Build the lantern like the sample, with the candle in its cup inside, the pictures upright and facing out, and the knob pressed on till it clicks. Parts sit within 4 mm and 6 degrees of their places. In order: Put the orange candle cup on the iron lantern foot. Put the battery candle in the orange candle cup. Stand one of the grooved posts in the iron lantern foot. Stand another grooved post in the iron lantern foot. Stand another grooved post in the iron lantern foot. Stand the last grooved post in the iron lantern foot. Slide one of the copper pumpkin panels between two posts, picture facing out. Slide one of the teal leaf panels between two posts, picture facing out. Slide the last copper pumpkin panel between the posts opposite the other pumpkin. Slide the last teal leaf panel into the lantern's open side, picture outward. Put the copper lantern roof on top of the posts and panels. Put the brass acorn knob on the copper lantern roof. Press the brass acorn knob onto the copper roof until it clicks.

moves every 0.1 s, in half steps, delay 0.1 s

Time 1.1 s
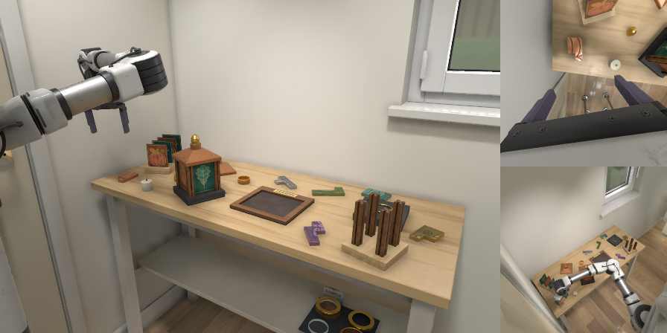C519 R382569534506600507598495480110e438516461

hold
E490500
E464501
E431501
E404502
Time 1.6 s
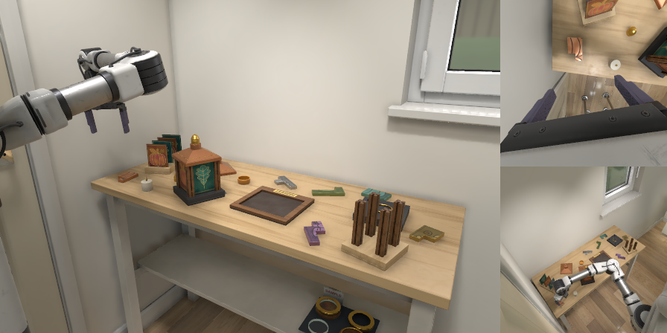C519 R382569534506600507598495480110e438516461

E394502
E405502
E435502
hold
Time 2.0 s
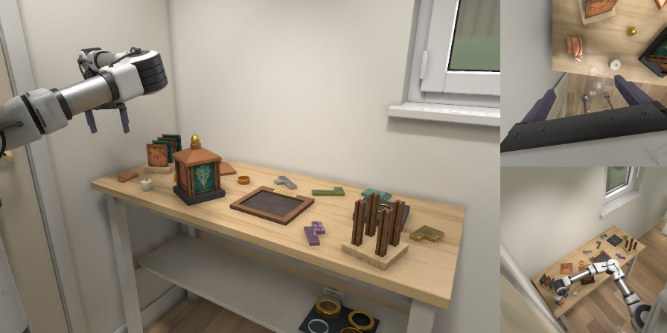C519 R382569534506600507598495480110e438516461

hold
hold
hold
hold
hold
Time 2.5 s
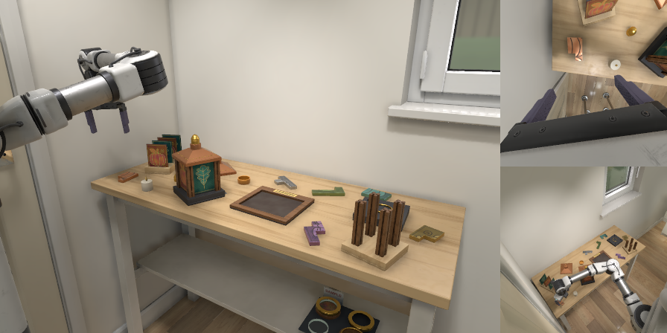C519 R382569534506600507598495480110e438516461

E502500
E515501
E542503
E577506
E611509
E633511
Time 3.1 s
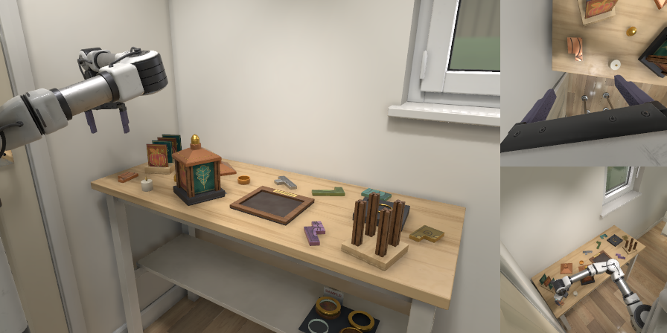C519 R382569534506600507598495480110e438516461

E642512
E634511
E611510
E576507
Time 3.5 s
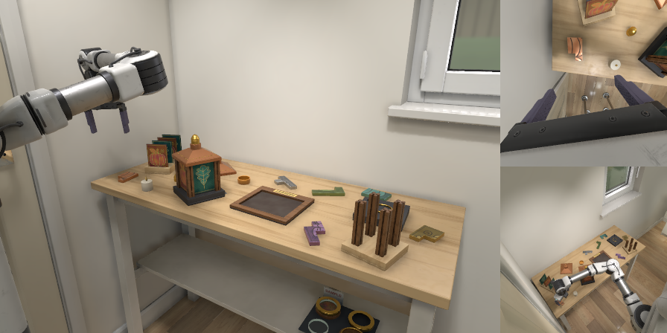C519 R382569534506600507598495480110e438516461

hold
hold
hold
hold
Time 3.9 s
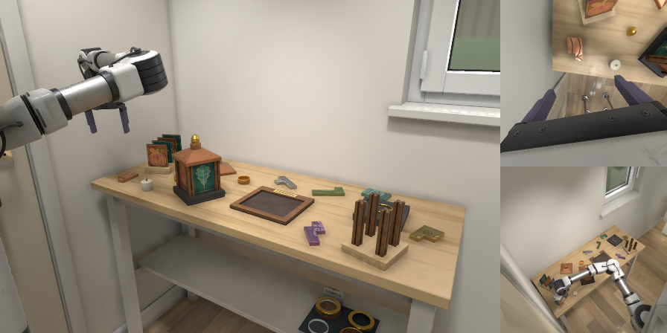C519 R382569534506600507598495480110e438516461

hold
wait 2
R500494500
R500480500e500482500
R500466500e500466500
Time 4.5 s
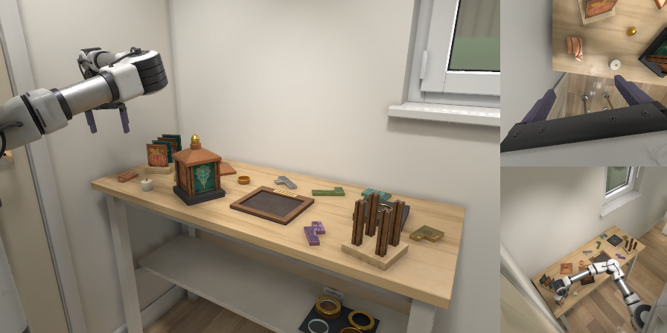C519 R382569534506600507598495480110e438516461

R500460500e500458500
R500470500e500466500
R500484500
hold
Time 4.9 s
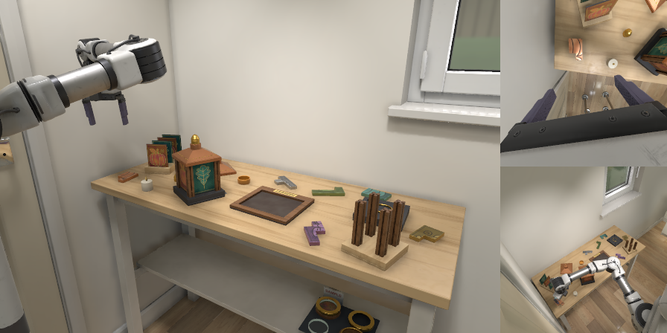C519 R382561534506600507598495480110e438508461

hold
hold
hold
hold
B505497497
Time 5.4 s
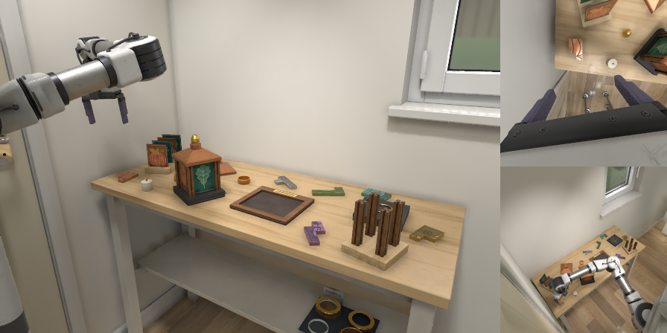C519 R382561534506600507598495480110e438508461

B513491491
B524483483
B534476475
B543470469
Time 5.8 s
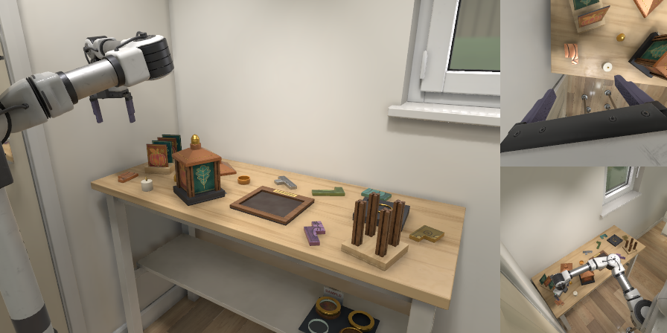C519 R394561538507600507597495476110e451508464

B549465465
B553462463
B555460461
B556460460
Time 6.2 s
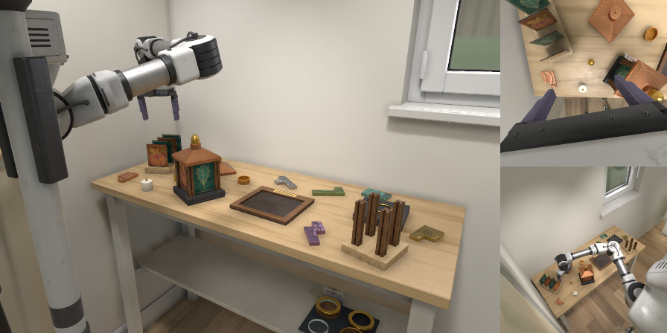C519 R428561547507600507595495468110e475508468

B553462461
B549465465
B542470470
B535475475
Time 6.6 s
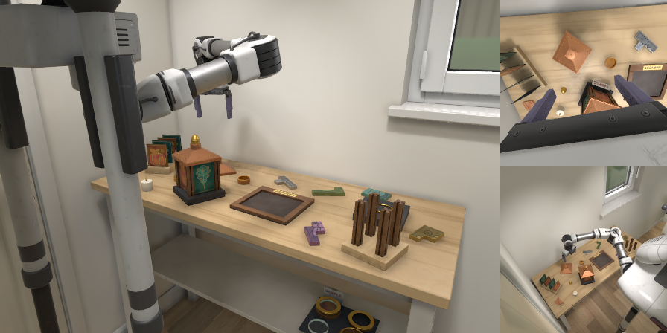C519 R477561554508600506590496457110e516508470

B525482481
B515490489
hold
hold
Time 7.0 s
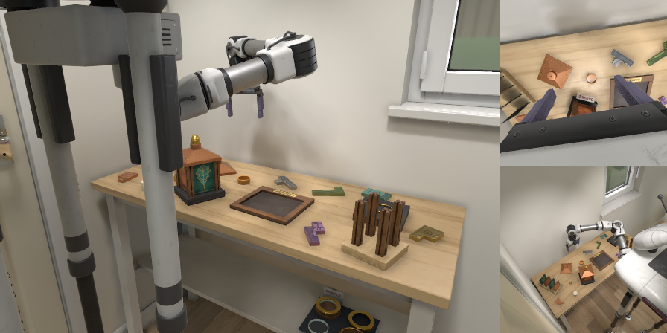C519 R495561555508600505588496453110e528508469

hold
hold
hold
hold
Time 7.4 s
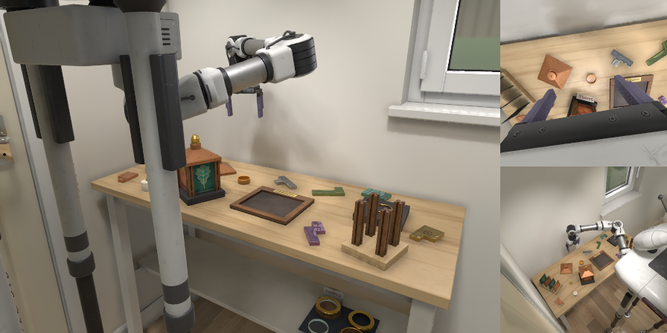C519 R494561555508600505588495453110e527508469

hold
R499518493502498499460
R500542482504492499460
R499570470513476497460
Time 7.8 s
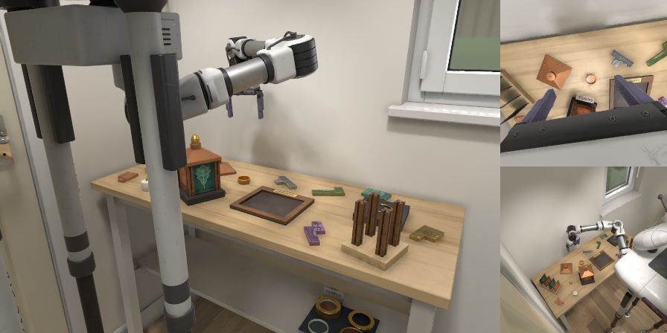C519 R494563554509599506588495454110e528508469

R498588463522458495500
R497602458529446494500
R496606457532444497467
R493604457531444500500
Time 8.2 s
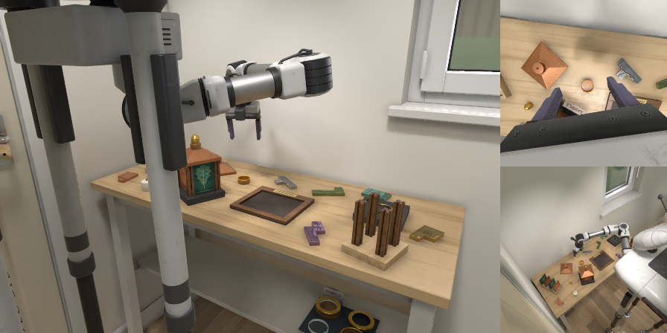C519 R494582547507597524598498482077e534518456

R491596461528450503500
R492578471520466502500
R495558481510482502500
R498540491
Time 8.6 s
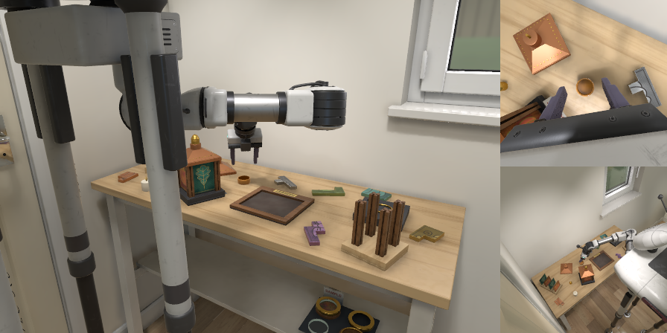C519 R492600540496591541599499512065e539533438

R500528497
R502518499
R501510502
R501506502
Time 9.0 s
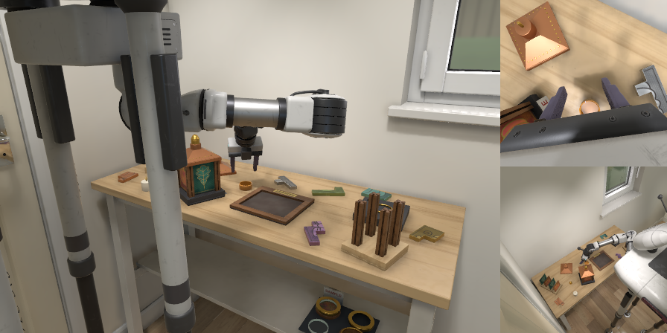C519 R492605539495591541599500513065e539538436

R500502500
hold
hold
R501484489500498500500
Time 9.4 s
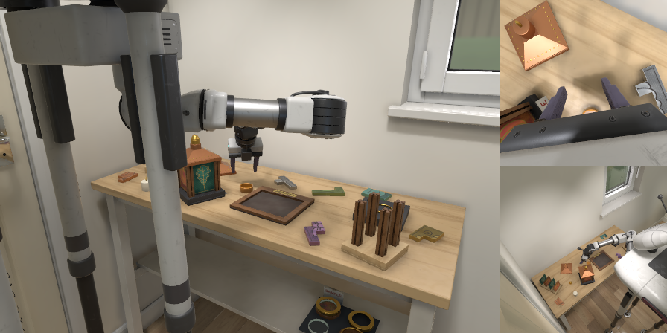C519 R492605539495591541599500513065e538538436

R502468477
R504450463500494500500
R505446455500490500500
R503464453501490502500
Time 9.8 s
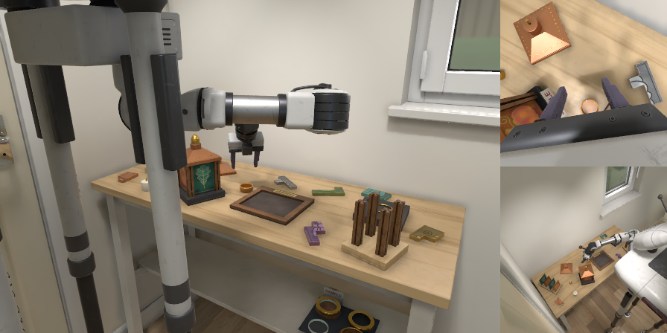C519 R493598534493591541599500516065e539534431

R504492458501492502500
R503520466500492500500
R501538473
R500542484500496500500
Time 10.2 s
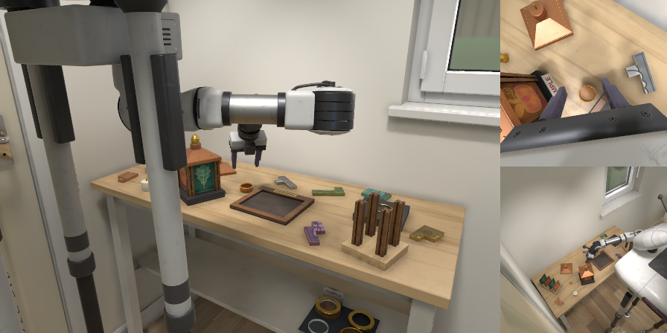C519 R494598526491591541598500522065e538532421

R501534492
R500522497
R502516499
R500510500
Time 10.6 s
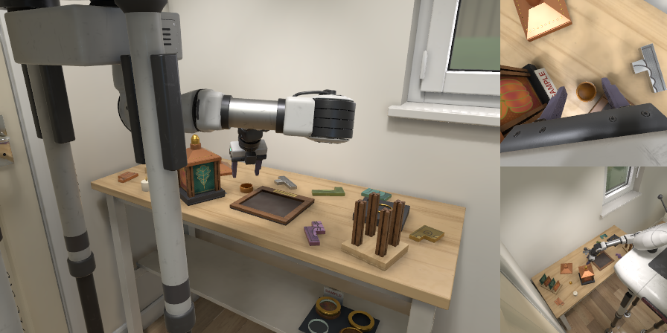C519 R494604524490591541597500523065e538536418

R500506500
R500504500
hold
hold
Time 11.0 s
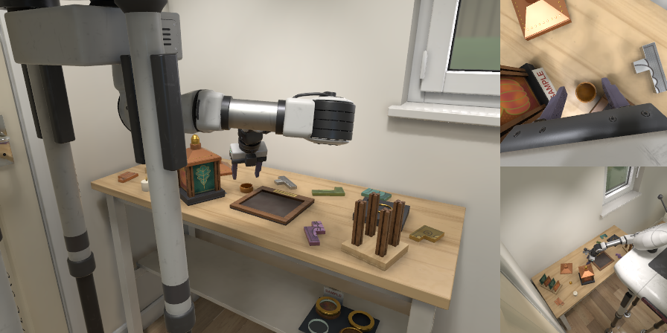C519 R494605524490591541597500523065e538537419

hold
R501510492
R503522482
R502532483
R501534492
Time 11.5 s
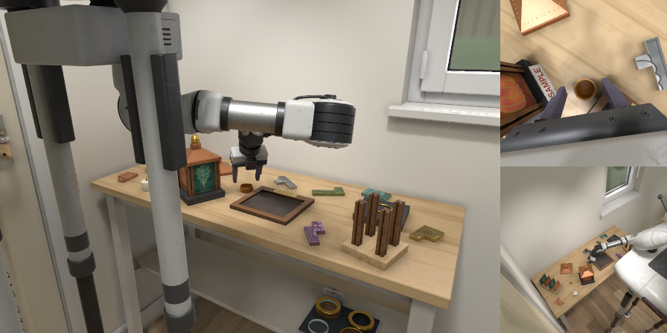C519 R494608522490591541597500523065e537538417

R500532497
R500526500
R500514500
R500506500
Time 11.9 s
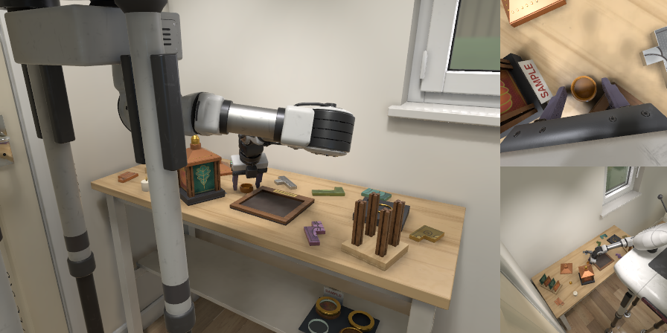C519 R494614521490591541597500523065e537541416

hold
R500500500500500500460
R500498500500500500460
R500500500500500500460
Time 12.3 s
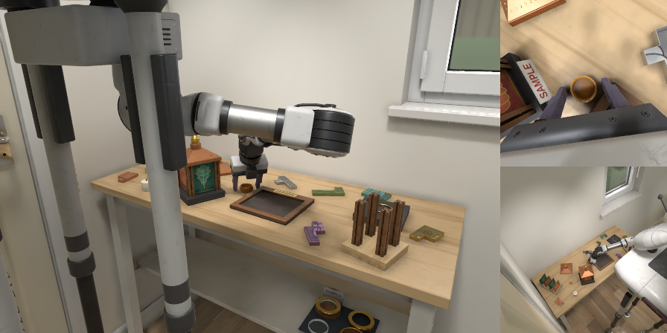C519 R494614521490591541597500523064e537542416

R500500500500500500460
R500500500500500500460
R500500500498500501490
R500500500500500500490
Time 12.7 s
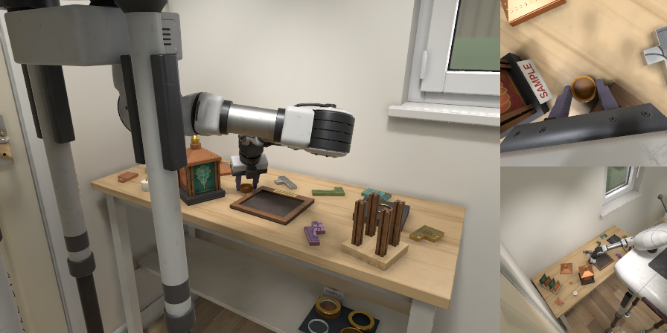C519 R494614521490591541597500523044e537542416

R500500500500500500490
hold
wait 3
R502484499
R506468498
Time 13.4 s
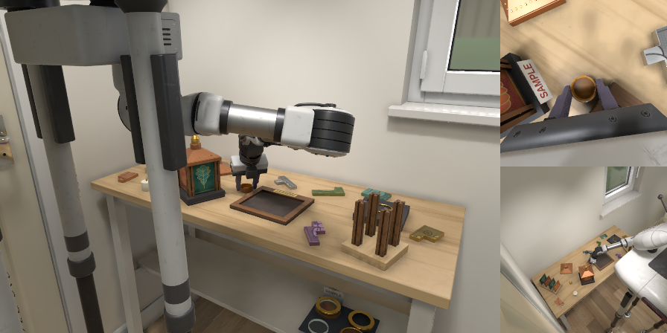C519 R494614521490591541597500523044e537541416

R524458488500504500500
R548458476500510500500
R582460461500524500500
R605464448500540500500
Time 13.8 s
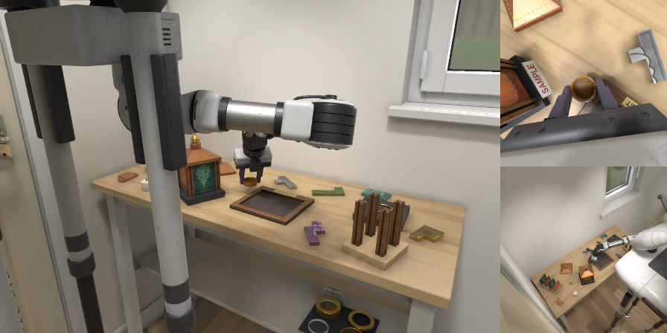C519 R501606518492591541598500518044e535534407

R620470441500554500500
R624474440500564500500
R627478437499568498500
R626482436499568498500
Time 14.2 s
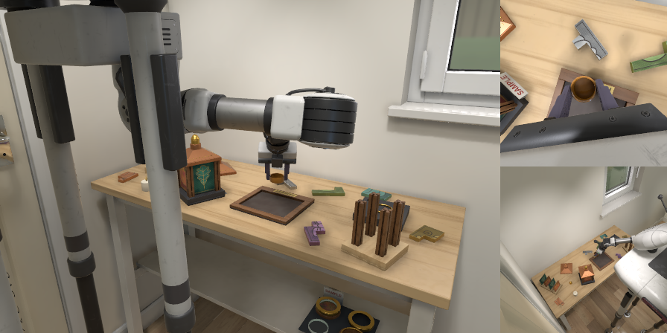C519 R522600508506591542599501485044e531531394

R626486436499568498500
R627488435500568500500
R626490433500568500500
R625494432499568498500
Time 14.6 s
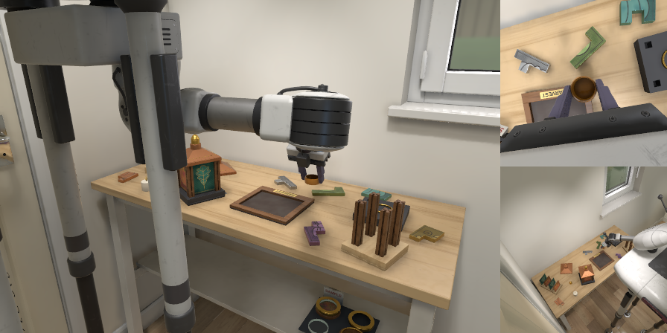C519 R552597493526591532577501436044e525529384

R623498433499568498500
R622500434499564498500
R616506439499552498500
R602512445499536498500
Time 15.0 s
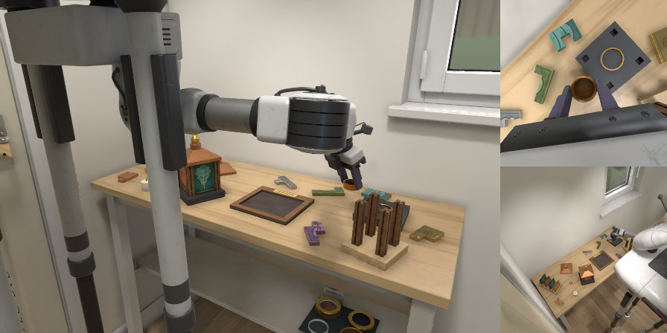C519 R574596481537591519544500410044e525530384

R575520459500520500500
R548524474500508500500
R524526488
R507524496
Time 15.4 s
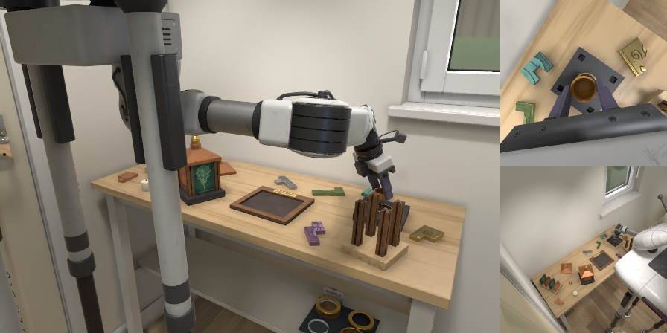C519 R591600472540591511527500404044e526532386

R498518501
R498512501
hold
R500504500
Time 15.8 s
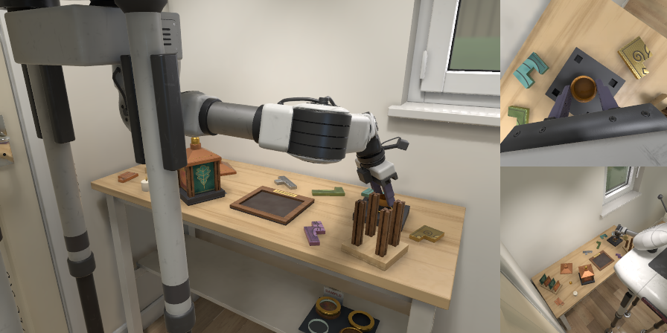C519 R592604472540591511527500404044e526534386

hold
hold
hold
R498508504
R496516508
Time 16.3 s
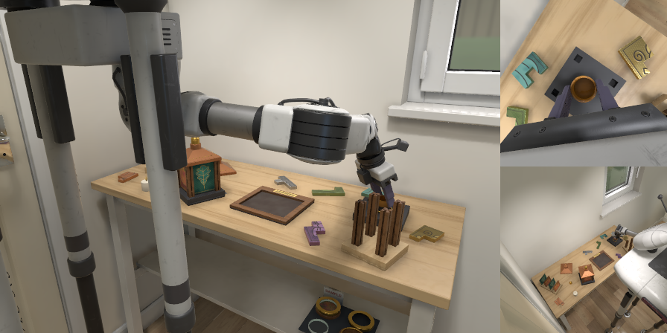C519 R592604472540591511527500404044e526535386

R498520507
R500516503
R500514500
R499512498
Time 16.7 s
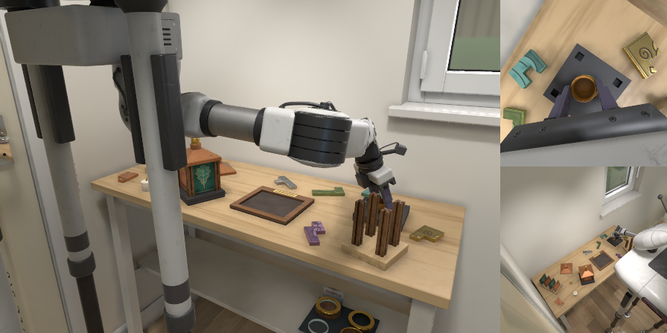C519 R591608473540591511527500404044e527537387

R500508500
hold
hold
R500506500500500500515
hold
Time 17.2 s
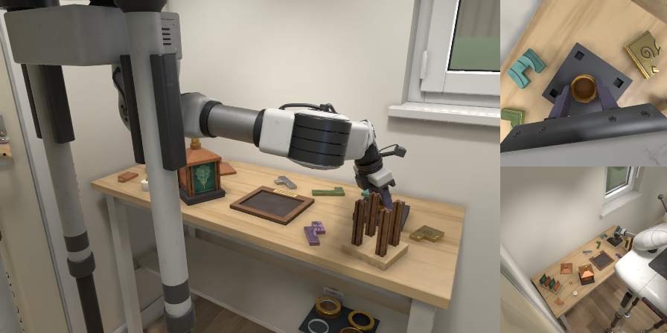C519 R591609473540591512527500404044e527537387

hold
hold
hold
hold
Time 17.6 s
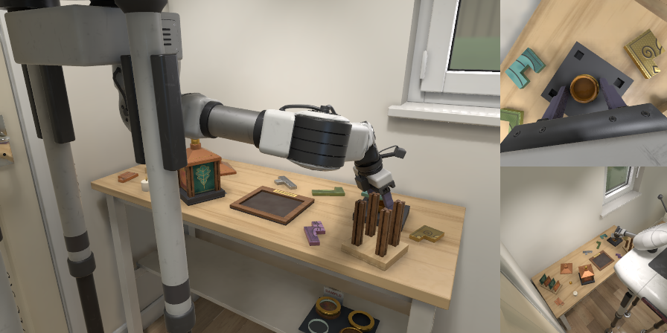C519 R591610473540591512527500404059e527537387

R499492498
R500478500
R495466512
R487462534
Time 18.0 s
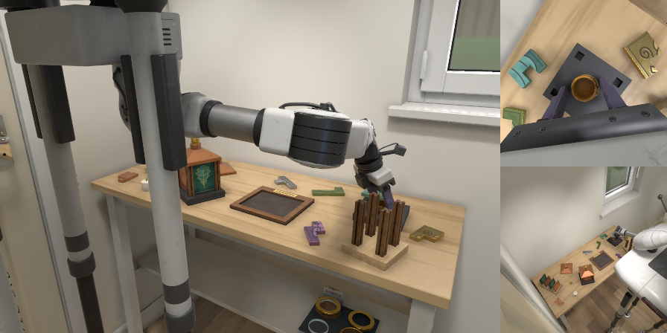C519 R591607473540591512527500404059e527536387

R473462561500496500500
R460458584500494500500
R447454600500488500500
R437456606500484500500
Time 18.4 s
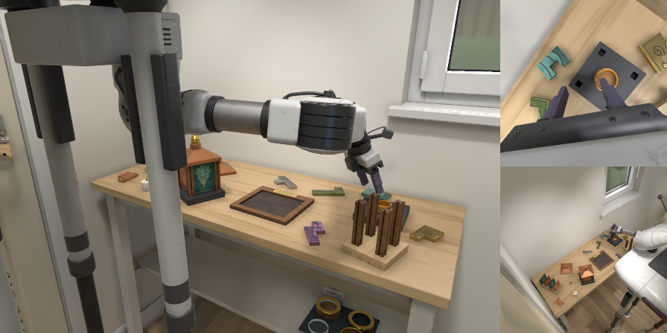C519 R583597489540591513532500405059e531531396

R431458608500478500500
R424460606500472500500
R420462601500468500500
R415464598500466500500
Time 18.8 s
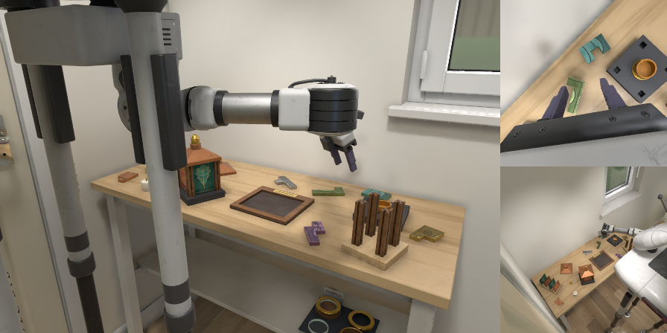C519 R570590508538591519546500411059e535528405

R409464595500466500500
R404466591500464500500
R398470584501464502500
R394470579501466502500
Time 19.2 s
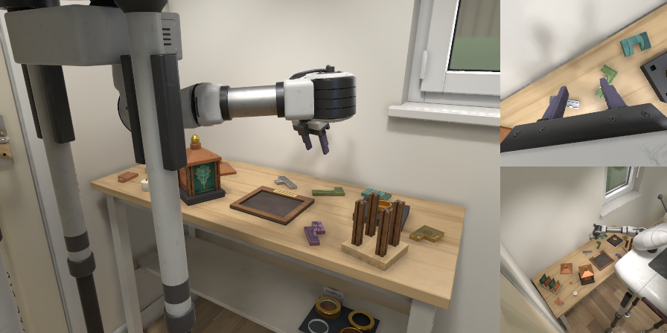C519 R548582529531591529569500427059e538524421

R388472571500466500500
R384474566500464500500
R379480557500464500500
R376482550501466502500
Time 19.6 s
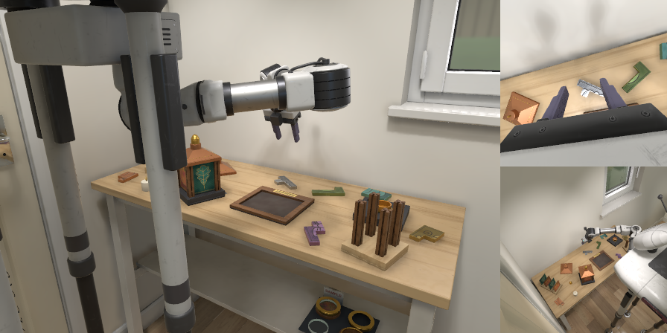C519 R527577541524591535583499444059e538522432

R372484543501466502500
R370486534498464501500
R367490524498464501500
R365494515501464502500
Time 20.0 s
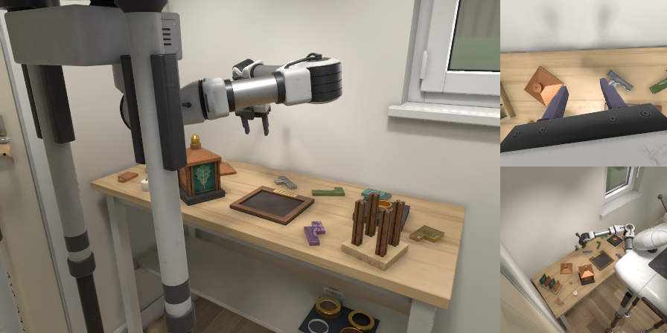C519 R498574549513591539595499469059e537519448

R366498506501466502500
R365502499500466500500
R366506491500466500500
R367510482500464500500
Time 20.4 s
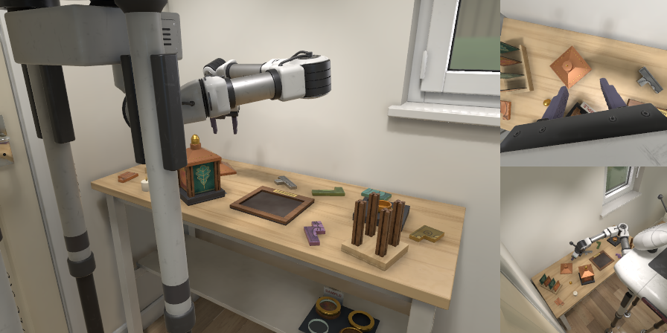C519 R470574549504591542600499493059e533519461

R368514474498464501500
R368518468498464501500
R373524462500466503500
R376530456501470502500
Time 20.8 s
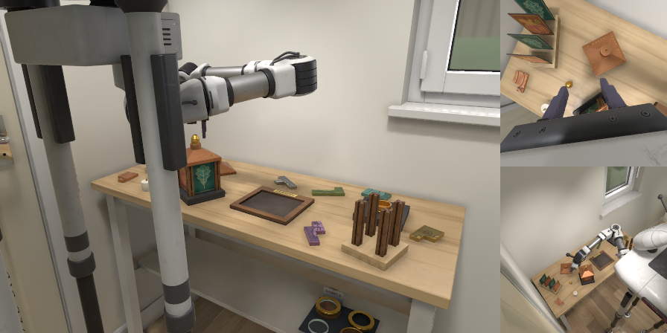C519 R443578543493591541598500518059e527520475

R381536450500474500500
R386544446500478500500
R397554447500482500500
R413562450498488501500
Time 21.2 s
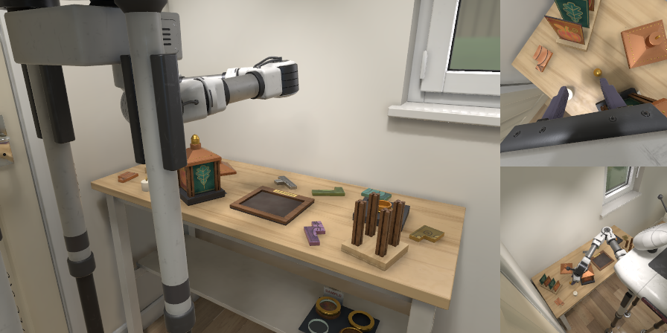C519 R420586532486591540594500534059e517524491

R437562461498494501500
R464556475500496500500
R486544489
R496532495
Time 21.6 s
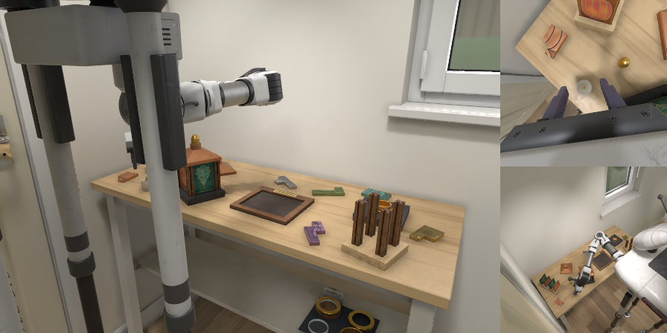C519 R411597526485591539593500537059e510530498

R500522500
R500514500
R500508500
hold
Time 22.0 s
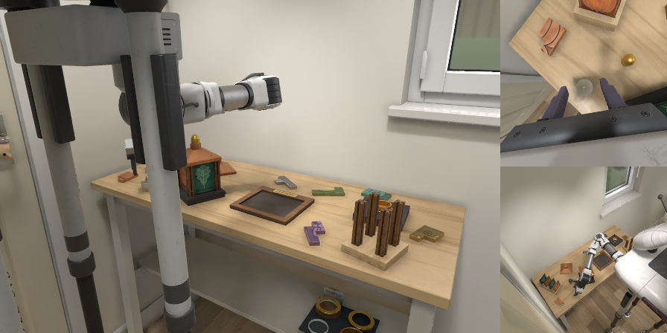C519 R411601526485591539593500537059e509533499

hold
hold
R499514498
R497530497
R499540498
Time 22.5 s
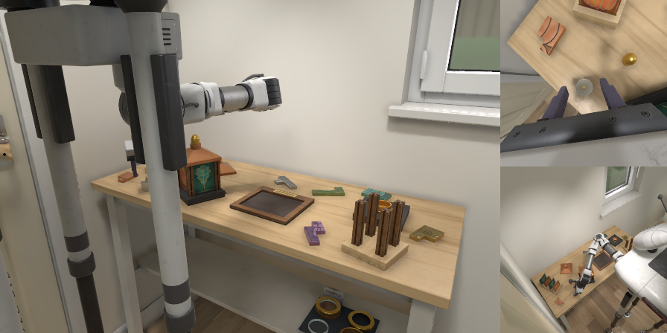C519 R411603526485591539593500537059e509534499

R500538500
R500532500
R500524500
R502516499
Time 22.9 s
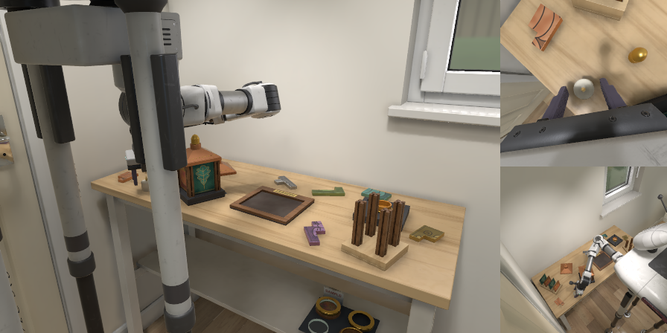C519 R410610526484591539593500537059e509539499

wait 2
R500498500500500500460
R500500500500500500460
R500500500500500500460
hold
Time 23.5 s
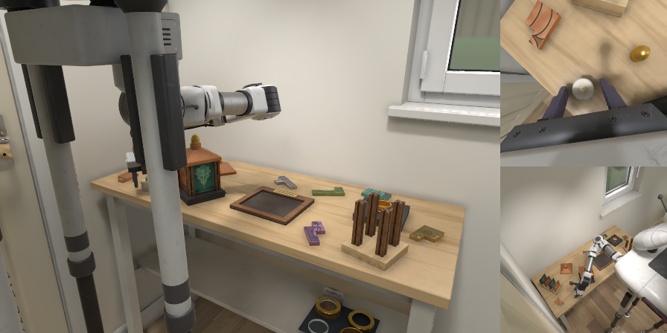C519 R410612526484591539593500537059e509540499

R500500500500500500460
R500500500500500500464
hold
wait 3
R500478500
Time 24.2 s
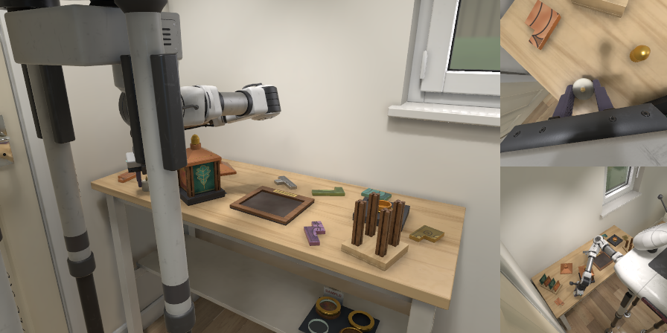C519 R410612526484591539593500537035e509540499

R503454503
R516426513500502500500
R535410523500506500500
R562406537500510500500
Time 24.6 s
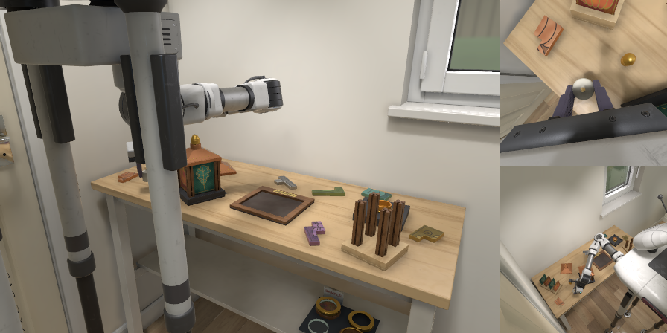C519 R413601527485591539593500536035e510535498

R583414548500514500500e558434435
R602428556500520500500e556446426
R612440555500526500500
R621452551500532500500
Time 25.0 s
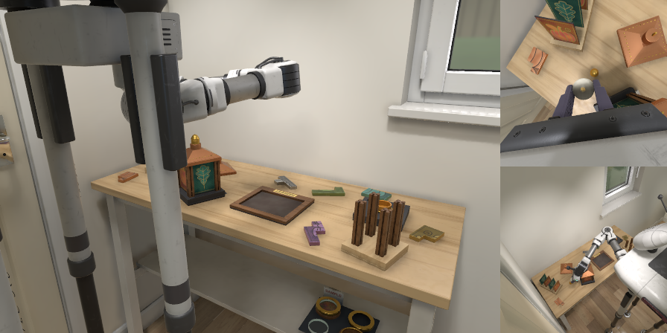C519 R433583538490591541597500522035e523521482

R628462546500534500500
R631470540500536500500
R634476535500536500500
R638482527502536499500
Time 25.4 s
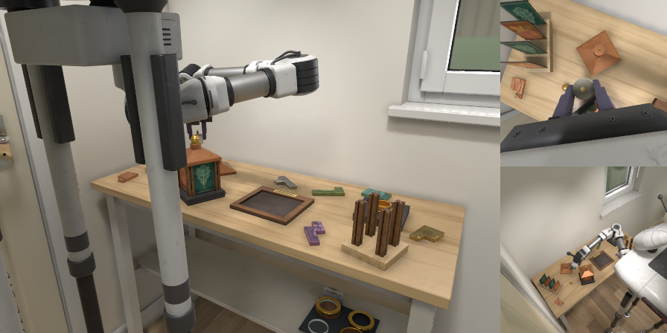C519 R456577546499591542600501501035e529519470

R639486518502536499500
R640490510502536499500
R641494501500536500500
R642498490499536498500
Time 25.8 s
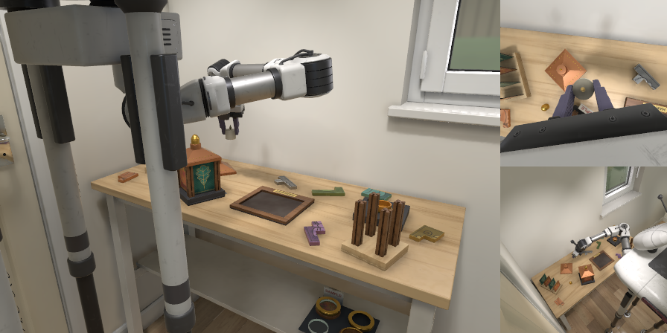C519 R485574550510591541597501476035e535518456

R640502481499536498500
R638506473500536500500
R636508464500536500500
R633510454502536499500
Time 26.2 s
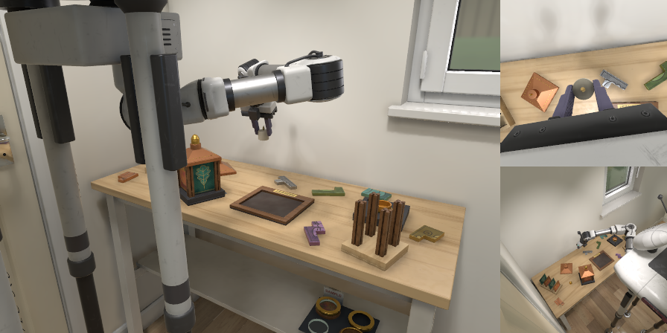C519 R514575546519591537588501452035e537519442

R628514445500536497500
R623516436499536498500
R620518428500536500500
R616520421500536500500
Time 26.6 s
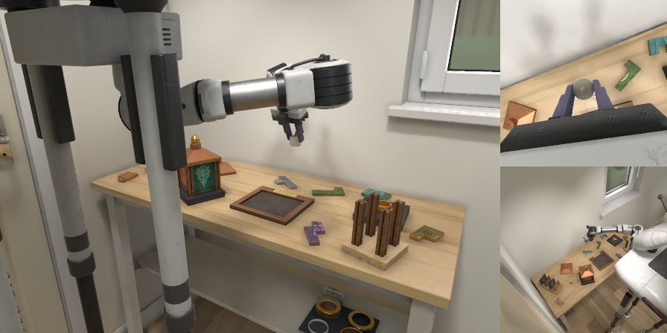C519 R543578532529591530570500429035e538520425

R610520413500534500500
R603522408499536498500
R598524402499536498500
R591526397500534500500
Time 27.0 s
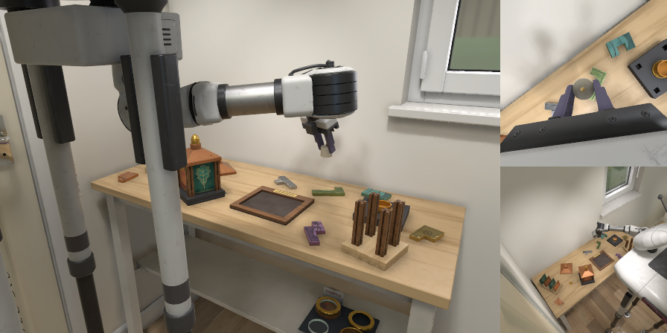C519 R565583514536591521550500414035e536523411

R585526392500530500500
R579528389500526500500
R574528388499522498500
R567528389500516500500
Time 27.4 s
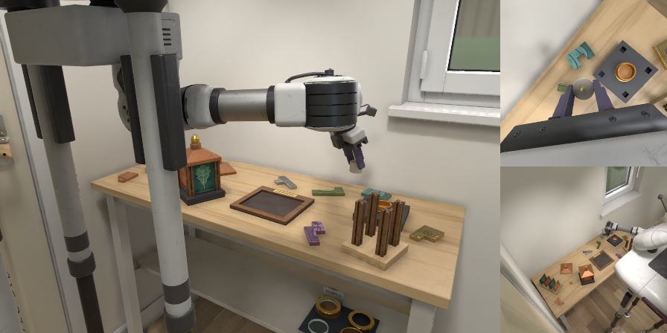C519 R582588491539591514533500406035e532525397

R555530396500510500500
R541530417500506500500
R526528443
R512526470
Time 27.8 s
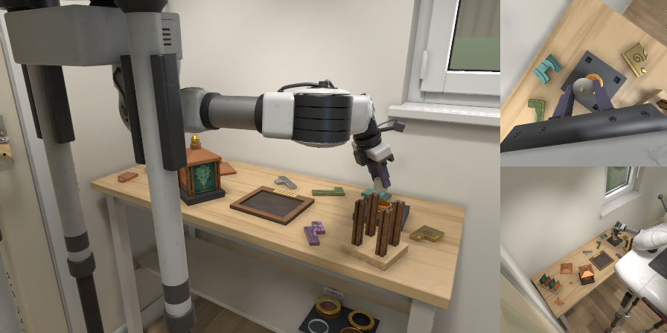C519 R590594475540591512528501404035e527528388

R504524489
R500518500
R500512503
R500506500
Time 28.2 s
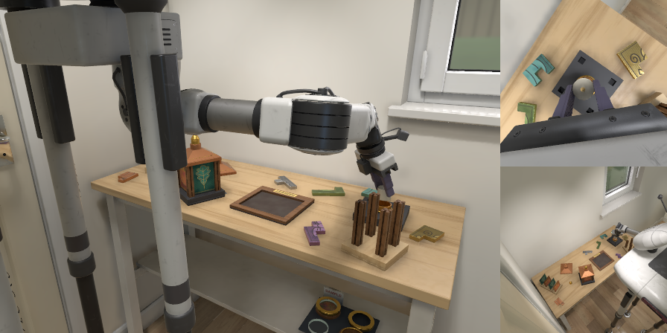C519 R591598473540591512528500404035e526531386

R500504500
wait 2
R500500500
hold
R500502500
R500508500
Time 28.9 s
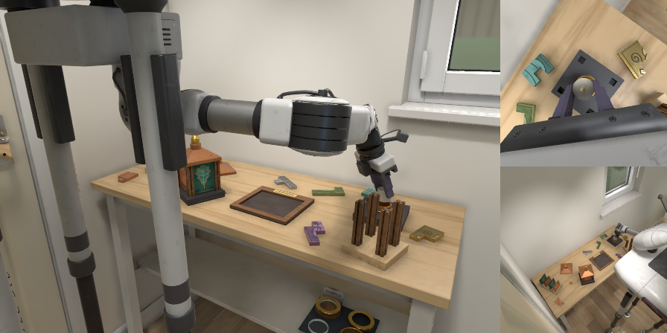C519 R591599473540591512528500404035e526531386

R497514500
R497516500
R500514500
R501516502
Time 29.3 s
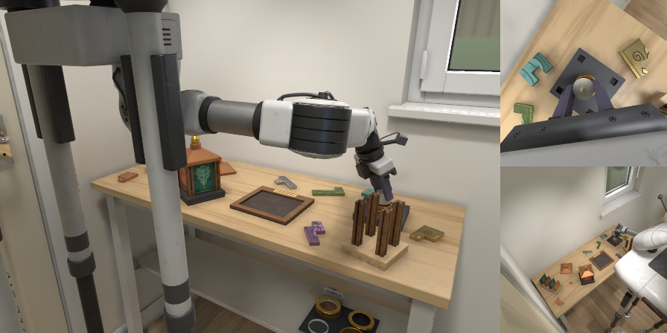C519 R591601473540591512528500404035e526532386

R500518500
R498518501
R500516500
R500510500
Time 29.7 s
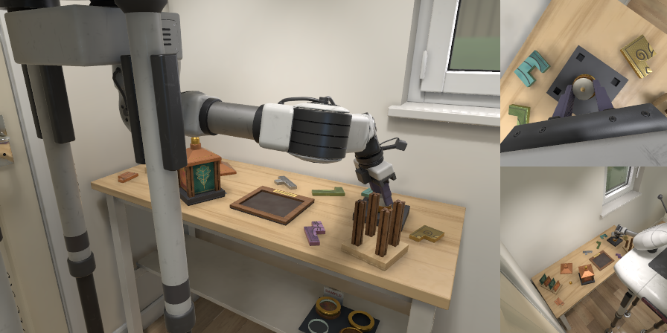C519 R591605473540591512528500404035e526534386

hold
hold
R500504500500502500516
hold
hold
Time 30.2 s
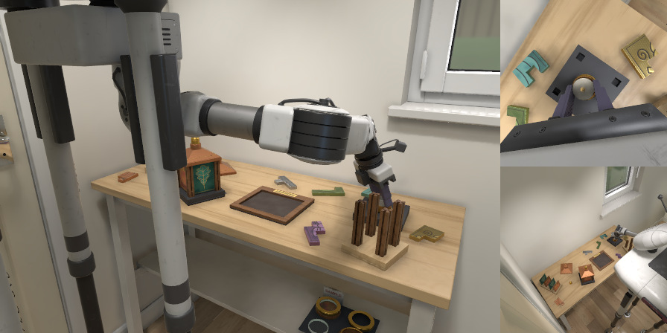C519 R591605473540591512528500404035e527535386

hold
hold
hold
R499492498
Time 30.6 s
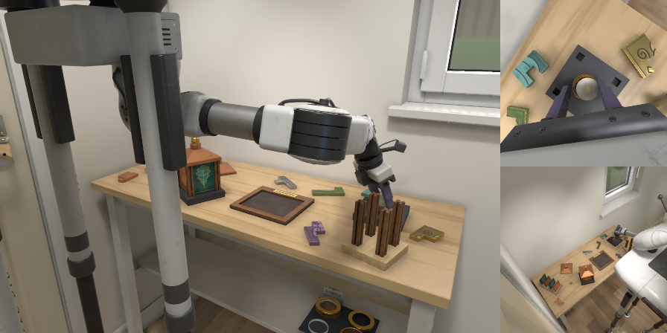C519 R591606473540591512527500404051e527535386

R499474498
R500468500e499500498
R501480502e495526494
Re493552495
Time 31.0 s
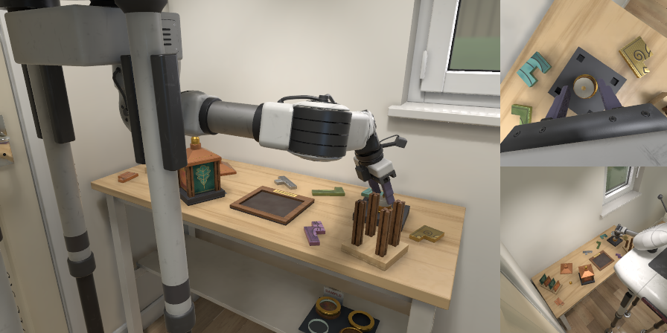C519 R591602473540591512527500404051e526534386

R500502500e493566501
Re491564502
R496490495500498500485e489552499
R490466485498494501500
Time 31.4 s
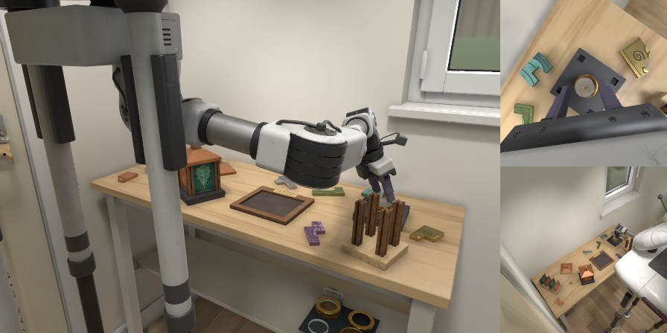C519 R591601473540591512527500404051e525545385

R481440467498486501500
R467424444500472503500
R456422425499462506500
R449426412498456507500
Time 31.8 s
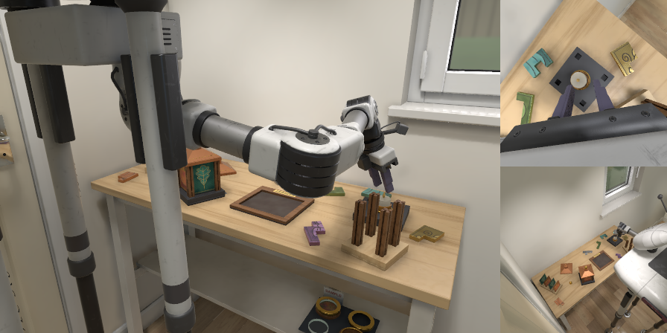C519 R586589464537591516540500408036e517542374

R445436411497456505500
R448450414498462504500
R456468427498472504500
R470492447500484503500e456516469
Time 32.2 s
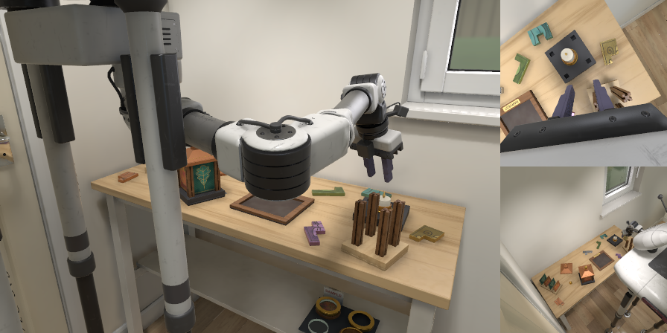C519 R575576446529593524564500423036e503538360

R480510470e473536486
R491520486
R499520496
R500516500e500520503
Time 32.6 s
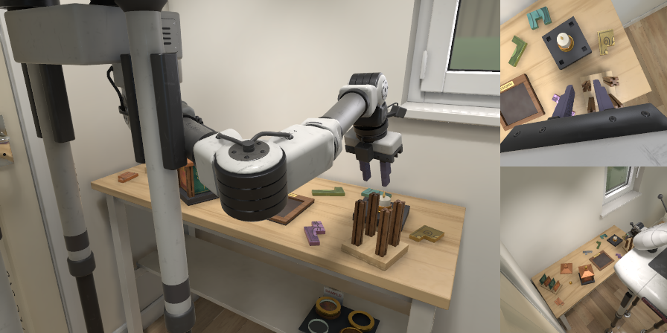C519 R572578441527593525567500426036e499543358

R500510500e502522506
Re501516504
hold
hold
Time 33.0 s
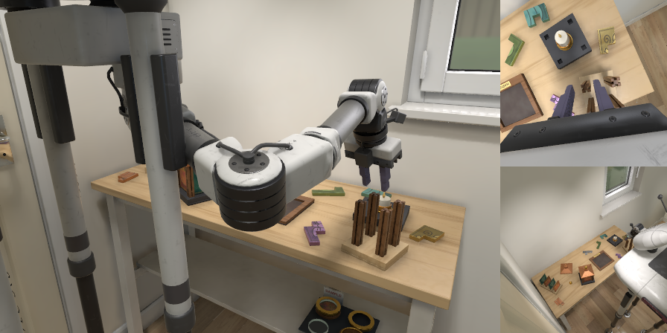C519 R572580441527593525567500426036e499547359

hold
R502514499
R503530497e497532505
R503544497e495558512
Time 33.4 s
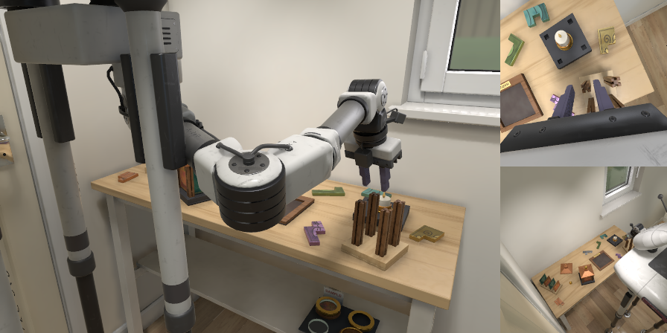C519 R572582440527593525567500426036e499549359

R502548499e495552512
R500542500e492542509
R499532498e495532509
R500518500e495524507
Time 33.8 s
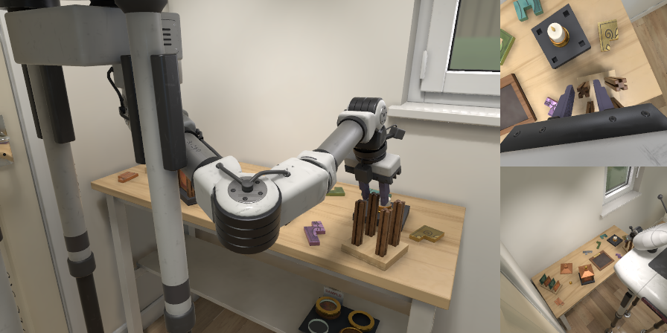C519 R573590440527593525567500426036e497559361

hold
R500500500
R500500500498500501464
hold
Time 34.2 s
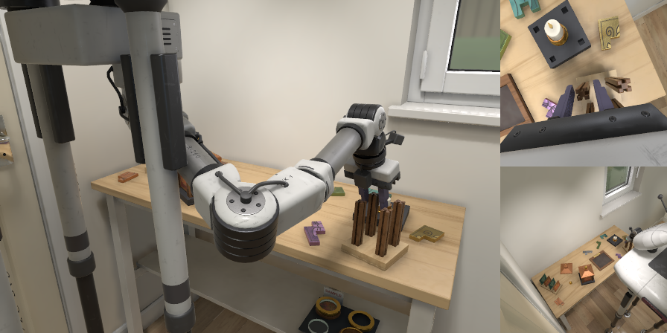C519 R573592440527593525567500426036e497560361

R500500500
hold
hold
hold
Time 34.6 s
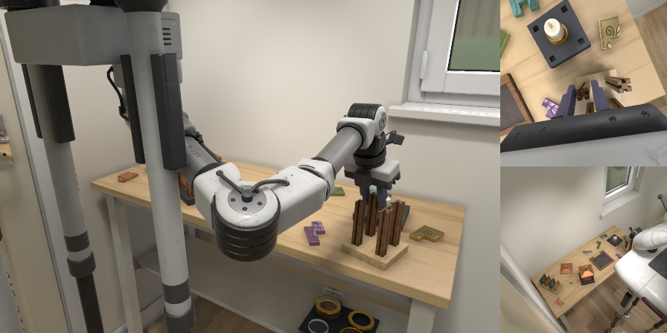C519 R573592440526593524567500426017e497560361

hold
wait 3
R500482500
R501462502
R513452503500498500500
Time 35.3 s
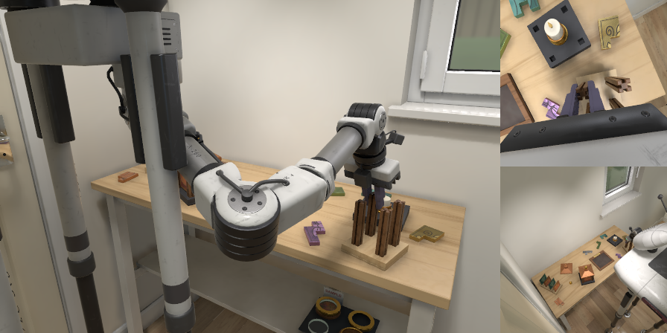C519 R573590440526593524567500426017e498558361

R531452506500496500500
R563456513500492500500
R588458529502486499500
R601468551502482499500
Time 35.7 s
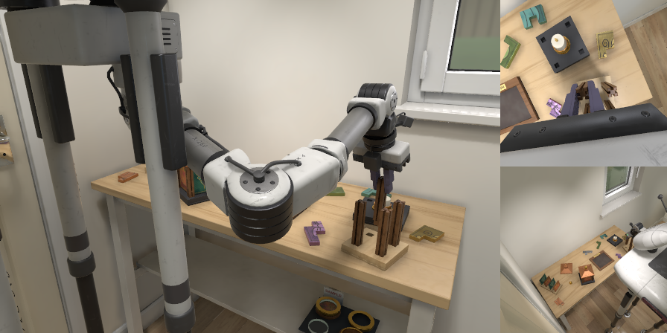C519 R581580442525593525570500429017e508550367

R602478571500480500500
R590488592499478498500
R575498604499478498500
R552512608500480497500
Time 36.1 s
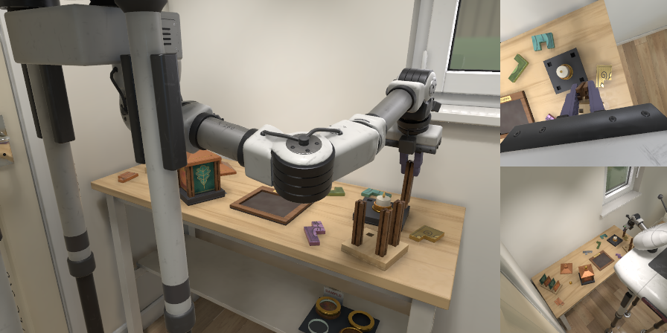C519 R601576458520594529580501440017e525543385

R533520600500484497500
R517530574
R507534546500496500500
R501532520
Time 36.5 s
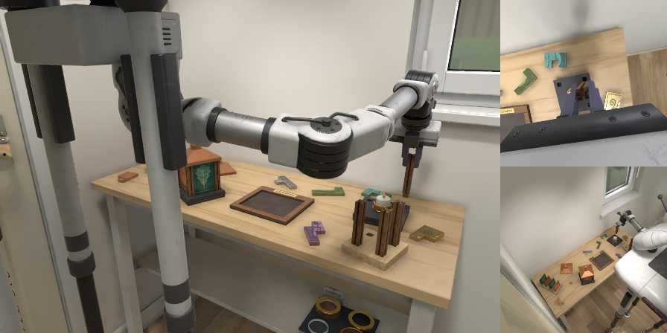C519 R607581476518594530585500448017e531544398

R501524507
R500516500
R499512498
R499508498
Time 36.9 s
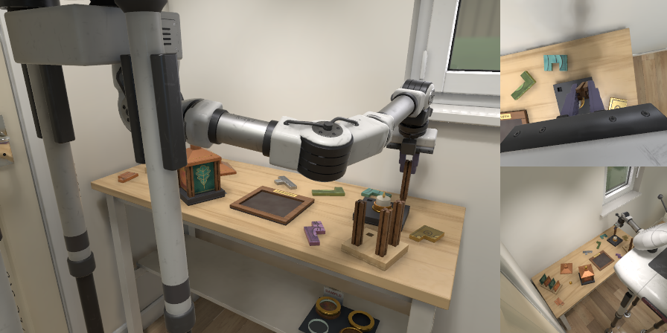C519 R607585478518593531586501448017e531546398

hold
R500502500
hold
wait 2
R499506498
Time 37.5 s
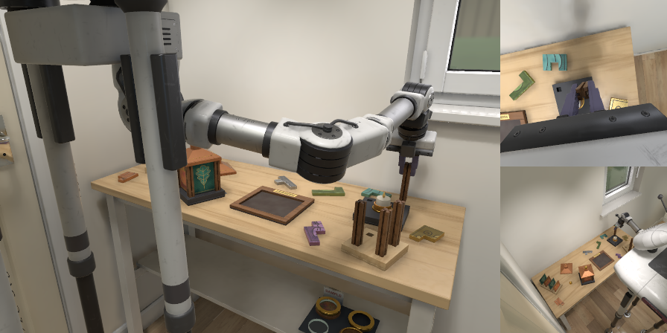C519 R607586477518594531586501448017e531546398

R499514498
R499520498
R500518500
R500520500
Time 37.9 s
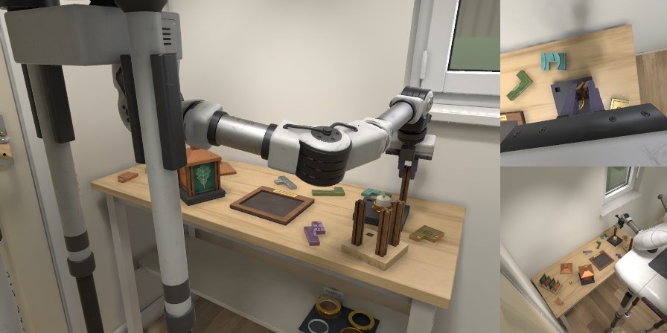C519 R607589477518593531586500448017e531547398

R500522500
R500514500
hold
hold
R500504500500500500514
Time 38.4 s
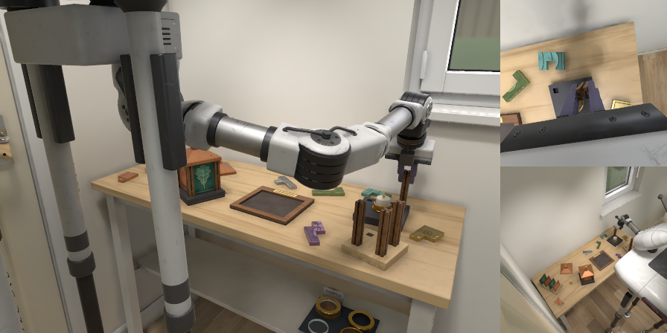C519 R607592477518593531586501448017e530549398

hold
hold
hold
hold
hold
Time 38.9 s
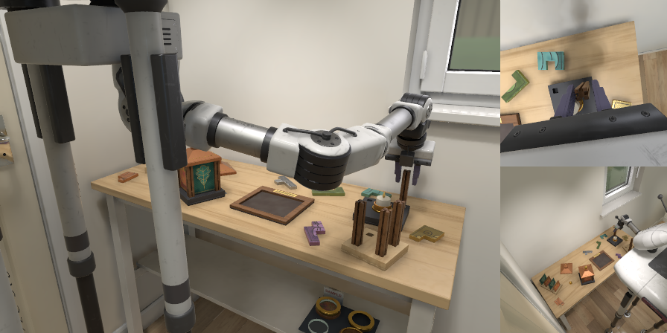C519 R607592477518593531586501448031e530549398

R500486500
R500468500
R499450498e503484500
R496444493
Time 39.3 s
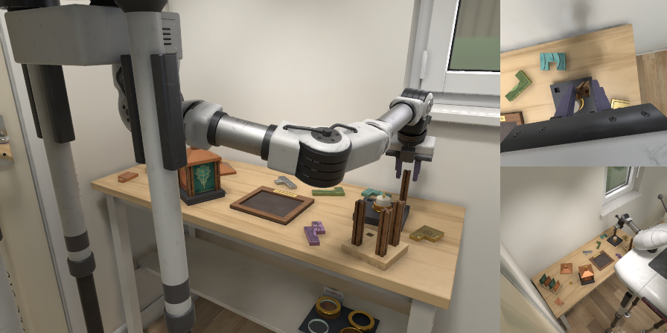C519 R606588477518593531586501448031e530548398

R487442475500504500504
R473446447500508500500
R459452418500514500500
R449462397500520500500
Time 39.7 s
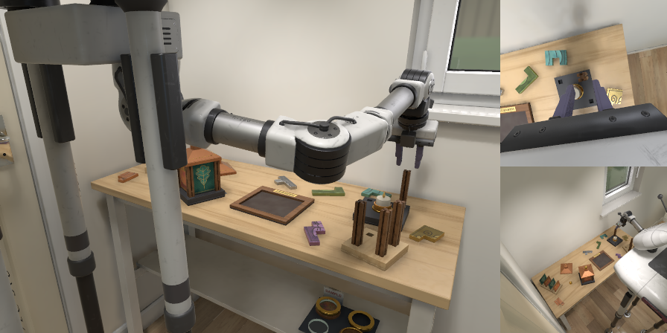C519 R603577470519593530584500445035e529544393

R442474385500522500500
R439484382501522502500
R439496384501522502500
R444508391500520503500
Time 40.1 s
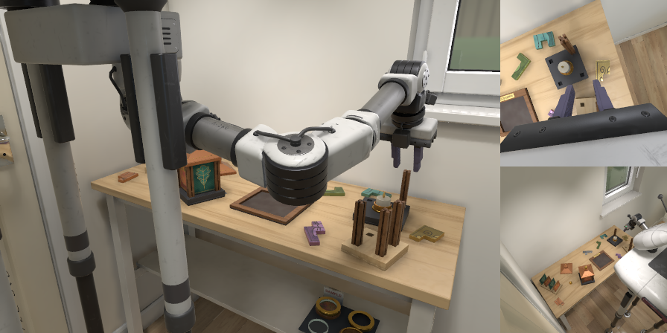C519 R591572447524593527574500433035e516544373

R453520411498514501500
R468528438498508501500
R482532466
R493530485e485524494
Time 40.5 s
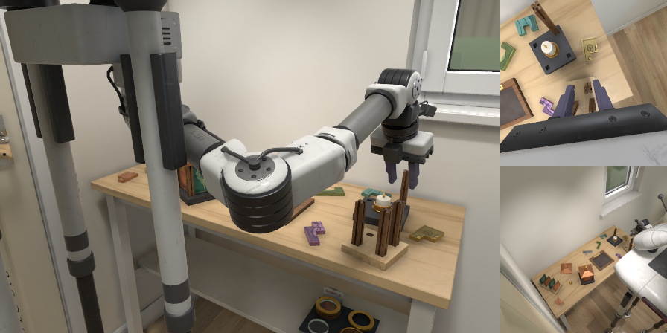C519 R583576430527593525568500426035e502549361

R499522496
R500516500
R500508500
R500504500
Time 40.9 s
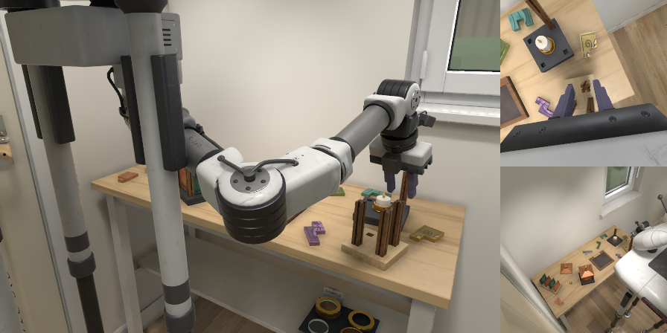C519 R582580429526593524568500426035e500552360

hold
hold
R500514500
R502532499
R502546499
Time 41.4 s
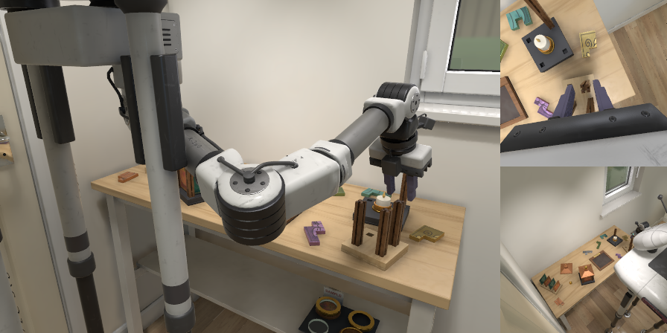C519 R582582429526593524568500426035e500553360

R500548500
R500542500
R500532500
R500518500
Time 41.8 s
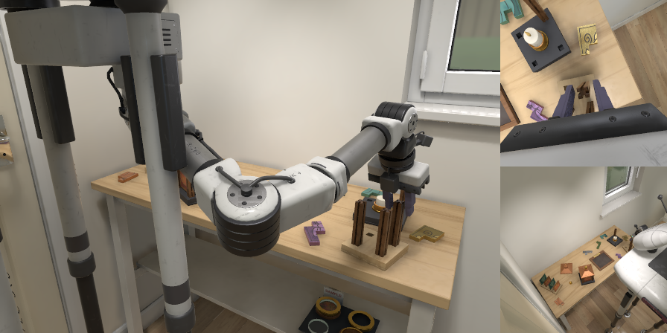C519 R583591429526593524568500426035e498557361

hold
hold
R500500500500500500465
hold
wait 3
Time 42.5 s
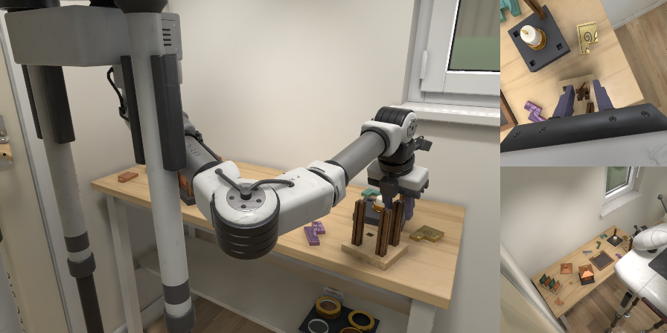C519 R583592429526593524568500427035e497559361

hold
hold
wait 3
R500482500
R500464503
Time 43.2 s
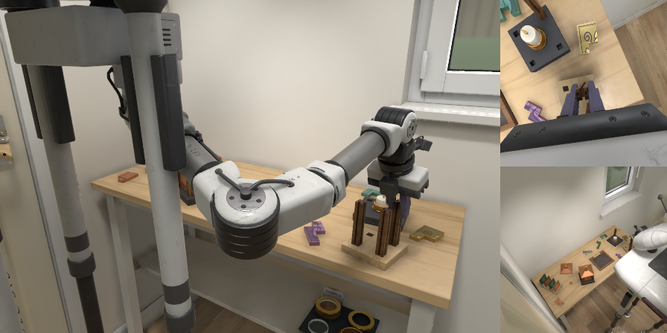C519 R583592429526593524568500426017e497558361

R493454511
R486456524
R476456553500494500500
R468460581500490500500
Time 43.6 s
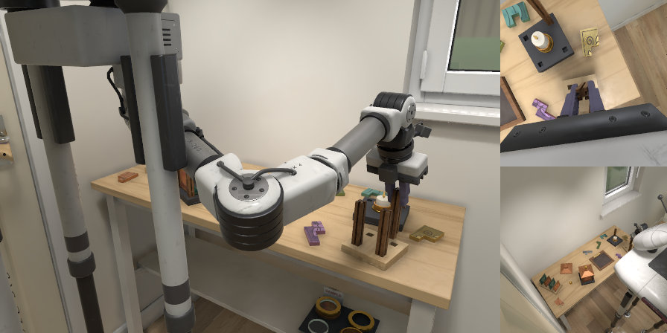C519 R581584431526593524568500426017e499554361

R470466605500486500500
R478476619500482500500
R492484626501480502500
R507490626501480502500e573492577
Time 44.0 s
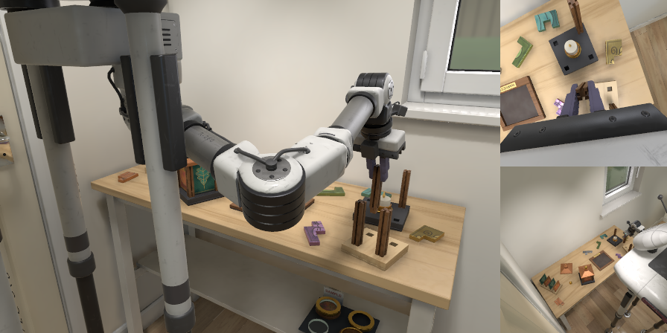C519 R576577451524593526574500433017e509550367

R526498623500482500500e572490585
R539506618502482499500e567492592
R547514601502486499500
R547520580502490499500
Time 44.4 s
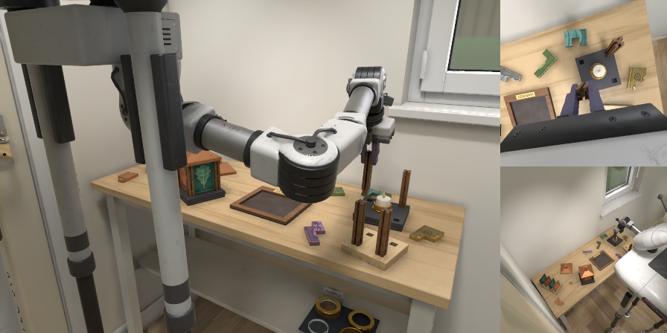C519 R581577479519594530584501445017e526547389

R537526552500494497500
R524530527
R512528508
R504522502
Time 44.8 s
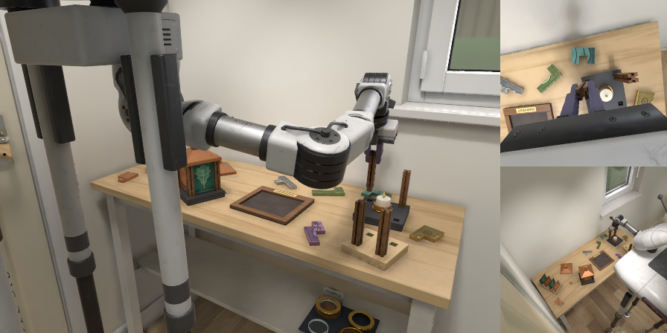C519 R587582489518593531586500448017e530548395

R502516499
R500510497
R499506498
R500504500
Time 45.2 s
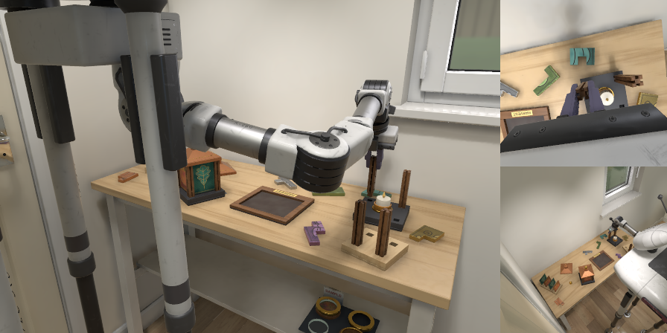C519 R587585489518593531586500448017e529549396

hold
hold
hold
R500506497
R500514497
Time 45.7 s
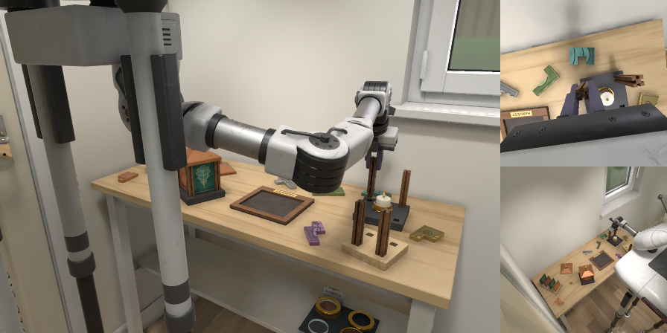C519 R587586489518593531586500448017e529550396

R502516499
R500514500
R500514500
R500516500
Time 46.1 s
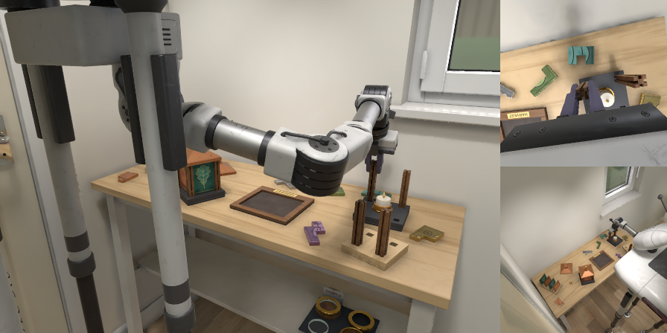C519 R587589489519593531586500448017e529551395

R500520500
R500516500
R500510500
hold
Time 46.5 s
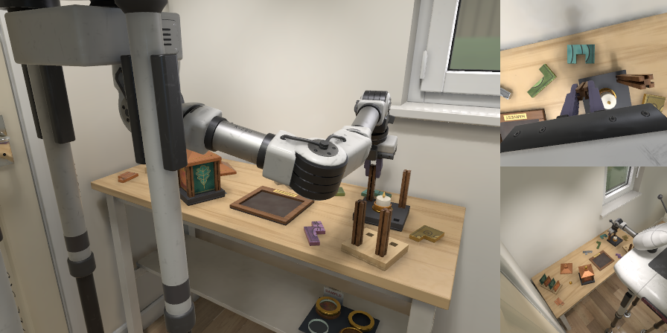C519 R587592489518593531586500448017e528553395

hold
R500504500498500501514
hold
hold
hold
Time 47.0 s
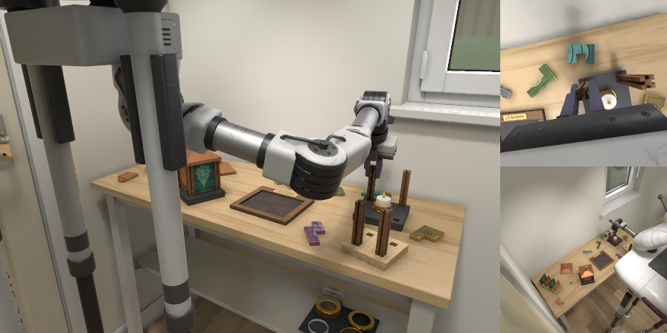C519 R587592489518594530586500448030e528553395

hold
hold
R502488499
R500470500
R502454499
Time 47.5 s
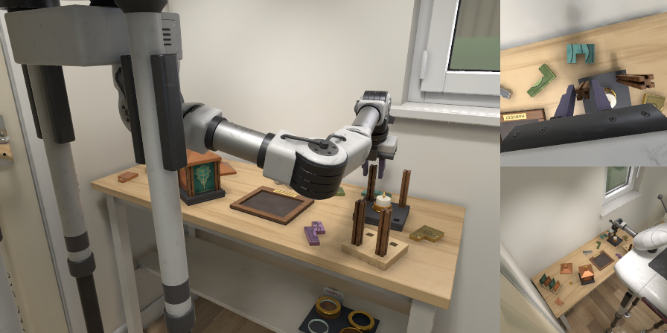C519 R588590489518594530586500448031e529551395

R499450496
R501458494e501496502
R500478497e498526510
Re495550519
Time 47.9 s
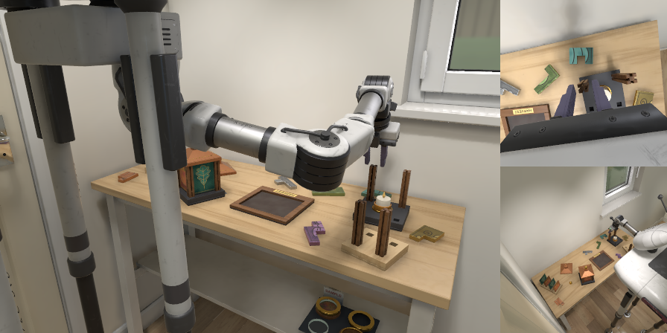C519 R588582488518593530586500448031e529549395

Re493556523
R500502500500500500504e493556526
R501486479500502500500e492534509
R505464449500504500500
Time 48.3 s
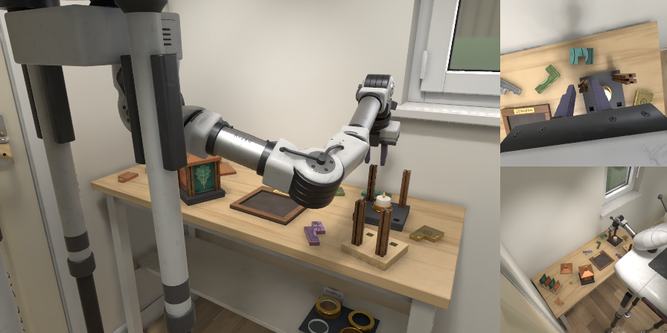C519 R588582488518593531585501448031e528559400

R504448417500508500500
R495448396500512500500
R483454385500516500500
R471460382500518500500e453486414
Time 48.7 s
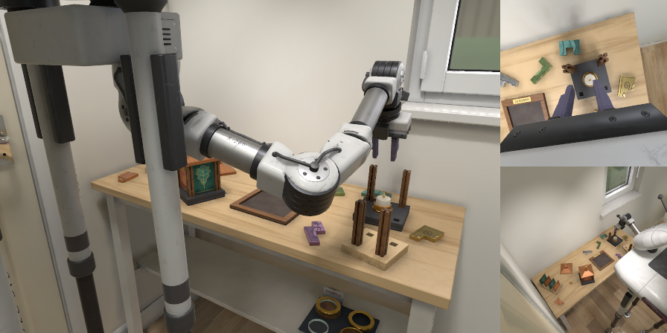C519 R587571467521593529581500441035e523558388

R458470385500518500500e442488410
R444480388500516500500e434510422
R431494396500516503500e427536436
R422508404500516503500e421542441
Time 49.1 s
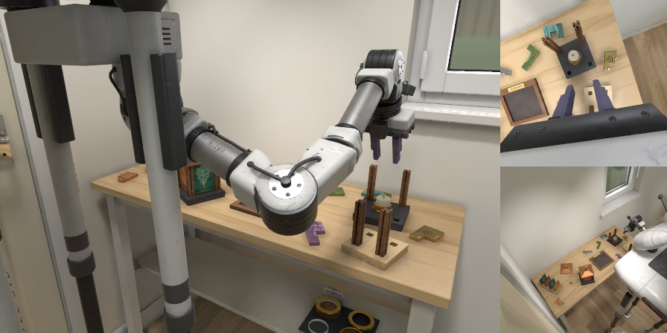C519 R578566446525593527574500433035e513558375

R424524423498514501500e420542449
R432538442500510500500e425558471
R451546468e447570502
R473542486500502503500e469560515
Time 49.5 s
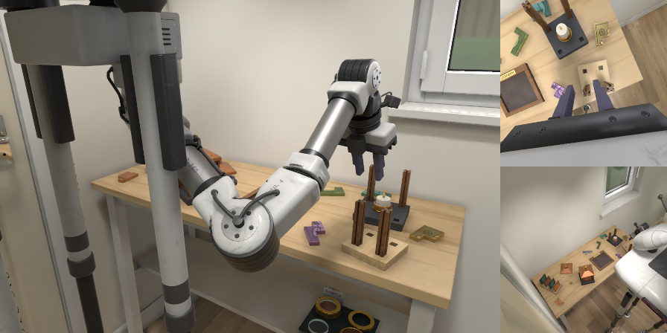C519 R563573431527593525567500426035e494572366

R492524496
R499510498
hold
hold
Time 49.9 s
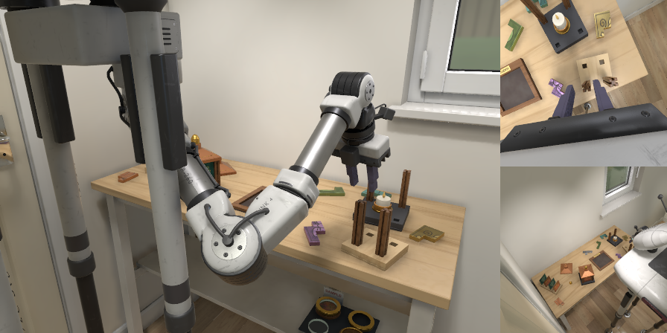C519 R562576430526593524567500426035e493576367

R497514497487500513500e516460485
R496530493478500523500e528426474
R496540493479500522500e523426474
R497544497487500513500e507458484
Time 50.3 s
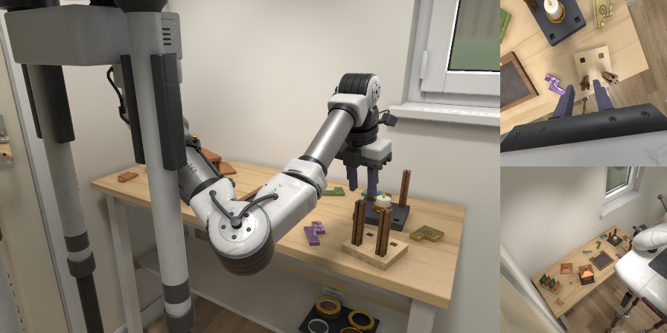C519 R561580430517597515567500426035e496569365

R499546498495500507500e494506499
R500548500e489542514
R500542500e488552520
R500530500499500498465e490540516
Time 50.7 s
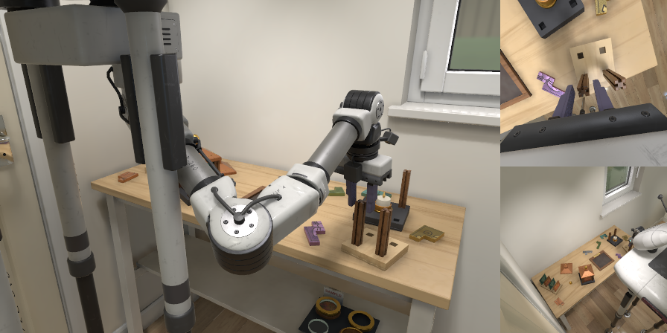C519 R561590429512599512567500426035e495570365

R500516500e495522509
hold
hold
hold
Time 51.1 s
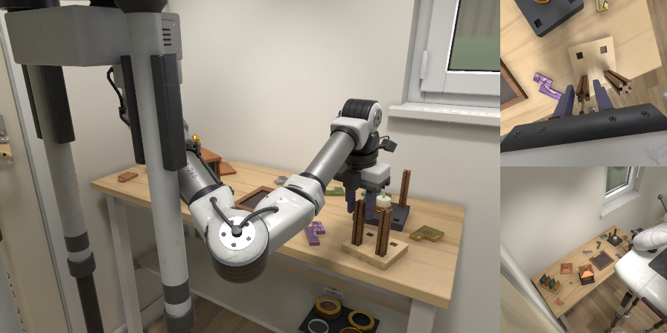C519 R561592429513599511567500426021e494573366

hold
hold
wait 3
R500480500e507474489
R501460502e515446480
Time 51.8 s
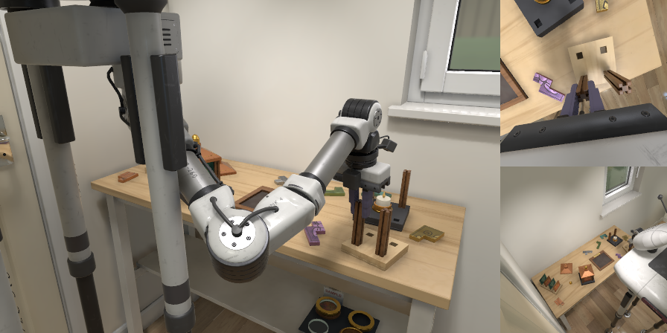C519 R561591429513599511567500426017e495571365

R512448508e525420477
R525450521501496502500e537408485
R551454544501488502500e558388502
R576460562502480499500e575396529
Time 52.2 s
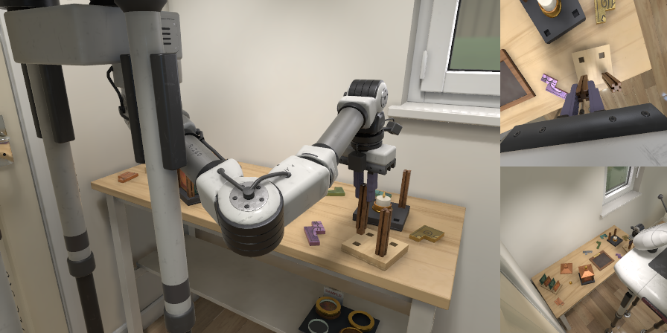C519 R564582432512599511569500427017e499558362

R593470576502474499500
R598484582502472499500
R596500579502476499500
R587512571500480497500
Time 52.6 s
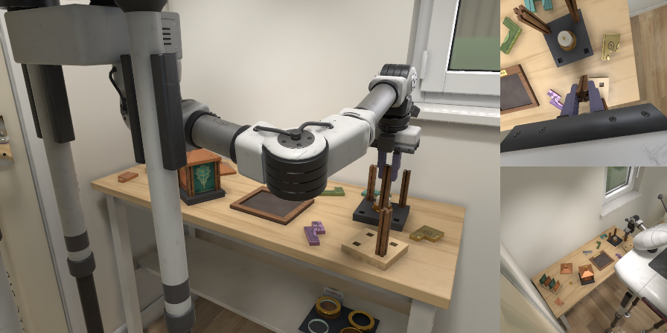C519 R583577448509599514581501441017e516542373

R563524552500486497500
R539532532500492497500
R519534513
R507528502
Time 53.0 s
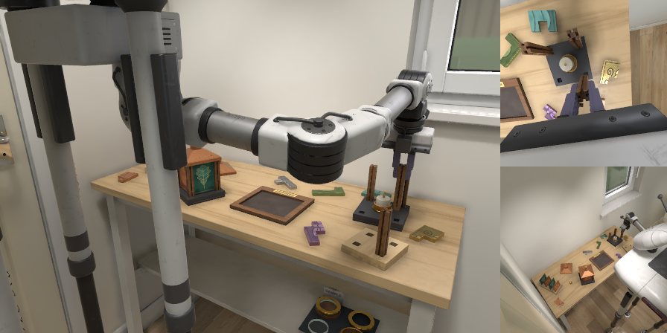C519 R595583458509599515585500448017e526542386

R500518500
R499512498
R500508500
hold
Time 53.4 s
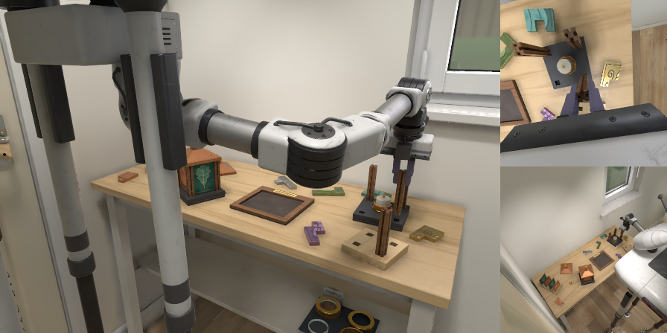C519 R595585458509598515585500448017e525543386

R500502500
hold
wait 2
R499506498
R499514496
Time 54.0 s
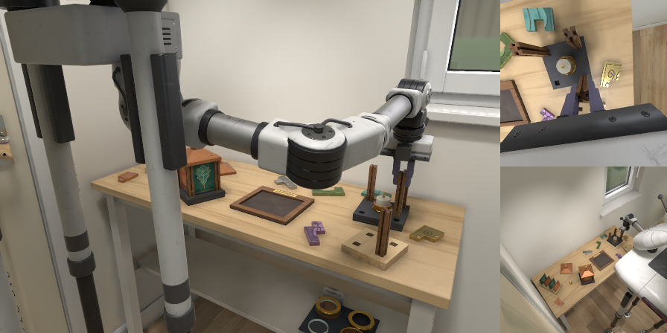C519 R595586458509598515585500448017e525544386

R499516496
R500514497
R500514500
R500516500
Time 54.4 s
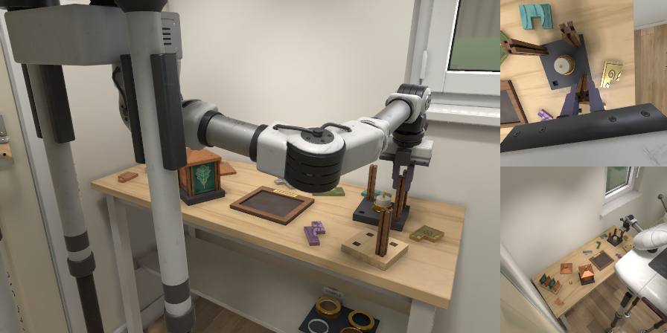C519 R595589457509598515585500448017e525545386

R500518500
R500516500
R500510500
hold
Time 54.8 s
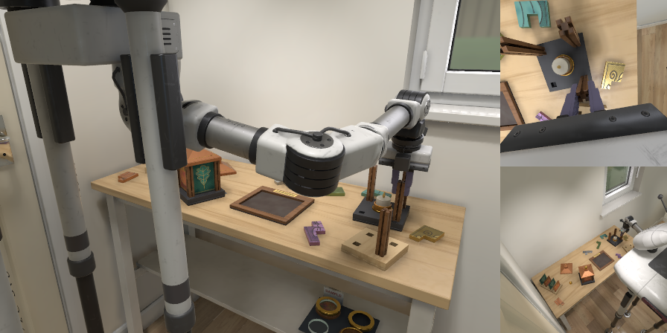C519 R595592457509598515585500448017e525547386

hold
R500502500498500501514
hold
hold
hold
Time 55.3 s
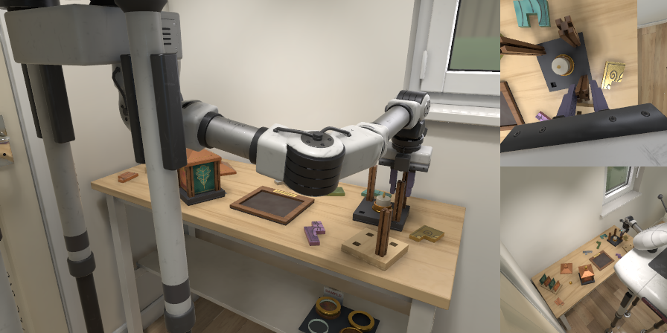C519 R595592457509599514585500448031e525547386

R500500500
hold
R500490500
R500472500
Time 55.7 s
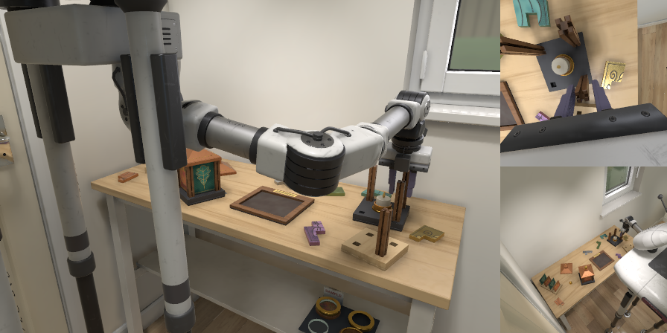C519 R595592457509599514585500448031e525547386

R499454498
R497446497
R497456497e500494500
R499478498e499520506
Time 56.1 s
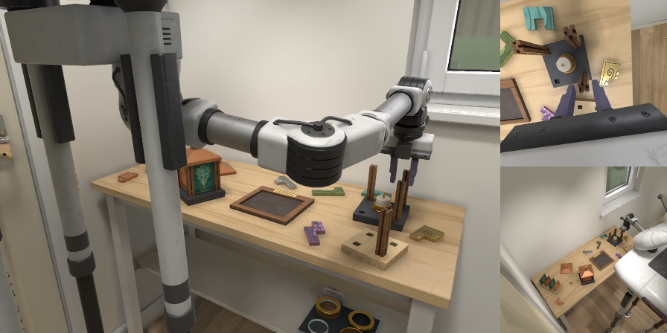C519 R594582456509599514585500448031e525542386

Re499538511
R495496494500502500504e497534505
R482476471500506500500e485516481
R467460444500512500500e472486450
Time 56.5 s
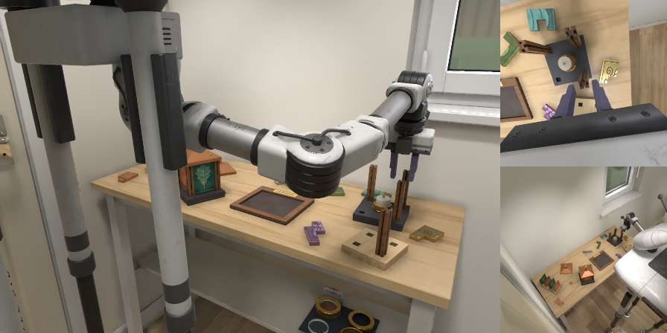C519 R593581455509599514585500447031e525548387

R451458418500518500500e451470421
R440468404498522501500
R434480397500524503500e428512422
R435492398501524502500e427528433
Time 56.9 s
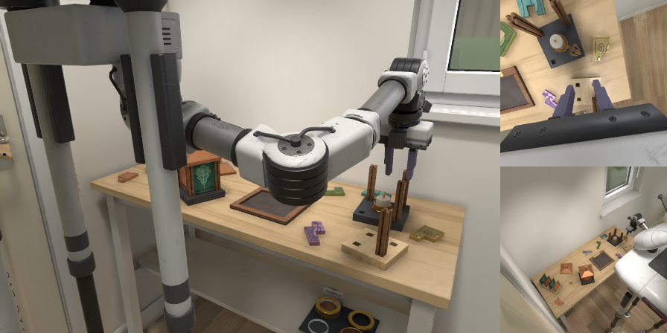C519 R582573436511599513576500435035e513546370

R443504408501520502500e425532440
R454514424498516501500
R468526448498510501500
R482530471e472538492
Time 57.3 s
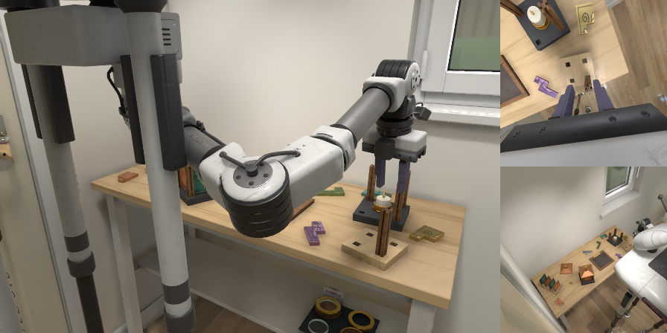C519 R572575420513599511567500426035e499551360

R493528488e489542506
R499520498e498534510
R500514500e501518507
R500508500
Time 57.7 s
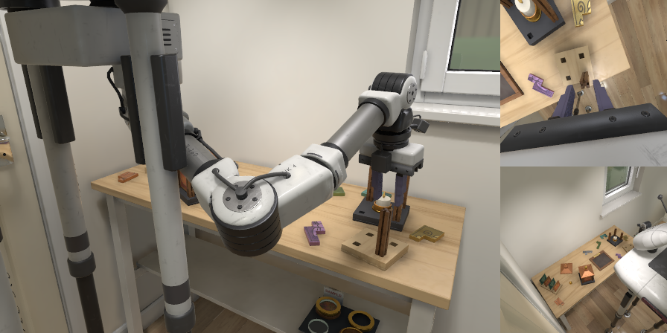C519 R571580418513599511567500426035e498558361

R500504500
hold
hold
R501516502
R503532500e495528509
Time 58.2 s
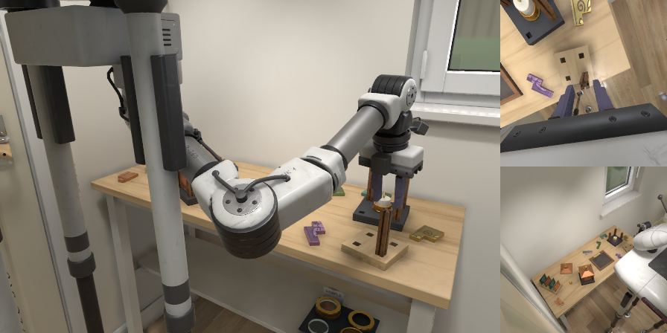C519 R571580418513599511567500426035e497559361

R502544499e490542513
R500548500e489548514
R498542501e489538512
R498532501
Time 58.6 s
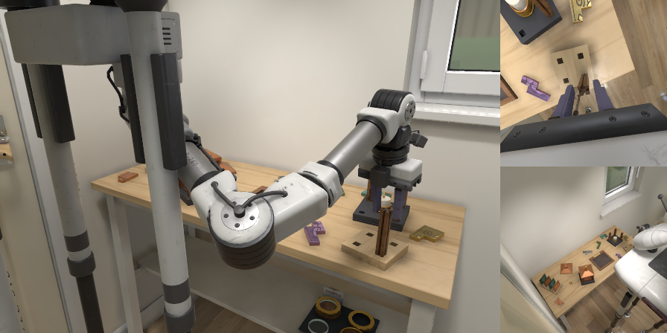C519 R571588418512599511567500426035e496566363

R500516500
hold
hold
R500500500500500500465
hold
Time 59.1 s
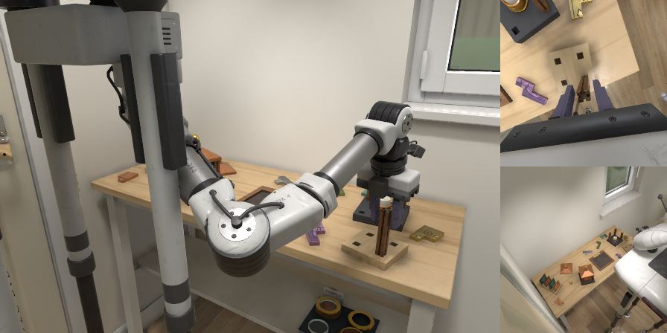C519 R571592419512599511567500426035e495569364

hold
hold
hold
hold
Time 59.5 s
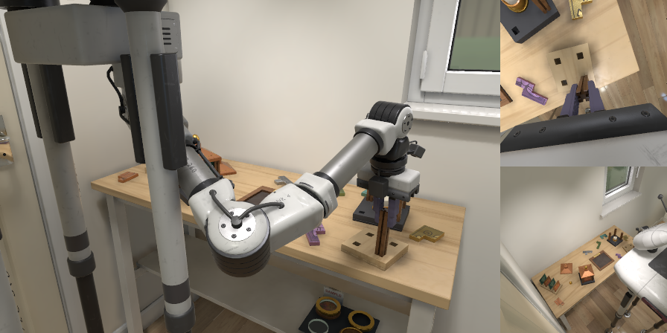C519 R571592419513599511567500426017e495569364

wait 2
R500482500
R500462500e511466488
R502450512e517444483
R503450526500496500500e524430485
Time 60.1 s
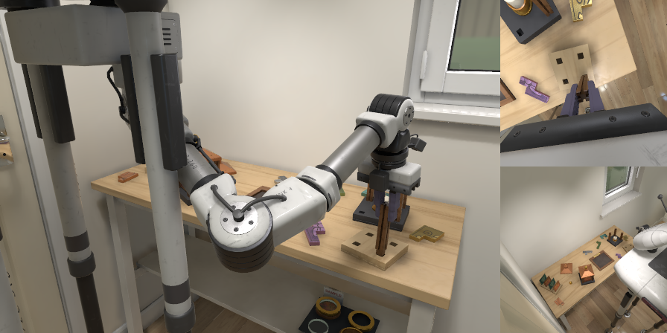C519 R571586419513599511567500426017e497563362

R506452557501490502500e537414495
R508458586501486502500e555414514
R510468610500482500500
R512478622502478499500
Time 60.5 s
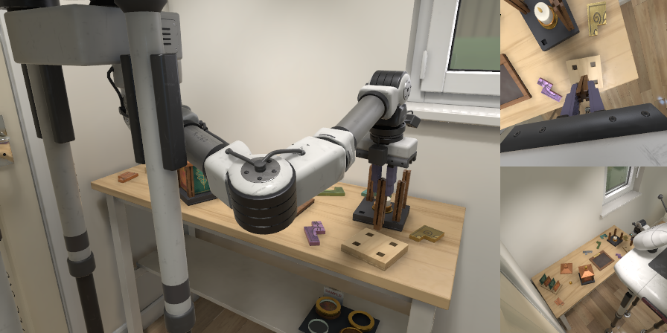C519 R572578432511599512572500431017e503550363

R511488628502476499500
R510498623500478500500
R509512612500482500500
R509522593502486499500
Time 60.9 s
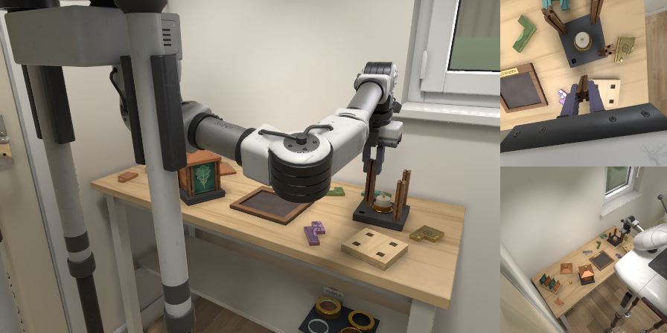C519 R575577460509599514583500445017e521544380

R507530562502492499500
R504532533
R500528513
R500522503500498500500
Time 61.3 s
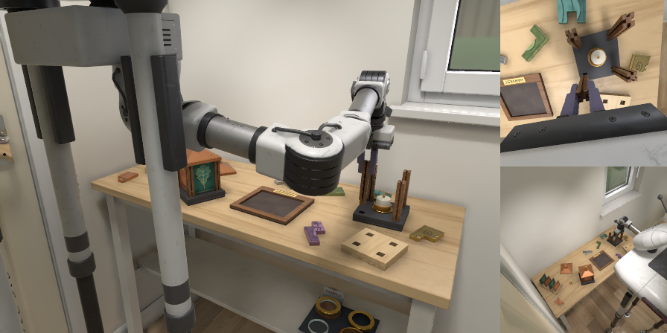C519 R576583469508599514585500448017e524546385

R500516500
R500510500500500500500
R500506500
R500504500
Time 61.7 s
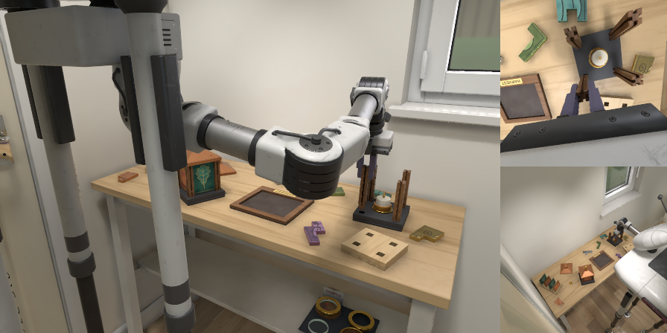C519 R575586469508599514585500448017e524548385

hold
hold
hold
R502506499
R502512496
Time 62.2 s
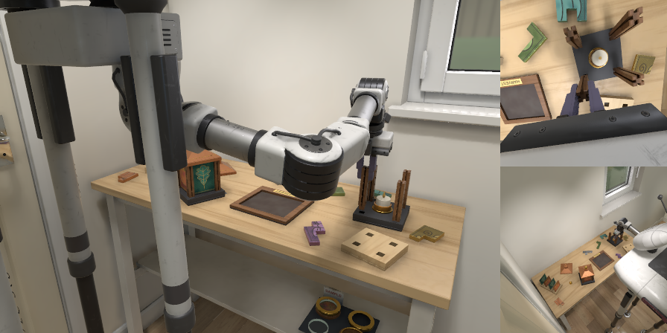C519 R575586469508599514585500448017e524548385

R502514496
R502512499
R500514500
R500518500
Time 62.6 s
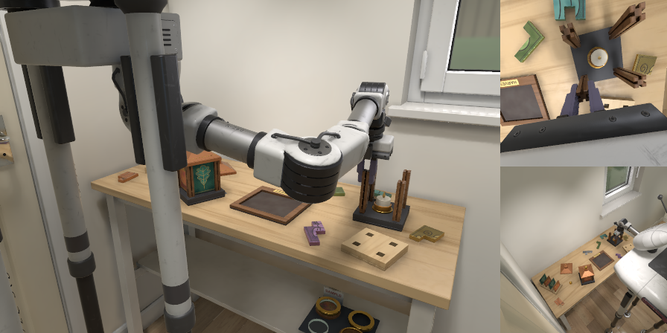C519 R576589469508599515585500448017e524549385

R500522500
R500518500
R500508500
hold
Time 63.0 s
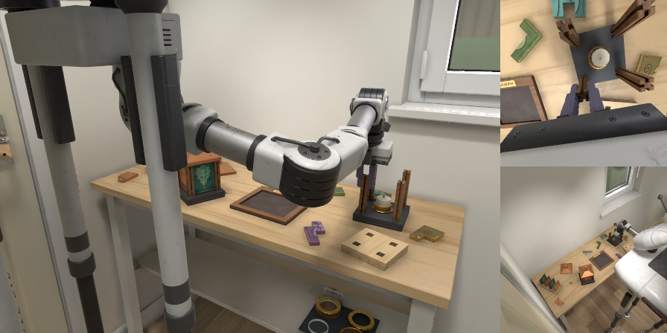C519 R576592469508599515585500448017e523551385

hold
R502502499500500500514
hold
hold
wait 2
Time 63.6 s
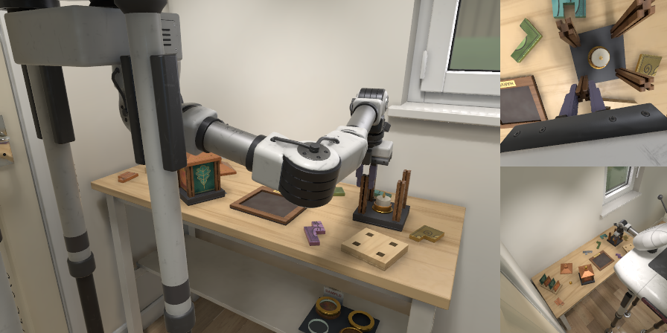C519 R576592469508599515585501448027e523551385

R500500500
R500492500
R500476500
R500456500e507484505
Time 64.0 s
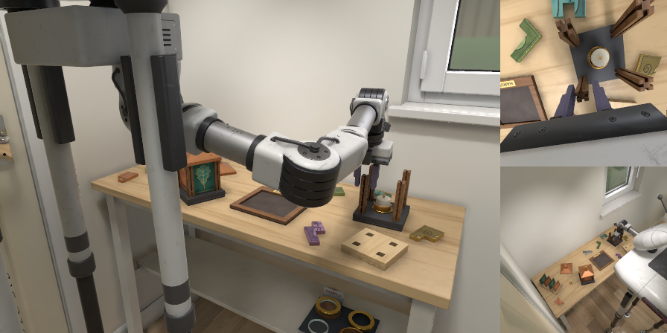C519 R576591469508599515585500448031e523551385

R498438501
R498438501
R501448502
R500468500
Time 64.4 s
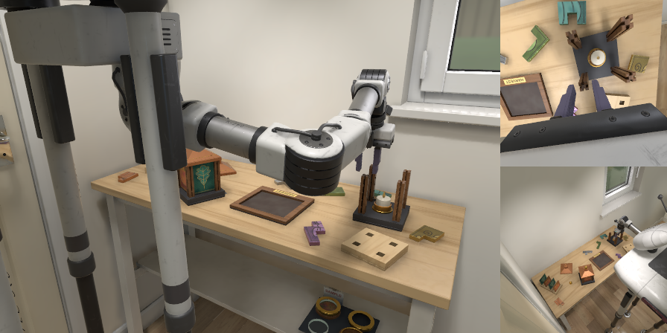C519 R576580469509599515585500448031e524546385

R500486500
hold
hold
hold
B500503500
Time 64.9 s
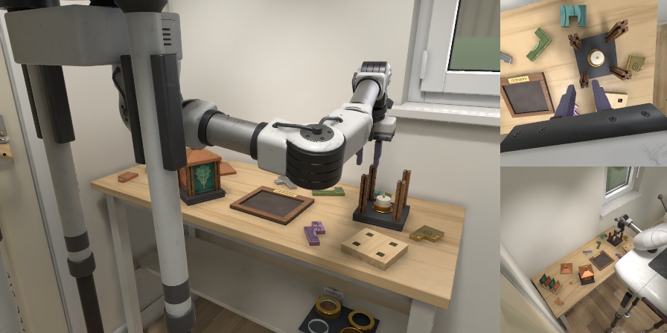C519 R576577469509599515585500448031e525544386

B500510500
B500519500
B500524500
B500523500
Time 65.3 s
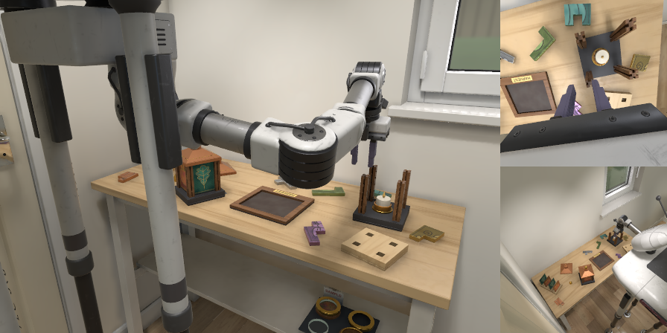C519 R572577471508599515585500448031e522544388

B500514500
hold
hold
hold
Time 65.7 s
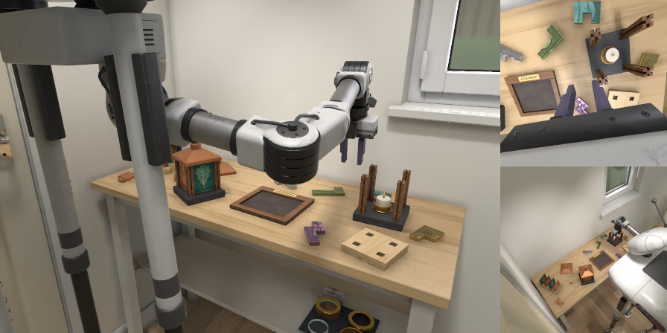C519 R567577474509599515585500448031e517544391

hold
hold
hold
hold
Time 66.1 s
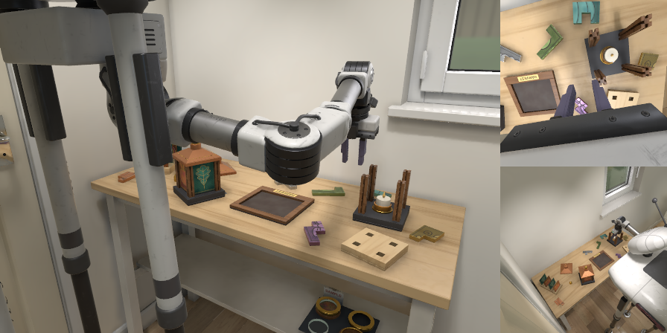C519 R568577474509599515585500448031e517544391

Re500484497
Re500456490
Re496432483
Re496424485
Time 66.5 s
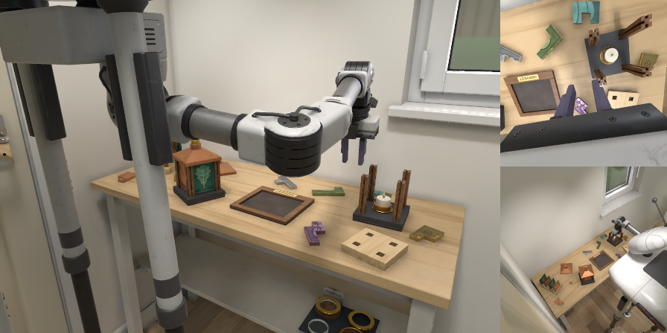C519 R568577474509599514585500448031e517536389

R500498500e493424488
Re492422494
Re492422499
R502498499e493434504
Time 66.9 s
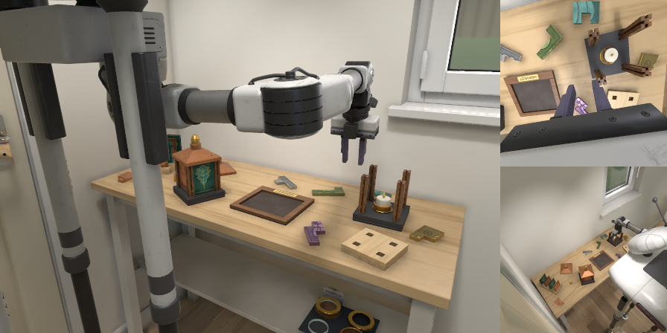C519 R567577474508599514586500448031e516524388

Re495460504
hold
hold
hold
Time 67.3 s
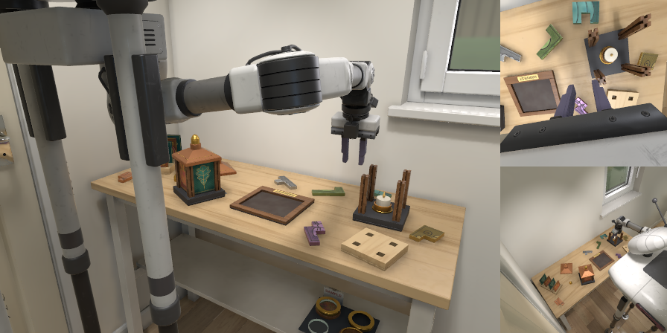C519 R568577474508599515586500448031e515515388

R486490509500502500491
R471480518
R444474536500504500500
R418478549500506500500
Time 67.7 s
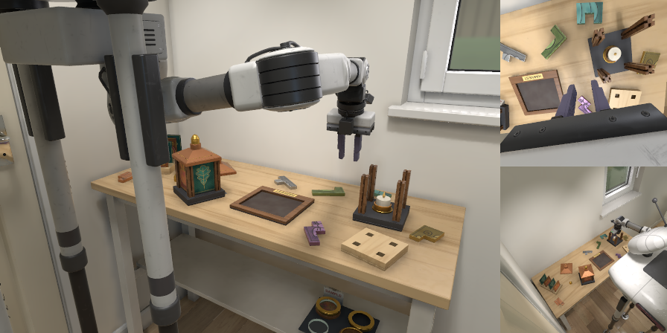C519 R564574477509599515585500447023e515514389

R398484562498512501500
R389490567497516503500
R386492570497522503500
R384496569498528504500
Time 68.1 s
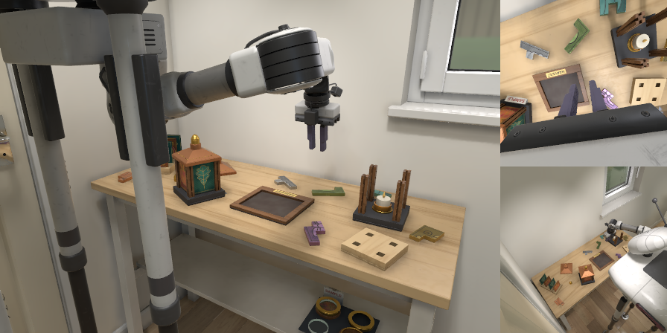C519 R540571491510599512578500438022e516505395

R384498569498530504500e523472566
R385498568497532505500e534502576
R385500568497532505500e535508587
R385502568497532505500e528494598
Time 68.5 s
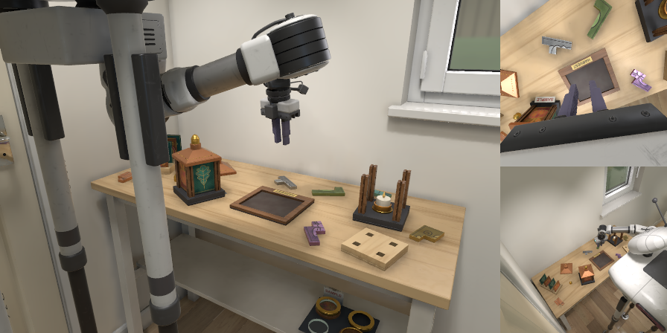C519 R516571504509599508563500422022e522503410

R385502568497530503500e525490609
R385502568498530504500e524512618
R384504569498532504500e516510624
R386506570498532504500
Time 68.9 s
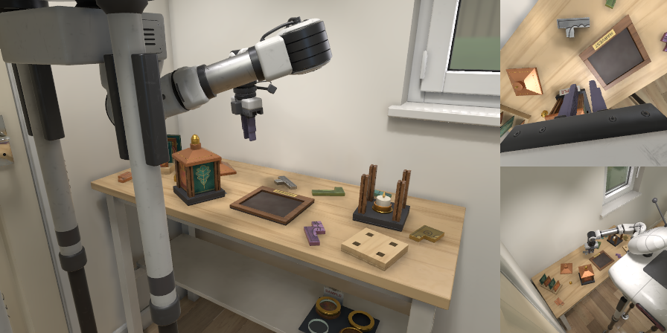C519 R493571518509600504545500411022e526503434

R385506568498532504500
R385506568499532506500e480496630
R385506568499532506500e479528633
R385508571499532506500e469534633
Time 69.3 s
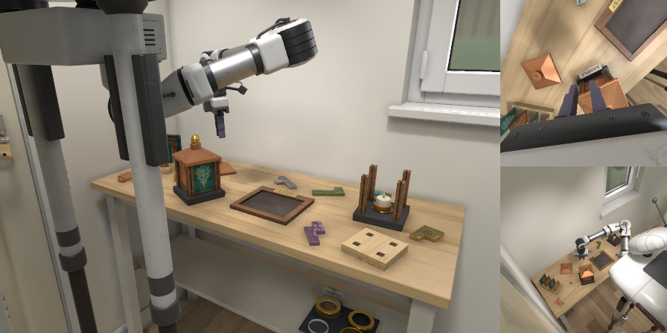C519 R469572532507600502524500403022e523503462

R385510571499530506500
R385510568501530504500
R385512568501530504500
R385512568501530504500
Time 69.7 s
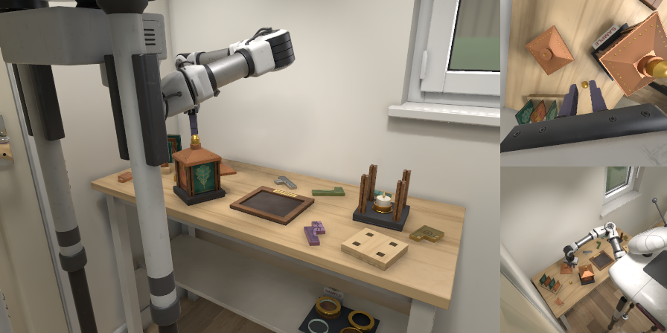C519 R448574544504600500505500400022e515505481

R386514570501526504500
R388516568500522503500
R394520563500516503500e415522582
R405522557501510502500e418514567
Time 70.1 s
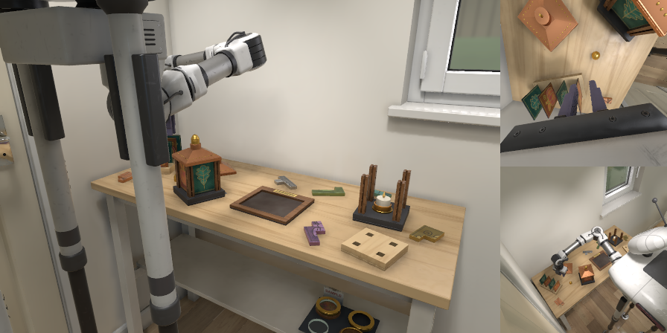C519 R425577558502600499487499401022e498506502

R429524545e436510548
R453522531503502500500
R479524515
R494522505
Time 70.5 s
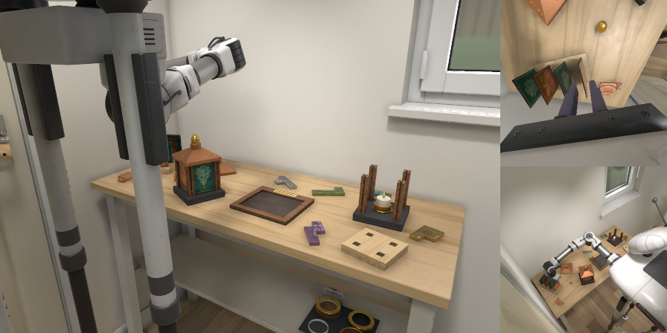C519 R411582566502600500483500401022e484509513

R501518502
R500512500
R500506500
hold
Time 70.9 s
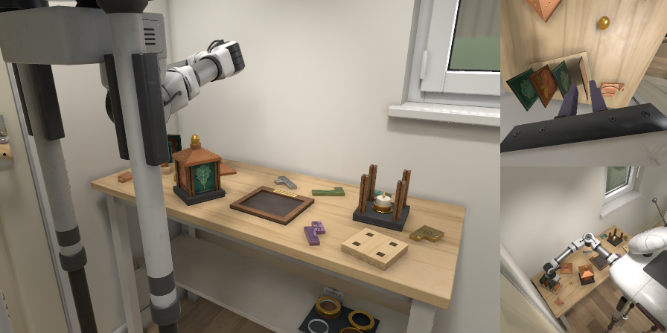C519 R411585567501600500484500401022e483511514

hold
R499512498498500501500
R497526497
R499536498
R499538498
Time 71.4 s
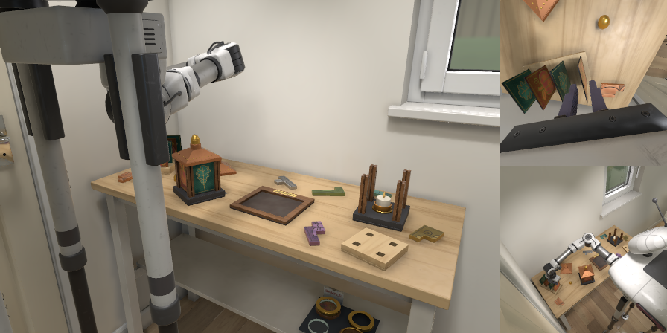C519 R411588566501600499484500401022e483513515

R500534500
R500524500
R500514500
hold
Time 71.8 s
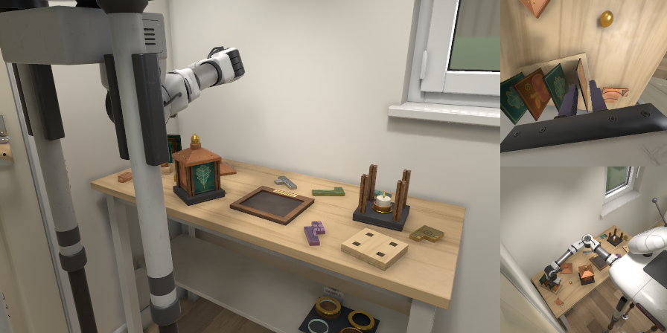C519 R410595566501600499484500401022e483516516

hold
R500498500500500500478
hold
hold
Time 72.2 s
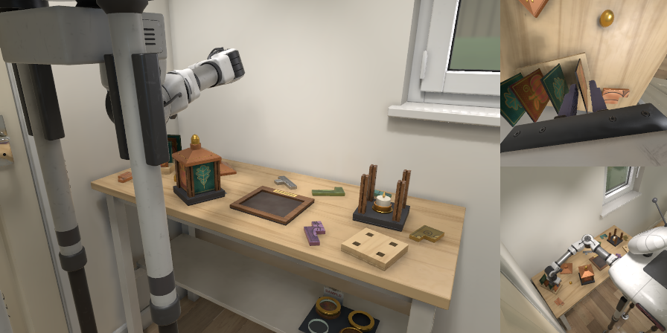C519 R410595566501600499484500401022e483516516

hold
hold
hold
hold
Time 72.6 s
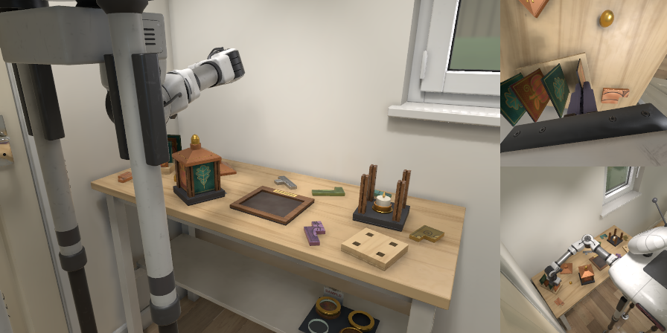C519 R410595566501600499484500401002e483516516

hold
R500482500
R503464500
R510456497
R523458494
R552462488500496500500
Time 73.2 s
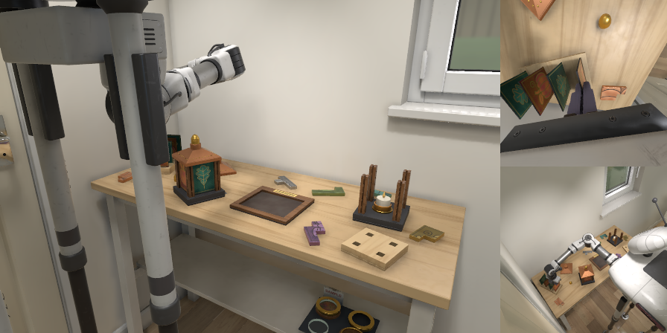C519 R411590566501600500484500401002e484513515

R583462481498490501500
R608462474498480501500
R620464467500470500500
R625468463500460500500
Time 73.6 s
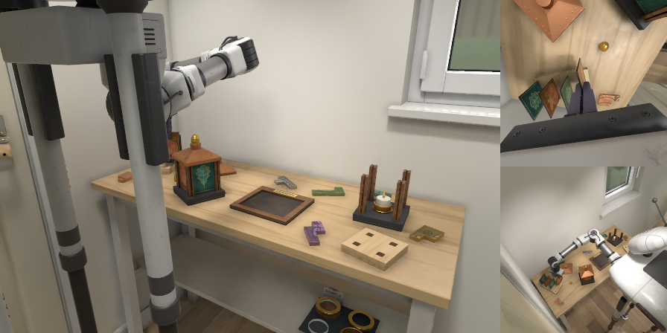C519 R426582563500600499491499400002e495508505

R625470460500450500500
R625472460500444500500
R624474458500438500500e566506404
R624476456500436500500e558512406
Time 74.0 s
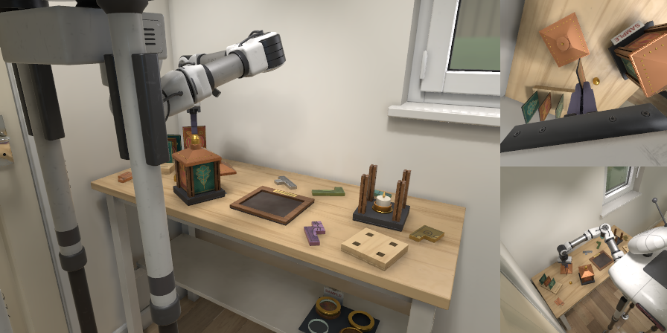C519 R452575555500600500524500403002e512506487

R623476454500436500500e551512404
R623476454502436499500e544510402
R623476451502436499500
R623478448500436500500
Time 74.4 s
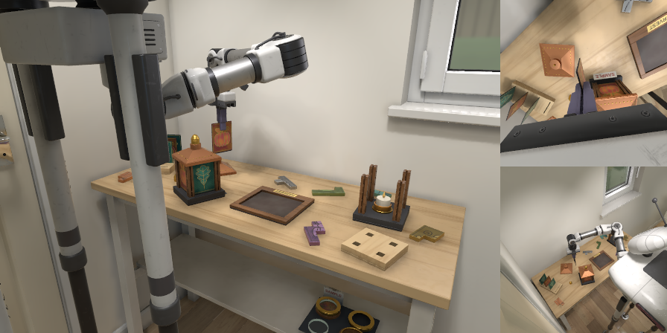C519 R477570546500600500564500423002e523508467

R622478450500436500500
R620480448500436500500
R621480445502436499500
R621480443502436499500
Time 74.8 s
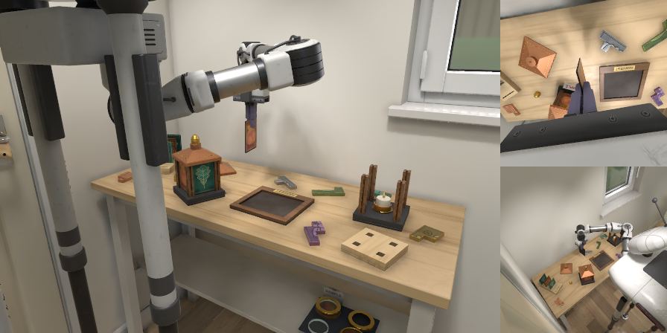C519 R502566535500600500591501458002e528511448

R620480441500436497500
R618482442499434498500
R617484441500434500500
R617484438500436500500
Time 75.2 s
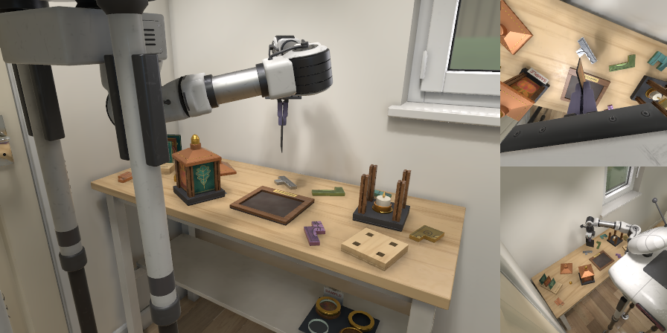C519 R527561524500600500600500502002e529514433

R619484437502436499500
R617484435502436499500
R616486434499436498500
R615488432499438498500e494486479
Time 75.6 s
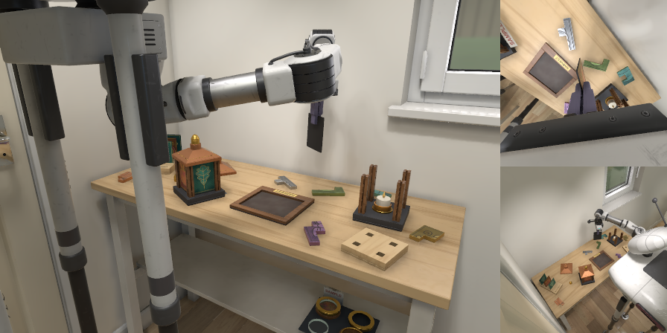C519 R551558511499600501589501546002e529516424

R614488430500442497500e494476487
R614488428500452497500
R611490427500460497500
R604496431499470498500
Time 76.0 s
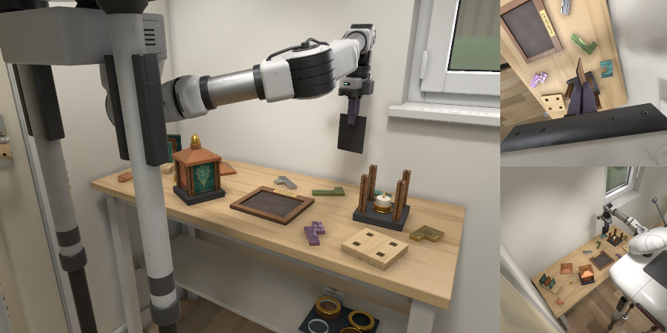C519 R575556497499600500564501576002e528513421

R590502437499480498500
R568508450499490498500
R545516466
R521520485
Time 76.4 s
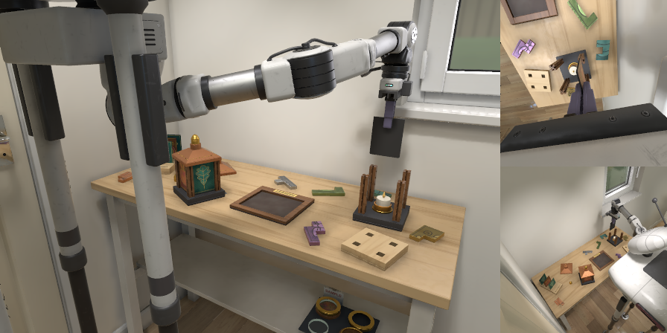C519 R595556483499600499552501585002e528514424

R507522496
R501516502
R500512503
R498508501
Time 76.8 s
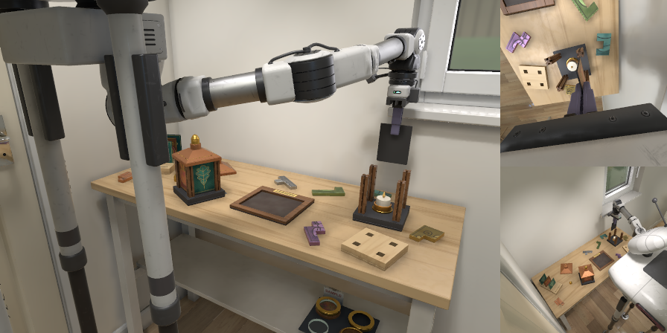C519 R596560482499600499552501586002e529516424

hold
R500502500
hold
hold
R500508500
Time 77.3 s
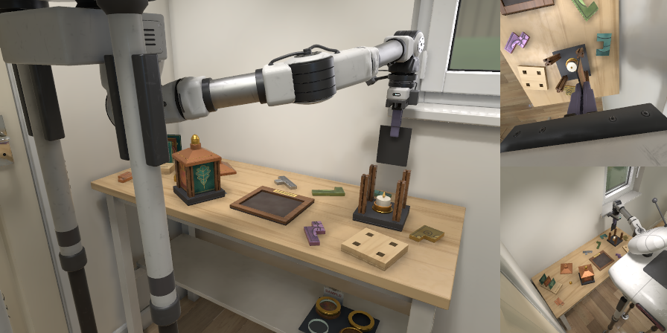C519 R596561482499600499552501586002e529516424

R498514501
R498518501
R498514501
R500514500
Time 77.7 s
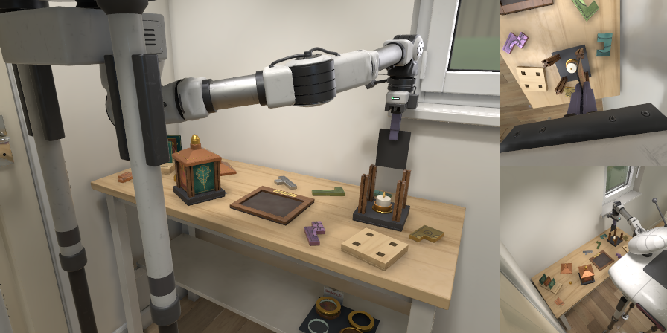C519 R596564482499600499552501586002e529518424

R500514500
hold
hold
hold
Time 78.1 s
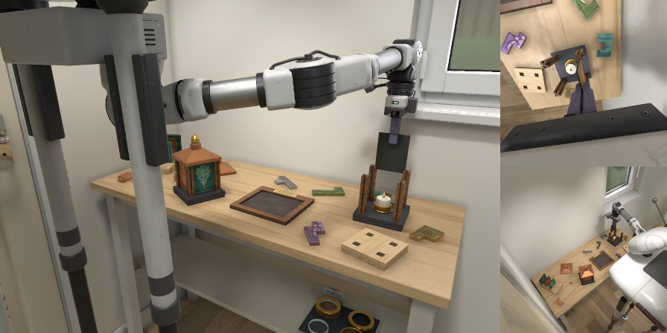C519 R596566482499600499552501586002e529519423

R500520500
R500544500
R502566499
R502572499
R500572500
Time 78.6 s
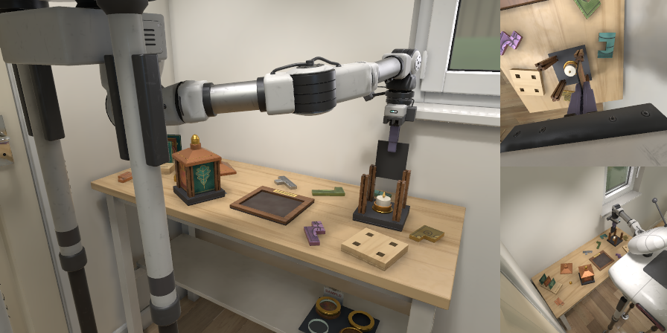C519 R596573482499600499552501585002e529523422

R500564500
R500554500
R500542500
R500530500
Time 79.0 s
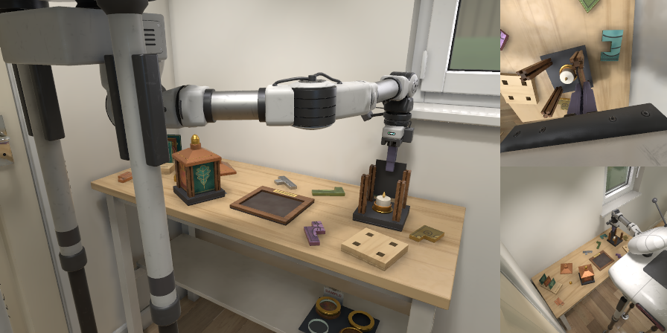C519 R596587482499600499552501586002e529529421

R500520500
R500512500
hold
hold
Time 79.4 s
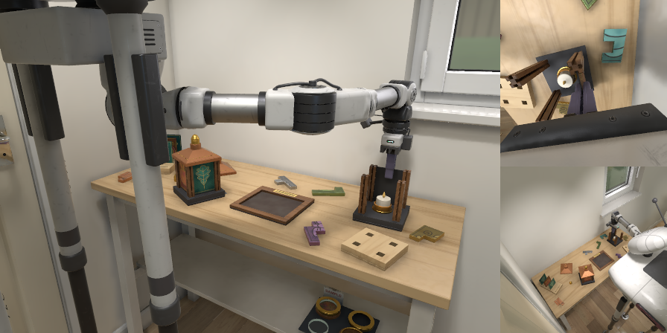C519 R596591482500600499552501586002e529531421

R500506500500500500515
hold
hold
hold
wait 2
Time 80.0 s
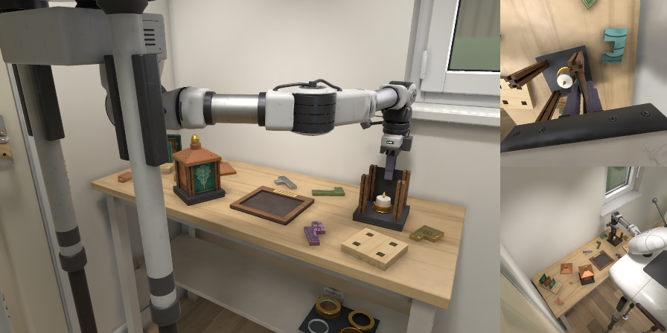C519 R596592482500600499552501586017e529532421

R498488501
R500468500
R497456503
R489456506
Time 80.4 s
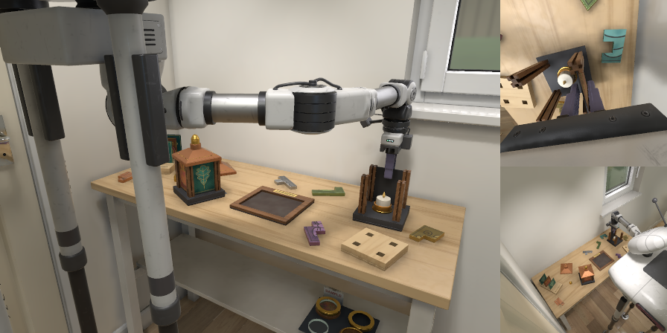C519 R596589482500600499552501586017e529530421

R470462517
R443466531
R416470546501498502506
R396472556501496502500
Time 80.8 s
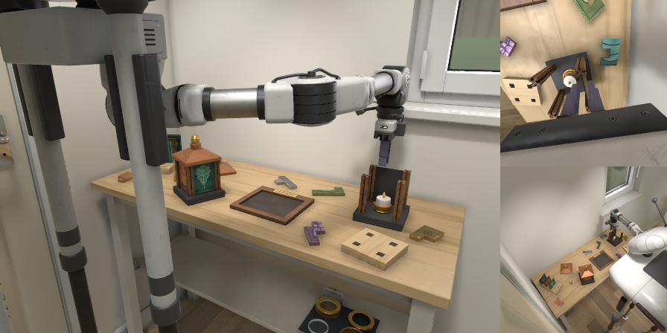C519 R588580487500600499552500586017e528525417

R384478561498494501500
R381480563498494501500e499492498
R380482565501494502500e502496509
R380484565501492502500e504496517
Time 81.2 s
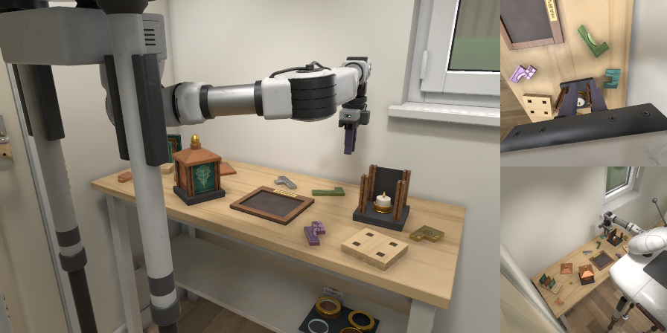C519 R565575499500600499548501588023e528523416

R378486566501490502500
R378488566498490501500
R380490565498492501500
R381490566501492502500
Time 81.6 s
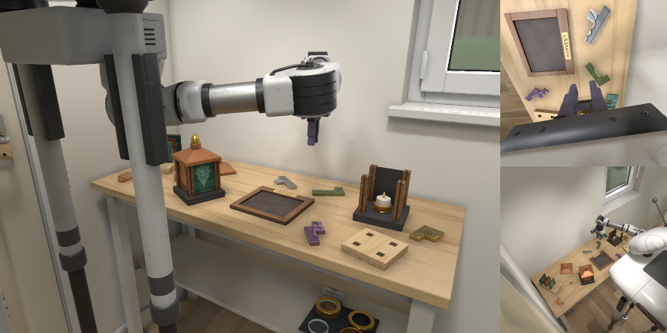C519 R540573512500600499543501590023e529521423

R380490565501492502500
R380492565500492500500
R380492565500492500500
R380494565501490502500
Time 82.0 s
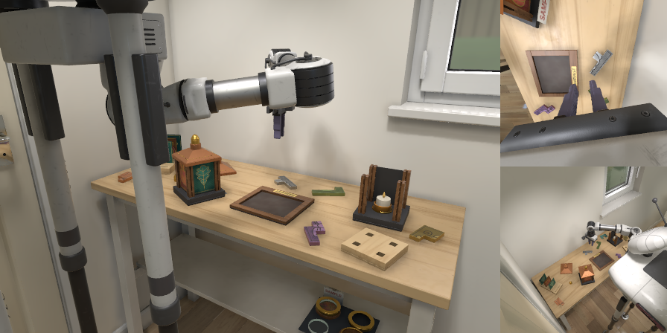C519 R518571523501600499538500592023e530519433

R380496565501490502500
R380496565500492500500
R380498565500492500500e480496605
R381498563500492500500e472500608
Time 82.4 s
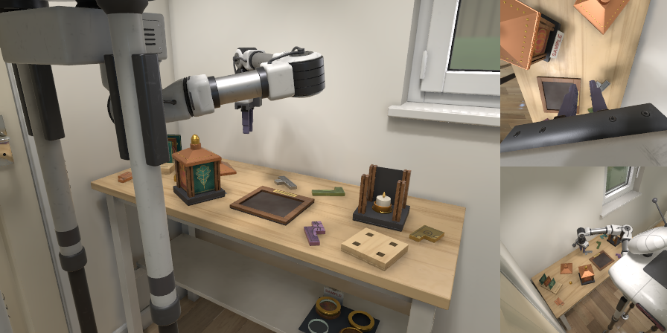C519 R494570536501600500532500595023e528516453

R381500563501490502500
R380500565501490502500
R380502565500492500500
R380504565500492500500
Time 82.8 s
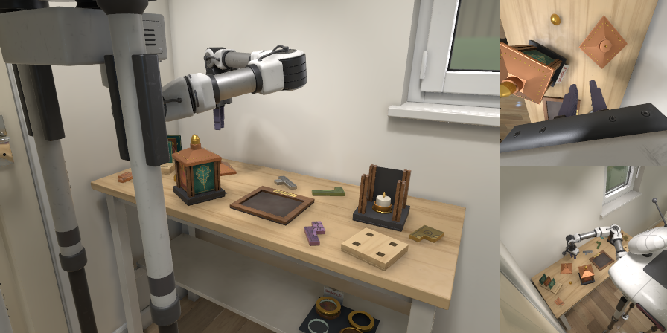C519 R469570549501600500526500597023e521516475

R381508563500492500500
R381508563501492502500
R381512563501492502500
R381516563503494500500
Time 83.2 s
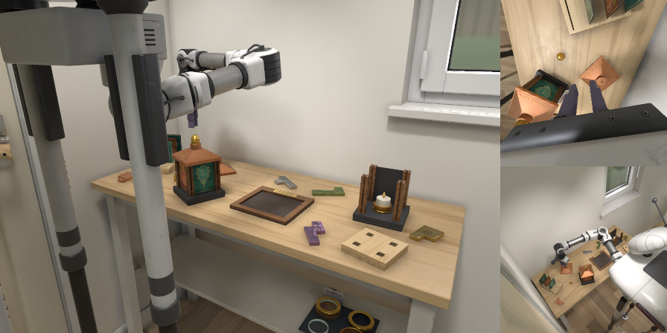C519 R444571562501600499521500598023e507515497

R386522562502496499500
R395530558502496499500
R416538546
R443542531
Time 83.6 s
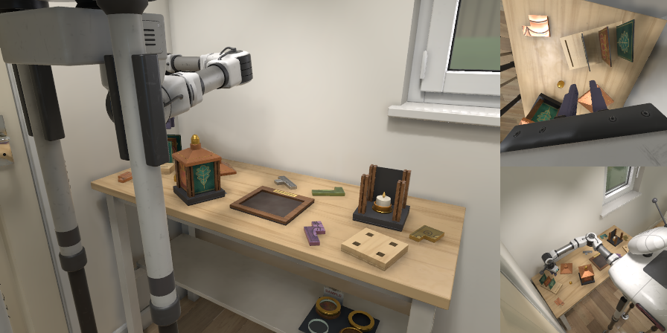C519 R421575574501600500517500599023e487517513

R471538518501500502500
R491530508
R498522501
R500514500
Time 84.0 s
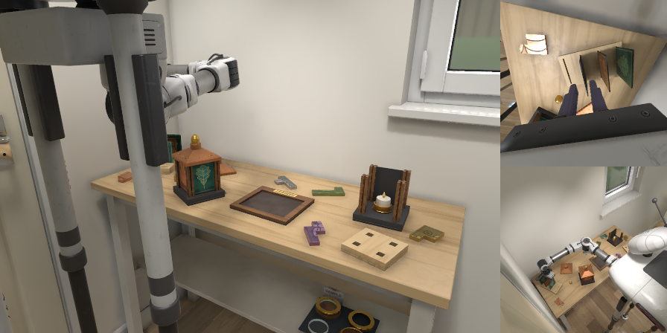C519 R412583579501600500516500599023e480522518

R500508500
hold
hold
hold
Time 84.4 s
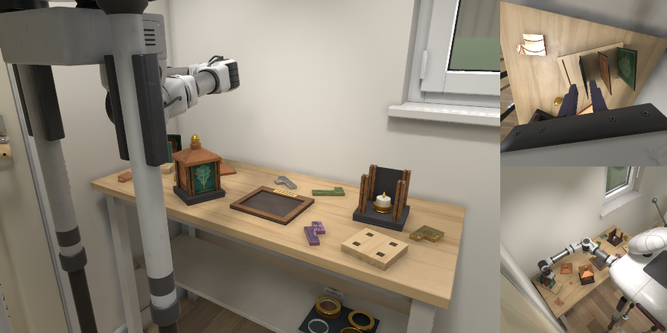C519 R412585579501600500516500599023e480523518

R502514499
R502528499
R500540500
R499540498
R500534500
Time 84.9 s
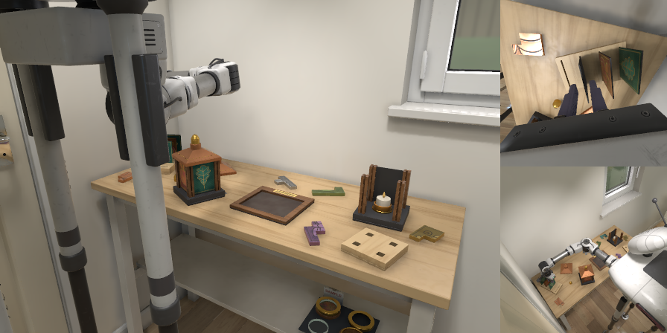C519 R413590579500600500516500599023e480525518

R500526500
R500514500
hold
R500500500
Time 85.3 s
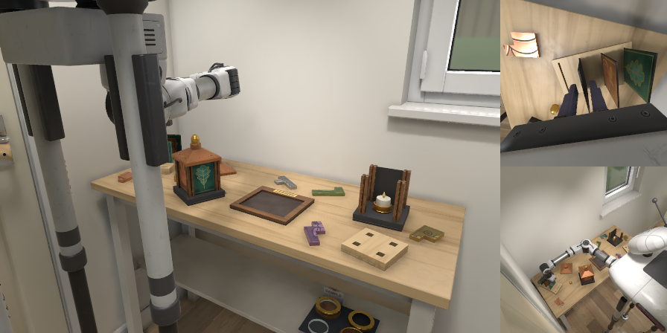C519 R412595579500600500516500599023e480528518

R500500500500500500477
hold
hold
hold
hold
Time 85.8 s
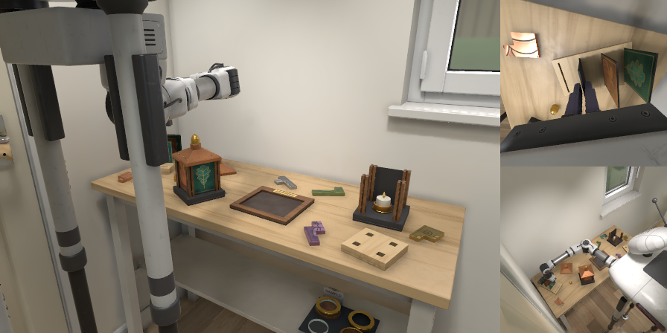C519 R412595578500600500516500599002e480528518

hold
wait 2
R500480500
R502462499
R511454494
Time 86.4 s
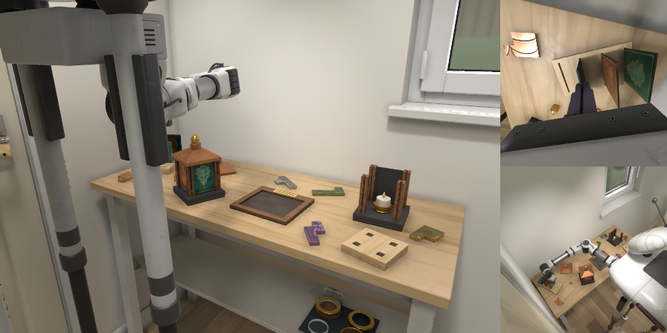C519 R412594579500600500516500599002e480527518

R523458487
R548460471500504500500
R576460454500510500500
R597462442500518500500e590484437
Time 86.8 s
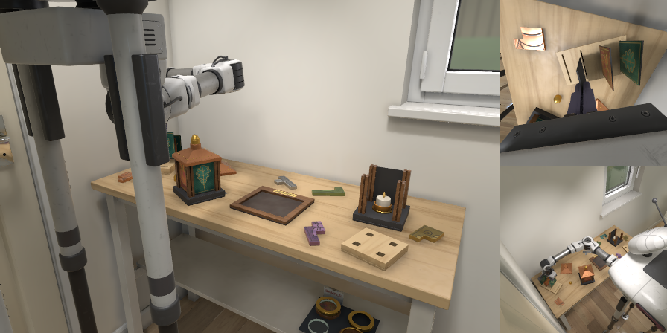C519 R417585576501600500517500599002e485522515

R607462435498524501500e593482424
R612468432497532500500e593478411
R615470429497540500500e586476404
R615470429499544498500e578480400
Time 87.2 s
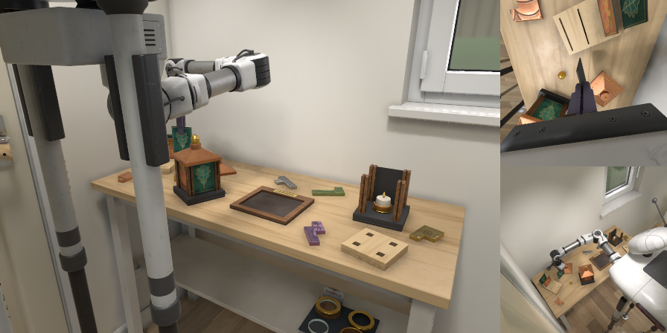C519 R441577561500600501536499593002e508517495

R615472429497546500500
R615474432497548500500
R615474432500550500500
R616476431500548500500
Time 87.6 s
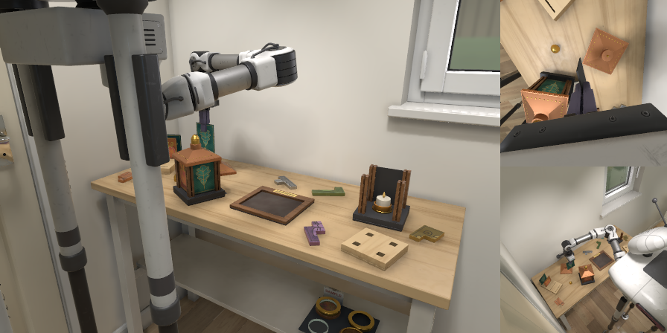C519 R462572549500600500561500579002e519514478

R616476431500548500500
R615478429497548500500
R615478429497548500500
R615478429499546498500
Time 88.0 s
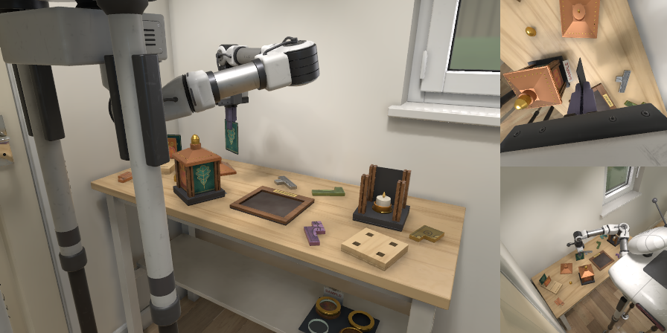C519 R489567533500600500587500550002e528510448

R616480431500546500500
R615480432500548500500
R616480431500548500500e493500410
R616482431499548498500
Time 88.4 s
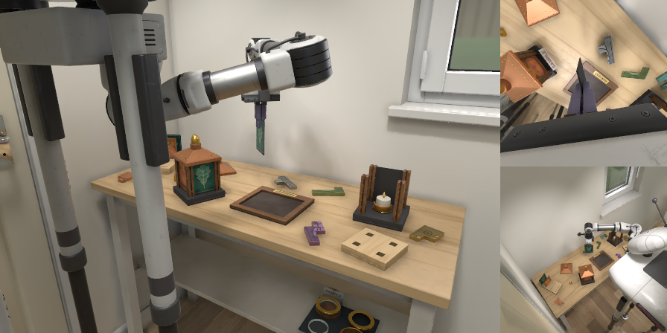C519 R510563520500600500597500522002e528509432

R615484429499546498500
R615484429499546498500
R615484429500548500500
R616486431500546500500
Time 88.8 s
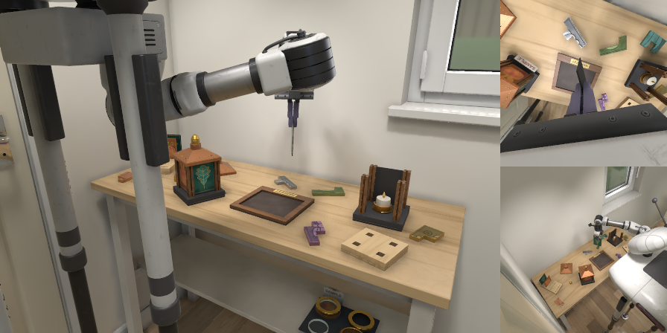C519 R533559506500600500599500489002e525509416

R616486431499544498500
R616488431499538498500
R615490429499532498500
R609496431499522498500
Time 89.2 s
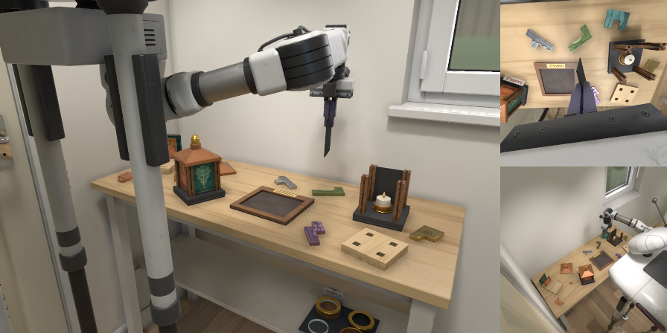C519 R560556490499600499590500456002e523508408

R600500439500514497500
R577508455502508499500
R554514469
R527520486499500498500
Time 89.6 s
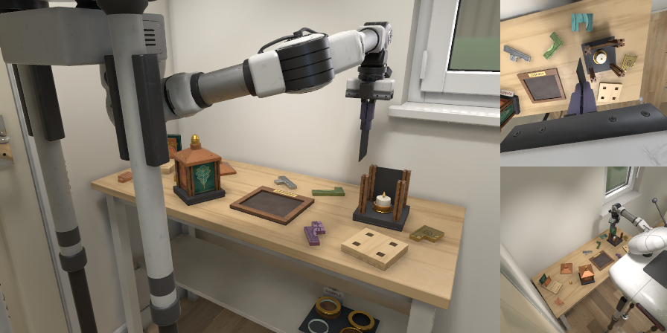C519 R577556480499600500585500448002e523509408

R509522498
R500518503
R500512500
R500508500
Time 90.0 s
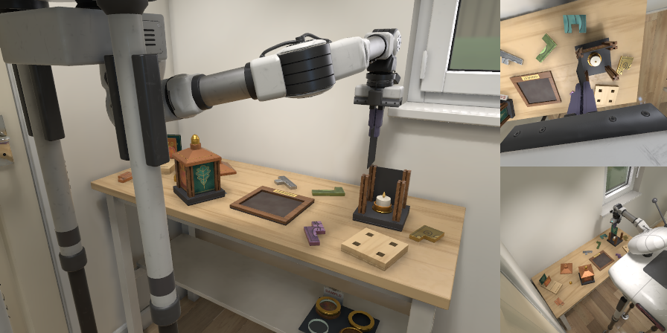C519 R581560478500600499585500448002e524511408

R500506500
hold
hold
hold
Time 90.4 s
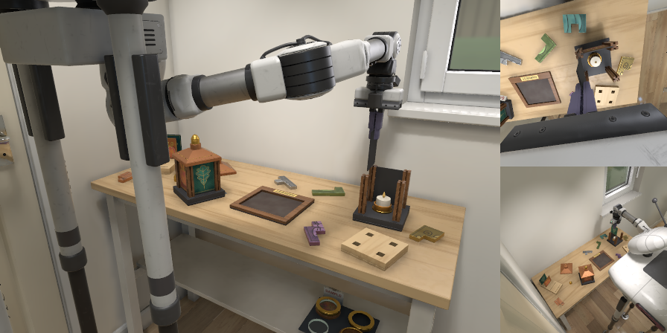C519 R581562478500600499585500448002e524512408

R497506500
R496514501
R496518501
R498516501
R500514500
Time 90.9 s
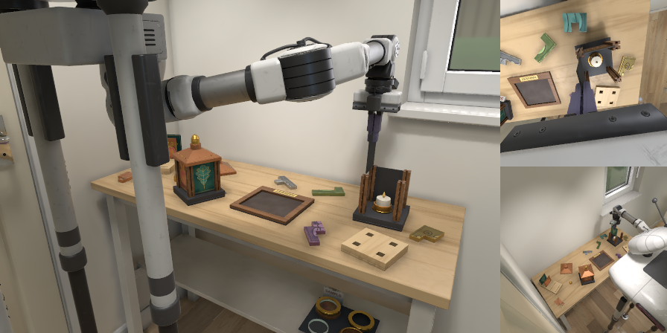C519 R580564478500600499585500448002e524513408

R500514500
hold
R500504500
hold
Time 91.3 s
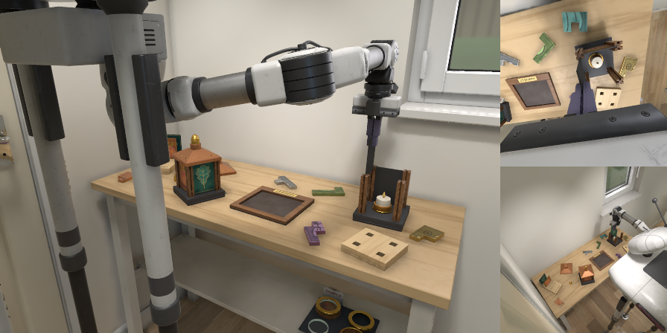C519 R580566478500600499585500448002e524514407

hold
R500522500
R500544500
R502564499
R500570500
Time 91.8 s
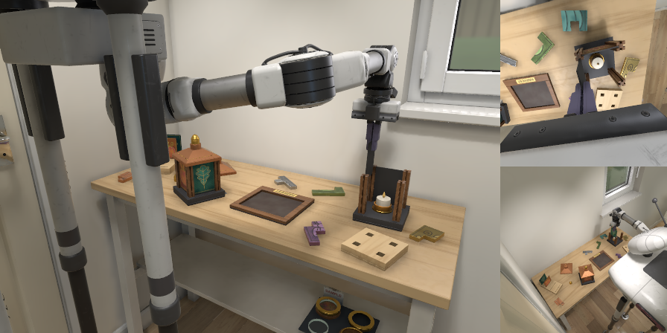C519 R580572478500600499585500448002e524518407

R499572498
R500566500
R500554500
R500540500
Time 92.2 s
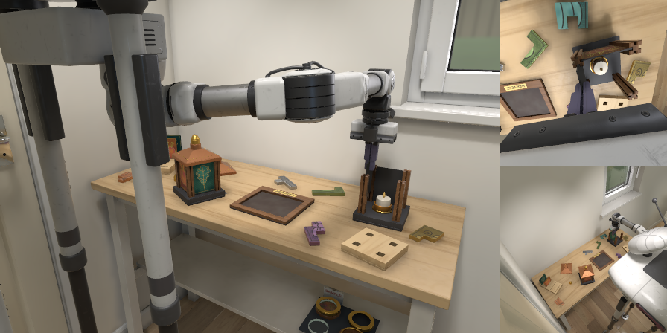C519 R580585478500600499585500448002e525523406

R500528500
R500520500
R500512500
hold
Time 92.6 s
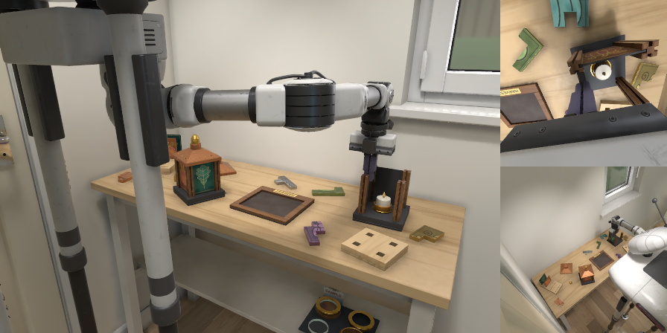C519 R580591478500600499585500448002e525526406

hold
R500508500500500500515
hold
hold
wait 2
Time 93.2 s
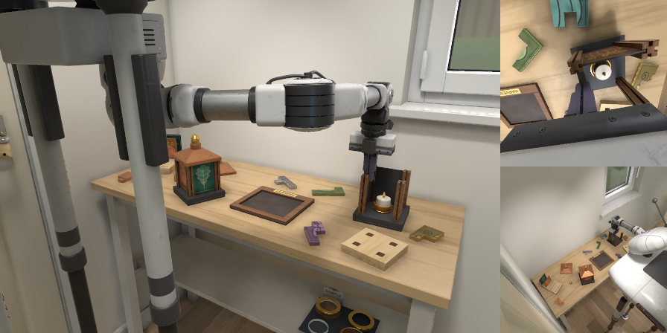C519 R580592478500600499585500448013e525527406

hold
R500488500
R500470500
R497458503
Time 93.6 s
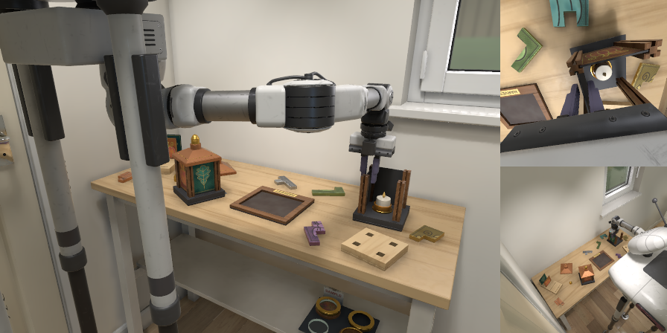C519 R580591478500600499585500448017e525525406

R490456503
R472462510e496488493
R447470523500502503500e495488491
R419476537500506503506e494486489
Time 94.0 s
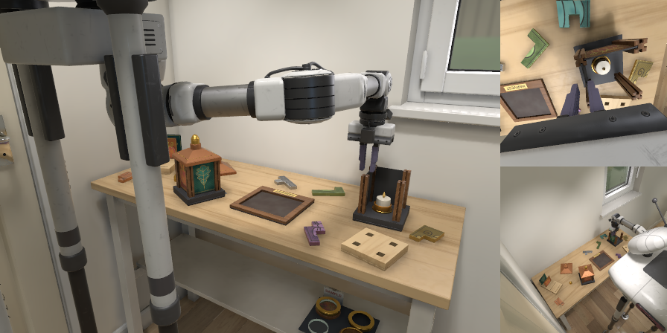C519 R577582479500600500585499448017e524522405

R397480548500510500500
R385482555500514500500
R382486558500518500500
R382488561500522503500
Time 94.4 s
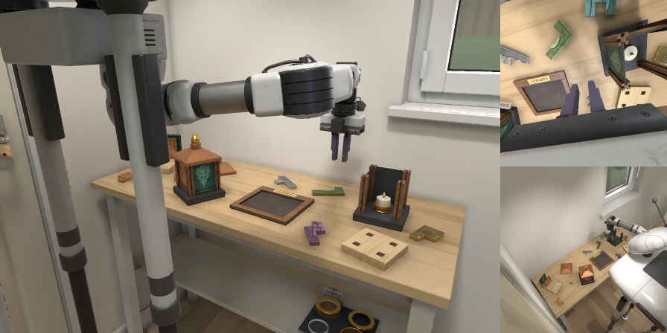C519 R559579488500600499582499442023e523519404

R383490562500526503500
R383492565501526502500
R385492565500528500500e514488555
R385494568500528500500
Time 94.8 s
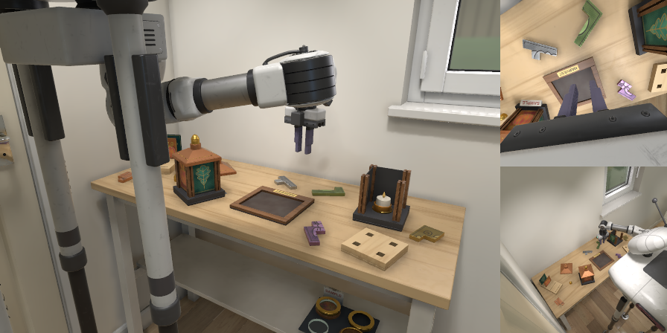C519 R534577500500600500571500429023e525515410

R386496570500528503500
R388496571500528503500
R389496570500528500500
R389498573500528500500
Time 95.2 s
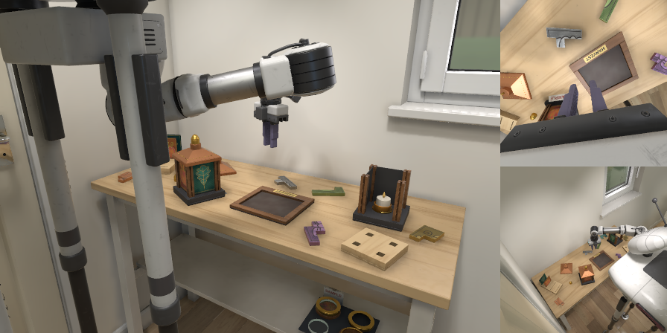C519 R511576514500600500556500417023e528512425

R390498574501528502500
R391498576500528500500
R391498576500528500500e482492618
R393500577500528500500
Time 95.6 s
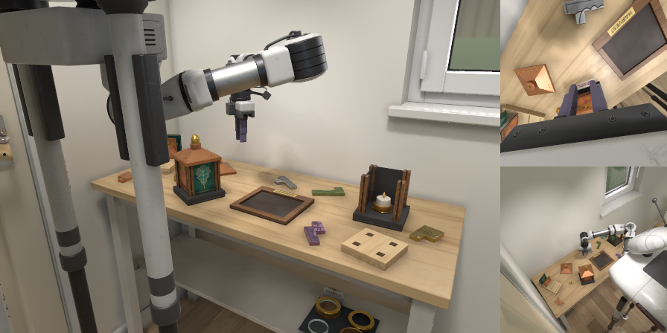C519 R488575529500600500538500408023e527507447

R394500579501528502500
R397500582500528500500
R397502582500528500500
R398504584502528499500
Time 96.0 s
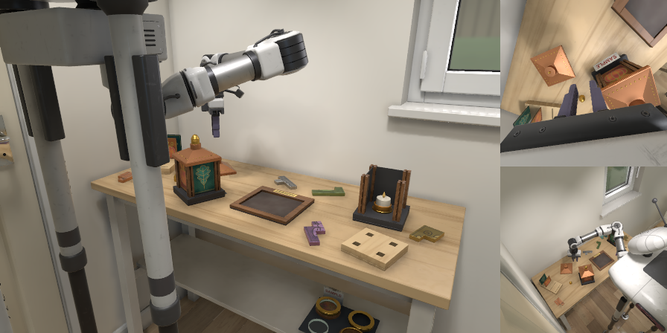C519 R467575545500600499519499402023e520506472

R398504584503528500500
R399504585501526502500
R400506587500526500500e418518598
R403508590502524499500
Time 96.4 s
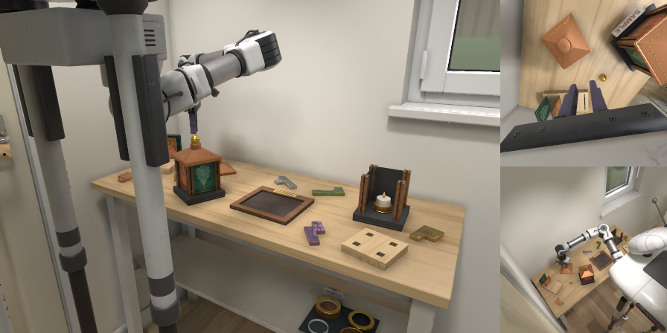C519 R445576562500600500500500400023e505506495

R404510588503520500500
R410510586503514500500
R419514581500508500500
R435518572500504500500
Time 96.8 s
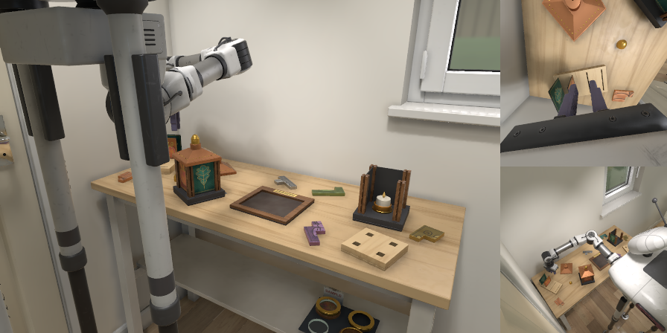C519 R425578579501600500485500401023e486510513

R455522552
R476522530503502500500
R493520514
R501518504
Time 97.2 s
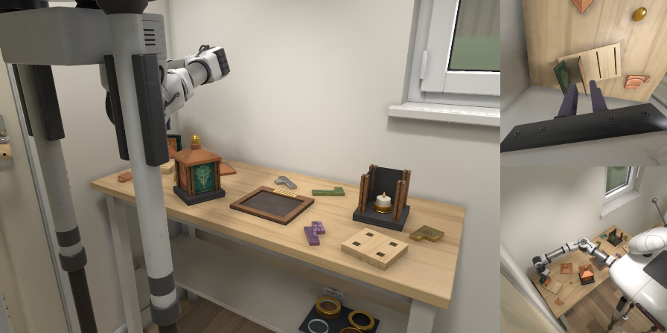C519 R415582590501600499483499401023e471515521

R503514500
R502510499
hold
hold
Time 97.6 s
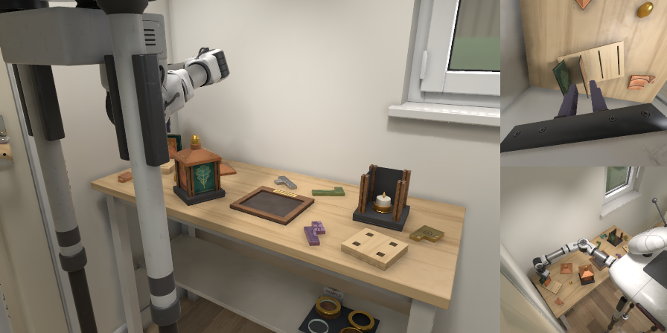C519 R414585591501600500482500402023e471516521

hold
R502512499
R503528497499500498500
R503540497
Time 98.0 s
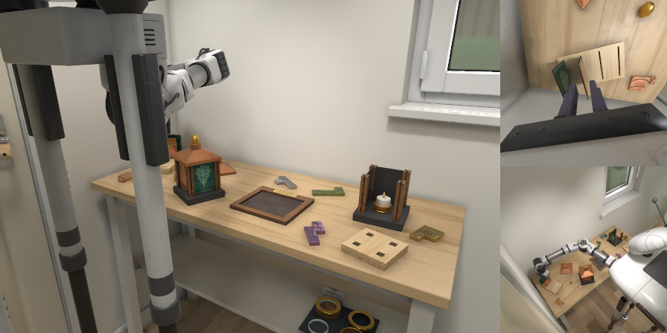C519 R415588591501600500482500402023e472518521

R500540500
R500534500
R500526500
R500514500
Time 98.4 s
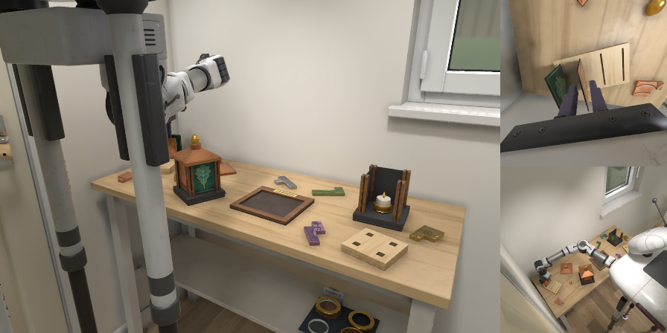C519 R415595591501600499482500402023e471521522

hold
hold
R500500500500500500477
hold
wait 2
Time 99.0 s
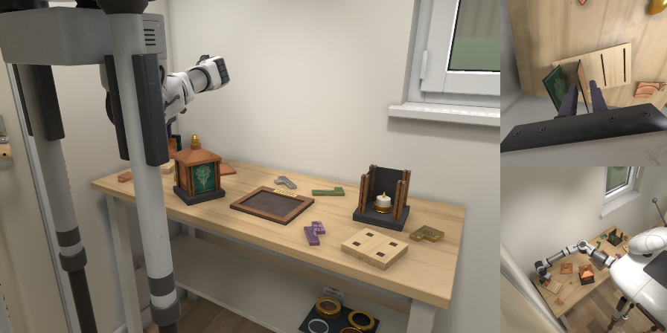C519 R415595591501600500482500402019e471521522

hold
hold
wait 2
R500480500
R502460499
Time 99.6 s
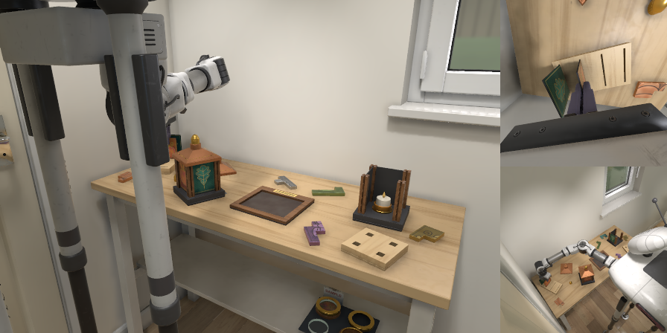C519 R415595590501600500482500402002e471521522

R509452492
R522458482
R546464465
R572462446
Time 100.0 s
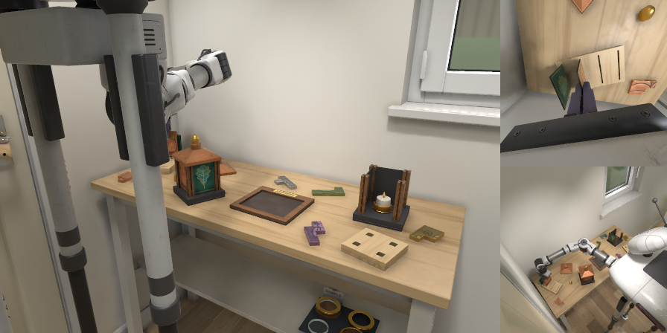C519 R418586588501600500483500402002e477515518

R592464430498502501500
R602464422498504501500
R605468420497506500500
R608470417497508500500e592474410
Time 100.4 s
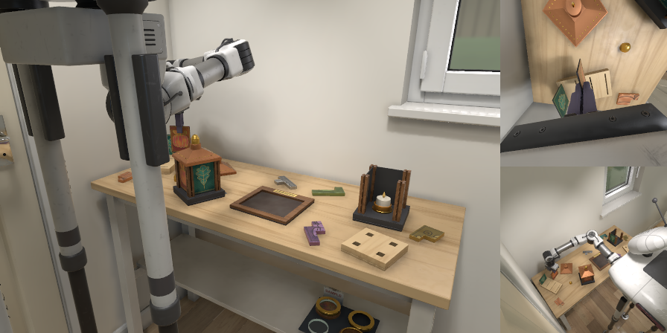C519 R434580576501600500481500402002e493509508

R608472417498508501500
R608474417498508501500
R608474417500508500500
R608476417499508498500
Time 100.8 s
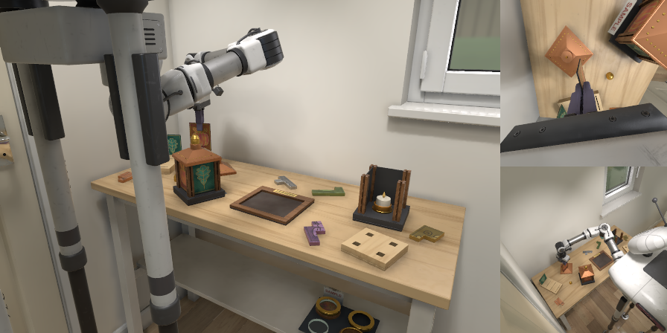C519 R456574560500600500476500403002e510504488

R611478417497510500500
R609478419498510501500e543492382
R608478417500508500500e537498377
R608478417500508500500
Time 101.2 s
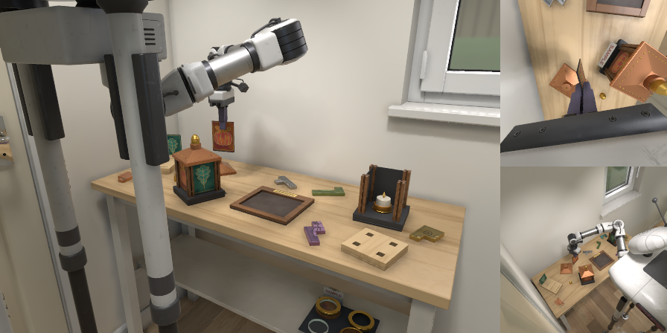C519 R478569543500600499470500405002e521500464

R608480417499508498500
R608480417498508501500
R608480417500508500500
R608482417500510500500
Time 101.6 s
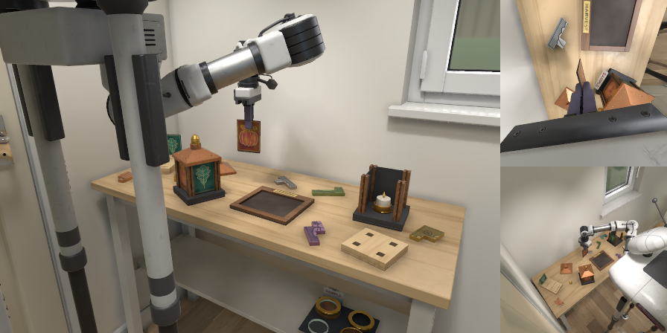C519 R503564524500600500464500407002e525500433

R608482417499510498500e492508405
R609482419499508498500
R611484417500508500500
R608486417500508500500
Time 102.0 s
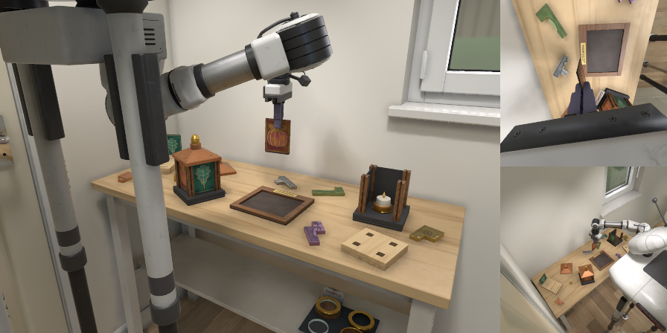C519 R526560507500600500458500409002e523501414

R608486417500508500500
R608486417499508498500
R609488416499508498500
R609488416499508498500
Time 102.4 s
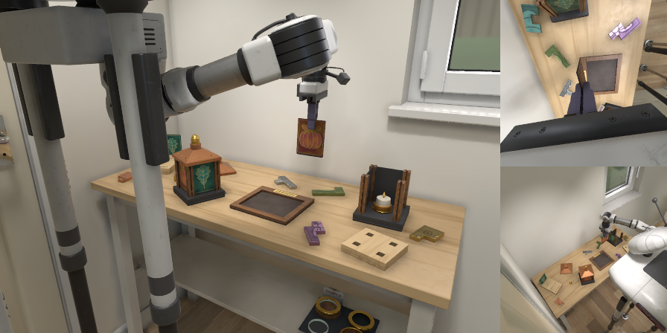C519 R548557490500600499453499412002e519503403

R609490419500508500500
R609492419500506500500
R603496421
R594500426500502497500
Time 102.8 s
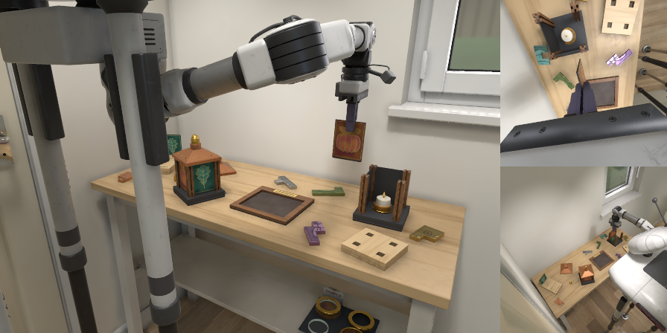C519 R568556475499600500449499414002e518504400

R573506443
R551512464499502498500
R527518483
R511522494e504518499
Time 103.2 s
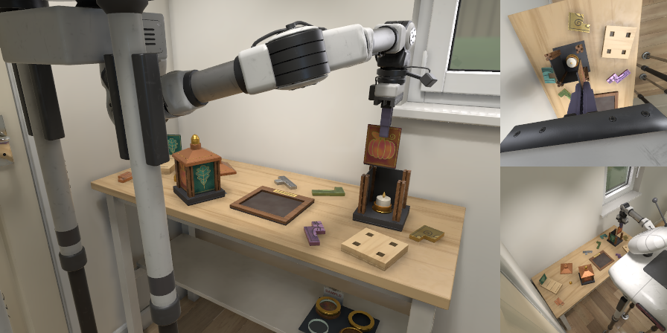C519 R583557463499600500448499415002e519507400

R500518500
R498514501
R500508500
R500506500
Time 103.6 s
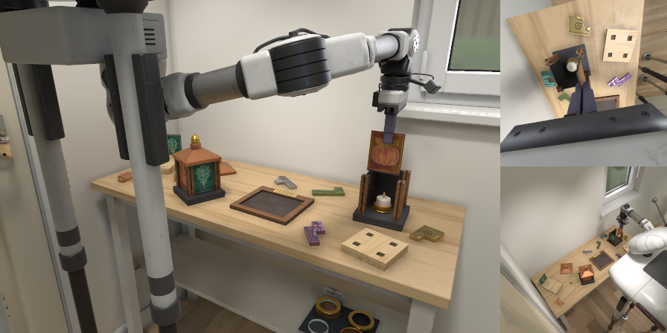C519 R585560462500600499447499415002e520509400

hold
hold
hold
R500506500
R500512500502500499500
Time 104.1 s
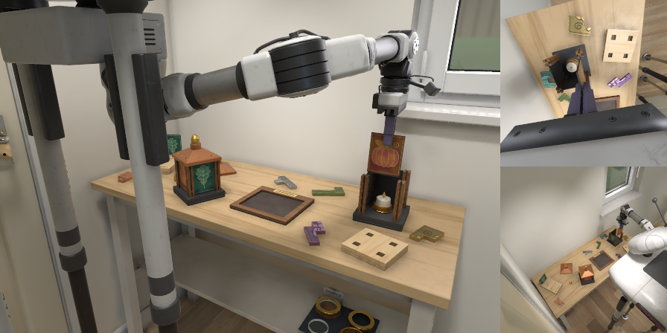C519 R585561462500600499447499415002e520510400

R500516500
R499514498
R500512500
R500512500
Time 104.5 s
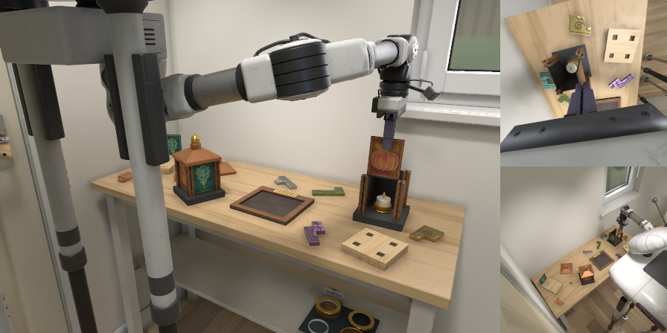C519 R585564462500600500447500415002e520511399

hold
R500504500
hold
hold
R500520500
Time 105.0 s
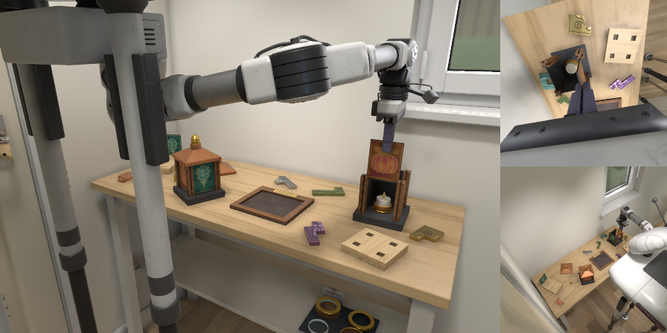C519 R585566462500600500447500415002e520512398

R500544500
R500564500
R500572500
R500572500
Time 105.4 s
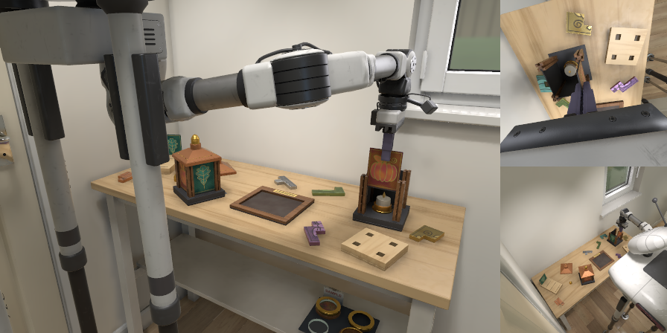C519 R585575462500600500448500415002e521517398

R500566500
R500552500
R500542500
R500530500
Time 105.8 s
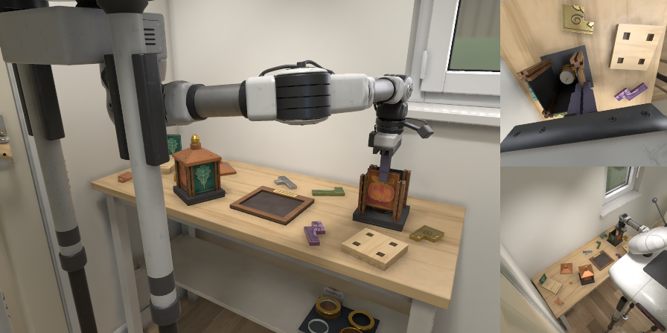C519 R585588462500600500448500415002e521523397

R500522500
R498512501
hold
hold
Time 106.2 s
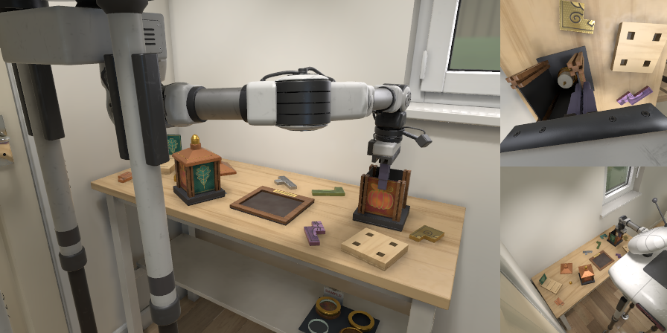C519 R585591462501600500447500415002e521524398

R500504500
R500504500501500502515
hold
hold
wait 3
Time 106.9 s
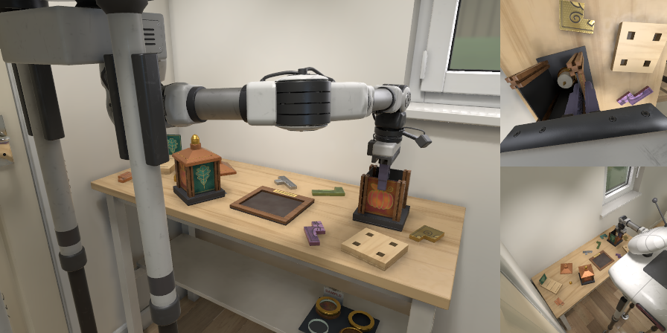C519 R585591462501600500447500415015e521524397

R500494500
R500478500
R498462501
R494456505
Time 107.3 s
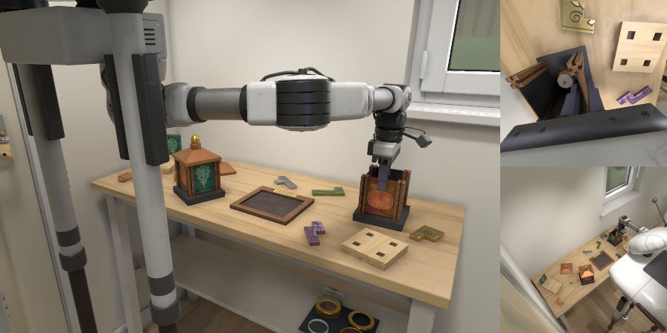C519 R585589462500600500447500415017e521522397

R485460513
R464464532
R441468551500498500506
R419472569
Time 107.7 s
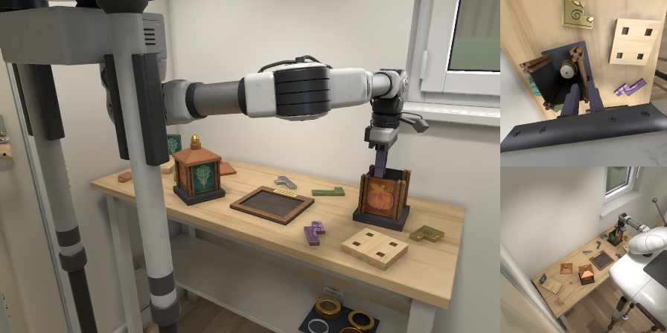C519 R581582465500600500447501415017e521519397

R405476580498496501500
R397480586498494501500e508486522
R397482586500494500500
R399484588501494502500
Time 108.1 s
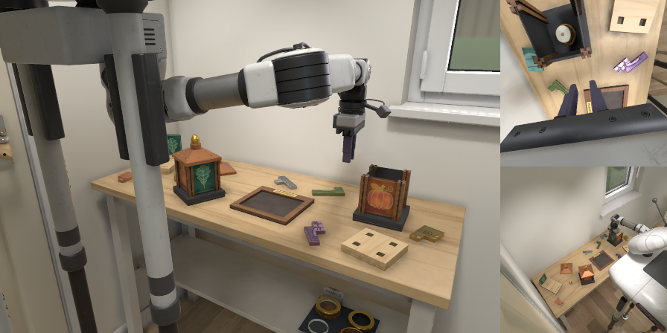C519 R560576483501600499450500413023e522514401

R399484588501492502500
R397488589500492503500
R396490588498492501500
R396490588500492500500
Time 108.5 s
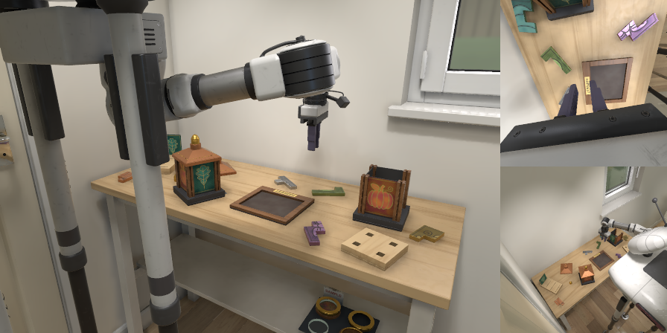C519 R542573498501600500454500411023e524511409

R397490586501492502500
R399490588501492502500e514496587
R399492588500492500500
R399494588500492500500
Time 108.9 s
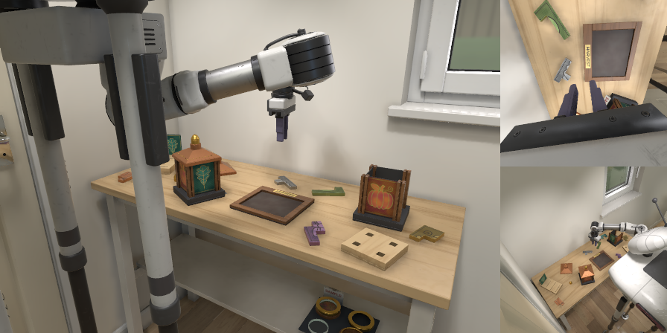C519 R518571518501600500460500408023e527508431

R397494586500492500500
R397496586501492502500
R396496588501492502500
R397498589500492500500
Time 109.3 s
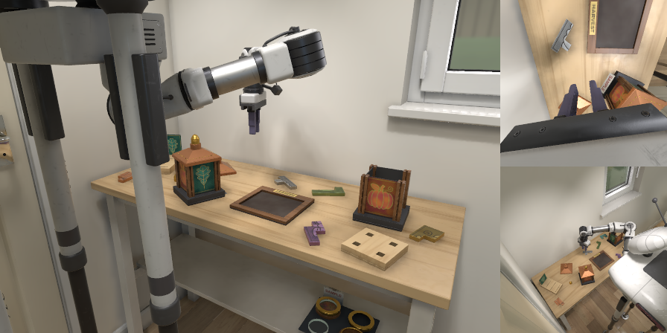C519 R497570536501600500465500406023e526505453

R397496589500490500500e468504616
R397498586500490500500
R397500586501492502500
R397502586501492502500
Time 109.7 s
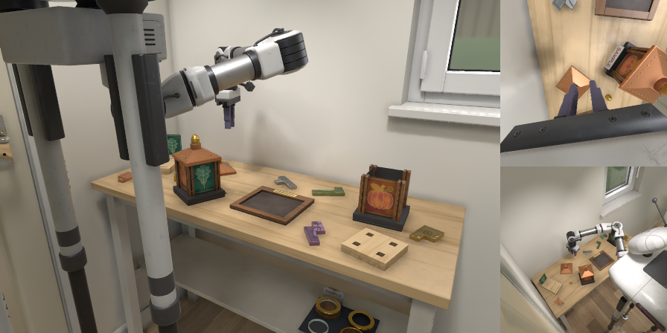C519 R475570554501600499471499404023e517506478

R397502586501492502500
R397504586502492499500
R399506588502492499500
R399508588502492499500
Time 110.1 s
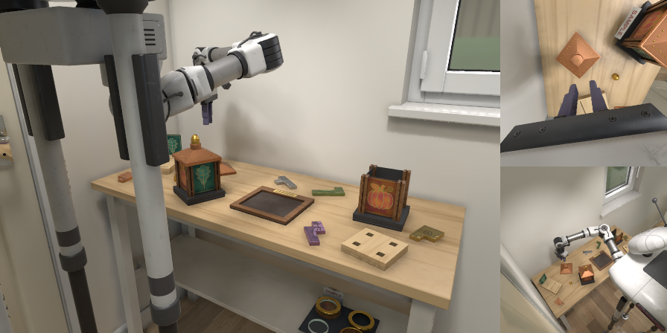C519 R457570569501600499476499403023e507507494

R399510588500494500500
R399514588503494500500
R400520587503494500500
R408526580
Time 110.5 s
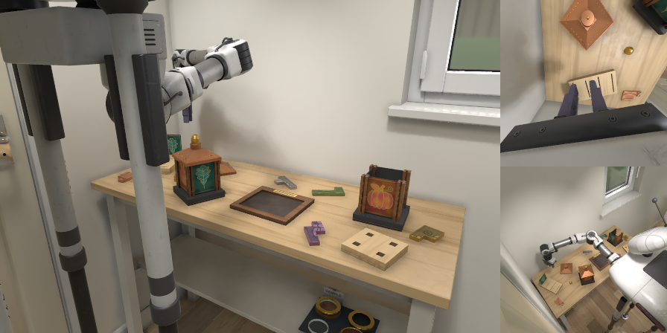C519 R433573589501600499481499402023e480512516

R419532571
R442538552
R465540533
R487534516
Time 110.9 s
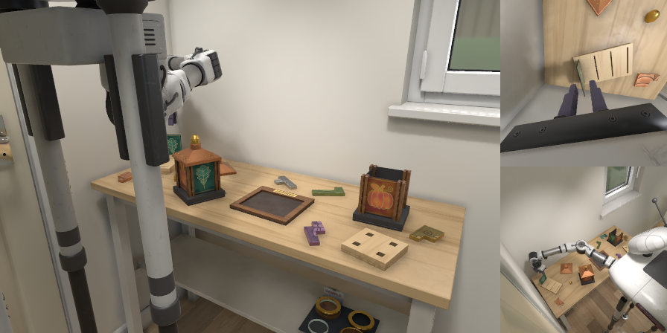C519 R418580602501600499482499402023e462519524

R497526505
R501518502
R501512502500498500500
hold
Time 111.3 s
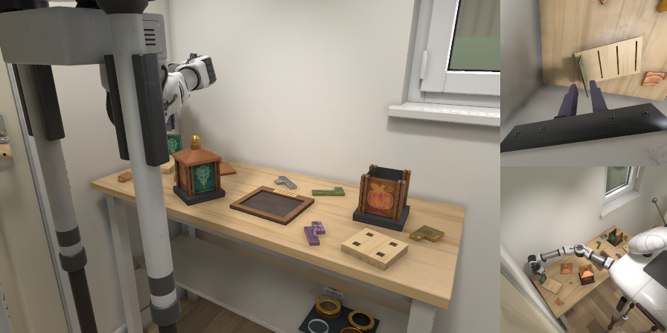C519 R417584603501600500482500402023e461521525

R500502500
hold
hold
R500514500
R500528500
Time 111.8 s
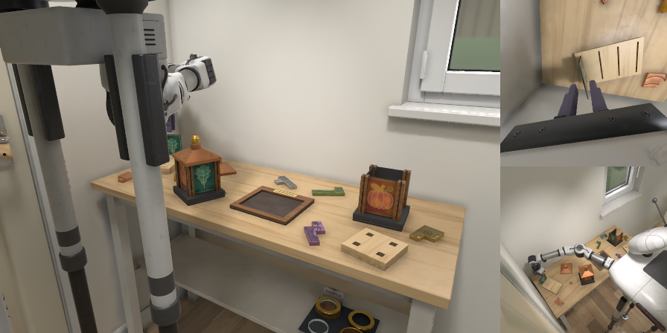C519 R417585603501600500483500401023e461522525

R500538500
R500538500
R500534500
R500526500
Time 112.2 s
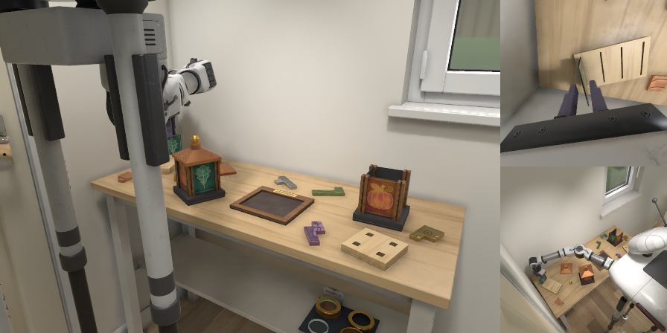C519 R417593603501600499483500401023e461525525

R500514500
hold
hold
R500500500500500500477
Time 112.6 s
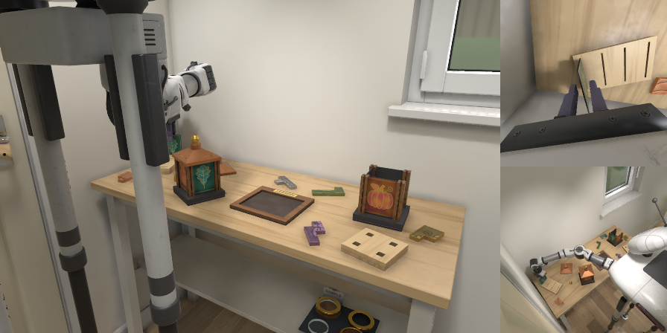C519 R417595603501600500483500401023e461526525

hold
hold
hold
hold
hold
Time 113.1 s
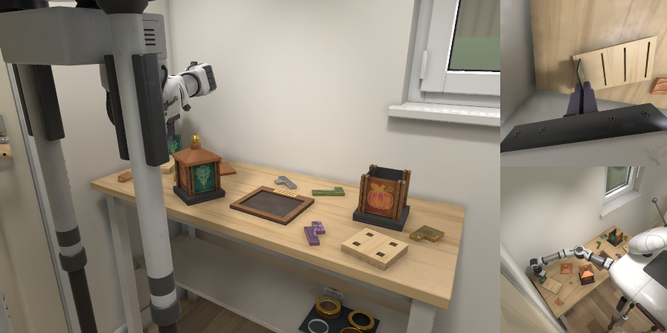C519 R417595603501600500483500401002e461526525

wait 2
R500480500
R502462499
R509456495
R520462486
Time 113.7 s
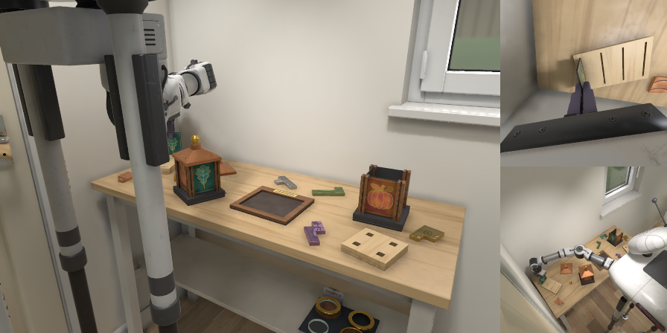C519 R417592603501600499483500401002e461524525

R542464469
R566464451500498500500
R586466435500494500500e610476451
R597468426498490501500e616474436
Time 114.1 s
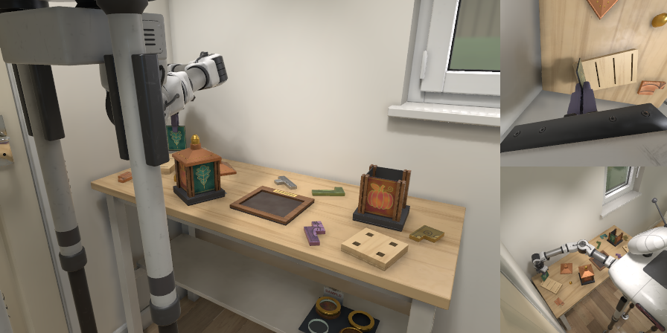C519 R427583596501600500484501401002e479517518

R603470424498486501500e609476431
R604472422498482501500
R605474420499480498500
R605476420499478498500
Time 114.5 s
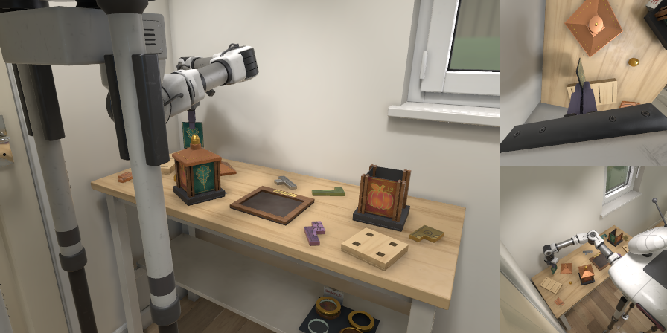C519 R445578582500600500493501400002e496514507

R605476420498476501500
R604478422498474501500
R606478421498474501500
R604478422500476500500
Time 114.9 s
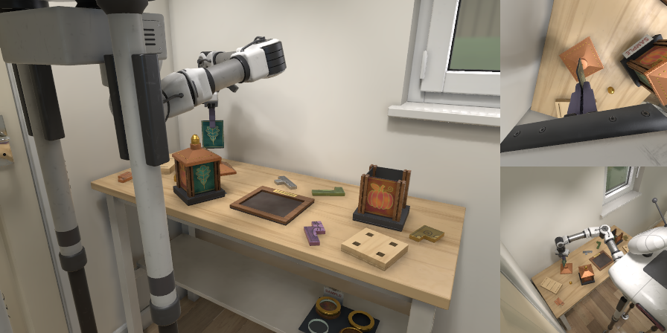C519 R469572564500600500512500401002e516509482

R605480420500476500500
R603480421500476500500
R606482421498476501500e536506396
R604482422498476501500e529508399
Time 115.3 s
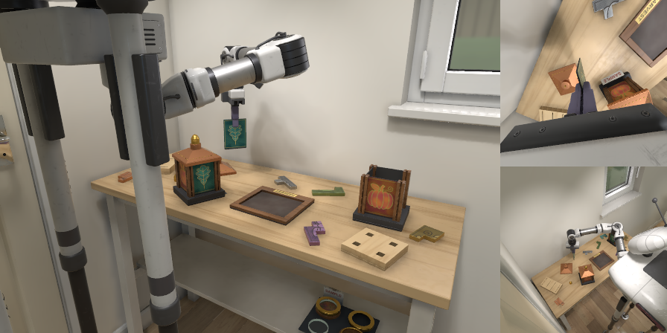C519 R491568548500600501528501404002e525508460

R603482421499476498500e521508400
R603482421499476498500
R606482421500474500500
R606484421500474500500
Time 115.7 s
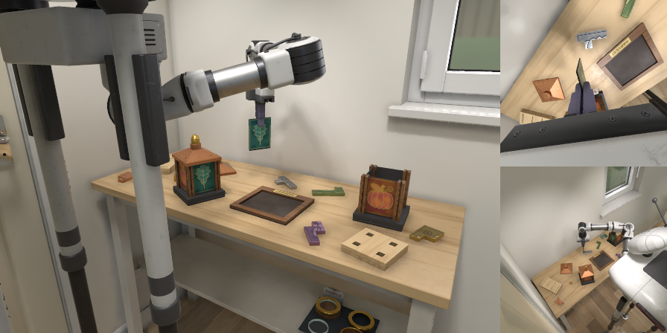C519 R509565534500600500543500410002e528510445

R606484421500476500500
R604484422500476500500
R603486421500476500500
R605486420499476498500
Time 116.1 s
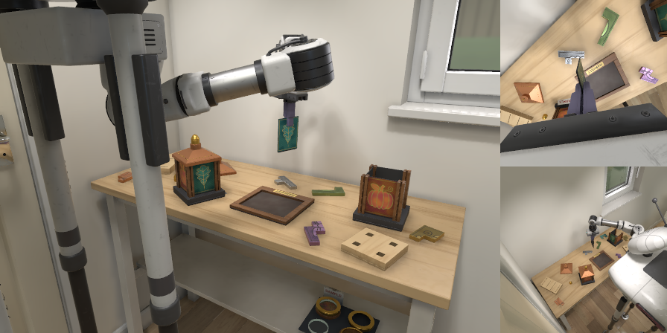C519 R531561518499600500558501418002e528511427

R606486421499476498500
R606486421499474498500
R606488421500474500500
R605488420500476500500
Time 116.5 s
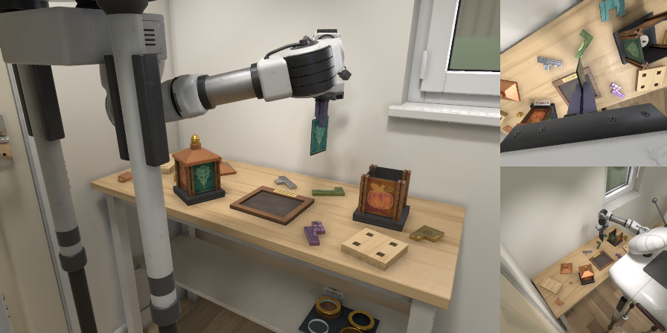C519 R556558500499600500573500431002e526513414

R605490420502478499500
R604492422500480497500
R606492421499484498500
R604494422499488498500
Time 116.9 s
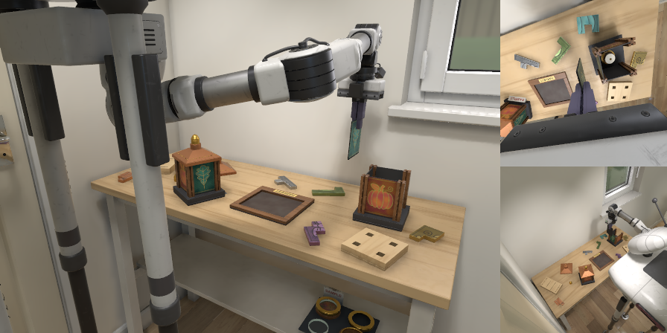C519 R577556484499600500582501443002e525513412

R598498427499490498500
R586502435
R564510452500496497500
R542516469
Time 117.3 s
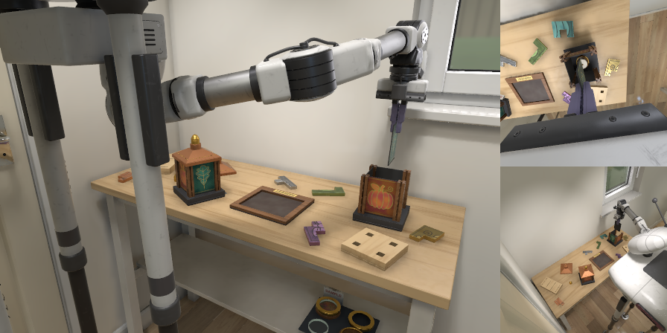C519 R595556470498600499585501448002e526514415

R520520486
R507518496
R500516503
R500512503
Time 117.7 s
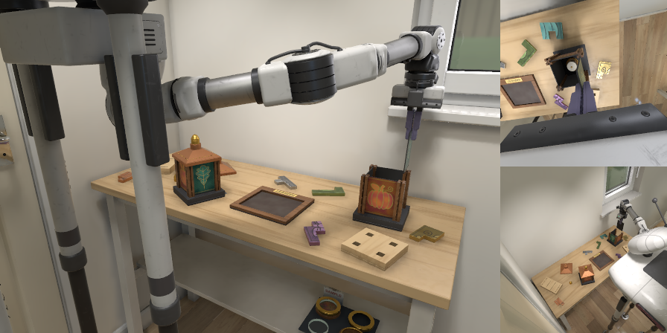C519 R600559466500600500586500448002e527515416

R498508501
R500504500
R500502500
hold
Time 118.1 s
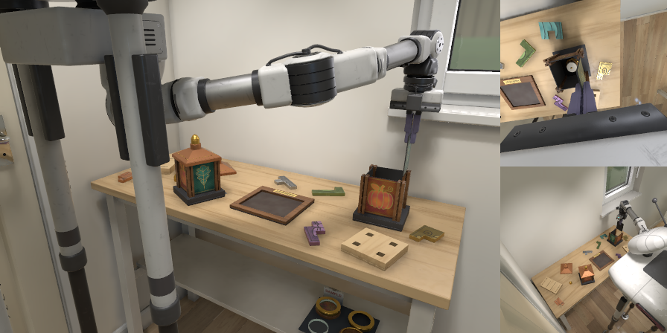C519 R600561466500600500586500448002e527516415

hold
hold
R500506500
R500512500
R500514500
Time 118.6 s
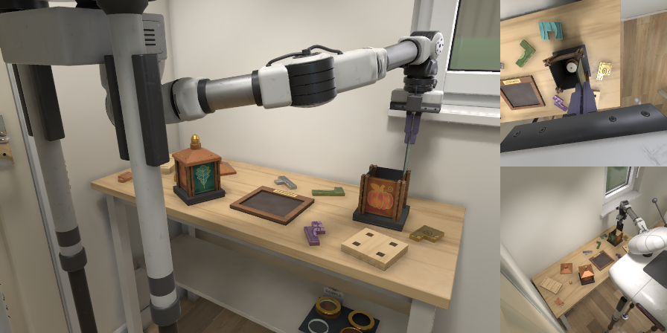C519 R600562467500600500586500448002e527517415

R500512500
R500512500
R500512500
R500508500
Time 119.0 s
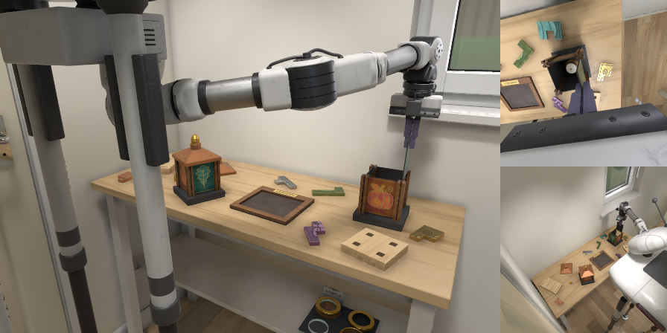C519 R600565467500600500586500448002e527518415

hold
hold
R500520500
R500544500
R500566500
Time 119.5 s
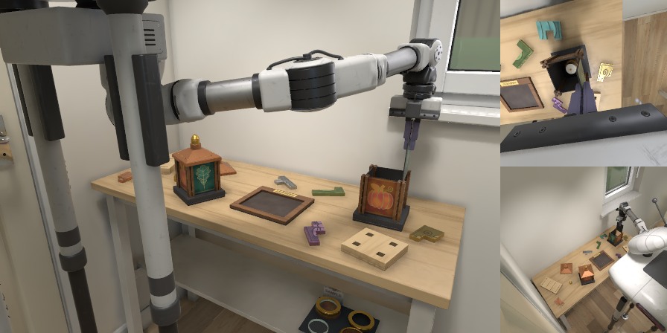C519 R600568467500600500586500448002e527520414

R502572499
R500572500
R500566500
R500554500
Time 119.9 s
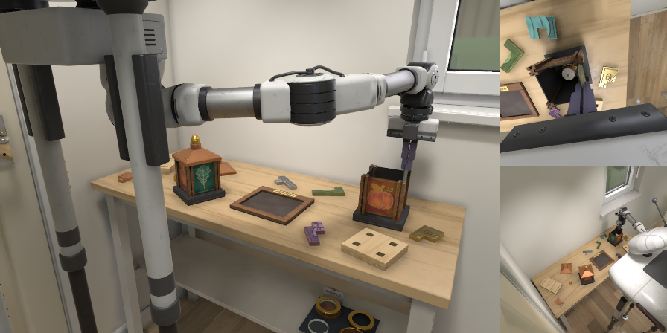C519 R600582467499600500586500448002e527528413

R500540500
R500528500
R500520500
R500512500
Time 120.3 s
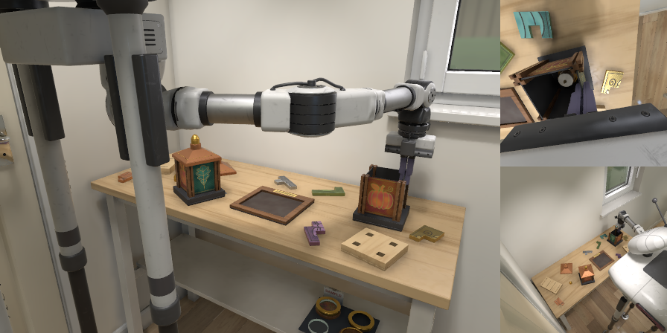C519 R600590467500600500586500448002e527530413

hold
hold
R500504500498500501515
hold
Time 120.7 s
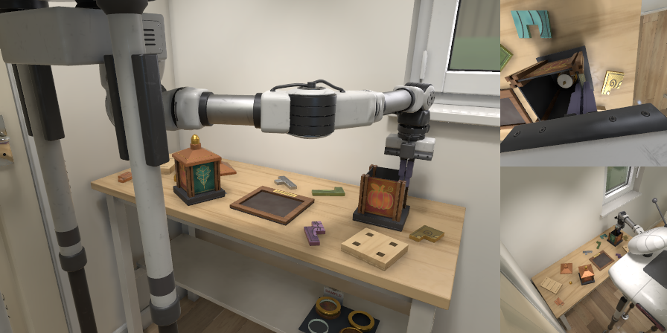C519 R600591467500600500586500448002e527531413

hold
hold
hold
hold
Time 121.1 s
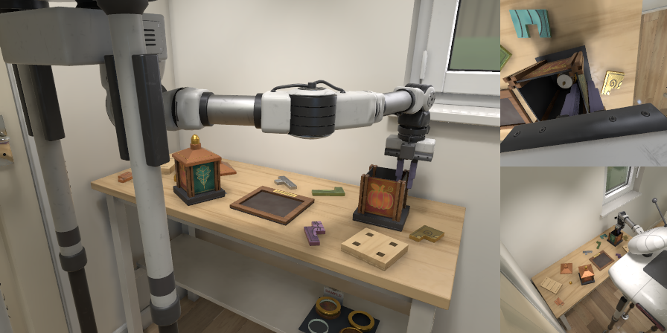C519 R600591467499600499586500448017e527531413

R500488500
R500470500
R496456501
R490454500
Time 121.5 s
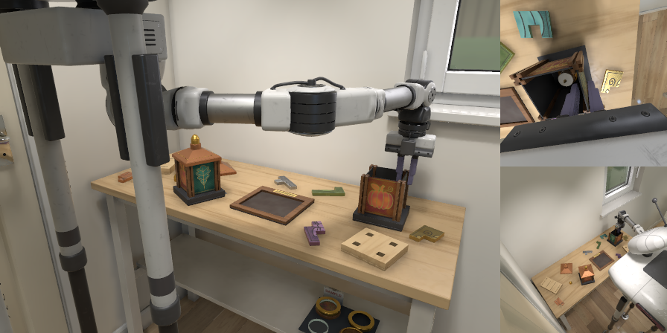C519 R600588467499600499586500448017e527530413

R470460504e493486475
R439464511502500499500
R411466521504500499536
R389470529504498499500
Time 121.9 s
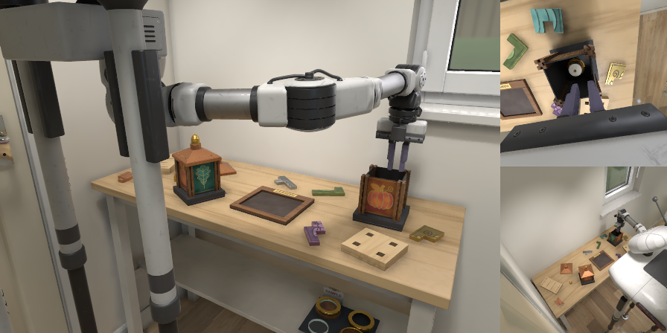C519 R592579468500600500586500448017e526526408

R378474537506498498500
R376480544507496496500
R376484550510496497500
R378488556510496497500
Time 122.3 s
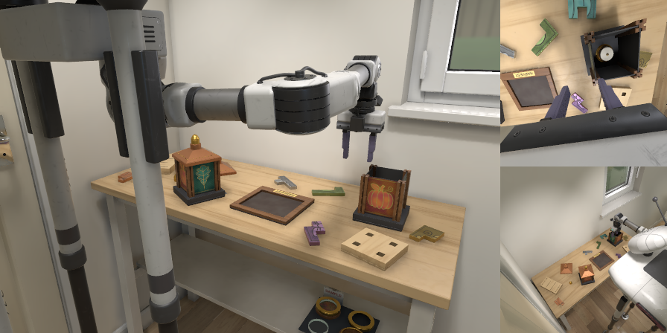C519 R567574476504600504587499450053e520524396

R379492560510496497500
R380496565510496497500
R381500569510494497500e507512512
R386502575512494496500
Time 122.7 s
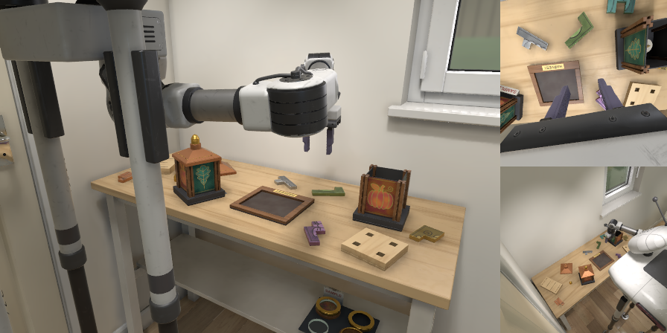C519 R540573489507599513588499453053e519525393

R388504578512496496500
R391504581512496496500
R392510583510494497500
R396512588510494497500
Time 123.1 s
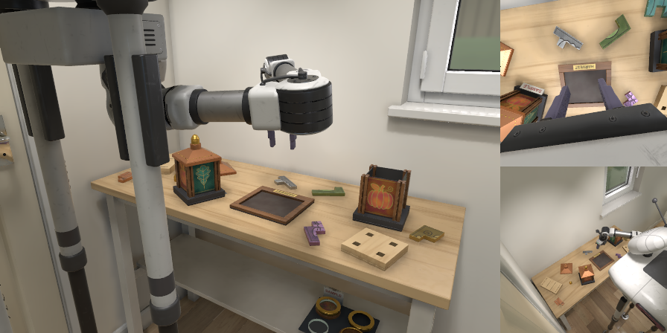C519 R520573503510597520590500456053e522525400

R401514591510496497500
R404516594512496496500e529506608
R408520596512494496500e522510619
R410522599512494496500e514512628
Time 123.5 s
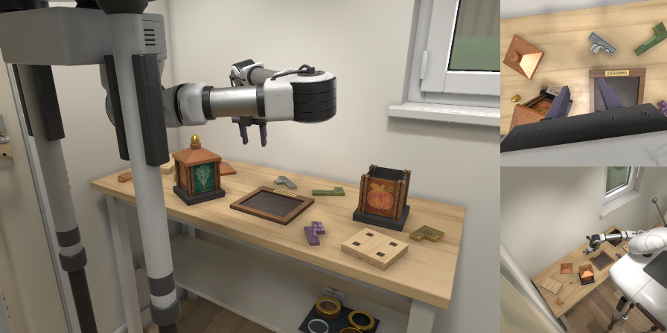C519 R497577524513595529591500459053e530525426

R416524602511496494500
R419528603512496496500
R424532606512496496500
R428534608510496497500
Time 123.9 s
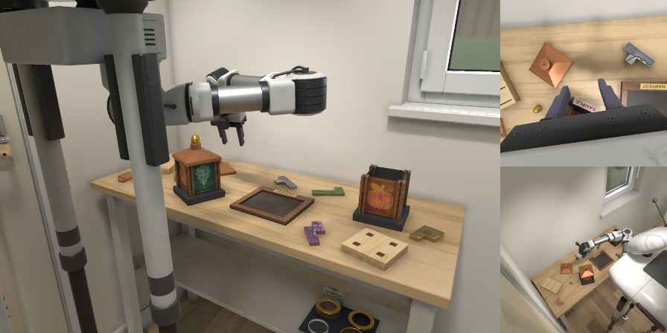C519 R482582543515592536592500462053e530527447

R434536606507496496500
R443540598
R459538583504500499500
R474536560
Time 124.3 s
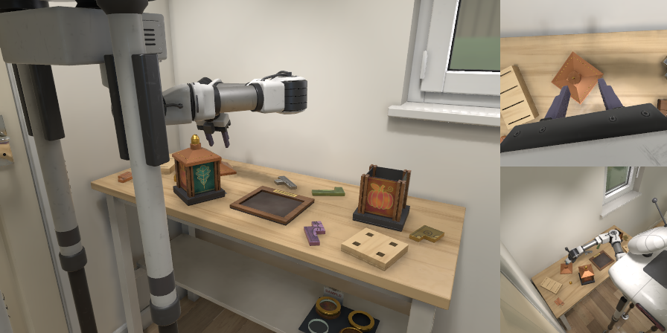C519 R469590564516591539593500464053e524531472

R487530534
R496526514
R501520504
R503514500
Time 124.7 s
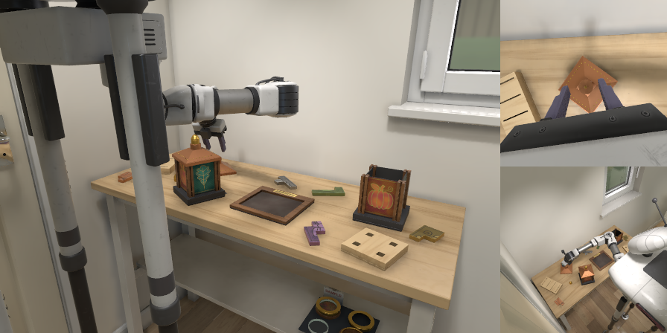C519 R466596570516590540593500463053e519535481

R502508499
hold
hold
hold
R501512502
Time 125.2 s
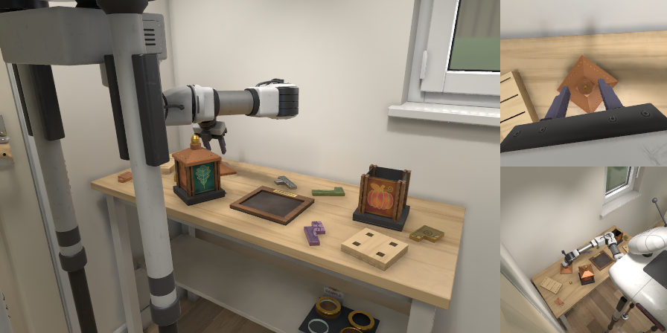C519 R466597570516590541593500463053e520536480

R503526500
R502536499
R502536499
R500530500
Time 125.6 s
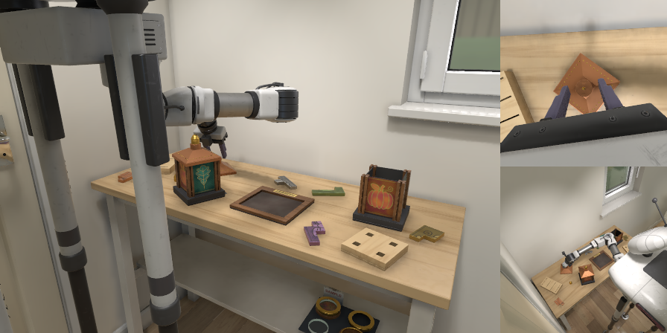C519 R466602570516590541593500463053e519538480

R500522500
R500514500
hold
hold
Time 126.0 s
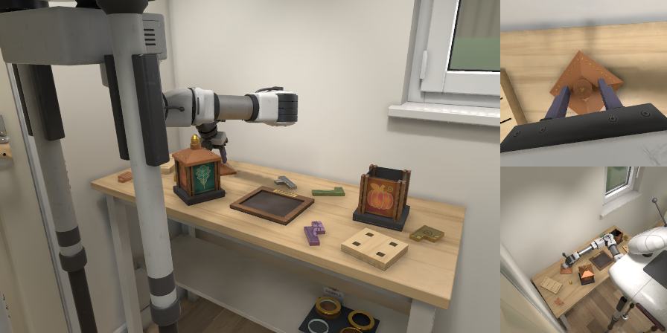C519 R467606570516590541593500463053e519541480

R500498500500498500460
R500498500500498500460
R500500500500500500460
R500500500500500500460
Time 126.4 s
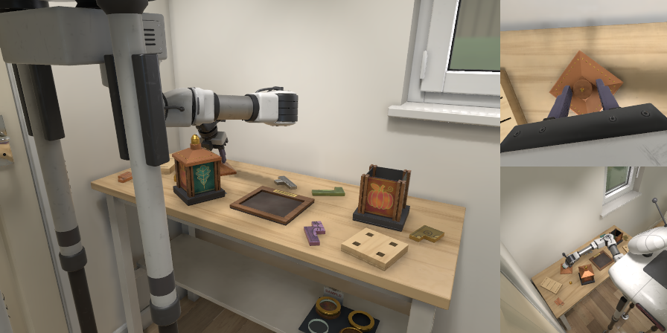C519 R467606570515590541593500464033e519541480

R500500500500500500467
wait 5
R500486500
R503470497
R520456486500502500500
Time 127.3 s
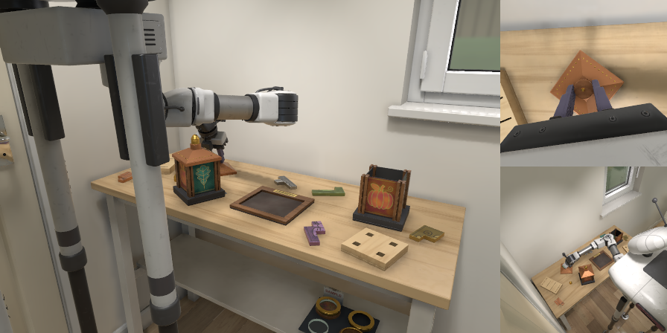C519 R467606570515590541593500464032e519541480

R543450473500504500500
R570446456500508500500
R590446442500512500500
R601448433500518500500
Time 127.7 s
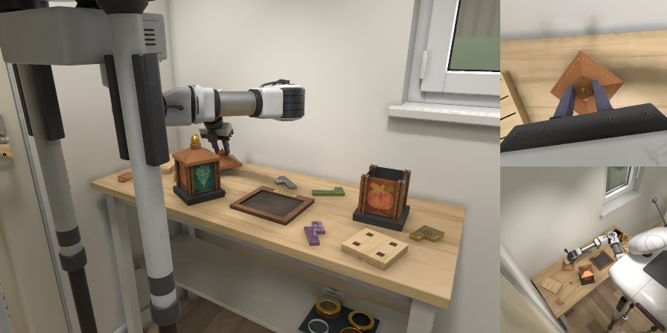C519 R477595563517590540592500460032e526534467

R605452430500524500500
R608456430499528498500
R608458430499530498500
R608460430500530500500
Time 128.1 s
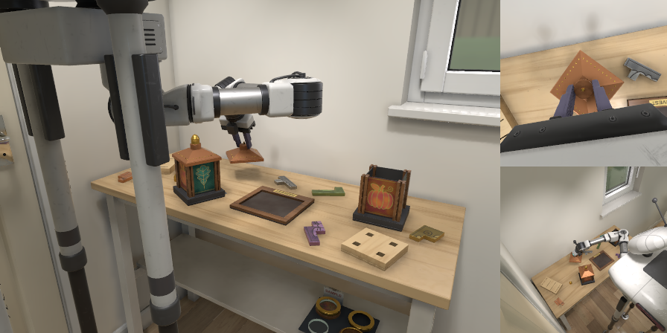C519 R496586551523590537585500447032e530530451

R610462429498530501500
R611462427498530501500
R610462429500528500500
R610464429500528500500
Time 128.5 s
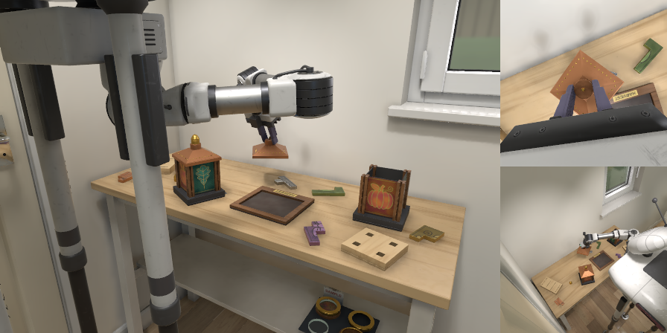C519 R518578536529590531572500431032e530525432

R610466429499530498500
R610468426499530498500
R610468426500530500500
R610470426500528500500
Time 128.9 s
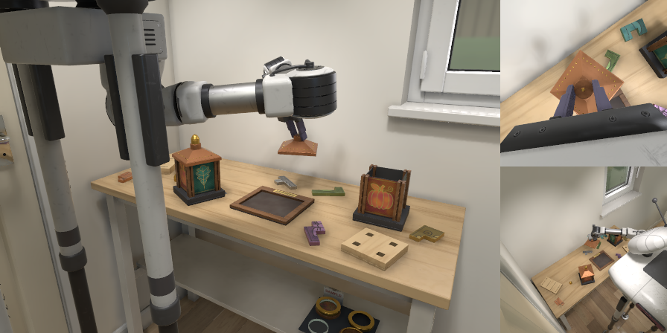C519 R541571522535590524556500417032e528522417

R611472427500528500500
R611474427499526498500
R608476427499524498500
R601482431500518497500
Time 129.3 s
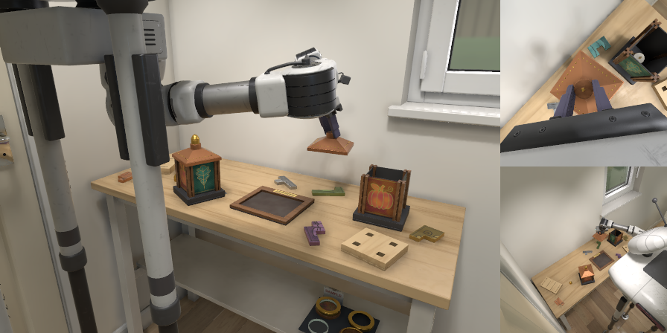C519 R567565505539591516537500407032e525520406

R590490439502510499500
R567502456500506500500
R544512472
R520520486
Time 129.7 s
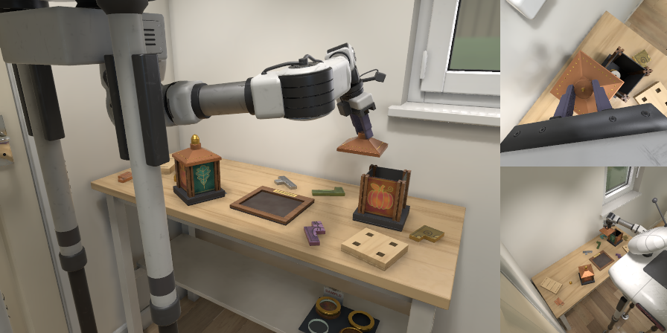C519 R583564494540591513530500405032e524521403

R506520495
R500516500
R498510501
R498506501
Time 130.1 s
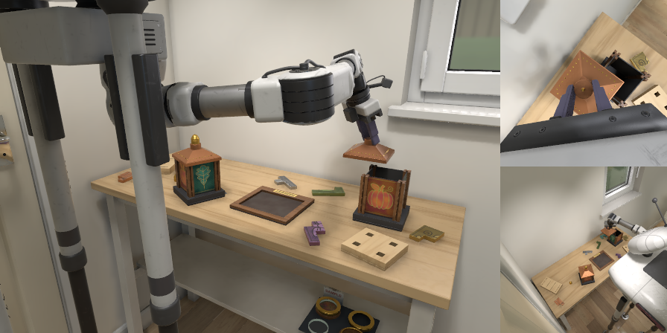C519 R585568493541591513530500405032e524522403

R498504501
R500502500
hold
hold
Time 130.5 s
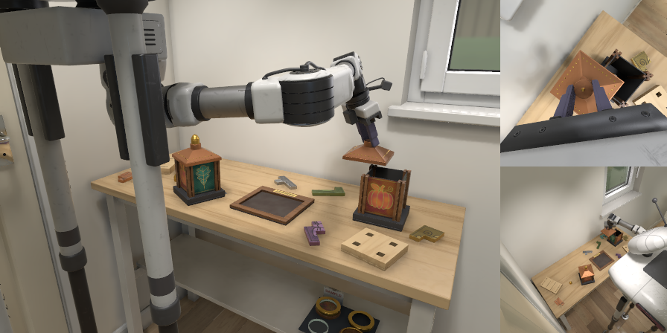C519 R585569493540591513530500405032e524523403

R504498486
R507500474
R509500464
R509500464
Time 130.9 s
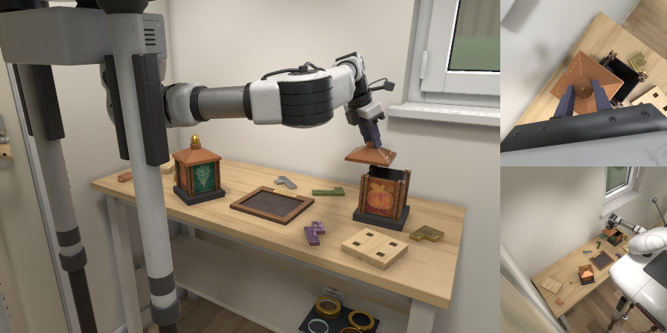C519 R586569490540591513530500405032e523523401

R511500466
R509502467
R509504467
R509504467
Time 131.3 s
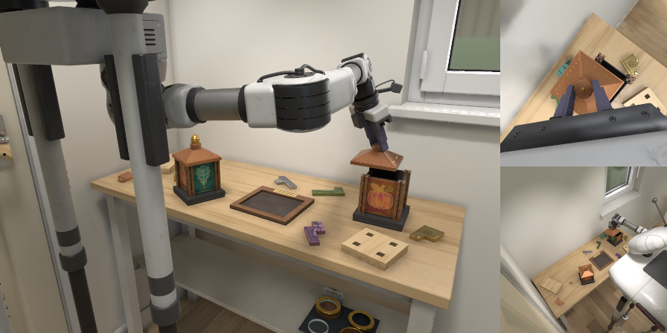C519 R588569482540591513530500405032e521524396

R510504468
R510504471
R508506472
R507506474
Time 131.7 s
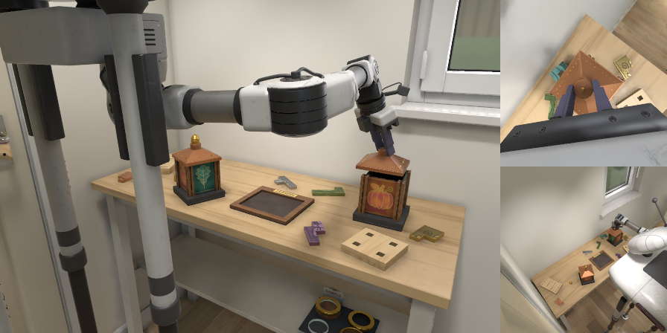C519 R590570476540591513530500405032e519524392

R505510481
R503512487
R502514496
R502512499
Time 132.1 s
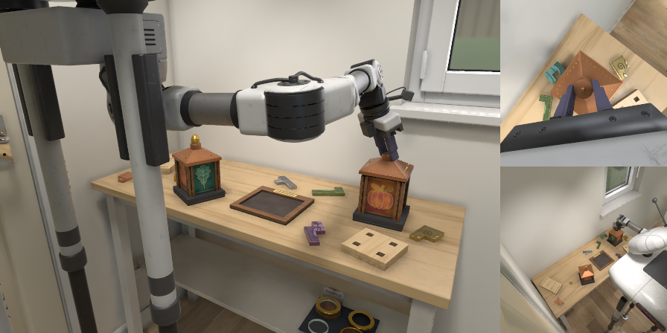C519 R591573473540591512530500405032e517526390

R500512500
R499512498
R499510498
R500504500
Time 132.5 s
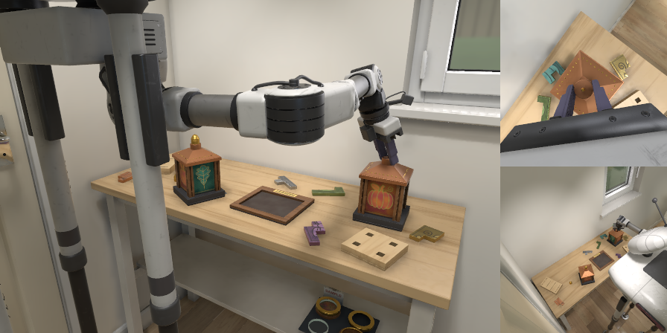C519 R591575473541591513530500405032e517527390

R500504500500500500500
hold
R500504500500500500515
hold
hold
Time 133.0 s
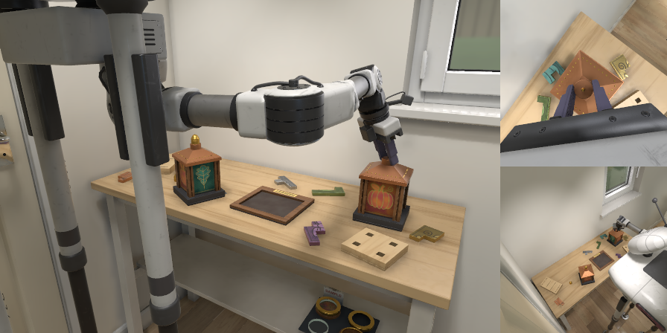C519 R591576472541591513530500405039e517527389

hold
R500496500
R500482500
R497466503
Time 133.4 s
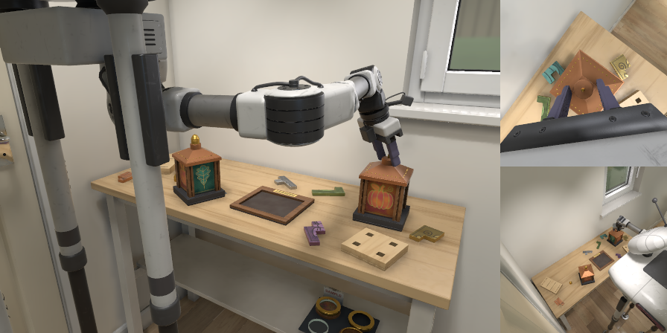C519 R591575473541590513530500405047e517528389

R484460508
R463460518500498500500
R433464532500494503500
R406468546500490503500
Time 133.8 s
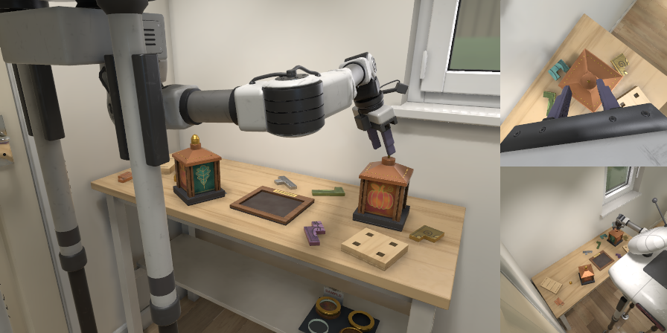C519 R586568475541590513531500405047e517524389

R388472556498484504500
R379478557498476507500
R374482561495470509500e508488516
R372486561495464509500
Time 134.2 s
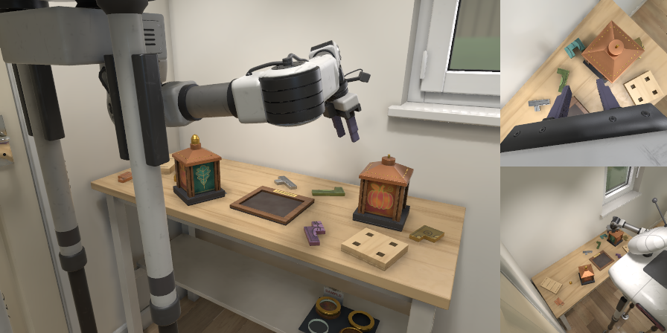C519 R560562487535592517546500411047e516519390

R371488564493462511500
R370492562495460512500
R370496562493460511500
R372498561492460509500
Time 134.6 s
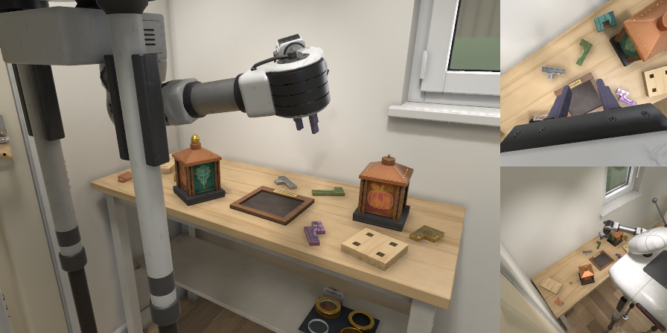C519 R537560498524595521565500424047e519517395

R372500561492462509500
R370502559492462509500
R370506559491460508500
R372508558491460508500
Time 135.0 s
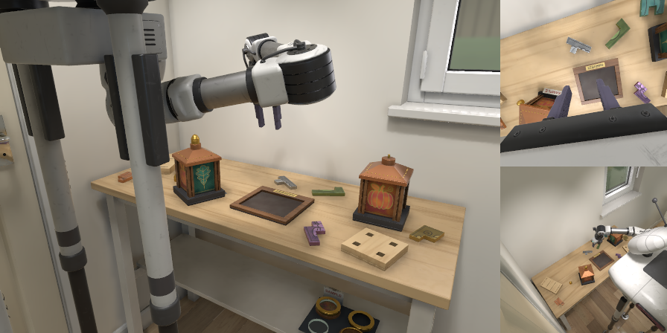C519 R510560510514597520583499445047e524513408

R372514558489462506500e521492617
R373518557491462505500e513496626
R373522557491462505500e505498633
R377526554490462503500
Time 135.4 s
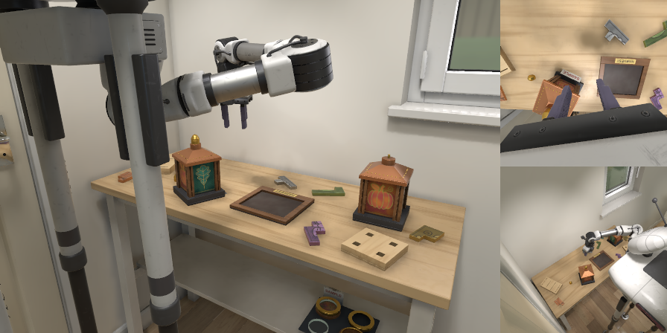C519 R484563521506599515595499470047e528511432

R379532555490462503500
R379538555488462502500
R384548554488462502500
R388558550490462500500
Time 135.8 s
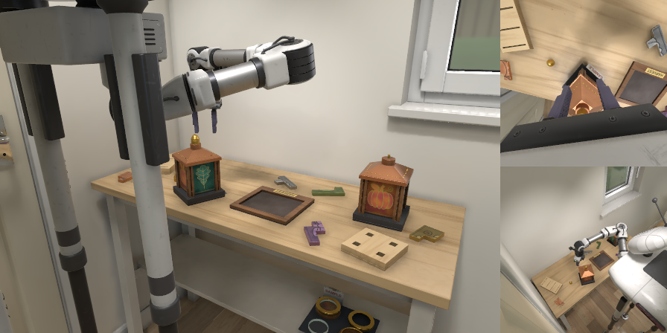C519 R459570533501600508600499497047e525511461

R396572546493466501500
R406584543493472501500
R425596535494480499500e452554586
R446600526497488500500e461560563
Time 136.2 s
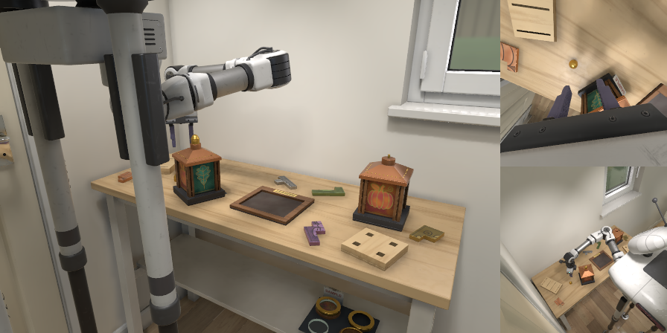C519 R438586542500600501598500519047e514517487

R470586514500494500500
R487566506
R497546503
R500530500
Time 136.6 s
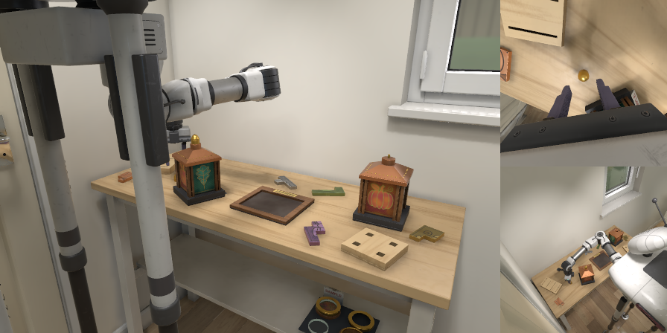C519 R433603544501600500597499523047e508528497

R500518500
R500512500500498500500
hold
hold
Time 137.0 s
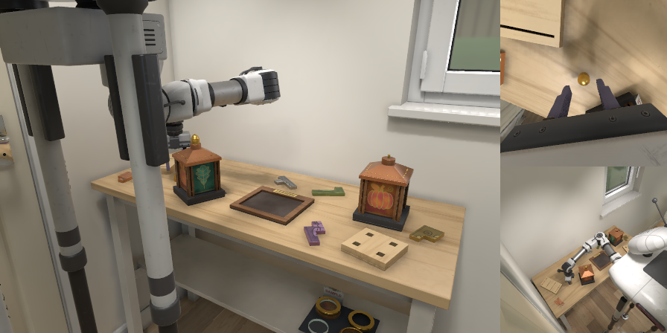C519 R432606544500600500597500524047e508529497

hold
R501514502
R501528502
R501538502
R500538500
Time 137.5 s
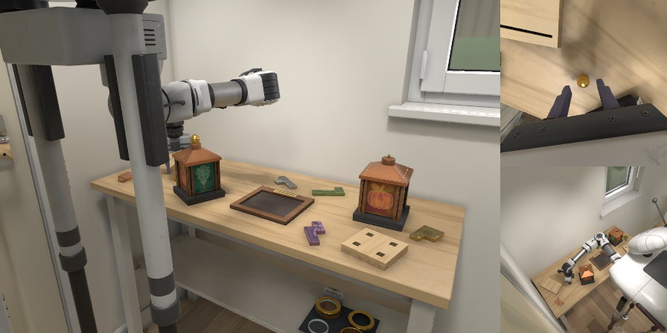C519 R433609545500600500597500524047e508532497

R500532500
R500524500
R500514500
hold
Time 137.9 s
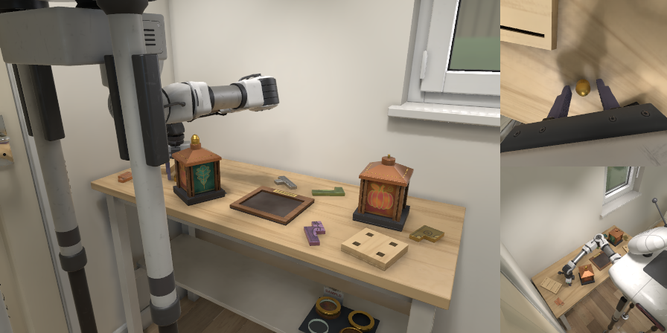C519 R433615545500600500597500524047e507534498

R500500500
R500500500500500500460
R500500500500500500460
R500500500500500500460
R500500500500500500460
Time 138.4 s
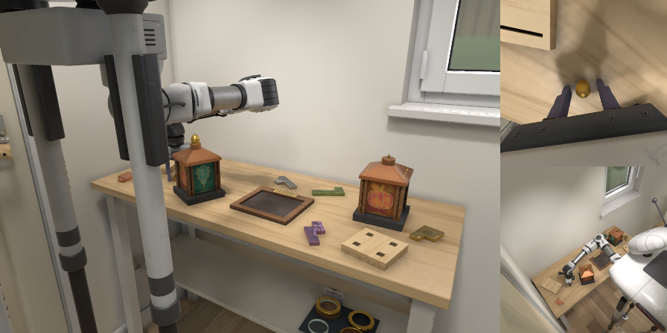C519 R433616545500600500597500524037e507534498

R500500500500500500470
hold
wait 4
R500478500
R502452499
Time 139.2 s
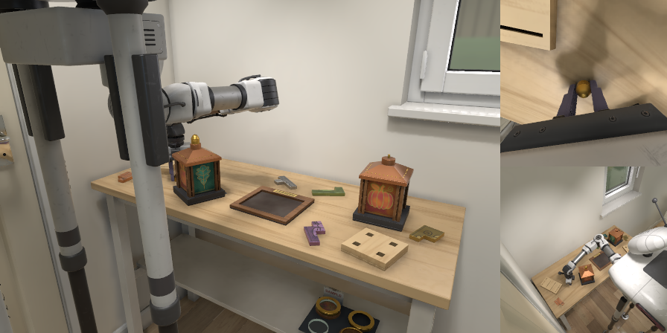C519 R433616545500600500597500524025e507534498

R512418496
R524398488
R543386480
R560386472
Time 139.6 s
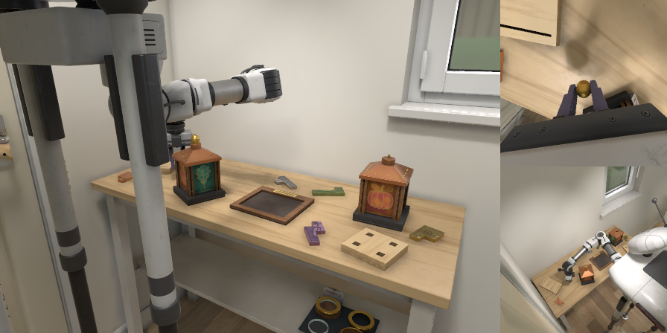C519 R435601544500600501597499524025e510526495

R576394464e548452417
R587404458
R597416454498502501500
R604424454
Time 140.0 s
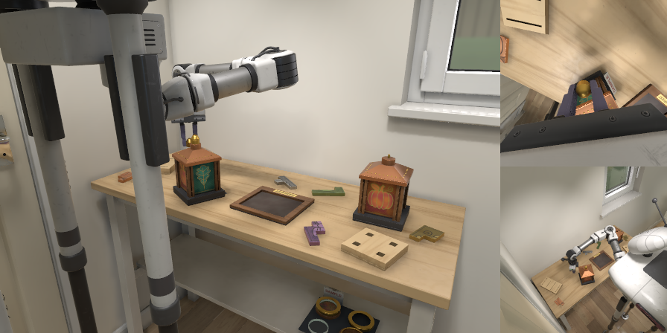C519 R452577536500600501597499524025e522513473

R609434450
R612440447
R616448446
R619454447500500500500
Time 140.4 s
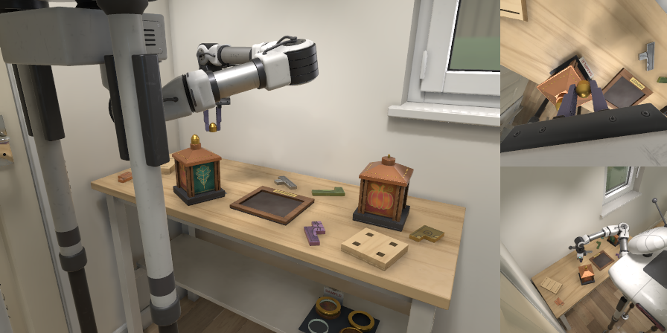C519 R472565527500600500597500523025e527510454

R621462445
R621466443e502514398
R621472443e497514407
R622476444e485484412
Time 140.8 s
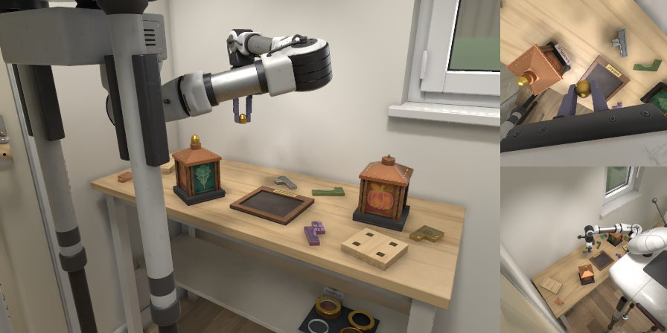C519 R496557515500600500597500523025e528511431

R625482444e480476418
R625486442
R625492442
R625496442e481486451
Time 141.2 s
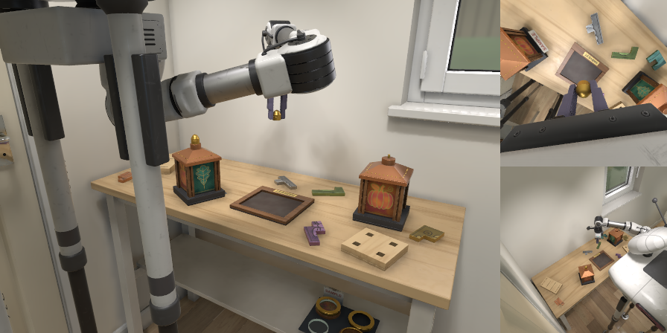C519 R525552502499600500597501523025e525511412

R625500442e481478461
R625502442500502497500
R624508443
R624514443
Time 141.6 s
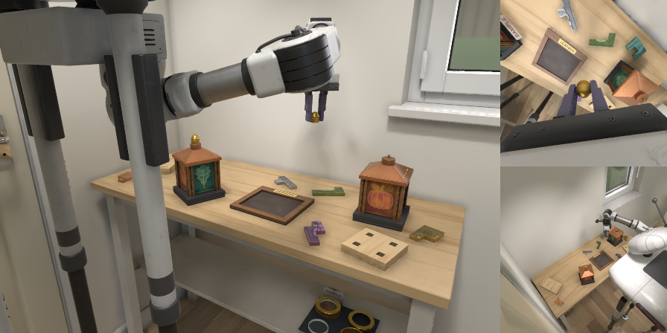C519 R547552492499600500597501523025e522508406

R624520443
R622524444
R615530448
R604536454
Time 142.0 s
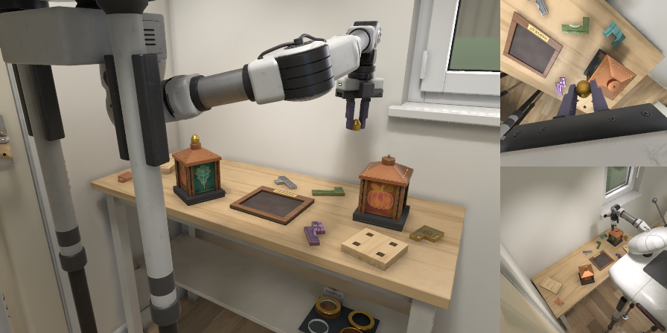C519 R575557479499600500597501522025e524513407

R580538465
R555534479
R526530491
R507526499
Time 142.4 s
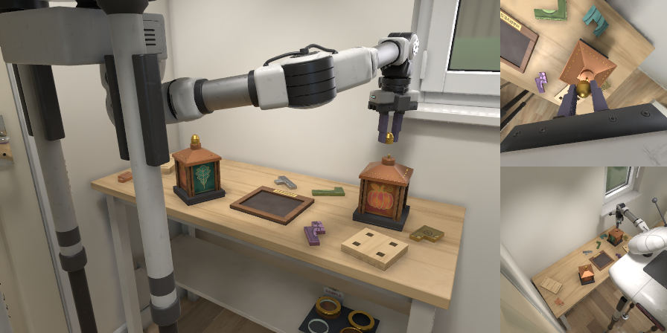C519 R590563472499600500597501523025e525516410

R500518503
R500512503
R500508500
hold
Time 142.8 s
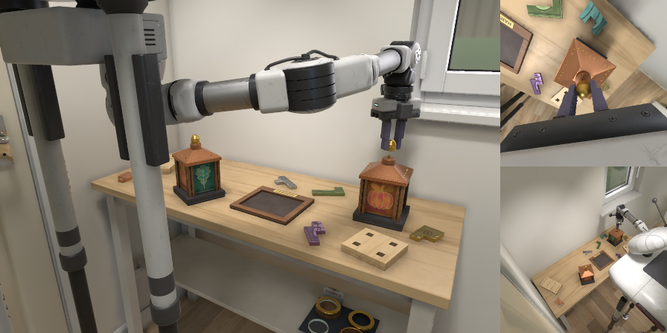C519 R591567472500600500597500523025e526519410

R500502500
hold
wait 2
R498504501
R497510505
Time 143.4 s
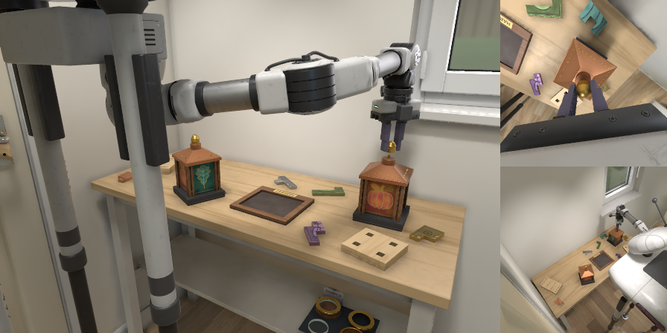C519 R591568472500600500597500523025e526519410

R498516504
R498516501
hold
R500508500
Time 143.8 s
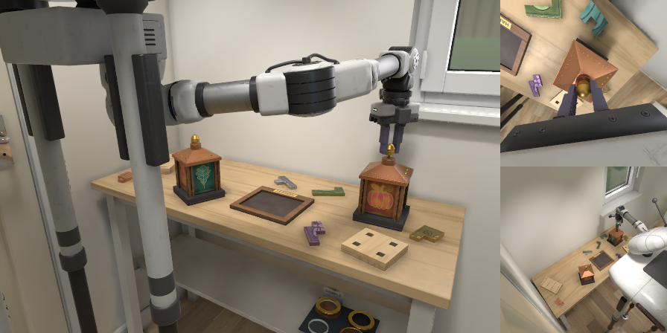C519 R590570473500600500597500523025e526520410

hold
hold
R500498500
R500490500
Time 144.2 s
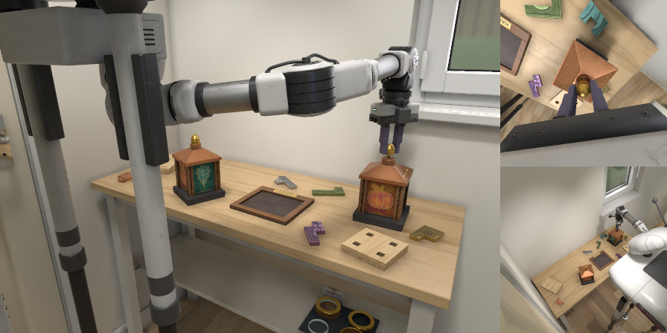C519 R590570473500600500597500523025e526520410

R500486500
R499484498
R500490500
R500494500
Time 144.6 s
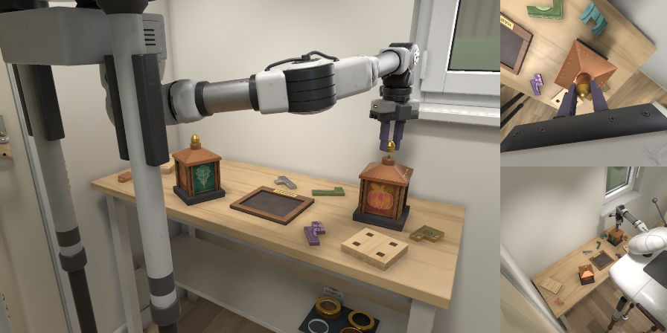C519 R590567473500600500597500523025e526519410

hold
hold
hold
R501504502
R501510502
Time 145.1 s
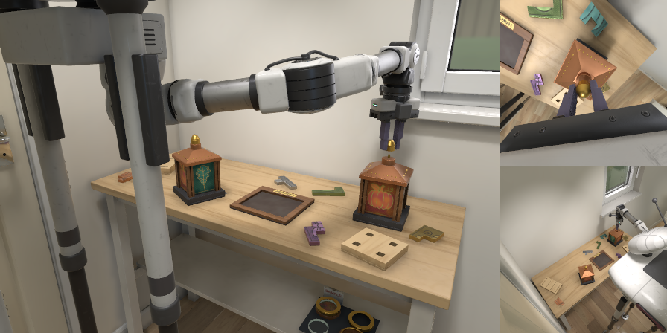C519 R590567473500600500597500523025e526519410

R501512502
R500510500
R500510500
R500510500
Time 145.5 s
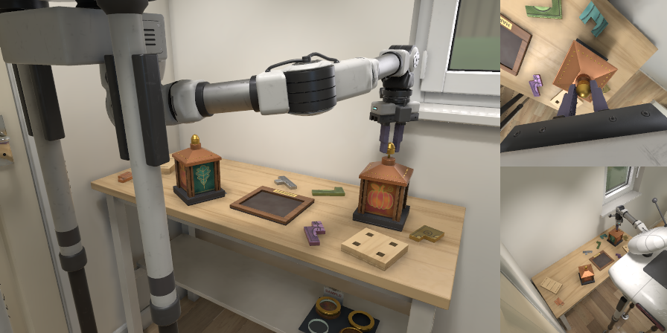C519 R590570473500600500597500523025e526520410

R500508500
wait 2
R500512500
R500518500
R500526500
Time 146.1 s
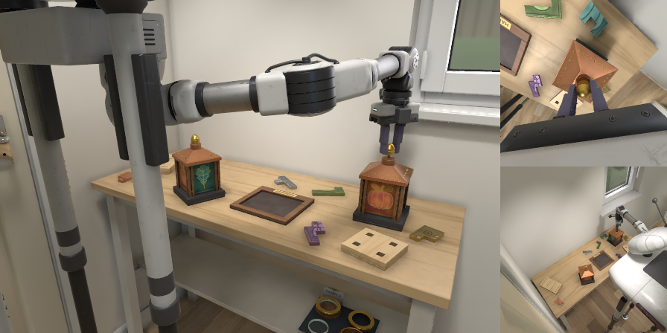C519 R590570473500600500597500523025e526520410

R500534500
R500540500
R500546500
hold
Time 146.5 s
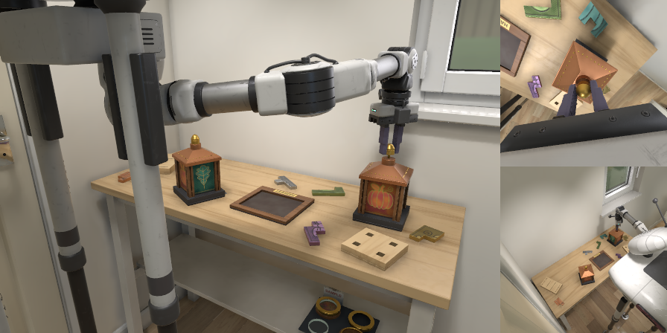C519 R590571473501600500597499523026e526521410

R500534497
R501512494
R501502494
R500492497
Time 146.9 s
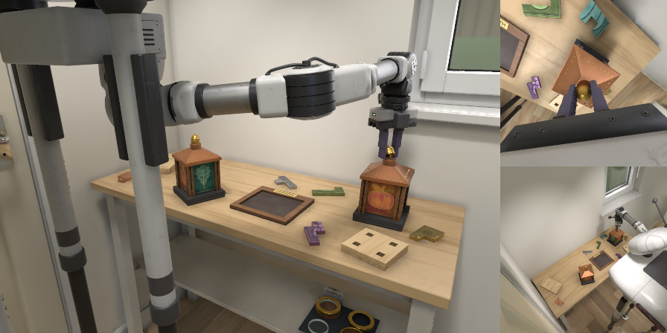C519 R590573473500600500597500523025e526521410

R500484500
R500484500
hold
hold
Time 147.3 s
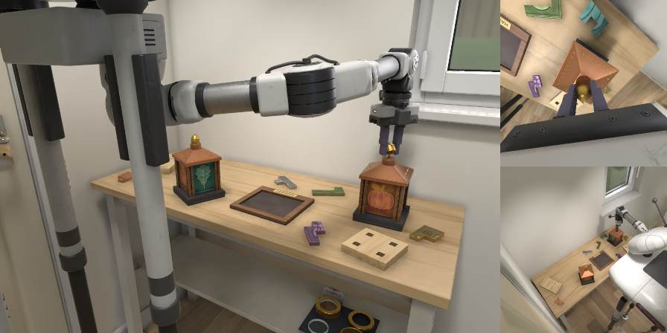C519 R590571473500600500597500523025e526520410

hold
R500484500
R497468503
R487466513
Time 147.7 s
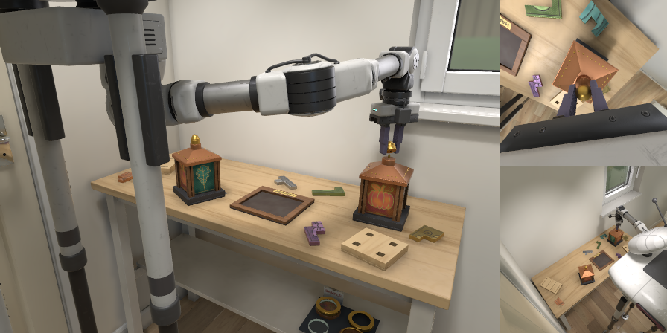C519 R590568473500600500597500523025e526519410

R472482526
R448508540506500501500
R426532548513500503500
R408556542517500505500
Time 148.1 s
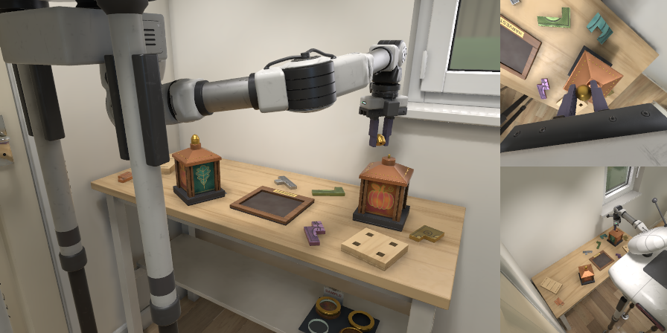C519 R580569480500600503597500523025e525519407

R399572531518500506500
R399586513521500506500
R404594496521500506500
R413598478521500506500e451586418
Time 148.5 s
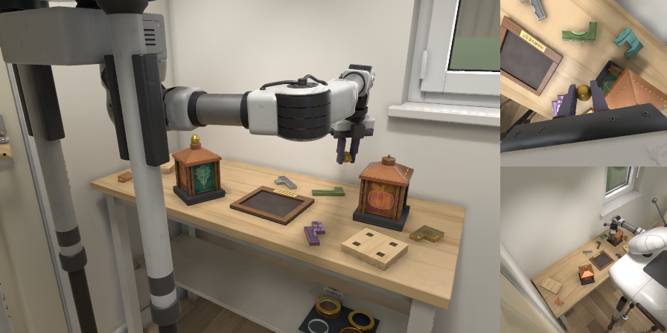C519 R560585483496599517597500523025e519532394

R422602471521500506500e444592425
R438602468517500505500
R453596471513500503500
R474580480507500502500
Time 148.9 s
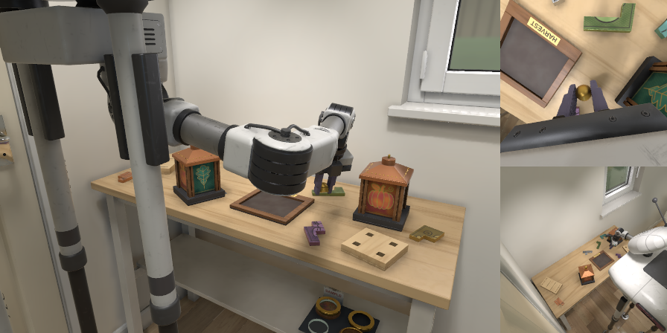C519 R547605478493596529597500523025e508548380

R488562489
R498542494
R500528497
R502516499
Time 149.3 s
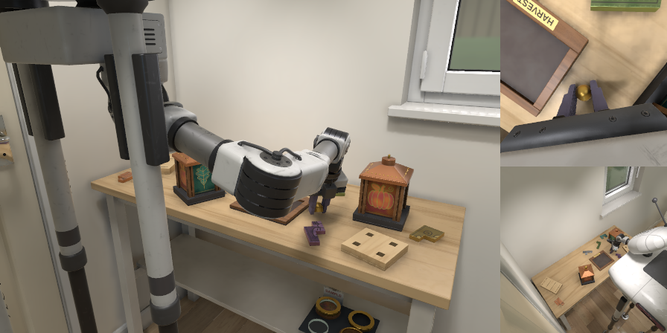C519 R546615476493595530597500523025e506553379

R500510500
hold
R500508500500500500500
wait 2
R501508502500500500517
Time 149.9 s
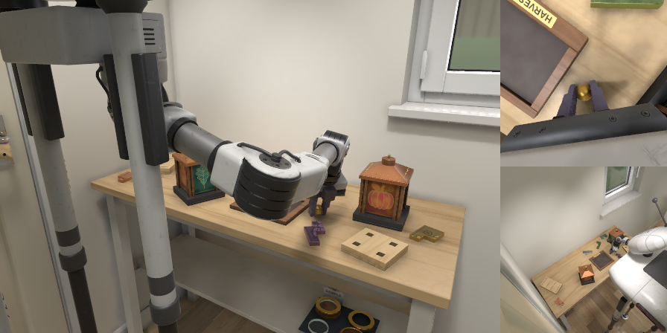C519 R546616476493595530597500523025e506554379

hold
hold
hold
R494508499
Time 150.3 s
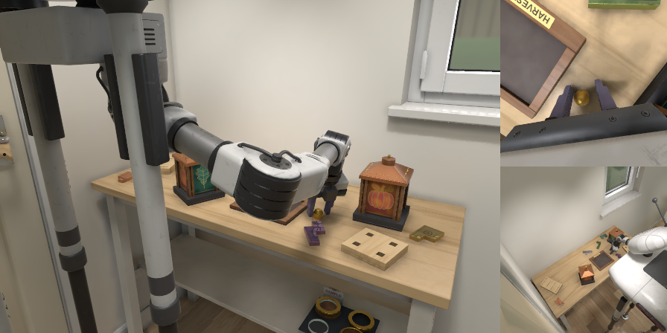C519 R546616476493595531597499523041e506554379

hold
R496500498493500501500
R496484495483500498500
R498472491474500493500
R501472489467498491500
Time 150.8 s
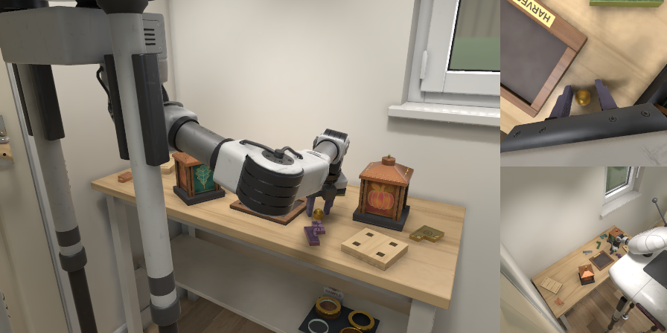C519 R546615476494596526597500522042e507551380

R502484490468500493500
R502492493475500495500
R501496494483500498500
R501496494489500499500
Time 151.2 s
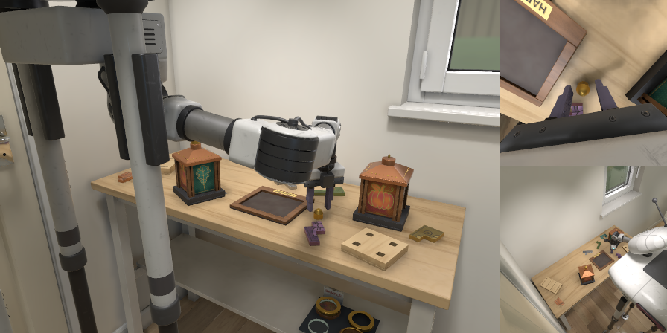C519 R546611474500600504597500523042e515540387

hold
hold
hold
R499510493
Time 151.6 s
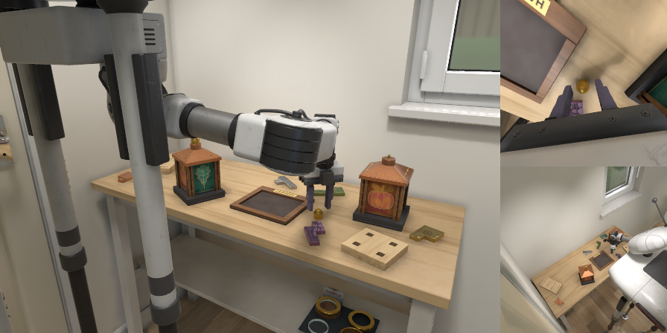C519 R546610473500600500597500523042e516540388

R499520486
R497528487e492520494
R499526496
R498518501
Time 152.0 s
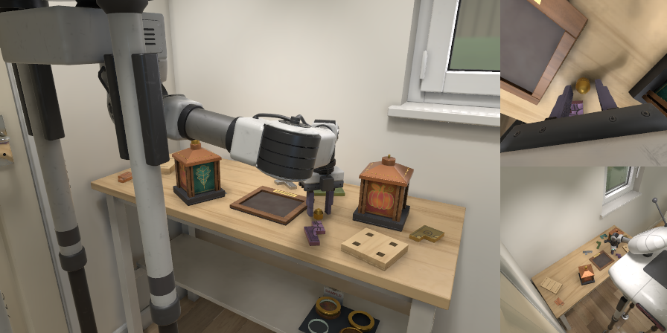C519 R546615471500600500597500523042e514543387

R500508500499500498500
hold
R500500500500500500460
R500498500500500500460
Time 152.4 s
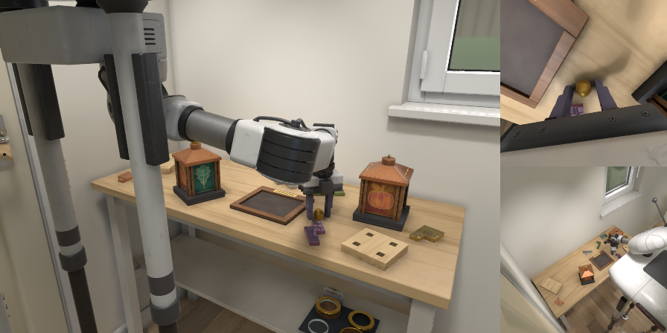C519 R546616471500600500597500523042e514543387

R500498500500500500460
R500500500
R500500500500500500469
hold
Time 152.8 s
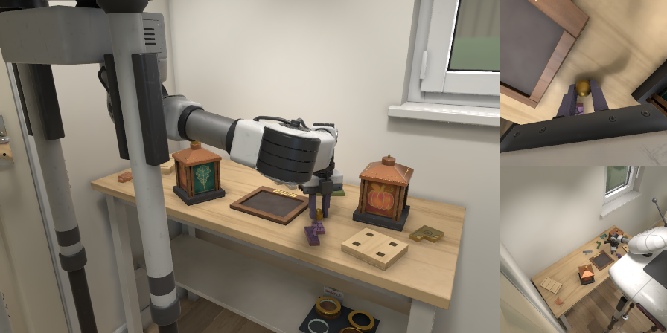C519 R546616471500600500597500523025e514543387

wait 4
R500480500
R503456500
R508422501
R514400501
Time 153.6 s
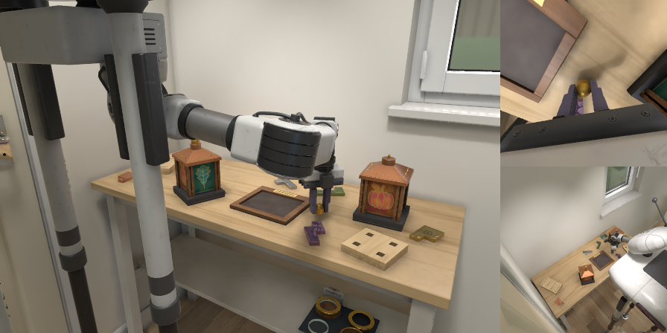C519 R546610471500600500597500523025e515541387

R527384501
R542380501
R561382502e513450523
R574390502
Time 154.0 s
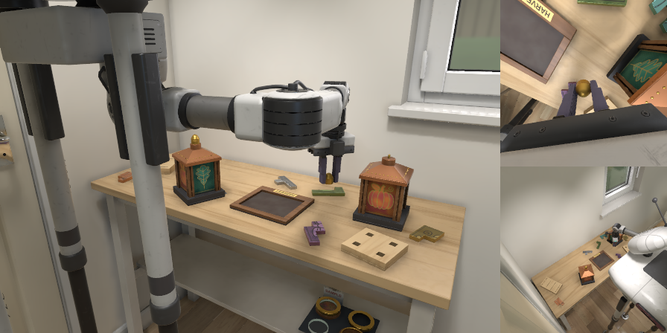C519 R555584471500600500597500523025e517526389

R588402500
R599414501500500500500
R607430501
R608446502
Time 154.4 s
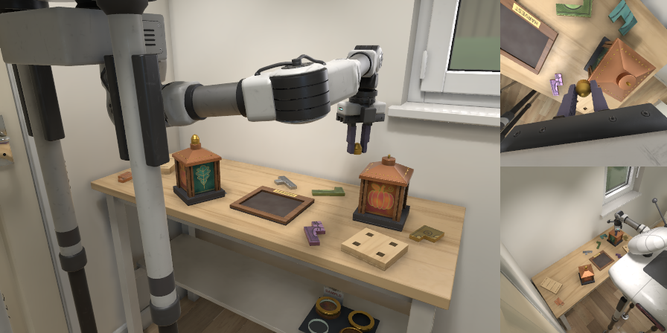C519 R571567472499600500597501523025e520520396

R597470501
R575494500
R546516499
R523528499
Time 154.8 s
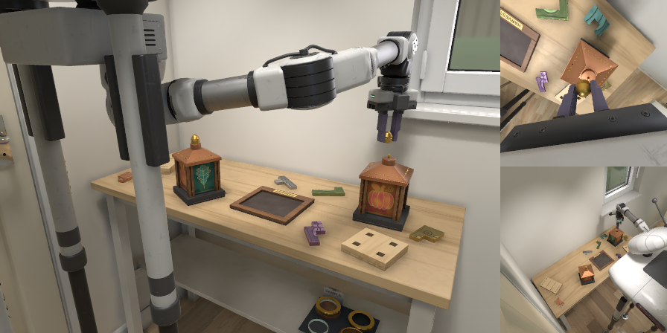C519 R589562472499600500597501523025e525516409

R507528499
R502522499
R500514500
R500510500
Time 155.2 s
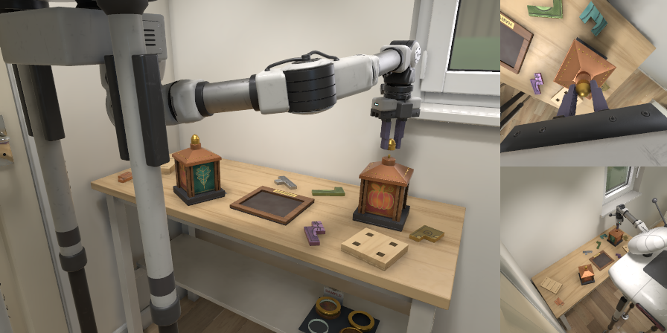C519 R591567472500600499597501523025e526519410

R500506500
hold
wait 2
R499502498
R497504497
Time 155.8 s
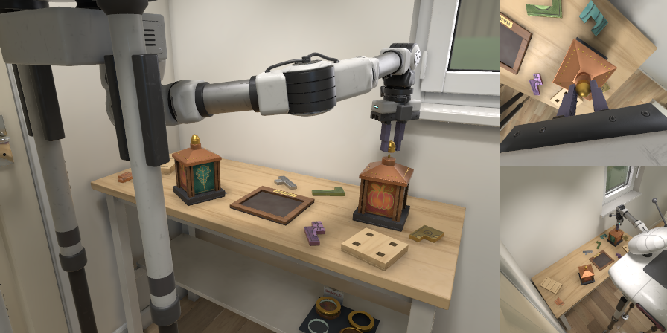C519 R591568472500600500597500523025e526520410

R497508497
R499508498
R500510500
R500508500
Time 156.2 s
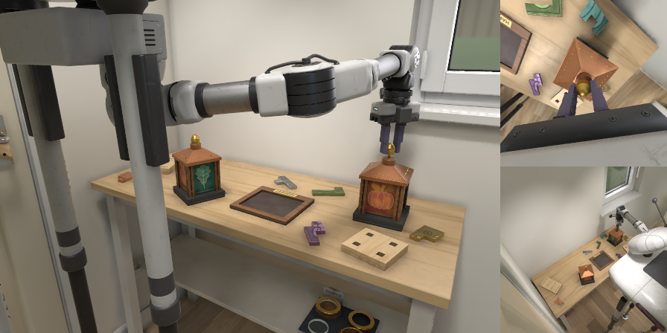C519 R590570472500600500597500523025e526520409

R500506500
R500504500
hold
R500502500
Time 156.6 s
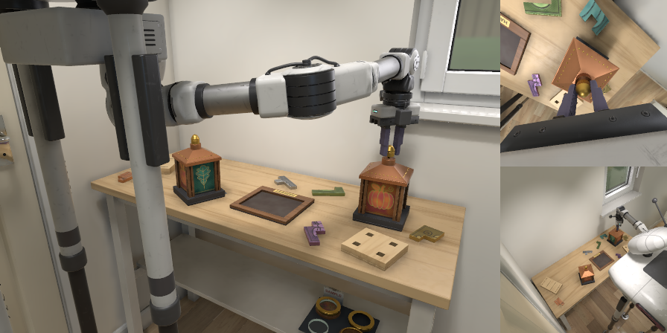C519 R590571472500600500597500523025e526521409

hold
hold
R500504500
R500508500
R500512500
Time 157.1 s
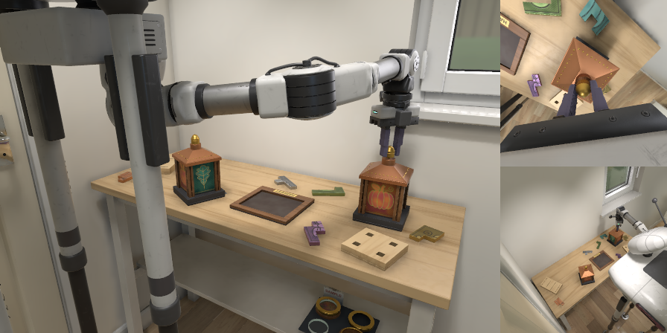C519 R590572472500600500597500523025e526521409

R500514500
R500518500
R500524500
R500530500
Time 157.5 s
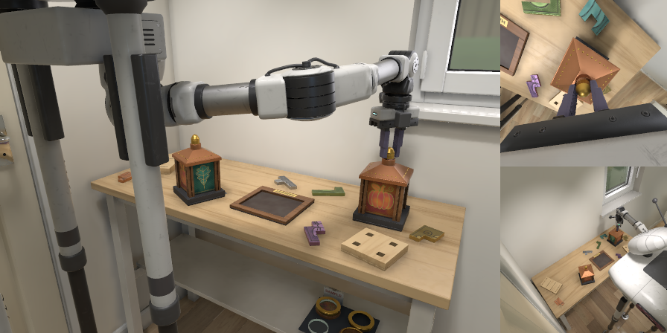C519 R590572472500600500597500523025e526522409

R500534500
hold
hold
R500518500
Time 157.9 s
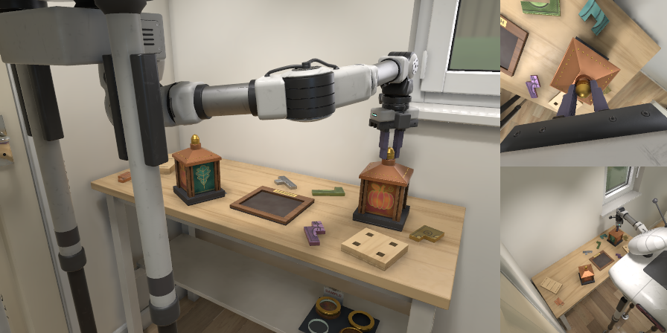C519 R590573472501600500597499523026e526522409

R500506500
R500498500
R500490500
R500488500
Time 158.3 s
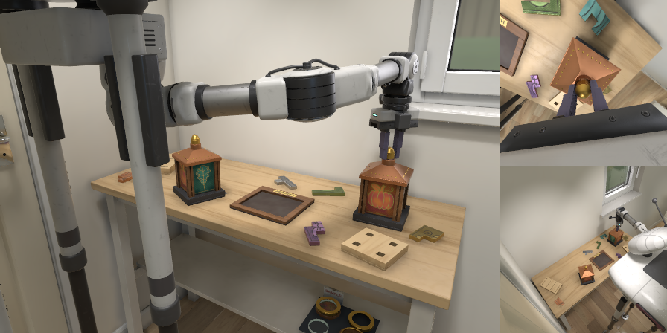C519 R590573472500600500597501523025e526522409

R500490500
hold
hold
hold
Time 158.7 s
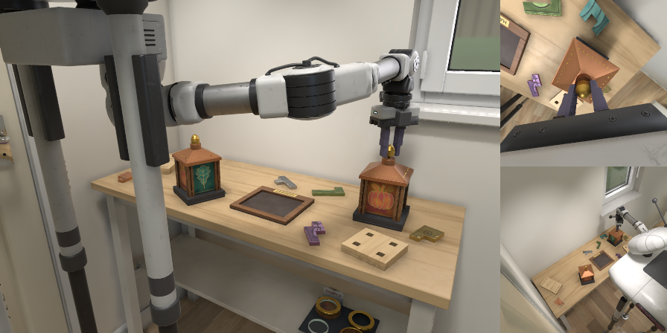C519 R590571472500600500597500523025e526521409

R500502500
R500506500
R500508500
R500506500500500500515
hold
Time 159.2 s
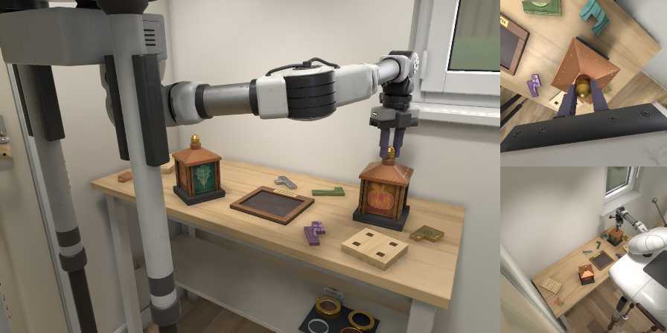C519 R590573472500600500597501523025e526521409

hold
hold
hold
hold
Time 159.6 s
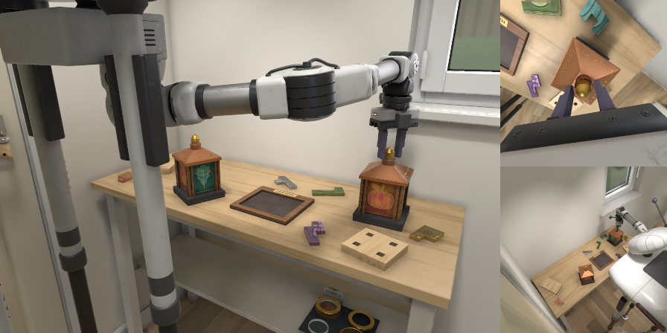C519 R590573472500600500597500523040e526522409

hold
R500494500
R500484500
R500474500
R500468500
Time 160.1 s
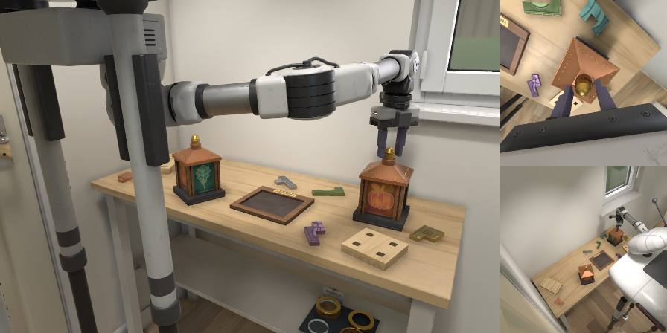C519 R590571472500600500597500523040e526521409

R500466500
R500470500
R500480500
R500488500
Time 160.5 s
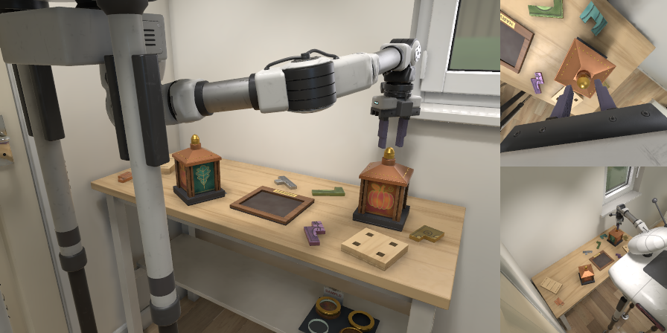C519 R590564472500600500597500523040e525517410

hold
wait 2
R500500500500500500460
hold
hold
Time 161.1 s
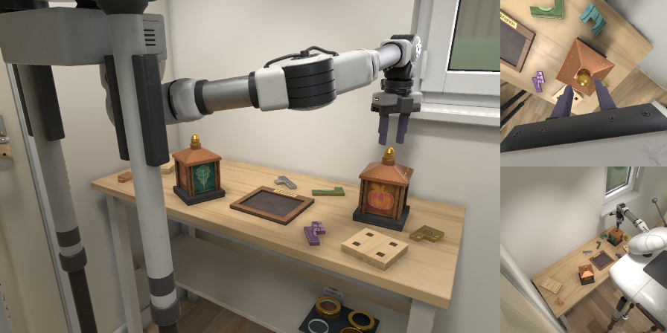C519 R590563472500600500597500523040e525517410

hold
hold
hold
hold
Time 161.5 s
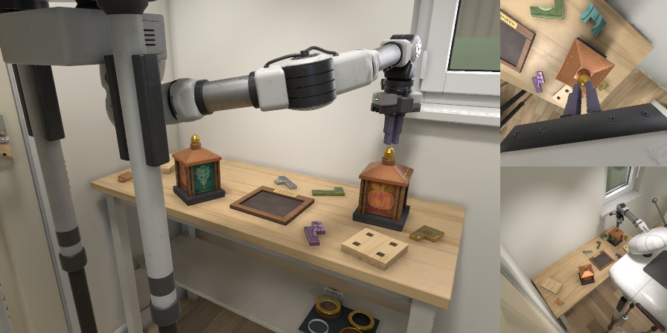C519 R590563472500600500597500523003e525517410

hold
R500504500
R500510500
R500514500
R500514500
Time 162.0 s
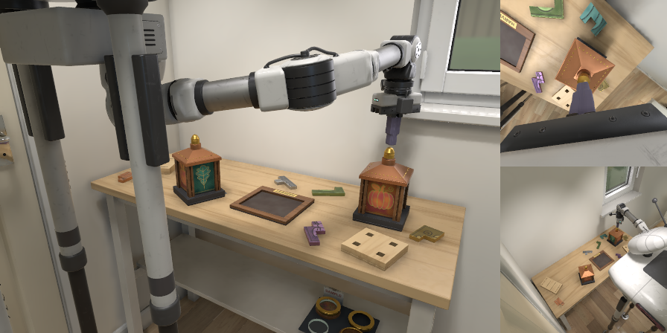C519 R590564472500600500597500523000e525517410

R500516500
R502520499
R502526499
R502534499
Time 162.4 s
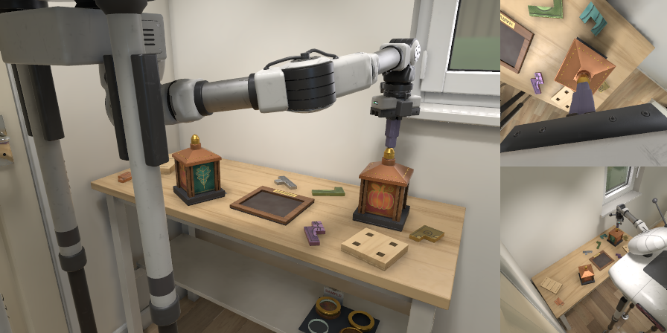C519 R590566472500600500597500523000e525518410

R500538500
R502542499
R500542500
hold
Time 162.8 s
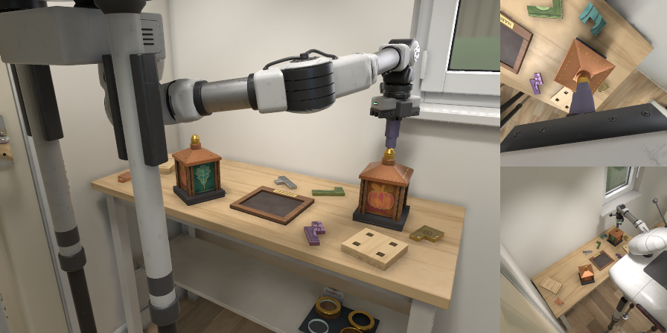C519 R590566472501600500597499523000e525518409

R500536500
R500522500
R500508500
R500494500
R500486500501500502540
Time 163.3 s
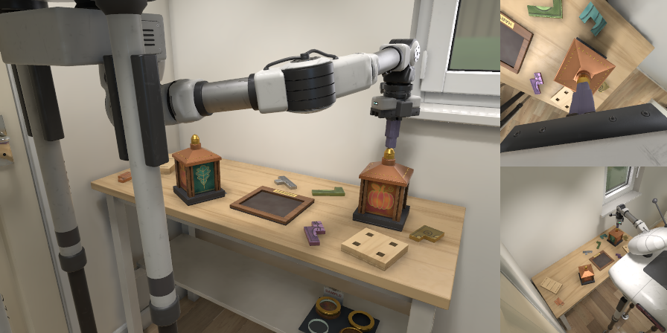C519 R590566472500600500597500523000e525518410

hold
R499494498500500500500
hold
hold
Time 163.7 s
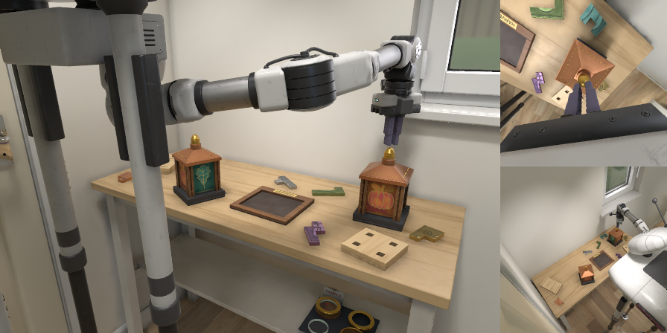C519 R590564472500600500597500523023e525517410

hold
hold
hold
R500508500
R500522500
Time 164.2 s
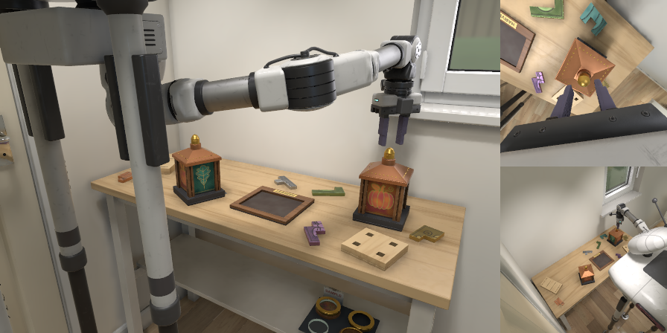C519 R590564472500600500597500523040e525517410

R500534500
R502538499
R502532499
R500520500
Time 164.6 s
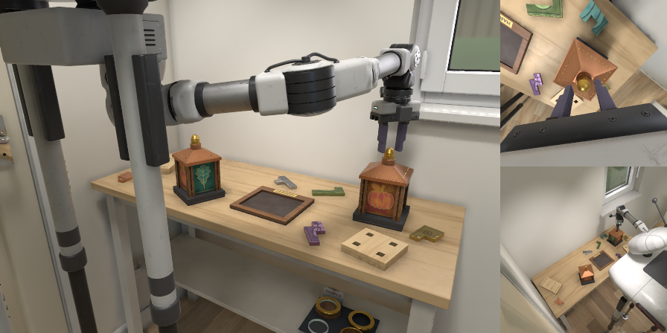C519 R590570472500600500597500523040e525520409

R498510501
hold
hold
hold
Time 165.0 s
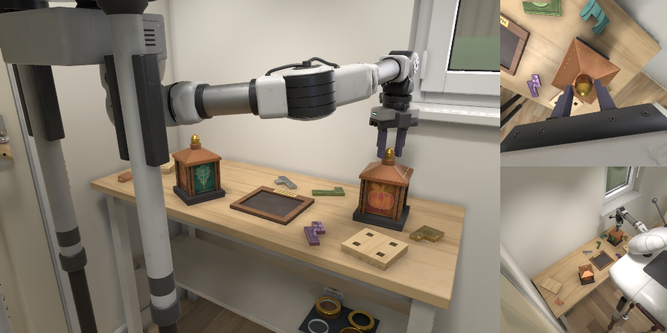C519 R590572472500600500597500523040e526521409

R500500500500500500460
hold
hold
hold
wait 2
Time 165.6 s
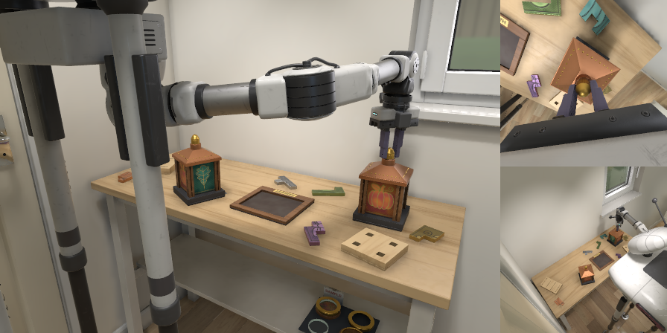C519 R590572472500600500597500523025e526521409

R500498500
R500494500
R500490500
hold
hold
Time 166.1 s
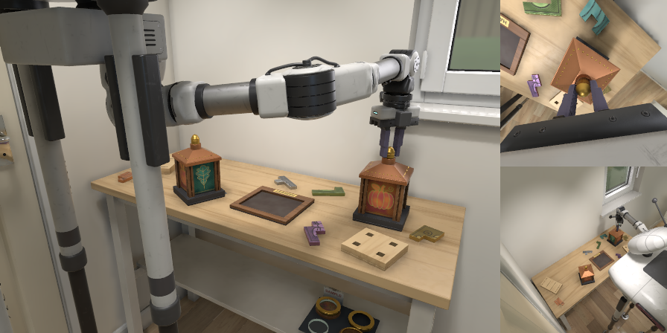C519 R590571472500600500597500523025e525521409

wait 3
R500504500
R500508500500500500525
R500508500
hold
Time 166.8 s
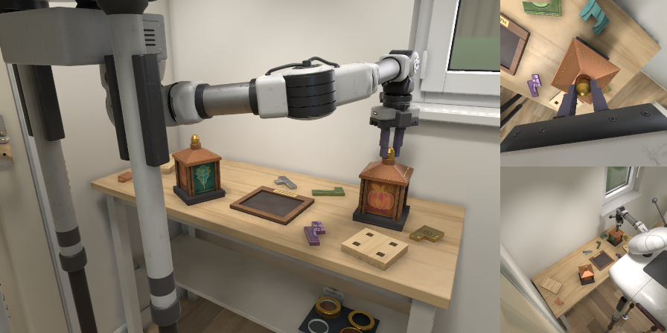C519 R590572472499600500597501523025e526521409

hold
hold
hold
R500498500
R500482500
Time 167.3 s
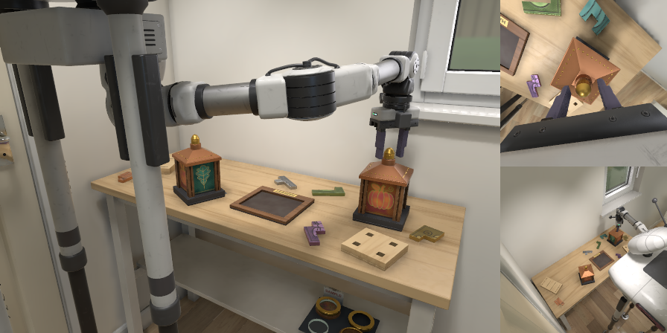C519 R590573472500600500597500523050e526521409

R500462500
R497442500502500496500
R490434498502500490500
R475432495504500476500
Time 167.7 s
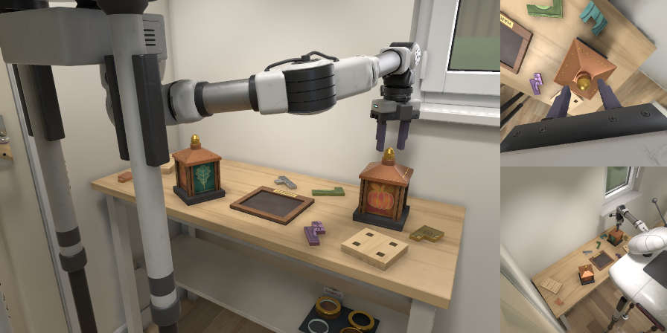C519 R590564472501600501597499523050e524516407

R457436491506500467500e460472419
R439444485508500462500e450478407
R428456484507500468500e446484412
R425470484505500478500
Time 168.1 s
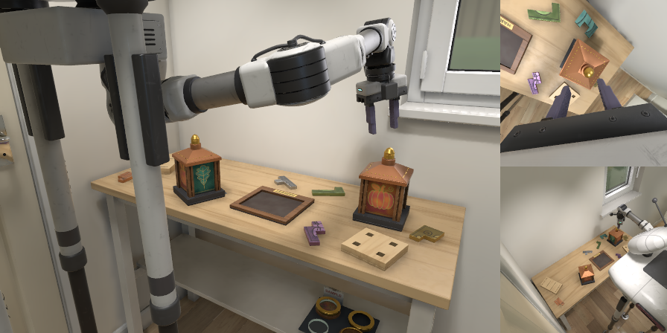C519 R580552469525597505594475522050e515511390

R432478486504500486500
R447488489
R462492492502500499500
R481498495
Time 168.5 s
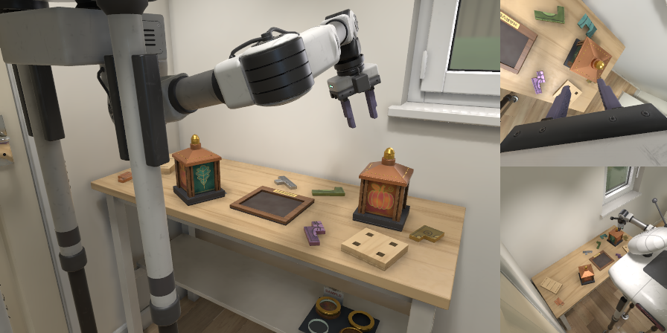C519 R569548467534594508591465521050e509510382

hold
hold
hold
R500500500
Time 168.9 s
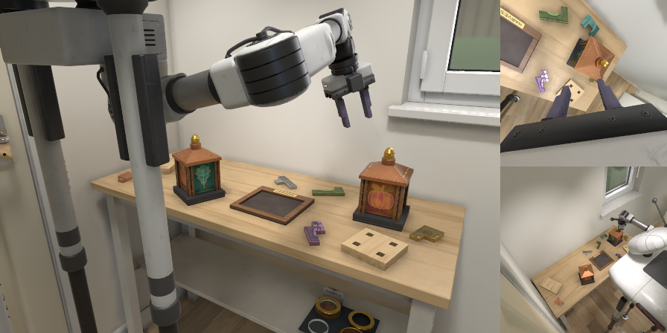C519 R566547466533594508591466521050e508509381

hold
hold
hold
hold
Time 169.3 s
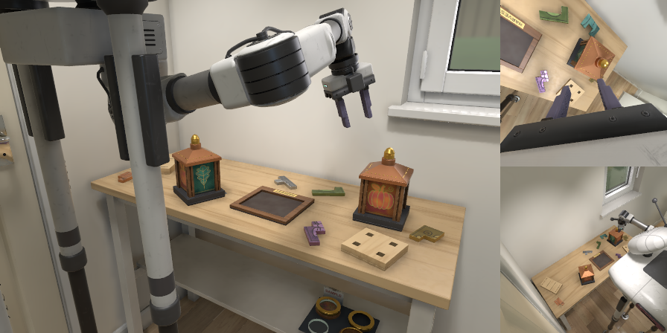C519 R566547466533594508592466521050e508509381

hold
hold
hold
hold
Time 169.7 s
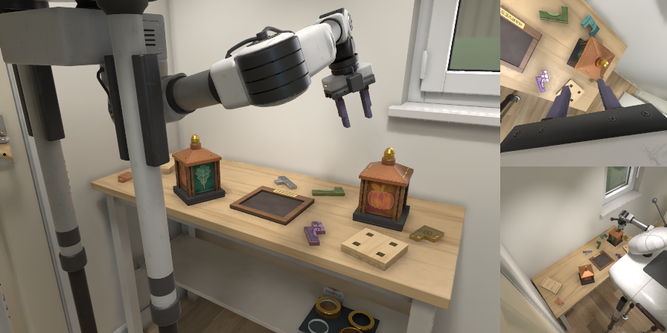C519 R566547466533594508592466521050e508509381

done
